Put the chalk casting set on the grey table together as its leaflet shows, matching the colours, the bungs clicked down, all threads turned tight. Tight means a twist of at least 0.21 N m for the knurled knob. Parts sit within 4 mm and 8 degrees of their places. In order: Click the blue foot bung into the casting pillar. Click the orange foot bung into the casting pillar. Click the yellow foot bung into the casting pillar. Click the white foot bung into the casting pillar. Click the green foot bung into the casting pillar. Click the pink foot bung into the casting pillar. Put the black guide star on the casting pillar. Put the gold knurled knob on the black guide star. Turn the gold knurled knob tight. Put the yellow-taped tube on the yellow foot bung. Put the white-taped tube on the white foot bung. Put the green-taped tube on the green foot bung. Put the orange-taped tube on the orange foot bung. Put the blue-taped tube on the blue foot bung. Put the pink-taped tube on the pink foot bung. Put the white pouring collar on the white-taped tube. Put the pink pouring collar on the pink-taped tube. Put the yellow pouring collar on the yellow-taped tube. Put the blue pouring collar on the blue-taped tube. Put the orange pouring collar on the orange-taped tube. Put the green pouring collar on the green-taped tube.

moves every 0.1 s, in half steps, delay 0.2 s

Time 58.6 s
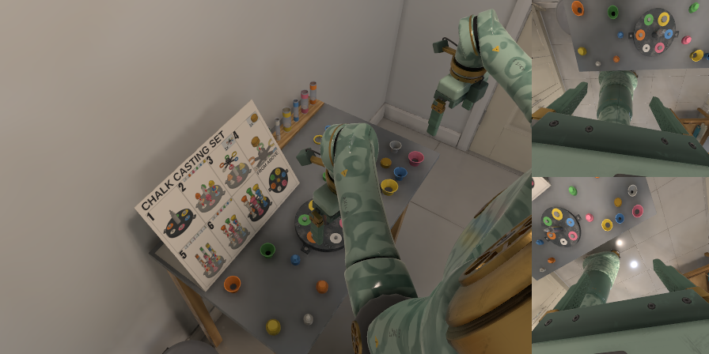C552 R587678419500600500579500561110e613623352 L520681357500600500579500561110e525623285

hold
B502496503
B507487512
B514476525
B520465535
R504504510 B525457542
B528453547
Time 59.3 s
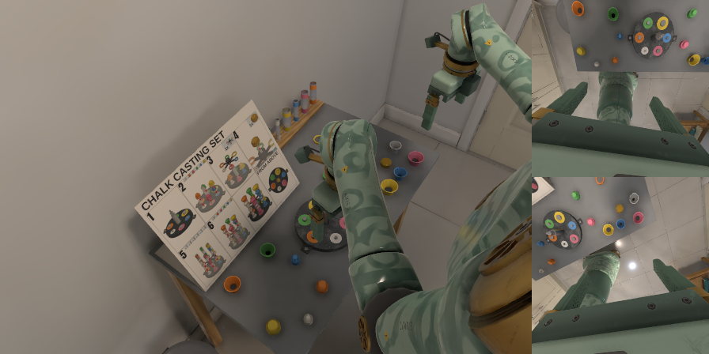C552 R584677426500600500576500565110e613623358 L520681360500600500576500565110e527623288

B529453548
B526456545
B522462538
B517472528
B510483517
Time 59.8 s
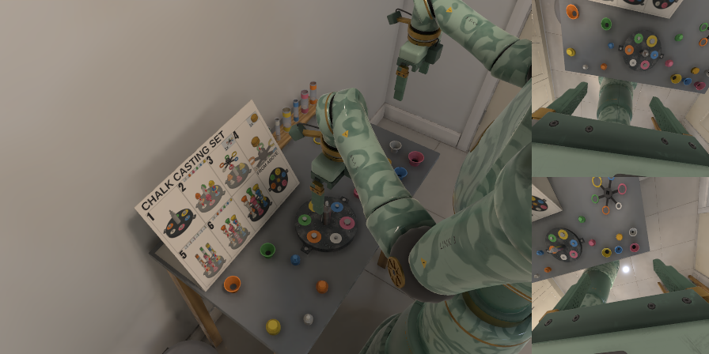C552 R571678452500600500564500577110e611623389 L520681377500600499564500577110e538623306

hold
hold
hold
hold
hold
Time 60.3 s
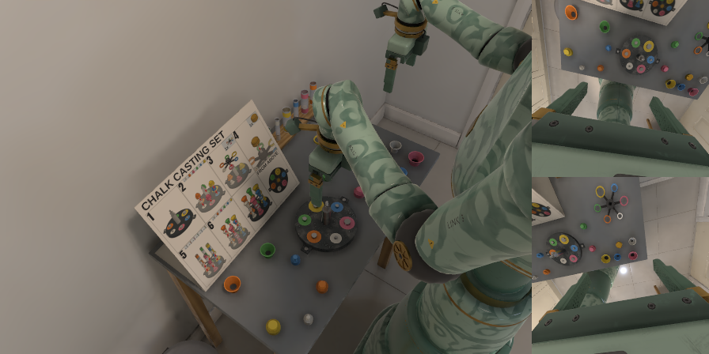C552 R567677457500600500560500580110e609623399 L519681380500600500561500580110e541623312

hold
R500506500 L500506500
R500516496e500518500 L500516496e500518500
R500528496e502536500 L500530496e500536500
R500542500e500544500 L500544500e500544500
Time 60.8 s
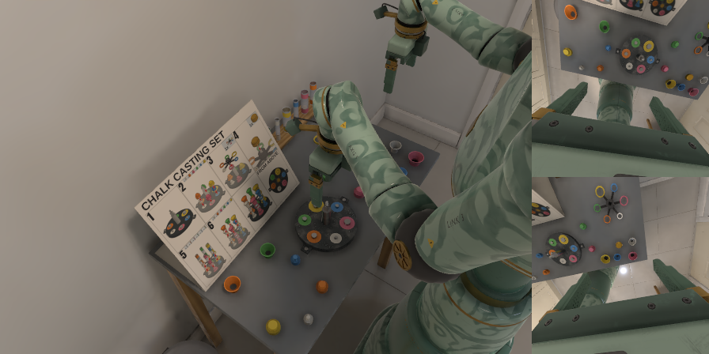C552 R567679458500600500560500580110e609623399 L519682381500600500561500579110e541623312

R500552502e496542498 L500552502e498542500
R500552500e496542498 L500550502e498542500
R500544500e500542500 L500544498e500542500
R500538498e500542500 L500540498e500542500
R502542498e500542500 L502542498e500542500
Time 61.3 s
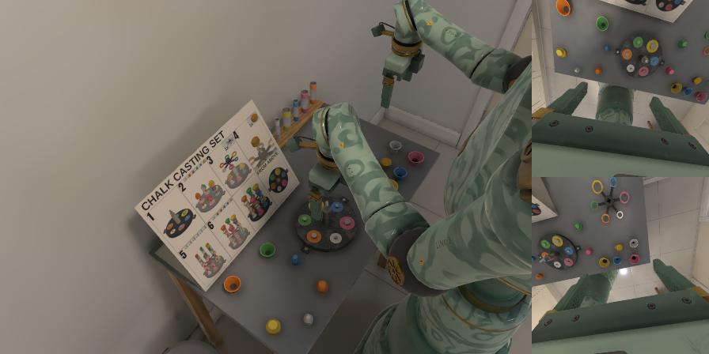C552 R567692458500600500560500580110e609636399 L519696380500600500561500580110e541635312

R502542500e500542500 L500540500e500542500
R500540500e500542500 L500540500e500542500
R500538500e500542500 L500540500e500542500
R500538498e500542500 L500538500e500542500
R500538500e500542502 L500536500e500542500
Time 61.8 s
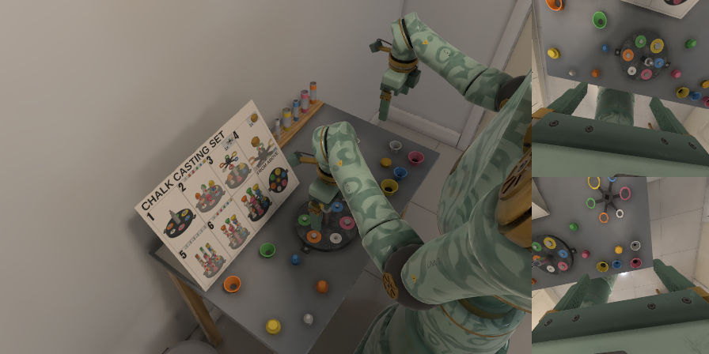C552 R567704458500600500560500580110e609648399 L519707380500600500561500580110e541647312

R500532500e504542502 L500530500e502542500
R500518500e504532502 L500520500e504532500
L502506500
hold
hold
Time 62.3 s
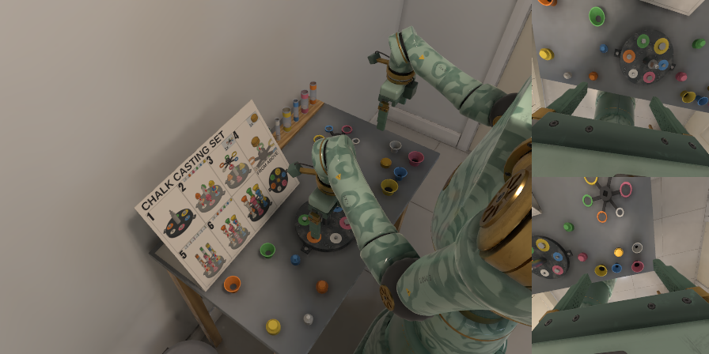C552 R567710458500600500560500580110e609656399 L519713381500600500561500579110e542656312

hold
hold
R494502498500496500500
R471508489500484500500e492498506
R433520473500464500500e484494509
R414528460500452500500e477492511
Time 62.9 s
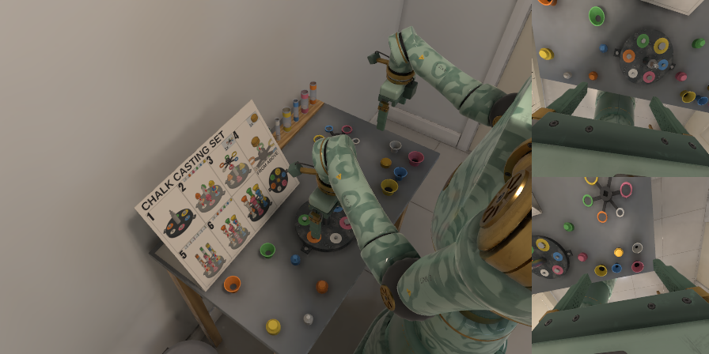C552 R567710457500600500559500580110e609656399 L519713381500600500561500579110e542655312

R428524462500456502500e480492509
R461512476500474502500e490496504
hold
R500500498
hold
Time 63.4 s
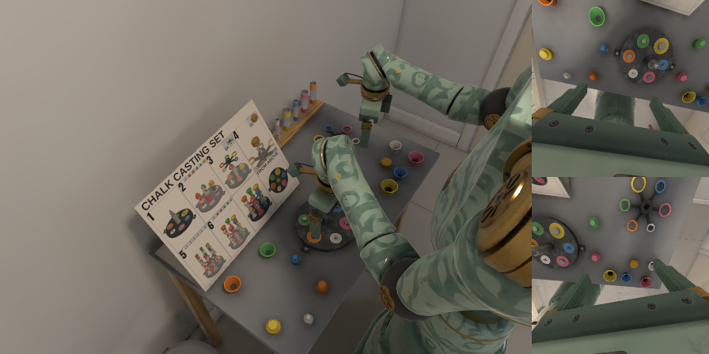C552 R550715449500600500530500595110e604654402 L519713380500600500561500580110e542655312

hold
R502500500
R506500506504496496500
R513502519510488492500
R521504531517480487500
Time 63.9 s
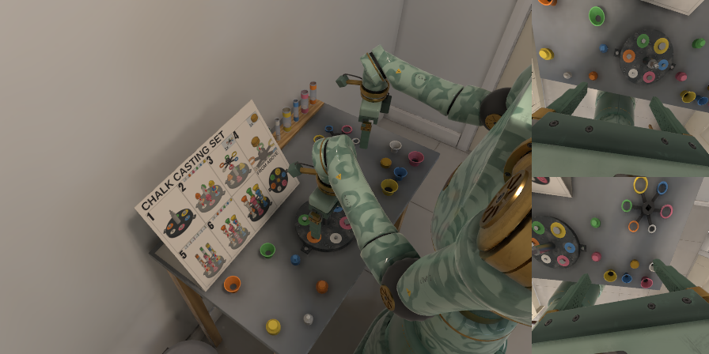C552 R550716449500600500530500595110e605654401 L519713380500600500561500580110e542655312

R528504541521472481500e504500506
R535500554525462475500e504500506
R541494566532454467500e508500510
R544484578536446460500e509498512
R546474586538438450500e511498515
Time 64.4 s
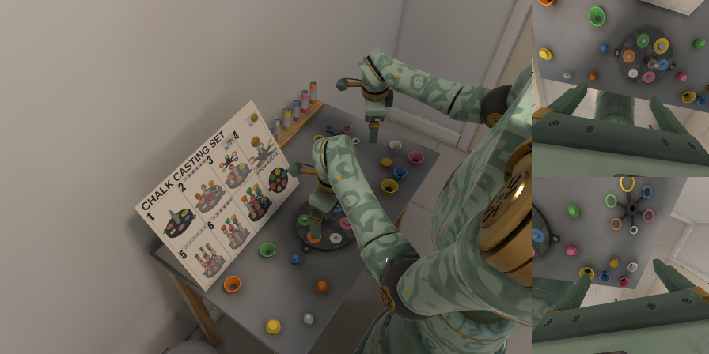C552 R557716461514597521502478598110e606654404 L519713380500600500561500579110e542655312

R542460594539432440500e513498519
R533444600542426428500e513498521
R521426601542422414500e515498521
R505412594543420402500e517498523
R486400583545420388500e521496523
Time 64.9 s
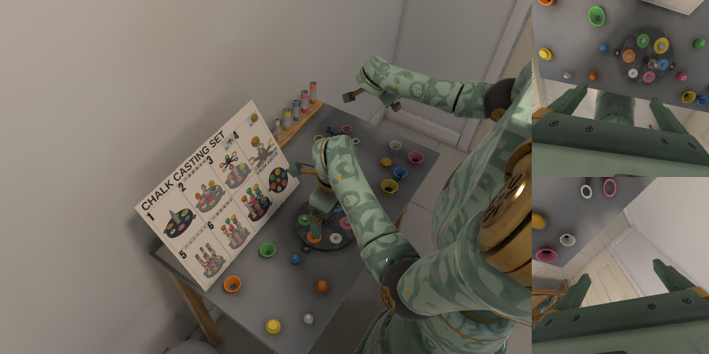C552 R567706486530566568431466564110e609654409 L519713380500600500561500579110e542655312

R463394568548422374500e521494525
R438396547553426360500e523494527
R413408520559432349500e525494529
R390430491568436339500e525492531
R372464462580438328500e524488533
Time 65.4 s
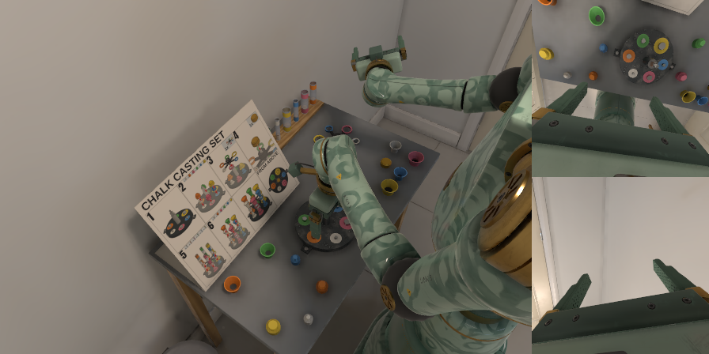C552 R557680504503499600417556503110e615652417 L519713380500600500561500579110e542655312

R361512437591438320500e522484537
R373564432588440332500e514482541
R403592445567446361500e504480540
R430594467539454390500
R449584484516464413500
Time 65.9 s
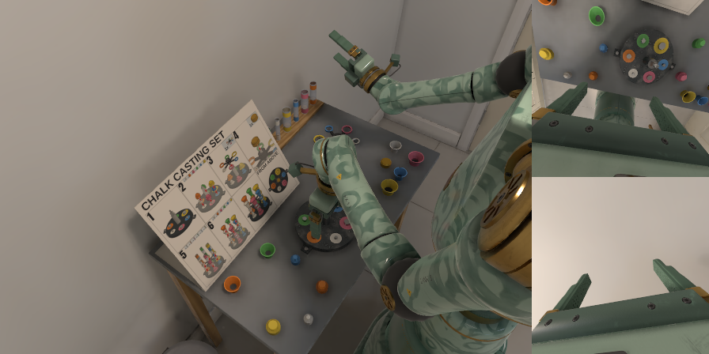C552 R527679492431481570528582550110e618650424 L519713380500600500561500579110e542655312

R464574490499472430500
R474562491489478439500
R484552491485480443500
R493546488483480445500
R505538486483482447500e477474525
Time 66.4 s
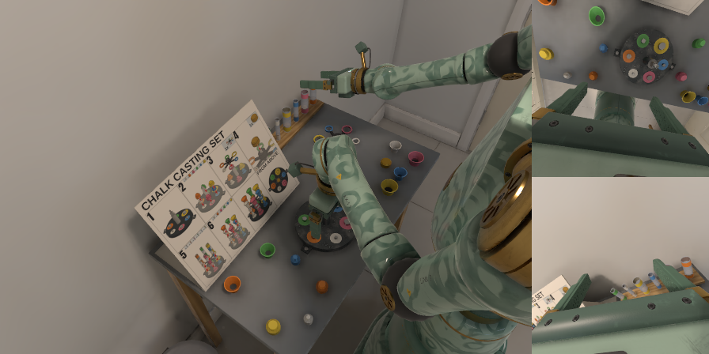C552 R514701486416533544554536576110e614644432 L519713380500600500561500579110e542655312

R513530483484482449500
R521522479484480451500
R529516481486480451500
R535508484488480455500
R539502486488482457500
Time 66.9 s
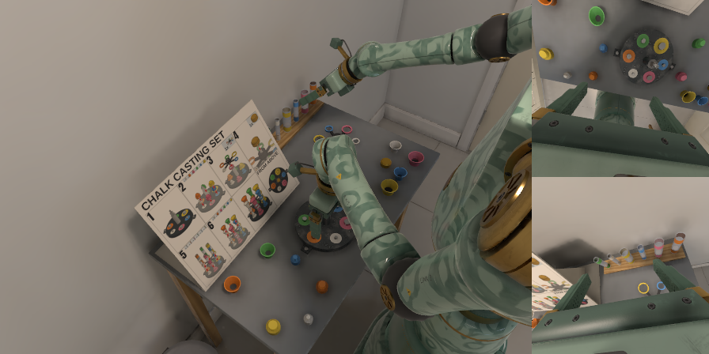C552 R516710483437574524554520582110e608637438 L519713380500600500561500579110e542655312

R541494488490482459500
R541490490492482462500
R540486492492484466500
R540484494492486468500
R538482498493486472500
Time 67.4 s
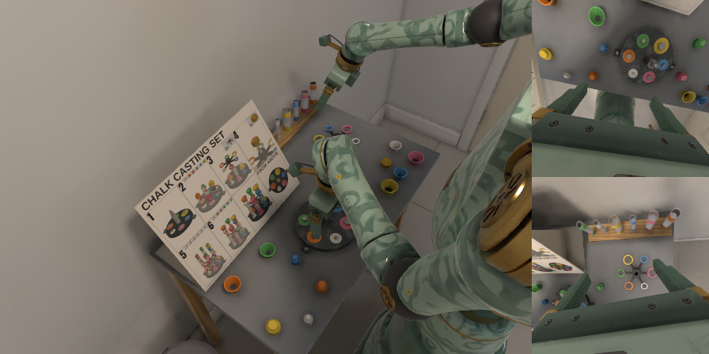C552 R526710480467594508544508589110e603631443 L519713380500600500561500579110e542655312

R534482498495488476500
R530482499497490478500
R524482499497490482500
R520484499497492486500
R516490499499494488500
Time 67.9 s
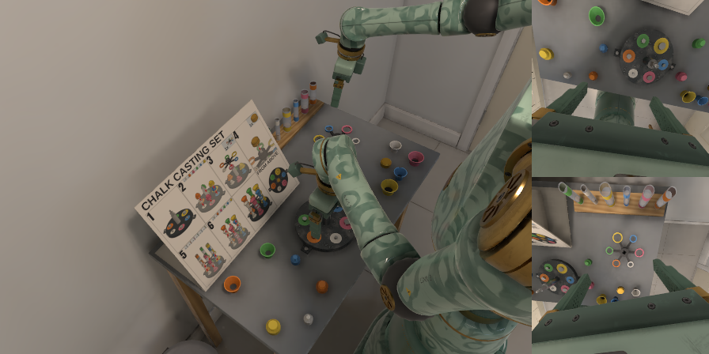C552 R536706480491600502535502594110e601627445 L519713380500600500561500579110e542655312

R510494500498496492500
R504496500
hold
hold
R500498500
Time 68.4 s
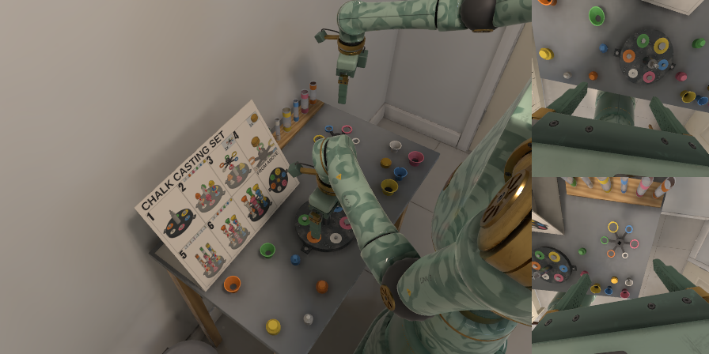C552 R539703480500600500530500595110e599626446 L519713380500600500561500579110e542655312

L500498498
R500498498e510508508 Le504514500
Re514516511 Le506524502
Re512520509 L500500500e506524502
L500500500e504514502
L500500500
hold
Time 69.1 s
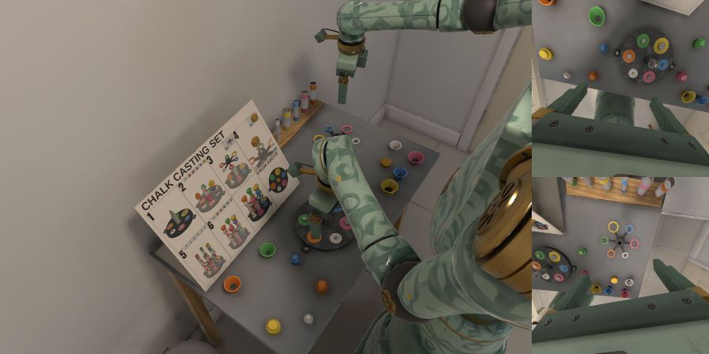C552 R539703480500600500530500595110e602629448 L519713380500600500561500579110e543660312

R500500500
hold
hold
hold
L500496508502504500500
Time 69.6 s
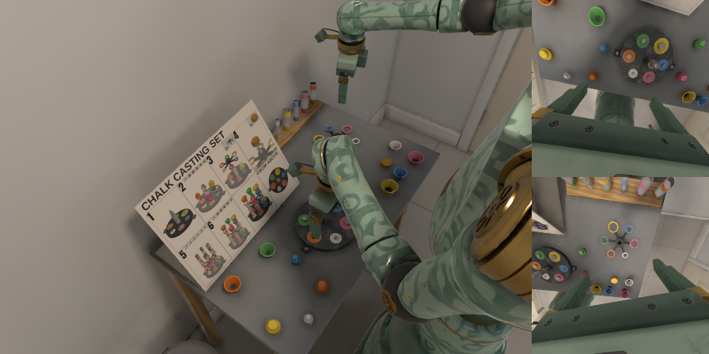C552 R539703480500600500530500595110e602629448 L519713381500600500561500579110e543660312

L499490524508510502500e472496501
L498486538512518505500e448492502
L498486542514524505500e432484503
L498490538512528503500e420476502
L493496526510530500500e406468499
L486506505504530500500e400458497
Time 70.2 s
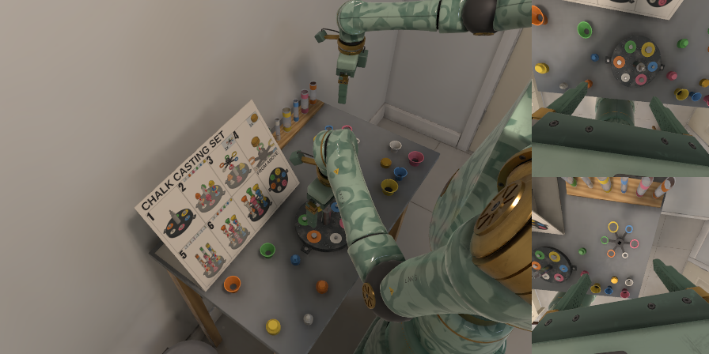C552 R539703480500600500530500595110e602629448 L518711389497600508572496569110e529656313

L473516483498526500500e400450493
L460524462494518498500e404444487
L447526445490510498500e411440484
L439522439488504497500e423440482
L439518439490498498500e439446483
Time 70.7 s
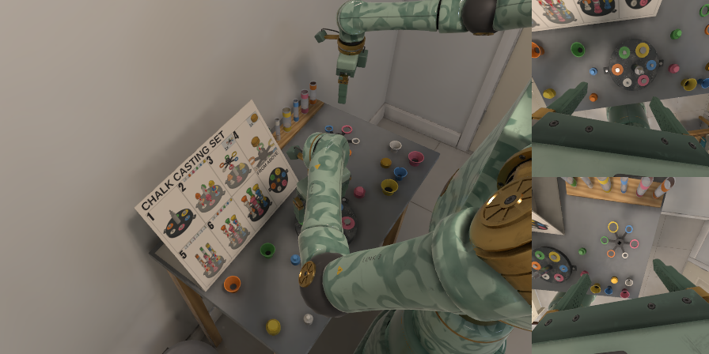C552 R539703480500600500530500595110e602629448 L513714387498600509585496553110e508646311

L447514445492496498500e453456484
L462508460492496500500e471470489
L481502479e486486495
L494500494e494494500
hold
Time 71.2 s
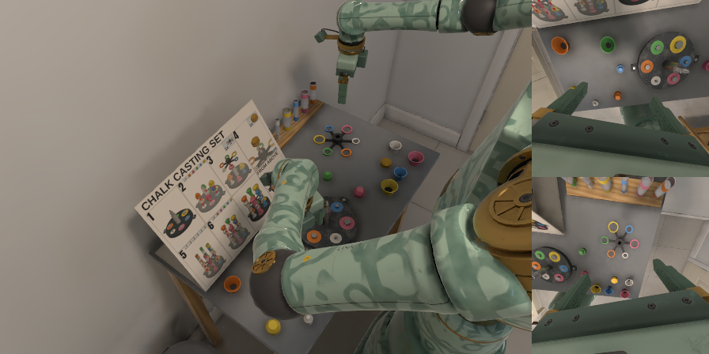C552 R539703480500600500530500595110e602629448 L498718372500600500584500554110e493633306

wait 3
L500498500
hold
Re506506504 Le496506496
R500498498e508512508 L502498498e492510494
Re510514508 Le490512494
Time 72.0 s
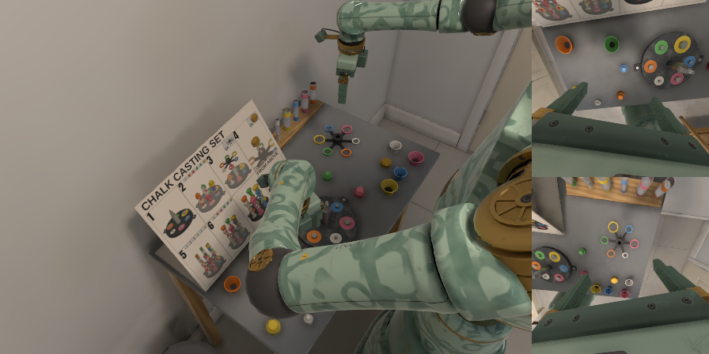C552 R539703480500600500530500595110e602629448 L498718372500600500584500554110e492633306

R502496500e508514508 Le490510496
Re508516508 Le490512496
Re508520508 L500498500e488514495
Re508522510 Le488516495
Re510522510 Le486518495
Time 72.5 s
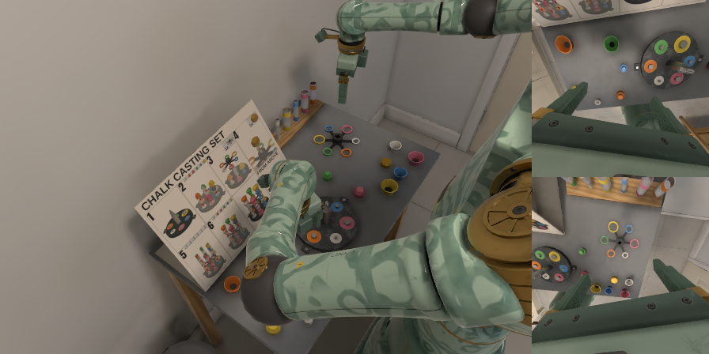C552 R539703480500600500530500595110e604633450 L498718371500600500584500554110e490636305

Re507524512 Le486518495
Re507526512 Le484520495
Re507526512 Le484522495
R500498498e507526514 Le484520497
Re507526514 Le484520497
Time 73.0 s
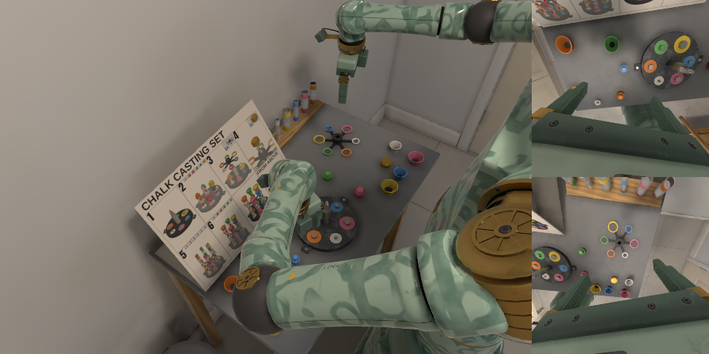C552 R539703480500600500530500595110e606639453 L498718372500600500584500554110e487641304

Re505528512 Le484522497
R502498500e505526512 Le484522497
Re503524514 Le484520499
Re503524514 Le484520499
Re503526514 Le484520501
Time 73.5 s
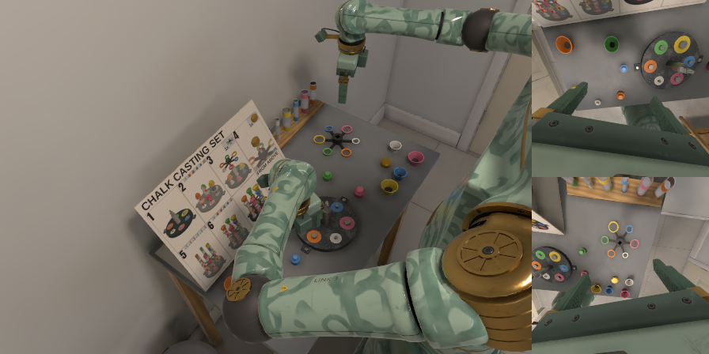C552 R539703480499600500530500595110e609648457 L498718372500600500584500554110e482648303

Re501526514 Le484520501
Re501524514 L500500498e484520501
Re501522514 Le484518501
Re499522514 Le484518503
Re499522514 Le484518503
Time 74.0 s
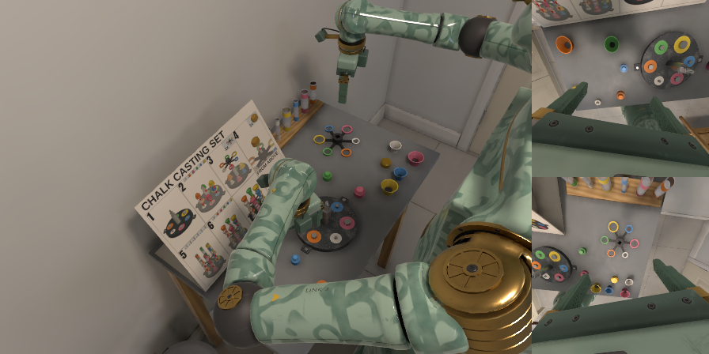C552 R539703480499600500530500595110e609653461 L498718372500600500584500554110e478652303

R500500498e499522514 Le484518503
Re499520514 Le486518505
R502500498e499520514 Le486518505
Re499520514 Le486516505
Re497518514 Le486516505
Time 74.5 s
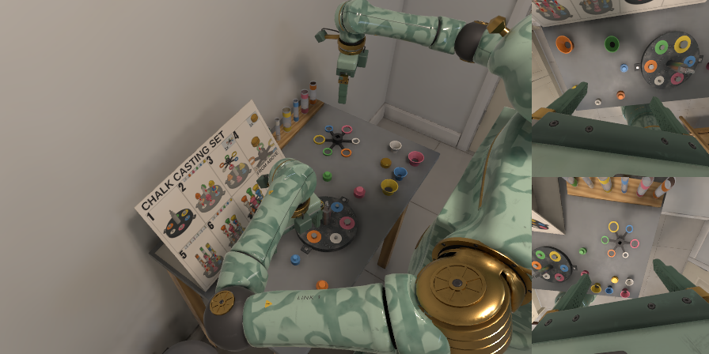C552 R539703480499600500530500595110e610659464 L498718372500600500584500554110e474657304

Re497516514 Le486514505
Re497516514 L500500500e486514505
Re497516512 Le486514505
Re498512510 Le490512506
Re498508508 L500500498e492508504
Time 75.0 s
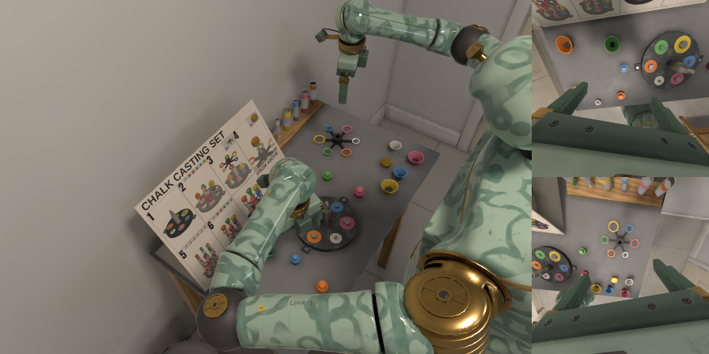C552 R539703480500600500530500595110e610664468 L498718372500600500584500554110e470661305

R500502498e498508506 L500502498e494506504
Re498508506 Le494506504
hold
hold
R502500500e498502502 Le498504502
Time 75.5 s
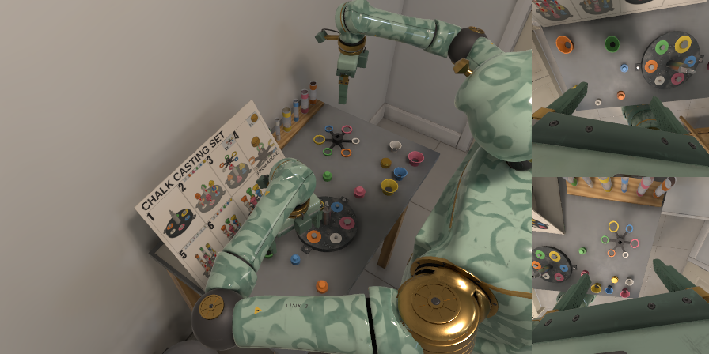C552 R539703480500600500530500595110e609667470 L498718372500600500584500554110e468663306

hold
hold
hold
hold
L502510508500500500460
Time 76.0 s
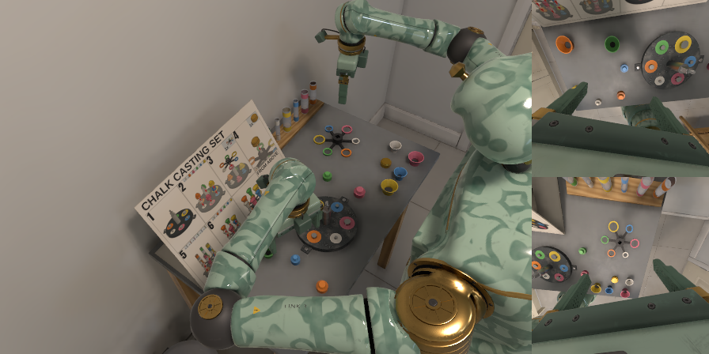C552 R539703480500600500530500595110e609667471 L498718372500600500584500554110e467664306

L501522518500500500460
L503542520500500500460
L503560516500500500473
L502570510
L502572506
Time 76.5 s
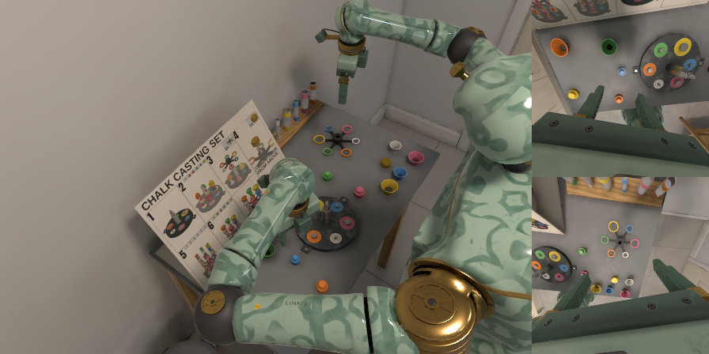C552 R539703480500600500530500595110e609667471 L498725375500600500584500554043e469670310

L502572502
L502566500
L500552498
L500534498
L500516498
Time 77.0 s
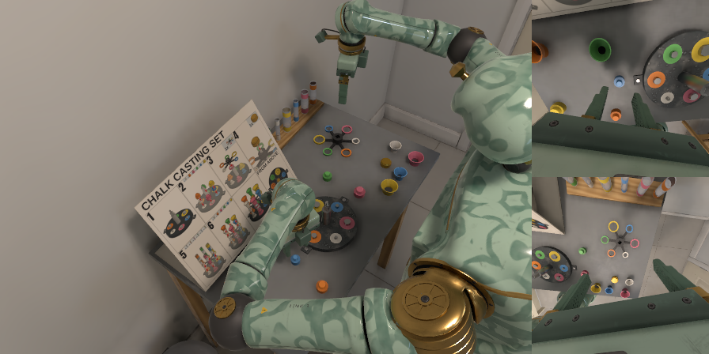C552 R539703480500600500530500595110e609667471 L498742376500600499584500554043e472680310

L500504500
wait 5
L500498498
hold
hold
hold
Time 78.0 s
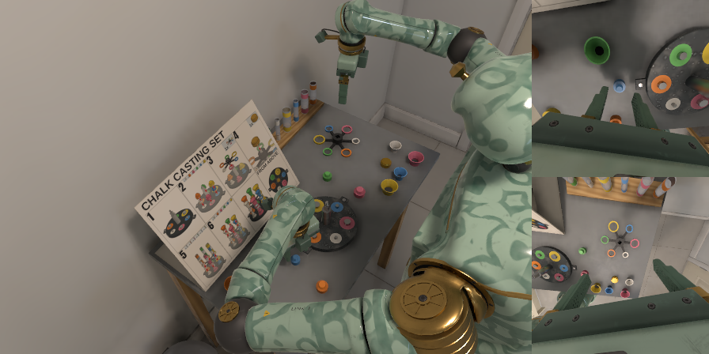C552 R539703480500600500530500595110e609667471 L498747376500600500584500554043e473682309

L500510500
L498524500e508520494
L498534500
L500536500
L502534498
L502526498
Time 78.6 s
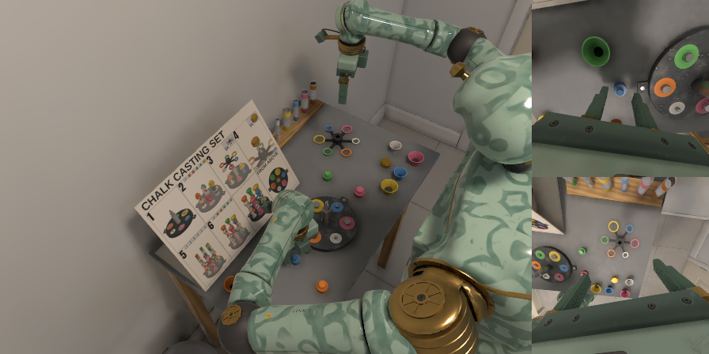C552 R539703480500600500530500595110e609667471 L497752376500600500584500554043e475687309

L500514500
hold
hold
L500498500500498500460
L500498498500498500460
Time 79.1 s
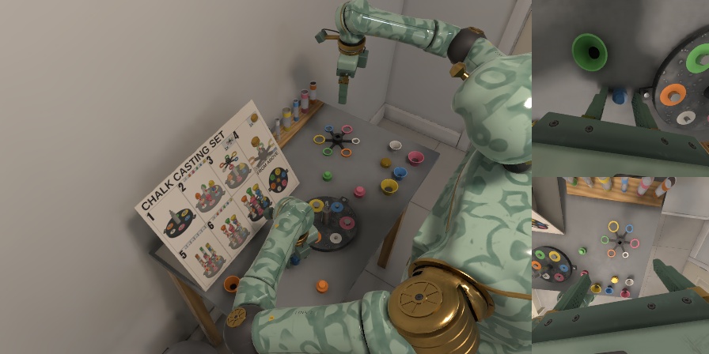C552 R539703480500600500530500595110e609667471 L498757376500600500584500554043e476689309

L500500498500500500460
hold
hold
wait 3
L500484500
L502464500
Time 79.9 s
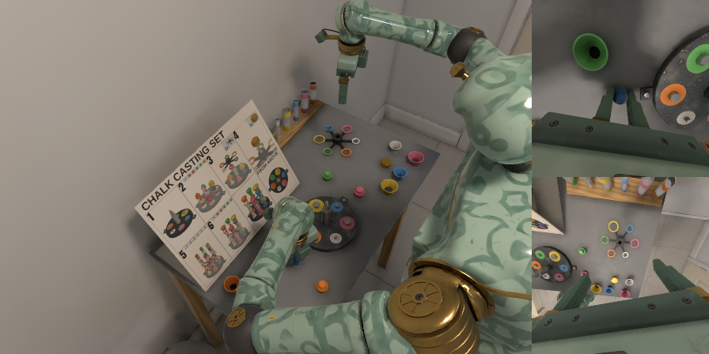C552 R539703480500600500530500595110e609667471 L497757376500600500584500554024e476689308

L504440504
L508424508
L517420519500502500500
L529424531500504500500
L544432550500510500500
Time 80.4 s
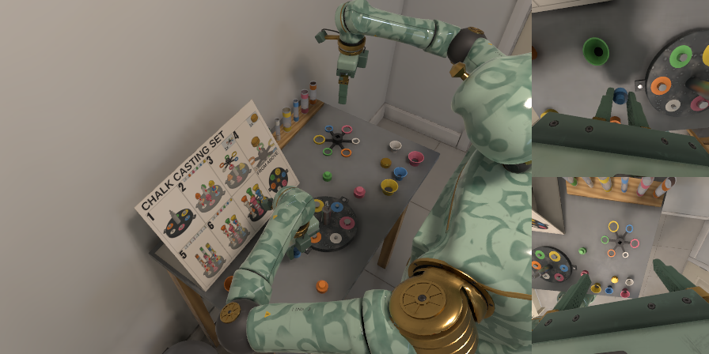C552 R539703480500600500530500595110e609667471 L498745377500600500584500554024e473682310

L555444565500516500500
L563456573500518500500e530480592
L566466577500518500500e540486592
L568470579500518500500e548488590
L568478579502520500500
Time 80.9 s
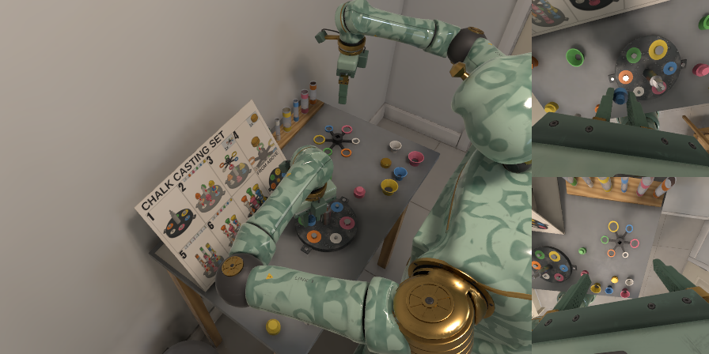C552 R539703480500600500530500595110e609667471 L510729392500600500589500545024e475673328

L561496569502520500500
L549520558502520500500
L536548540502518498500
L523568525502514498500
L509578512
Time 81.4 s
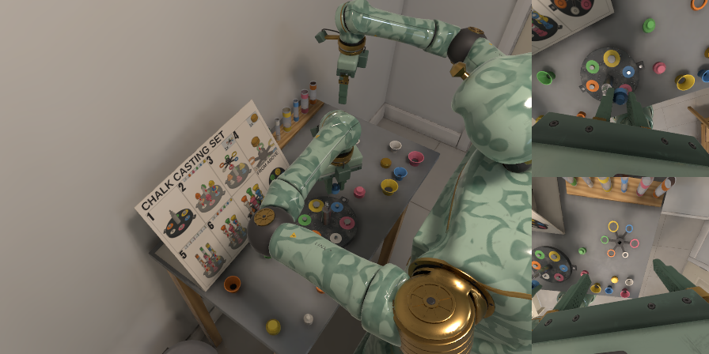C552 R539703480500600500530500595110e609667471 L526727411500600499596501528024e489672350

L502578502
L500562498
L498542498
L498522498
hold
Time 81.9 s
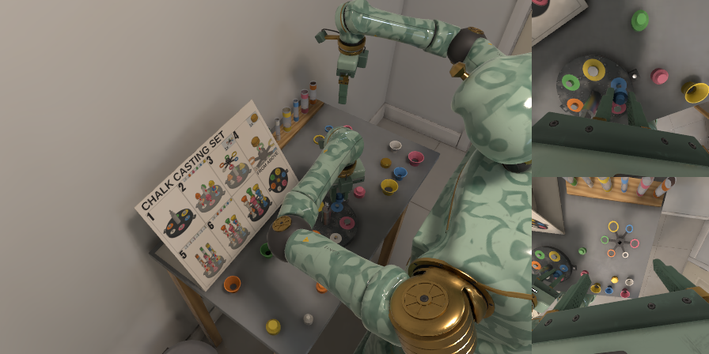C552 R539703480500600500530500595110e609667471 L529746415501600500598500522024e497685351

L500500498
hold
hold
L498508500
L498516498500500502500
L498520498
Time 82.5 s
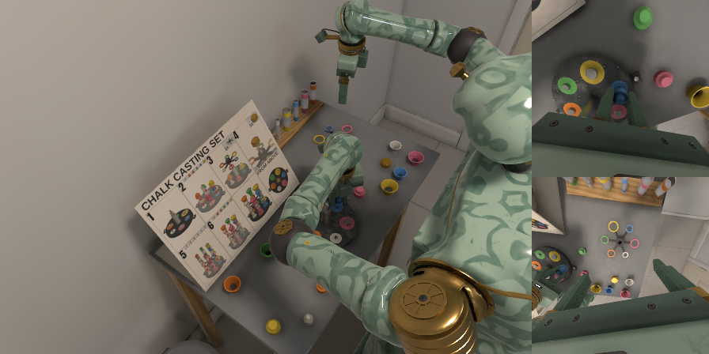C552 R539703480500600500530500595110e609667471 L529748415500600500598500522024e497686350

L500520500
L500520500
L500520498
L500526498
L500530498
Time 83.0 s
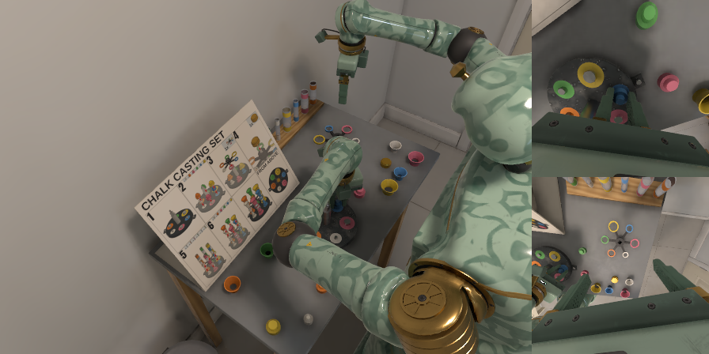C552 R539703480500600500530500595110e609667471 L528752415499600500598501522024e498688350

L500528498
hold
hold
hold
L502512498
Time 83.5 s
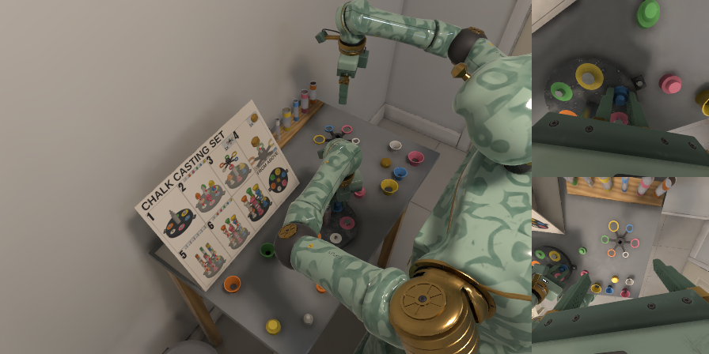C552 R539703480500600500530500595110e609667471 L528754415499600500598501522024e499689350

L502502498
L502498498
L502496498
hold
hold
L502496498500500500511
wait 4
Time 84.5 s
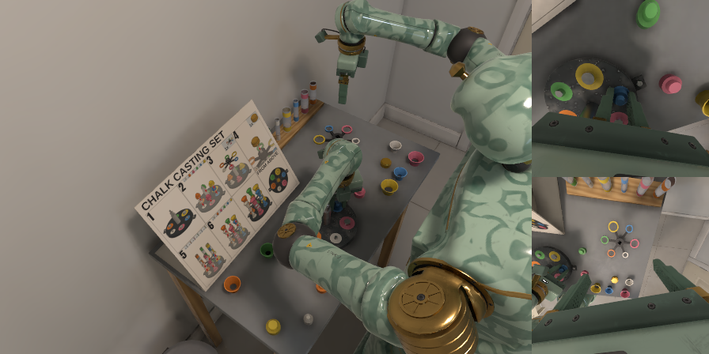C552 R539703480500600500530500595110e609667471 L528754415499600500598501522023e499689350

hold
hold
hold
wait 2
L500484498
L500464498
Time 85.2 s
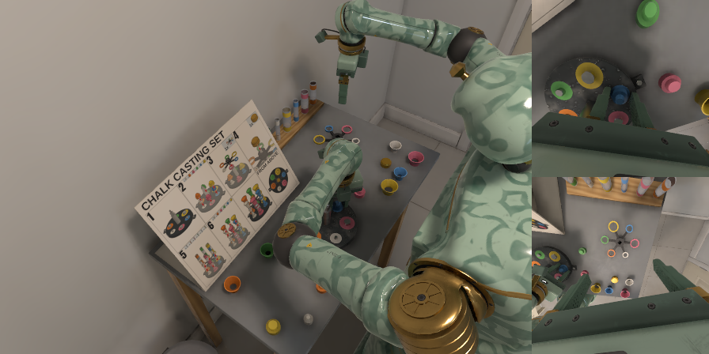C552 R539703480500600500530500595110e609667471 L528753415499600500598501522034e499688350

L500442500
L500424500
L498416494498498500500e480456507
L497416488496496498513
L493428472494492498500
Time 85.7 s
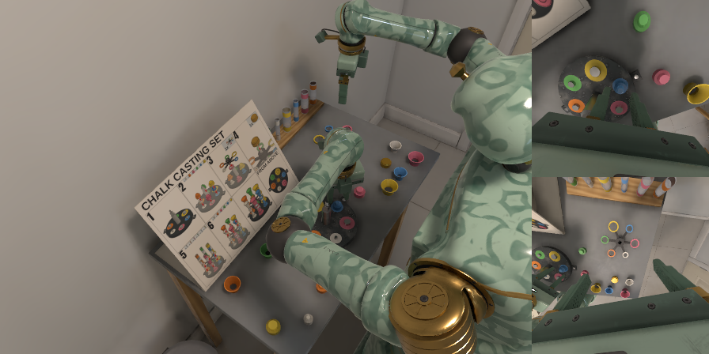C552 R539703480500600500530500595110e609667471 L528742415499600501598500522034e495682351

L486446451492488498500
L479474429490486498500
L474498411488484497500
L473518401488482495500e451504432
L471528396488484495500e454516422
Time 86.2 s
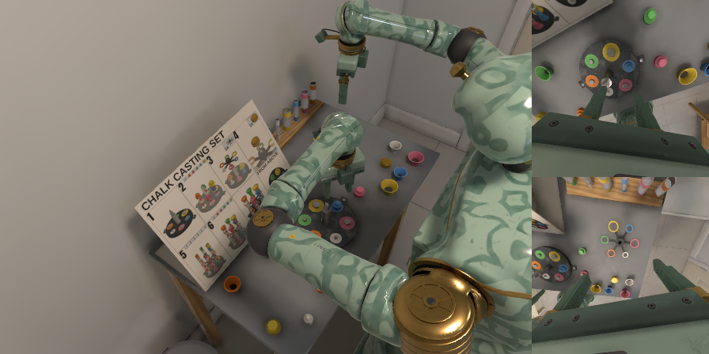C552 R539703480500600500530500595110e609667471 L526725405501600496595500530047e486671347

L471532394488484495500e458518418
L471534396490484496500e464518414
L473536399490486496500e470518408
L473538401492488496500e476520407
L478544413492488496500e486526413
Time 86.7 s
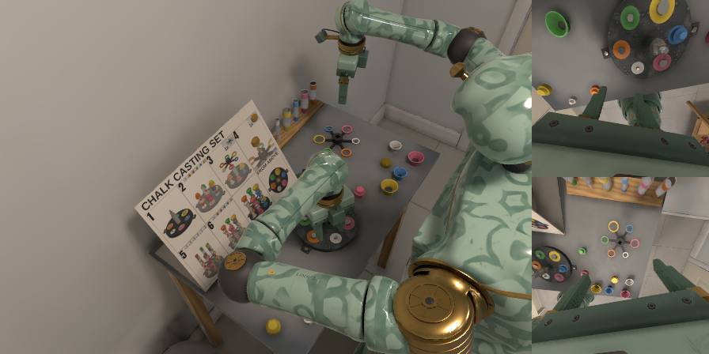C552 R539703480500600500530500595110e609667471 L519732378507599488590499544047e474674325

L481550429492488498500
L488544455494492498500
L497534478
L498518494
hold
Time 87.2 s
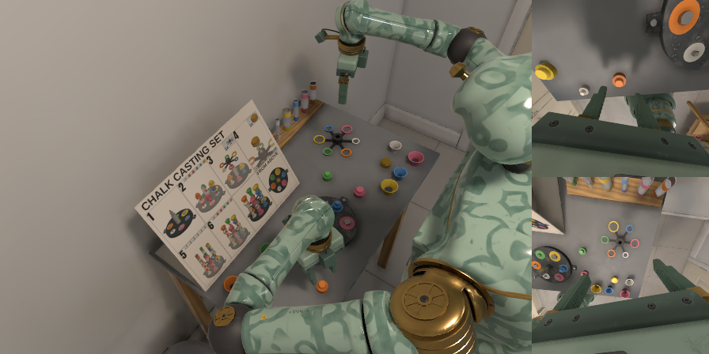C552 R539703480500600500530500595110e609667471 L514744357512598483585499553047e472680305

L500500500
hold
L502502500500498500500
L502512500500498502500
L502524500500498502500
L502532498
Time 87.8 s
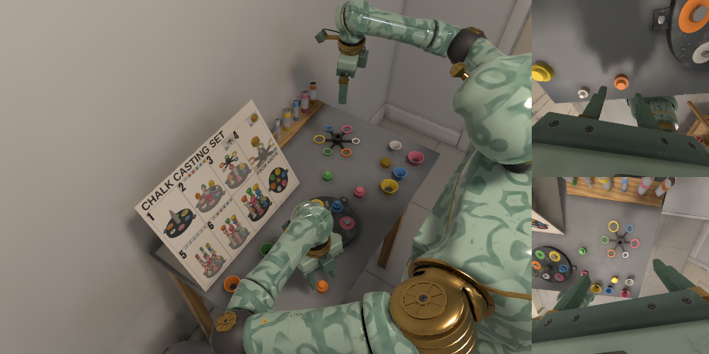C552 R539703480500600500530500595110e609667471 L513747357512598483584500554047e473682304

L500536498
L500534500
L502526500
L502514500
hold
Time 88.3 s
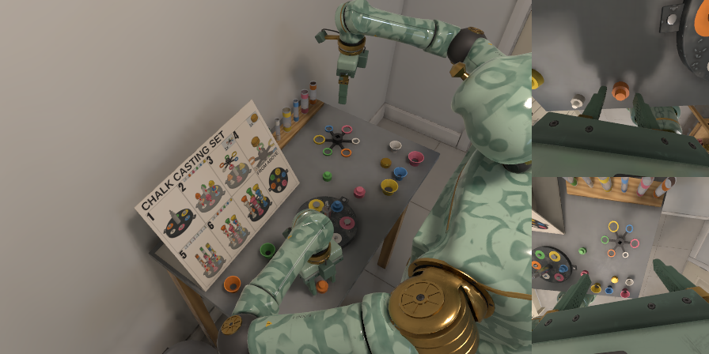C552 R539703480500600500530500595110e609667471 L514755357511598482584500555047e475687304

L500500498
L500500498500500500460
L500500500500500500460
L502498500500500500460
L502498500500500500490
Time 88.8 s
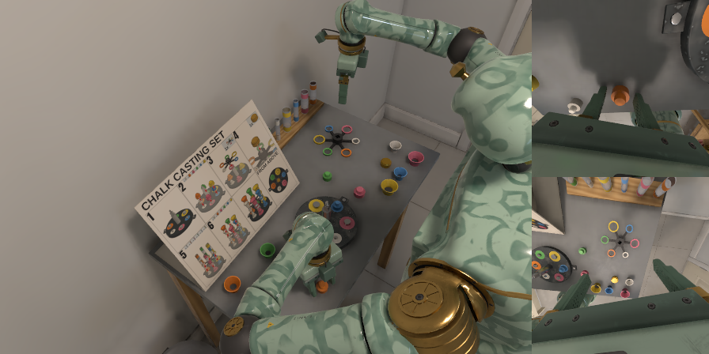C552 R539703480500600500530500595110e609667471 L514757356511598482584500554033e475688304

L500500500500500500490
L500500500500500500490
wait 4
L500482500
L500466502500498500500
L499462516500492500500
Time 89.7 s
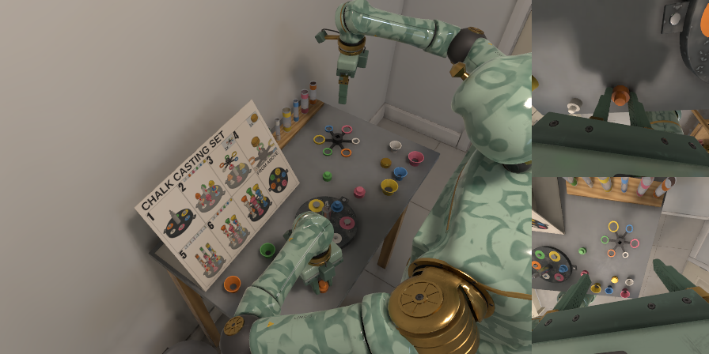C552 R539703480500600500530500595110e609667471 L514757357511598482584500554029e475688304

L498468532500484500500
L498480550500474500500
L497490560500466500500
L499494562500464500500e510504539
L497496560500464500500
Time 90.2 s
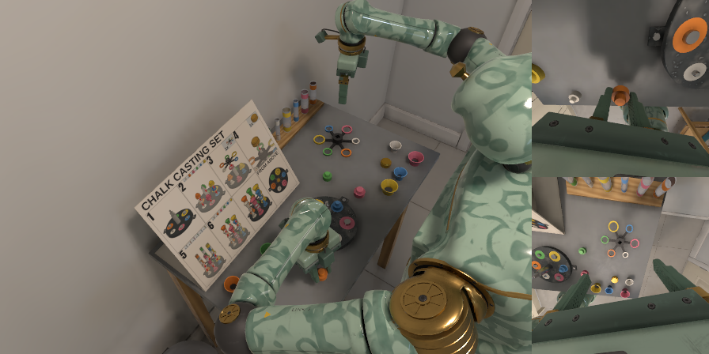C552 R539703480500600500530500595110e609667471 L513749365514598484575500567029e474683311

L497496558502462500500
L497496558502462500500
L497496562502462500500
L497496562500464502500
L498496552500472502500
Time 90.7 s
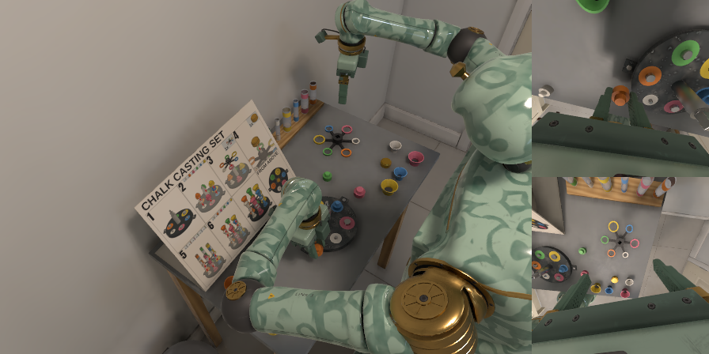C552 R539703480500600500530500595110e609667471 L512748379518598489550500586029e476683319

L500496538502482500500
L499498520502490500500
L500498506
hold
hold
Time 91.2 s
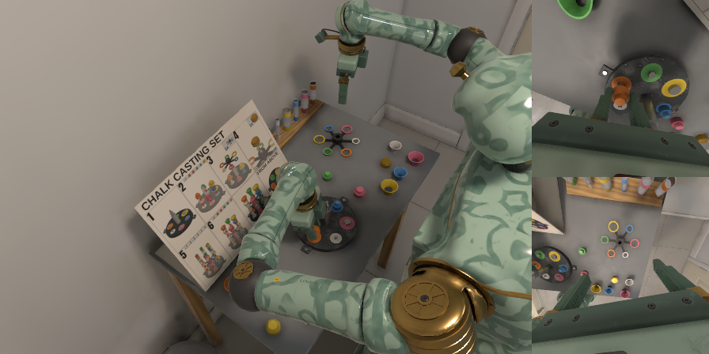C552 R539703480500600500530500595110e609667471 L511747392520598493529501596029e479682328

L500508498
L500518498
L502522498502500500500
L502522498
L500520498
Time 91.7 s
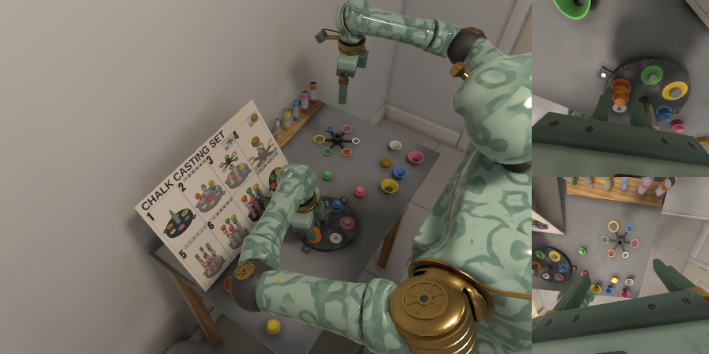C552 R539703480500600500530500595110e609667471 L511750392520598493530500596029e479683327

L500520498
L502526498
L502530498
L502526498
hold
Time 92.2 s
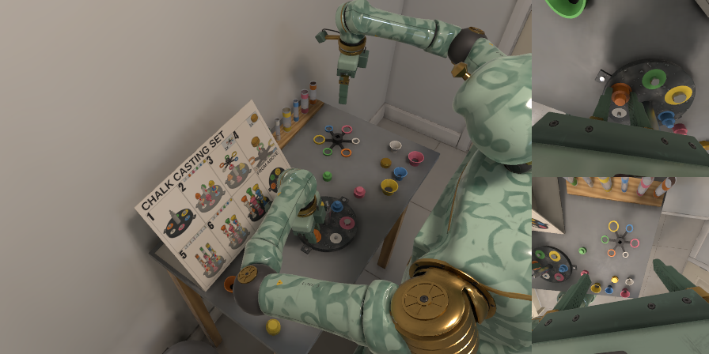C552 R539703480499600500530500595110e609667471 L511753392520598494529500596029e480685327

hold
hold
L502512498
L500504498
L500500498
L500498498
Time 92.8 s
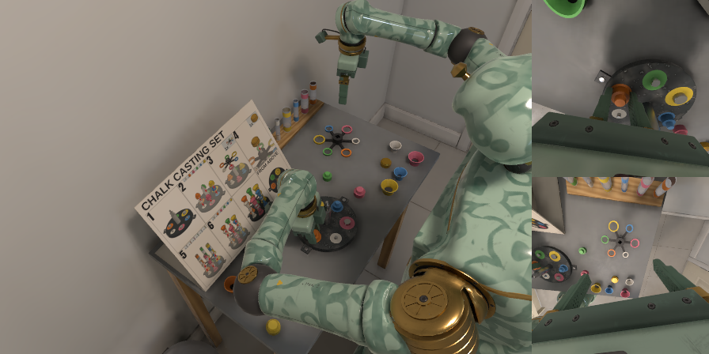C552 R539703480500600500530500595110e609667471 L511753392520598494529500596029e480686327

hold
L502496498
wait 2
L500496498500502500510
hold
L500498498
hold
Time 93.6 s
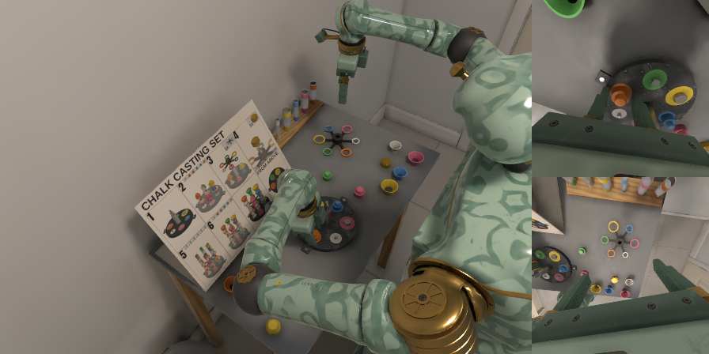C552 R539703480500600500530500595110e609667471 L511753391520598494530500595039e480686327

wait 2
L500482498
L498462494500500500514
L493444484500502500500
L485436469500506500500
L473448445498512500500e470470451
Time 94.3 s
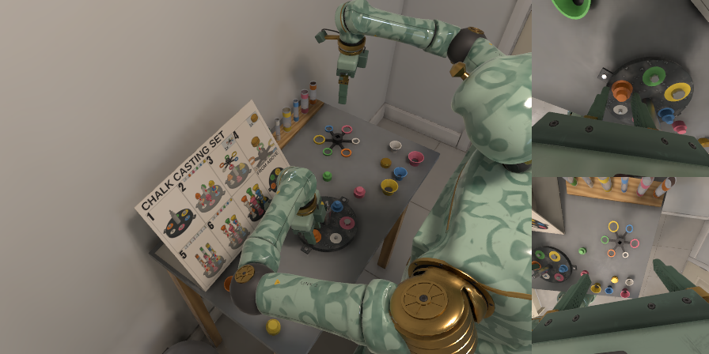C552 R539703480500600500530500595110e609667471 L511749391520598494530500595039e479683326

L460468424498516500500e471482429
L454492410498518500500e474492413
L451510402498518500500
L449518397498518500500
L449518397498518500500
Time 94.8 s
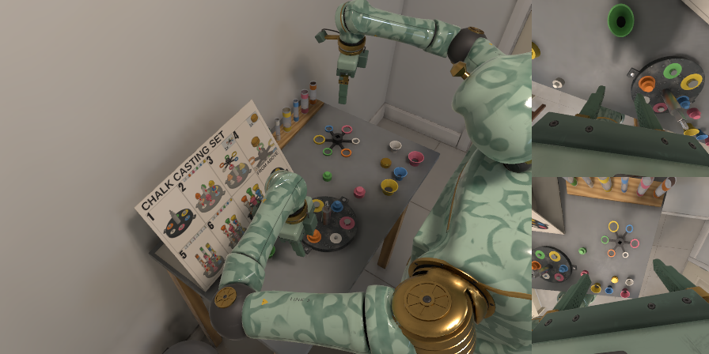C552 R539703480500600500530500595110e609667471 L503738375519598492540500592053e471677311

L449520397498518500500
L449520399498518500500
L452518406498514500500
L458514416500512500500
L469510436500508500500
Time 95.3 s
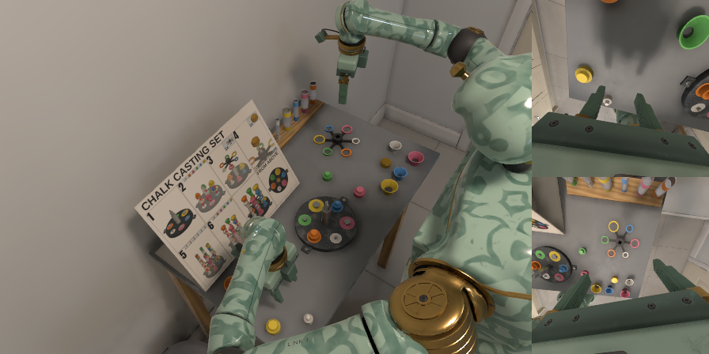C552 R539703480500600500530500595110e609667471 L490743348517598489555500584053e471675284

L480508459498506500500
L489504481
L496500494
hold
hold
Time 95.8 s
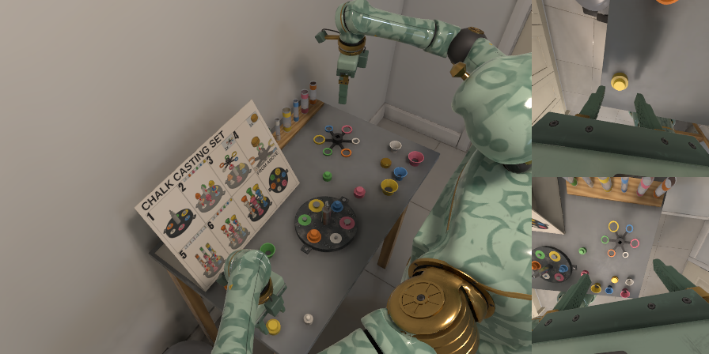C552 R539703480500600500530500595110e609667471 L483746333516598487561500579053e475673270

L500512498
L500526496
L502534496500498500500
L502536498
L500534500
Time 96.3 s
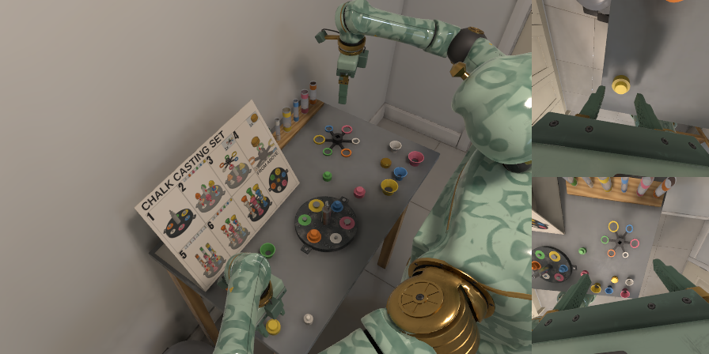C552 R539703480500600500530500595110e609667471 L483751332517598487560500580053e475675271

L500526500
L502514500
L502504500
hold
L500500498502500500460
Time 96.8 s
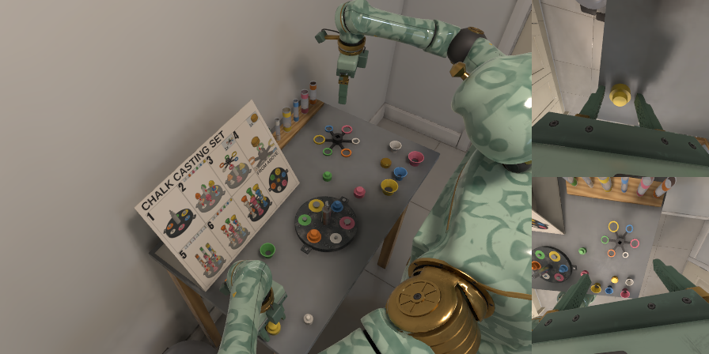C552 R539703480500600500530500595110e609667471 L483756332517598487560500580053e476677272

L500498500502500500460
L500498500500500500460
L500498500500500500490
L500500498500500500490
L500500498500500500490
hold
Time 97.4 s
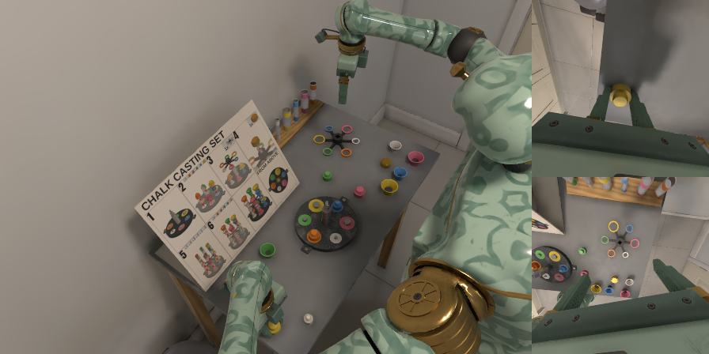C552 R539703480500600500530500595110e609667471 L483756332517598488560500580034e476677271

hold
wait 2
L502486500
L502474504
L505474516
L513482531
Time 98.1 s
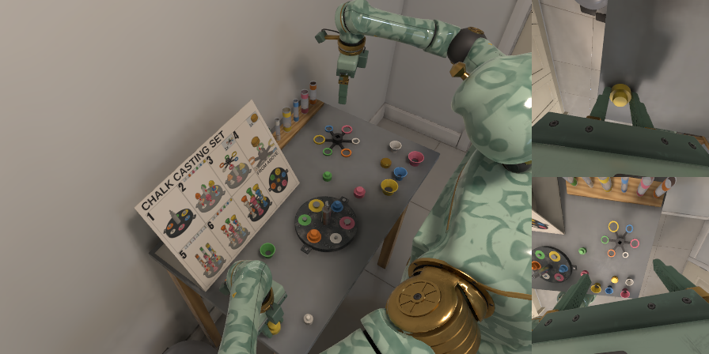C552 R539703480500600500530500595110e609667471 L483755332517598488560500580034e476677271

L523482553
L531478572
L536474584
L538474592
L538472594
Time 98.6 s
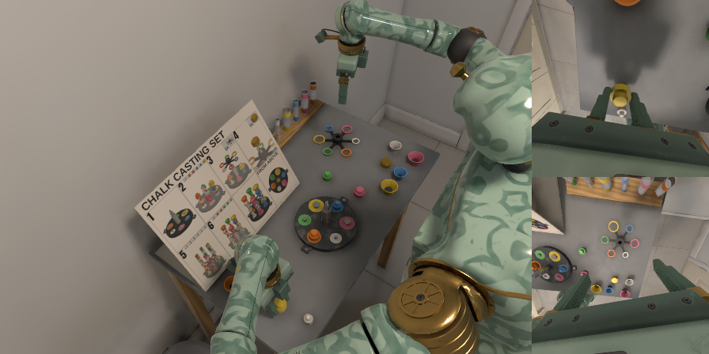C552 R539703480500600500530500595110e609667471 L489748348517598487560500580034e472678285

L538472594
L538472594e507502596
L540474594
L540474594502502500500
L538474592
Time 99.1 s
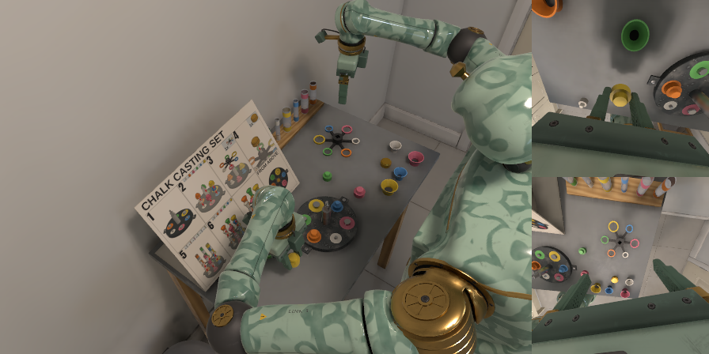C552 R539703480500600500530500595110e609667471 L497742371517598487560500580034e471678306

L538472592
L540472592
L540476594
L538482592
L534498582
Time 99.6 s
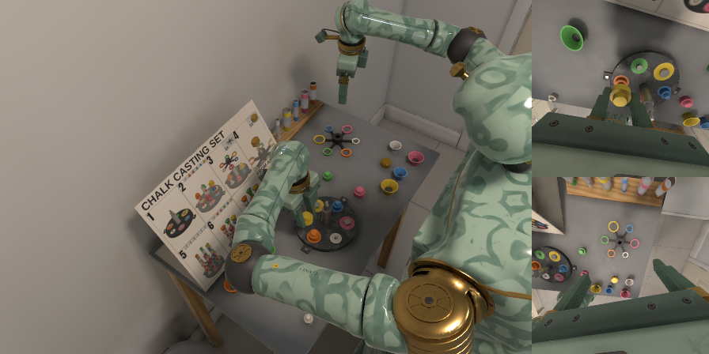C552 R539703480500600500530500595110e609667471 L507735397517598487561500579034e478674332

L529520569
L520544549
L511558531
L505554514
L502540504
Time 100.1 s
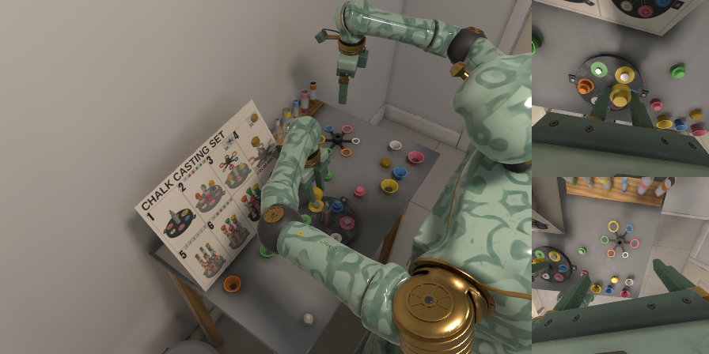C552 R539703480500600500530500595110e609667471 L514740416517598487561500579034e492675352

L498520498
L500506498
L500500498
hold
L500502498
L500508498
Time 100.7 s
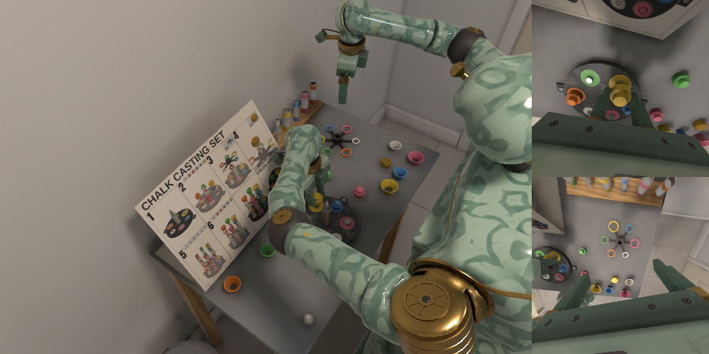C552 R539703480500600500530500595110e609667471 L514747417517598488561500579034e496680353

L500516496498500500500
L498520496
L500522498
L500522498
L500520498
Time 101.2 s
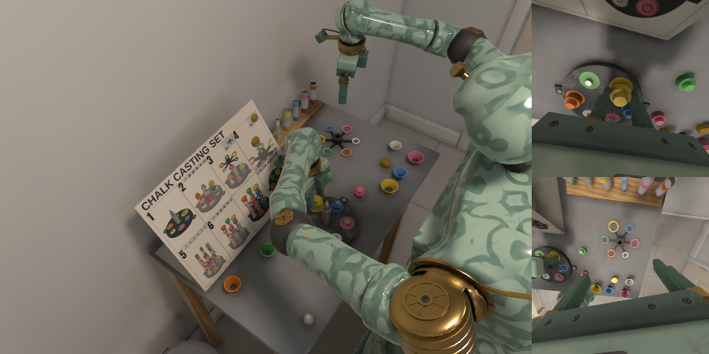C552 R539703480500600500530500595110e609667471 L514750416517598487561500579034e497681353

L500526498
L502530498
L502526498
hold
hold
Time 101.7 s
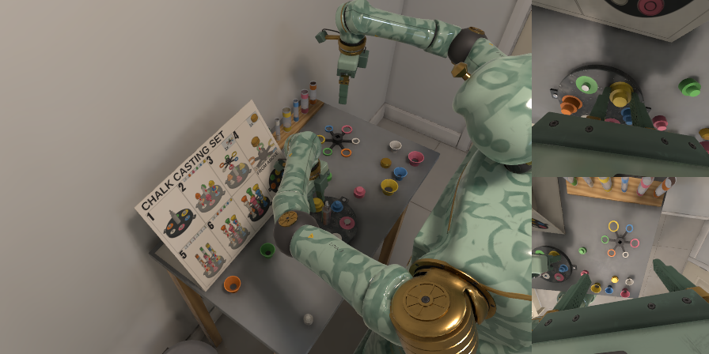C552 R539703480499600500530500595110e609667471 L514753416517598487561500579034e499683354

hold
L500512498
L500504496
L500500498
L500498498
L500496498
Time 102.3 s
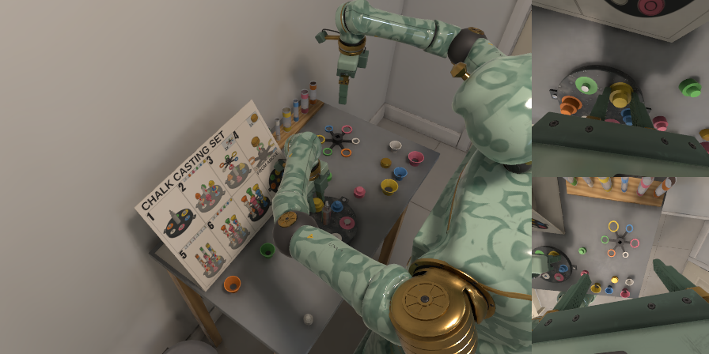C552 R539703480500600500530500595110e609667471 L514753416517598487561500579034e498683353

hold
hold
hold
L500496498500500500510
hold
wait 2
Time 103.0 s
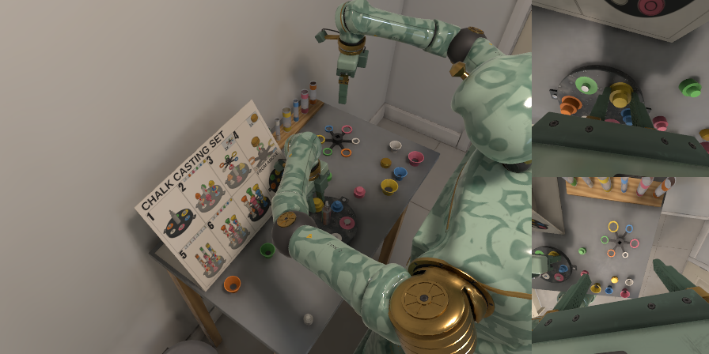C552 R539703480500600500530500595110e609667471 L514753416517598487561500579042e498683353

hold
hold
L500482498
L500462498
L500438500
L502422498
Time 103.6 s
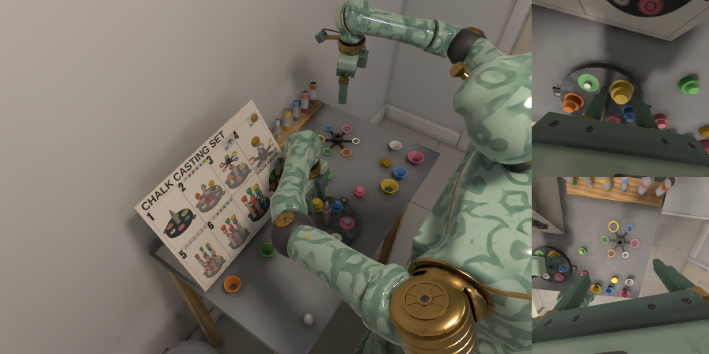C552 R539703480500600500530500595110e609667471 L514749416517598487561500579044e497681353

L500412492
L497414484498500498497
L494430464496500496500
L493452444494500494500
L488482419494500494500e449498439
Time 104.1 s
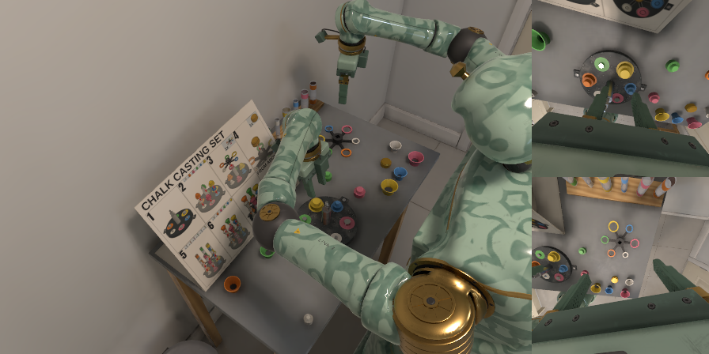C552 R539703480500600500530500595110e609667471 L514728412518598487561500579041e488669349

L485508401494500494500e448516423
L485526393492500494500e452524414
L485532391492500492500
L483536391492500492500
L483536389492500494500
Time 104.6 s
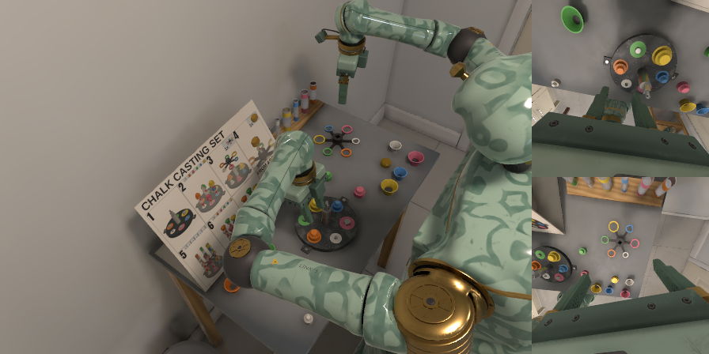C552 R539703480500600500530500595110e609667471 L511729390522596483561500579041e477671334

L483536389494500494500
L483536391494500494500
L483536391492500494500e495522400
L485536393494500494500
L485534399494500494500
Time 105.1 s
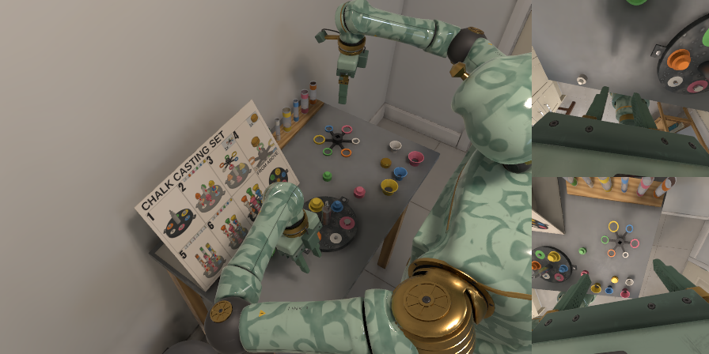C552 R539703480500600500530500595110e609667471 L507739358529593478561500579041e471677302

L486530409
L489522431496500498500
L494514456498500498500
L497506478
hold
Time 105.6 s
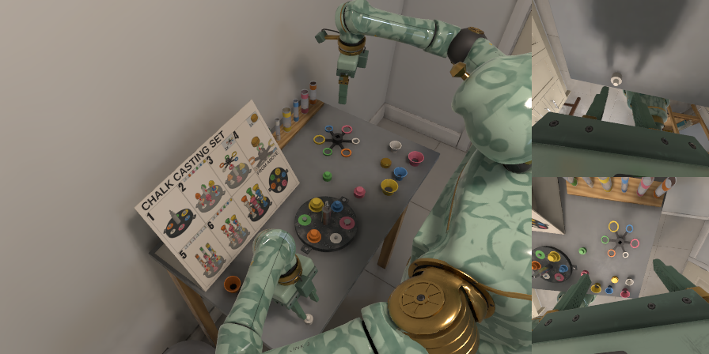C552 R539703480500600500530500595110e609667471 L504745338532592476560500580041e473679284

hold
hold
L502510498498500500500
L504522496
L502532498
L502536500
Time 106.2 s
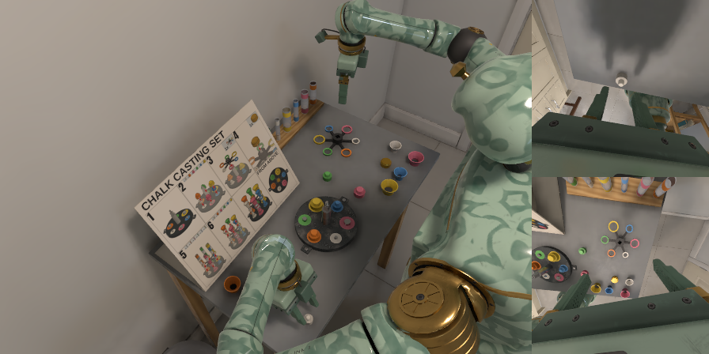C552 R539703480500600500530500595110e609667471 L504747336532591475561500579041e473679281

L500532500
L502524498
L500512500
L500504500
hold
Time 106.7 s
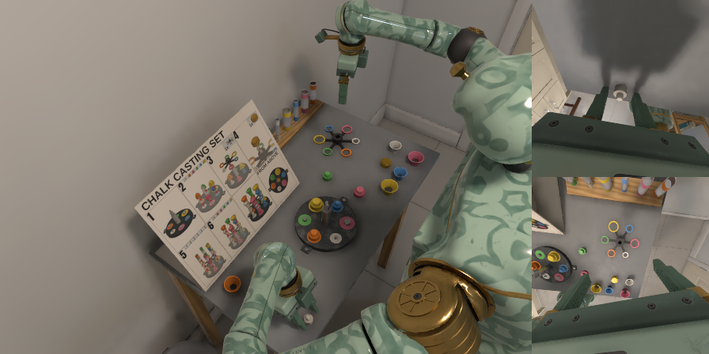C552 R539703480500600500530500595110e609667471 L504755336532591475561501579041e475683282

L502500498500500500460
hold
hold
L500498500
hold
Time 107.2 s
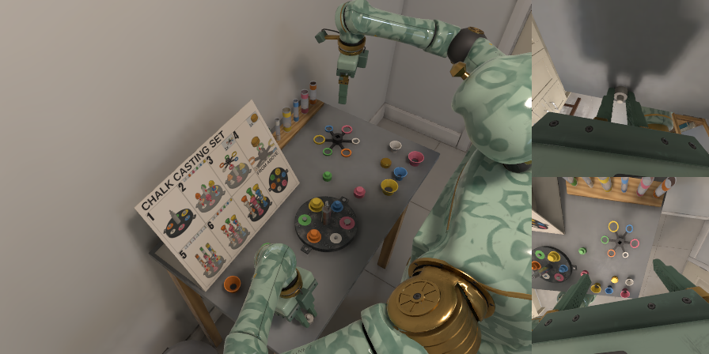C552 R539703480500600500530500595110e609667471 L504756336532591475561501579021e475684282

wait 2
L500486500
L502476502
L507478514500494500500
L515486529500486500500
L522492547500476500500
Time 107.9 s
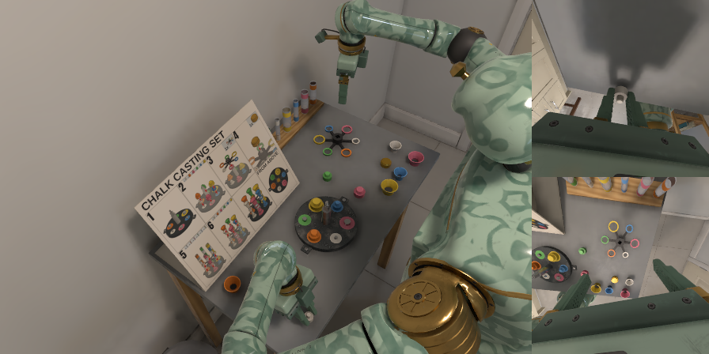C552 R539703480500600500530500595110e609667471 L504753337532591475560501580021e474682282

L527492561500468500500
L529492563500464500500
L529492561502464500500
L527494559502464500500
L525494557502464500500
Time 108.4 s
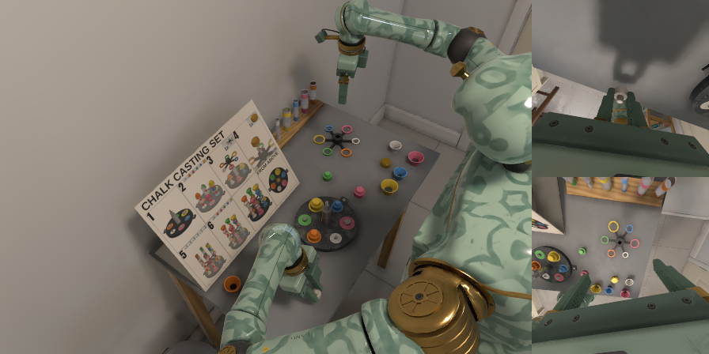C552 R539703480500600500530500595110e609667471 L510751351538591484538501593021e474683291

L525492557502464500500e507516526
L525492557502464500500
L525494555500464500500
L523494557500464500500
L525492557502464500500
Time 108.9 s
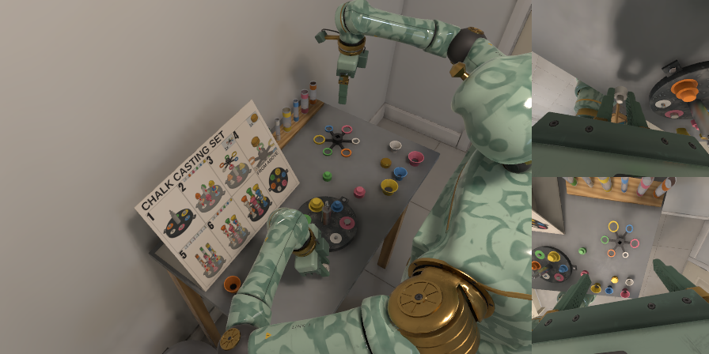C552 R539703480500600500530500595110e609667471 L517749369541591499501501600021e475687301

L525492559502464500500
L527492563502464500500
L527492563502468500500
L522494551502476500500
L514496535500484500500
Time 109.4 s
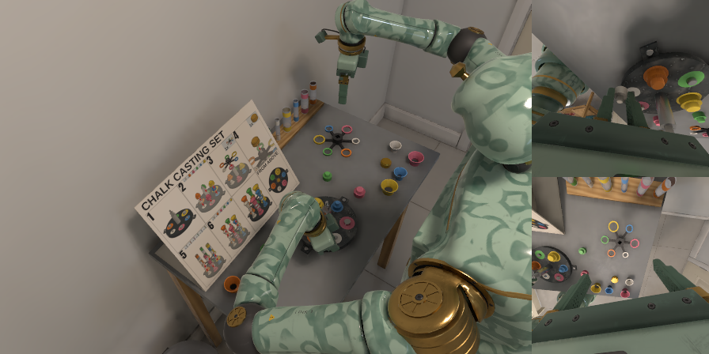C552 R539703480500600500530500595110e609667471 L524747386539591512469500595021e477689312

L507498516500492500500
L502498504
hold
hold
L502508498
L502518496
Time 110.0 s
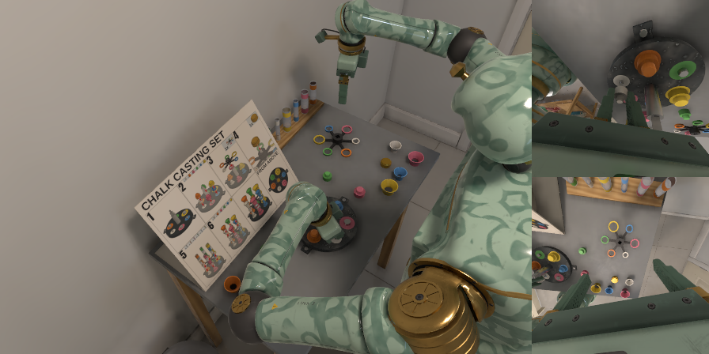C552 R539703480500600500530500595110e609667471 L526746390538591515462500592021e478689315

L502522496
L500520498
L500518500
L500520500
L502526500
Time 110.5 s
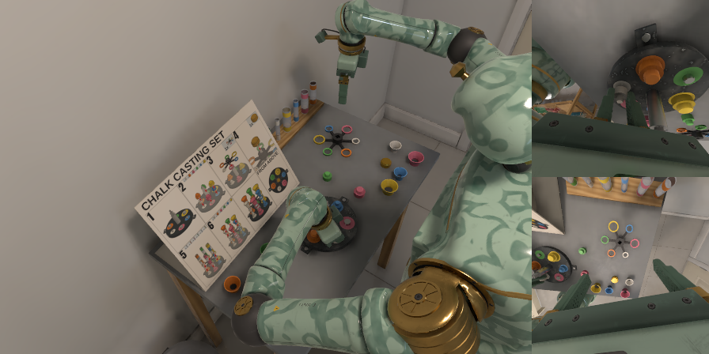C552 R539703480500600500530500595110e609667471 L526750390538591515462500593021e479692315

L504528500
L504524500
hold
hold
hold
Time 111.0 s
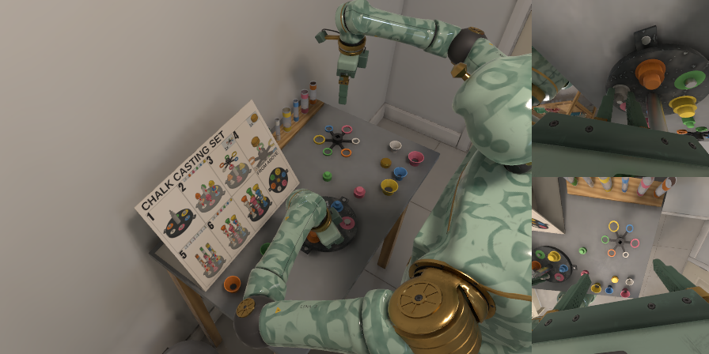C552 R539703479500600500530500595110e609667471 L526752390538591516462500593021e480693315

L502510498
L502502498
L502500498
L502498498
L502496498
hold
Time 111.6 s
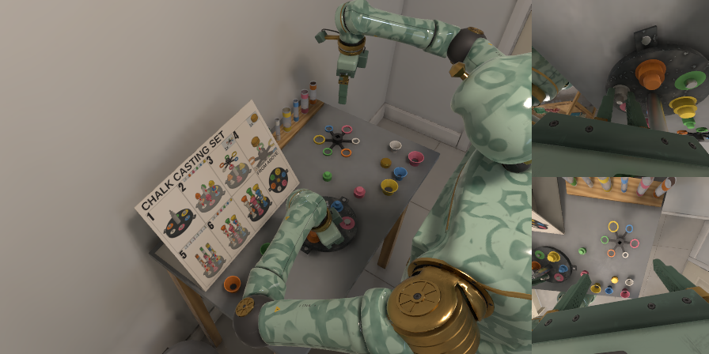C552 R539703480500600500530500595110e609667471 L526752390538591516462500593021e480693315

hold
L502496498500500500510
hold
hold
hold
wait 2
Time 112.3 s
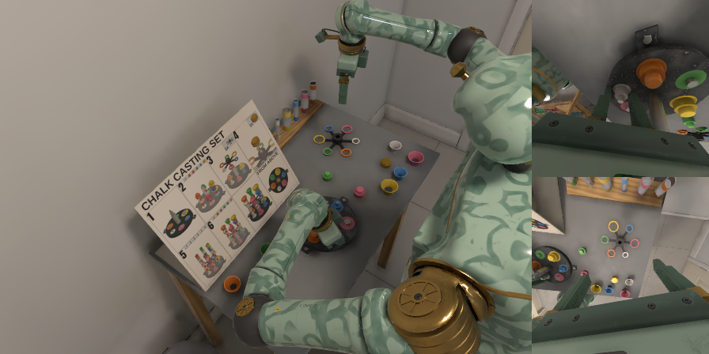C552 R539703480500600500530500595110e609667471 L526752390538591516462500592031e480692315

R495508486500498498460 L498484498
R489520469500498498460 L494464494
R478534451500500500460 L477448481498510504500
R471546435500500500476 L460440466498522510500
R466556422500500500500 L438448451495528514500e471452471
R464560416 L423462438495532516500e474458457
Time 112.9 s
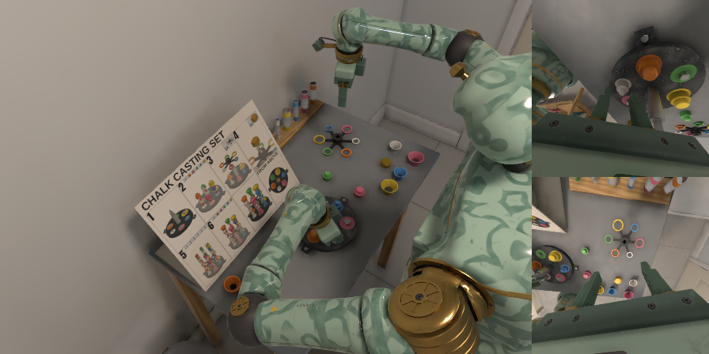C552 R536709472500600500530500595046e606671469 L523744387536592513467500594031e475685313

R464564418 L415474434497536516500
R468568422e463554472 L415482434497536516500
R473572435 L417486436497536518500
R478576451 L419486436499536518500
R486578467 L417484438501536518500
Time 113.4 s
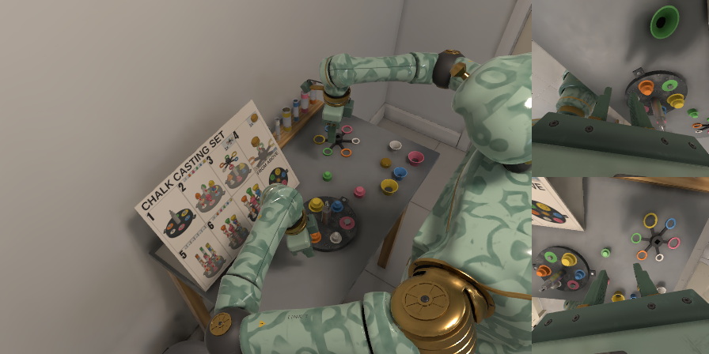C552 R528724453501600500530500595046e599681464 L504736372526596503493499600031e470677302

R491576478 L415484438501534516500
R497560488 L413484436503534516500
R500542496 L413484436503534516500
R500520498 L419484438503532516500
L427486444503526512500
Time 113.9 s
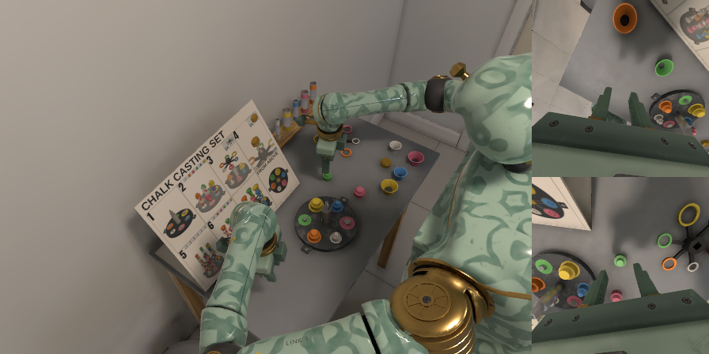C552 R524744444500600500530500596046e596693457 L482732355511599498525499597031e470670285

L444488457504518508500
L463492472502510506500
L483496487
hold
L500500500500500500500
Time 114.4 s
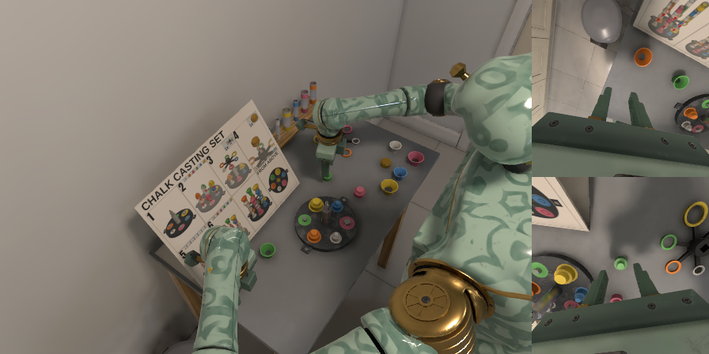C552 R524747444500600500530500596046e596694456 L466728342501600500545500589031e473666270

hold
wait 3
R502512500
R502526500
R502536500
R500538500
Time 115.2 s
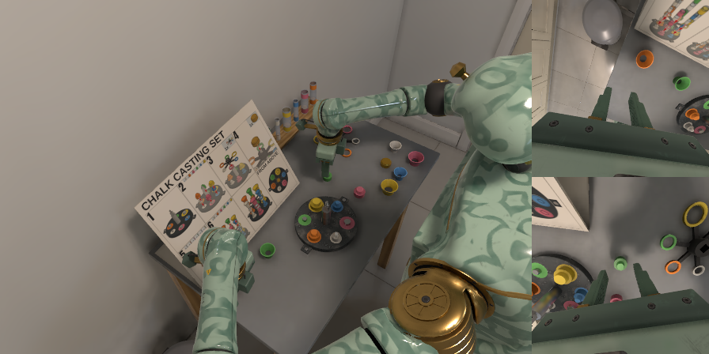C552 R524748444500600500530500595046e596694456 L465728341500600500546500589031e473666270

R502534500
R502526500
R500514500
hold
hold
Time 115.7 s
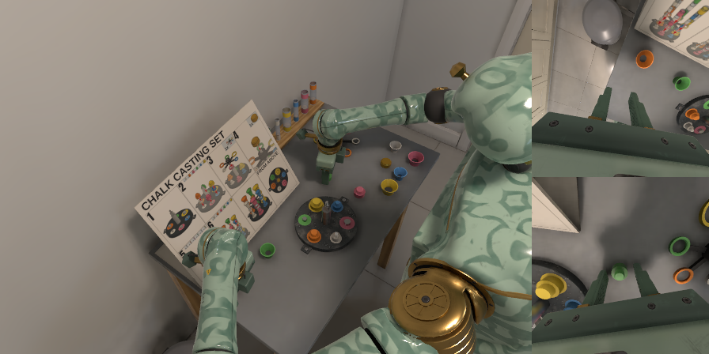C552 R525757444500600500530500596046e597698453 L465728341500600500546500589031e473666270

R502498498500500500460
R502500498500500500460
R500500500500500500463
R500500500
hold
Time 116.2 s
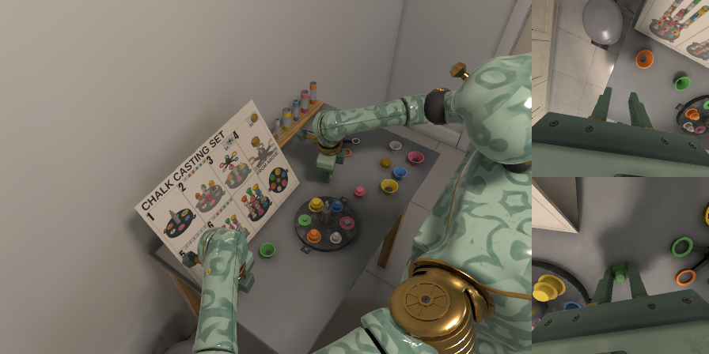C552 R525757444500600500530500596026e597699453 L465728341500600500545500589031e473666270

hold
R500484500
R500468498
R494450490e492486508
R489442475
R478450455
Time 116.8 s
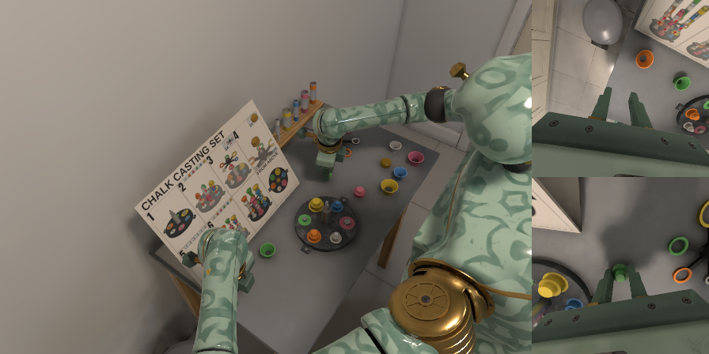C552 R524753443500600500530500596026e596697454 L465728341500600500545500589031e473666270

R467466434
R458480420
R452486412
R452490408
R454494410e438506453
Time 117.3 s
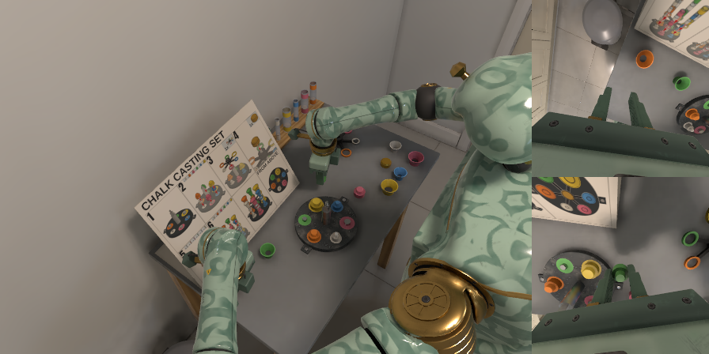C552 R518743430500600500530500596026e587694452 L465728341500600500545500589031e473666270

R460506420
R467520434
R480526459
R491526482
R498516496
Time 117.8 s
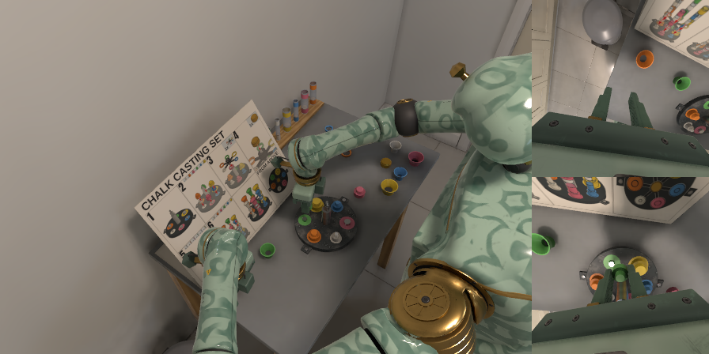C552 R507744408500600500530500596026e572695440 L465728341500600500545500589031e473666270

hold
hold
hold
hold
R502508498
R502518498
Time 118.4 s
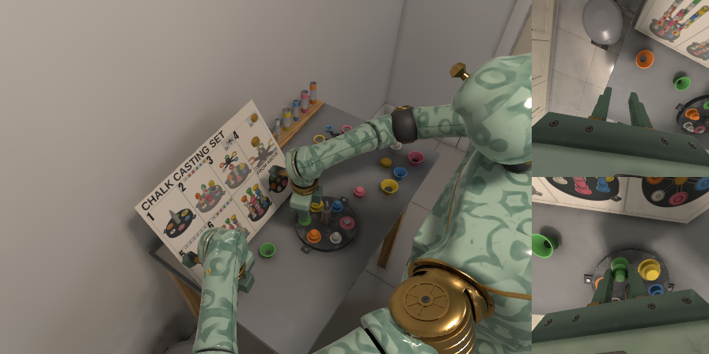C552 R505748405500600500530500596026e571697437 L465728341500600500545500589031e473666270

R500522498
R500520498
R500518498
R502522500
R502528500
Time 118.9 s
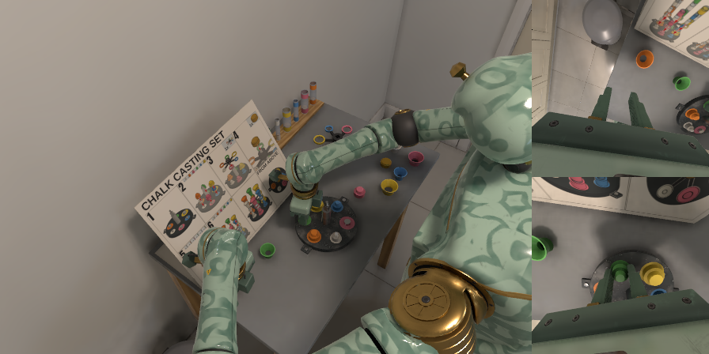C552 R505752405500600500529500596026e572699436 L465728341500600500545500589031e473666270

R502532500
R502528500
hold
hold
R502512500
R502502500
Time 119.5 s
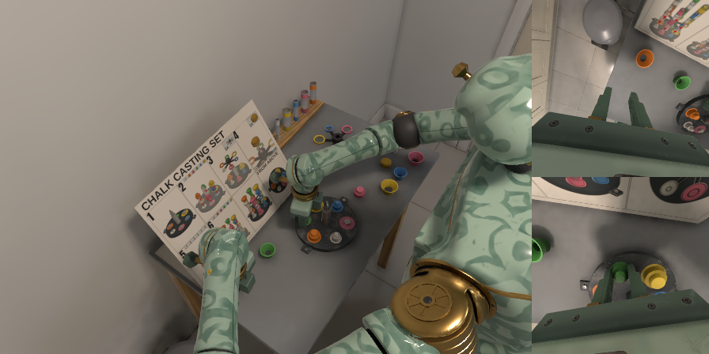C552 R505754405499600500529500596026e572700435 L465728341500600500546500589031e473666270

R500498500
R500496500
hold
hold
R500496500500502500511
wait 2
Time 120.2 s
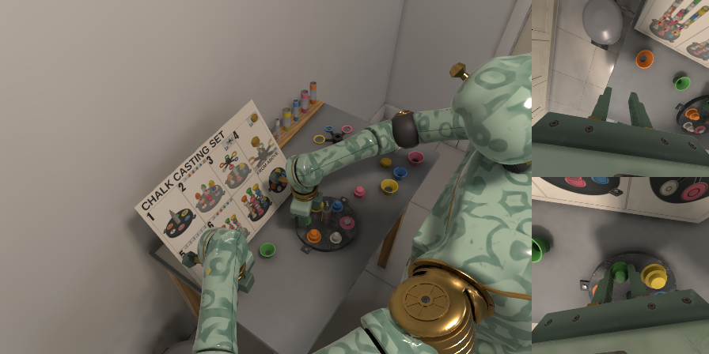C552 R505754405500600500529500596026e572700435 L465728341500600500545500589031e473666270

hold
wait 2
R502482498
R502462498
R500440500
R500422500
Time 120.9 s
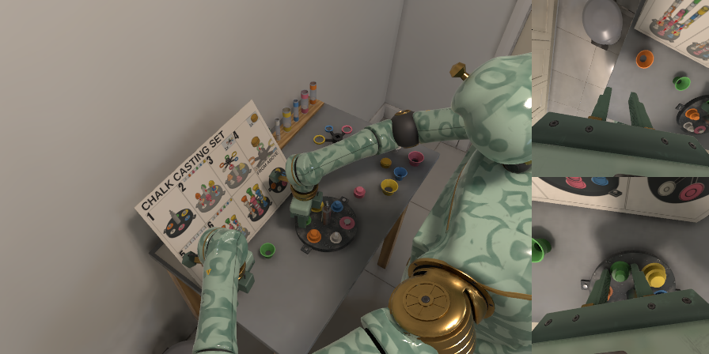C552 R505751405500600500530500595037e571698437 L465728341500600500545500589031e473666270

R506412502e487456525
R514412507500500498514
R531428516
R549450524
R572478538
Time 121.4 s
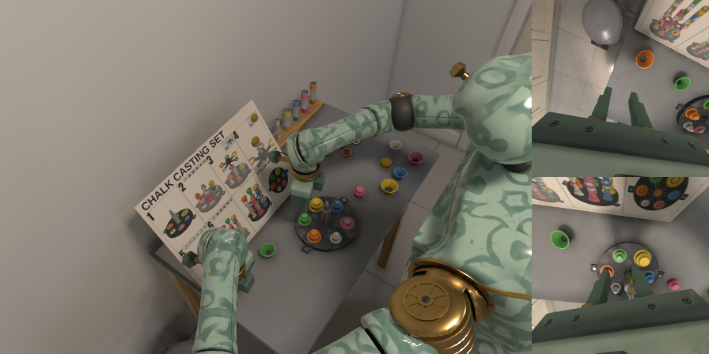C552 R507730406500600500530500595051e569686445 L465728341500600500545500589031e473666270

R588502546e580508552
R596522549
R596532549
R594540549
R590548546e607530515
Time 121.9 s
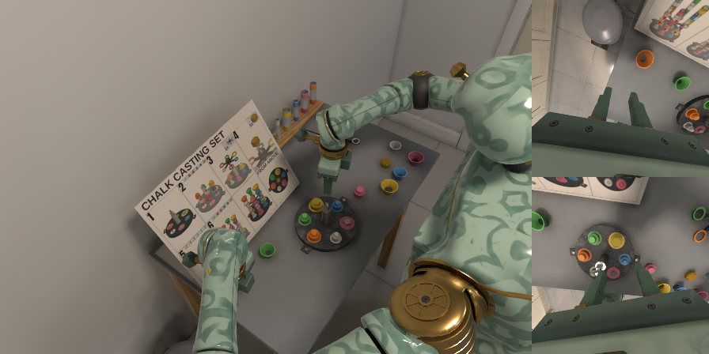C552 R525727416499600500530500595051e585686456 L465728341500600500545500589031e473666270

R570560535500498498500
R549566524
R525556513
R512540505
R504520502
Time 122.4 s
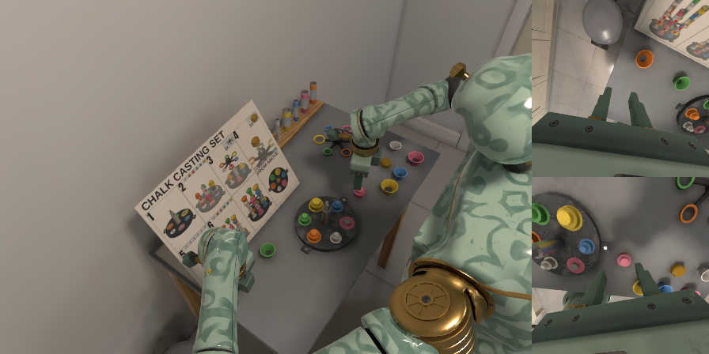C552 R545741427500600500529500596051e610694460 L465728341500600500545500589031e473666270

hold
R500500500
hold
R500502498
R498512500500500502500
R498524500
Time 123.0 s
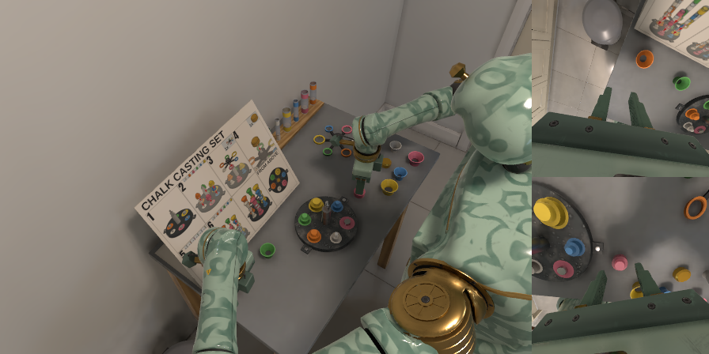C552 R546747428501600500529500596051e612697458 L465728341500600500545500589031e473666270

R500532500
R500536498
R500534498
R500528500
R500514500
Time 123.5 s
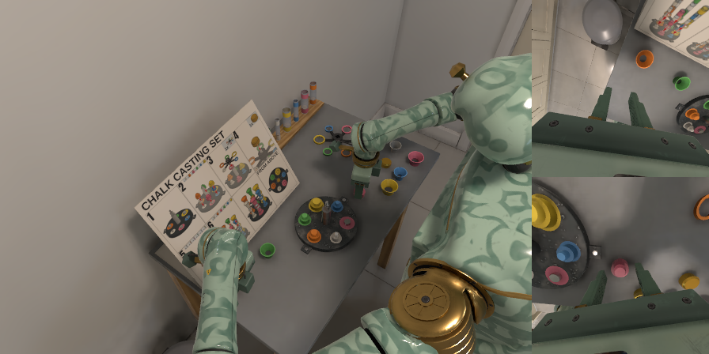C552 R546755428500600500529500596051e614701455 L465728341500600500545500589031e473666270

hold
hold
R502500500500502500460
R502500500500502500460
R500500500500500500461
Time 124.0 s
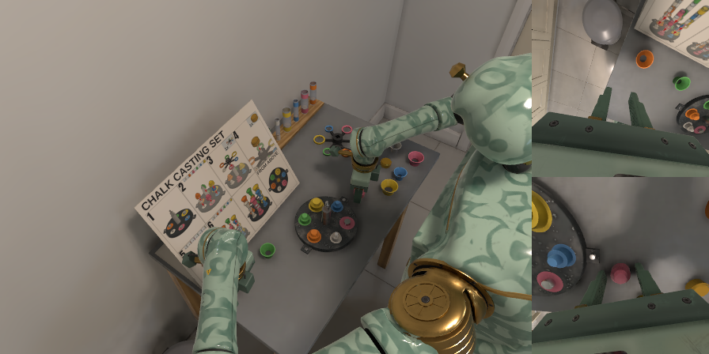C552 R546757428500600500529500596051e614701454 L465728341500600500545500589031e473666270

hold
hold
hold
R502488498
R500476498
R494476490
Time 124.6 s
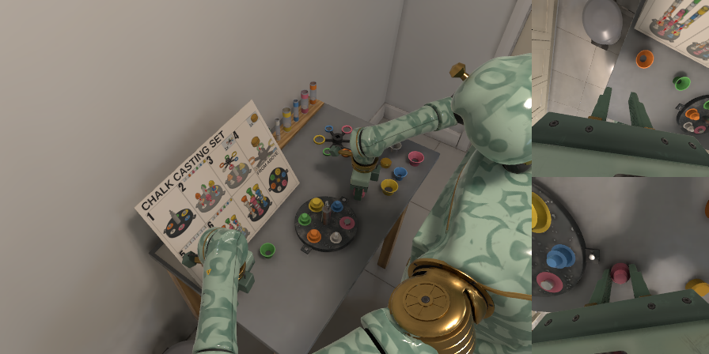C552 R546757428500600500530500595031e614701454 L465728341500600500545500589031e473666270

R489480475e482504495
R482480459
R473478443
R467474428
R464472422
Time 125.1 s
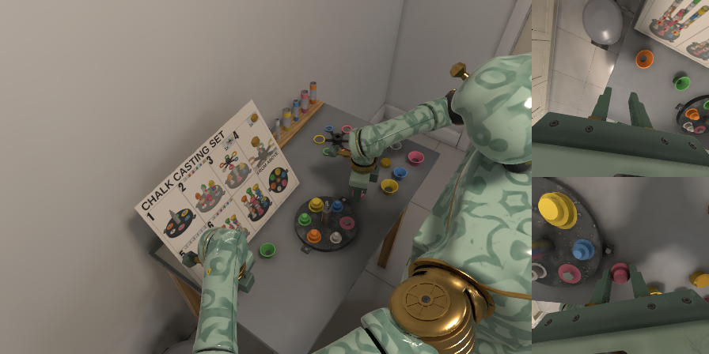C552 R543751421500600500530500595031e610701454 L465728341500600500545500589031e473666270

R467480428
R473488441e445506473
R482500459500500500500
R489508477
R496508490
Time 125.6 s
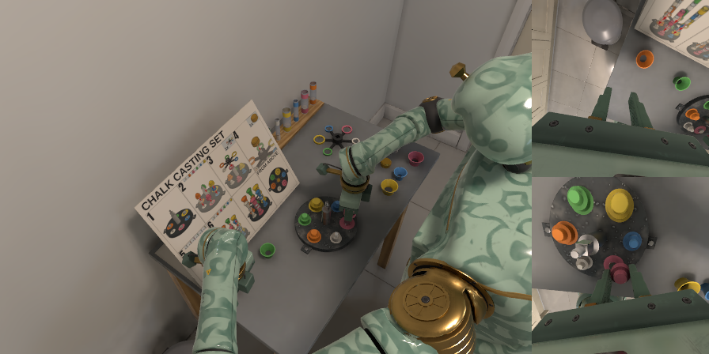C552 R535746403500600500530500595031e593702449 L465728341500600500545500589031e473666270

hold
hold
hold
R500508500
R498518502500500502500
R498522502
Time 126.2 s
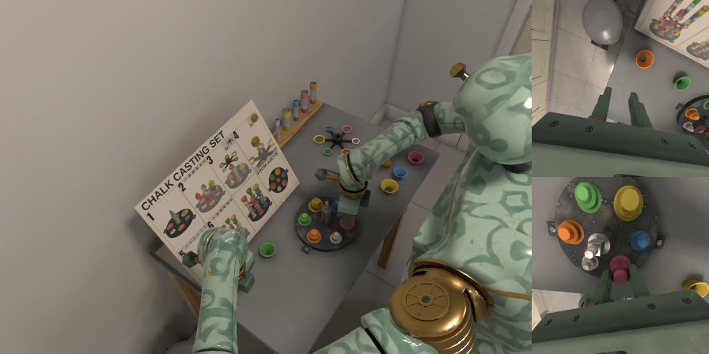C552 R534748401500600500530500595031e590703446 L465728341500600500545500589031e473666270

R500520500
R500518500
R502522500
R502528500
R500530502
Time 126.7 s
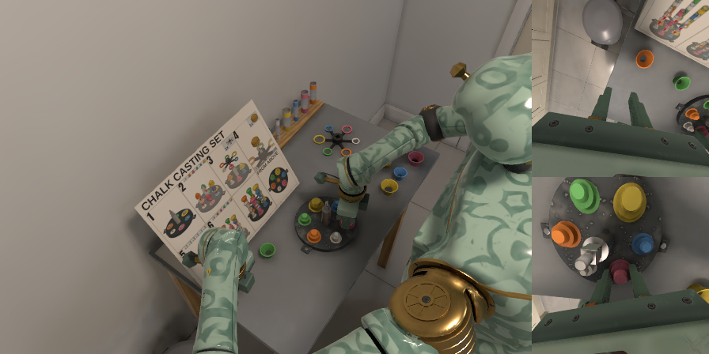C552 R534752401499600500530500596031e592705445 L465728341500600500545500589031e473666270

R500526502
hold
hold
R500510500
R500502500
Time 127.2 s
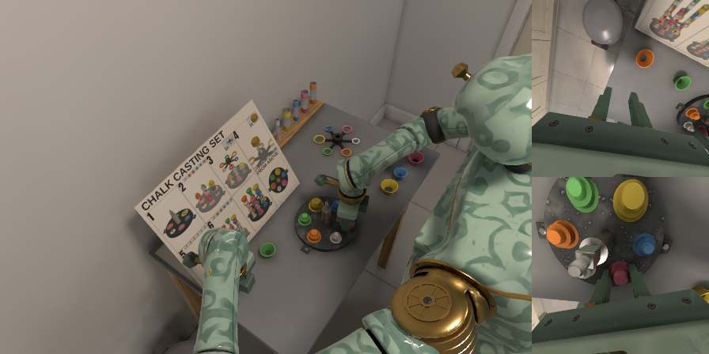C552 R534754401499600501529500596031e593706444 L465728341500600500545500589031e473666270

R500498500
R500496500
hold
hold
R500496500498502500511
hold
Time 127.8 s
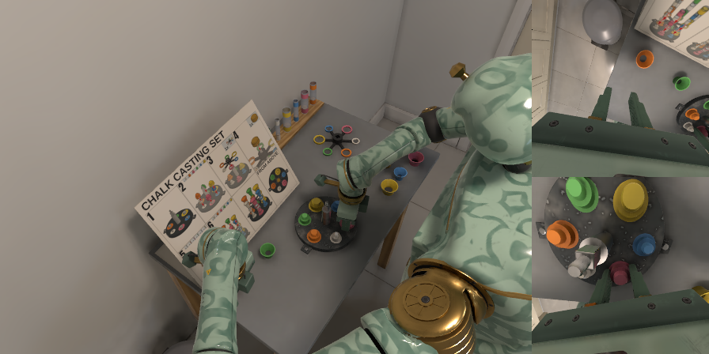C552 R534754401499600501529500596031e593706444 L465728341500600500545500589031e473666270

hold
hold
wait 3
R500484500e496498502
R500466502e492488510
R501448512e489470523
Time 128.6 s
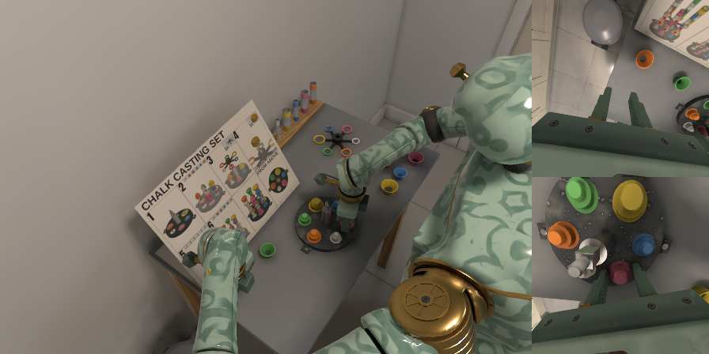C552 R534753401499600500530500595042e593706444 L465728341500600500545500589031e473666270

R503438526500500500504e492458534
R504446548e506460538
R505462568e520468535
R506482586e537480530
R505498598e545488522
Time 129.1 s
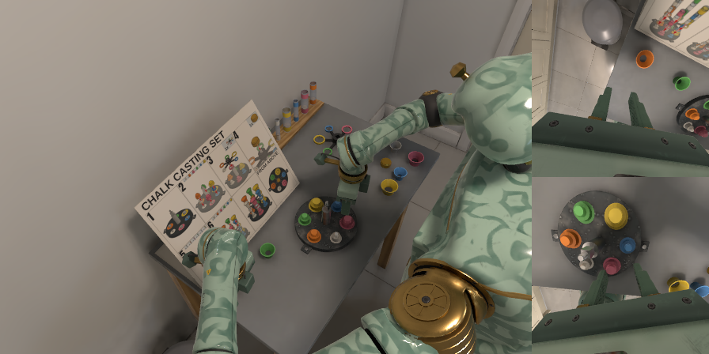C552 R534739411499600500530501595046e593697453 L465728341500600500546500589031e473666270

R505510602e545494516
R505514602502500500500e541496512
R505514602e534498510
R505512602
R505514602
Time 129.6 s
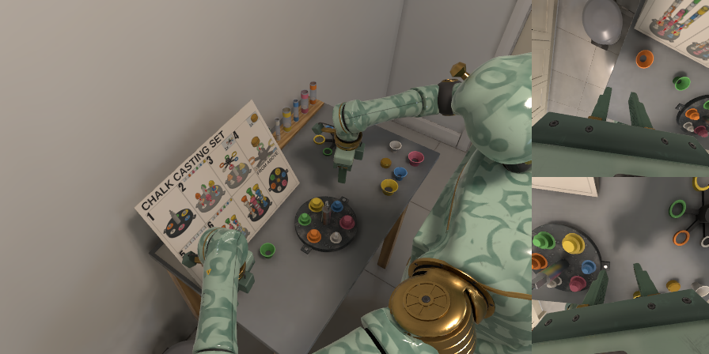C552 R534741439500600500530500595046e604695458 L465728341500600500545500589031e473666270

R505512602
R505512602
R505512600
R504512592
R504510580
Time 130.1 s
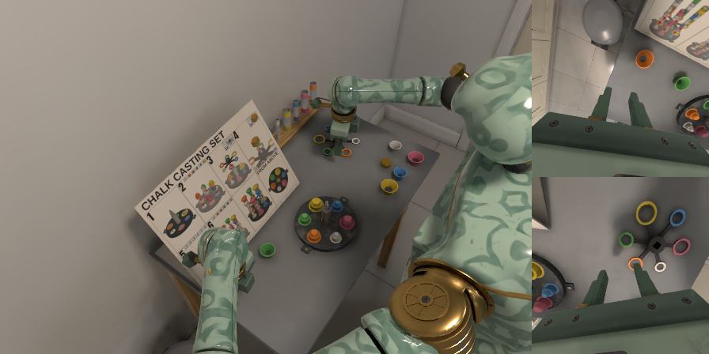C552 R535745466500600499530501595046e608693460 L465728341500600500545500589031e473666270

R503508560
R500504538
R499500518
hold
hold
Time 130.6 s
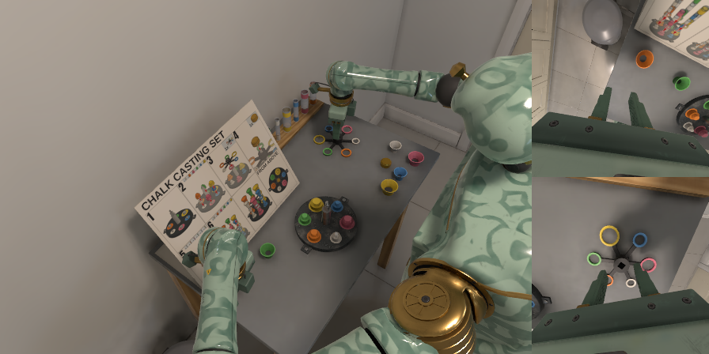C552 R535747481500600500530500595046e605692460 L465728341500600500545500589031e473666270

R500500498
hold
hold
R500498498
hold
R500498498
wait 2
R502510500500498500500
R504522500
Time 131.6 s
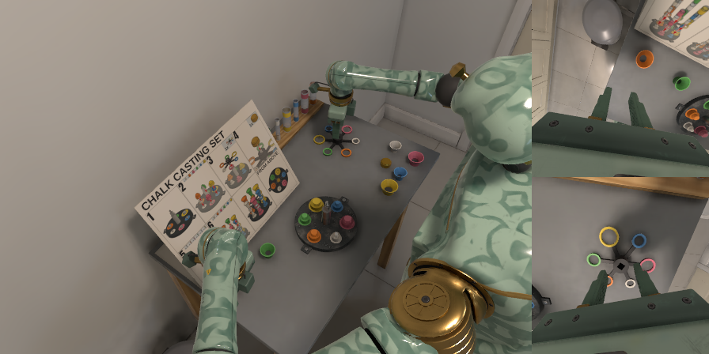C552 R535747480500600500530500595046e606692460 L465728341500600500545500589031e473666270

R504532500
R502534500
R500530498
R500522498
R502512500
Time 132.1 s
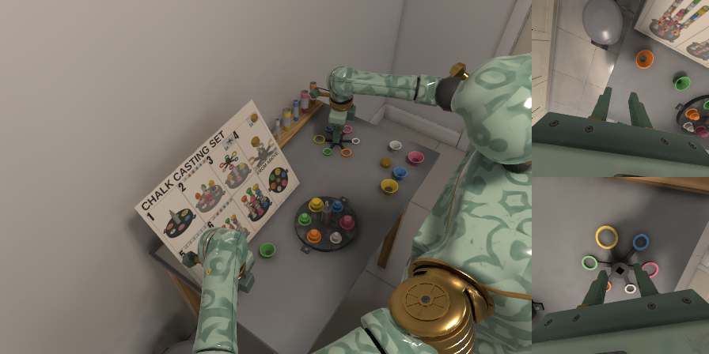C552 R536753480500600500529500596046e605694459 L465728341500600500545500589031e473666270

R502504500
hold
R500500500500500500460
R500500500500500500460
R500498500500500500469
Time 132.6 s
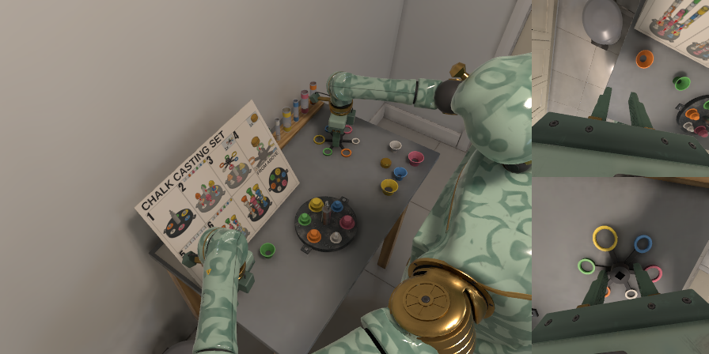C552 R536756480500600500529500596046e605695458 L465728341500600500545500589031e473666270

hold
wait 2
R500484498
R500466496
R499446488500502500500
R495436474500504500500
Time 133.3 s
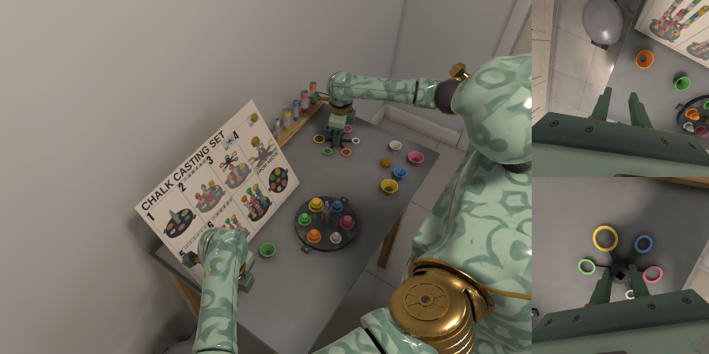C552 R536754480500600500529500596030e606694459 L465728341500600500545500589031e473666270

R490440451500514500500e502488506
R485450427498524500500
R480458413498532500500
R478464407498536498500
R478468407498536498500
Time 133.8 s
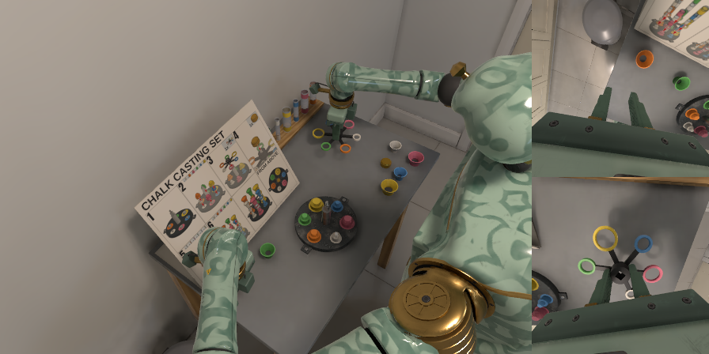C552 R534741470499600500539500592030e606691460 L465728341500600500545500589031e473666270

R478468409498536500500
R480470411498536500500
R482470413500536500500
R480470413500536500500e456486496
R480470413498536500500
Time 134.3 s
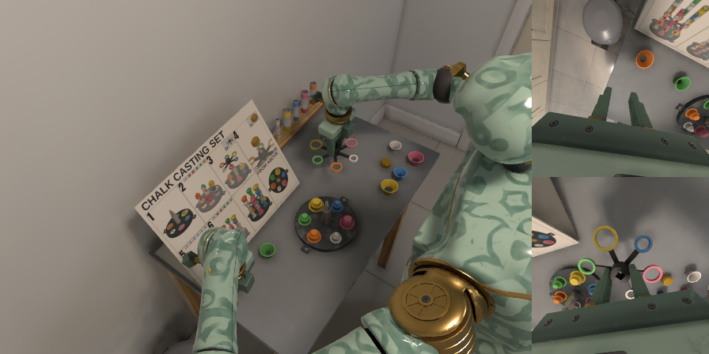C552 R528731444499600501569500572030e598686461 L465728341500600500545500589031e473666270

R480470413498536500500
R480470413498536500500
R480470409500534500500e437472483
R480474409500532500500e435474477
R482488417500532500500e441482473
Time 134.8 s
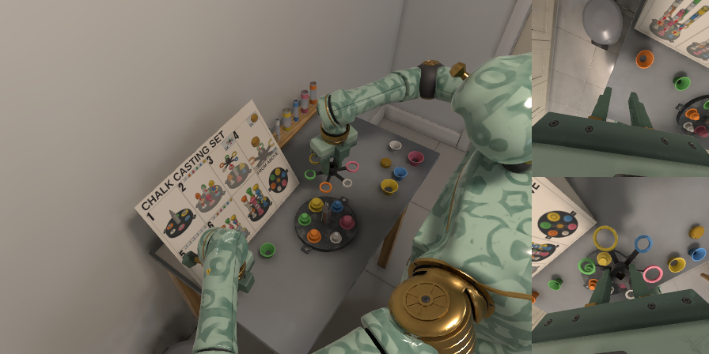C552 R524724423499600501588500548030e586681460 L465728341500600500545500589031e473666270

R485502433498530500500e455494474
R492516460498520500500
R497522482500510500500
R500514494500504502500
R500504498
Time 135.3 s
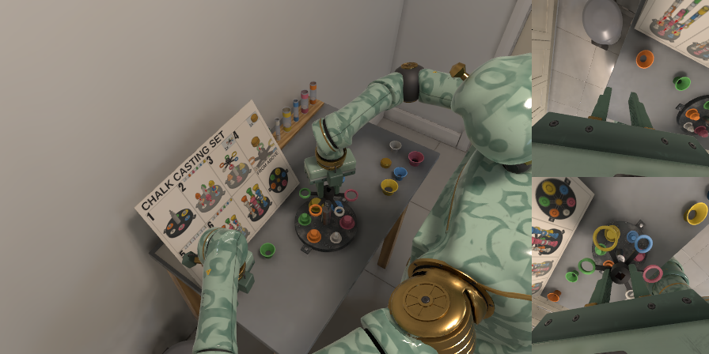C552 R520723403500600501597500523030e572678452 L465728341500600500545500589031e473666270

hold
hold
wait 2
R502498502
hold
hold
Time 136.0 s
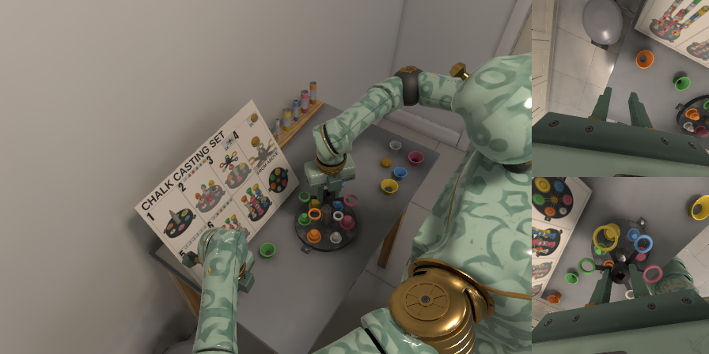C552 R520724403499600501598501522030e573679452 L465728341500600500545500589031e473666270

hold
R500508500
R500518500500498498500
R500524500
R500526500
R500522498500500502500
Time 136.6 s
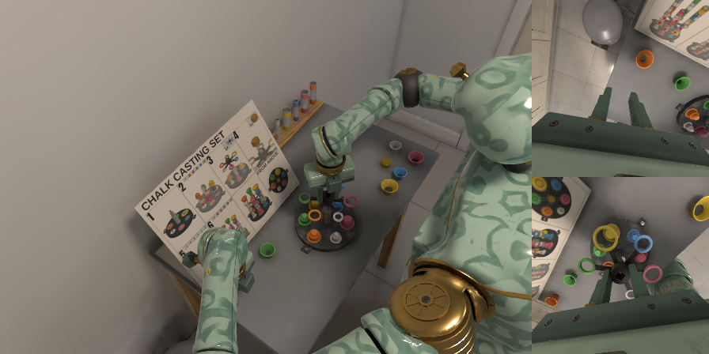C552 R520727403500600501597500523030e573680452 L465728341500600500545500589031e473666270

R500520498
R502520500e506522492
R502522500
R500524500
R502522500
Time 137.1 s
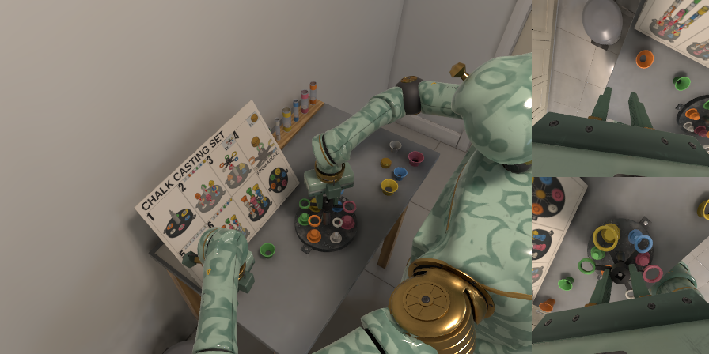C552 R520734403499600501597501523030e575687450 L465728341500600500545500589031e473666270

R502514500
hold
hold
hold
R500502500
R500498500500500500511
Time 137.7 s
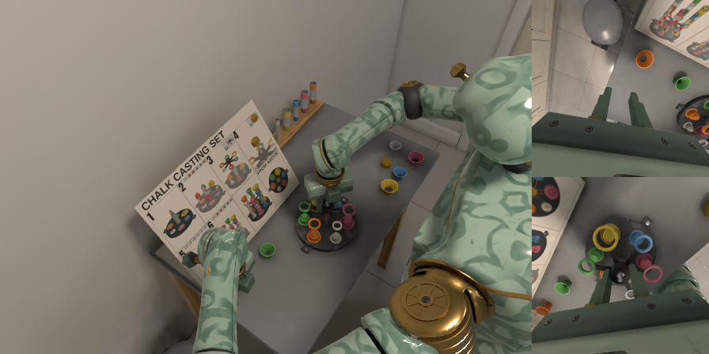C552 R520737403499600501597501523030e576688449 L465728341500600500545500589031e473666270

hold
hold
hold
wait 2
R502482500
R504464502500500500509
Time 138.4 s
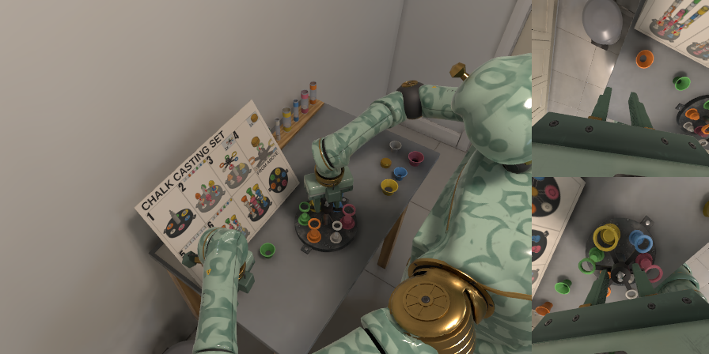C552 R520736403499600501597500523041e576688449 L465728341500600500545500589031e473666270

R512446511
R525442523e513460529
R542460538e538474536
R556488553e562492539
R567514563e584510538
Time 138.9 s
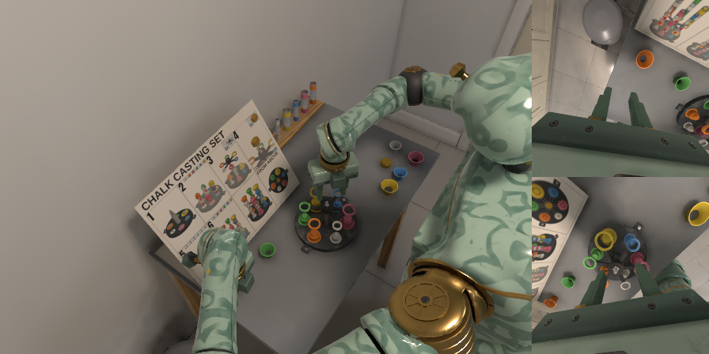C552 R525725408499600501597501523050e579680456 L465728341500600500545500589031e473666270

R573532570e601520531
R575540572500502498500e607522523
R575542572
R575542572
R575542572
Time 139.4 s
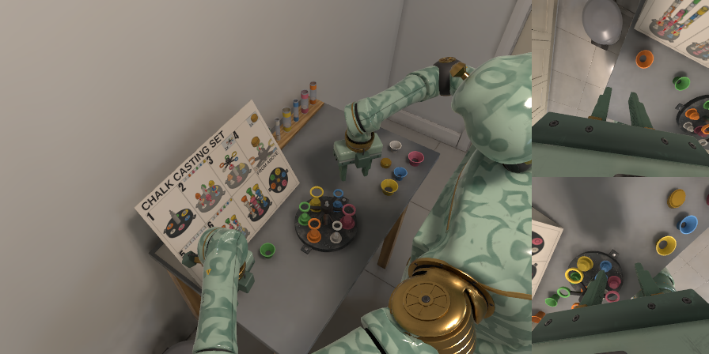C552 R541731425499600500598501522050e600683464 L465728341500600500545500589031e473666270

R575542572
R575540572
R569538567
R561534561
R546524546
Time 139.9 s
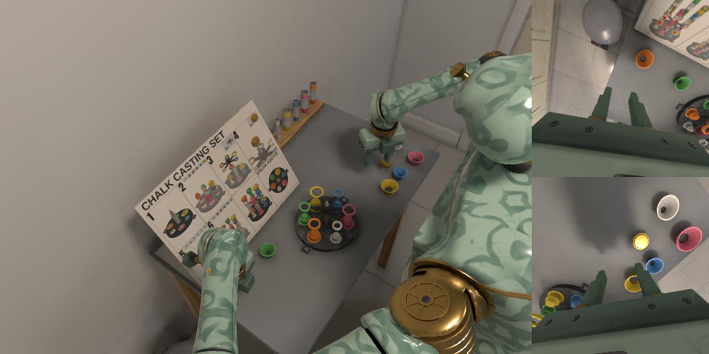C552 R561743445500600500598500522050e628682466 L465728341500600500545500589031e473666270

R531516530
R515508513
hold
hold
hold
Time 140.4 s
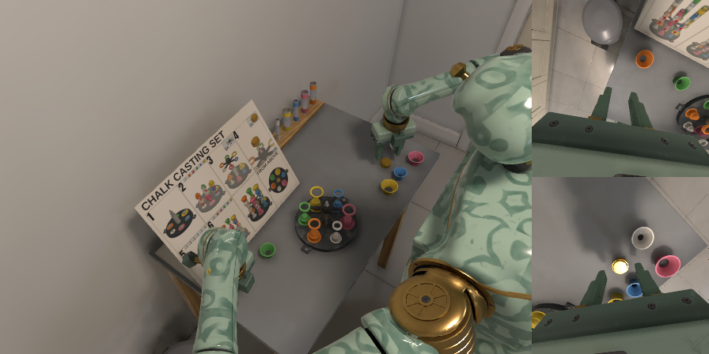C552 R570748454500600500598500522050e640678465 L465728341500600500545500589031e473666270

hold
R500508498498500500500
R500520496
R500530496
R500534498
R500530498
R500522500
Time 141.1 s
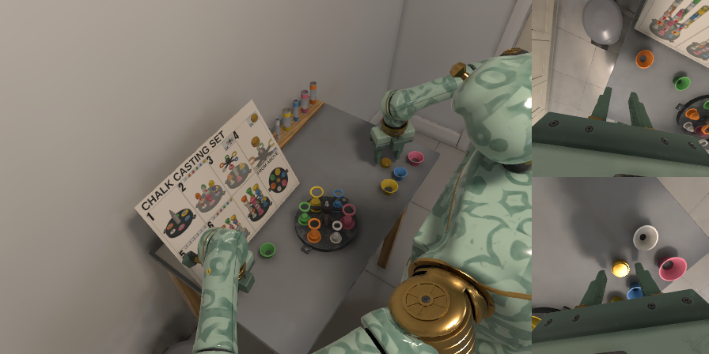C552 R569753454500600499598500522050e639680464 L465728341500600500545500589031e473666270

hold
hold
R500500498
R500500500500500500460
R502500500500500500460
R502498500500500500461
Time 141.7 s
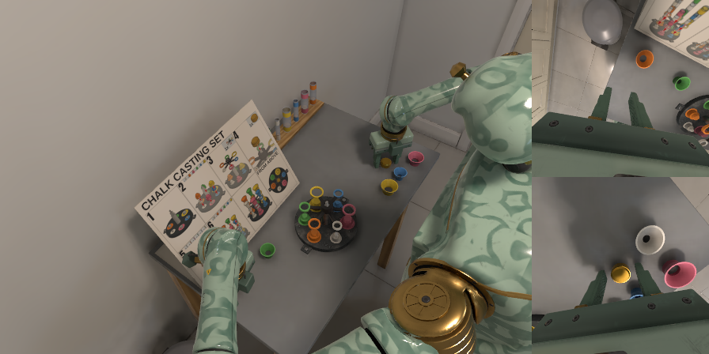C552 R569757453500600500598500522050e639682463 L465728341500600500545500589031e473666270

hold
hold
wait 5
R500486498
R496472496
R485470487500502500500
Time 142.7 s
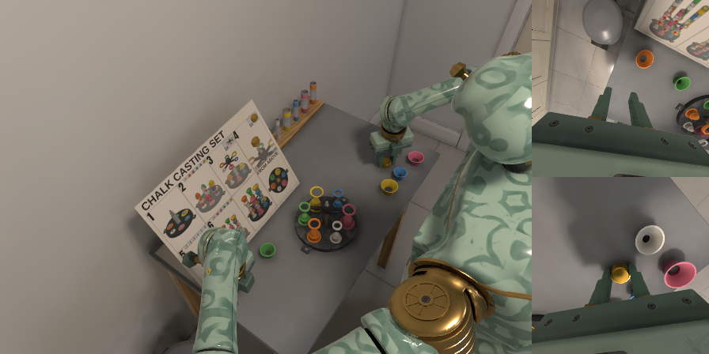C552 R569757454500600499598500522031e639682463 L465728341500600500545500589031e473666270

R471472473500506500500
R454468454500512500500
R439460439500516500500
R431456433500520500500
R429454431500522500500
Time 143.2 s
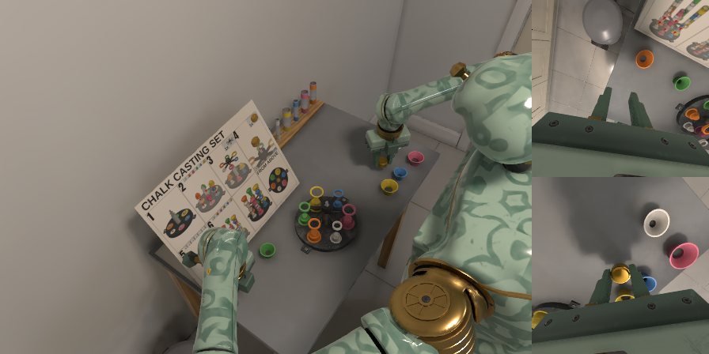C552 R562748446500600500599500516031e629684464 L465728341500600500545500589031e473666270

R427454428500524500500e402514497
R431456431500522502500
R447466445500518502500
R460474460500512500500e431448513
R468478464498510500500e425384528
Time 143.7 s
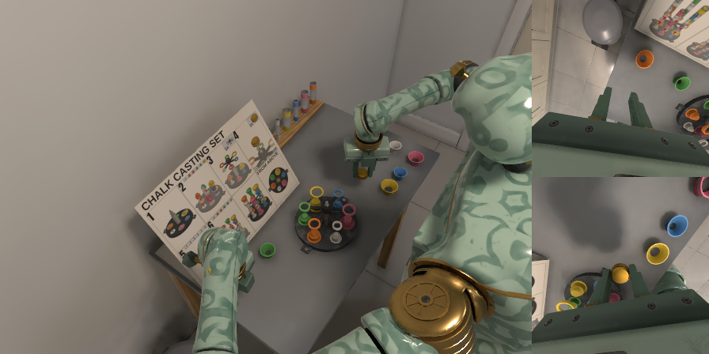C552 R545738429500600500600500498031e609687464 L465728341500600500545500589031e473666270

R472480467498510500500e419340526
R471480469498510500500e410322502
R462472464498512500500e398312465
R450464456500516500500e391328429
R444464449500516500500e404364411 Le500500502
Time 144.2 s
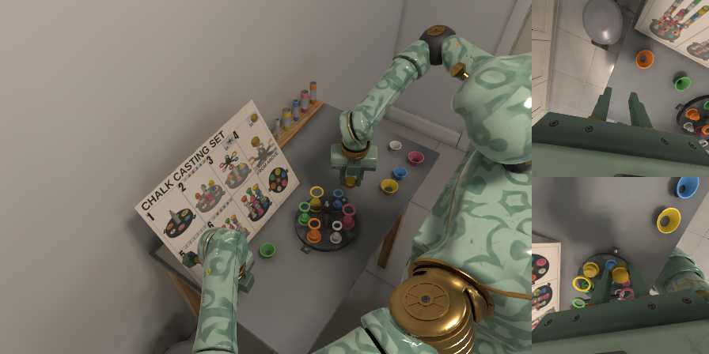C552 R535732418500600501599500486031e581646463 L465728341500600500545500589031e473666270

R443468445500516502500e422408410
R448478451500514502500e440442421
R466494466500512500500e457468440
R481502481500508500500e474482461
hold
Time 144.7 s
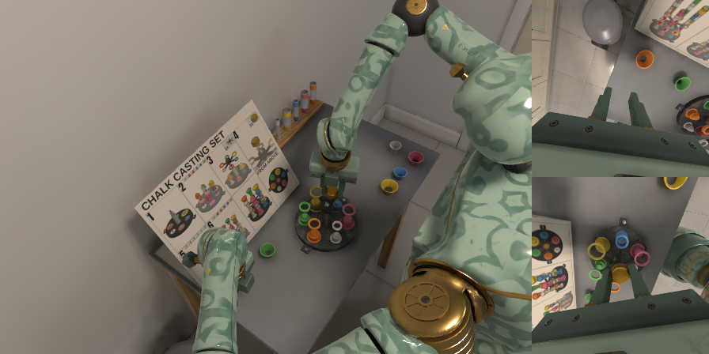C552 R521725405500600502596500472031e562623441 L465728341500600500546500589031e473666270

R500500498
hold
hold
R504506504500500502500
R506514506
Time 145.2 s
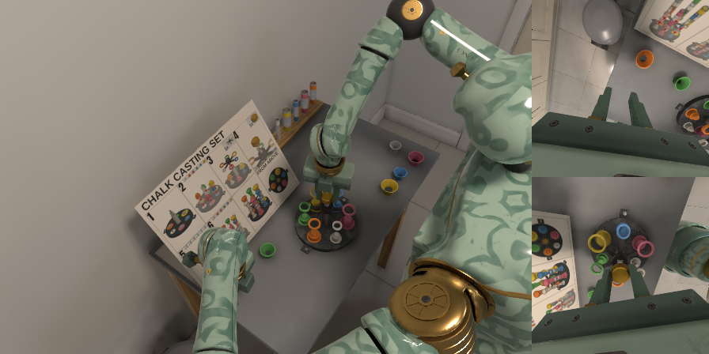C552 R520725403500600501595500470031e560622439 L465728341500600500546500589031e473666270

R504520504
R500520502
R500518500e494508498
R502516500e492506494
Re494502494
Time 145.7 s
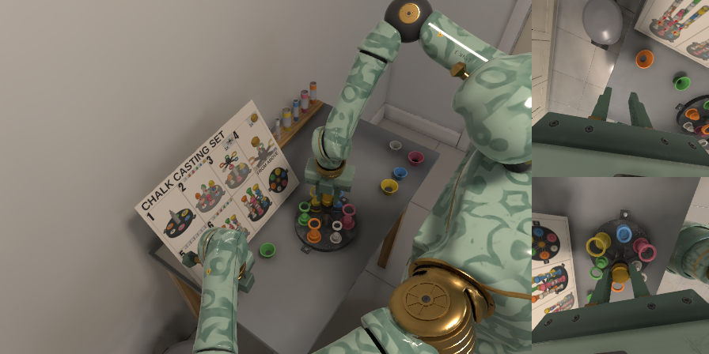C552 R520729404499600501595501470031e560625440 L465728341500600500545500589031e473666270

R502506500
hold
hold
R502506500500488500500
R502506500500476500500
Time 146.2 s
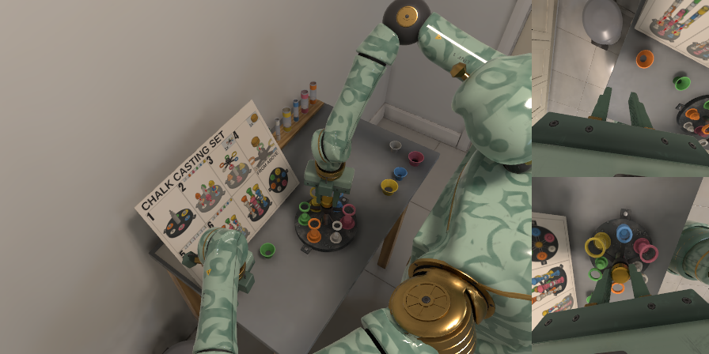C552 R520731404499600501595501470030e559625439 L465728341500600500545500589031e473666270

R502506500500482500500
R502506500500490500500
hold
hold
R502506500500496500512
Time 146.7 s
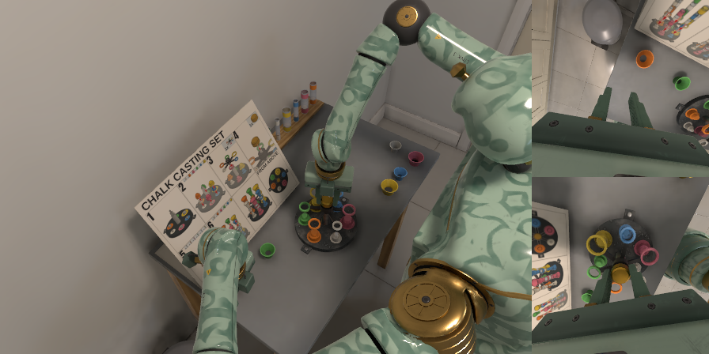C552 R520731404499600501598501480031e559626440 L465728341500600500546500589031e473666270

hold
hold
hold
R502498500500494500500
R502498500500464500500
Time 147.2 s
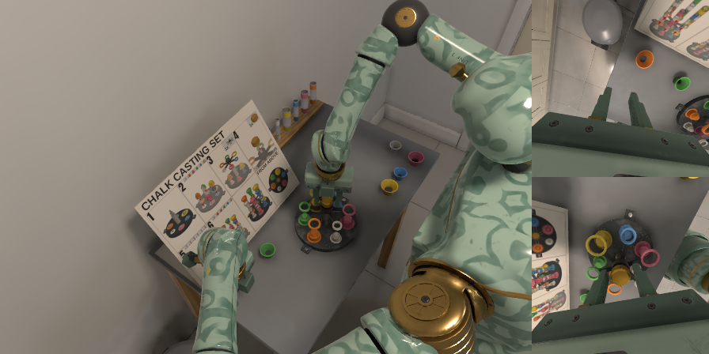C552 R520732404499600501598501481043e559627440 L465728341500600500545500589031e473666270

R500498500500432500500
R500500500502408500500
R500500500502398500500
R502498500500394500500
R500498500500392502500
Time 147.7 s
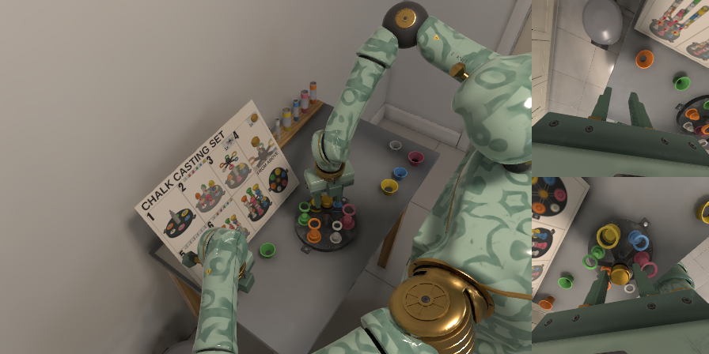C552 R520732404499600501594500534043e560631444 L465728341500600500545500589031e473666270

R500500500500392502500
R500500500502394500500
R502498500502394500500
R502498500502394500500
R502500500500392500500
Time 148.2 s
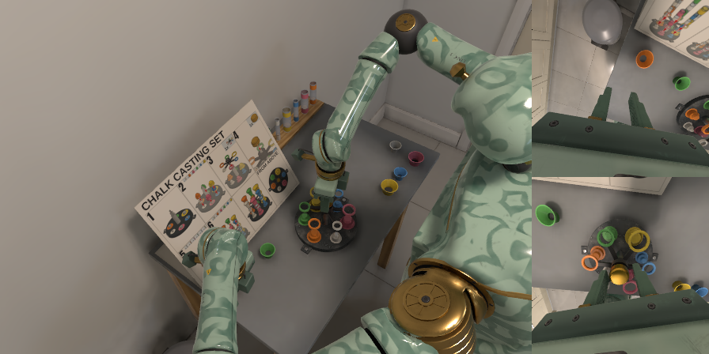C552 R520731404499600501512499599043e564640450 L465728341500600500545500589031e473666270

R500500500500392500500
R500500500502394500500
R500498500502394500500e506516506
R502498500500394500500
R502500498500392500500
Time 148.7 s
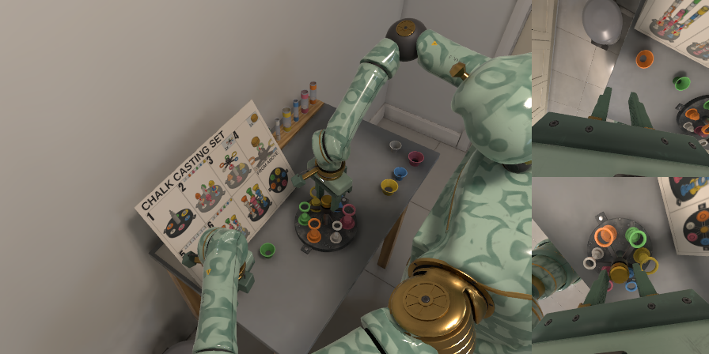C552 R520731404499600501430499571043e565646452 L465728341500600500545500589031e473666270

R502500500502392502500
R500498500502394502500
R500498500500394500500
R500500500500392500500
R500500500502392500500
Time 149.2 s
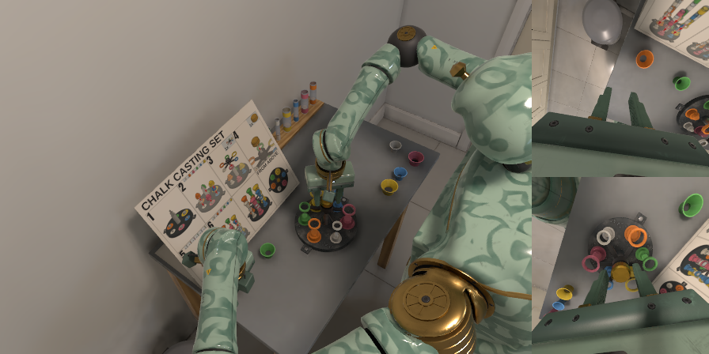C552 R520731404499600501402499480043e567652454 L465728341500600500545500589031e473666270

R502498500502394500500
R502500500500394500500
R500500500500392502500
R500500500500392502500
R502498500502394500500
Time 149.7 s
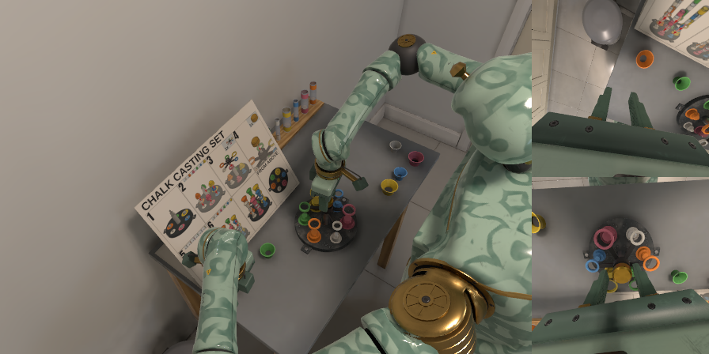C552 R520731404499600501474500403043e569659455 L465728341500600500545500589031e473666270

R502498500502394500500
R500498498500394500500
R500500500500402500500
R502500500500416500500
R502500500500450500500
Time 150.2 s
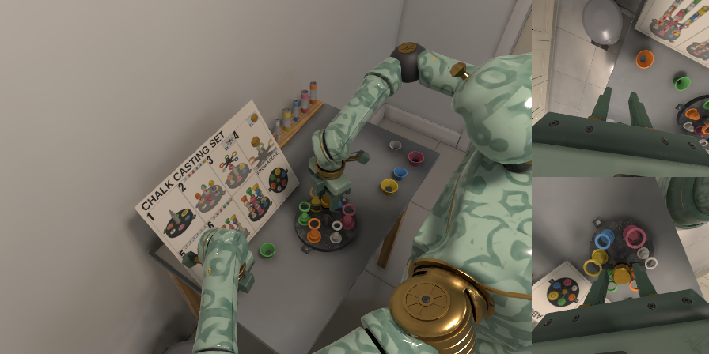C552 R520731404499600501565501424043e571665455 L465728341500600500545500589031e473666270

R500498500500482500500
hold
R500500498500500500460
R502500498500500500460
R500500500502500500468
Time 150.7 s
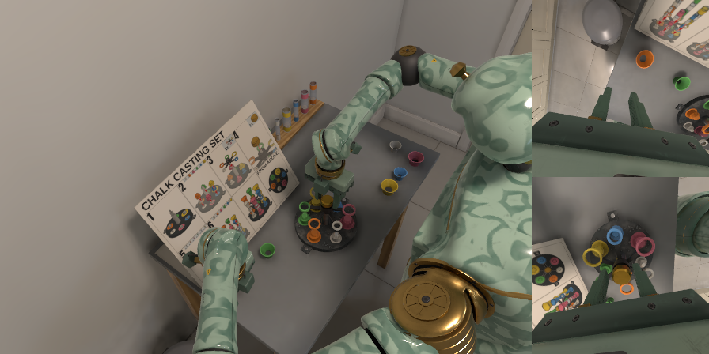C552 R520731404500600501581501441032e571666455 L465728341500600500545500589031e473666270

R500500502
hold
hold
R500500502500536502500
R500500502500572502500
R500500502502594500500
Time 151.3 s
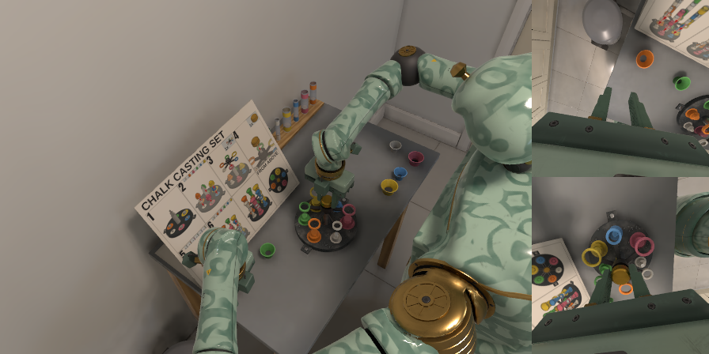C552 R520731404500600501581501441031e571666455 L465728341500600500545500589031e473666270

R500500502502602500500
R498500504502606500500
R498500504502608500500
R498500504502608500500
R498500506502606500500
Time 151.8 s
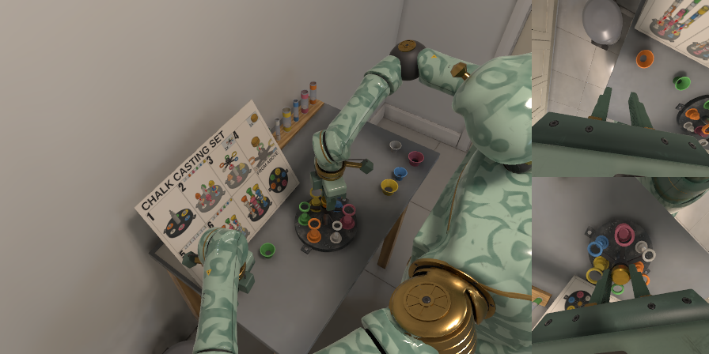C552 R521731403500600501512501401031e570661455 L465728341500600500545500589031e473666270

R498500506502606500500
R500500508502608500500
R500500508502608498500e492468496
R500500508502608498500e492466496
R502500508502608498500
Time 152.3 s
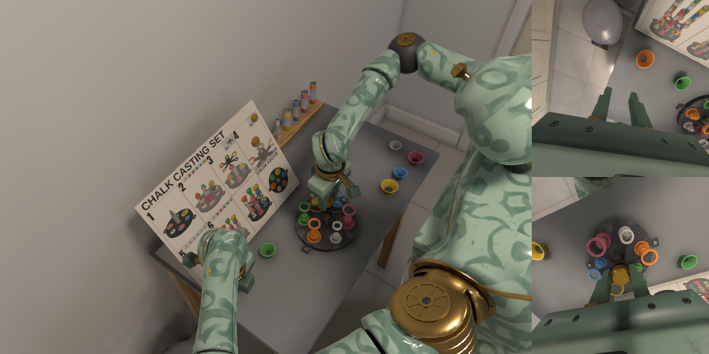C552 R520731403500600501424500435031e568656454 L465728341500600500545500589031e473666270

R502500508502608498500
R504500508502606498500
R504500508502606498500
R506500508502608496500
R506500508500608496500
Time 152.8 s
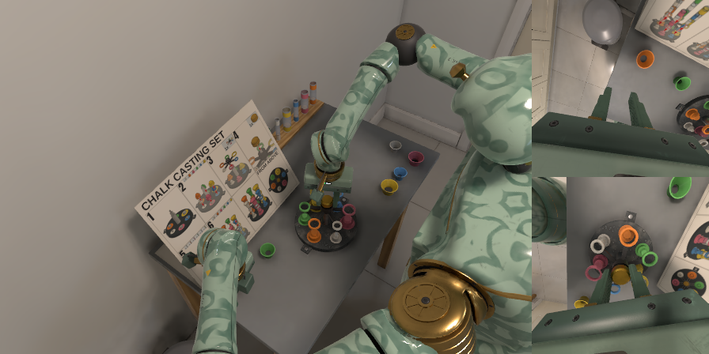C552 R520731403500600500404500527031e566649453 L465728341500600500545500589031e473666270

R508500506500608496500
R508500506500606496500
R508500504500606496500
R508500504500608496500
R508500502500608498500
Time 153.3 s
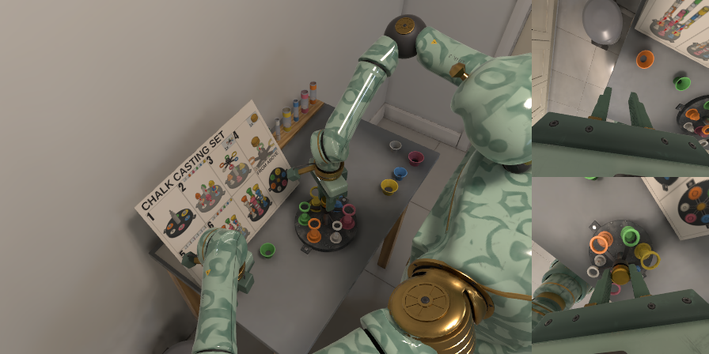C552 R519731403499600500469500595031e564642451 L465728341500600500545500589031e473666270

R508500502498606498500
R508500500498606498500
R508500500498608498500
R506500498498608498500 L502498500
R506500498500606498500
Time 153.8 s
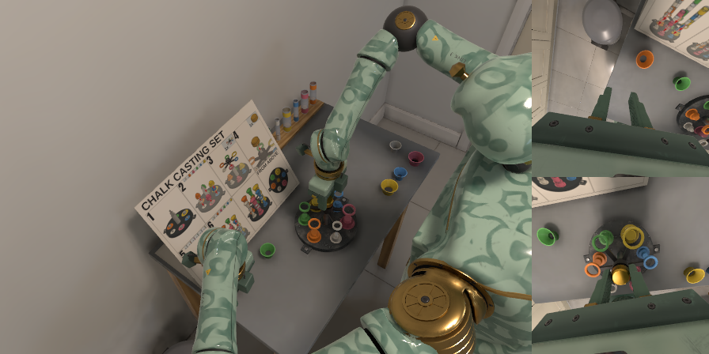C552 R519731404499600500562500578031e562634447 L465728341500600500546500589031e473666270

R506500498500598498500
R504500496500584500500
R504500496500552500500
hold
hold
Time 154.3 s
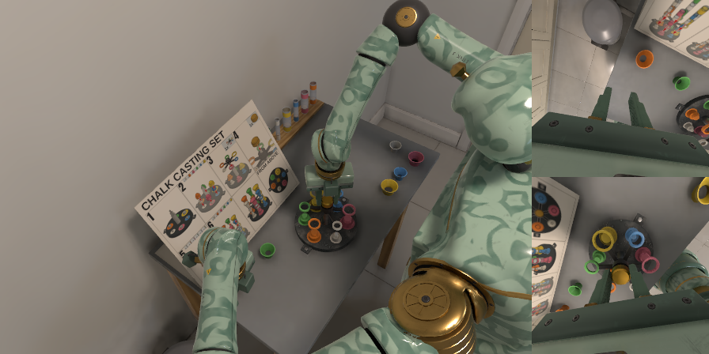C552 R520731404499600501600501499031e559627441 L465728341500600500546500589031e473666270

hold
R502500496498500500512
hold
hold
hold
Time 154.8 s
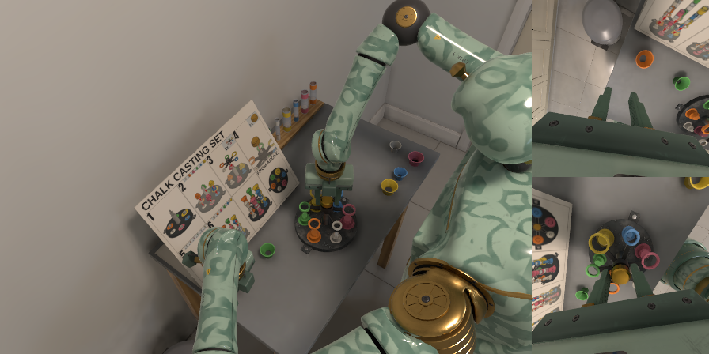C552 R520731404499600501600501491043e559626440 L465728341500600500545500589031e473666270

R502498500500482500500
R502498500502448500500
R502500500502420500500
R500500500500404500500
R500500500500398498500
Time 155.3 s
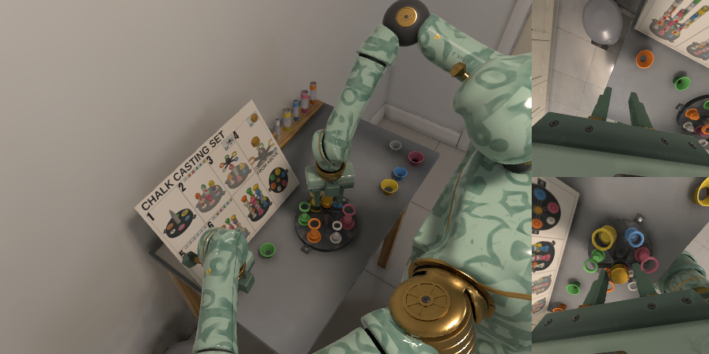C552 R520731404499600501599501516043e560628442 L465728341500600500545500589031e473666270

R500498500502396500500e505524514
R500498502502396500500
R502500500502394500500
R502500500500394500500
R502500500500396500500
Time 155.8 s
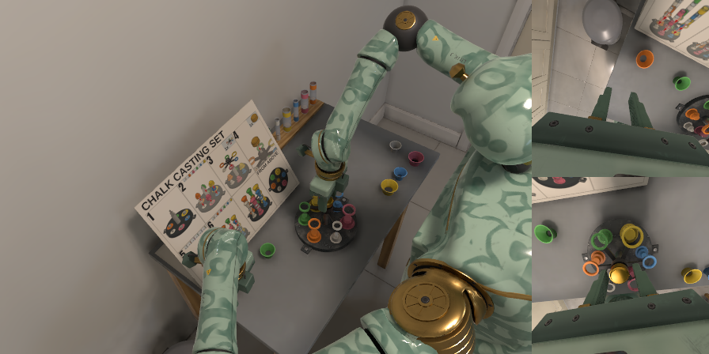C552 R520731404500600501544499590043e562635447 L465728341500600500545500589031e473666270

R500500502502396500500
R500500500502394500500
R500498500502396500500
R502498500502396500500
R502500500502394500500
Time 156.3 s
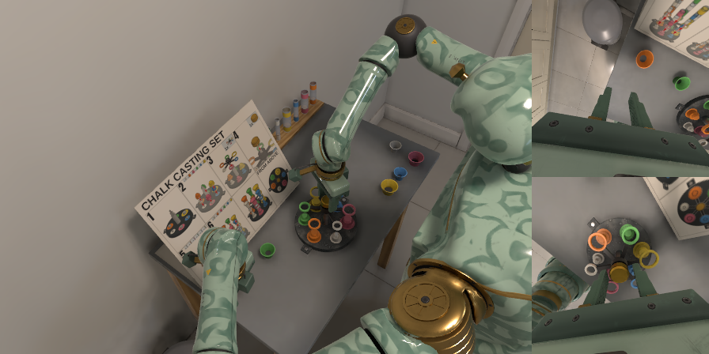C552 R520731404499600502449498586043e564643451 L465728341500600500545500589031e473666270

R500500500502394500500
R500500500502396500500
R502500500500396498500
R500500498500396500500e506516504
R500498500502396500500
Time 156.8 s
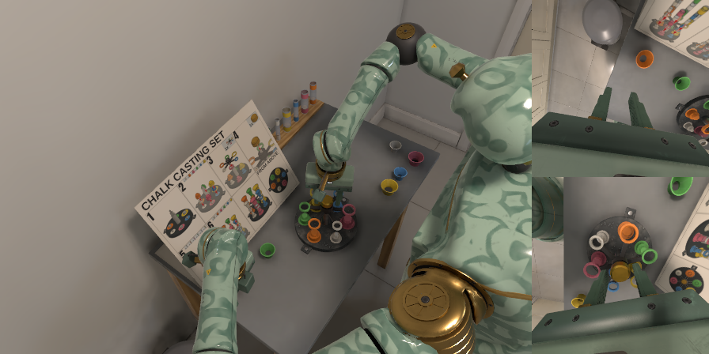C552 R520731404499600502400499496043e567651454 L465728341500600500545500589031e473666270

R502498500502394500500
R502500500500394500500
R500500500500396500500
R500500500502396500500
R500500498502394500500
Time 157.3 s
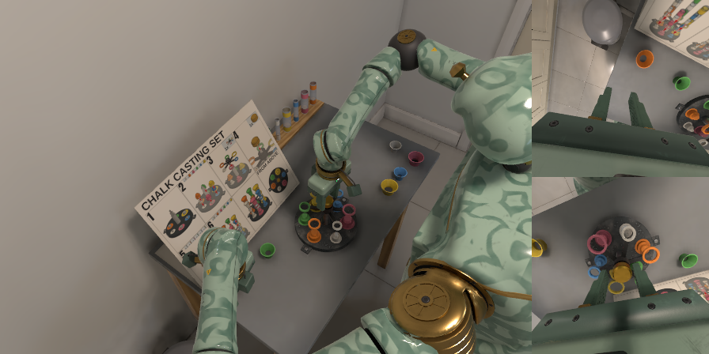C552 R520731404498600501440500420043e568655455 L465728341500600500546500589031e473666270

R500498500500394500500
R502500500500396500500
R502500500502396500500
R500500498502400500500
R500500500500408500500
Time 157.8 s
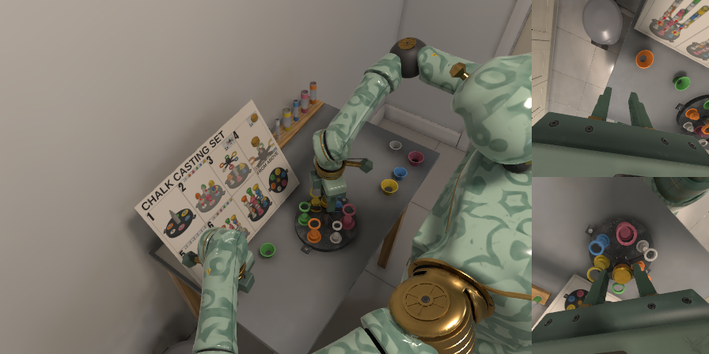C552 R520731404499600501532501405043e570661456 L465728341500600500545500589031e473666270

R502498500500432500500
R502498500500468500500
hold
hold
R500500500500500500460
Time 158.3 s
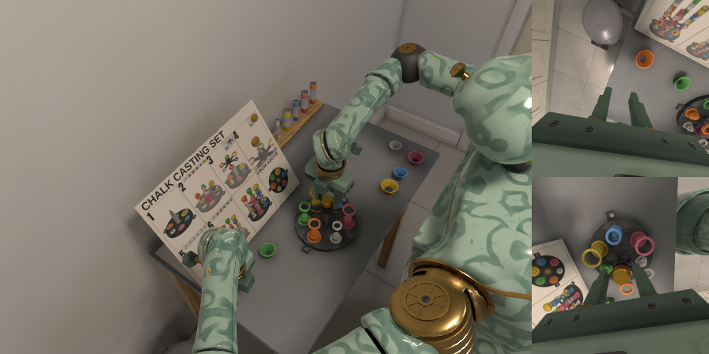C552 R520731404499600500580501439043e571665456 L465728341500600500545500589031e473666270

R500500500500500500460
R500500502502500500469
hold
hold
hold
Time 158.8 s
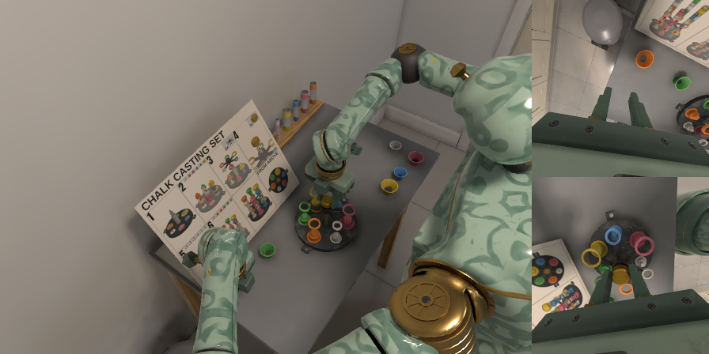C552 R520731404499600500580501440031e571665456 L465728341500600500545500589031e473666270

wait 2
R500500502500536500500
R500500502500572500500
R500500502500592500500
R498500502500602500500
R498500502500608500500
R498500504500608500500
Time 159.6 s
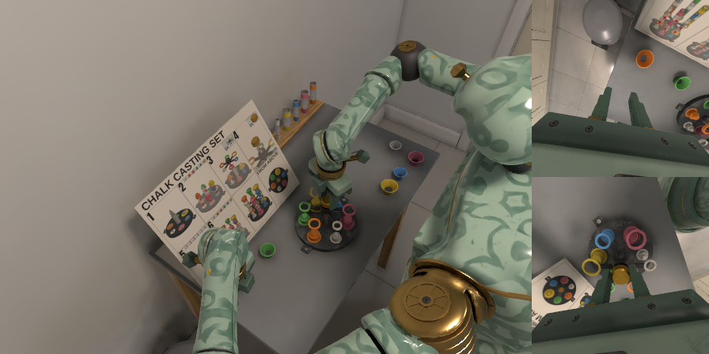C552 R520731404499600501547501412031e570662456 L465728341500600500545500589031e473666270

R498500504500606500500
R498500506498608500500
R498500506498608500500
R498500508500608500500
R500500508500608500500
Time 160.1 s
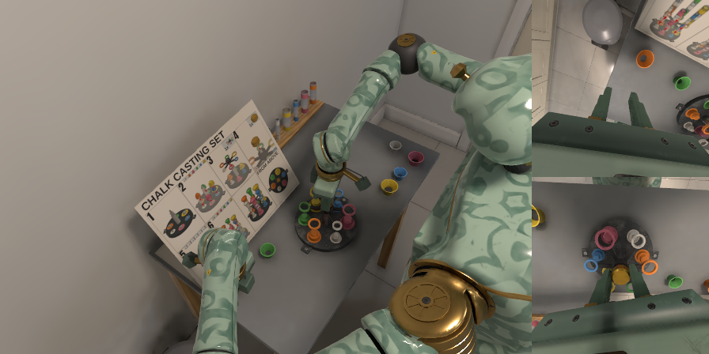C552 R520731403499600501453500412031e568657455 L465728341500600500545500589031e473666270

R500500508500608500500
R500500508500608500500
R502500508500608498500
R502500508500606498500e492468492
R504500508502606498500
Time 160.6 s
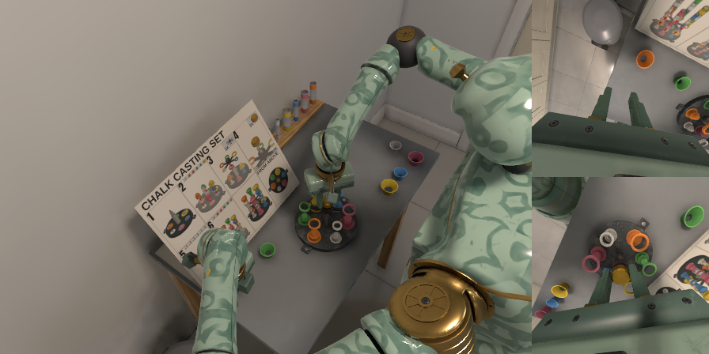C552 R520731403499600500401499490031e567651454 L465728341500600500545500589031e473666270

R504500508502608496500
R506500508500608496500
R506500506500608496500
R508500506500608496500
R508500504500606498500
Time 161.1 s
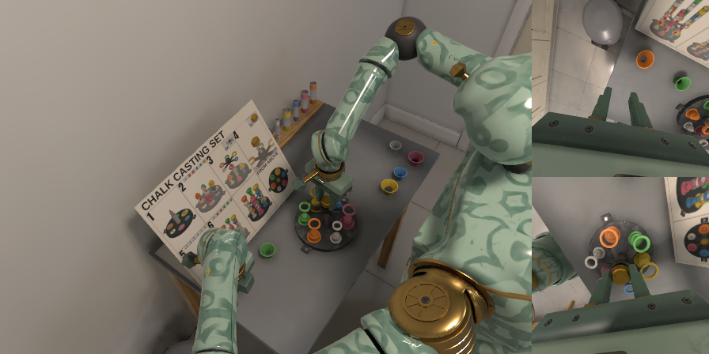C552 R519731403498600500436499577031e565644452 L465728341500600500545500589031e473666270

R508500504498606498500
R508500502498608496500
R508500502498608496500
R508500500498608498500
R506500500498606498500
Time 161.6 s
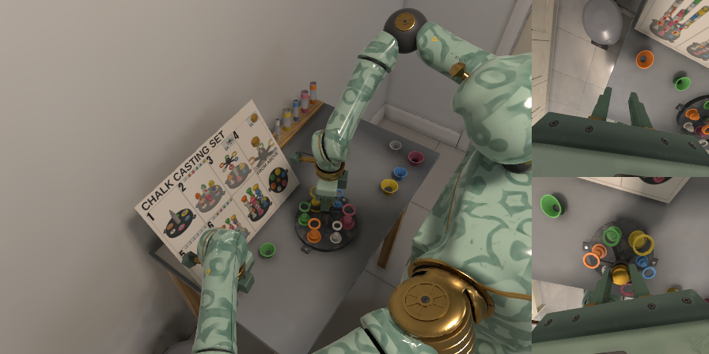C552 R519731404499600501538500592031e562635447 L465728341500600500546500589031e473666270

R506500498496606498500
R506500498498606500500
R504500498498598500500
R504500498498586500500
R504500496498552500500
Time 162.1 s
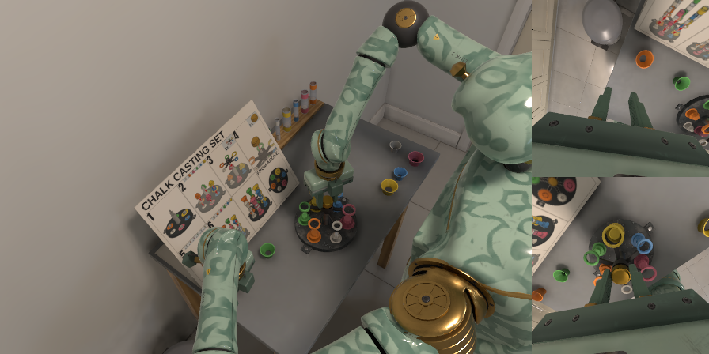C552 R520732404499600501598501521031e560628441 L465728341500600500546500589031e473666270

hold
R502500496500504500500
hold
hold
R502500496498500500512
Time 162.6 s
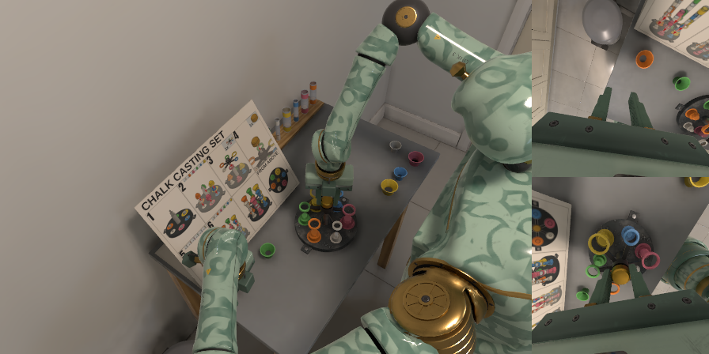C552 R520732404499600501599501489031e559626439 L465728341500600500546500589031e473666270

hold
hold
R500498500
R500498500500494500500
R500498500502464500500
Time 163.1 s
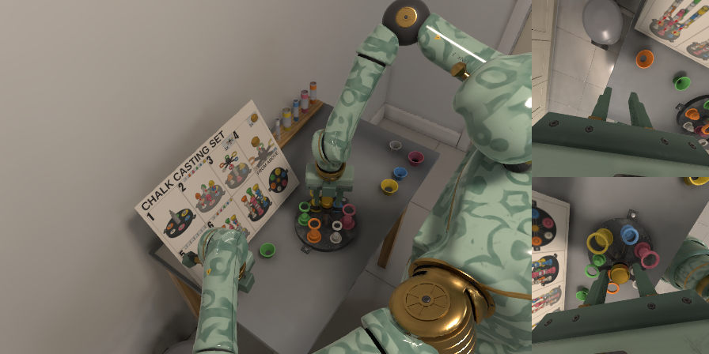C552 R520732404499600500599501489043e559626440 L465728341500600500545500589031e473666270

R502500500502432500500
R502500500500410500500
R500500500500398500500
R500500502500396500500
R502500500502396500500e509524518
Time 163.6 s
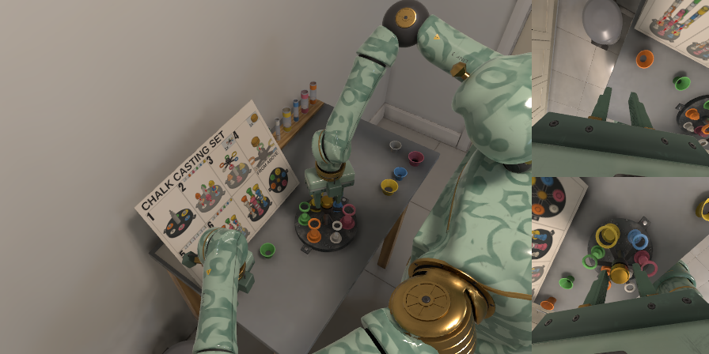C552 R520732404499600500591500541043e561631444 L465728341500600500545500589031e473666270

R502498500502394502500
R502498500502394500500
R500500500502396500500
R500500500500396500500
R502500500500396500500
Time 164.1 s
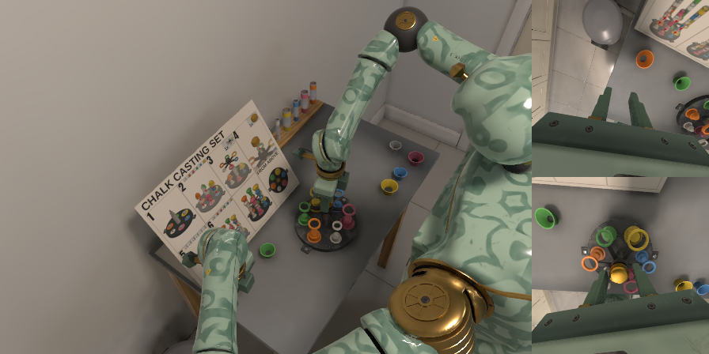C552 R520731404499600501526499597043e563637448 L465728341500600500545500589031e473666270

R502500500502394500500
R500500500502394500500
R500500500502394500500e506518506
R500500500502396500500
R500498500500396500500
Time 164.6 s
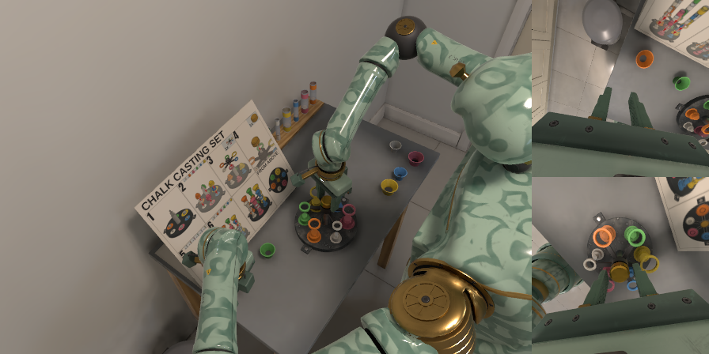C552 R520732404500600501434499575043e565645452 L465728341500600500545500589031e473666270

R502500500500396500500
R502498502502394500500
R500500500502394500500
R500500500500396500500
R500500500500396502500
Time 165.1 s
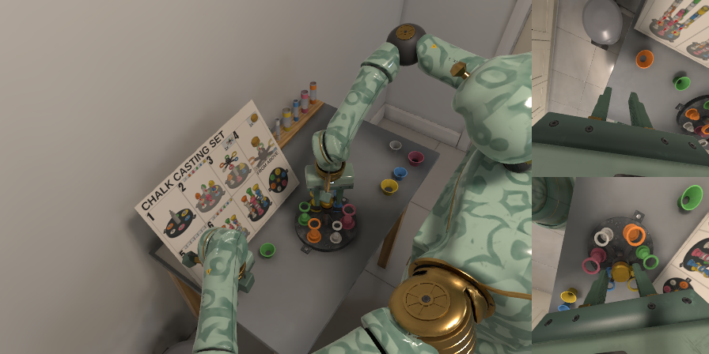C552 R520731404499600502401500487043e567650454 L465728341500600500546500589031e473666270

R500498500500394502500
R502498498502394500500
R502500498502396500500
R500500500502396500500
R502500500500394500500
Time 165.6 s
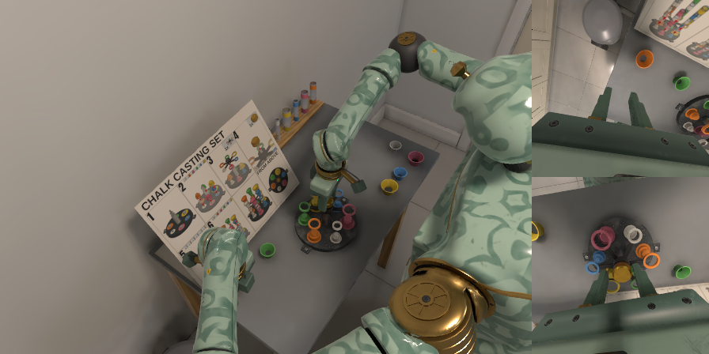C552 R520731404499600501456500410043e569657455 L465728341500600500545500589031e473666270

R500500500500394500500
R500500500502396500500
R502500500502404500500
R502498500500418500500
R502500500500450500500
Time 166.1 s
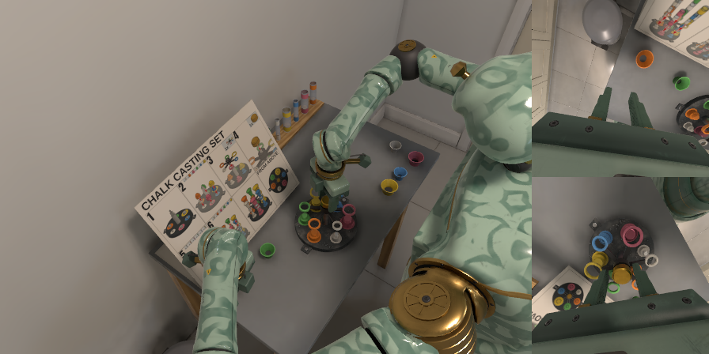C552 R520732404499600501550501413043e570663455 L465728341500600500545500589031e473666270

hold
hold
R500498500500500500460
R500498500500500500460
R500498500500500500460
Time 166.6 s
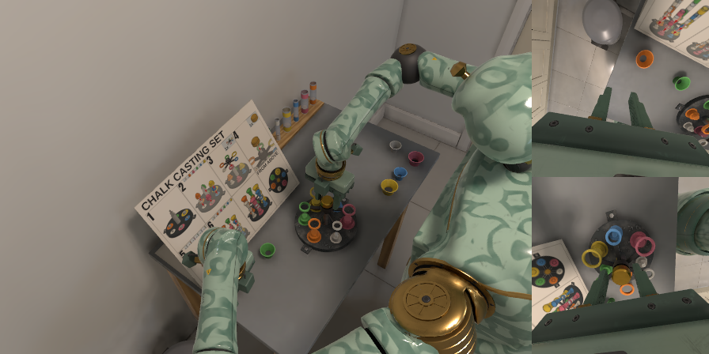C552 R520732404499600501579501439043e571665456 L465728341500600500545500589031e473666270

hold
hold
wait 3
R498500500500536502500
R498500500500572502500e494480502
R498500500500592500500
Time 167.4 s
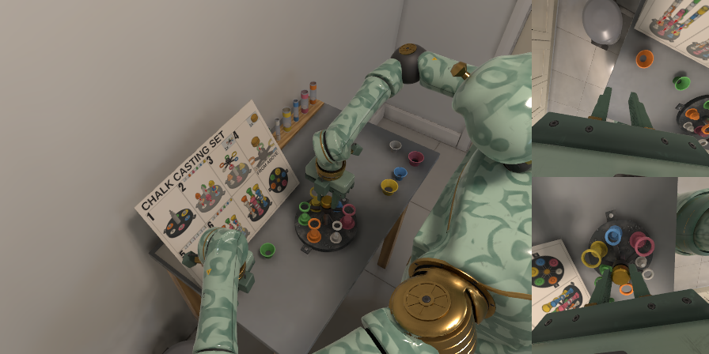C552 R520732404499600500573501432031e571664456 L465728341500600500546500589031e473666270

R498500502500602500500
R498500502500608500500
R498500504500608500500
R496500504498608500500
R496500506500608500500
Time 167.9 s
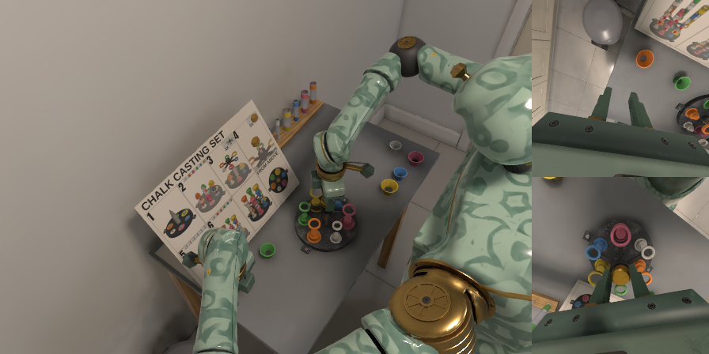C552 R521732403499600501490501400031e569658455 L465728341500600500545500589031e473666270

R498500506500608502500
R498500508500608502500
R498500508500608500500
R500500510500608500500
R500500510500606500500
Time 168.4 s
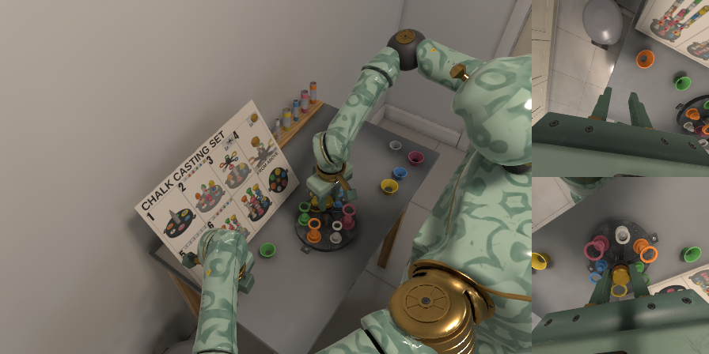C552 R520732403499600500412500453031e567653454 L465728341500600500545500589031e473666270

R502500510502608500500
R502500510502608498500
R504500510500608498500
R506500508500608498500
R506500508502606498500
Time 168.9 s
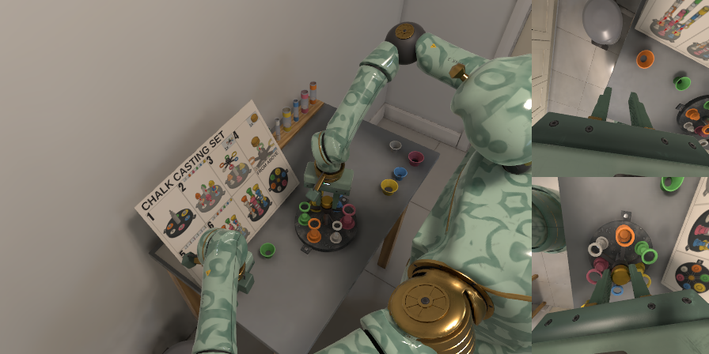C552 R519732403499600500412499547031e565647453 L465728341500600500545500589031e473666270

R508500508500606496500
R508500506500608496500
R508498504500608496500
R506498504500608498500
R504498502498606498500
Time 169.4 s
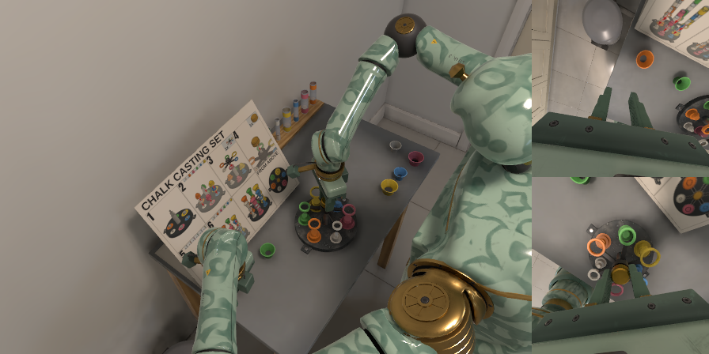C552 R520732404499600500490500600031e563640450 L465728341500600500546500589031e473666270

R504498502498608498500
R504498502498608498500e491468482
R504498502498606500500
R504498502498608500500
R504498500498606500500
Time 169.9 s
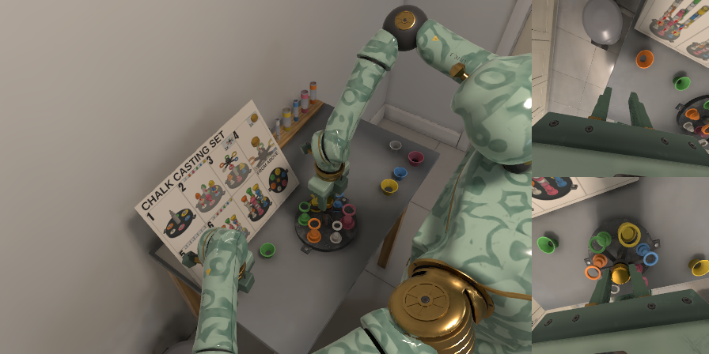C552 R520732404499600501571500571030e561634446 L465728341500600500546500589031e473666270

R504498500498598500500
R502498500498586500500
R502498500498552500500
R502498500500520500500
hold
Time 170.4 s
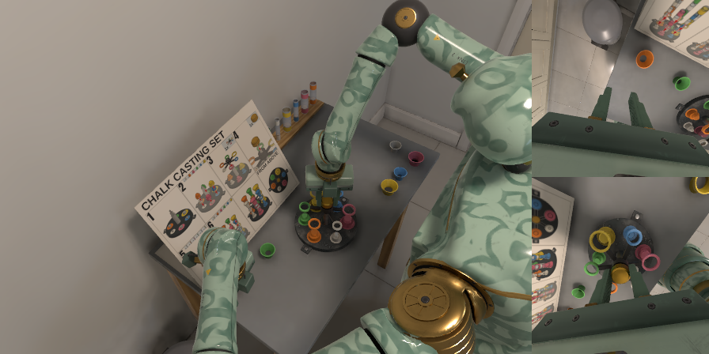C552 R520732404499600500600501491030e559626440 L465728341500600500546500589031e473666270

hold
R502498500500500500513
hold
hold
hold
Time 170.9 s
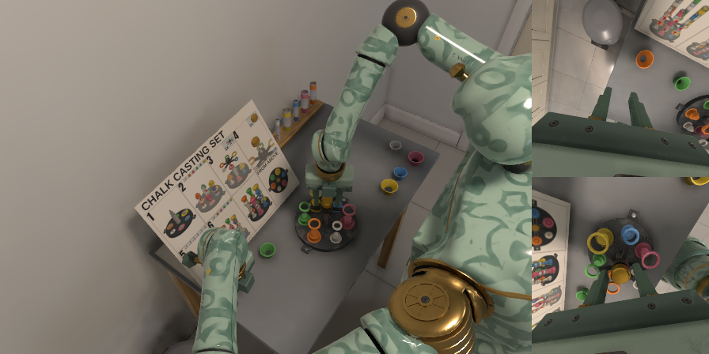C552 R520732404499600500599501489043e559626440 L465728341500600500545500589031e473666270

R500500500500494500500
R500500500500466500500
R502500500500432502500
R502500500502410502500
R502498500502400500500
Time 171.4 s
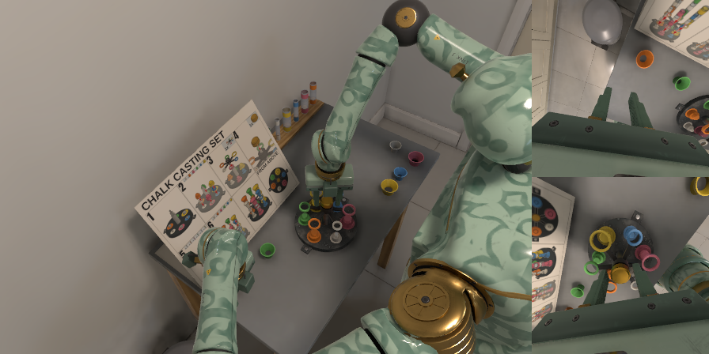C552 R520732404499600500599501514043e560628442 L465728341500600500545500589031e473666270

R502500500502396500500
R500500500500394502500
R500500500500394500500e507524514
R500500500502396500500
R500498498502396502500
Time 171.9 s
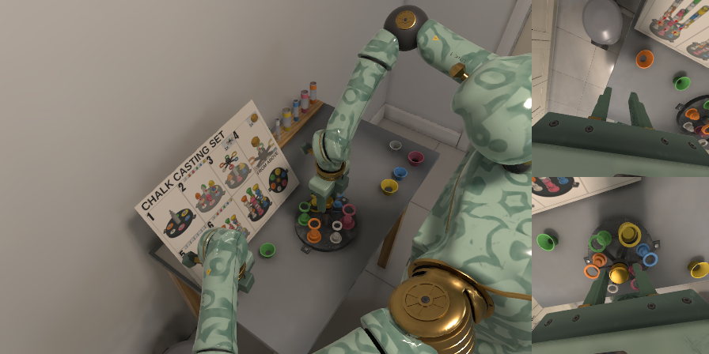C552 R520732404499600500553501585043e562635447 L465728341500600500545500589031e473666270

R502498500502394502500
R502500502502394500500
R502500500502396500500
R500500500500396502500
R500500500500394502500
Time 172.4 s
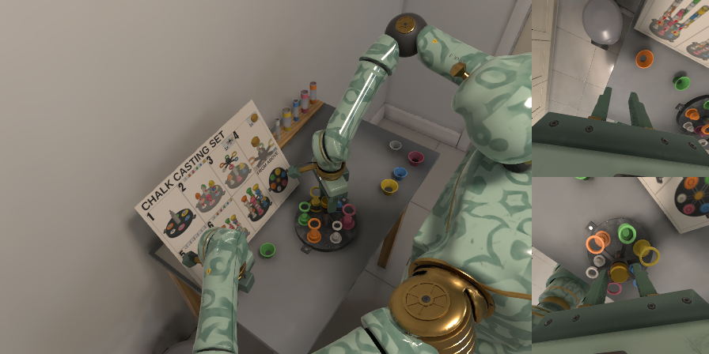C552 R520732404499600500450499587043e565643451 L465728341500600500546500589031e473666270

R502500500502394500500
R502498500502396500500
R500498498502396500500
R500500500502396502500
R500500500500394502500
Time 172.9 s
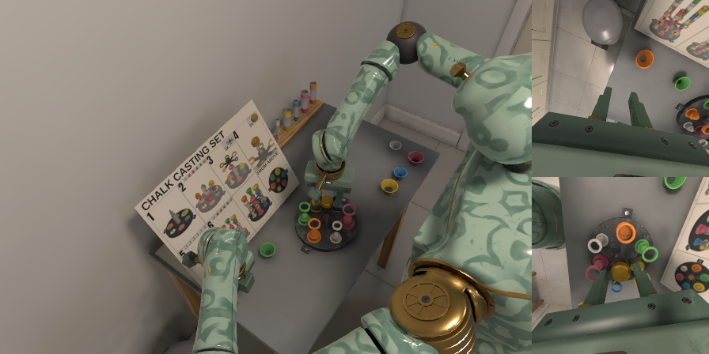C552 R520732404500600500401499517043e566649453 L465728341500600500545500589031e473666270

R502500500500394500500
R502500500502396500500
R500500500502396502500e504514502
R500498500500394502500
R502498500500394500500
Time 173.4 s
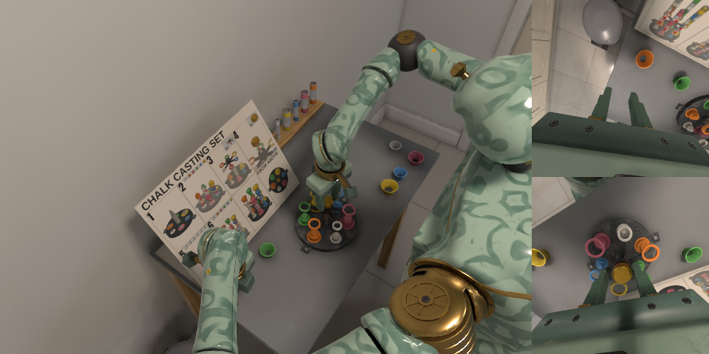C552 R520732404499600501431500427043e568655455 L465728341500600500545500589031e473666270

R502500500502396500500
R500500500502396502500
R500500500500394502500
R502500500500396500500
R500498500502404502500
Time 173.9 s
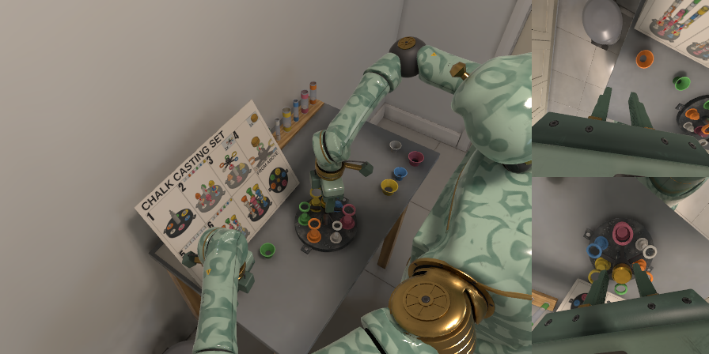C552 R520732404499600501522501402043e569660455 L465728341500600500545500589031e473666270

R500500500502418502500
R500500500500450500500
hold
R500498498500498500500
R500498498500500500460
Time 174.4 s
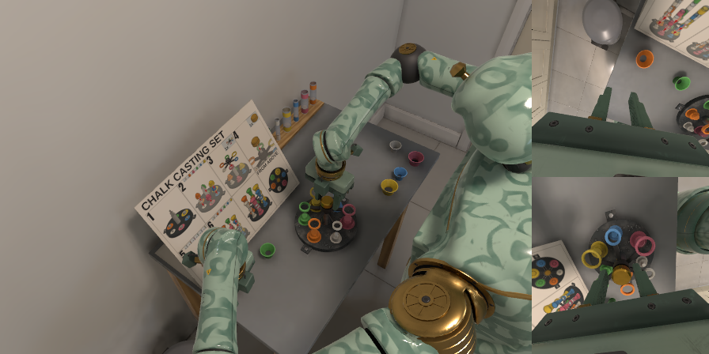C552 R520732404499600500579501439043e571665456 L465728341500600500545500589031e473666270

R502498500500500500460
R502500500500500500460
hold
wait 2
R500500502500536500500
R500500502500572500500
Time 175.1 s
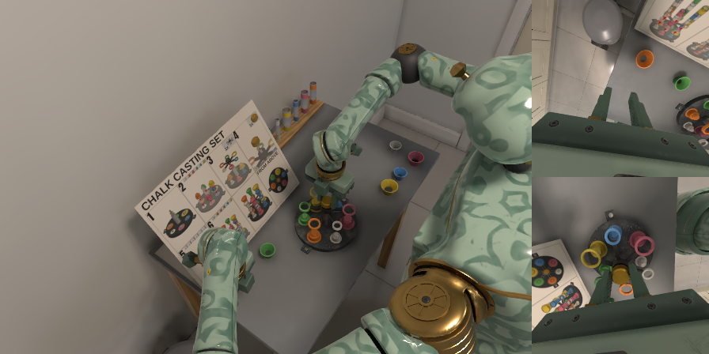C552 R520732404499600500579501439030e571665456 L465728341500600500545500589031e473666270

R500500502500592500500
R500500502500602500500
R500500502500606498500
R498500504498608498500
R498500504498608498500
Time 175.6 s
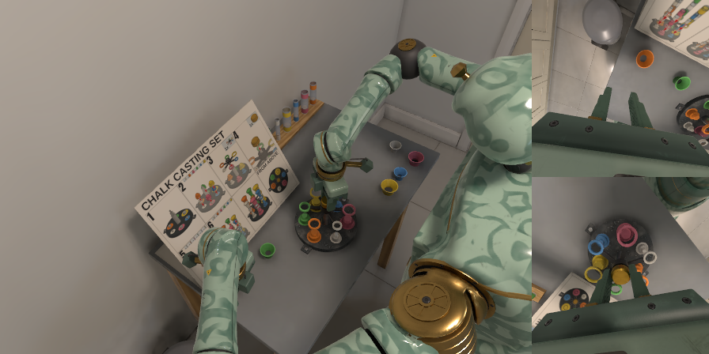C552 R520732403499600501510501400030e569660455 L465728341500600500545500589031e473666270

R498500506500608500500
R498500506500608500500
R500500506500608500500
R500500508500606498500
R500500508500606498500
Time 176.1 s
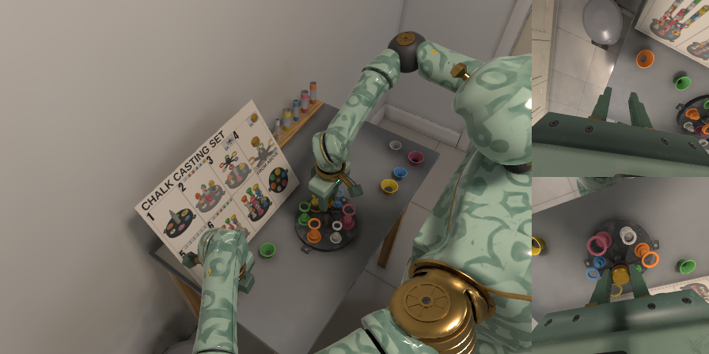C552 R520732403500600500429500430030e568656455 L465728341500600500545500589031e473666270

R502500508500608498500
R502500508500608498500
R504500508500608498500e492468494
R504500508502608496500
R504500508500606496500
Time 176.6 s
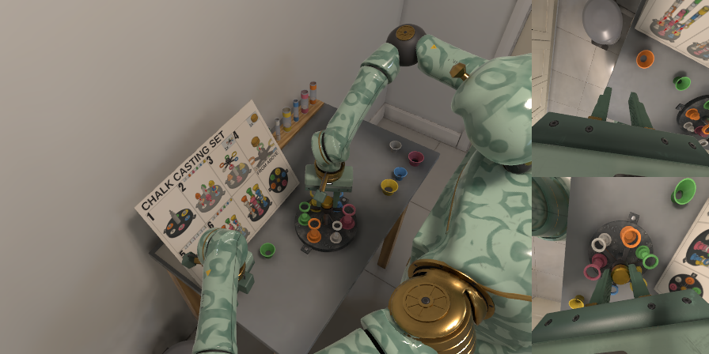C552 R520732403499600499404499530030e566648453 L465728341500600500545500589031e473666270

R506500506500606496500
R506500506500608496500
R506500504498608496500
R508500504498606496500
R508500504498606496500
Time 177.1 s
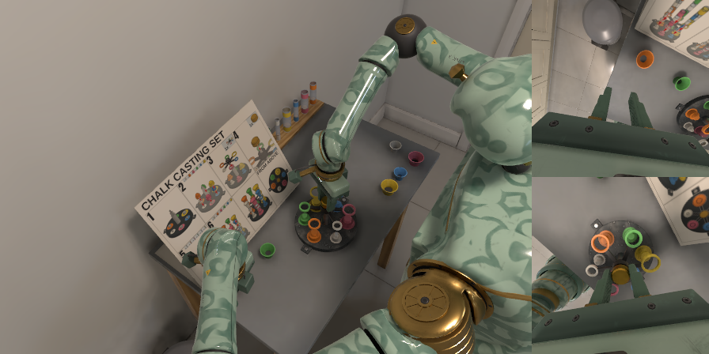C552 R519732403498600500472500596030e564641450 L465728341500600500545500589031e473666270

R508500502496608496500
R508500500496608496500
R506500500496606498500
R506500500496606498500
R506500498496608498500
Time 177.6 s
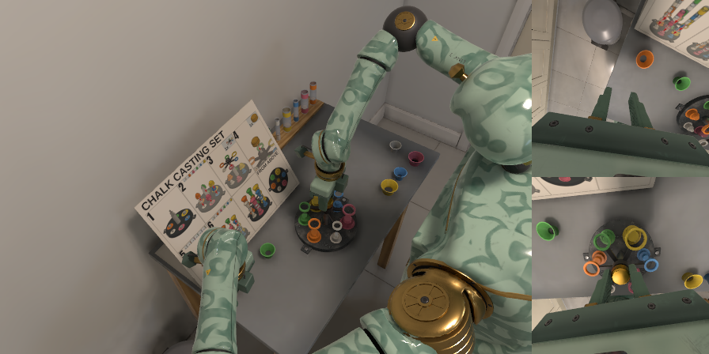C552 R519732404498600500564501577030e561634446 L465728341500600500546500589031e473666270

R506500498498606498500
R504500498498598498500
R504500498498584498500
R502500498498552500500
hold
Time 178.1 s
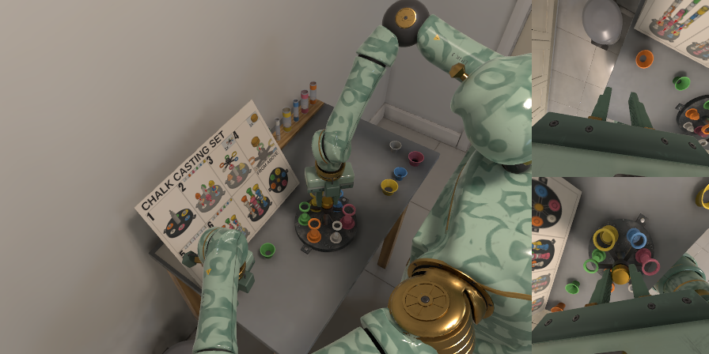C552 R520732404498600500600502497030e559627440 L465728341500600500546500589031e473666270

hold
hold
R502498498500500500513
hold
hold
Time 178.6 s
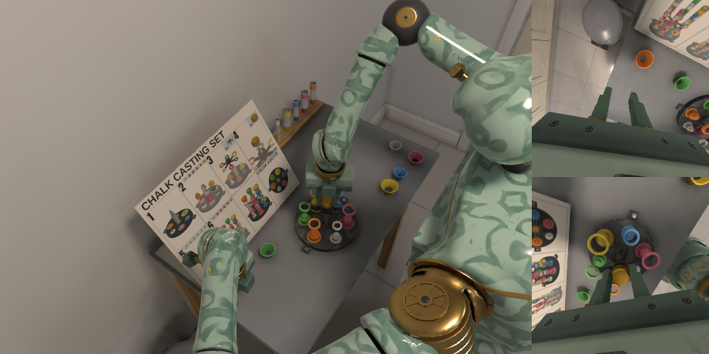C552 R520732404498600500599502488043e559626439 L465728341500600500545500589031e473666270

hold
R500500500500480500500
R500500500500448500500
R500500500500420500500
R502500500502404500500
R502498500502398502500e507522516
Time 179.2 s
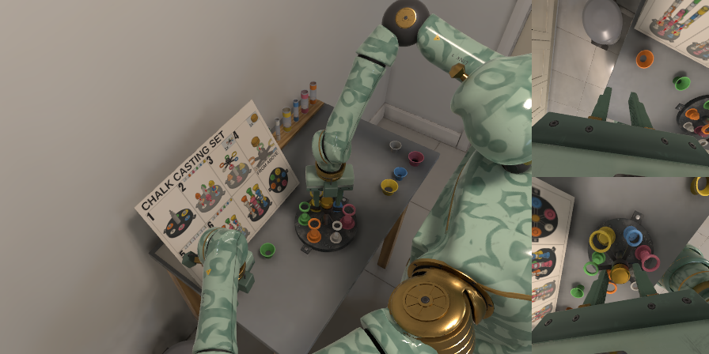C552 R520732404499600500599501514043e560629443 L465728341500600500545500589031e473666270

R500498500502396502500
R500500500502396502500
R502500500502396500500
R500500500502394500500
R500500500502394500500
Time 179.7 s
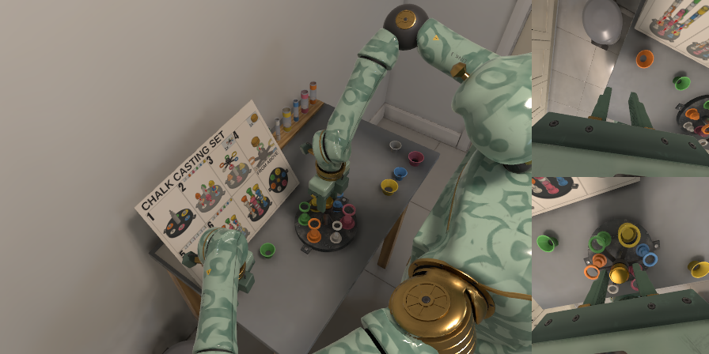C552 R520732404498600500554501584043e562634447 L465728341500600500545500589031e473666270

R502500500502396502500
R502500500502396502500
R500498500502396500500
R500498500502396500500
R500500498502396500500
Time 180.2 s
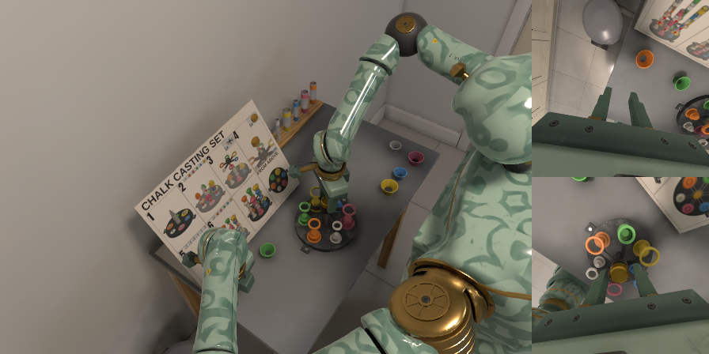C552 R520732404498600501451499587043e565643452 L465728341500600500545500589031e473666270

R502500500502394502500
R500500500502394502500
R502500500502396500500
R500500500502396500500
R500498500502396502500e506516504
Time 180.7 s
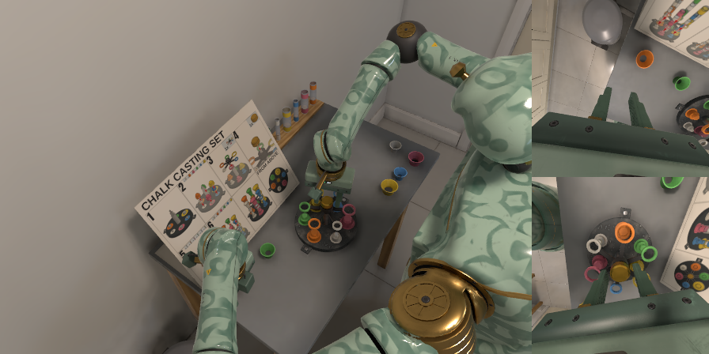C552 R520732404498600500400498508043e567650454 L465728341500600500545500589031e473666270

R502498500502400502500
R502498500502408500500
R500500498502432500500
R500500498500468500500
hold
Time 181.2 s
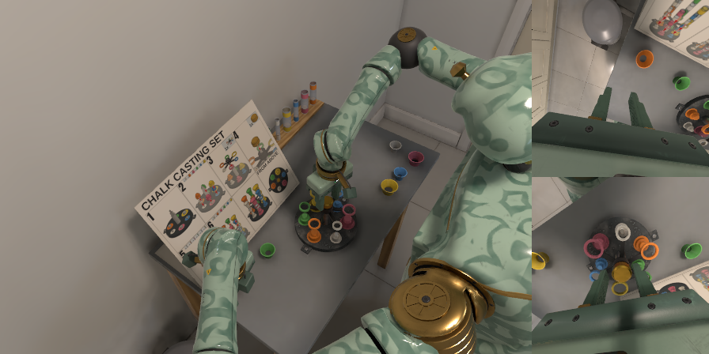C552 R520732404498600500427499432043e568654455 L465728341500600500545500589031e473666270

hold
R500500500500500500460
R500500500500500500460
R504500504502500500470
hold
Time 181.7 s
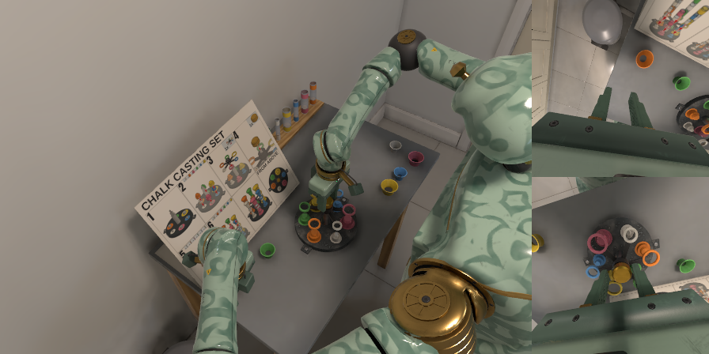C552 R520732404498600500438498422030e568655455 L465728341500600500545500589031e473666270

hold
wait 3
R504500504500534500500
R504500504500570500500
R504500504498590500500
R504500502498598500500
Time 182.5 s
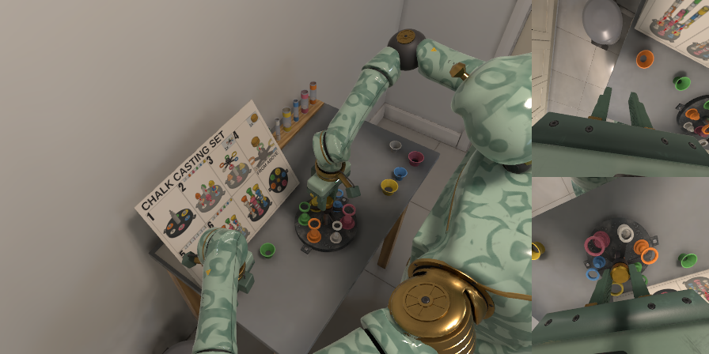C552 R520732404498600501421499439030e567653454 L465728341500600500545500589031e473666270

R504500502498602500500
R504500502498604500500
R502500502498604500500
R502500502498604498500
R502500502498602498500
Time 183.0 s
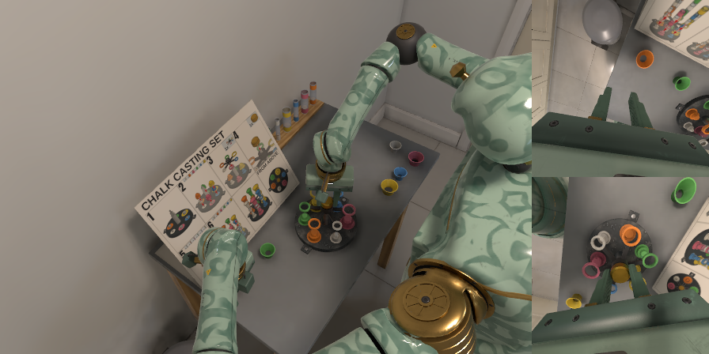C552 R520732404498600501402498518030e566649453 L465728341500600500545500589031e473666270

R502500502498602498500
R502500502498604498500
R502500502498604498500
R502500502498604498500e491472488
R502500502496604500500
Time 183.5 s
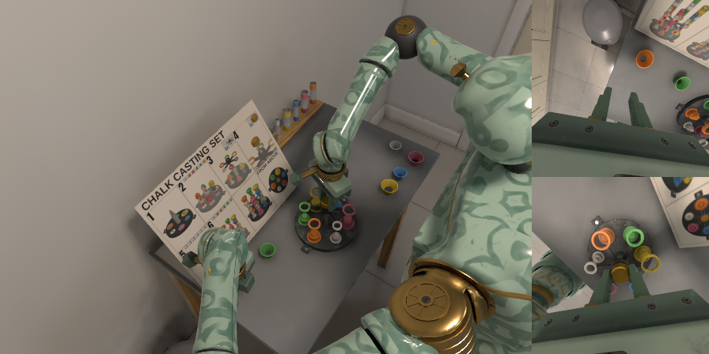C552 R520732404498600501456498590030e564643451 L465728341500600500545500589031e473666270

R502500502496604500500
R500500502498606498500
R500498502498598498500
R500498504498584500500
R500498502498554502500
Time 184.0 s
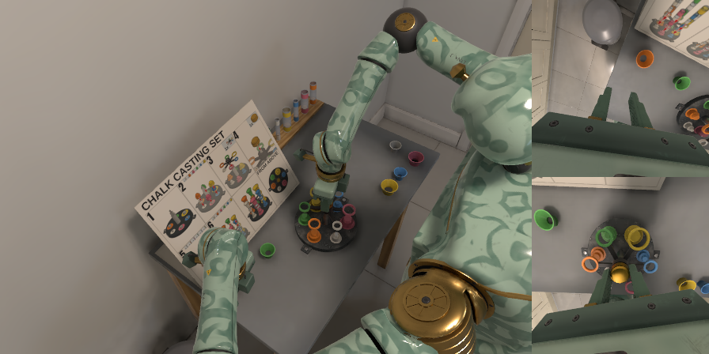C552 R520732404499600501545500589031e562636448 L465728341500600500545500589031e473666270

R502498502
R502498502498506500500
hold
hold
R502498502500502500512
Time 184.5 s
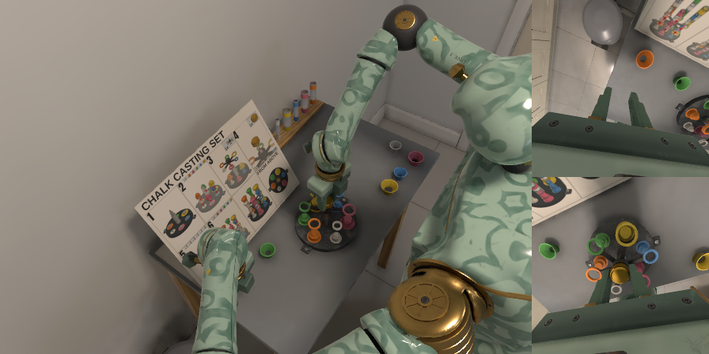C552 R520732404499600500570501571031e561634446 L465728341500600500545500589031e473666270

hold
hold
hold
R500500500500494502500
R502500500500464502500
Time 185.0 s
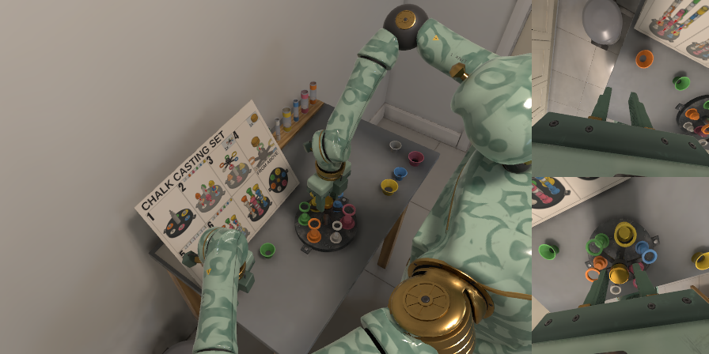C552 R520732404499600500571501571043e562634446 L465728341500600500546500589031e473666270

R502500500502430500500
R500500500502406500500
R500500498500394502500
R502498500500390502500
R502498500502390502500e508520510
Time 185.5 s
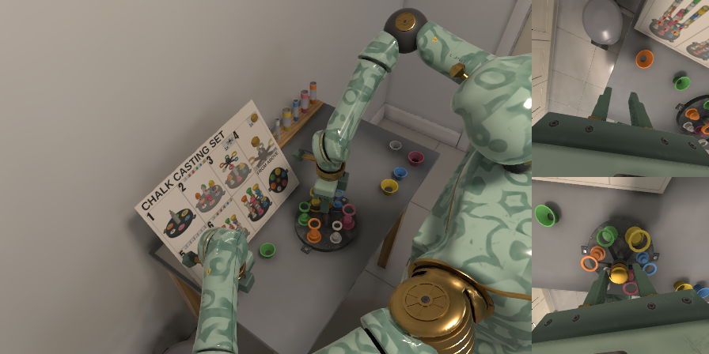C552 R520732404499600500523501597043e563637448 L465728341500600500545500589031e473666270

R500500500502390502500
R500500500502388502500
R502500500502390500500
R502498500502390500500
R500500500500390502500
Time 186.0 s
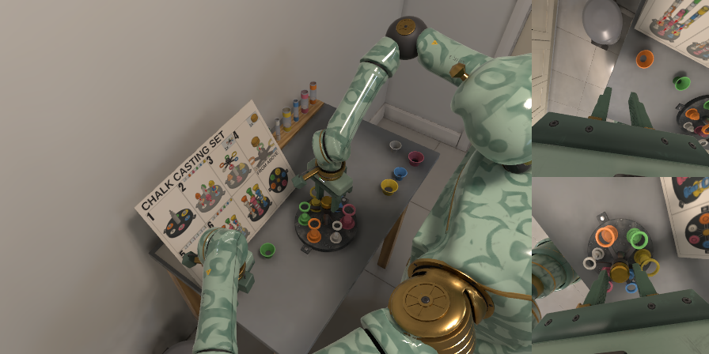C552 R520732404499600499428500569043e565644452 L465728341500600500545500589031e473666270

R500500500500390502500
R502500500502390502500
R502500500502388502500
R500500500502388502500
R500498500502390502500
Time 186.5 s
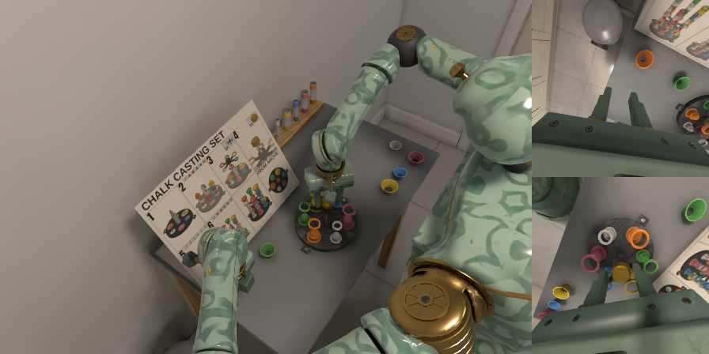C552 R520732404500600499403499474043e567651454 L465728341500600500545500589031e473666270

R500498500500390502500e506518502
R500500500500390500500
R502500500502390502500
R502500498502390502500
R502500500502390502500
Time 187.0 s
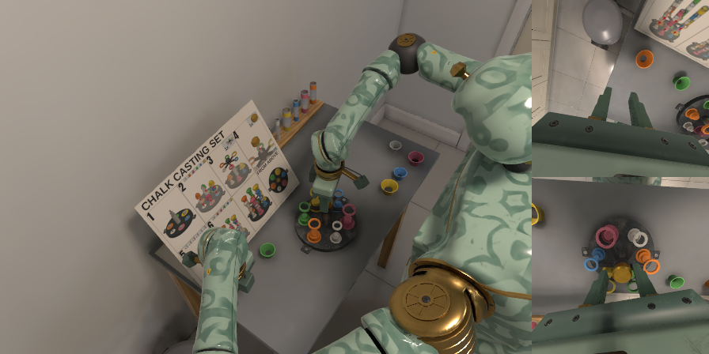C552 R520732404500600500473500404043e569657455 L465728341500600500545500589031e473666270

R500500500500390500500
R500498500500398500500
R500500500500414502500
R500500500500448502500
R502500500
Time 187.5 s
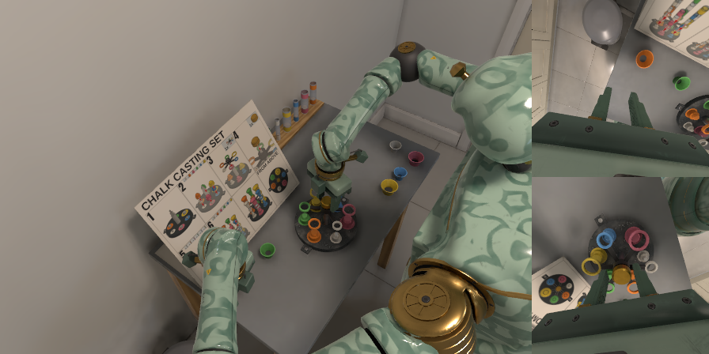C552 R520732404499600500565501424043e570663455 L465728341500600500546500589031e473666270

hold
R500498500500500500460
R500498500500500500460
R500498500500500500460
R498498500502500500490
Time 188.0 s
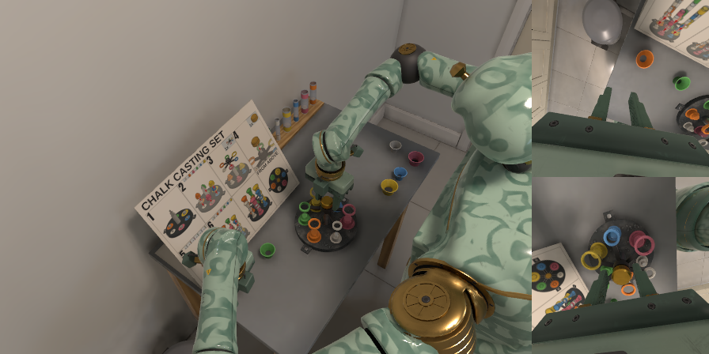C552 R520732404499600500576500435031e571665456 L465728341500600500545500589031e473666270

R500498500502500500490
R500498500500500502490
hold
hold
hold
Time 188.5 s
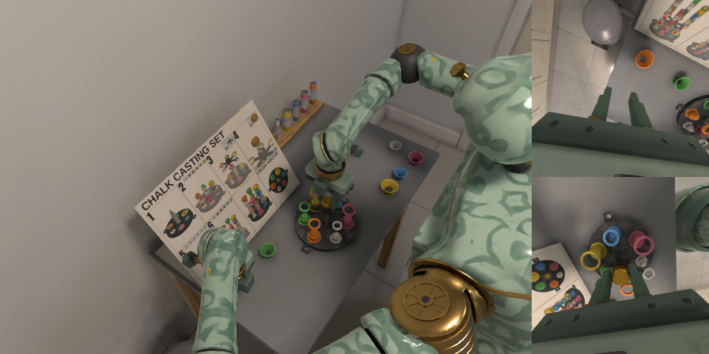C552 R520732404499600500576501435031e571665456 L465728341500600500545500589031e473666270

hold
R498498500500536500500
R498498500500574500500
R500498502500598500500
R500500502500606500500
R498500504500614500500
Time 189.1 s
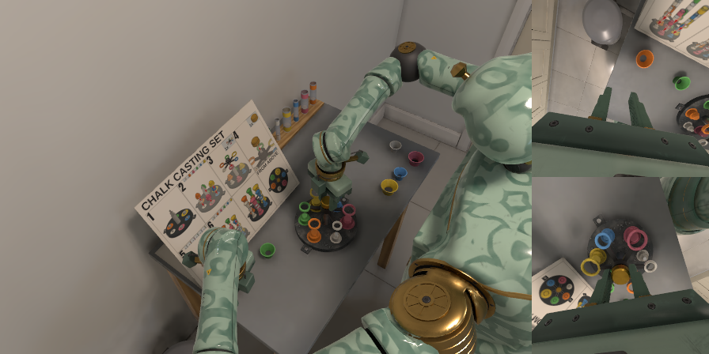C552 R520732404499600500550501414031e570663455 L465728341500600500545500589031e473666270

R498500504500614498500
R500500504500612498500
R502500504500614500500
R502500504500612500500
R502500504498614500500e494470498
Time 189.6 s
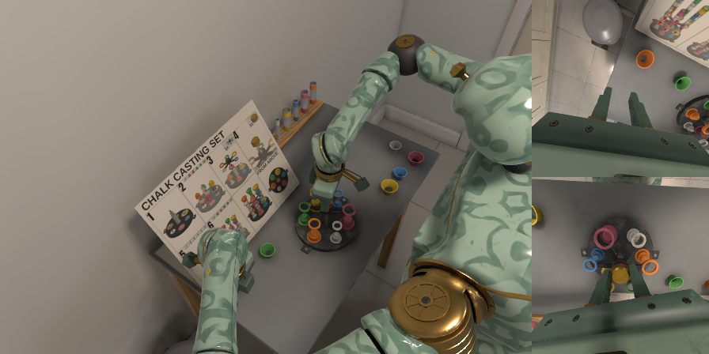C552 R520732403499600501445500416032e568657455 L465728341500600500545500589031e473666270

R504500504498614498500
R504500502498612498500
R504500502498614500500
R504498500500612500500
R502498498500610500500
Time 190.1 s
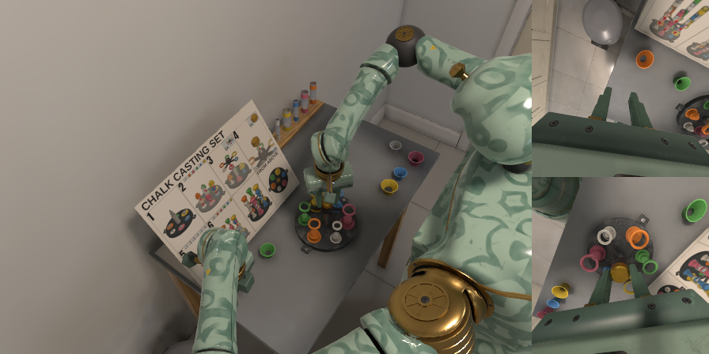C552 R520732404500600501400500494031e566651454 L465728341500600500546500589031e473666270

R502498498498612500500
R502498500498610500500
R500500500498612498500
R500500500500612498500
R498500500500612498500
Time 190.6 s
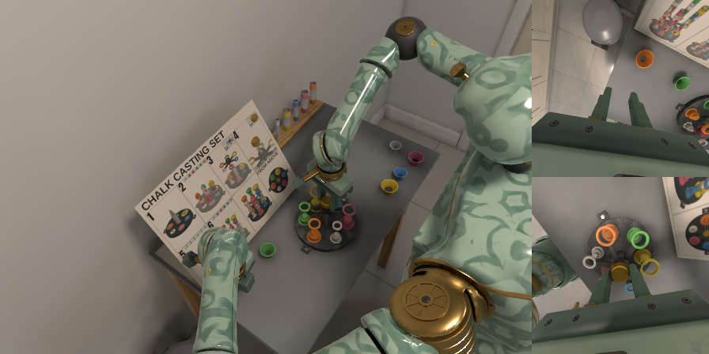C552 R520732404499600500442500581031e565645452 L465728341500600500546500589031e473666270

R500498502498612498500
R500498502498608500500
R500498502498604500500
R500500502498590500500
R500500502498554500500
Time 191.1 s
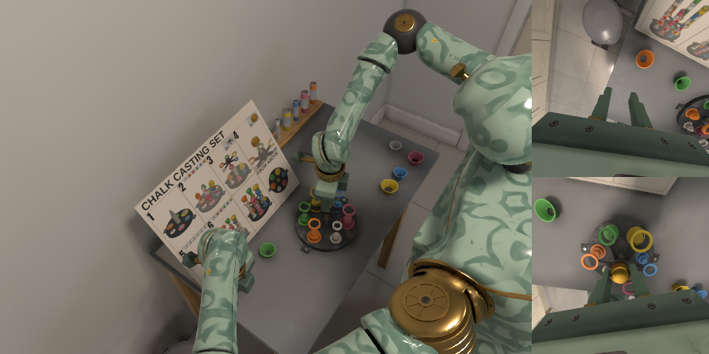C552 R520732404499600500537500593031e562638448 L465728341500600500545500589031e473666270

R502500502
R502498502500506500500
hold
hold
R502500502500502500510
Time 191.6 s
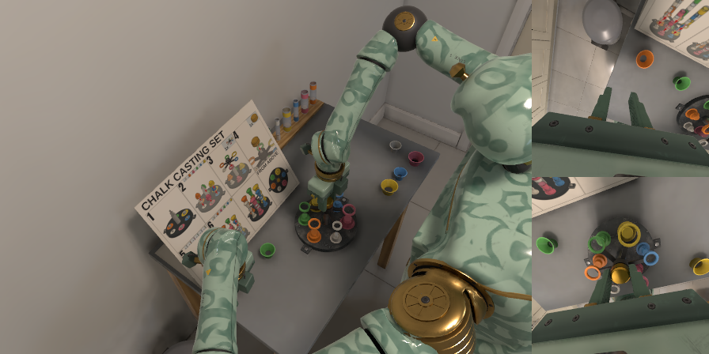C552 R520732404499600500565501576031e561635446 L465728341500600500545500589031e473666270

hold
R502498502500500500500
hold
hold
hold
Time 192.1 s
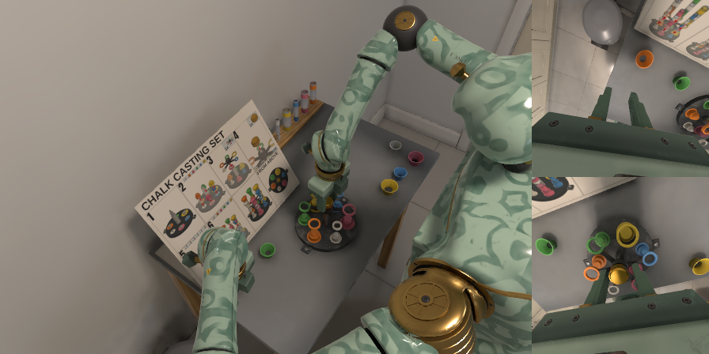C552 R520732404499600500565500576041e562635446 L465728341500600500546500589031e473666270

R500500498
R500500496500500500460
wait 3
R502498498500502500500
R502498498500508500500
R502498498500518500500
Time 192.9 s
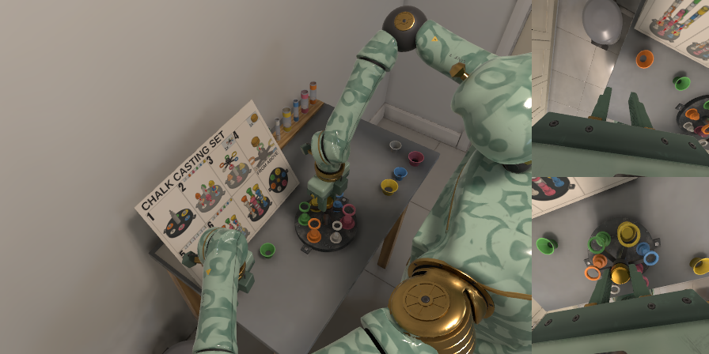C552 R520732404499600500565500576031e561635446 L465728341500600500545500589031e473666270

R500500498500522500500
R500500500500522500500
R500500500498522500500
R500500500500522500500
R500498500500522500500
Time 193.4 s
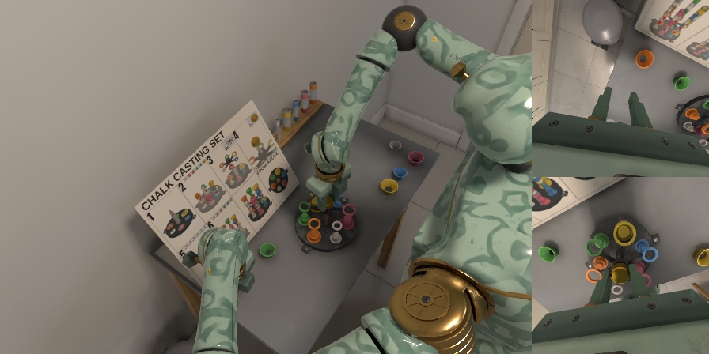C552 R520732404500600500575500567031e561633445 L465728341500600500545500589031e473666270

R500498498500522500500
R500498500500524500500
R500498500500522502500
R500498500500516502500
hold
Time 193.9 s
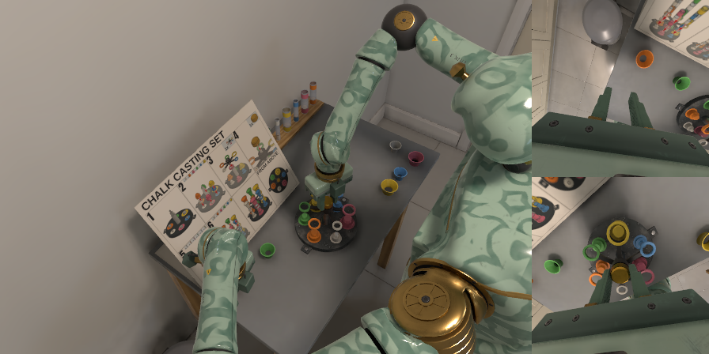C552 R520732404500600500586500552031e560632444 L465728341500600500545500589031e473666270

hold
R500498500498504500510
hold
R502500500
hold
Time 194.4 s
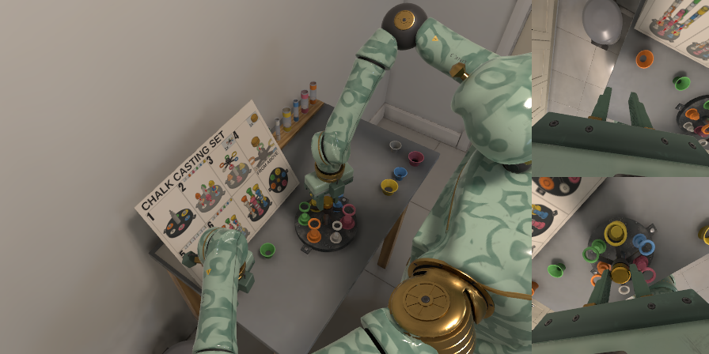C552 R520732404499600500589500546041e560632444 L465728341500600500545500589031e473666270

hold
hold
R500482502
R500464508502500500500
R495454526504498502500
R488452549508494504500
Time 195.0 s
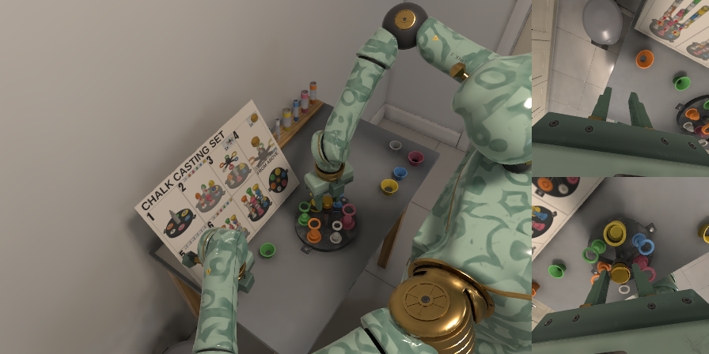C552 R520730404499600500589501545041e562629444 L465728341500600500545500589031e473666270

R482466577510492504500
R477484599512492507500
R475498609514492507500e536526542
R475506611514490507500e534538542 Le500500500
R475510611514490509500e534546540
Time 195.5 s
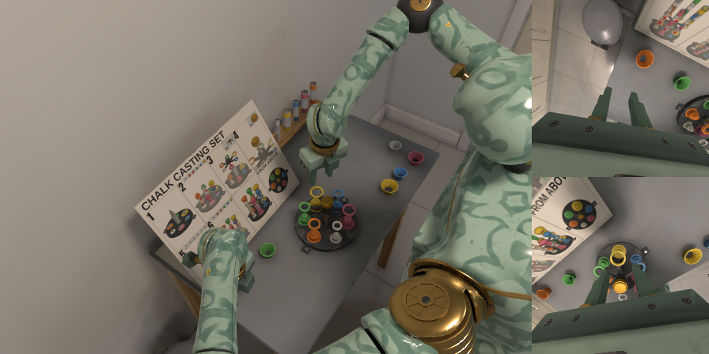C552 R515722423495600508586501551041e570628452 L465728341500600500545500589031e473666270

R475510611514490509500e532542534
R475508611516490509500
R473508613516490511500
R473508611514490511500
R473508611514492511500
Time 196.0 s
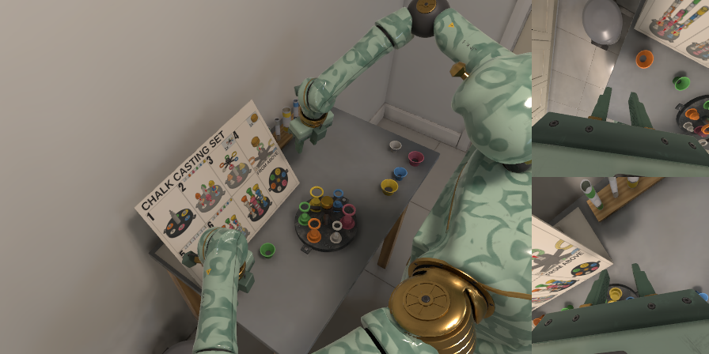C552 R508724450487598518582500558041e577636459 L465728341500600500545500589031e473666270

R473508611514492511500
R473508609512490511500
R475508603512492509500
R478508591510494508500
R481504567508496506500
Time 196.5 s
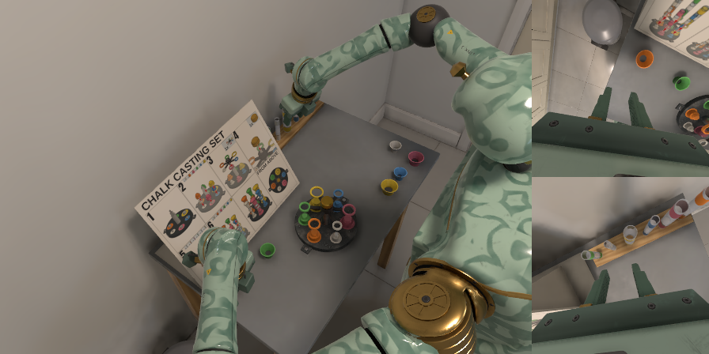C552 R500726479477594526576500565041e580646463 L465728341500600500545500589031e473666270

R488502543
R493500520502498502500
hold
R498498500502500502500
hold
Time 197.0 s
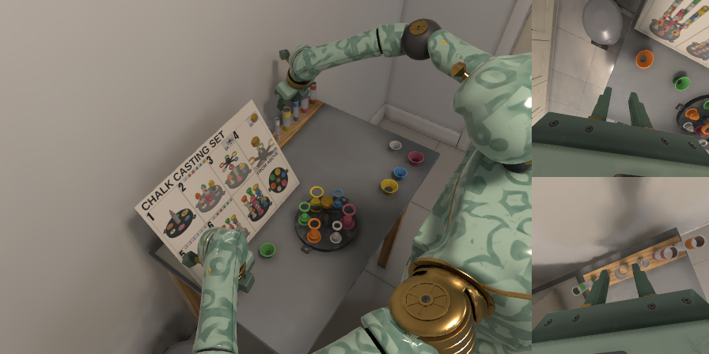C552 R496728495473592530574500567041e577653461 L465728341500600500545500589031e473666270

R500498498
hold
R500500498
R502510498
R502522496498498500500
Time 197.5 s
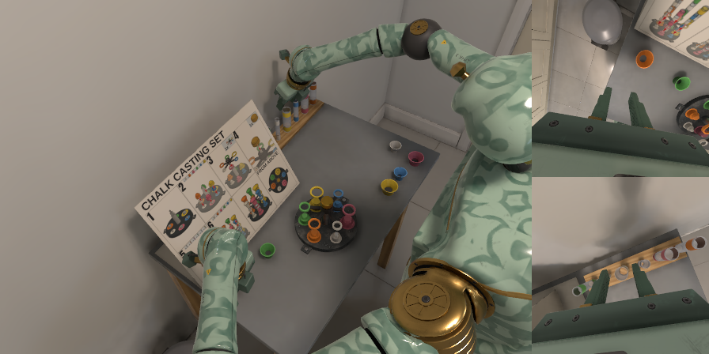C552 R496728495472591530574500567041e577653461 L465728341500600500545500589031e473666270

R502532496
R502536498500500500500e490516494
R502532500
R500524498
R500514498
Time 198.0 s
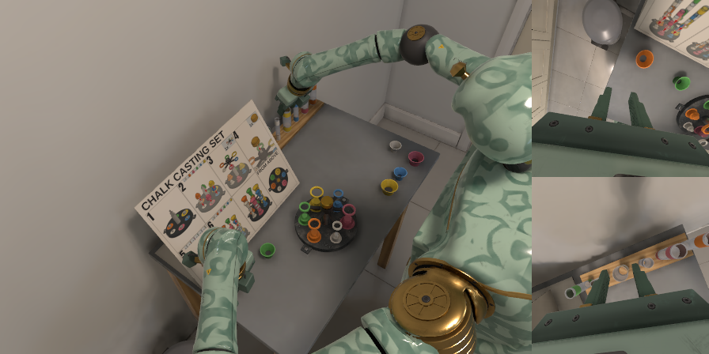C552 R496735495472591530573500568041e576657460 L465728341500600500545500589031e473666270

hold
hold
R502498500500500500494
hold
R502498500500500500494
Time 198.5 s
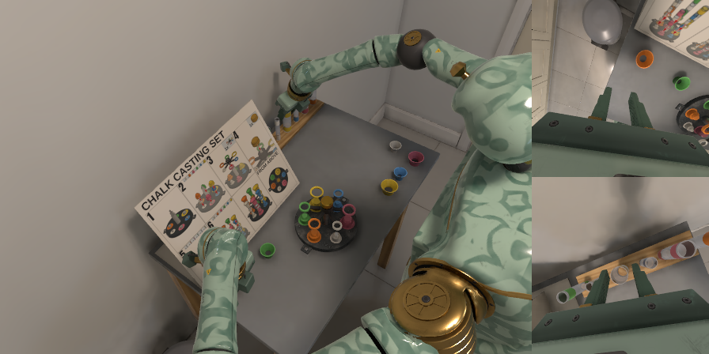C552 R496738494472591530573500568041e575658460 L465728341500600500545500589031e473666270

hold
R500498500500500500494
hold
R500500498500500500494
hold
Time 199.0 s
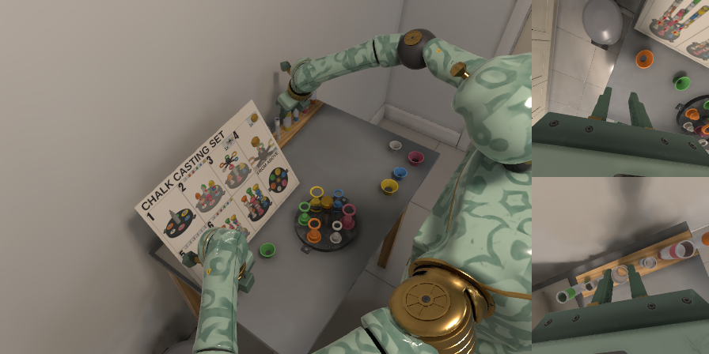C552 R496737495472591530573500568026e575658460 L465728341500600500545500589031e473666270

hold
hold
R500484500
R502464500
R502440496
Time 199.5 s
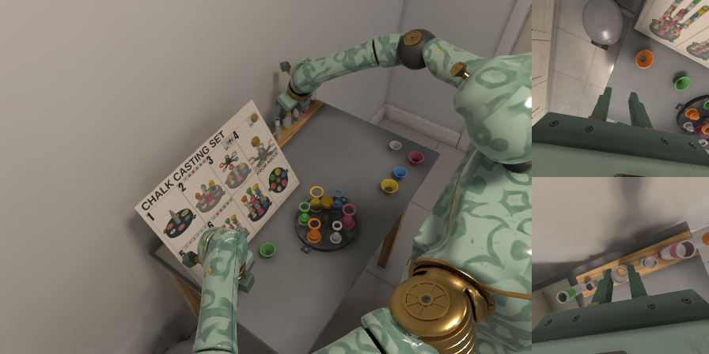C552 R496737494472591530573500568025e575658460 L465728341500600500545500589031e473666270

R502428490
R507434472500496500500
R510450450500492500500e525448511
R516470427500488500500
R521484405498482498500
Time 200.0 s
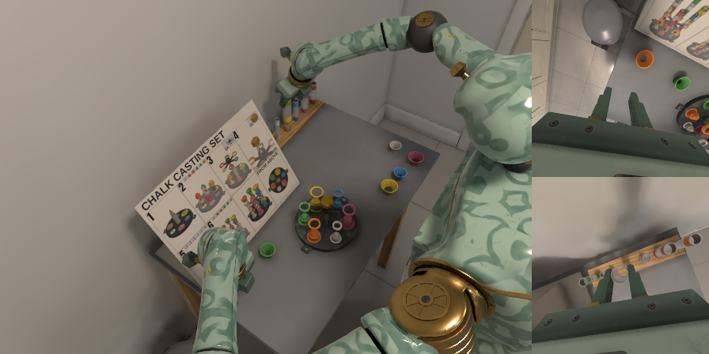C552 R497722490471591530572500569025e580649463 L465728341500600500545500589031e473666270

R523492395498480498500
R523494391498478498500
R523494391498476500500
R523494389500476500500
R523494391500476500500
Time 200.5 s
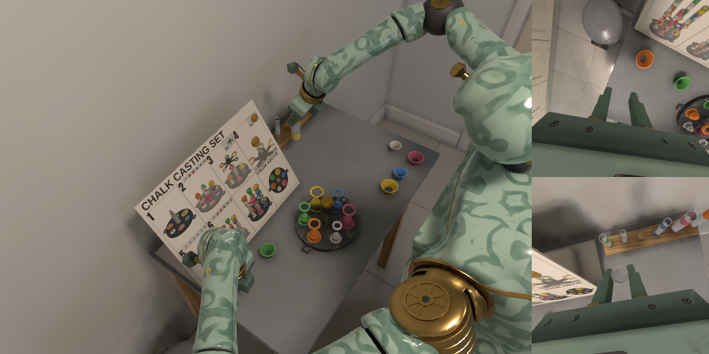C552 R503718465467591524559500581025e586639465 L465728341500600500545500589031e473666270

R523496391498476498500e488482491
R523494391498478498500e481480487
R523494391500478500500
R521494399500480500500
R518496411498484498500
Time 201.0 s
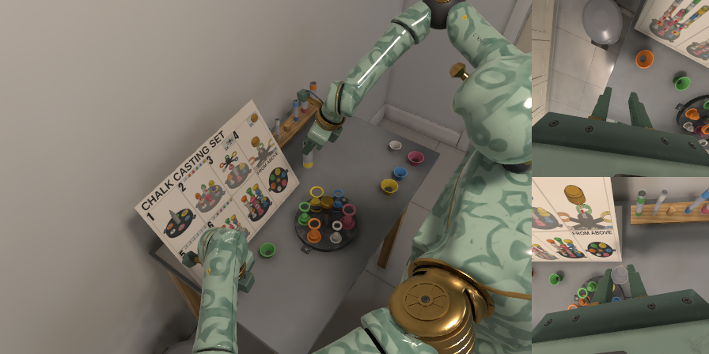C552 R510717436463591517541500591025e585634464 L465728341500600500545500589031e473666270

R515496433498488498500
R510498456
R505500478500498500500
R502500494
hold
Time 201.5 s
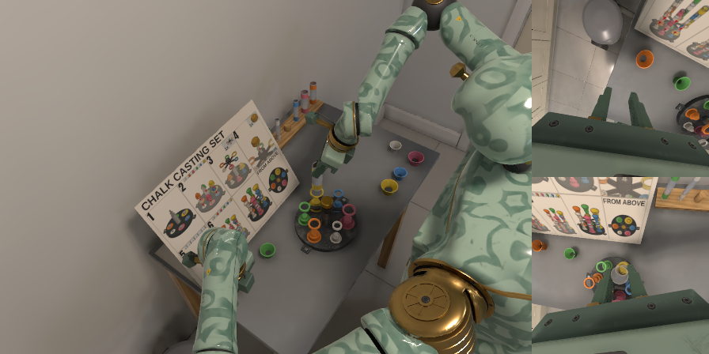C552 R514716418462592512531500595025e579632460 L465728341500600500545500589031e473666270

hold
R500508498
R498516496502500500500
R498522498
R500524500502500502500
R502526500
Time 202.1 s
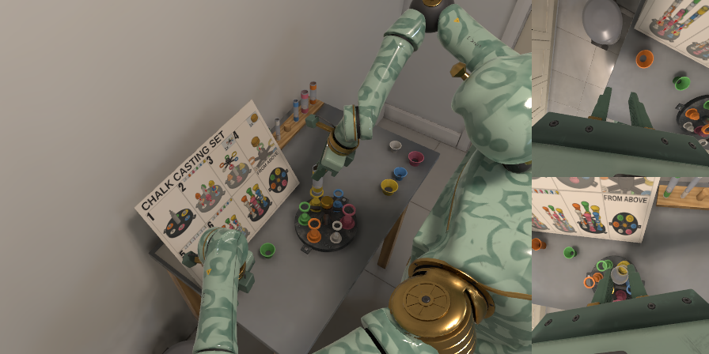C552 R514718417462592513530499595025e576634459 L465728341500600500545500589031e473666270

R500528500
R500544500
R500554500
R500554500
R500546502
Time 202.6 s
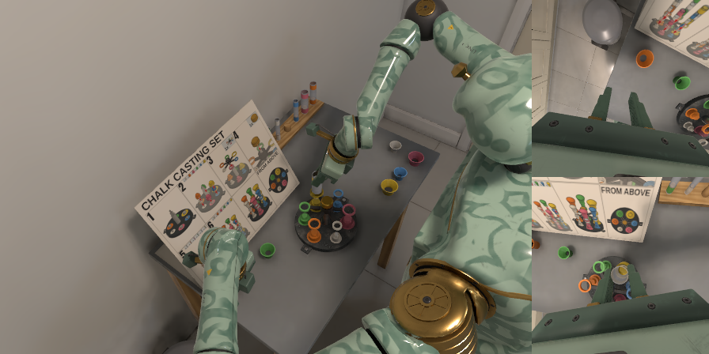C552 R514725417461591514530499595025e575639459 L465728341500600500545500589031e473666270

R500538502
R500530502
R500520500
hold
hold
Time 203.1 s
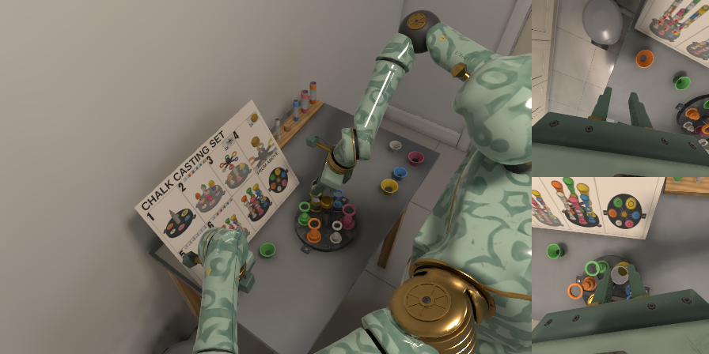C552 R513733417460591513530499595025e574646459 L465728341500600500545500589031e473666270

R502512500
R502504500
R502500500e496492496
R502498500500500496510
hold
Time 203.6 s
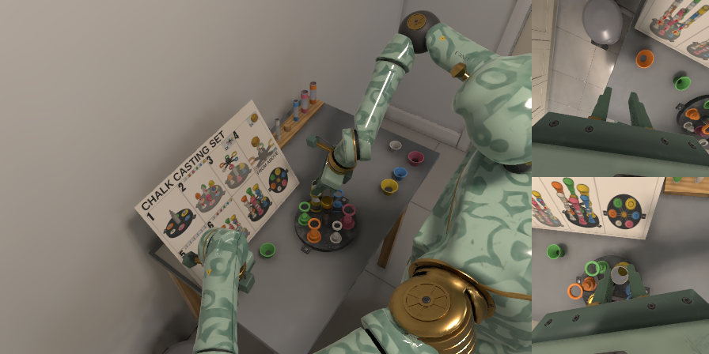C552 R513733417460591514530499595025e574646459 L465728341500600500545500589031e473666270

hold
hold
hold
hold
R500484498
R500466500
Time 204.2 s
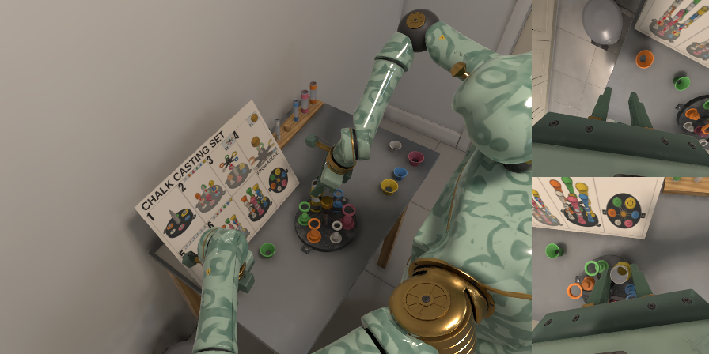C552 R514733417462591514530498595035e573645458 L465728341500600500545500589031e473666270

R500446504
R498432508498500500494
R493432524
R486442541
R477466563
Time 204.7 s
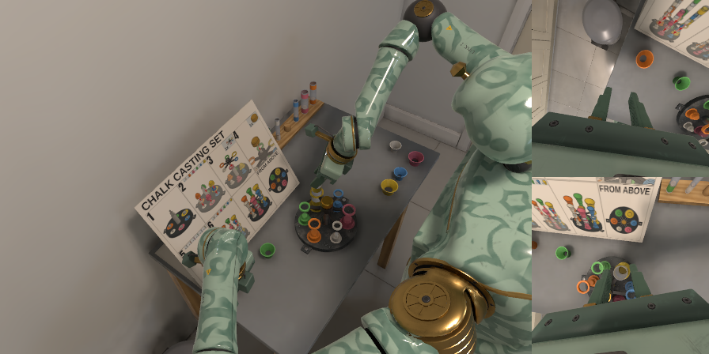C552 R513721419462591513530499595029e578634460 L465728341500600500545500589031e473666270

R470488581
R468508591
R467518595500498502500e519526515
R467522597e512526511
R465522596500500502500
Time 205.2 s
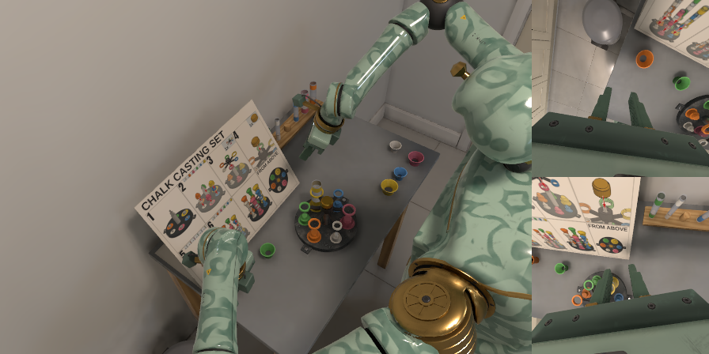C552 R506715436462592513530499595029e584635463 L465728341500600500545500589031e473666270

R465524596
R467524595
R467522595
R467522595
R468522587
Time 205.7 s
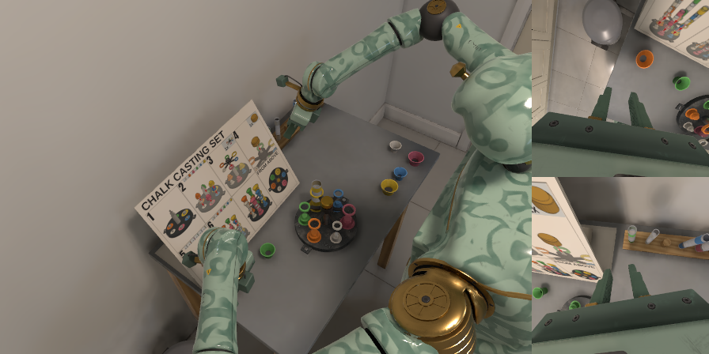C552 R496722461462592512530500596029e584644465 L465728341500600500545500589031e473666270

R472520575
R481514555
R488508535
R493504516500500502500
R498502504
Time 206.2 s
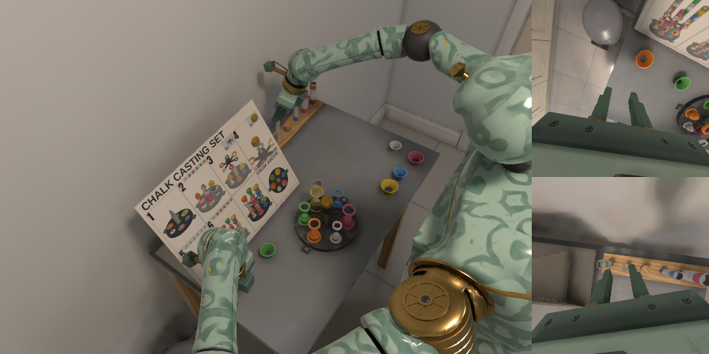C552 R488727483462592512530500596029e578655462 L465728341500600500545500589031e473666270

hold
hold
hold
hold
R504510498502500500500
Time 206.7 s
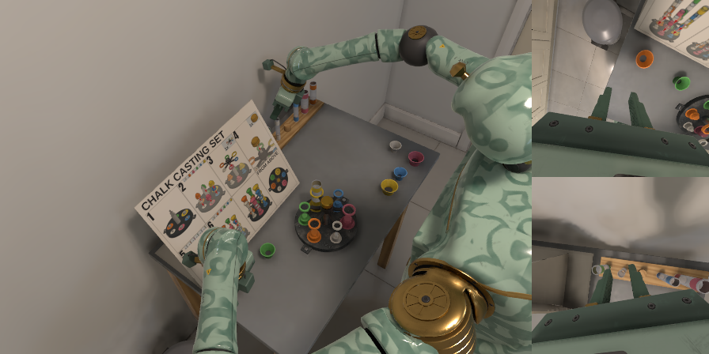C552 R487728485461591511530501596029e576656461 L465728341500600500545500589031e473666270

R506522496
R504532498
R502536500
R502532500
R502524498
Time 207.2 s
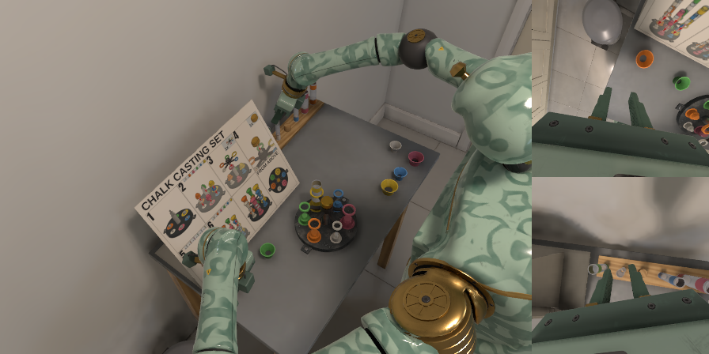C552 R488734485461591512530500596029e576660460 L465728341500600500545500589031e473666270

R500514498
R500504500
hold
R502498500500500500494
hold
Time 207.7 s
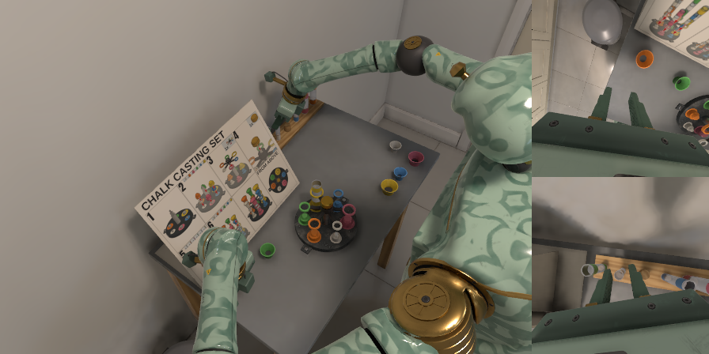C552 R488738484461591512529500596029e575662459 L465728341500600500545500589031e473666270

hold
R500500500500500500494
hold
R502498498500500500494
hold
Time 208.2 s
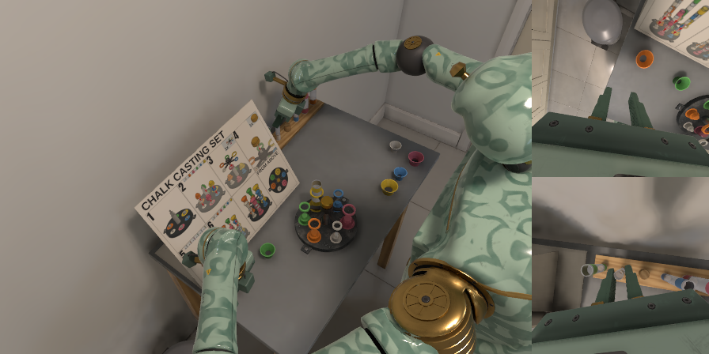C552 R488738484461591512529500596017e575662459 L465728341500600500545500589031e473666270

R500498500500500500495
R500500500e494492498
Re496492500
hold
hold
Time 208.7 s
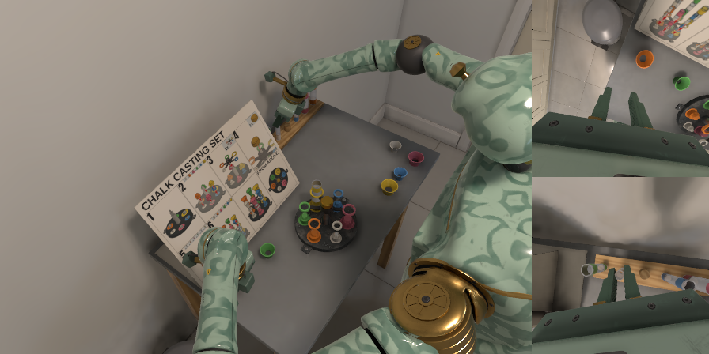C552 R488738484461591512529500596013e575662459 L465728341500600500545500589031e473666270

hold
hold
R500482498
R500462498
R502440496
R504426490
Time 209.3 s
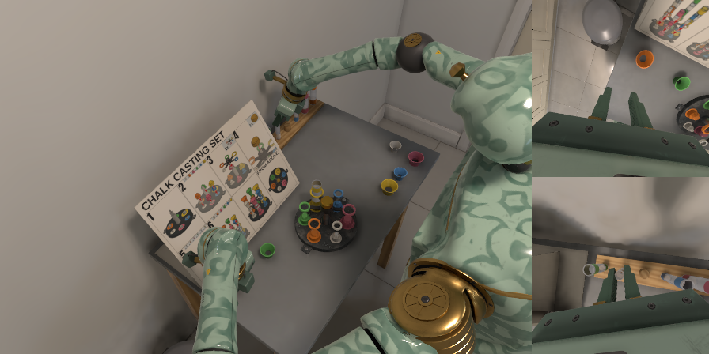C552 R488735484461591512529500596013e575660460 L465728341500600500545500589031e473666270

R511428471500494500500
R518440449500486500500
R526458423500476500500
R533470403500470498500e537462514
R537476396498466498500
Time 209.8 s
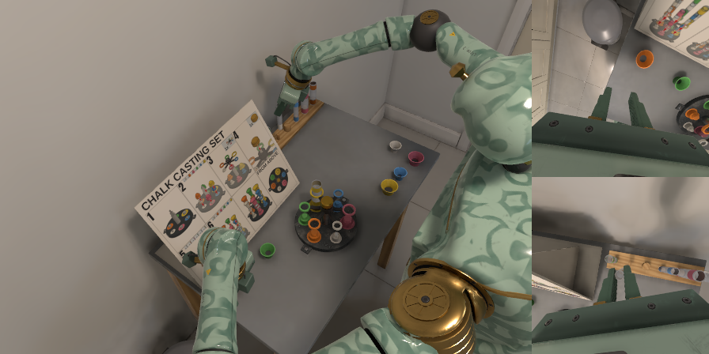C552 R491718477460591510523499597013e582649464 L465728341500600500545500589031e473666270

R537476394498464498500
R537478394498462500500
R537476394498462500500
R537476396498462500500
R537478398500460498500e504480498
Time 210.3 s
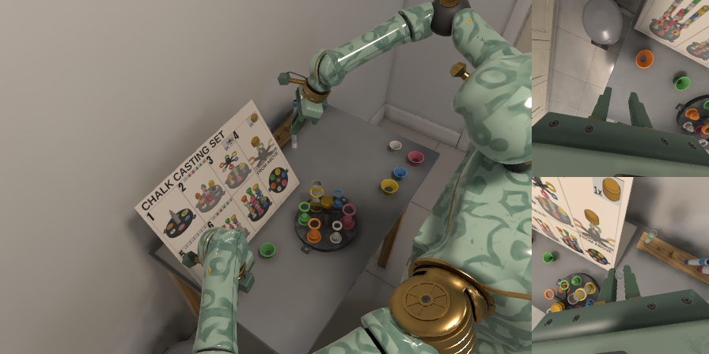C552 R501712449459591497491499600013e591642467 L465728341500600500546500589031e473666270

R535478400500460498500
R535478398498462498500
R537478398498462500500
R539478396500460500500
R539478396500460500500
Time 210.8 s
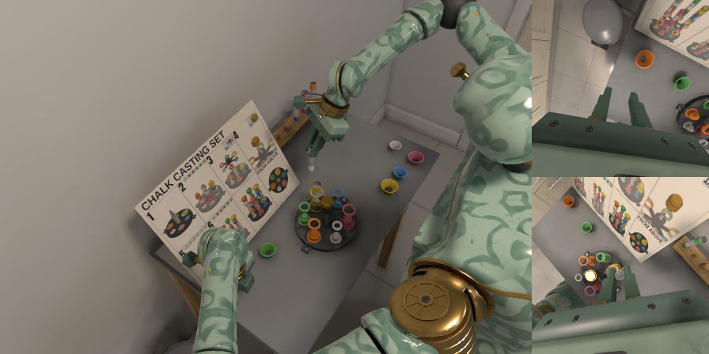C552 R511706423463592483458499591013e593637467 L465728341500600500545500589031e473666270

R537482398498462498500
R535500406498462498500
R532520419500464500500
R523544441500472500500e466522490
R514560463498482500500
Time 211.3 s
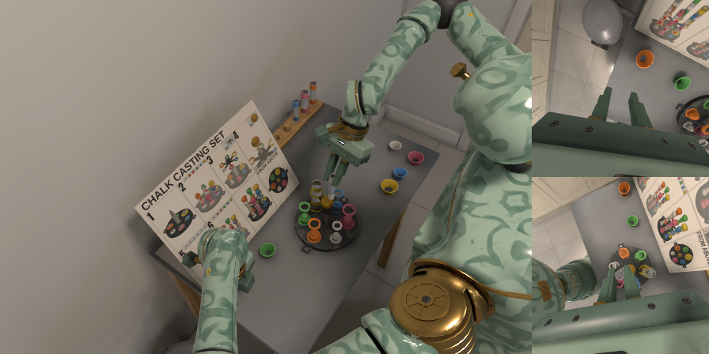C552 R522703397472592472429500570013e586635464 L465728341500600500545500589031e473666270

R507554480498490500500
R504540494
R502520498
hold
hold
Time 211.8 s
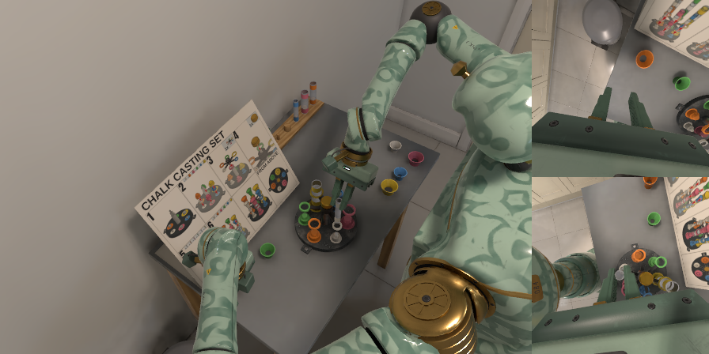C552 R525716390476592468421500561013e580643462 L465728341500600500546500589031e473666270

hold
R500508500502500502500
R502518500
R502524498
R502524500
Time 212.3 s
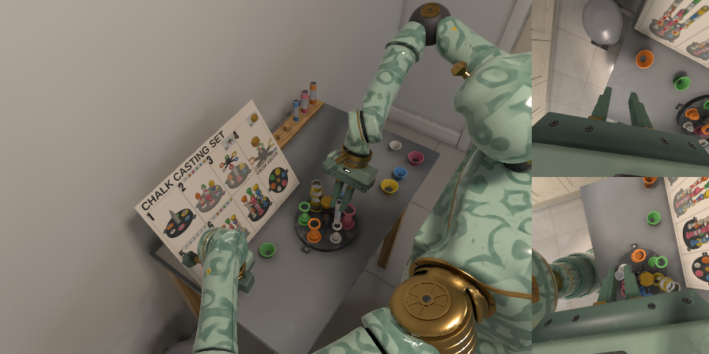C552 R525717390475592469421499561013e580644462 L465728341500600500545500589031e473666270

R500524500
R500530500
R500546500
R500558502
R500558502
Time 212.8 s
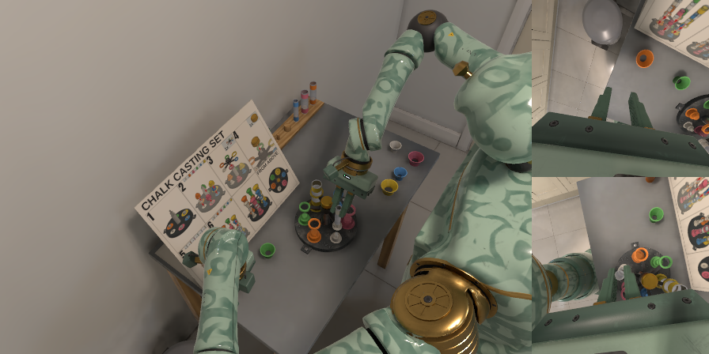C552 R525723389475591468421499561013e579648462 L465728341500600500545500589031e473666270

R500550500
R500542500
R500534500
R500524500
hold
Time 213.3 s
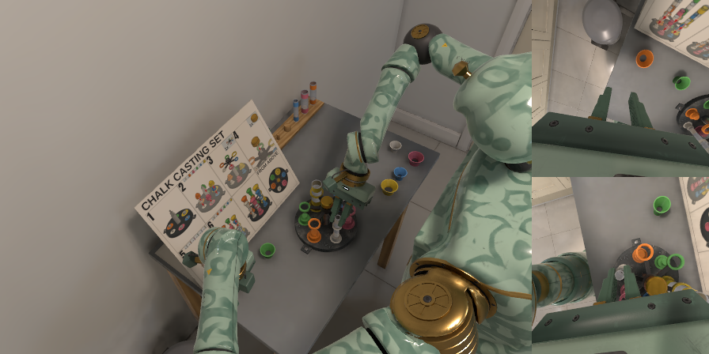C552 R525734389475591468421499561013e579657462 L465728341500600500546500589031e473666270

hold
R500512502
R502504502
R502502502
R502500502502500500510
hold
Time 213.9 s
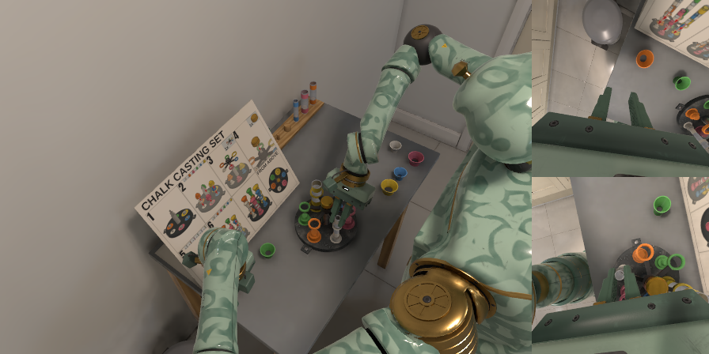C552 R525734389474591468421499561013e579657462 L465728341500600500545500589031e473666270

R500498500
hold
hold
hold
R502484500
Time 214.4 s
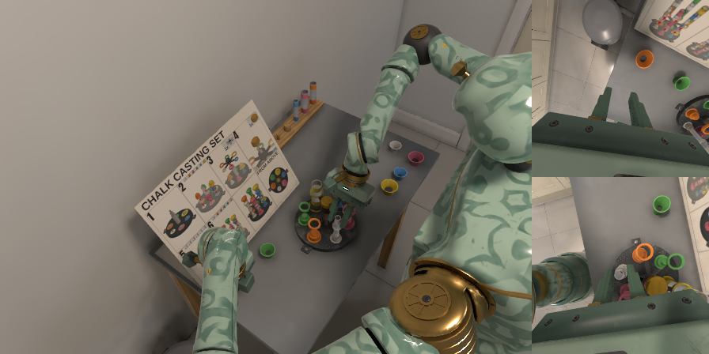C552 R525734389474591468421499561023e579657462 L465728341500600500545500589031e473666270

R502464500
R500442500
R500424502
R495416512500506500500
R487420523498512500510
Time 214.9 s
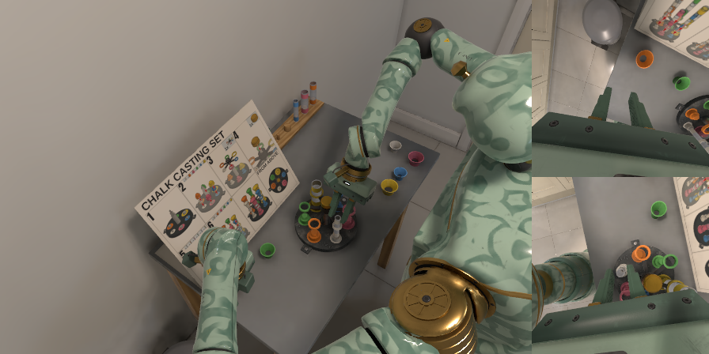C552 R525724390474591469421499561023e580648463 L465728341500600500545500589031e473666270

R476432545496518502500
R465444566496522504500
R458464584496524504500
R454480592496524504500
R449490598496524506500
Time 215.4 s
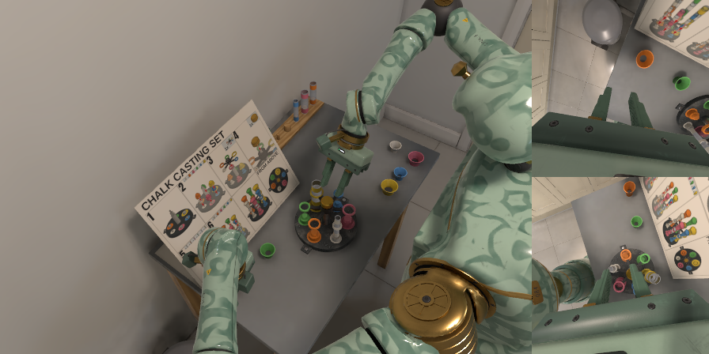C552 R518706401468590471431499572033e589639466 L465728341500600500546500589031e473666270

R449492600496526506500
R451494600496526506500e512504505
R451492600498526506500e504504502
R451492600498528506500e502510502
R451492600498528506500e494512500
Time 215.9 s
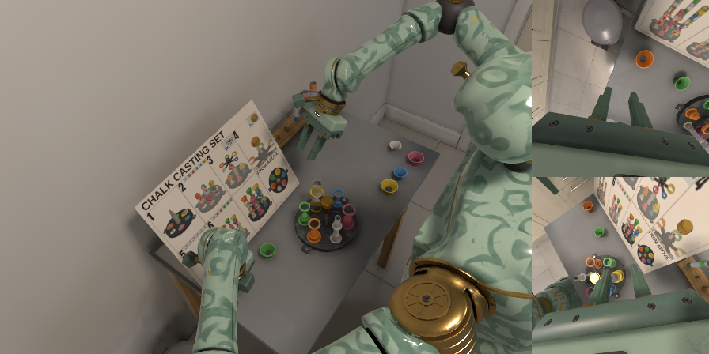C552 R506704425459588474447500585033e593641468 L465728341500600500545500589031e473666270

R451492598500526506500e488512497
R451494598500526506500e480512495
R451496600500526506500e474514493
R451502598500526508500e468516490
R456520588500526508500
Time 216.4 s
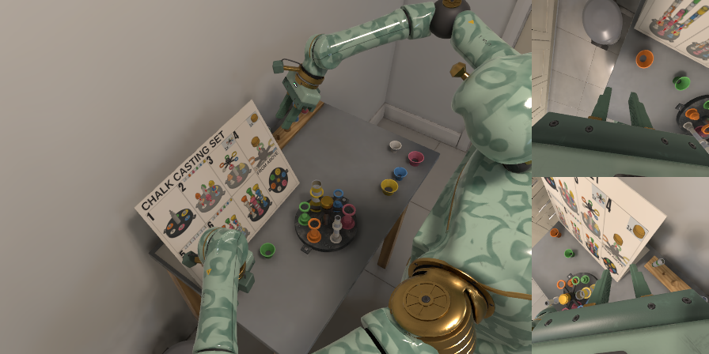C552 R492702451450585484469500595033e591644468 L465728341500600500545500589031e473666270

R464540572500526506500
R476560551500522504500
R484574531502518504500
R491580512502510504500
R498578502
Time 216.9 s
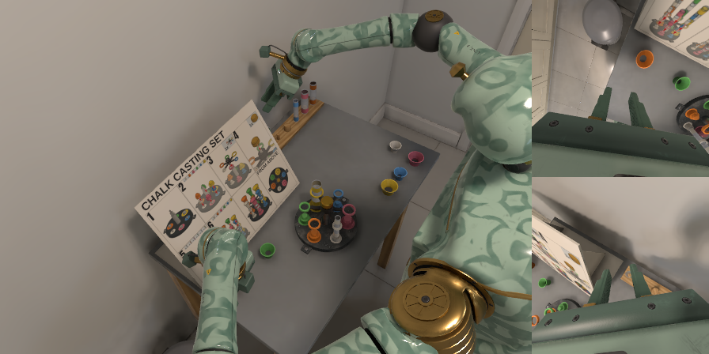C552 R481709473443582494491501600033e583651465 L465728341500600500545500589031e473666270

R500562498
R500540498
R500520498
hold
hold
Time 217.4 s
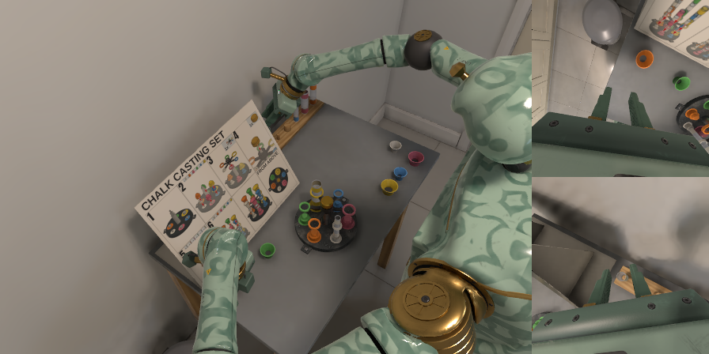C552 R480727474442581497496500600033e580662462 L465728341500600500545500589031e473666270

hold
hold
R502510496e498498500
R504522494
R504532496
R502536500
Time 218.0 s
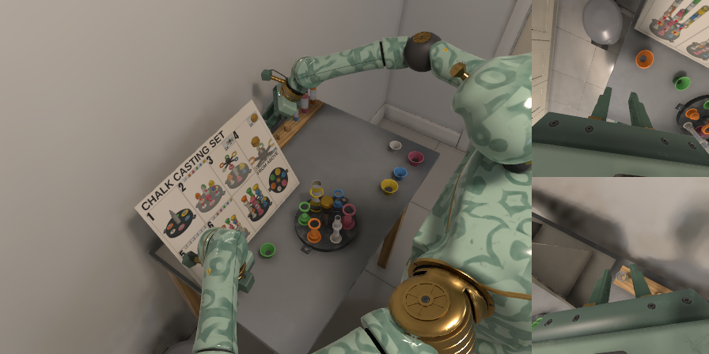C552 R480729474442581497496500600033e580663462 L465728341500600500546500589031e473666270

R500532500
R502526500
R502514500
hold
hold
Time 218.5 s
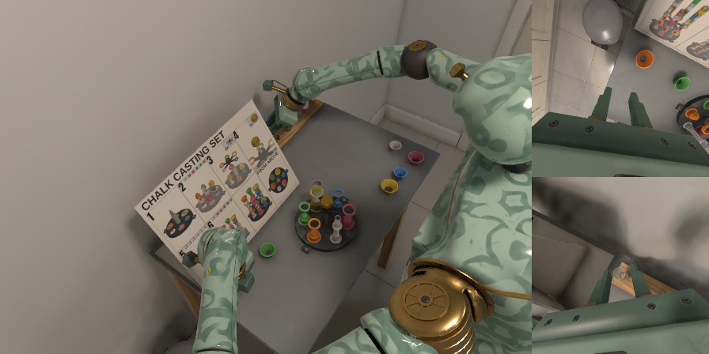C552 R480737474442581497495500600033e579667461 L465728341500600500545500589031e473666270

R500500498502500500494
hold
R500498500500500500494
hold
R502498500500500500494
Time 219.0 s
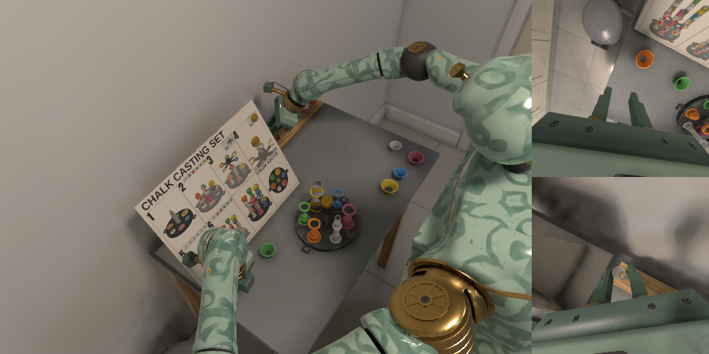C552 R480738474442581498496500600021e579668461 L465728341500600500545500589031e473666270

hold
R500498500500500500494
hold
R500500498
hold
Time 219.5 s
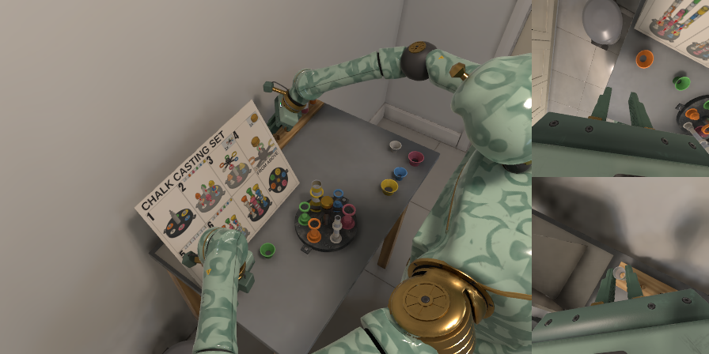C552 R480738474442581498496500600018e579668461 L465728341500600500545500589031e473666270

hold
R502482500
R502462500
R502438500
R502422498e513452513
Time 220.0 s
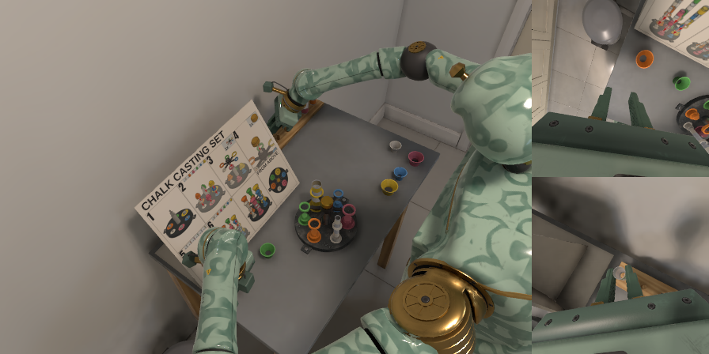C552 R480737474442581497496500600018e579667461 L465728341500600500545500589031e473666270

R500412498e514446511
R500412498500498500500e514448509
R500412498e512450507
R500410498
R502408496
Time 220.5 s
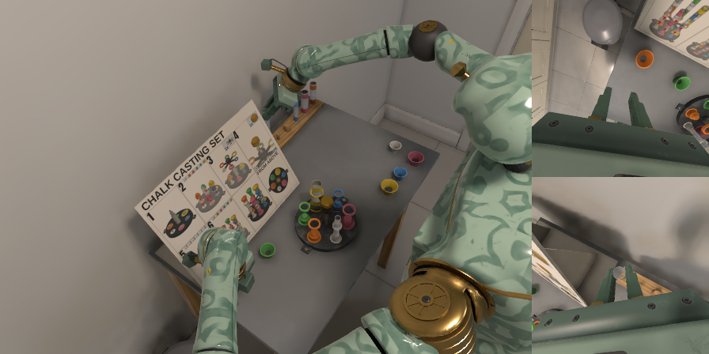C552 R480716474441581498495500600018e582655464 L465728341500600500545500589031e473666270

R505412488
R509428472500502500500
R514450455498504500500
R521480435498508500500
R528506417500512500500e518462501
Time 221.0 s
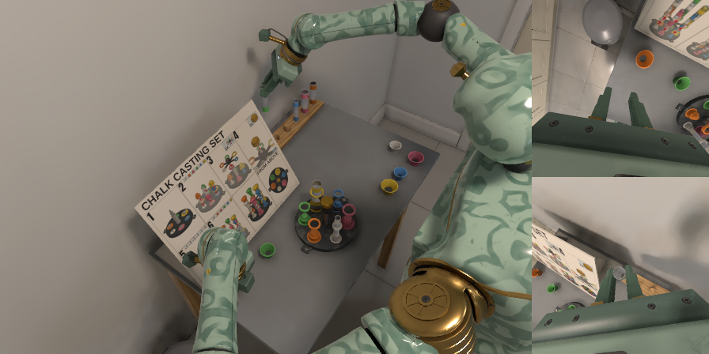C552 R481694471441581498496500600018e586642465 L465728341500600500545500589031e473666270

R532528409500514500500
R533538405498514500500
R531542403498514500500
R531542403498516500500
R533542405498516500500
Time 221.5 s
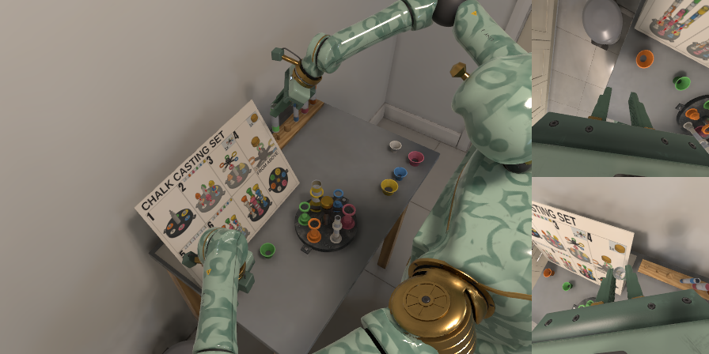C552 R490697447441580505508500600018e589634465 L465728341500600500545500589031e473666270

R533542405500516498500
R533542405500516500500
R530542407498516500500
R530538413498514500500
R528534421500510500500
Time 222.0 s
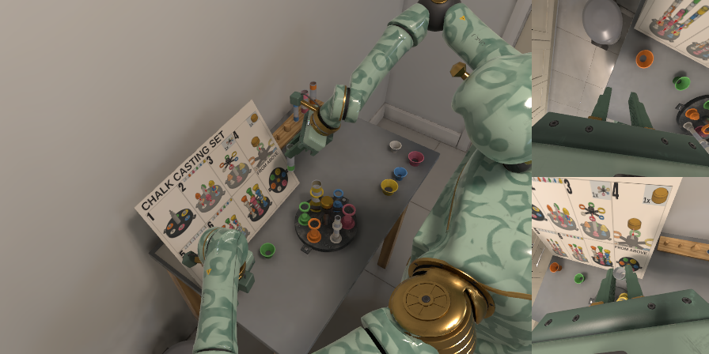C552 R498707425442580513521500598018e581635462 L465728341500600500545500589031e473666270

R521526441500508500500
R514516463
R507508482
hold
hold
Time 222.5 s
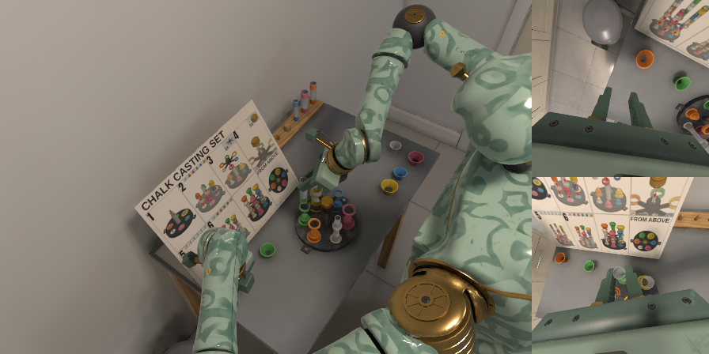C552 R504715407443580517529500596018e568640454 L465728341500600500546500589031e473666270

hold
R500508498502502498500
R500516498e486502489
R500522498502500498500
R500522500
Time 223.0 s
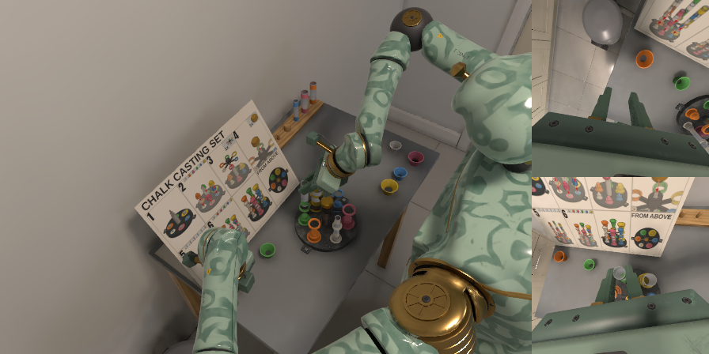C552 R504718406443580518530499595018e567640453 L465728341500600500545500589031e473666270

R502526500
R502532500
R500548500
R500560502
R500558502
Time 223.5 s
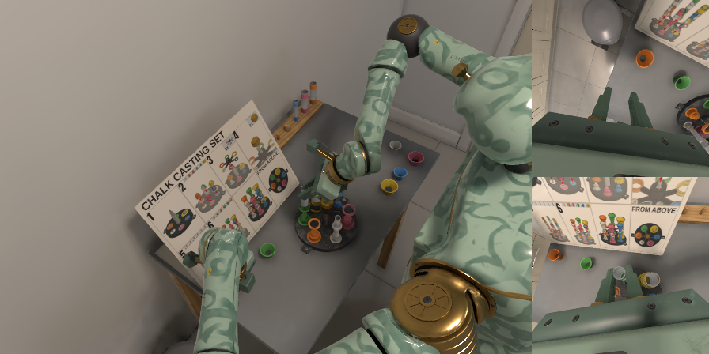C552 R504723405443580519530498595018e565644452 L465728341500600500545500589031e473666270

R500552502
R500544502
R500536502
R500526502
hold
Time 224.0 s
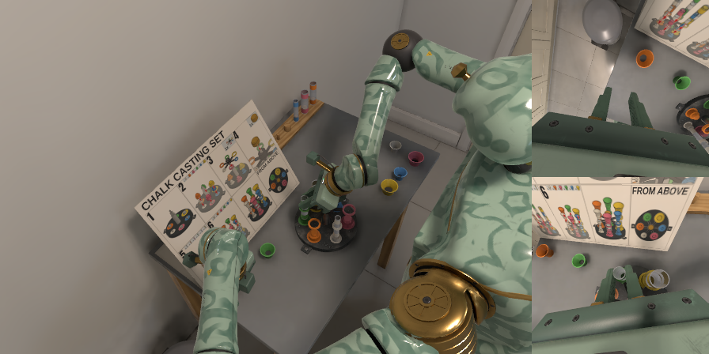C552 R504733405443580519529499596018e564653452 L465728341500600500546500589031e473666270

hold
R500510502
R500504500
R500500500e496490496
R500498500498500498510
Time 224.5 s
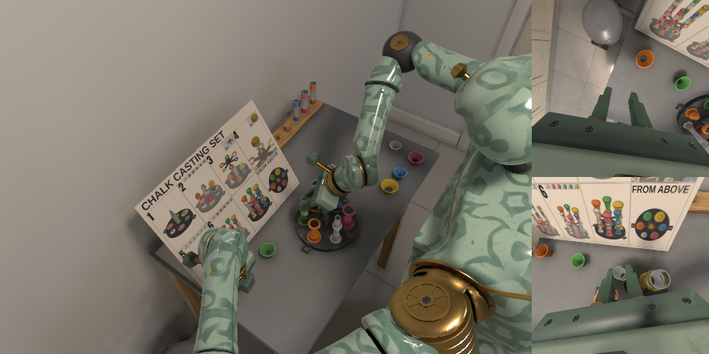C552 R504733406443580519529499596018e565653452 L465728341500600500545500589031e473666270

hold
hold
R502498498
R502498498
hold
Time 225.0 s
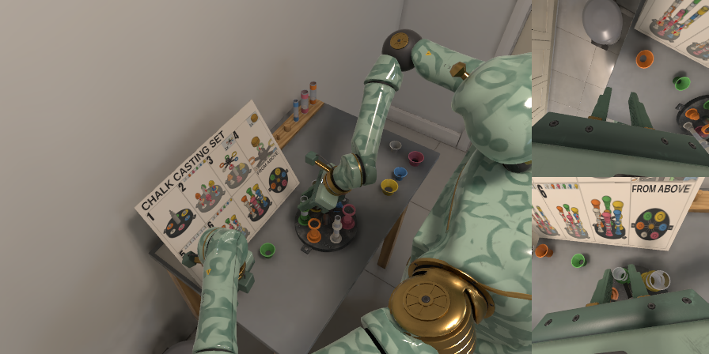C552 R504733406443580518529499596028e564652452 L465728341500600500545500589031e473666270

hold
R500482500
R502462500
R502438506
R503424514500500500508
R504426536e535438518
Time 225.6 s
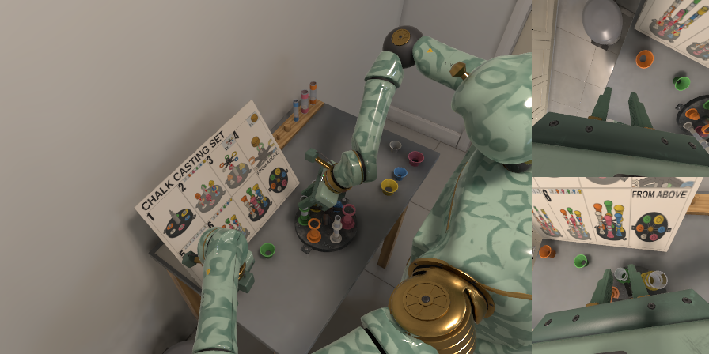C552 R504729406444581518530499596028e565649452 L465728341500600500545500589031e473666270

R509444557
R512468583
R513492603
R515506611
R517514611
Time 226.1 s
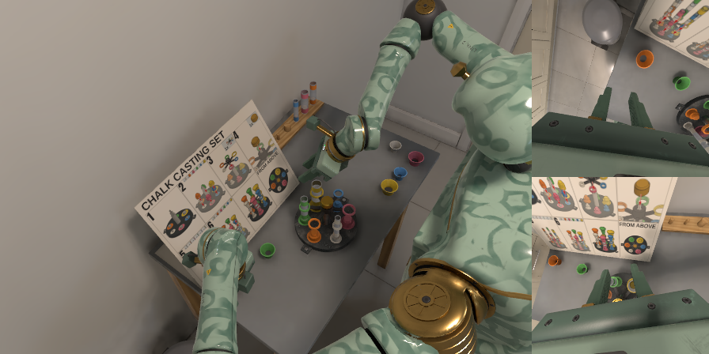C552 R506713418444581518530499596036e577637460 L465728341500600500546500589031e473666270

R515516611e571512527
R515516609e561504519
R515514609
R517512611
R517516611e551528512
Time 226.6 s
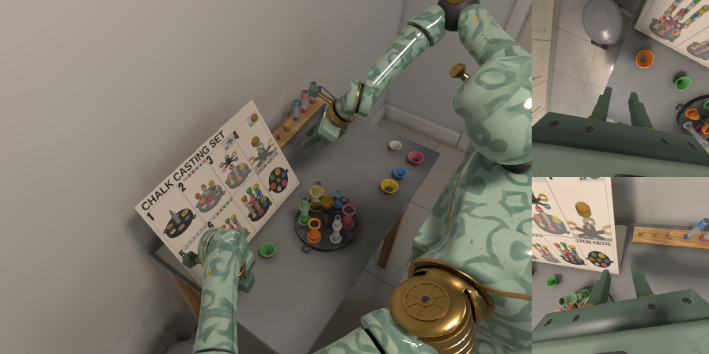C552 R509717451444581518529499596036e600640470 L465728341500600500545500589031e473666270

R515516611e538524508
R515516611e528520505
R515512611502502502500e524522503
R517514611e514526503
R517512611
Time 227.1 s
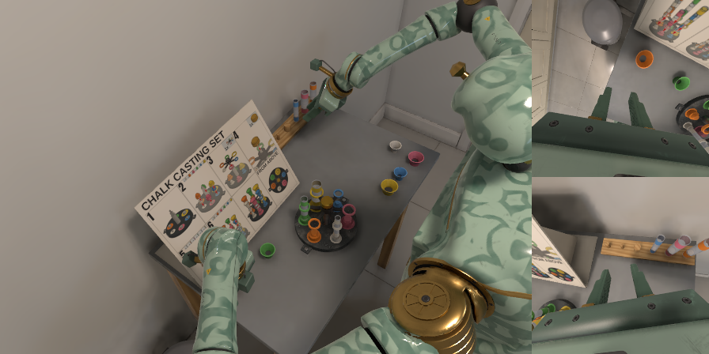C552 R512721478444581518530499596036e608644472 L465728341500600500545500589031e473666270

R517516611
R515514611
R515514605
R514512593
R509510568
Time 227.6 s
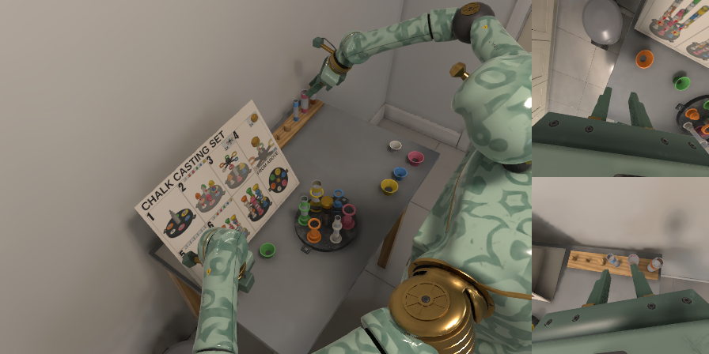C552 R516725511444581518531500595036e607655472 L465728341500600500545500589031e473666270

R504506542
R501502520
hold
hold
R500498498
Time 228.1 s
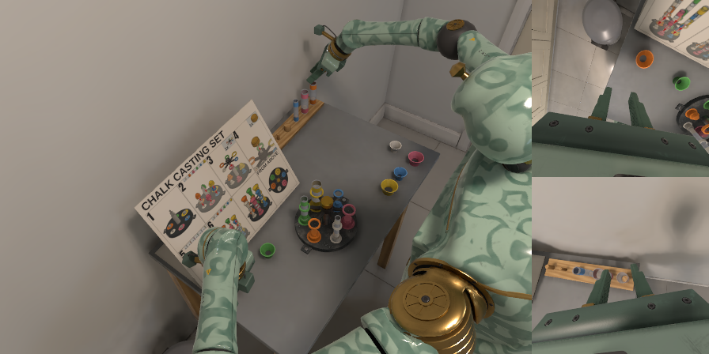C552 R517727525444581518530500595036e601661470 L465728341500600500545500589031e473666270

hold
hold
R506510496
R508522492500498500500
R508534494
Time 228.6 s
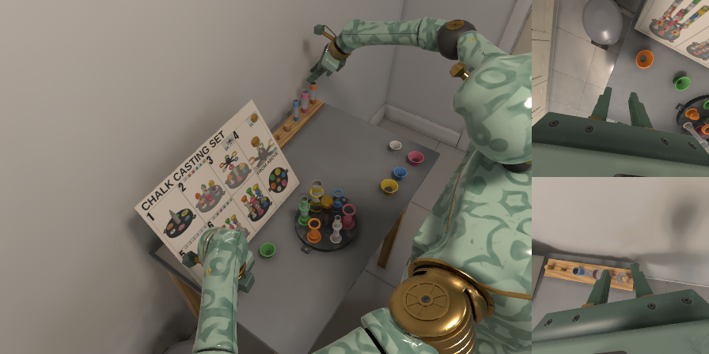C552 R517727525444581518530499595036e602661470 L465728341500600500545500589031e473666270

R504538498
R500534500
R500526500
R502514498
R502504500
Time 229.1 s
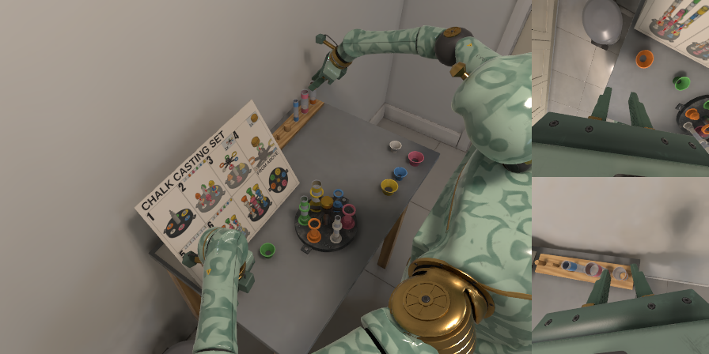C552 R518737524444581517529500596036e600667469 L465728341500600500545500589031e473666270

hold
R500500498500500500494
hold
R500498500500500500494
hold
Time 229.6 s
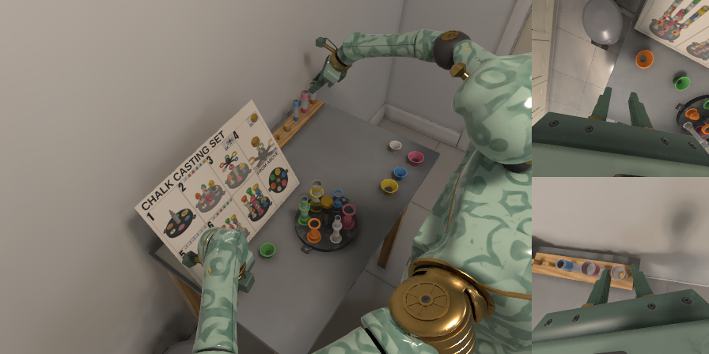C552 R518738524444581518529500596030e600668469 L465728341500600500545500589031e473666270

R500498500500500500494
hold
R502500498500500502494
hold
hold
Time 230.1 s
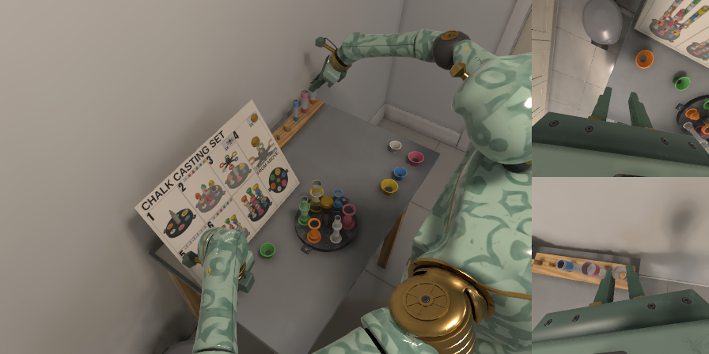C552 R518738524444581518529500596021e600668469 L465728341500600500545500589031e473666270

R500500500
hold
hold
R500482500
R500462498e510468508
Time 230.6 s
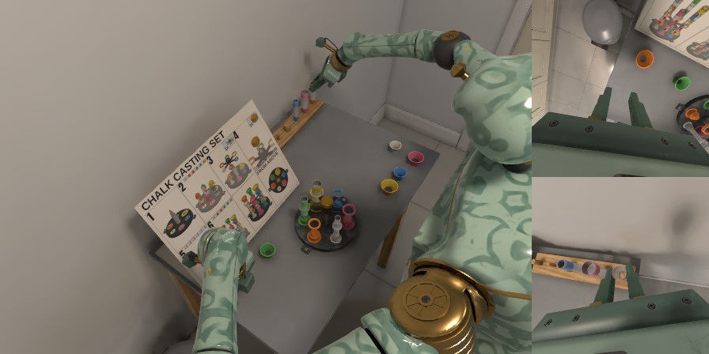C552 R518738524443581517529500596021e601668469 L465728341500600500545500589031e473666270

R500438496
R499424488
R498432468
R497448446498502500500
R494466420
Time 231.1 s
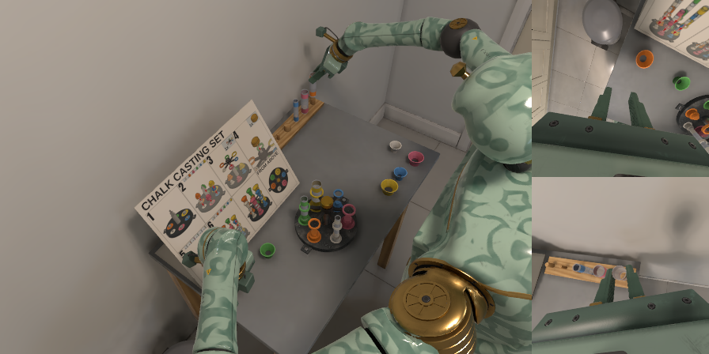C552 R518724522443580518530500595021e607656472 L465728341500600500545500589031e473666270

R491478397498502500500
R489484389500502500500
R491486387500504500500e512462499
R491486387498504500500e502468498
R489486387498504498500
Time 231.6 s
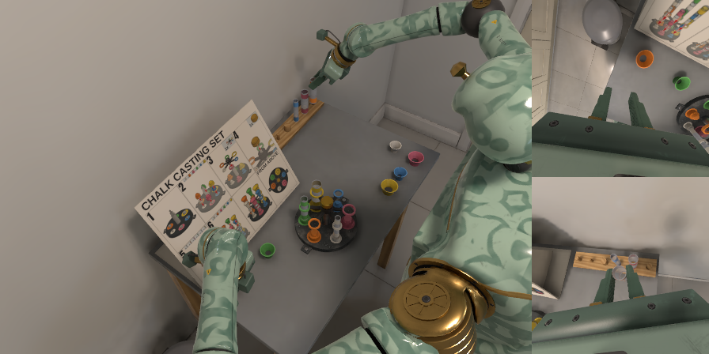C552 R517717501444580519532499595021e614647473 L465728341500600500545500589031e473666270

R489486389498504498500
R489484389
R491486389500504500500
R491486391500506500500
R489486389
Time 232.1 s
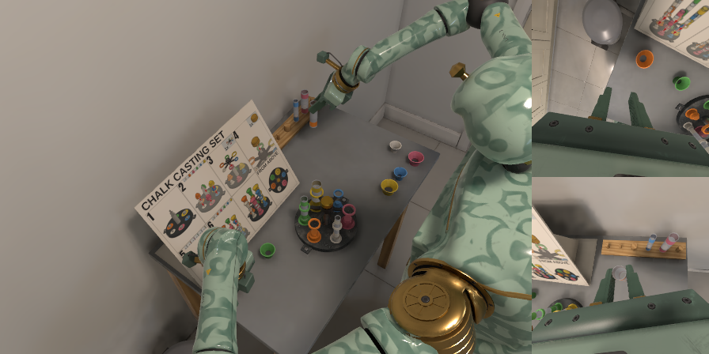C552 R515713471445581521536500593021e612642472 L465728341500600500545500589031e473666270

R491488389498504500500e437484487
R491486391498506500500e429480483
R491486391e423476476
R491486391500504500500
R491486391500504500500
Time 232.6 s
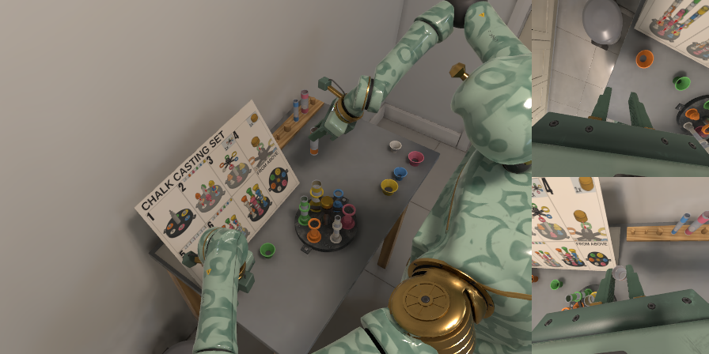C552 R513710442445580524540500592021e598638469 L465728341500600500545500589031e473666270

R491486391500504498500
R491486391500504498500
R491494391500504500500
R493504398498504500500
R494524418498504500500
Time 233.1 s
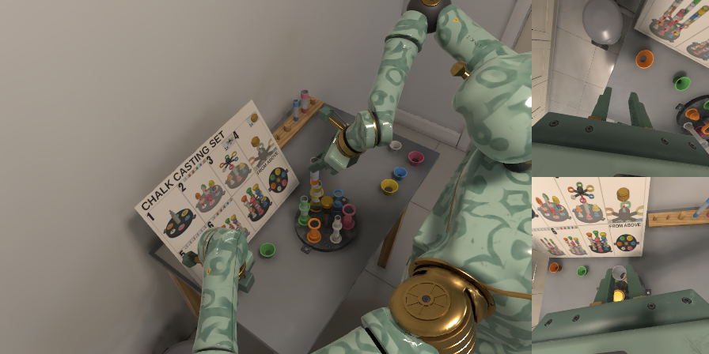C552 R511706409447580526544499590021e568631452 L465728341500600500545500589031e473666270

R497542442500504500500
R497544470
R501536488
R502520498
R502506500
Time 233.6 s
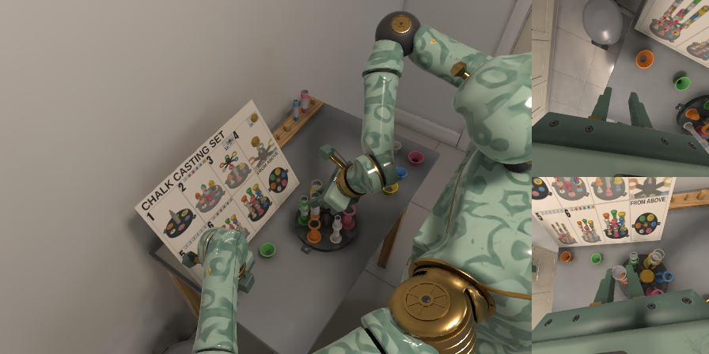C552 R510713393447580528547500589021e556634439 L465728341500600500546500589031e473666270

hold
hold
R500508498
R498516496
R500522498
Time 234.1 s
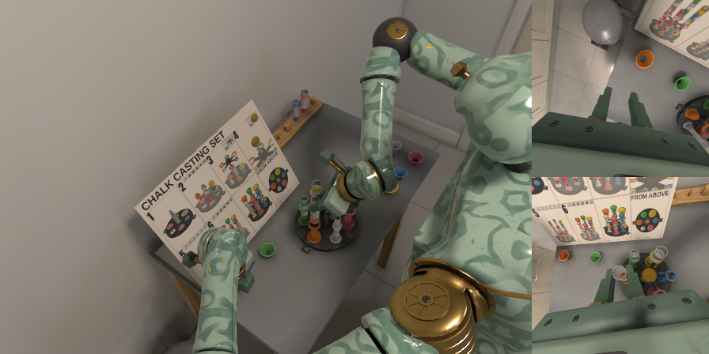C552 R510716393447580528546500589021e555637439 L465728341500600500545500589031e473666270

R500522500
R500526500
R502530500
R502544500500500500500
R500554500
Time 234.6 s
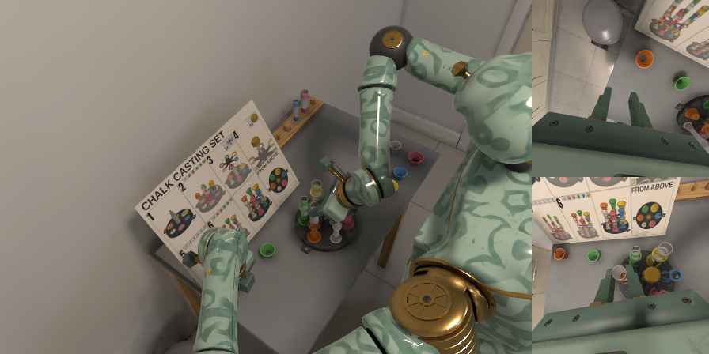C552 R510722392447580528546500589020e554641438 L465728341500600500545500589031e473666270

R500550500
R500544500
R500536500e504544508
R500528502e508544510
R500520502
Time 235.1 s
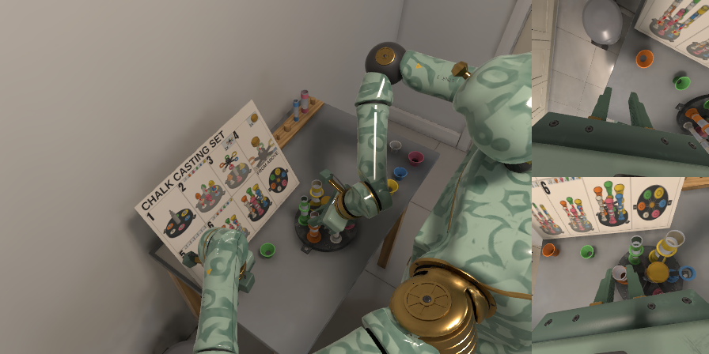C552 R510732392447580528546500589020e552649437 L465728341500600500546500589031e473666270

hold
hold
hold
R500512500
R500504500
R500500498
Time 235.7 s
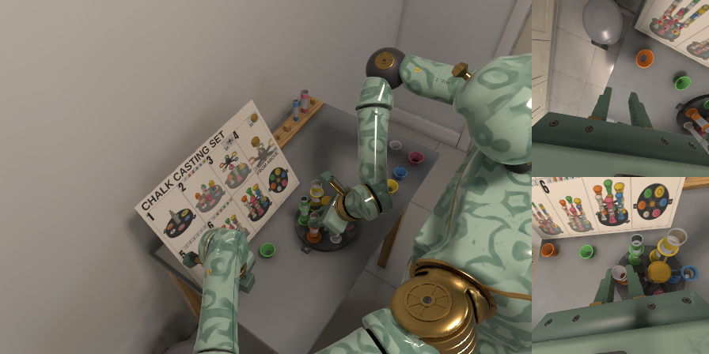C552 R510733392446579529546500589020e553654438 L465728341500600500545500589031e473666270

R502498498498500498510
hold
hold
hold
hold
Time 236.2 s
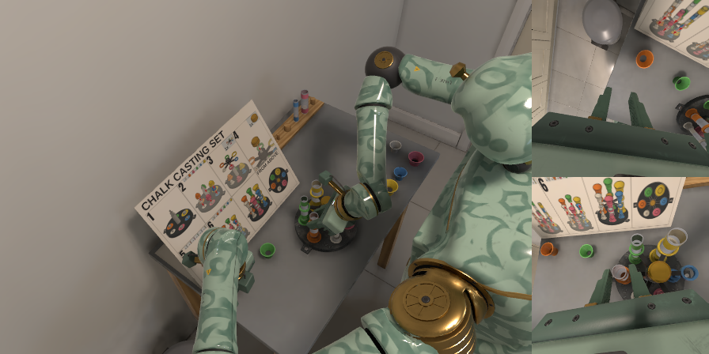C552 R510733392447580528546500589030e553653439 L465728341500600500545500589031e473666270

hold
R500484500
R500464500
R502442504
R499426512
R498428532500502498500
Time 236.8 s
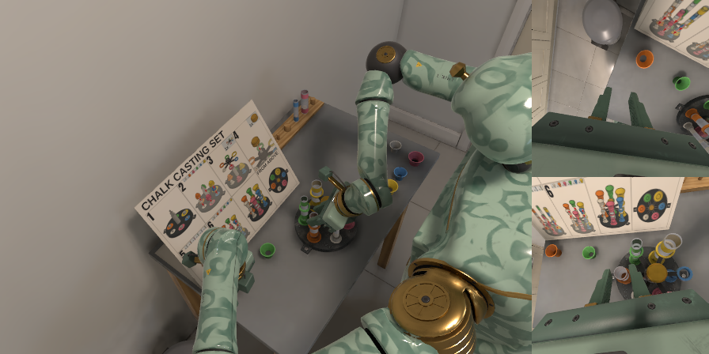C552 R510726392447580528546500589030e554648440 L465728341500600500545500589031e473666270

R500442552498504496500
R498466576496504496500
R497486594496504496500
R497504604496504494500
R495512606498504494500
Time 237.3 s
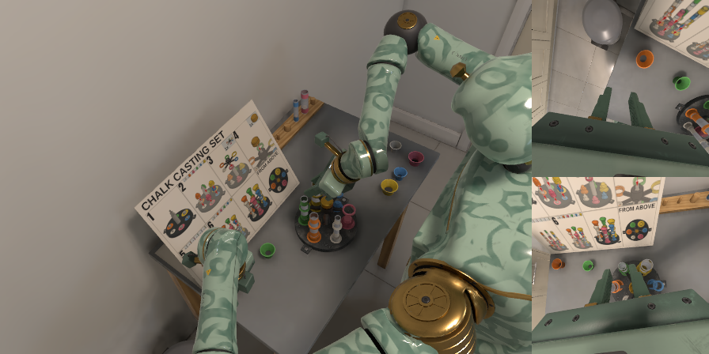C552 R509713406450582528548500588030e563639449 L465728341500600500545500589031e473666270

R495516606498506496500
R497516606496506496500
R497516608496506496500e555510529
R497514608498504496500
R495514606498504496500
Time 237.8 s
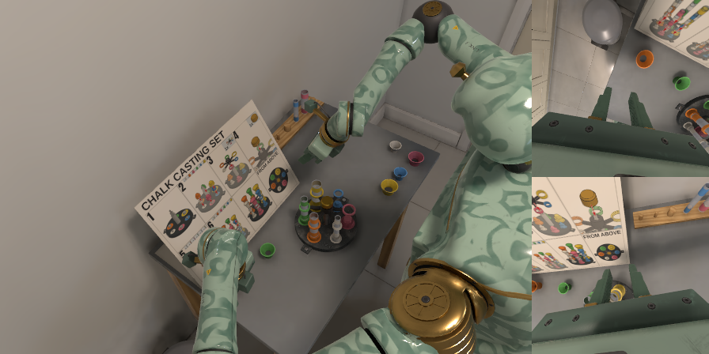C552 R507717435456585527552500585030e581643463 L465728341500600500545500589031e473666270

R497514604496506496500
R497514606496506496500
R495514606496504496500
R495514606496504496500
R497514606498504496500
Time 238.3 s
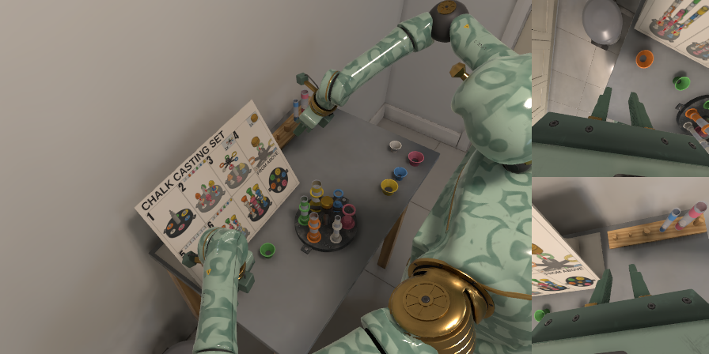C552 R505721464461588526556500583030e592646468 L465728341500600500545500589031e473666270

R497516606498504496500
R495514604498504496500
R495512598498504496500
R496512586
R497508562500502498500
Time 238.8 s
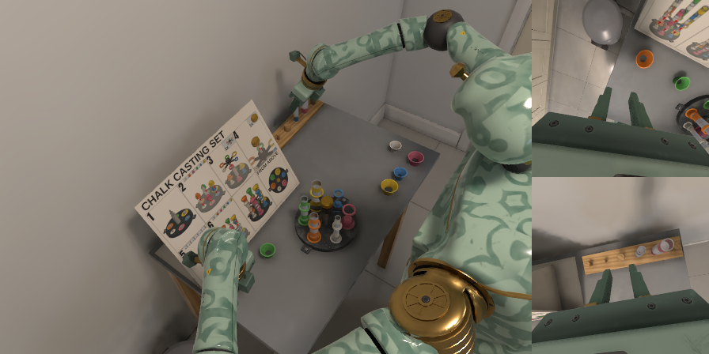C552 R503726492466591525559500580030e591652468 L465728341500600500545500589031e473666270

R498504540
R499500518
R500500504
hold
hold
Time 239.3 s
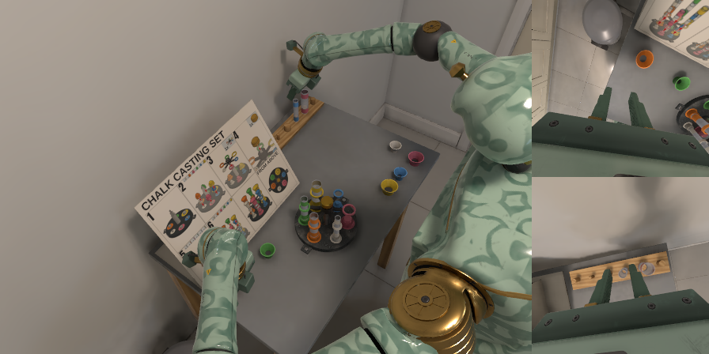C552 R502727505468591525560500580030e586657466 L465728341500600500545500589031e473666270

R504512498e500498500
R508524498500502502500
R506532498
R504538498500500500500
R500534498
R500526500
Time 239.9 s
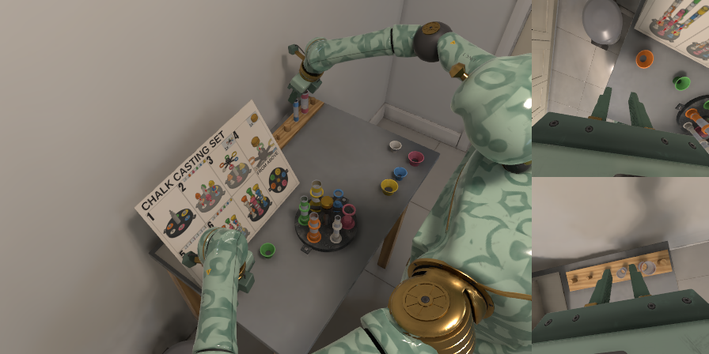C552 R503733504467591525561500579030e585660465 L465728341500600500546500589031e473666270

R500514500
hold
hold
R502498498500500500494
hold
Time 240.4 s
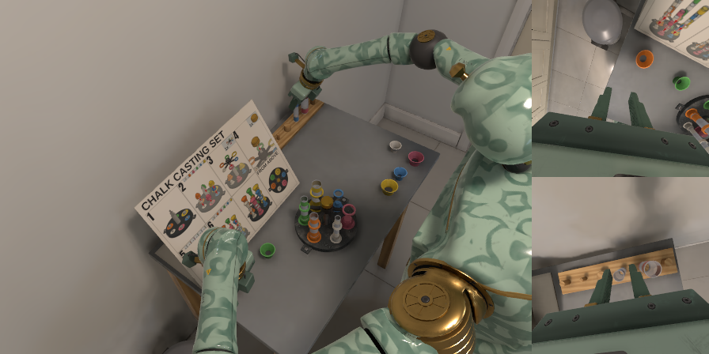C552 R503738505467591525561500579030e584662464 L465728341500600500545500589031e473666270

R502500500500500500494
R500500500
R500498500500500500494
hold
R500498500500500500494
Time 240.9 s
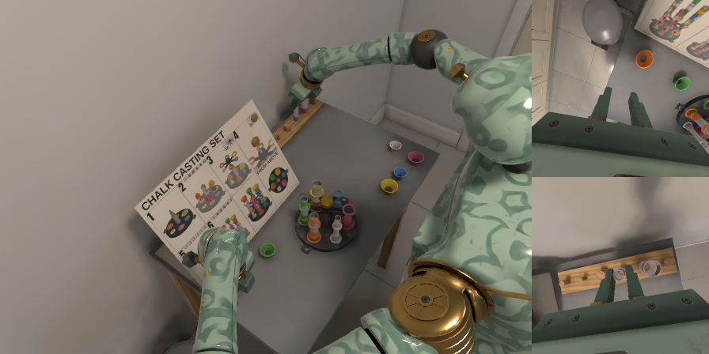C552 R503738504467591525561500579016e584662464 L465728341500600500545500589031e473666270

hold
R500500498
hold
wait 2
R502482500
R502464498
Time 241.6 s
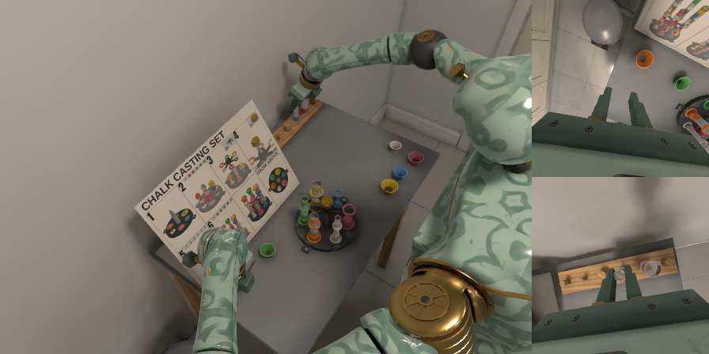C552 R503738504468591525561500579016e584663464 L465728341500600500545500589031e473666270

R502446496
R502440490500498500500
R507454470500490500500
R513472447500480500500e539468514
R518484427500472500500
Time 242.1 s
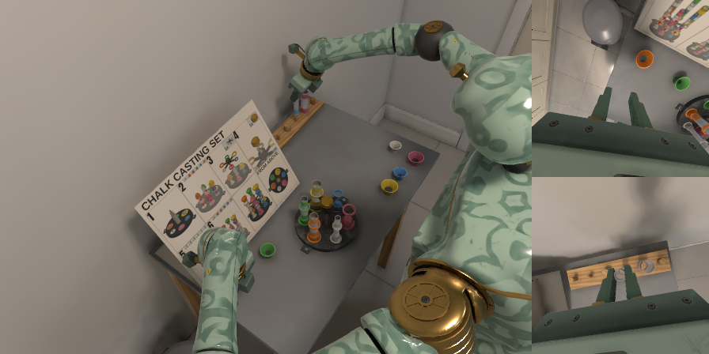C552 R504728504467591525560500580016e587657467 L465728341500600500545500589031e473666270

R520488413498466500500
R520490409498462500500
R520490413498460500500
R518492417500460500500
R518492419500460500500
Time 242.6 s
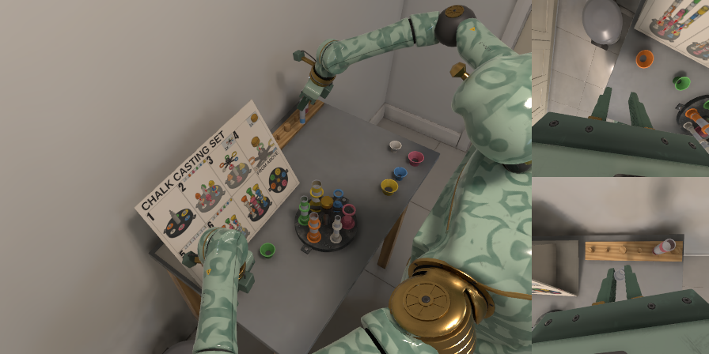C552 R509723482461591514534500594016e601651471 L465728341500600500546500589031e473666270

R518492421498462498500
R520492423498462498500
R520492423500462500500
R518492423500462500500e508494500
R518490425500462500500e506492500
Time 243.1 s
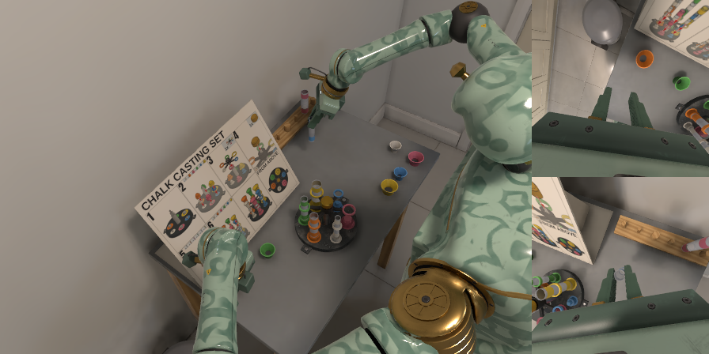C552 R514721461459591500499500600016e607651472 L465728341500600500545500589031e473666270

R520490423498460500500e504496500
R522492421498460500500
R522492419500462500500
R522492417500462500500
R522490413500462500500
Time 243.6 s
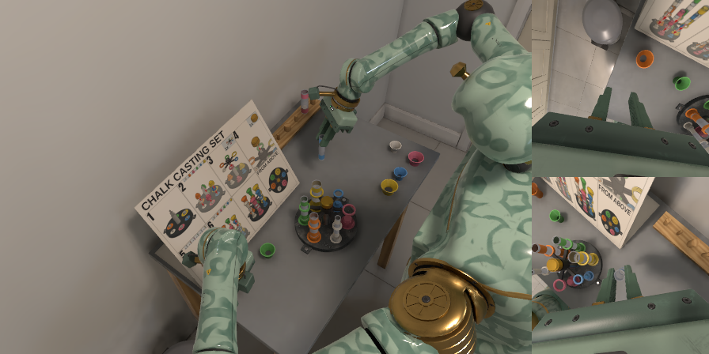C552 R520718441462591485464500593016e608649472 L465728341500600500546500589031e473666270

R524490413498464500500
R524490417498468498500
R519492435500476498500
R512494457500486500500
R505498478
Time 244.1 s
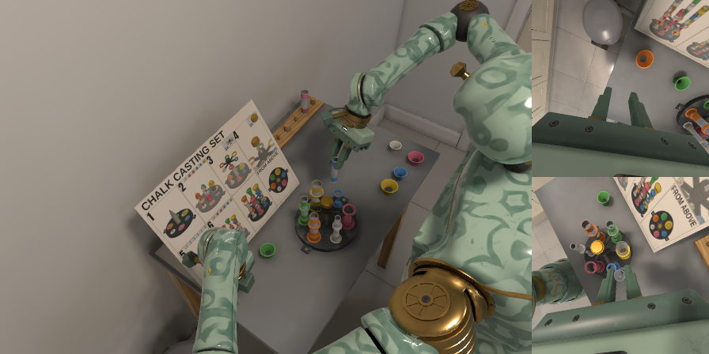C552 R527716418469591474436500577016e603649471 L465728341500600500545500589031e473666270

R502500494500498500500
R500500500500498500500
hold
hold
R502508500
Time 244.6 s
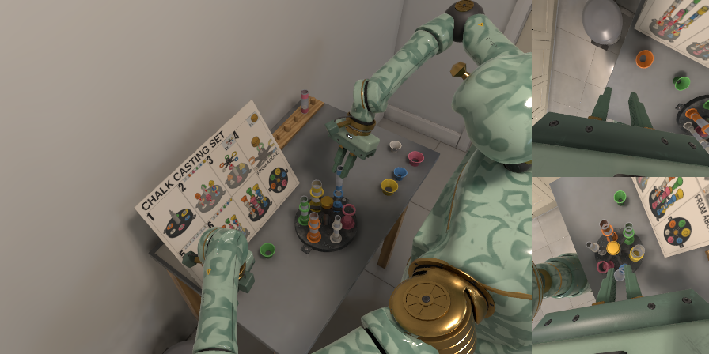C552 R528716415470591472432500574016e602649471 L465728341500600500546500589031e473666270

R504518498502500502500
R504524498
R502524500
R500526500
R500528500e492512498
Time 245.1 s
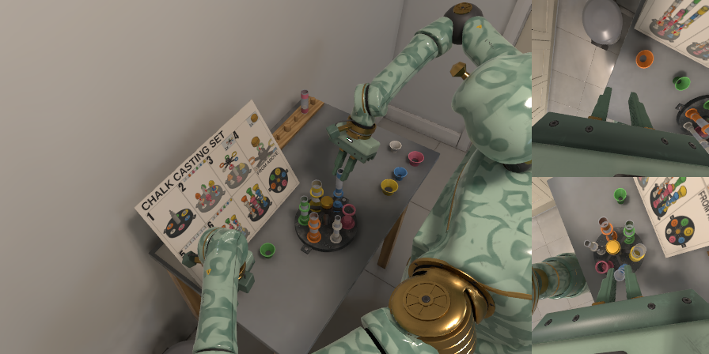C552 R528720414470591473432499573016e602652471 L465728341500600500545500589031e473666270

R502544500e492518498
R500560500
R500562500
R500556500
R500546500
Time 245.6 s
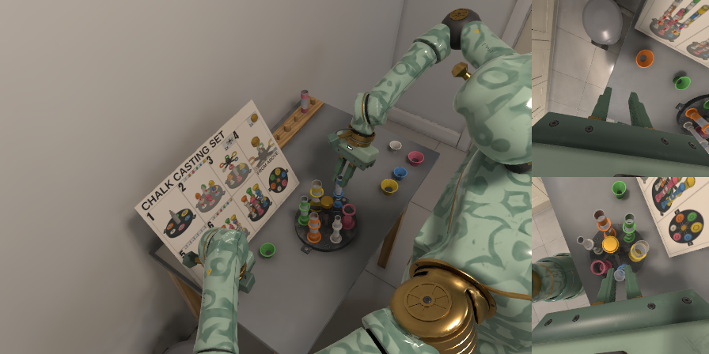C552 R528728414469591473432499573016e601657471 L465728341500600500546500589031e473666270

R500538500
R500528500
hold
hold
R500512500
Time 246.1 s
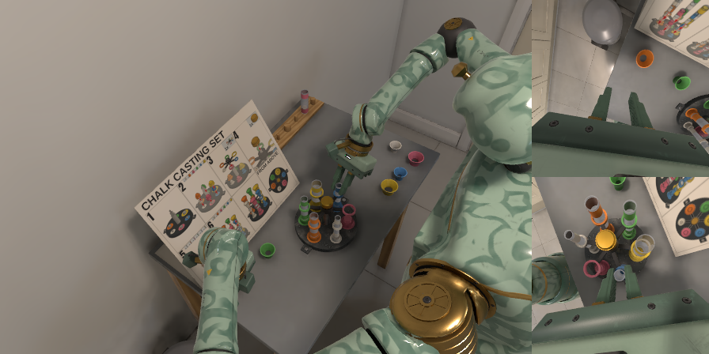C552 R528734414469591472432499573016e600660470 L465728341500600500545500589031e473666270

R502504500
R502500500
R502498500502500498510
hold
R500498500
hold
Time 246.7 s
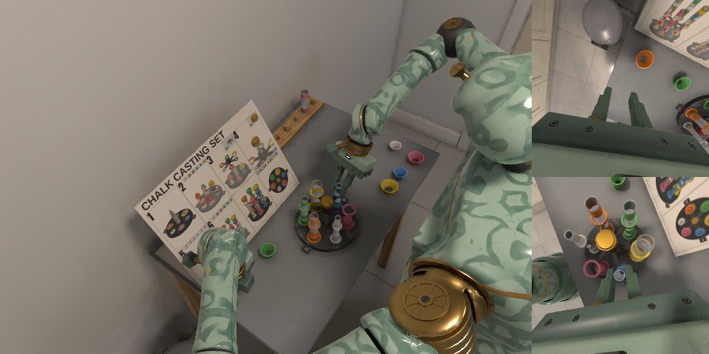C552 R528734414469591473432499573026e600659470 L465728341500600500545500589031e473666270

hold
hold
R502484498
R502464500
R500444504500502500500
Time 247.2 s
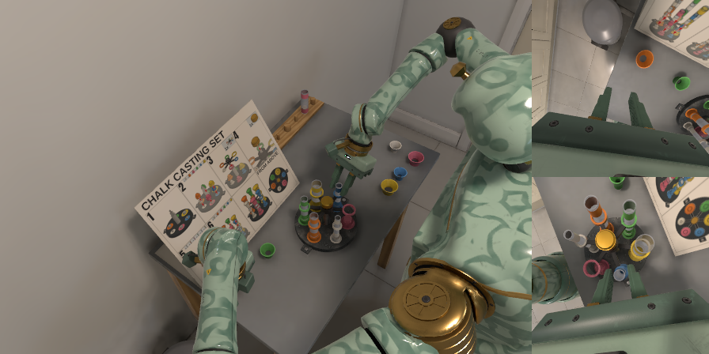C552 R528733414470591473432499573026e600658470 L465728341500600500545500589031e473666270

R498430510500504500513
R495430528498512502500
R492440550496522504500
R488464574496528504500
R486486591496532504500
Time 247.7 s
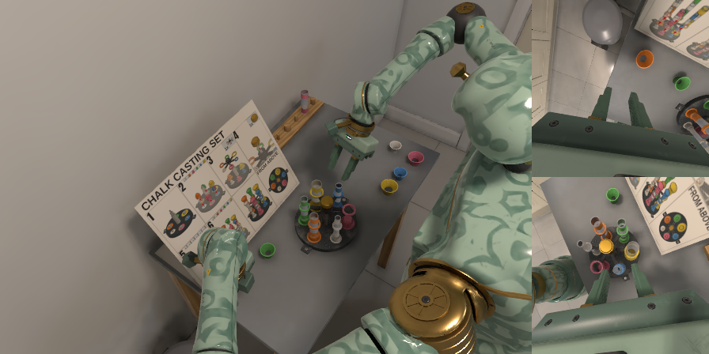C552 R527716420466591475439499580039e606649472 L465728341500600500545500589031e473666270

R483504601496532506500
R483512605498532506500
R483516607498532506500
R483518607500534506500e514506501
R483518607500534506500
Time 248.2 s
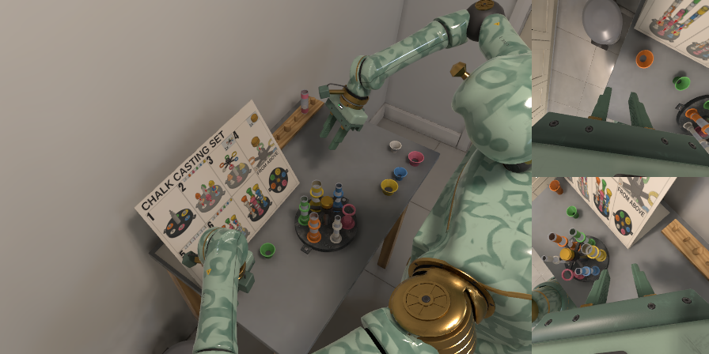C552 R522716447456588483465500594039e615652473 L465728341500600500545500589031e473666270

R483516607500534508500
R485516607500534508500
R485516607500534508500
R483518607502534506500
R483518609502532506500
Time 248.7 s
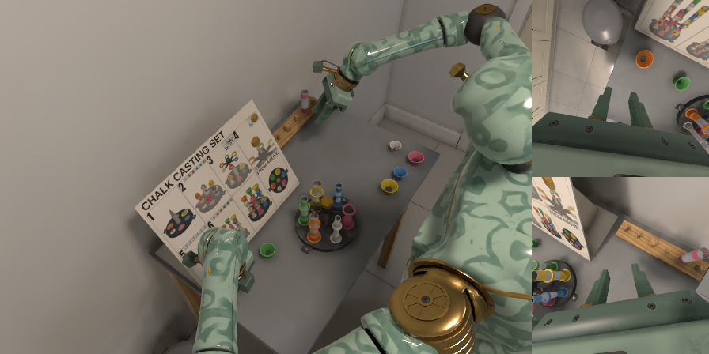C552 R516721476447585497496501600039e616655473 L465728341500600500545500589031e473666270

R485516609502530506500
R487516605502528506500e464514496
R485514597502526506500e458514494
R486514585502522504500
R491512564504516502500
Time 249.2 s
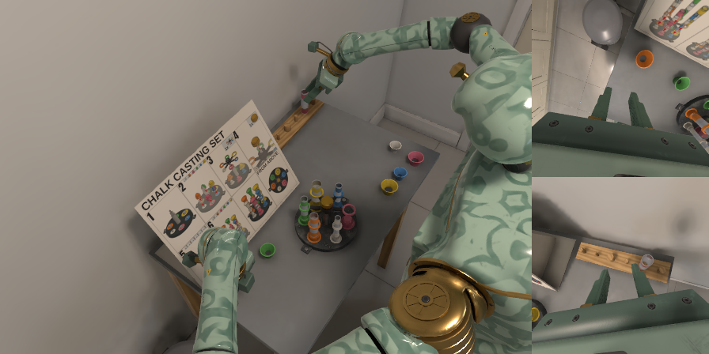C552 R512726505444582512523501597039e607659472 L465728341500600500546500589031e473666270

R494508542504508502500
R495502520502504502500
hold
hold
hold
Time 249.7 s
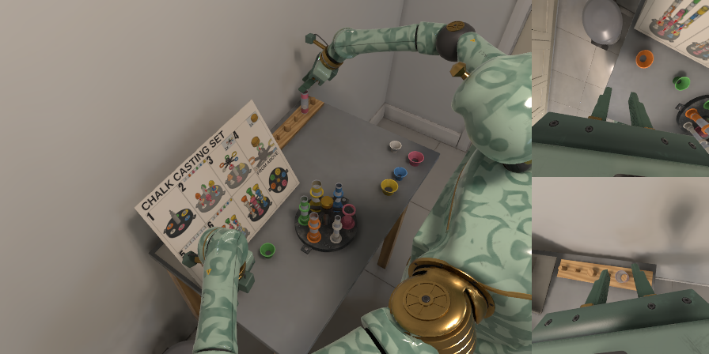C552 R510728515444581517530500595039e601662470 L465728341500600500546500589031e473666270

hold
hold
R504510496
R506522494500498500500
R504532496
R502536500
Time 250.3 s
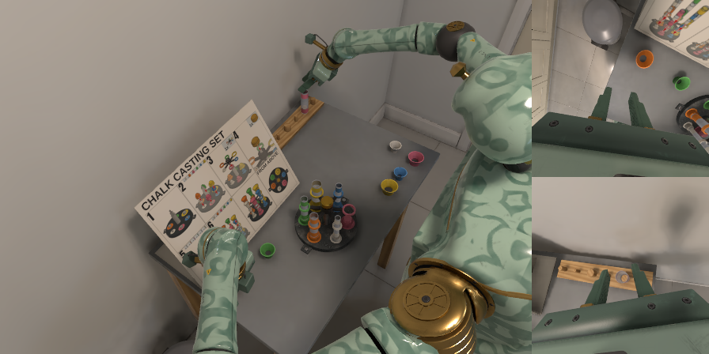C552 R510729514444581518530500595039e602663470 L465728341500600500545500589031e473666270

R500534500
R502526500
R502514500
hold
hold
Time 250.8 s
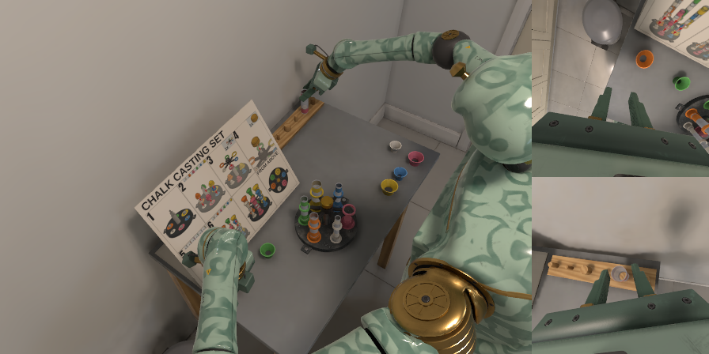C552 R511738514444581517529500596039e600668469 L465728341500600500545500589031e473666270

R500498498500500500494
hold
R500498500500500500494
hold
R500498500500500500494
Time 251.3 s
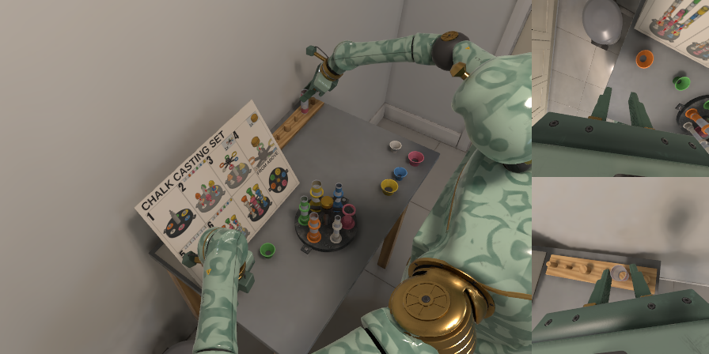C552 R511738514444581517529500596033e600668469 L465728341500600500545500589031e473666270

hold
R500498498502500500494
hold
hold
R502500500
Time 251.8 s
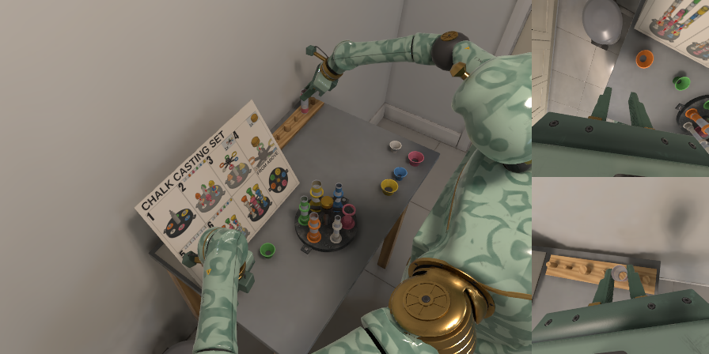C552 R510738514444581517529500596023e600668469 L465728341500600500545500589031e473666270

hold
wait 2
R500482500
R500464498
R502440496
R502428490e523454511
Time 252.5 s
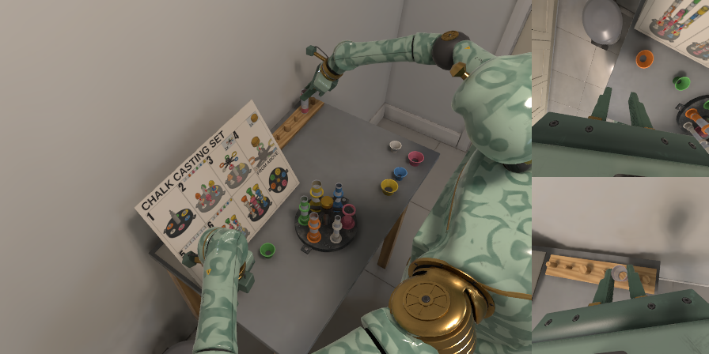C552 R510735514444581518529499596023e601666469 L465728341500600500545500589031e473666270

R505432470498492500500e534456510
R508446448498484500500e540466508
R512462422498474500500e546476506
R515474401500468500500
R515482393500464500500
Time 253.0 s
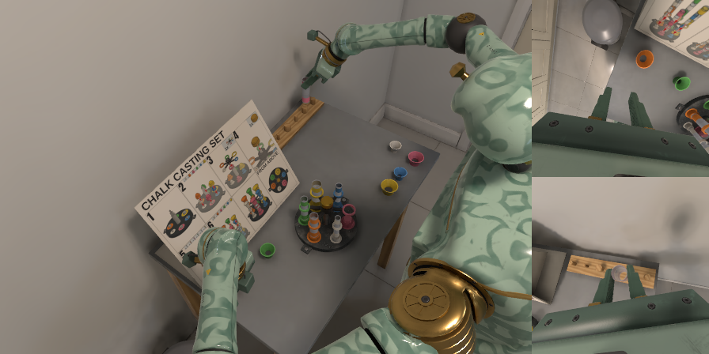C552 R512719506443581513522500597023e610656472 L465728341500600500545500589031e473666270

R515484395498462500500
R515486399498460500500
R515486403498460500500
R515486405498460500500
R514488407498462500500
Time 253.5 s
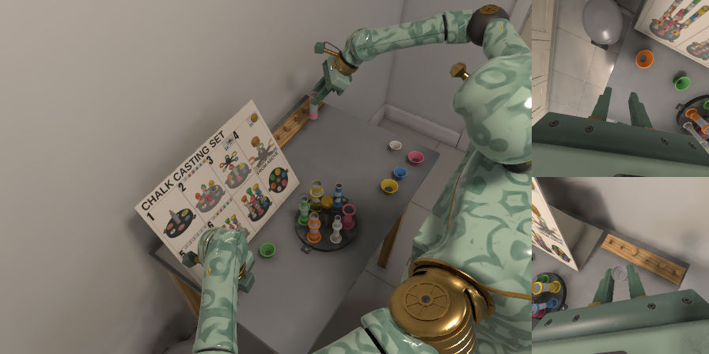C552 R517715479442581494489500599023e620654473 L465728341500600500545500589031e473666270

R516488409500462500500
R516486409500462500500e504494500
R516486409498462500500e498492500
R516488411498460500500
R516488411498460500500
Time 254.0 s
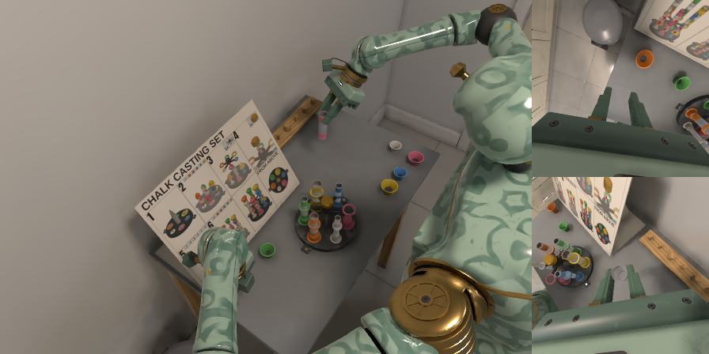C552 R521712457447581476459500591023e622654473 L465728341500600500545500589031e473666270

R516488411498462500500
R518486409500462500500
R518484407500462500500
R519484405498462500500
R519488405498464500500e462492500
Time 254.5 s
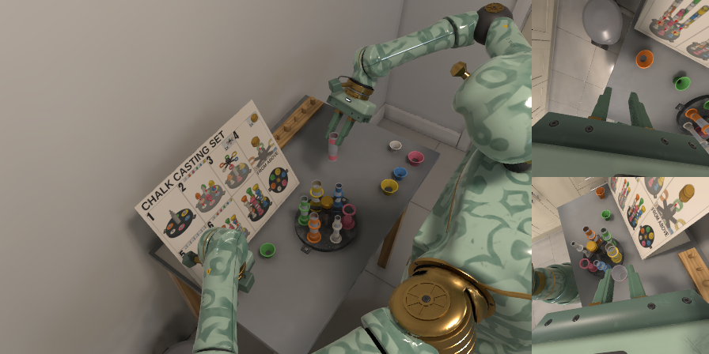C552 R526709433459581458430501571023e619654473 L465728341500600500545500589031e473666270

R521496405500464500500
R520504409500464500500
R518524427498466500500
R513542447498470500500
R507544470500482500500
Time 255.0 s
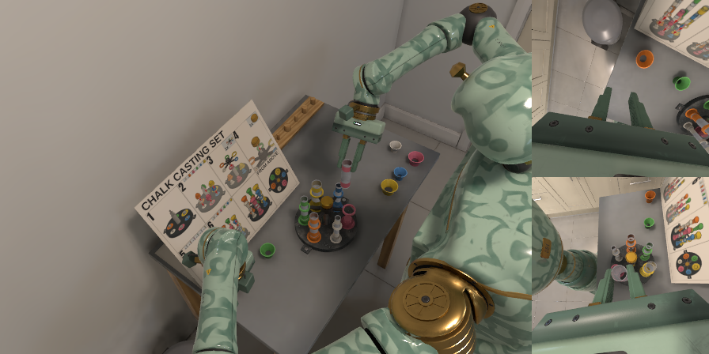C552 R532707408475581447410501543023e609653472 L465728341500600500545500589031e473666270

R505534488
R502518498
hold
R500500500
hold
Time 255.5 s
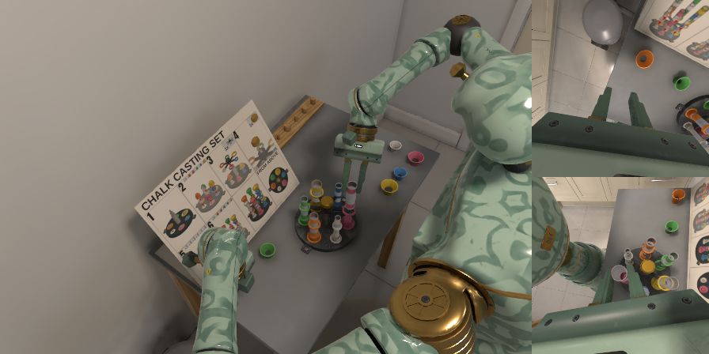C552 R534716401483581443405501530023e603659471 L465728341500600500546500589031e473666270

hold
R502508498
R502516496502500502500
R500522498
R500524498
R500526500
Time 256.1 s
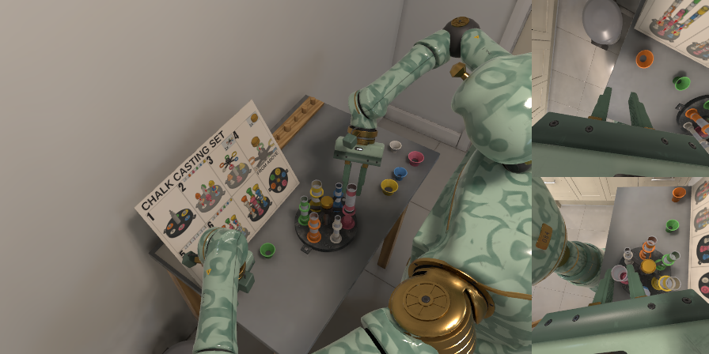C552 R534718400483581444405500530023e603660471 L465728341500600500545500589031e473666270

R502530500
R502548500
R500560500
R500560500
R500554500
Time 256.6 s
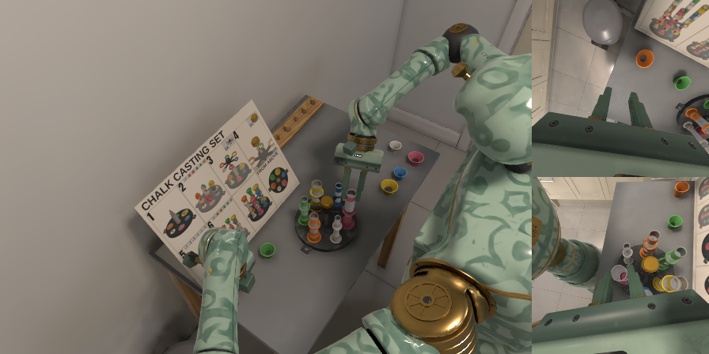C552 R534727400482580443405500530023e603665470 L465728341500600500546500589031e473666270

R500546498
R500540498
hold
R500520500
hold
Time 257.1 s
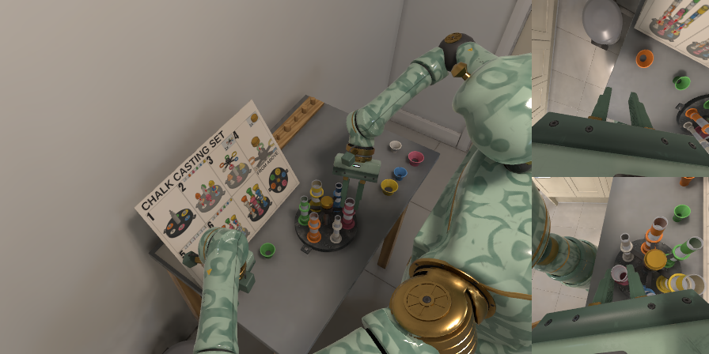C552 R534734400482580443405500530023e603670469 L465728341500600500546500589031e473666270

hold
R500510500e492494500
R500504500
R500500500
R502500500504500500510
R502498500
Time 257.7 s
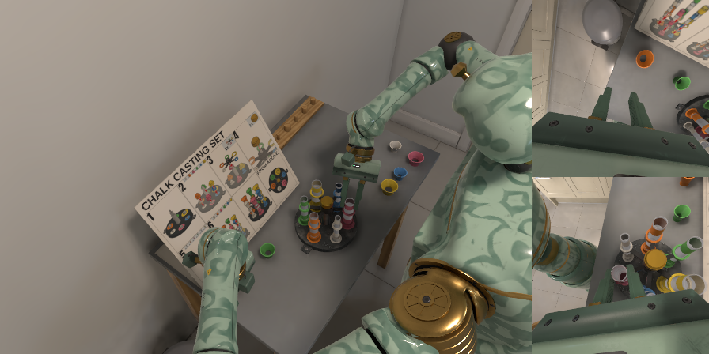C552 R534734400482580443405500530023e603669469 L465728341500600500545500589031e473666270

hold
hold
R500500500
hold
hold
hold
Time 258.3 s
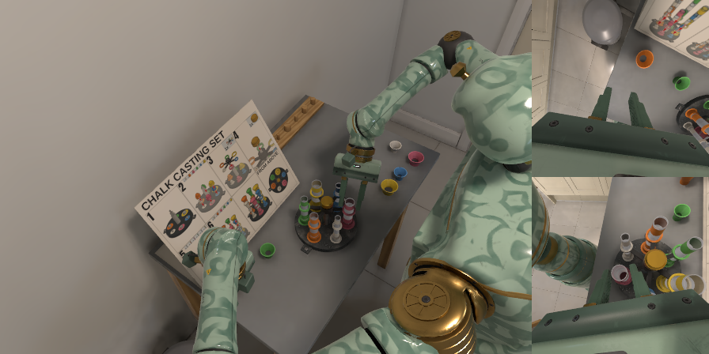C552 R534734400482581444405499530033e602668469 L465728341500600500545500589031e473666270

R502482500
R504462502500502500521
R511444515504508498500
R521438529508514496500
R530452545512522493500
R537474558514530491500
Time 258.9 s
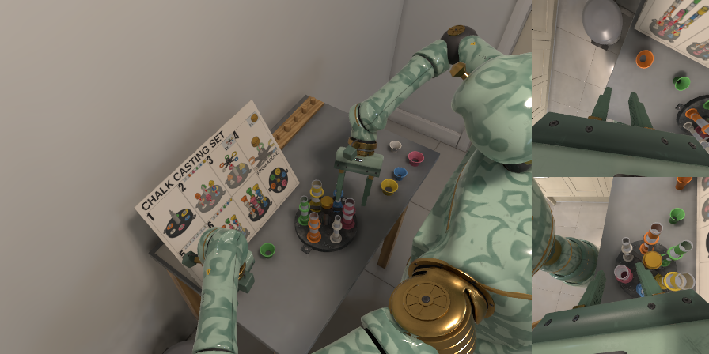C552 R535726402481582446405499533054e605664471 L465728341500600500545500589031e473666270

R547498570517534489500
R552512577517534489500
R552518579517532487500
R552520577515532487500
R552522577515534485500
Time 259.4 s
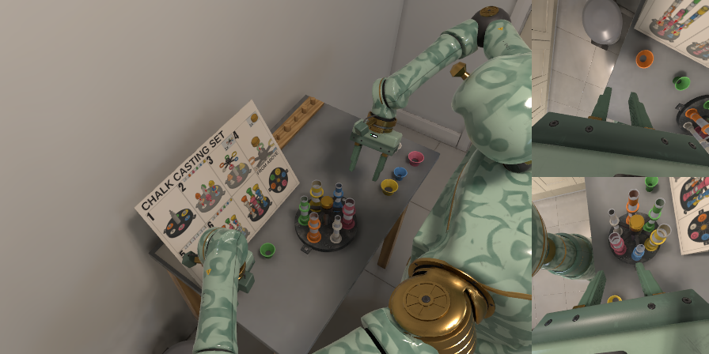C552 R547721421475591466420500559054e625655472 L465728341500600500545500589031e473666270

R554522577515534485500
R554520575513532483500
R554520575513532483500
R556520577511534482500
R558522579509534482500
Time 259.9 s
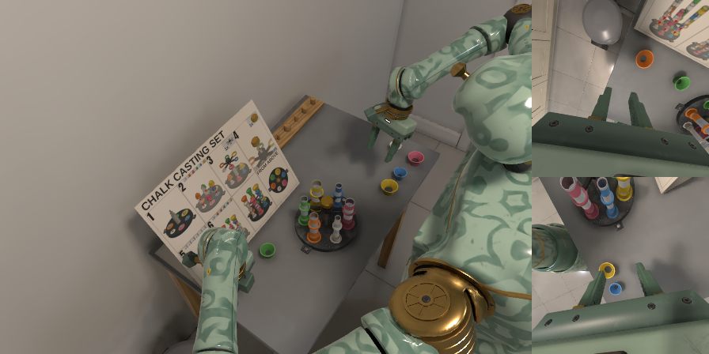C552 R559726440479596484439500579054e637654470 L465728341500600500545500589031e473666270

R558528579509532480500
R556538575507532480500
R547552560507530482500e500504500
R536562544505526484500e482504507
R521554527504516490500e480508507
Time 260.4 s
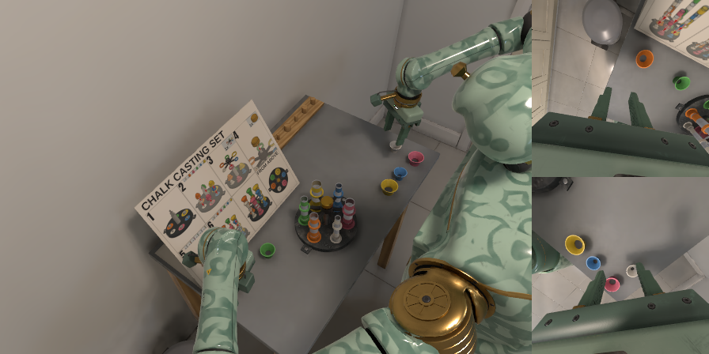C552 R574733461492600497466501594054e646655467 L465728341500600500545500589031e473666270

R510538510502506496500
R502520502
R500506500
hold
hold
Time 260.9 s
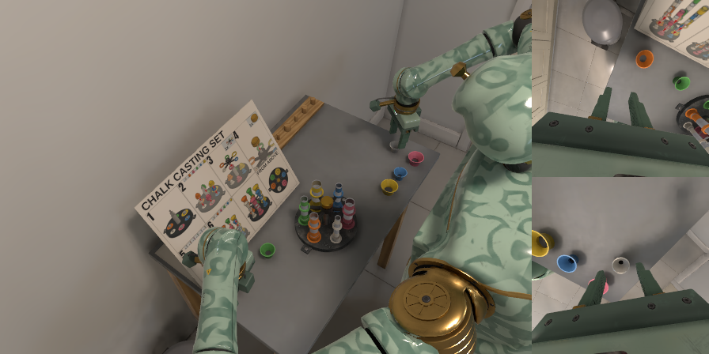C552 R579746468500600500479500598054e643656468 L465728341500600500545500589031e473666270

R502514500
R502530500500498500500
R502538500
R500532500
R500518500
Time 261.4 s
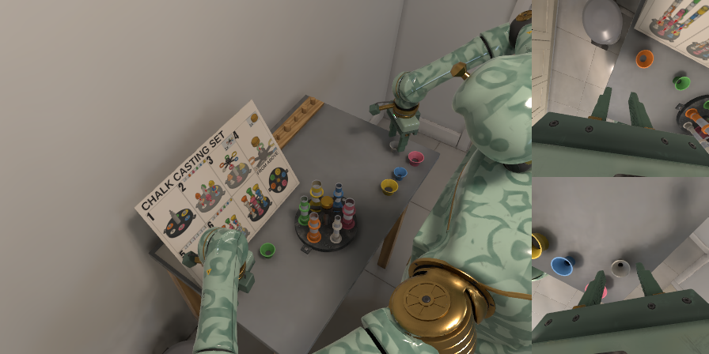C552 R579751468500600500478500597054e641658469 L465728341500600500545500589031e473666270

hold
hold
R500498500500500500497
hold
R500500500500500500497
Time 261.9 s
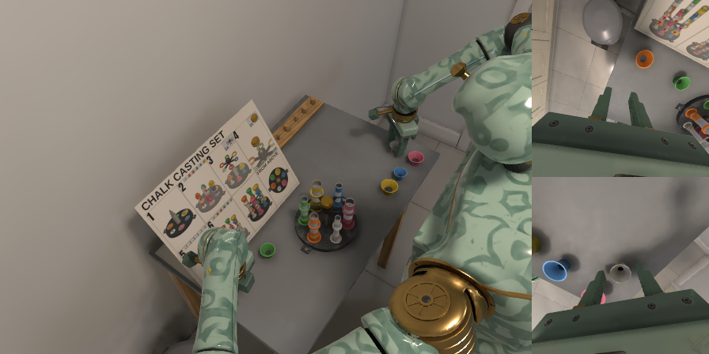C552 R579754468500600500478500597054e640659469 L465728341500600500545500589031e473666270

hold
R500500500500500500497
hold
R502498500500500500497
hold
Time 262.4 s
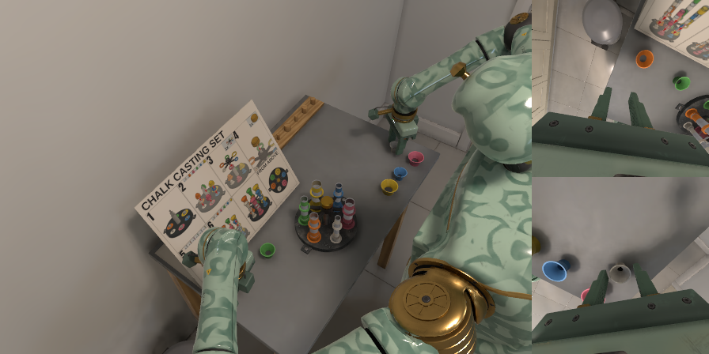C552 R579754468500600500478500597045e640659469 L465728341500600500545500589031e473666270

R500498498500500500497
hold
R500500500500500500497
hold
R500500500500500500497
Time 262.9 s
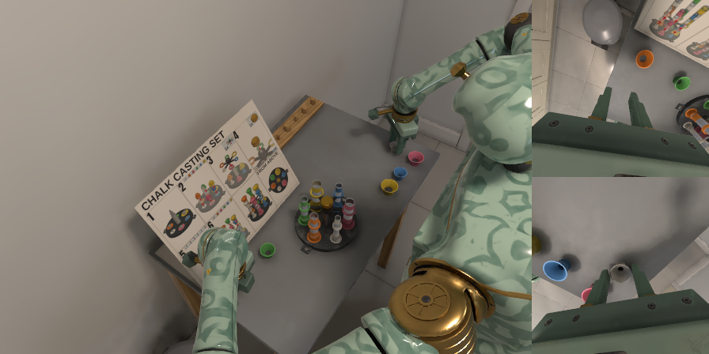C552 R579754468500600500478500597036e640659469 L465728341500600500545500589031e473666270

hold
R500500498500500500497
hold
hold
R502500500
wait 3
R500482500
R498464498
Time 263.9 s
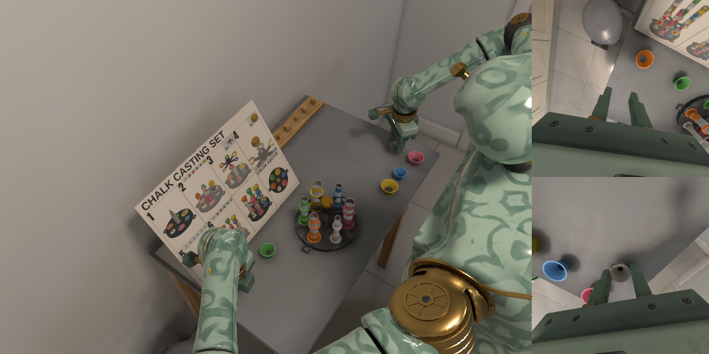C552 R579754468500600500478500597034e640659469 L465728341500600500545500589031e473666270

R493446488500502500500
R483436473
R466440452500506500500
R453454434500512500500
R444464421500516500500e437488519
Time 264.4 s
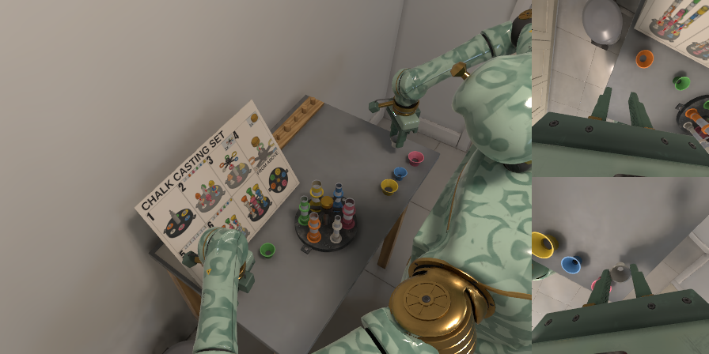C552 R577743465500600500479500598034e643656469 L465728341500600500545500589031e473666270

R440468415500516500500
R438468415500516500500
R438470413498518500500
R440470413498520500500
R440470415498520500500
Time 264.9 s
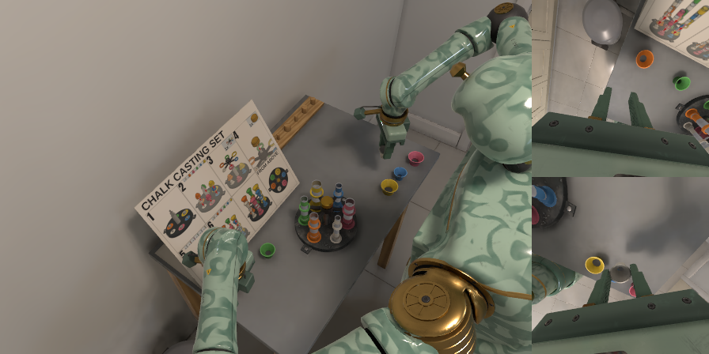C552 R563733444499600501492499600034e625653472 L465728341500600500545500589031e473666270

R438468415500520500500
R438468415500518500500
R440468413498518500500
R440468415498518500500
R438468415500518500500
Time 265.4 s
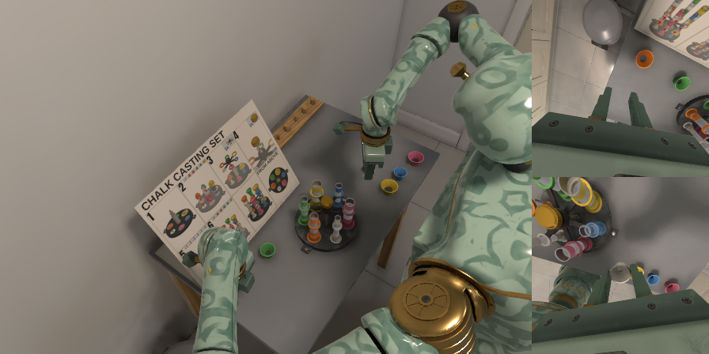C552 R546725421500600501510499600034e595648469 L465728341500600500545500589031e473666270

R440470415500516500500
R444476421500512502500
R451484430498512502500
R464498450498510502500
R479508473500506500500
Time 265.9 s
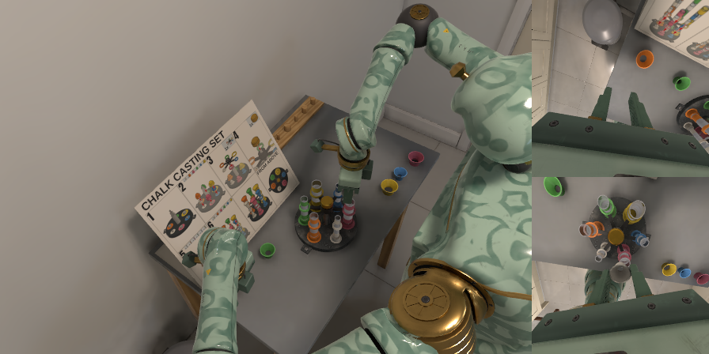C552 R529717396500600502526498597034e566639452 L465728341500600500545500589031e473666270

R492508490500504500500
hold
hold
hold
hold
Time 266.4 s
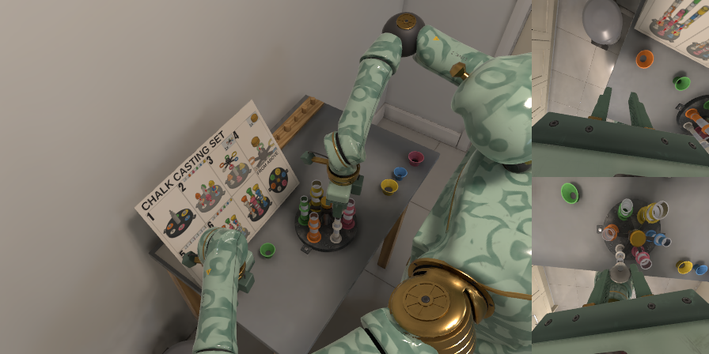C552 R525718390500600501531499595034e562639448 L465728341500600500546500589031e473666270

R500508500498500502500
R498518498498500504500
R500522500
R502522500
R500520500
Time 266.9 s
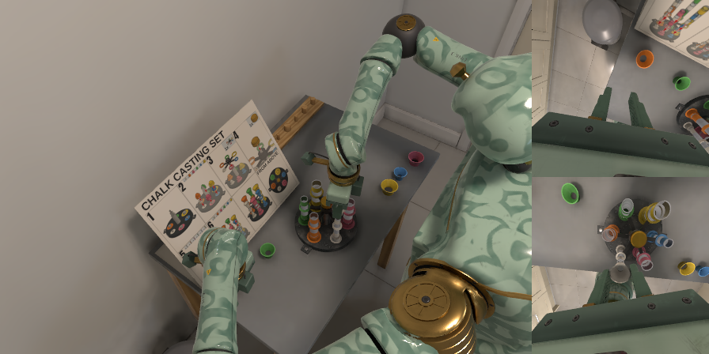C552 R525719390499600500531500595034e562641449 L465728341500600500545500589031e473666270

R500520500
R500518500
R502516500
R502510500
hold
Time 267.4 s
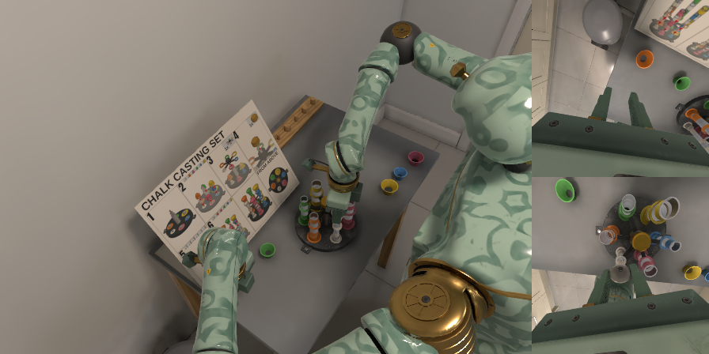C552 R525725390498600500530500595034e562645449 L465728341500600500545500589031e473666270

hold
R500502500500500500510
hold
hold
hold
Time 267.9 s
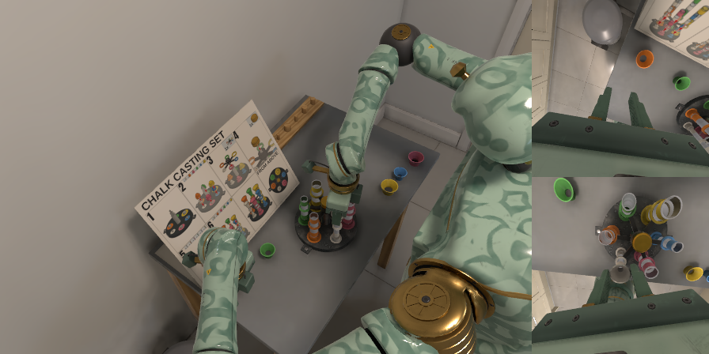C552 R525727390498600500530500595044e561646449 L465728341500600500545500589031e473666270

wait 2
R502484500
R506468504500498500519
R517460515502490502500
R529462527502482506500
R544478544502474510500
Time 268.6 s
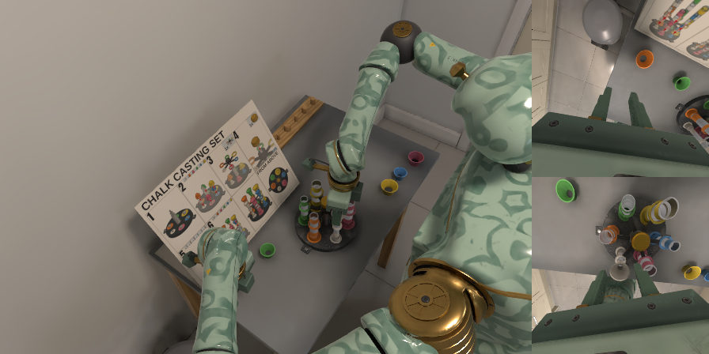C552 R526722391498600500529500596063e564642450 L465728341500600500545500589031e473666270

R559500557504468510500
R565518563504466510500
R565526561502466510500
R565530561500466510500
R563528559500466510500
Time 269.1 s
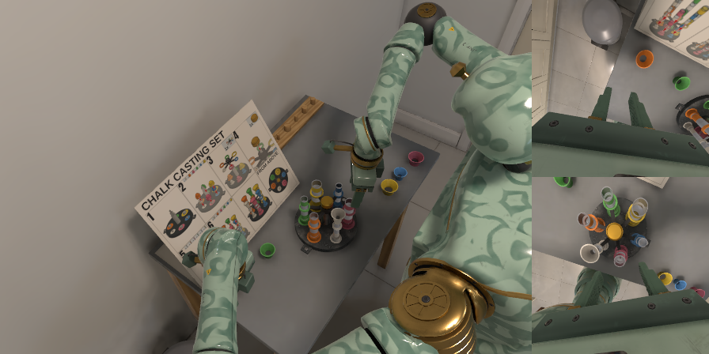C552 R538720403490599500505500600063e579643462 L465728341500600500545500589031e473666270

R561528557499468512500
R559528555499468512500
R559526555499466512500
R559526555498466510500
R559526557498466510500
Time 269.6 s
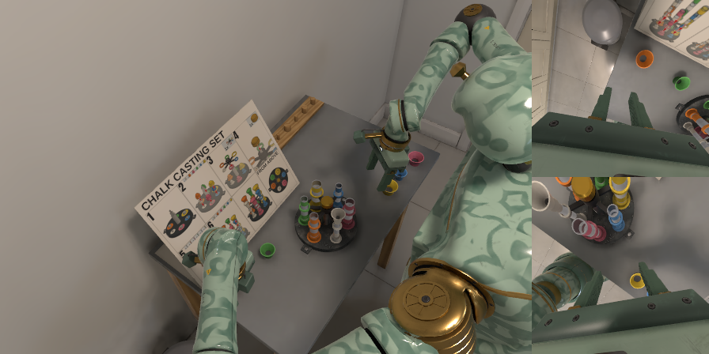C552 R554728420480598494474500597063e614654473 L465728341500600500545500589031e473666270

R559528557498466510500
R561528557496466510500
R565528559496464510500
R569528561496464510500
R569530563496466510500
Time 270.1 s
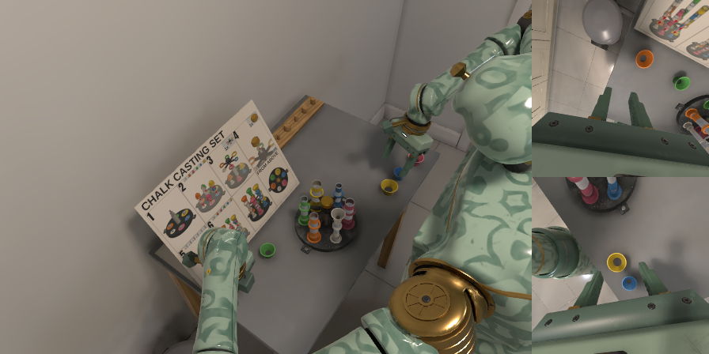C552 R572736437475595482443500582063e653656464 L465728341500600500545500589031e473666270

R563528559496470508500
R558524551496476506500
R542518538496482504500
R527512525498488502500
R513506513
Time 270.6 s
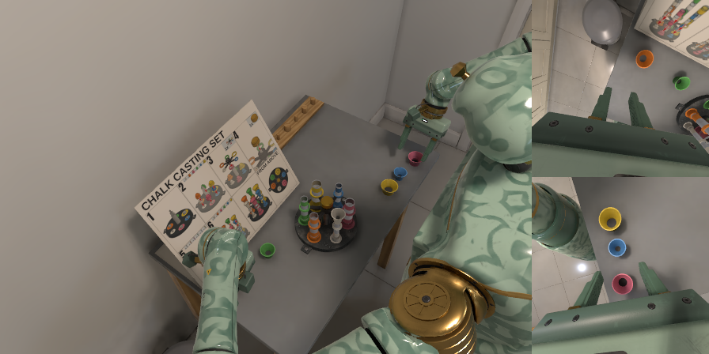C552 R587743451474592470424500565063e663655458 L465728341500600500545500589031e473666270

hold
hold
hold
R502508498500498500500
R504520496
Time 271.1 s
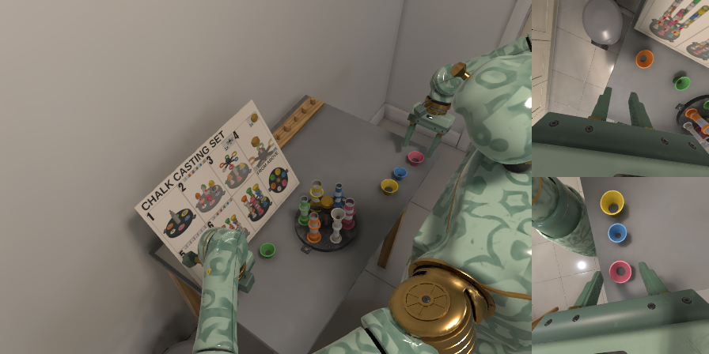C552 R591745455475591468421500561063e664655458 L465728341500600500545500589031e473666270

R502530496
R502532496
R502528498
R502522500
R500512500
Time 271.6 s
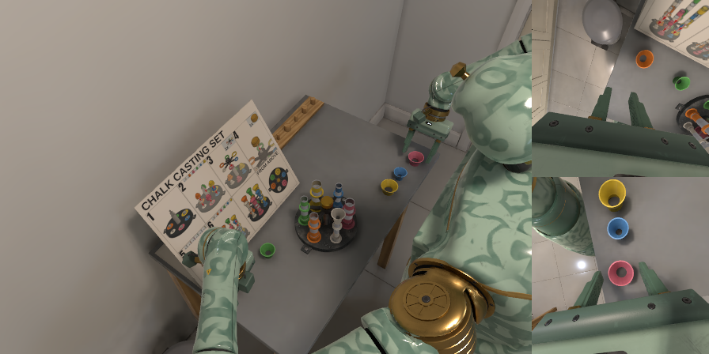C552 R591752454476591467420500560063e660656460 L465728341500600500546500589031e473666270

hold
hold
R500498500500500502497
hold
R500500500500500500497
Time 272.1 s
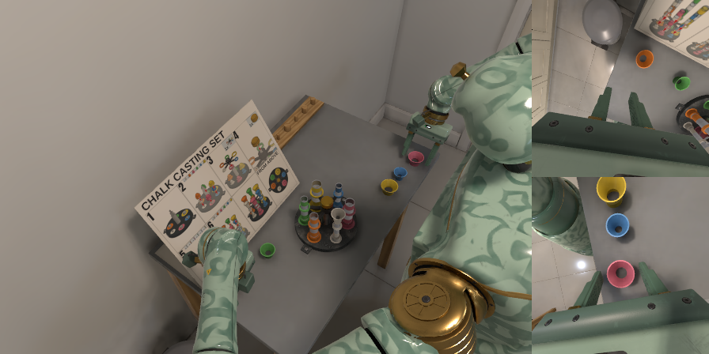C552 R591754454475591468420500560061e659656461 L465728341500600500545500589031e473666270

hold
R500498500500500500497
hold
R500500498500500500497
R500500498
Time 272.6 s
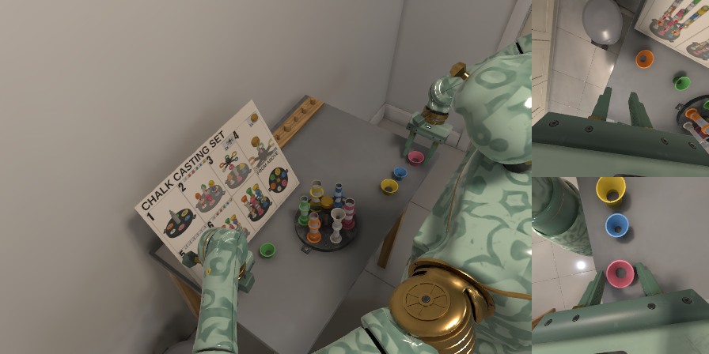C552 R591754454475591467420500560054e660656460 L465728341500600500545500589031e473666270

R502500500500500500497
hold
R500498500500500500497
hold
R500500500500500500497
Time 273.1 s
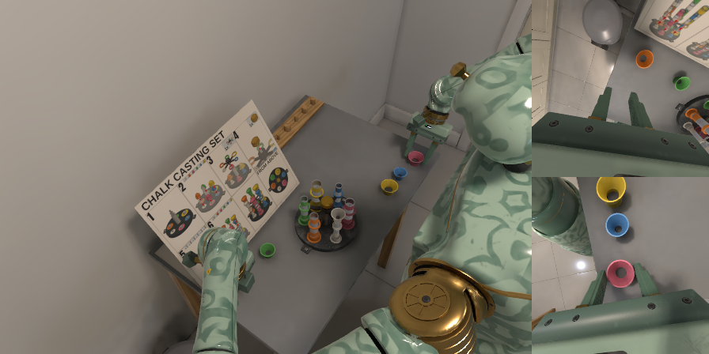C552 R591754454475591467420500560045e660656460 L465728341500600500545500589031e473666270

hold
R500500498500500500497
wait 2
R502500500
hold
R500498500
R500484500
R498468498
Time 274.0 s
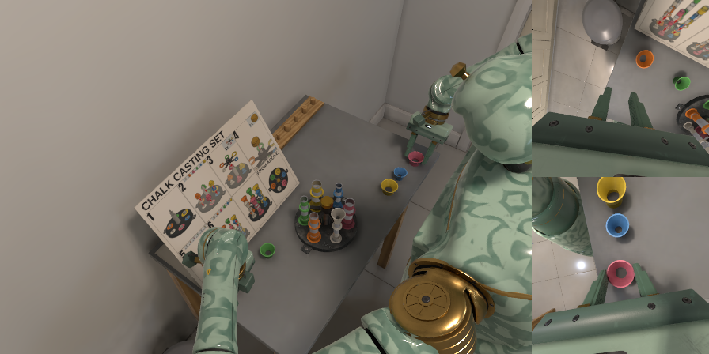C552 R591754454475591467420500560044e660656460 L465728341500600500545500589031e473666270

R492448492500498500500
R481436481
R462440466500494500500
R444452451500490500500
R433462441500488500500
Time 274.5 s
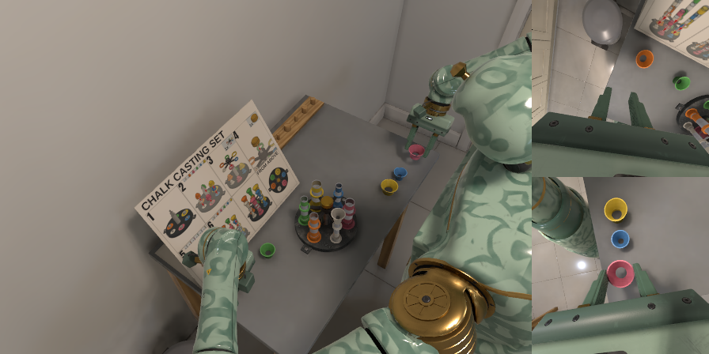C552 R588742451475591468420500560044e663654458 L465728341500600500545500589031e473666270

R427468434500488500500
R425468432500486500500e424500542
R427468432500486500500e412494542
R427468434500486500500
R427468432500486500500
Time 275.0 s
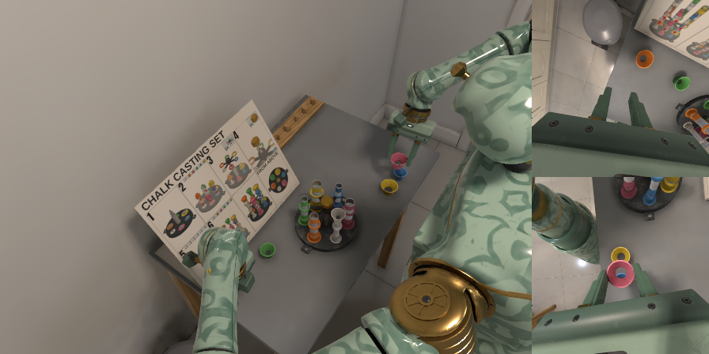C552 R570732434479592466413499550044e650655466 L465728341500600500545500589031e473666270

R425466432500486502500
R425468432498486502500
R425468434498486502500
R427468436500486502500e388480499
R433470441500488500500
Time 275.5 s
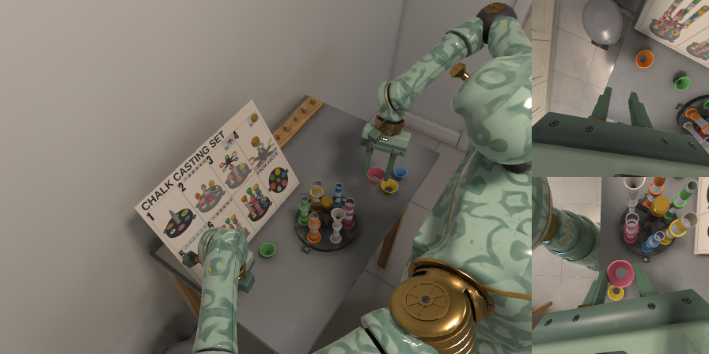C552 R550724416484592463408499538044e622653473 L465728341500600500545500589031e473666270

R441474445500492500500
R456482460500494502500
R473488475
R488492489
hold
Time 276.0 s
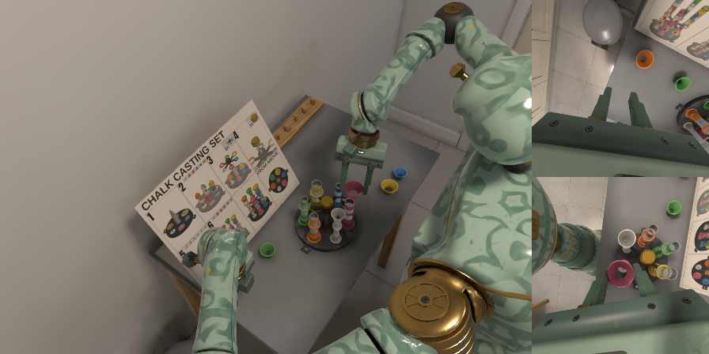C552 R534717401487592463405499530044e594649469 L465728341500600500546500589031e473666270

hold
hold
R500510498498500500500
R500518496
R500522498
R502522500
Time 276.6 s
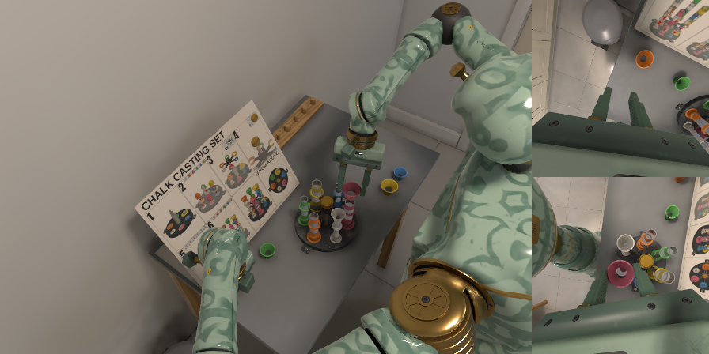C552 R534718401487591462405499530044e594649469 L465728341500600500545500589031e473666270

R502524500
R500522500
R500520500
R502518500
R502510500
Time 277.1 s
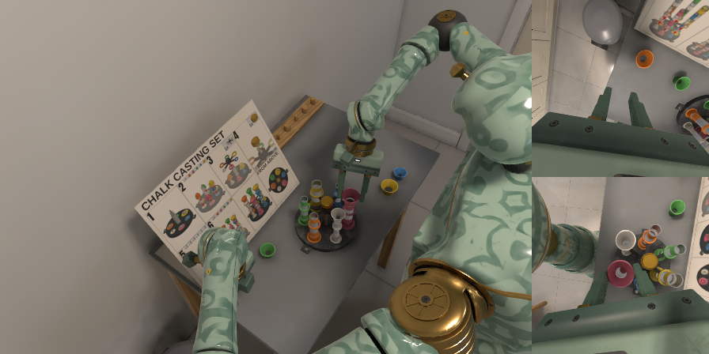C552 R534724401487591461405499530044e593654469 L465728341500600500545500589031e473666270

hold
R500502500
hold
R500502500500500498510
hold
hold
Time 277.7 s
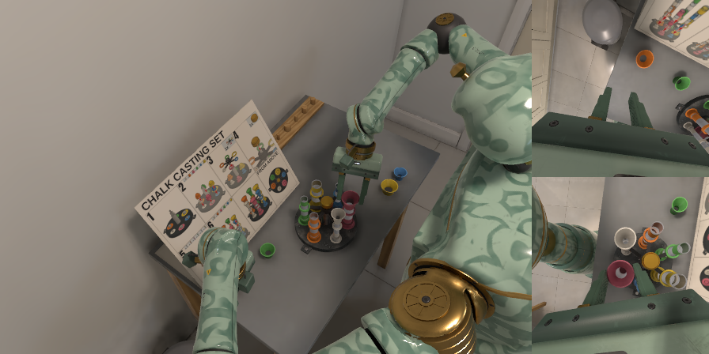C552 R534726401487591461405499530049e593655469 L465728341500600500545500589031e473666270

hold
hold
hold
R504482500
R508466504500500502512
R519464513498500502500
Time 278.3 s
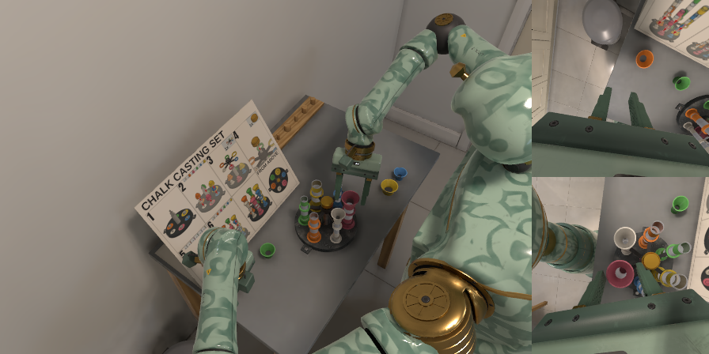C552 R534726401488591461405500530054e593655469 L465728341500600500545500589031e473666270

R533472526494500502500
R550494540490498504500
R566520551488498503500
R573540558488500503500
R573550558488500503500e608524495
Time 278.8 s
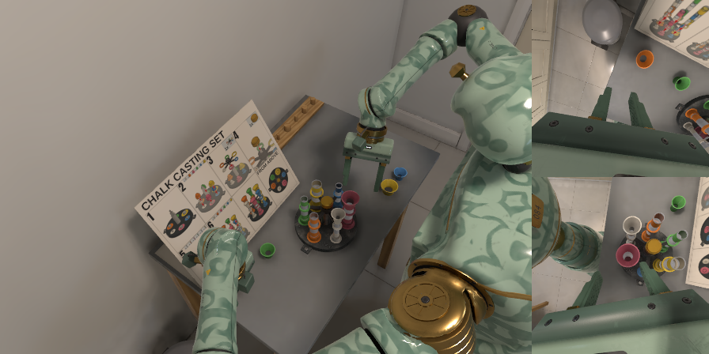C552 R542721408486589457404499529066e605653472 L465728341500600500545500589031e473666270

R573554558490500504500e597520487
R569556557490500504500e587514484
R562560551492500504500
R550562540492500504500
R531552524
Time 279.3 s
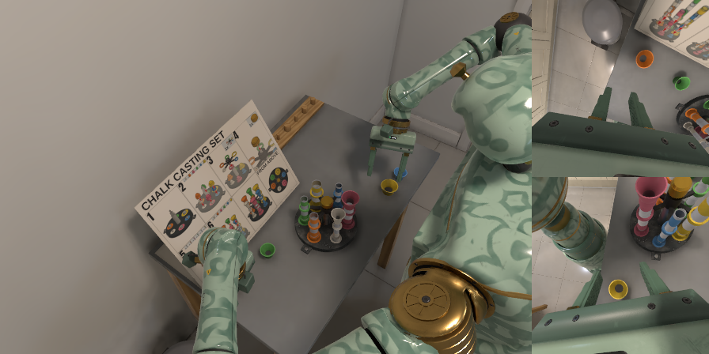C552 R561735424483583447404499530066e633659471 L465728341500600500545500589031e473666270

R514538511498500500500
R504520502
hold
hold
R500498500
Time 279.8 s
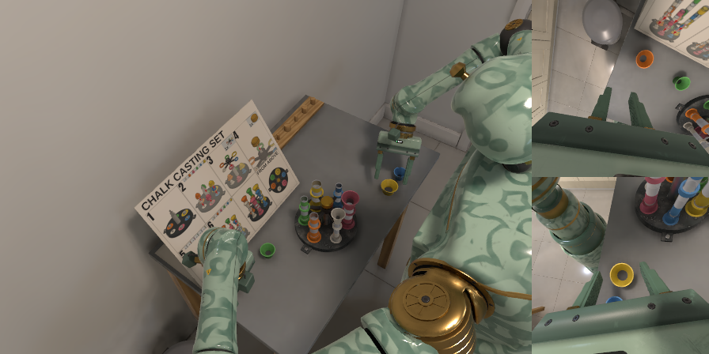C552 R567745429482581444404500530066e639663469 L465728341500600500545500589031e473666270

R500500500
R500508498
R502518498
R502526498
R500530498
R500528498
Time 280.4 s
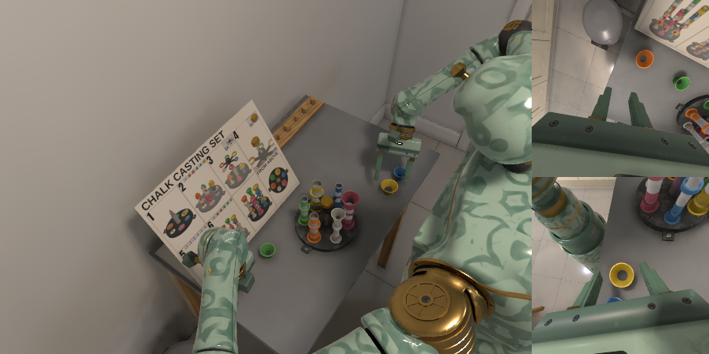C552 R567747428482581444404500529066e638664469 L465728341500600500545500589031e473666270

R500520500
R502510500
hold
hold
R500500500500500500497
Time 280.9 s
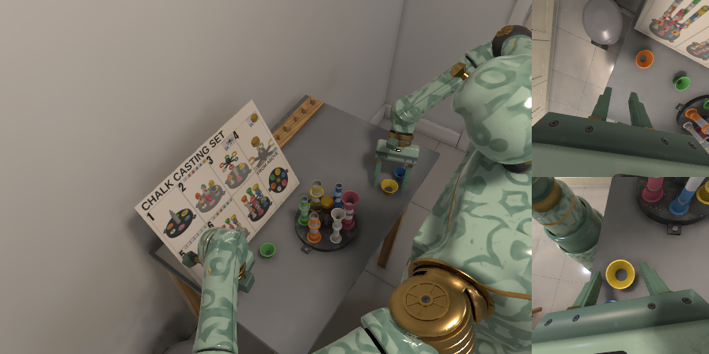C552 R567753428482581444404500529066e636667469 L465728341500600500545500589031e473666270

hold
hold
R500498500500500500497
hold
R500498500500500500497
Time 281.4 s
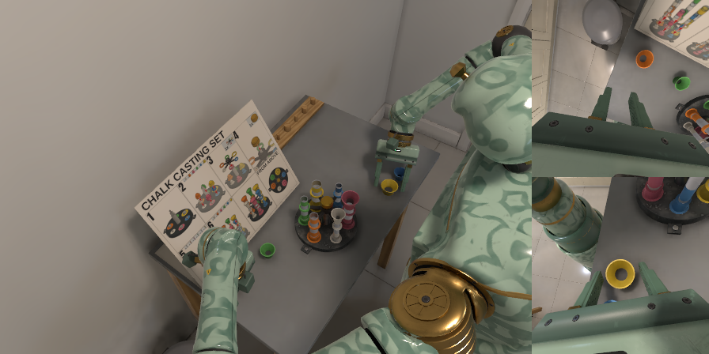C552 R567754428482581444404500529060e636667469 L465728341500600500545500589031e473666270

hold
R502500498500500500497
hold
R500500500500500500497
hold
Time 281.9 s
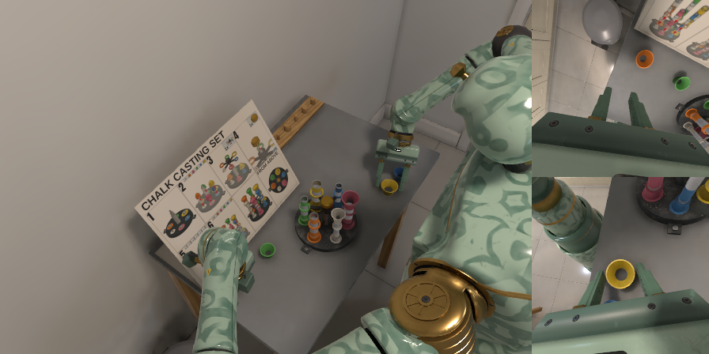C552 R567754428482581444404500529054e636667469 L465728341500600500545500589031e473666270

R500498500500500500497
hold
R500500498500500500497
R500500500
R502500500500500500497
hold
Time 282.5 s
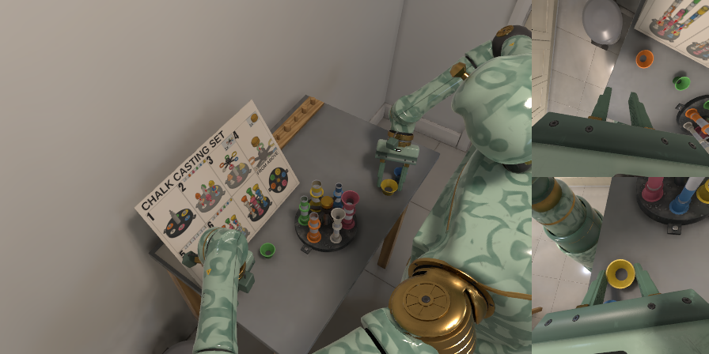C552 R567753428482581444404500529047e635667469 L465728341500600500545500589031e473666270

hold
hold
R500484500
R500466498
R496446498
R492430496
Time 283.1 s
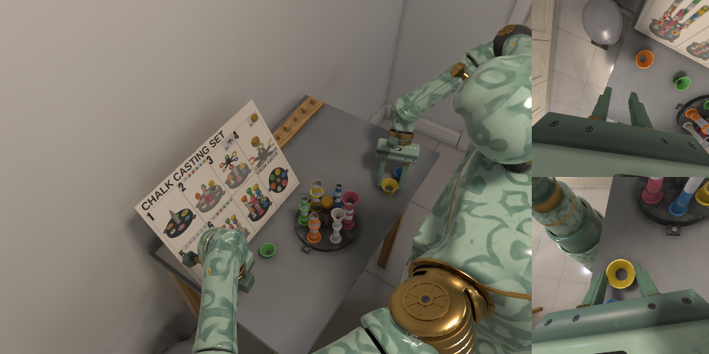C552 R567750428482581444404500530047e637665469 L465728341500600500545500589031e473666270

R480422493500502500500
R468424490500506500500e492470506
R452436490500516500500e484478507
R441446487500528500500e480486507
R435458485498534500500
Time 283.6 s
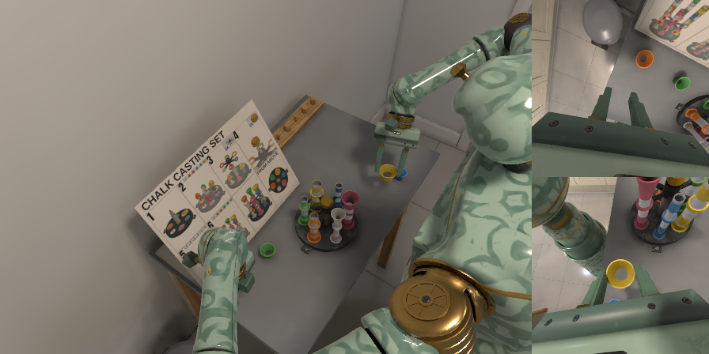C552 R562733427480581445406499533047e639659469 L465728341500600500545500589031e473666270

R431468485498536502500
R429474485500536502500
R429476487500536500500
R431476487500536500500
R431476487500536500500
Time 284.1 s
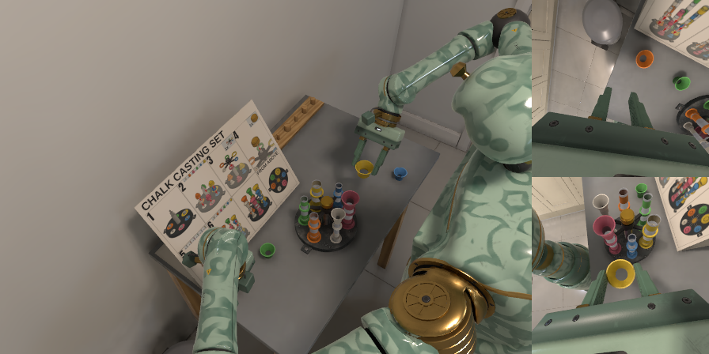C552 R541723422462581455423499564047e627656472 L465728341500600500545500589031e473666270

R427474486500534500500
R423476484500534500500
R423480484500534500500
R429484487500534502500
R448496492500530502500e446498493
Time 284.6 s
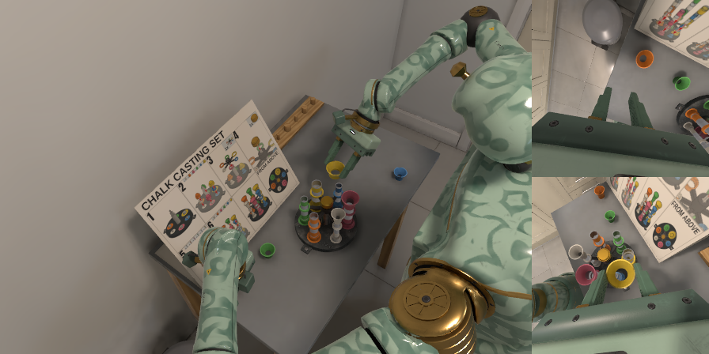C552 R523717418451581468444499583047e613655472 L465728341500600500545500589031e473666270

R470508497500522500500
R488508499500512500500
hold
hold
hold
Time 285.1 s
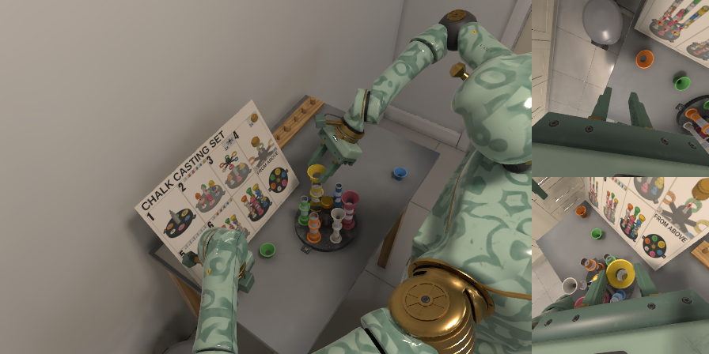C552 R513717416445581478462499592047e600655471 L465728341500600500546500589031e473666270

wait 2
R500508500
R500518500
R502522500
R502522500
R502522500
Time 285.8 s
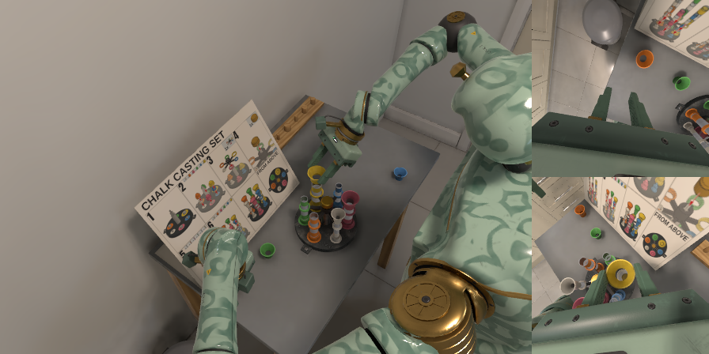C552 R513719416446581478462499592047e600656471 L465728341500600500545500589031e473666270

R500520500
R500520500
R500518500
hold
hold
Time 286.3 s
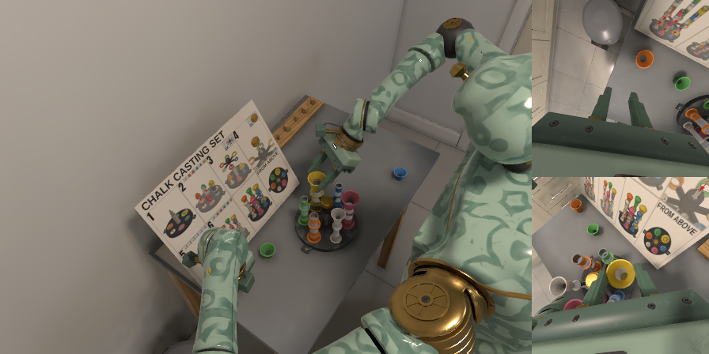C552 R513725417445581478461499592047e600660470 L465728341500600500545500589031e473666270

hold
R502502500500500498510
hold
hold
hold
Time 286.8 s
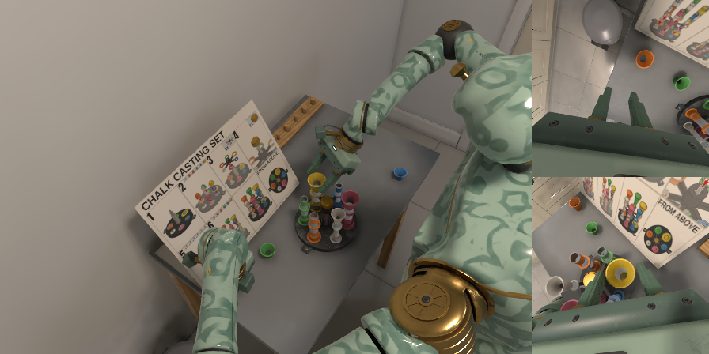C552 R513726417446581478461499592057e600661470 L465728341500600500545500589031e473666270

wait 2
R502484500
R506468502500502500500
R522464507502508492500
R539470514505516482500
R555488521507520476500
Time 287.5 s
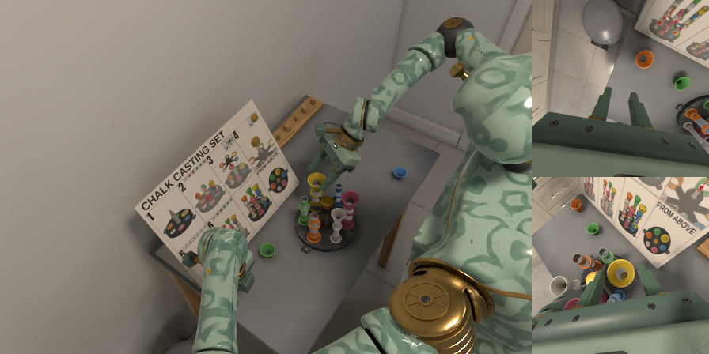C552 R514722417446582479463499593057e601657471 L465728341500600500545500589031e473666270

R567508525507522472500
R575526528505524470500
R577534530505524470500
R577538530503524472500
R575538526501524472500
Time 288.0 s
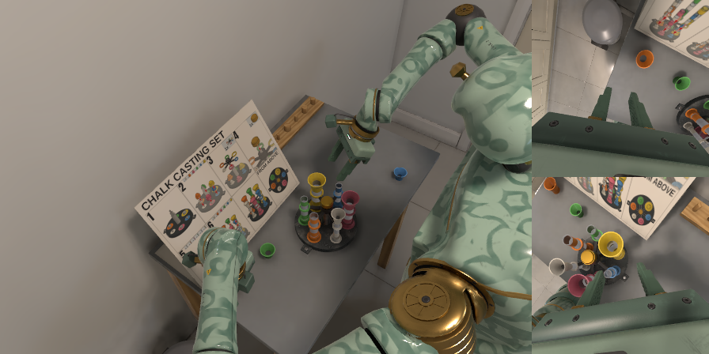C552 R531723424463593494482500598057e606651472 L465728341500600500545500589031e473666270

R575536524501524470500e512494501
R575536524499524470500e512492501
R575536526497524470500e518498501
R577536526497524470500
R579534524497524472500
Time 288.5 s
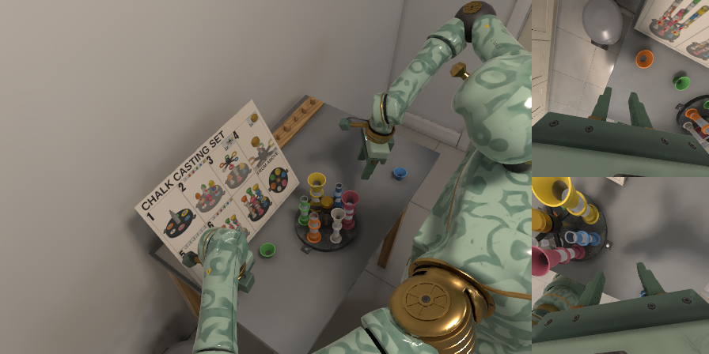C552 R548732431485599500502500600057e610651472 L465728341500600500545500589031e473666270

R579536524495522472500
R579536524493520474500
R573534522493520478500
R557524517495514484500
R537516512498508490500e528516497
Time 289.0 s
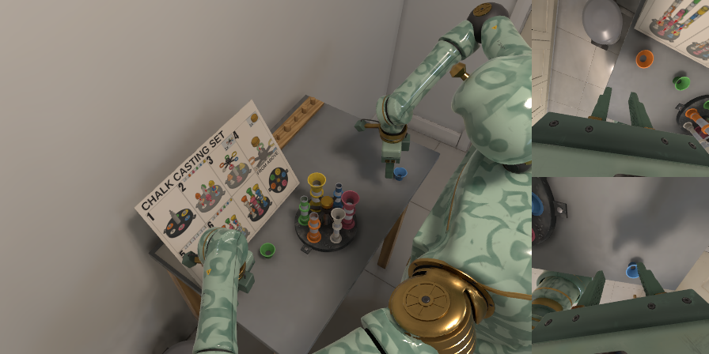C552 R569742438511599497523500597057e619653473 L465728341500600500545500589031e473666270

R518508505500504494500e516514499
Re504506500
R500498500
hold
R500500500
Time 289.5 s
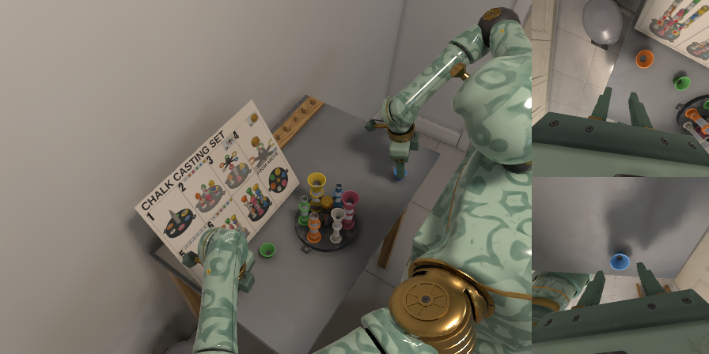C552 R578746441520598494530500595057e624656472 L465728341500600500545500589031e473666270

R500508500
R500518502
R500526502498498500500
R500530500
R500526500
R500520500
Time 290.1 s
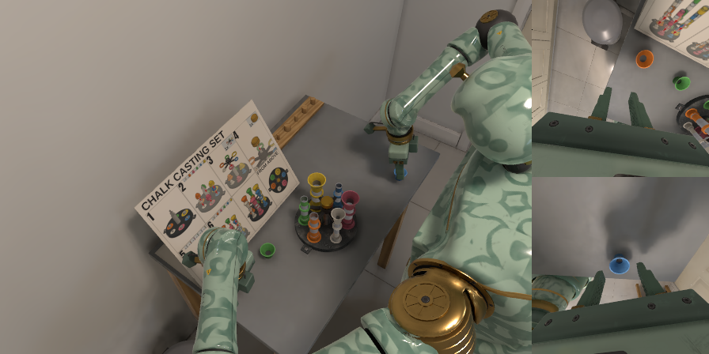C552 R578749441520598494530500595057e623658472 L465728341500600500545500589031e473666270

hold
hold
hold
R500500500500500500497
hold
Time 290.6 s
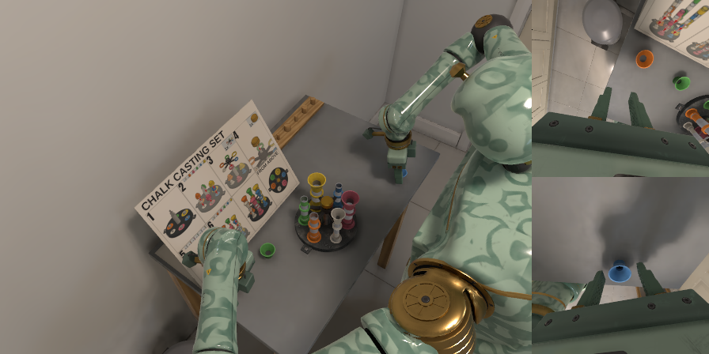C552 R578754441520598493529500596057e622660472 L465728341500600500545500589031e473666270

R500500498500500500497
hold
R502498500500500500497
hold
R500498500500500500497
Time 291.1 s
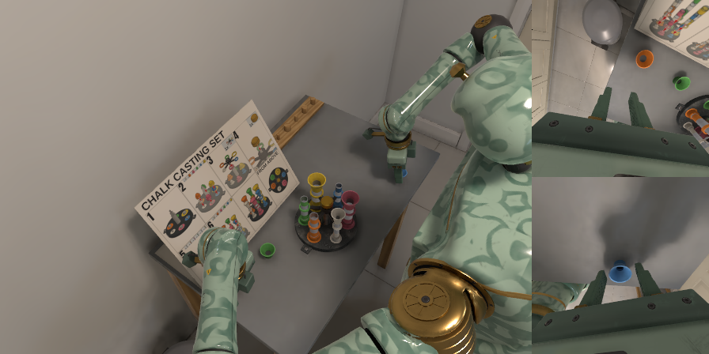C552 R578754441520598493529500596048e622660472 L465728341500600500545500589031e473666270

hold
R500500500500500500497
hold
R500500498500500500497
hold
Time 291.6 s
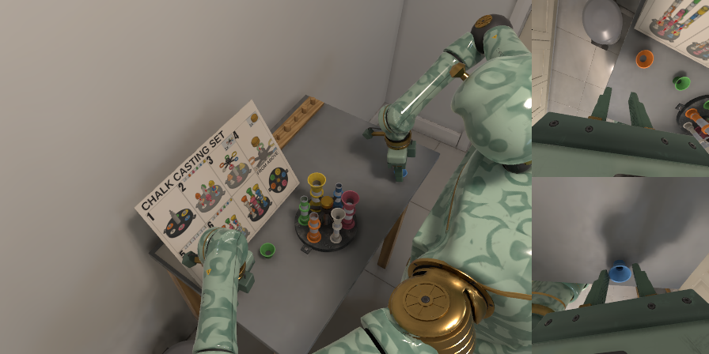C552 R578754442520598493529501596042e622660472 L465728341500600500545500589031e473666270

R502498500500500500497
hold
R500500500500500500497
hold
hold
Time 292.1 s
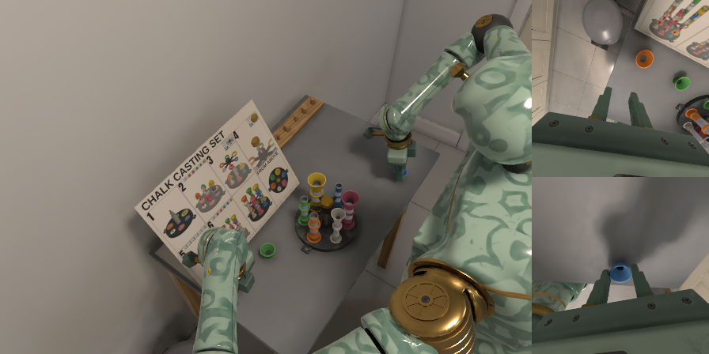C552 R578753441520598493529501596036e622660472 L465728341500600500545500589031e473666270

R500498500500500500497
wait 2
R502500498
R502492498
R500476500
R494456498
R486438491
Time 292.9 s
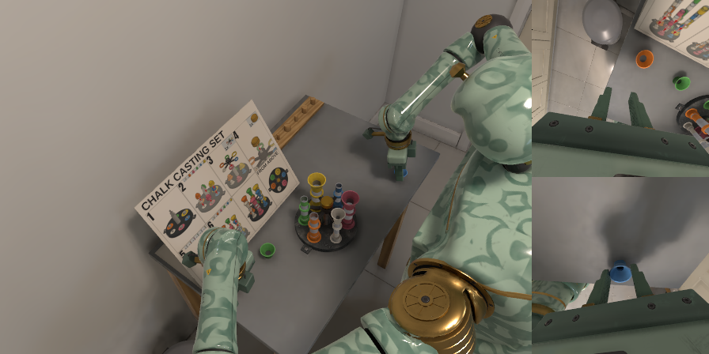C552 R578752441520598493529501596036e622659472 L465728341500600500545500589031e473666270

R467434482
R445440469
R428448460
R418454456
R414458456
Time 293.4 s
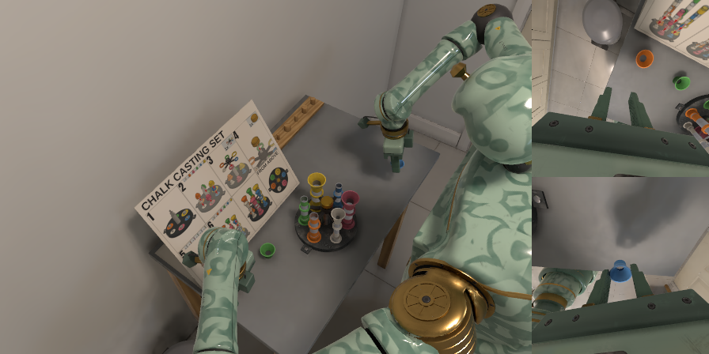C552 R569737436520598494529500596036e613651473 L465728341500600500545500589031e473666270

R414458456502502500500
R414458456
R414458456
R418460456
R424462460
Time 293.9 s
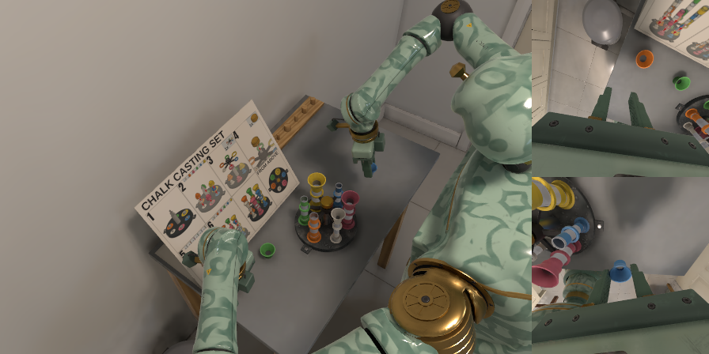C552 R546725424520598495530499595036e587644466 L465728341500600500545500589031e473666270

R439470469
R459478478
R479488487
R492496496
hold
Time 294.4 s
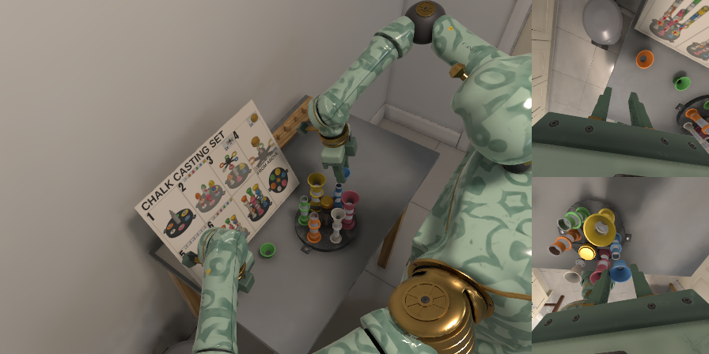C552 R530717415520598495530499595036e574640459 L465728341500600500546500589031e473666270

hold
hold
R500508500
R500518500500500502500
R500522500
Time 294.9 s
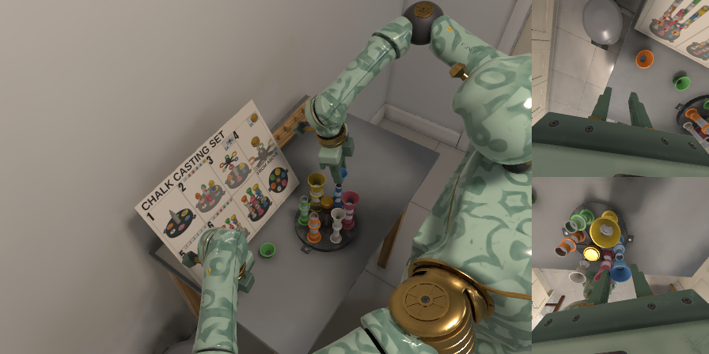C552 R529718415520598495530499595036e574641459 L465728341500600500545500589031e473666270

R502522502
R502522500
R502522500
R500520500
R500518500
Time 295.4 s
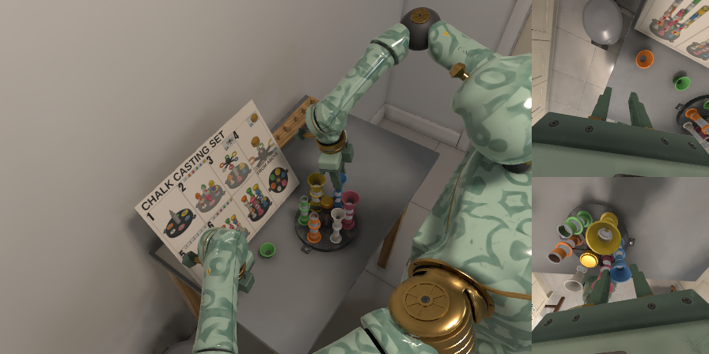C552 R529724415519598494530500595036e574644459 L465728341500600500545500589031e473666270

hold
hold
R502502500500500500511
hold
hold
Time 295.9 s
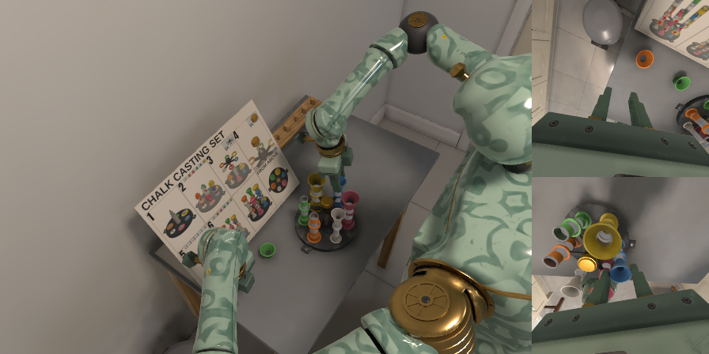C552 R529726415519598494530500595046e573646459 L465728341500600500545500589031e473666270

hold
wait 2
R502484502 L495508512500508500530
R504466506 L491516524500516500500
R513458521500500502500 L486526537500524500500
R526460537502500506500 L482534545500530500500
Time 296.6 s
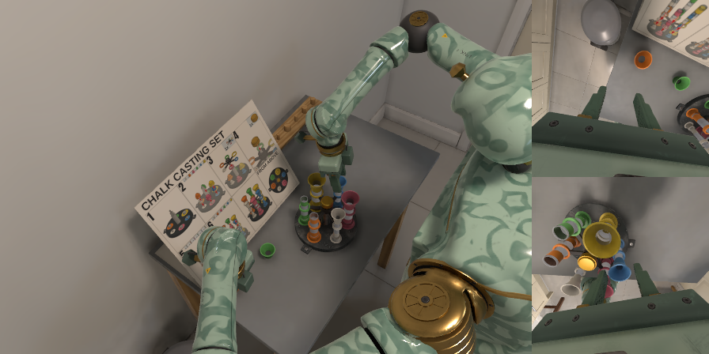C552 R529724415519598494530500595046e573646459 L464729343500600500549500587061e473667271

R539478560504500510500 L482538549500532502500
R550500578504500510500 L484536547502534502500
R556516587504500510500 L486534539502536500500
R556524587504500510500 L488532531502534500500
R556526587504500510500 L491528522502528502500
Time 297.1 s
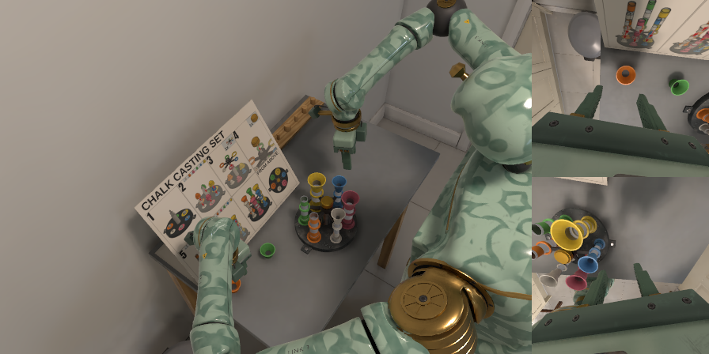C552 R538719431512599496530500595046e589641467 L459739355501600500572500569061e471673283

R556526587504500510500 L495524512500522502500
R554524581506500510500 L498512506500512502500
R547522572506500508500 L500504502
R535516554
R522508535502500502500 L500500498500500500500
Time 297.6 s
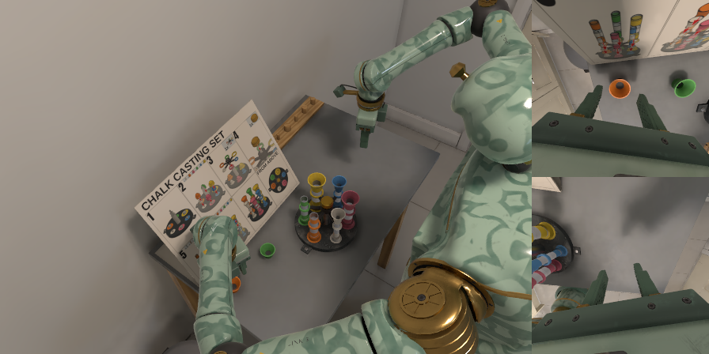C552 R552726454502600499530501595046e616648473 L457745359500600500584500554061e471678289

R511504517
hold
R500500500
hold
hold
L502508498
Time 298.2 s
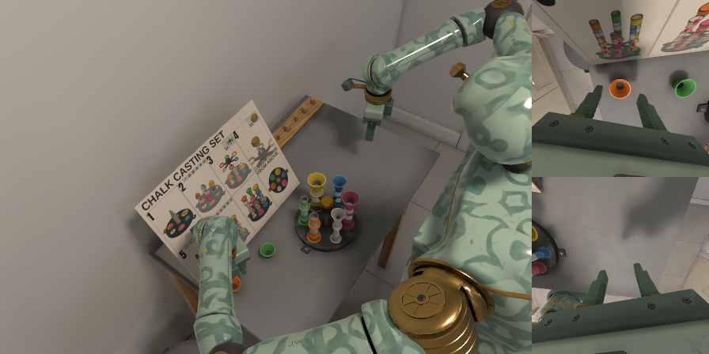C552 R556728461500600500530500595046e624650473 L457745359500600500584500554061e471678289

L502518498
L500528498
L500530498
L500528498
L502520500
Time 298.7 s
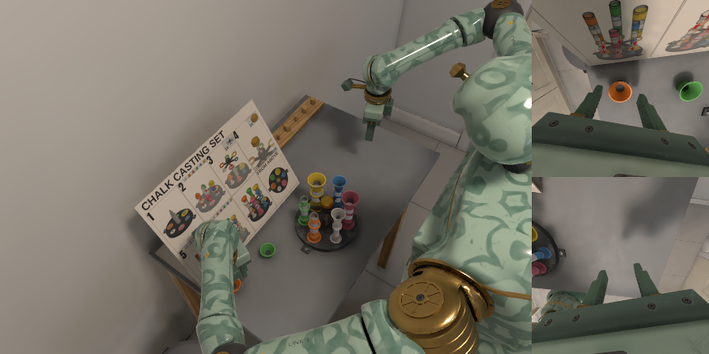C552 R556728461500600500530500595046e624650473 L457750359500600500584500554061e472680289

L502510500
hold
hold
L500498500500500500497
hold
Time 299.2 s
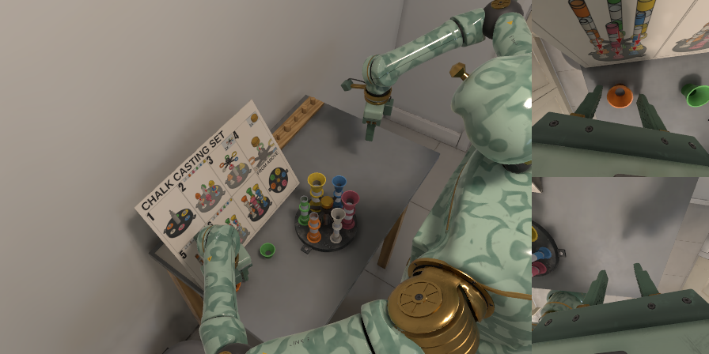C552 R556728461500600500530500595046e624650473 L457753358500600500584500554061e473682290

L500500500500500500497
hold
L500498498500500500497
hold
L500498500500500500497
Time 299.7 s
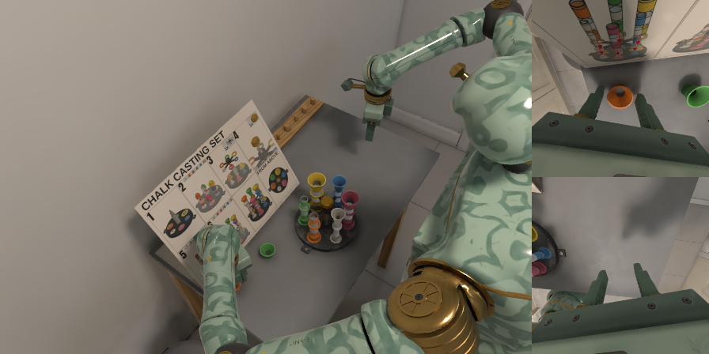C552 R556728461500600500530500595046e624650473 L457753358500600500584500554052e473682290

L502500500
L502500500500500500497
hold
L500498500500500500497
hold
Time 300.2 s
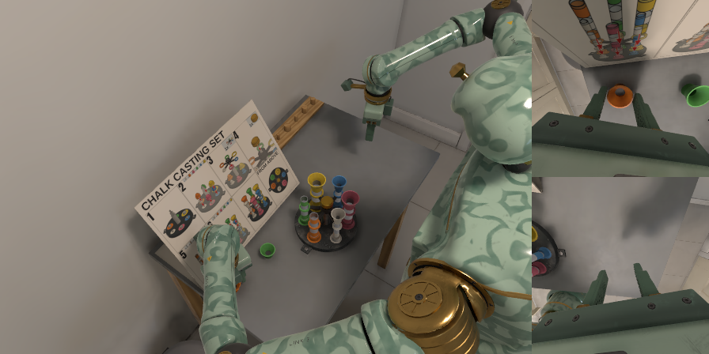C552 R556728461500600500530500595046e624650473 L457753358500600500584500554046e473682290

L500500500500500500497
hold
L500500498500500500497
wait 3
L502484500
L502468500
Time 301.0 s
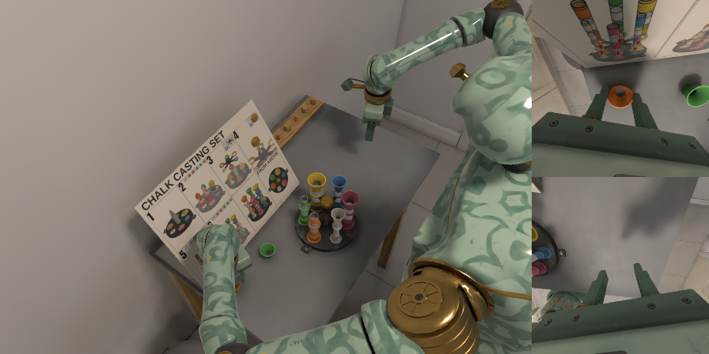C552 R556728461500600500530500595046e624650473 L457753358500600500584500554042e473682290

L506446504
L514430509
L531426518
L549432526
L566446537
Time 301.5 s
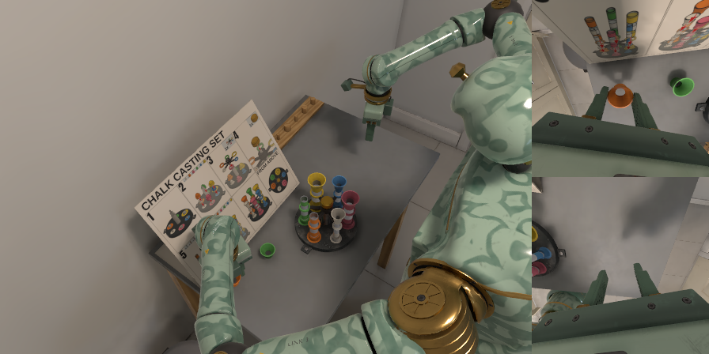C552 R556728460500600500530500595046e624650473 L458743360500600500584500554042e471677289

L578458546
L586466550
L586468550
L586470550
L586470550e507488570
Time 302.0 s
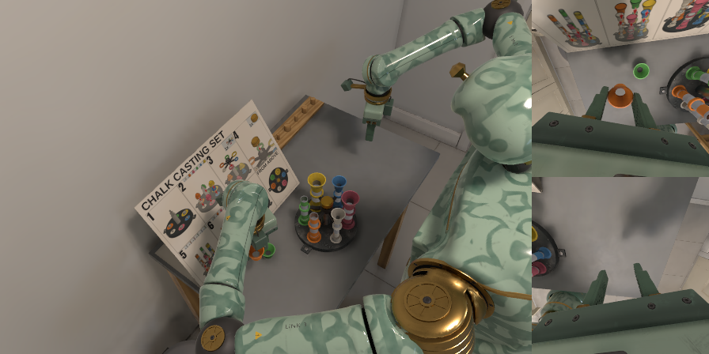C552 R556728461500600500530500595046e624650473 L478728372500600500584500554042e468670302

L588470550e512488575
L586470548e514482575
L578472544e517480571
L568476539e519482563
L551482528
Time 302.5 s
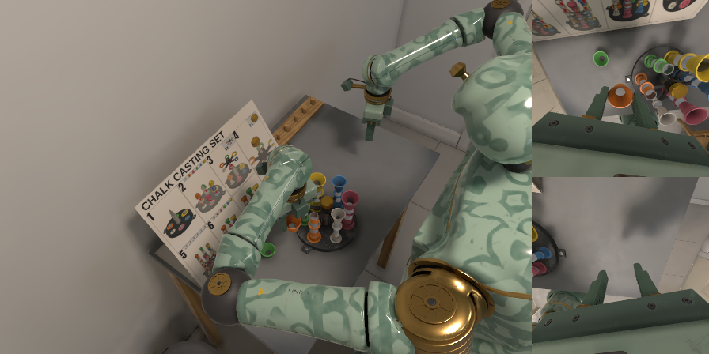C552 R556728461500600500530500595046e624650473 L499721385500600500584500554042e470667319

L533486518502500500500
L516494509
L504498502
hold
hold
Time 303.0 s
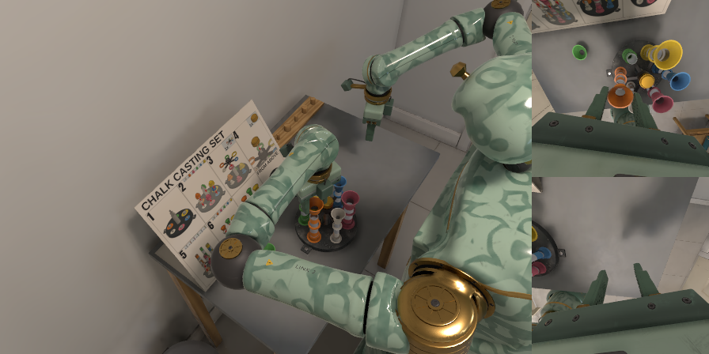C552 R556728461500600500530500595046e624650472 L511717392500600500584500554042e474663330

L500506498498500498500
L498516498498500496500
L498522500
L500522500
L502520500
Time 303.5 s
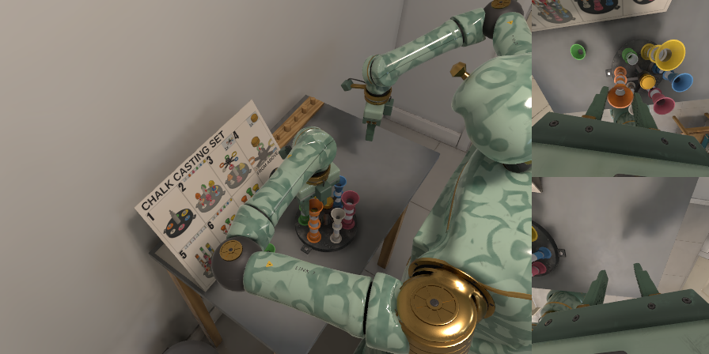C552 R556728461500600500530500595046e624650473 L510720392502600499584499554042e474666329

L502520498
L500520498
L500518498
hold
hold
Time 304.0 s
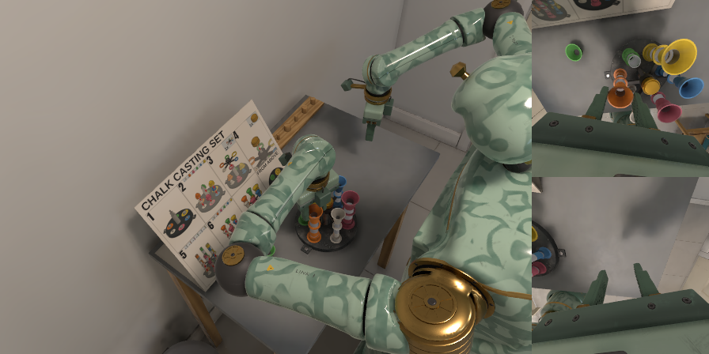C552 R556728461500600500530500595046e624650473 L510725392502600500584499554042e475670329

L500500500
hold
L500500500500500500510
hold
hold
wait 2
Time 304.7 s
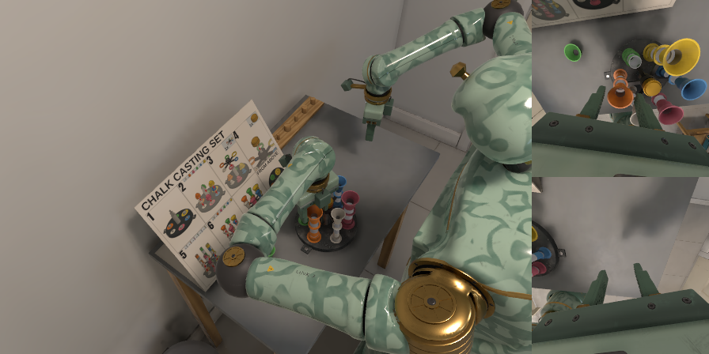C552 R556728461500600500530500595046e624650473 L510726392502600499584499554052e475670329

hold
L500484498
L500468498
L492452498e492472498
L480446495500500500507
L465460488
L451482484
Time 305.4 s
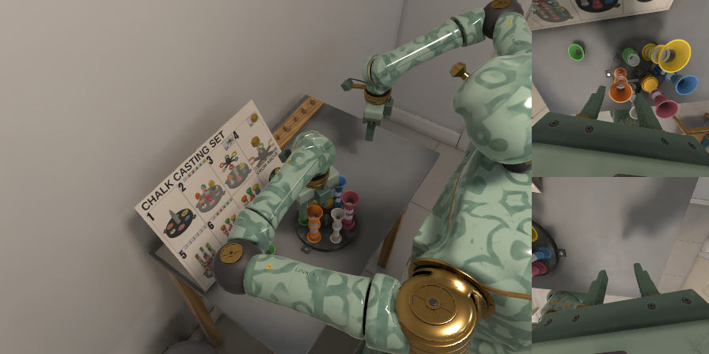C552 R556728461500600500530500595046e624650473 L509718392502600500584499554052e473664328

L435510481
L425534478500500502500
L421552476
L425560476
L441566481e504550464
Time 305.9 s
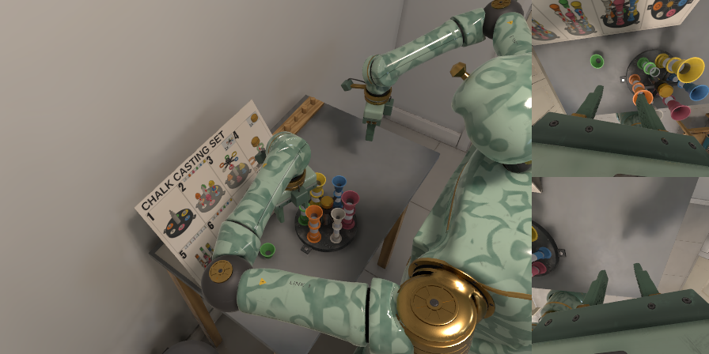C552 R556728461500600500530500595046e624650473 L493719386501600500584499554059e470667317

L459570486e509552476
L474572491
L484568495
L492554498
L498536500
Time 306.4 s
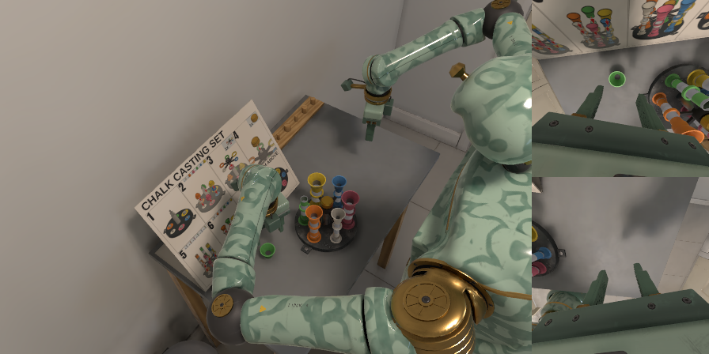C552 R556728461500600500530500595046e624650473 L481736382501600499584499554059e472677311

L502516500
L502504500
hold
hold
L500508498500498502500
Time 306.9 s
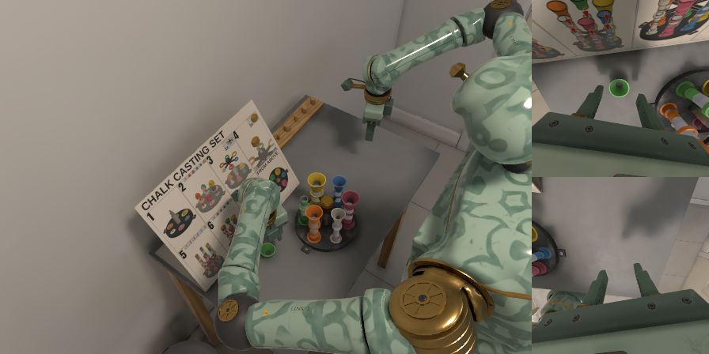C552 R556728461500600500530500595046e624650473 L480745382501600500584500554059e473682311

L500518498
L500528498502500502500
L498532498
L498528498
L500520500
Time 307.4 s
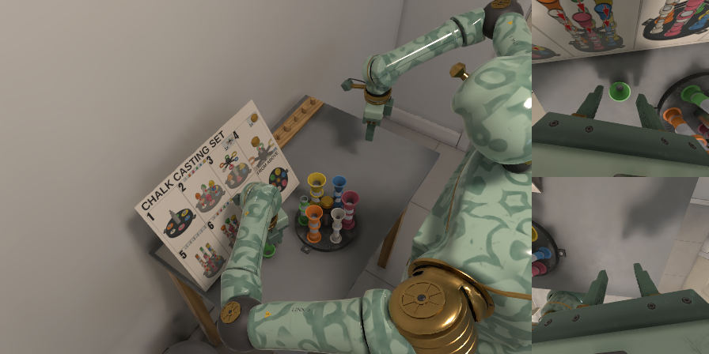C552 R556728461500600500530500595046e624650473 L480751382499600500584500554059e475685310

L500510500
hold
hold
L502498498500500500497
hold
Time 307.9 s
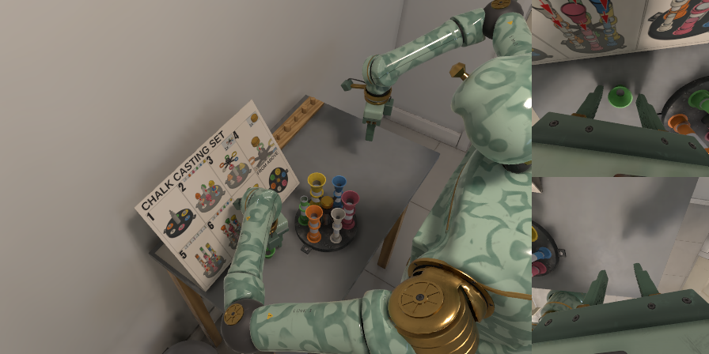C552 R556728461500600500530500595046e624650473 L479753382499600500584500554059e476687310

L500500500500500500497
hold
L500498500500500500497
hold
L500498500500500500497
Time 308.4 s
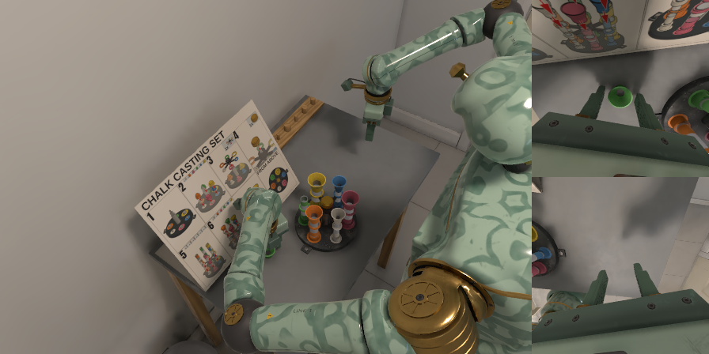C552 R556728461500600500530500595046e624650473 L479753382499600500584500554050e476687310

hold
L502500500500500500497
hold
L502500498500500500497
hold
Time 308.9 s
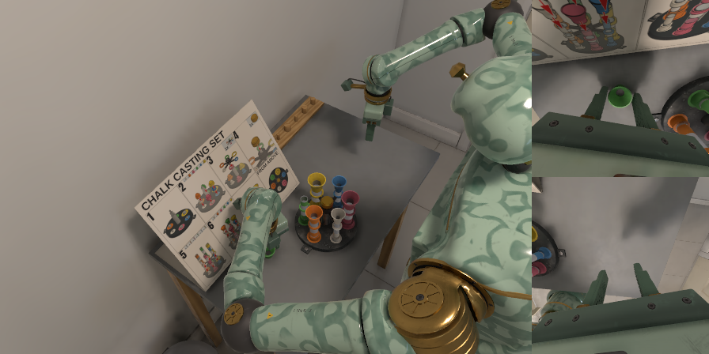C552 R556728461500600500530500595046e624650473 L479753382499600500584500554044e476687311

L500498498500500500497
hold
hold
L500500500500500500497
hold
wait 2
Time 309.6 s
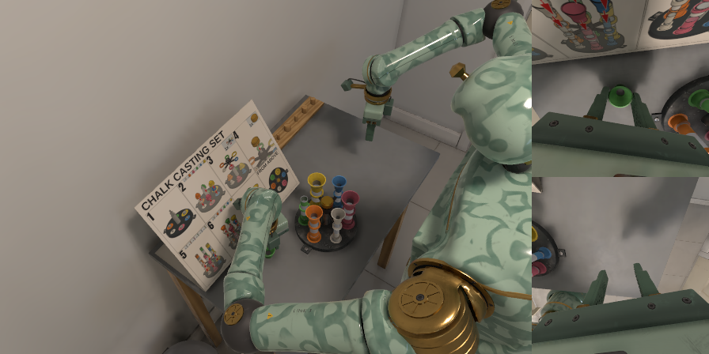C552 R556728461500600500530500595046e624650473 L479753382499600500584500554039e476687311

L500484500
L500464500
L500442500
L502426500
L510418506
L517418513500502500500
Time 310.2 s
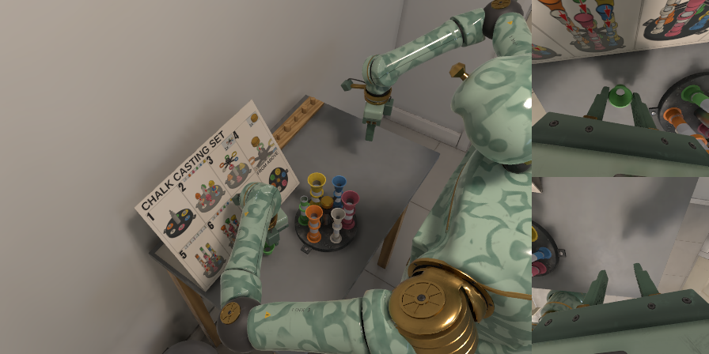C552 R556728461500600500530500595046e624650473 L479744382499600500584500554039e473681310

L527426523500510500500
L537438532498520500500
L546452538498528500500
L550464542500534498500
L552474545500536498500e519496553
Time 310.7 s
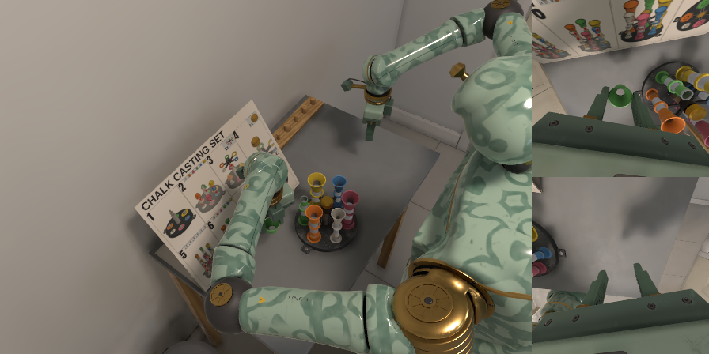C552 R556728460500600500530500595046e624650473 L485726387499600500588501548039e471672316

L554478547500536500500e523500557
L556480547500536500500
L556480547500532500500
L544484536500522500500
L529490523500514500500
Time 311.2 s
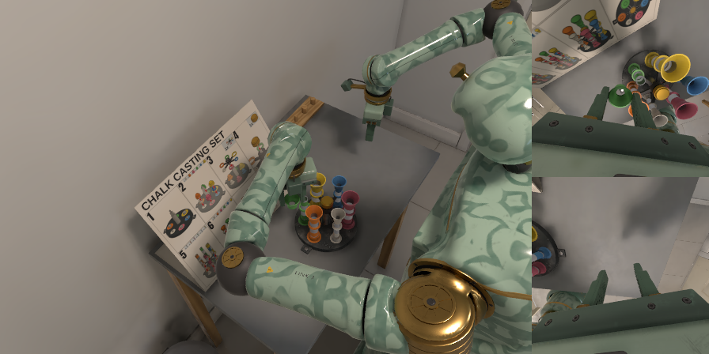C552 R556728460500600500530500595046e624650473 L499719399500600500599500517039e475669331

R500498498 L514494511
hold
L502498500
hold
L500500500
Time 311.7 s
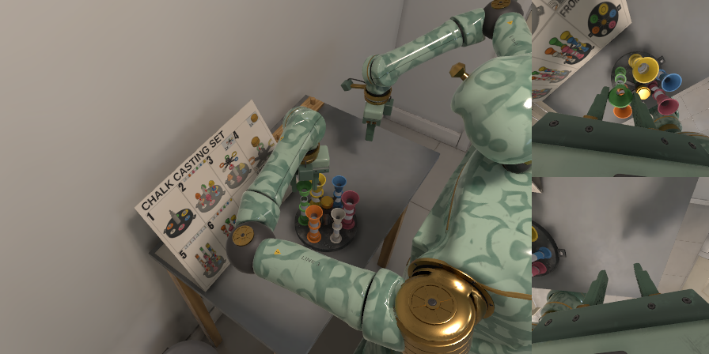C552 R556728460500600500530500595046e624650473 L505717405500600500600500505039e479667339

L498508498502500498500
L498518496
L500522498
L500524498
L502522500
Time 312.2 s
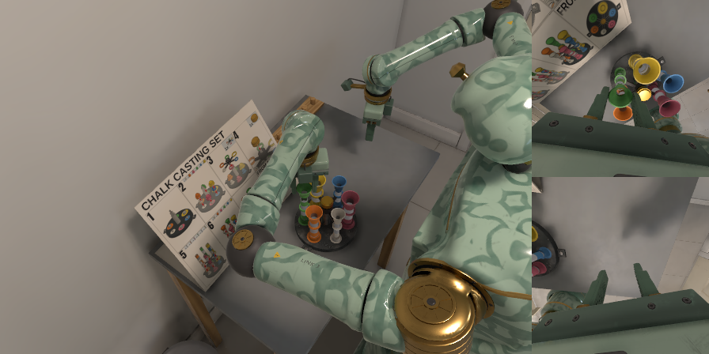C552 R556728460500600500530500595046e624650473 L505719405501600501600499505039e479669338

L500522500
L500520498
L500518498
L502510500
hold
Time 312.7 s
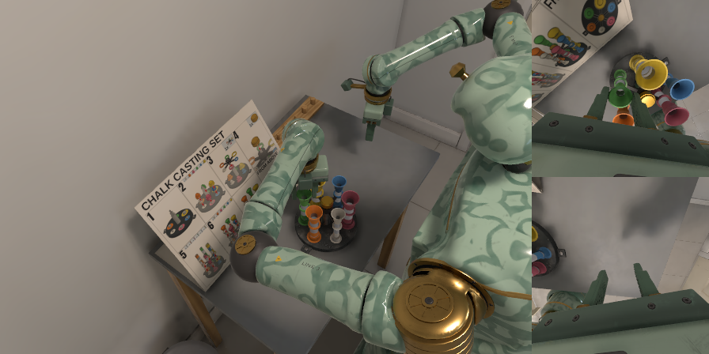C552 R556728460500600500530500595046e624650473 L505725405501600501600499505039e480673337

hold
hold
L500502498500500500510
hold
hold
hold
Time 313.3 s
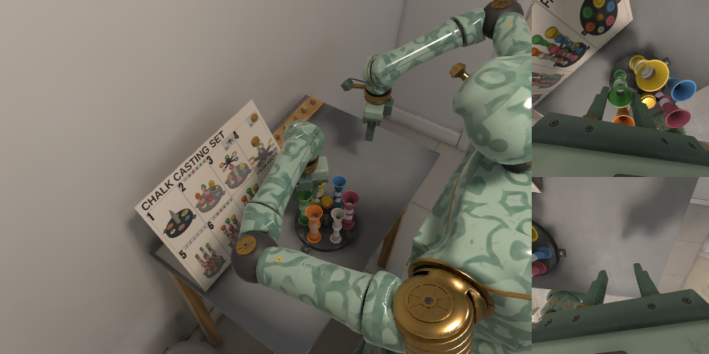C552 R556728460500600500530500595046e624650473 L505726405501600501600499505050e480674337

hold
L500498500
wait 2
L500482498
L498464496e494484498
L491446488
L477438475
L460452458
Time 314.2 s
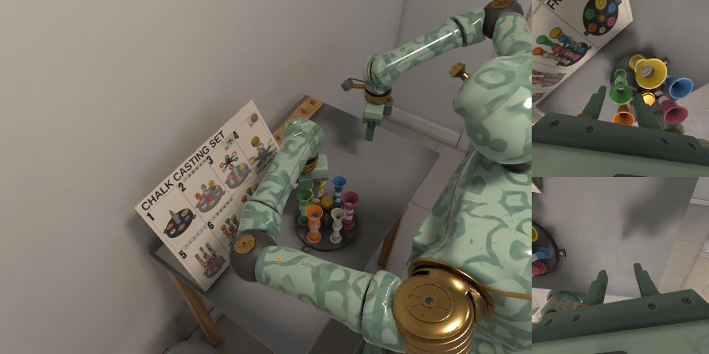C552 R556728461500600500530500595046e624650473 L505721405501600501600499505049e479671336

L447476443
L437500431
L430516425e472520413
L428526422
L428528422
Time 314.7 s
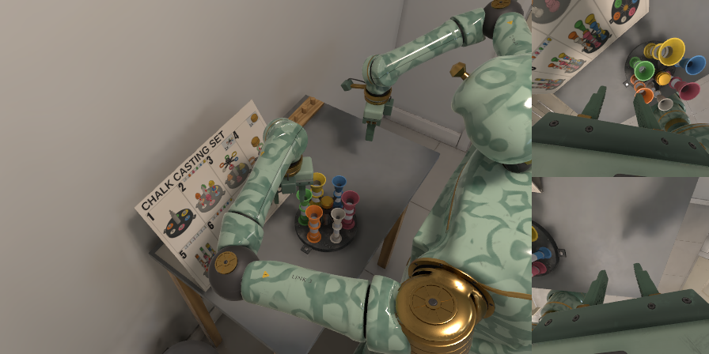C552 R556728460500600500530500595046e624650473 L494713393501600501600499505049e472666324

L428528422
L428528422
L428528420
L430526423
L433526429
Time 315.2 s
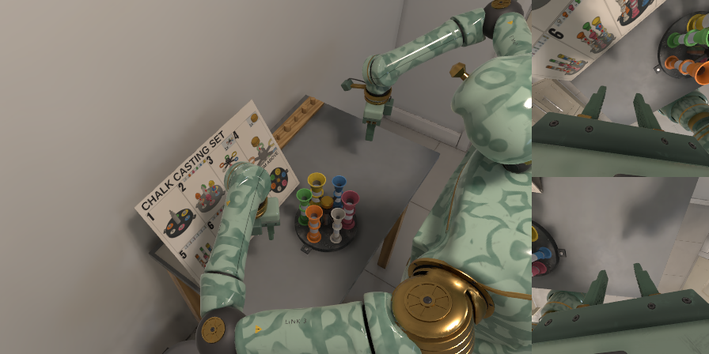C552 R556728460500600500530500595046e624650473 L473722369501600501600499505049e469672294

L441522435498500502500e511510442
L454516452
L471510469
L487504485
hold
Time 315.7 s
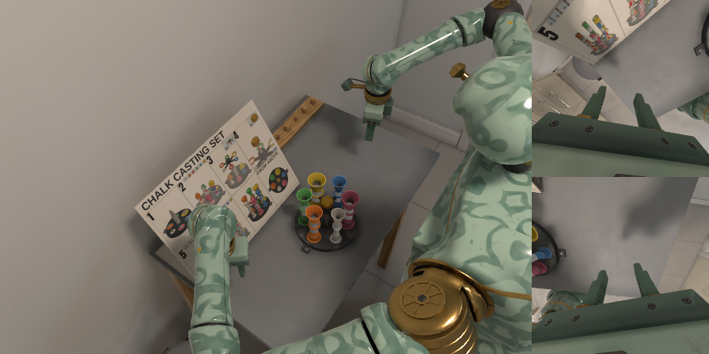C552 R556728460500600500530500595046e624650473 L458727352500600500600500505049e471674281

L500500500
hold
hold
hold
hold
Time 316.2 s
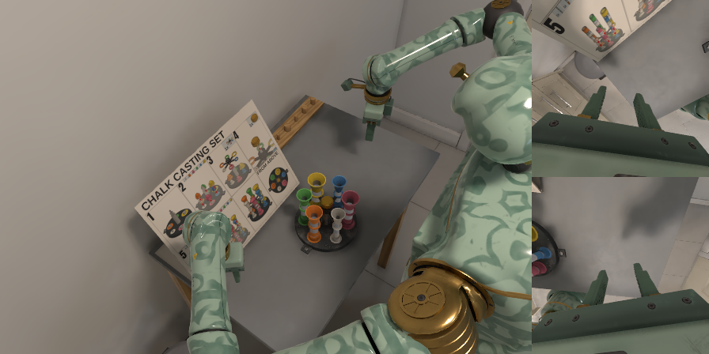C552 R556728460500600500530500595046e624650473 L456728351500600500600500505049e472674280

hold
hold
hold
hold
hold
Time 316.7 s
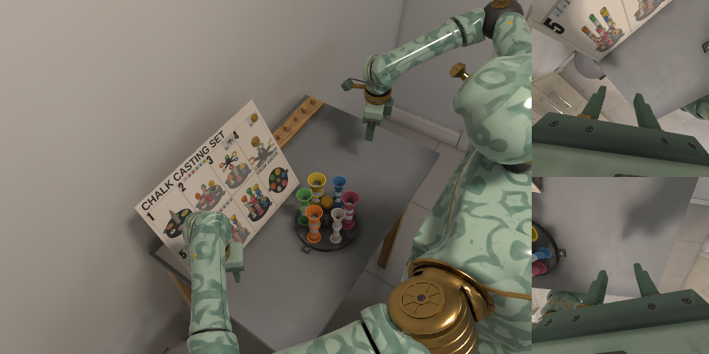C552 R556728460500600500530500595046e624650473 L457728351500600500600500505049e472674280

done
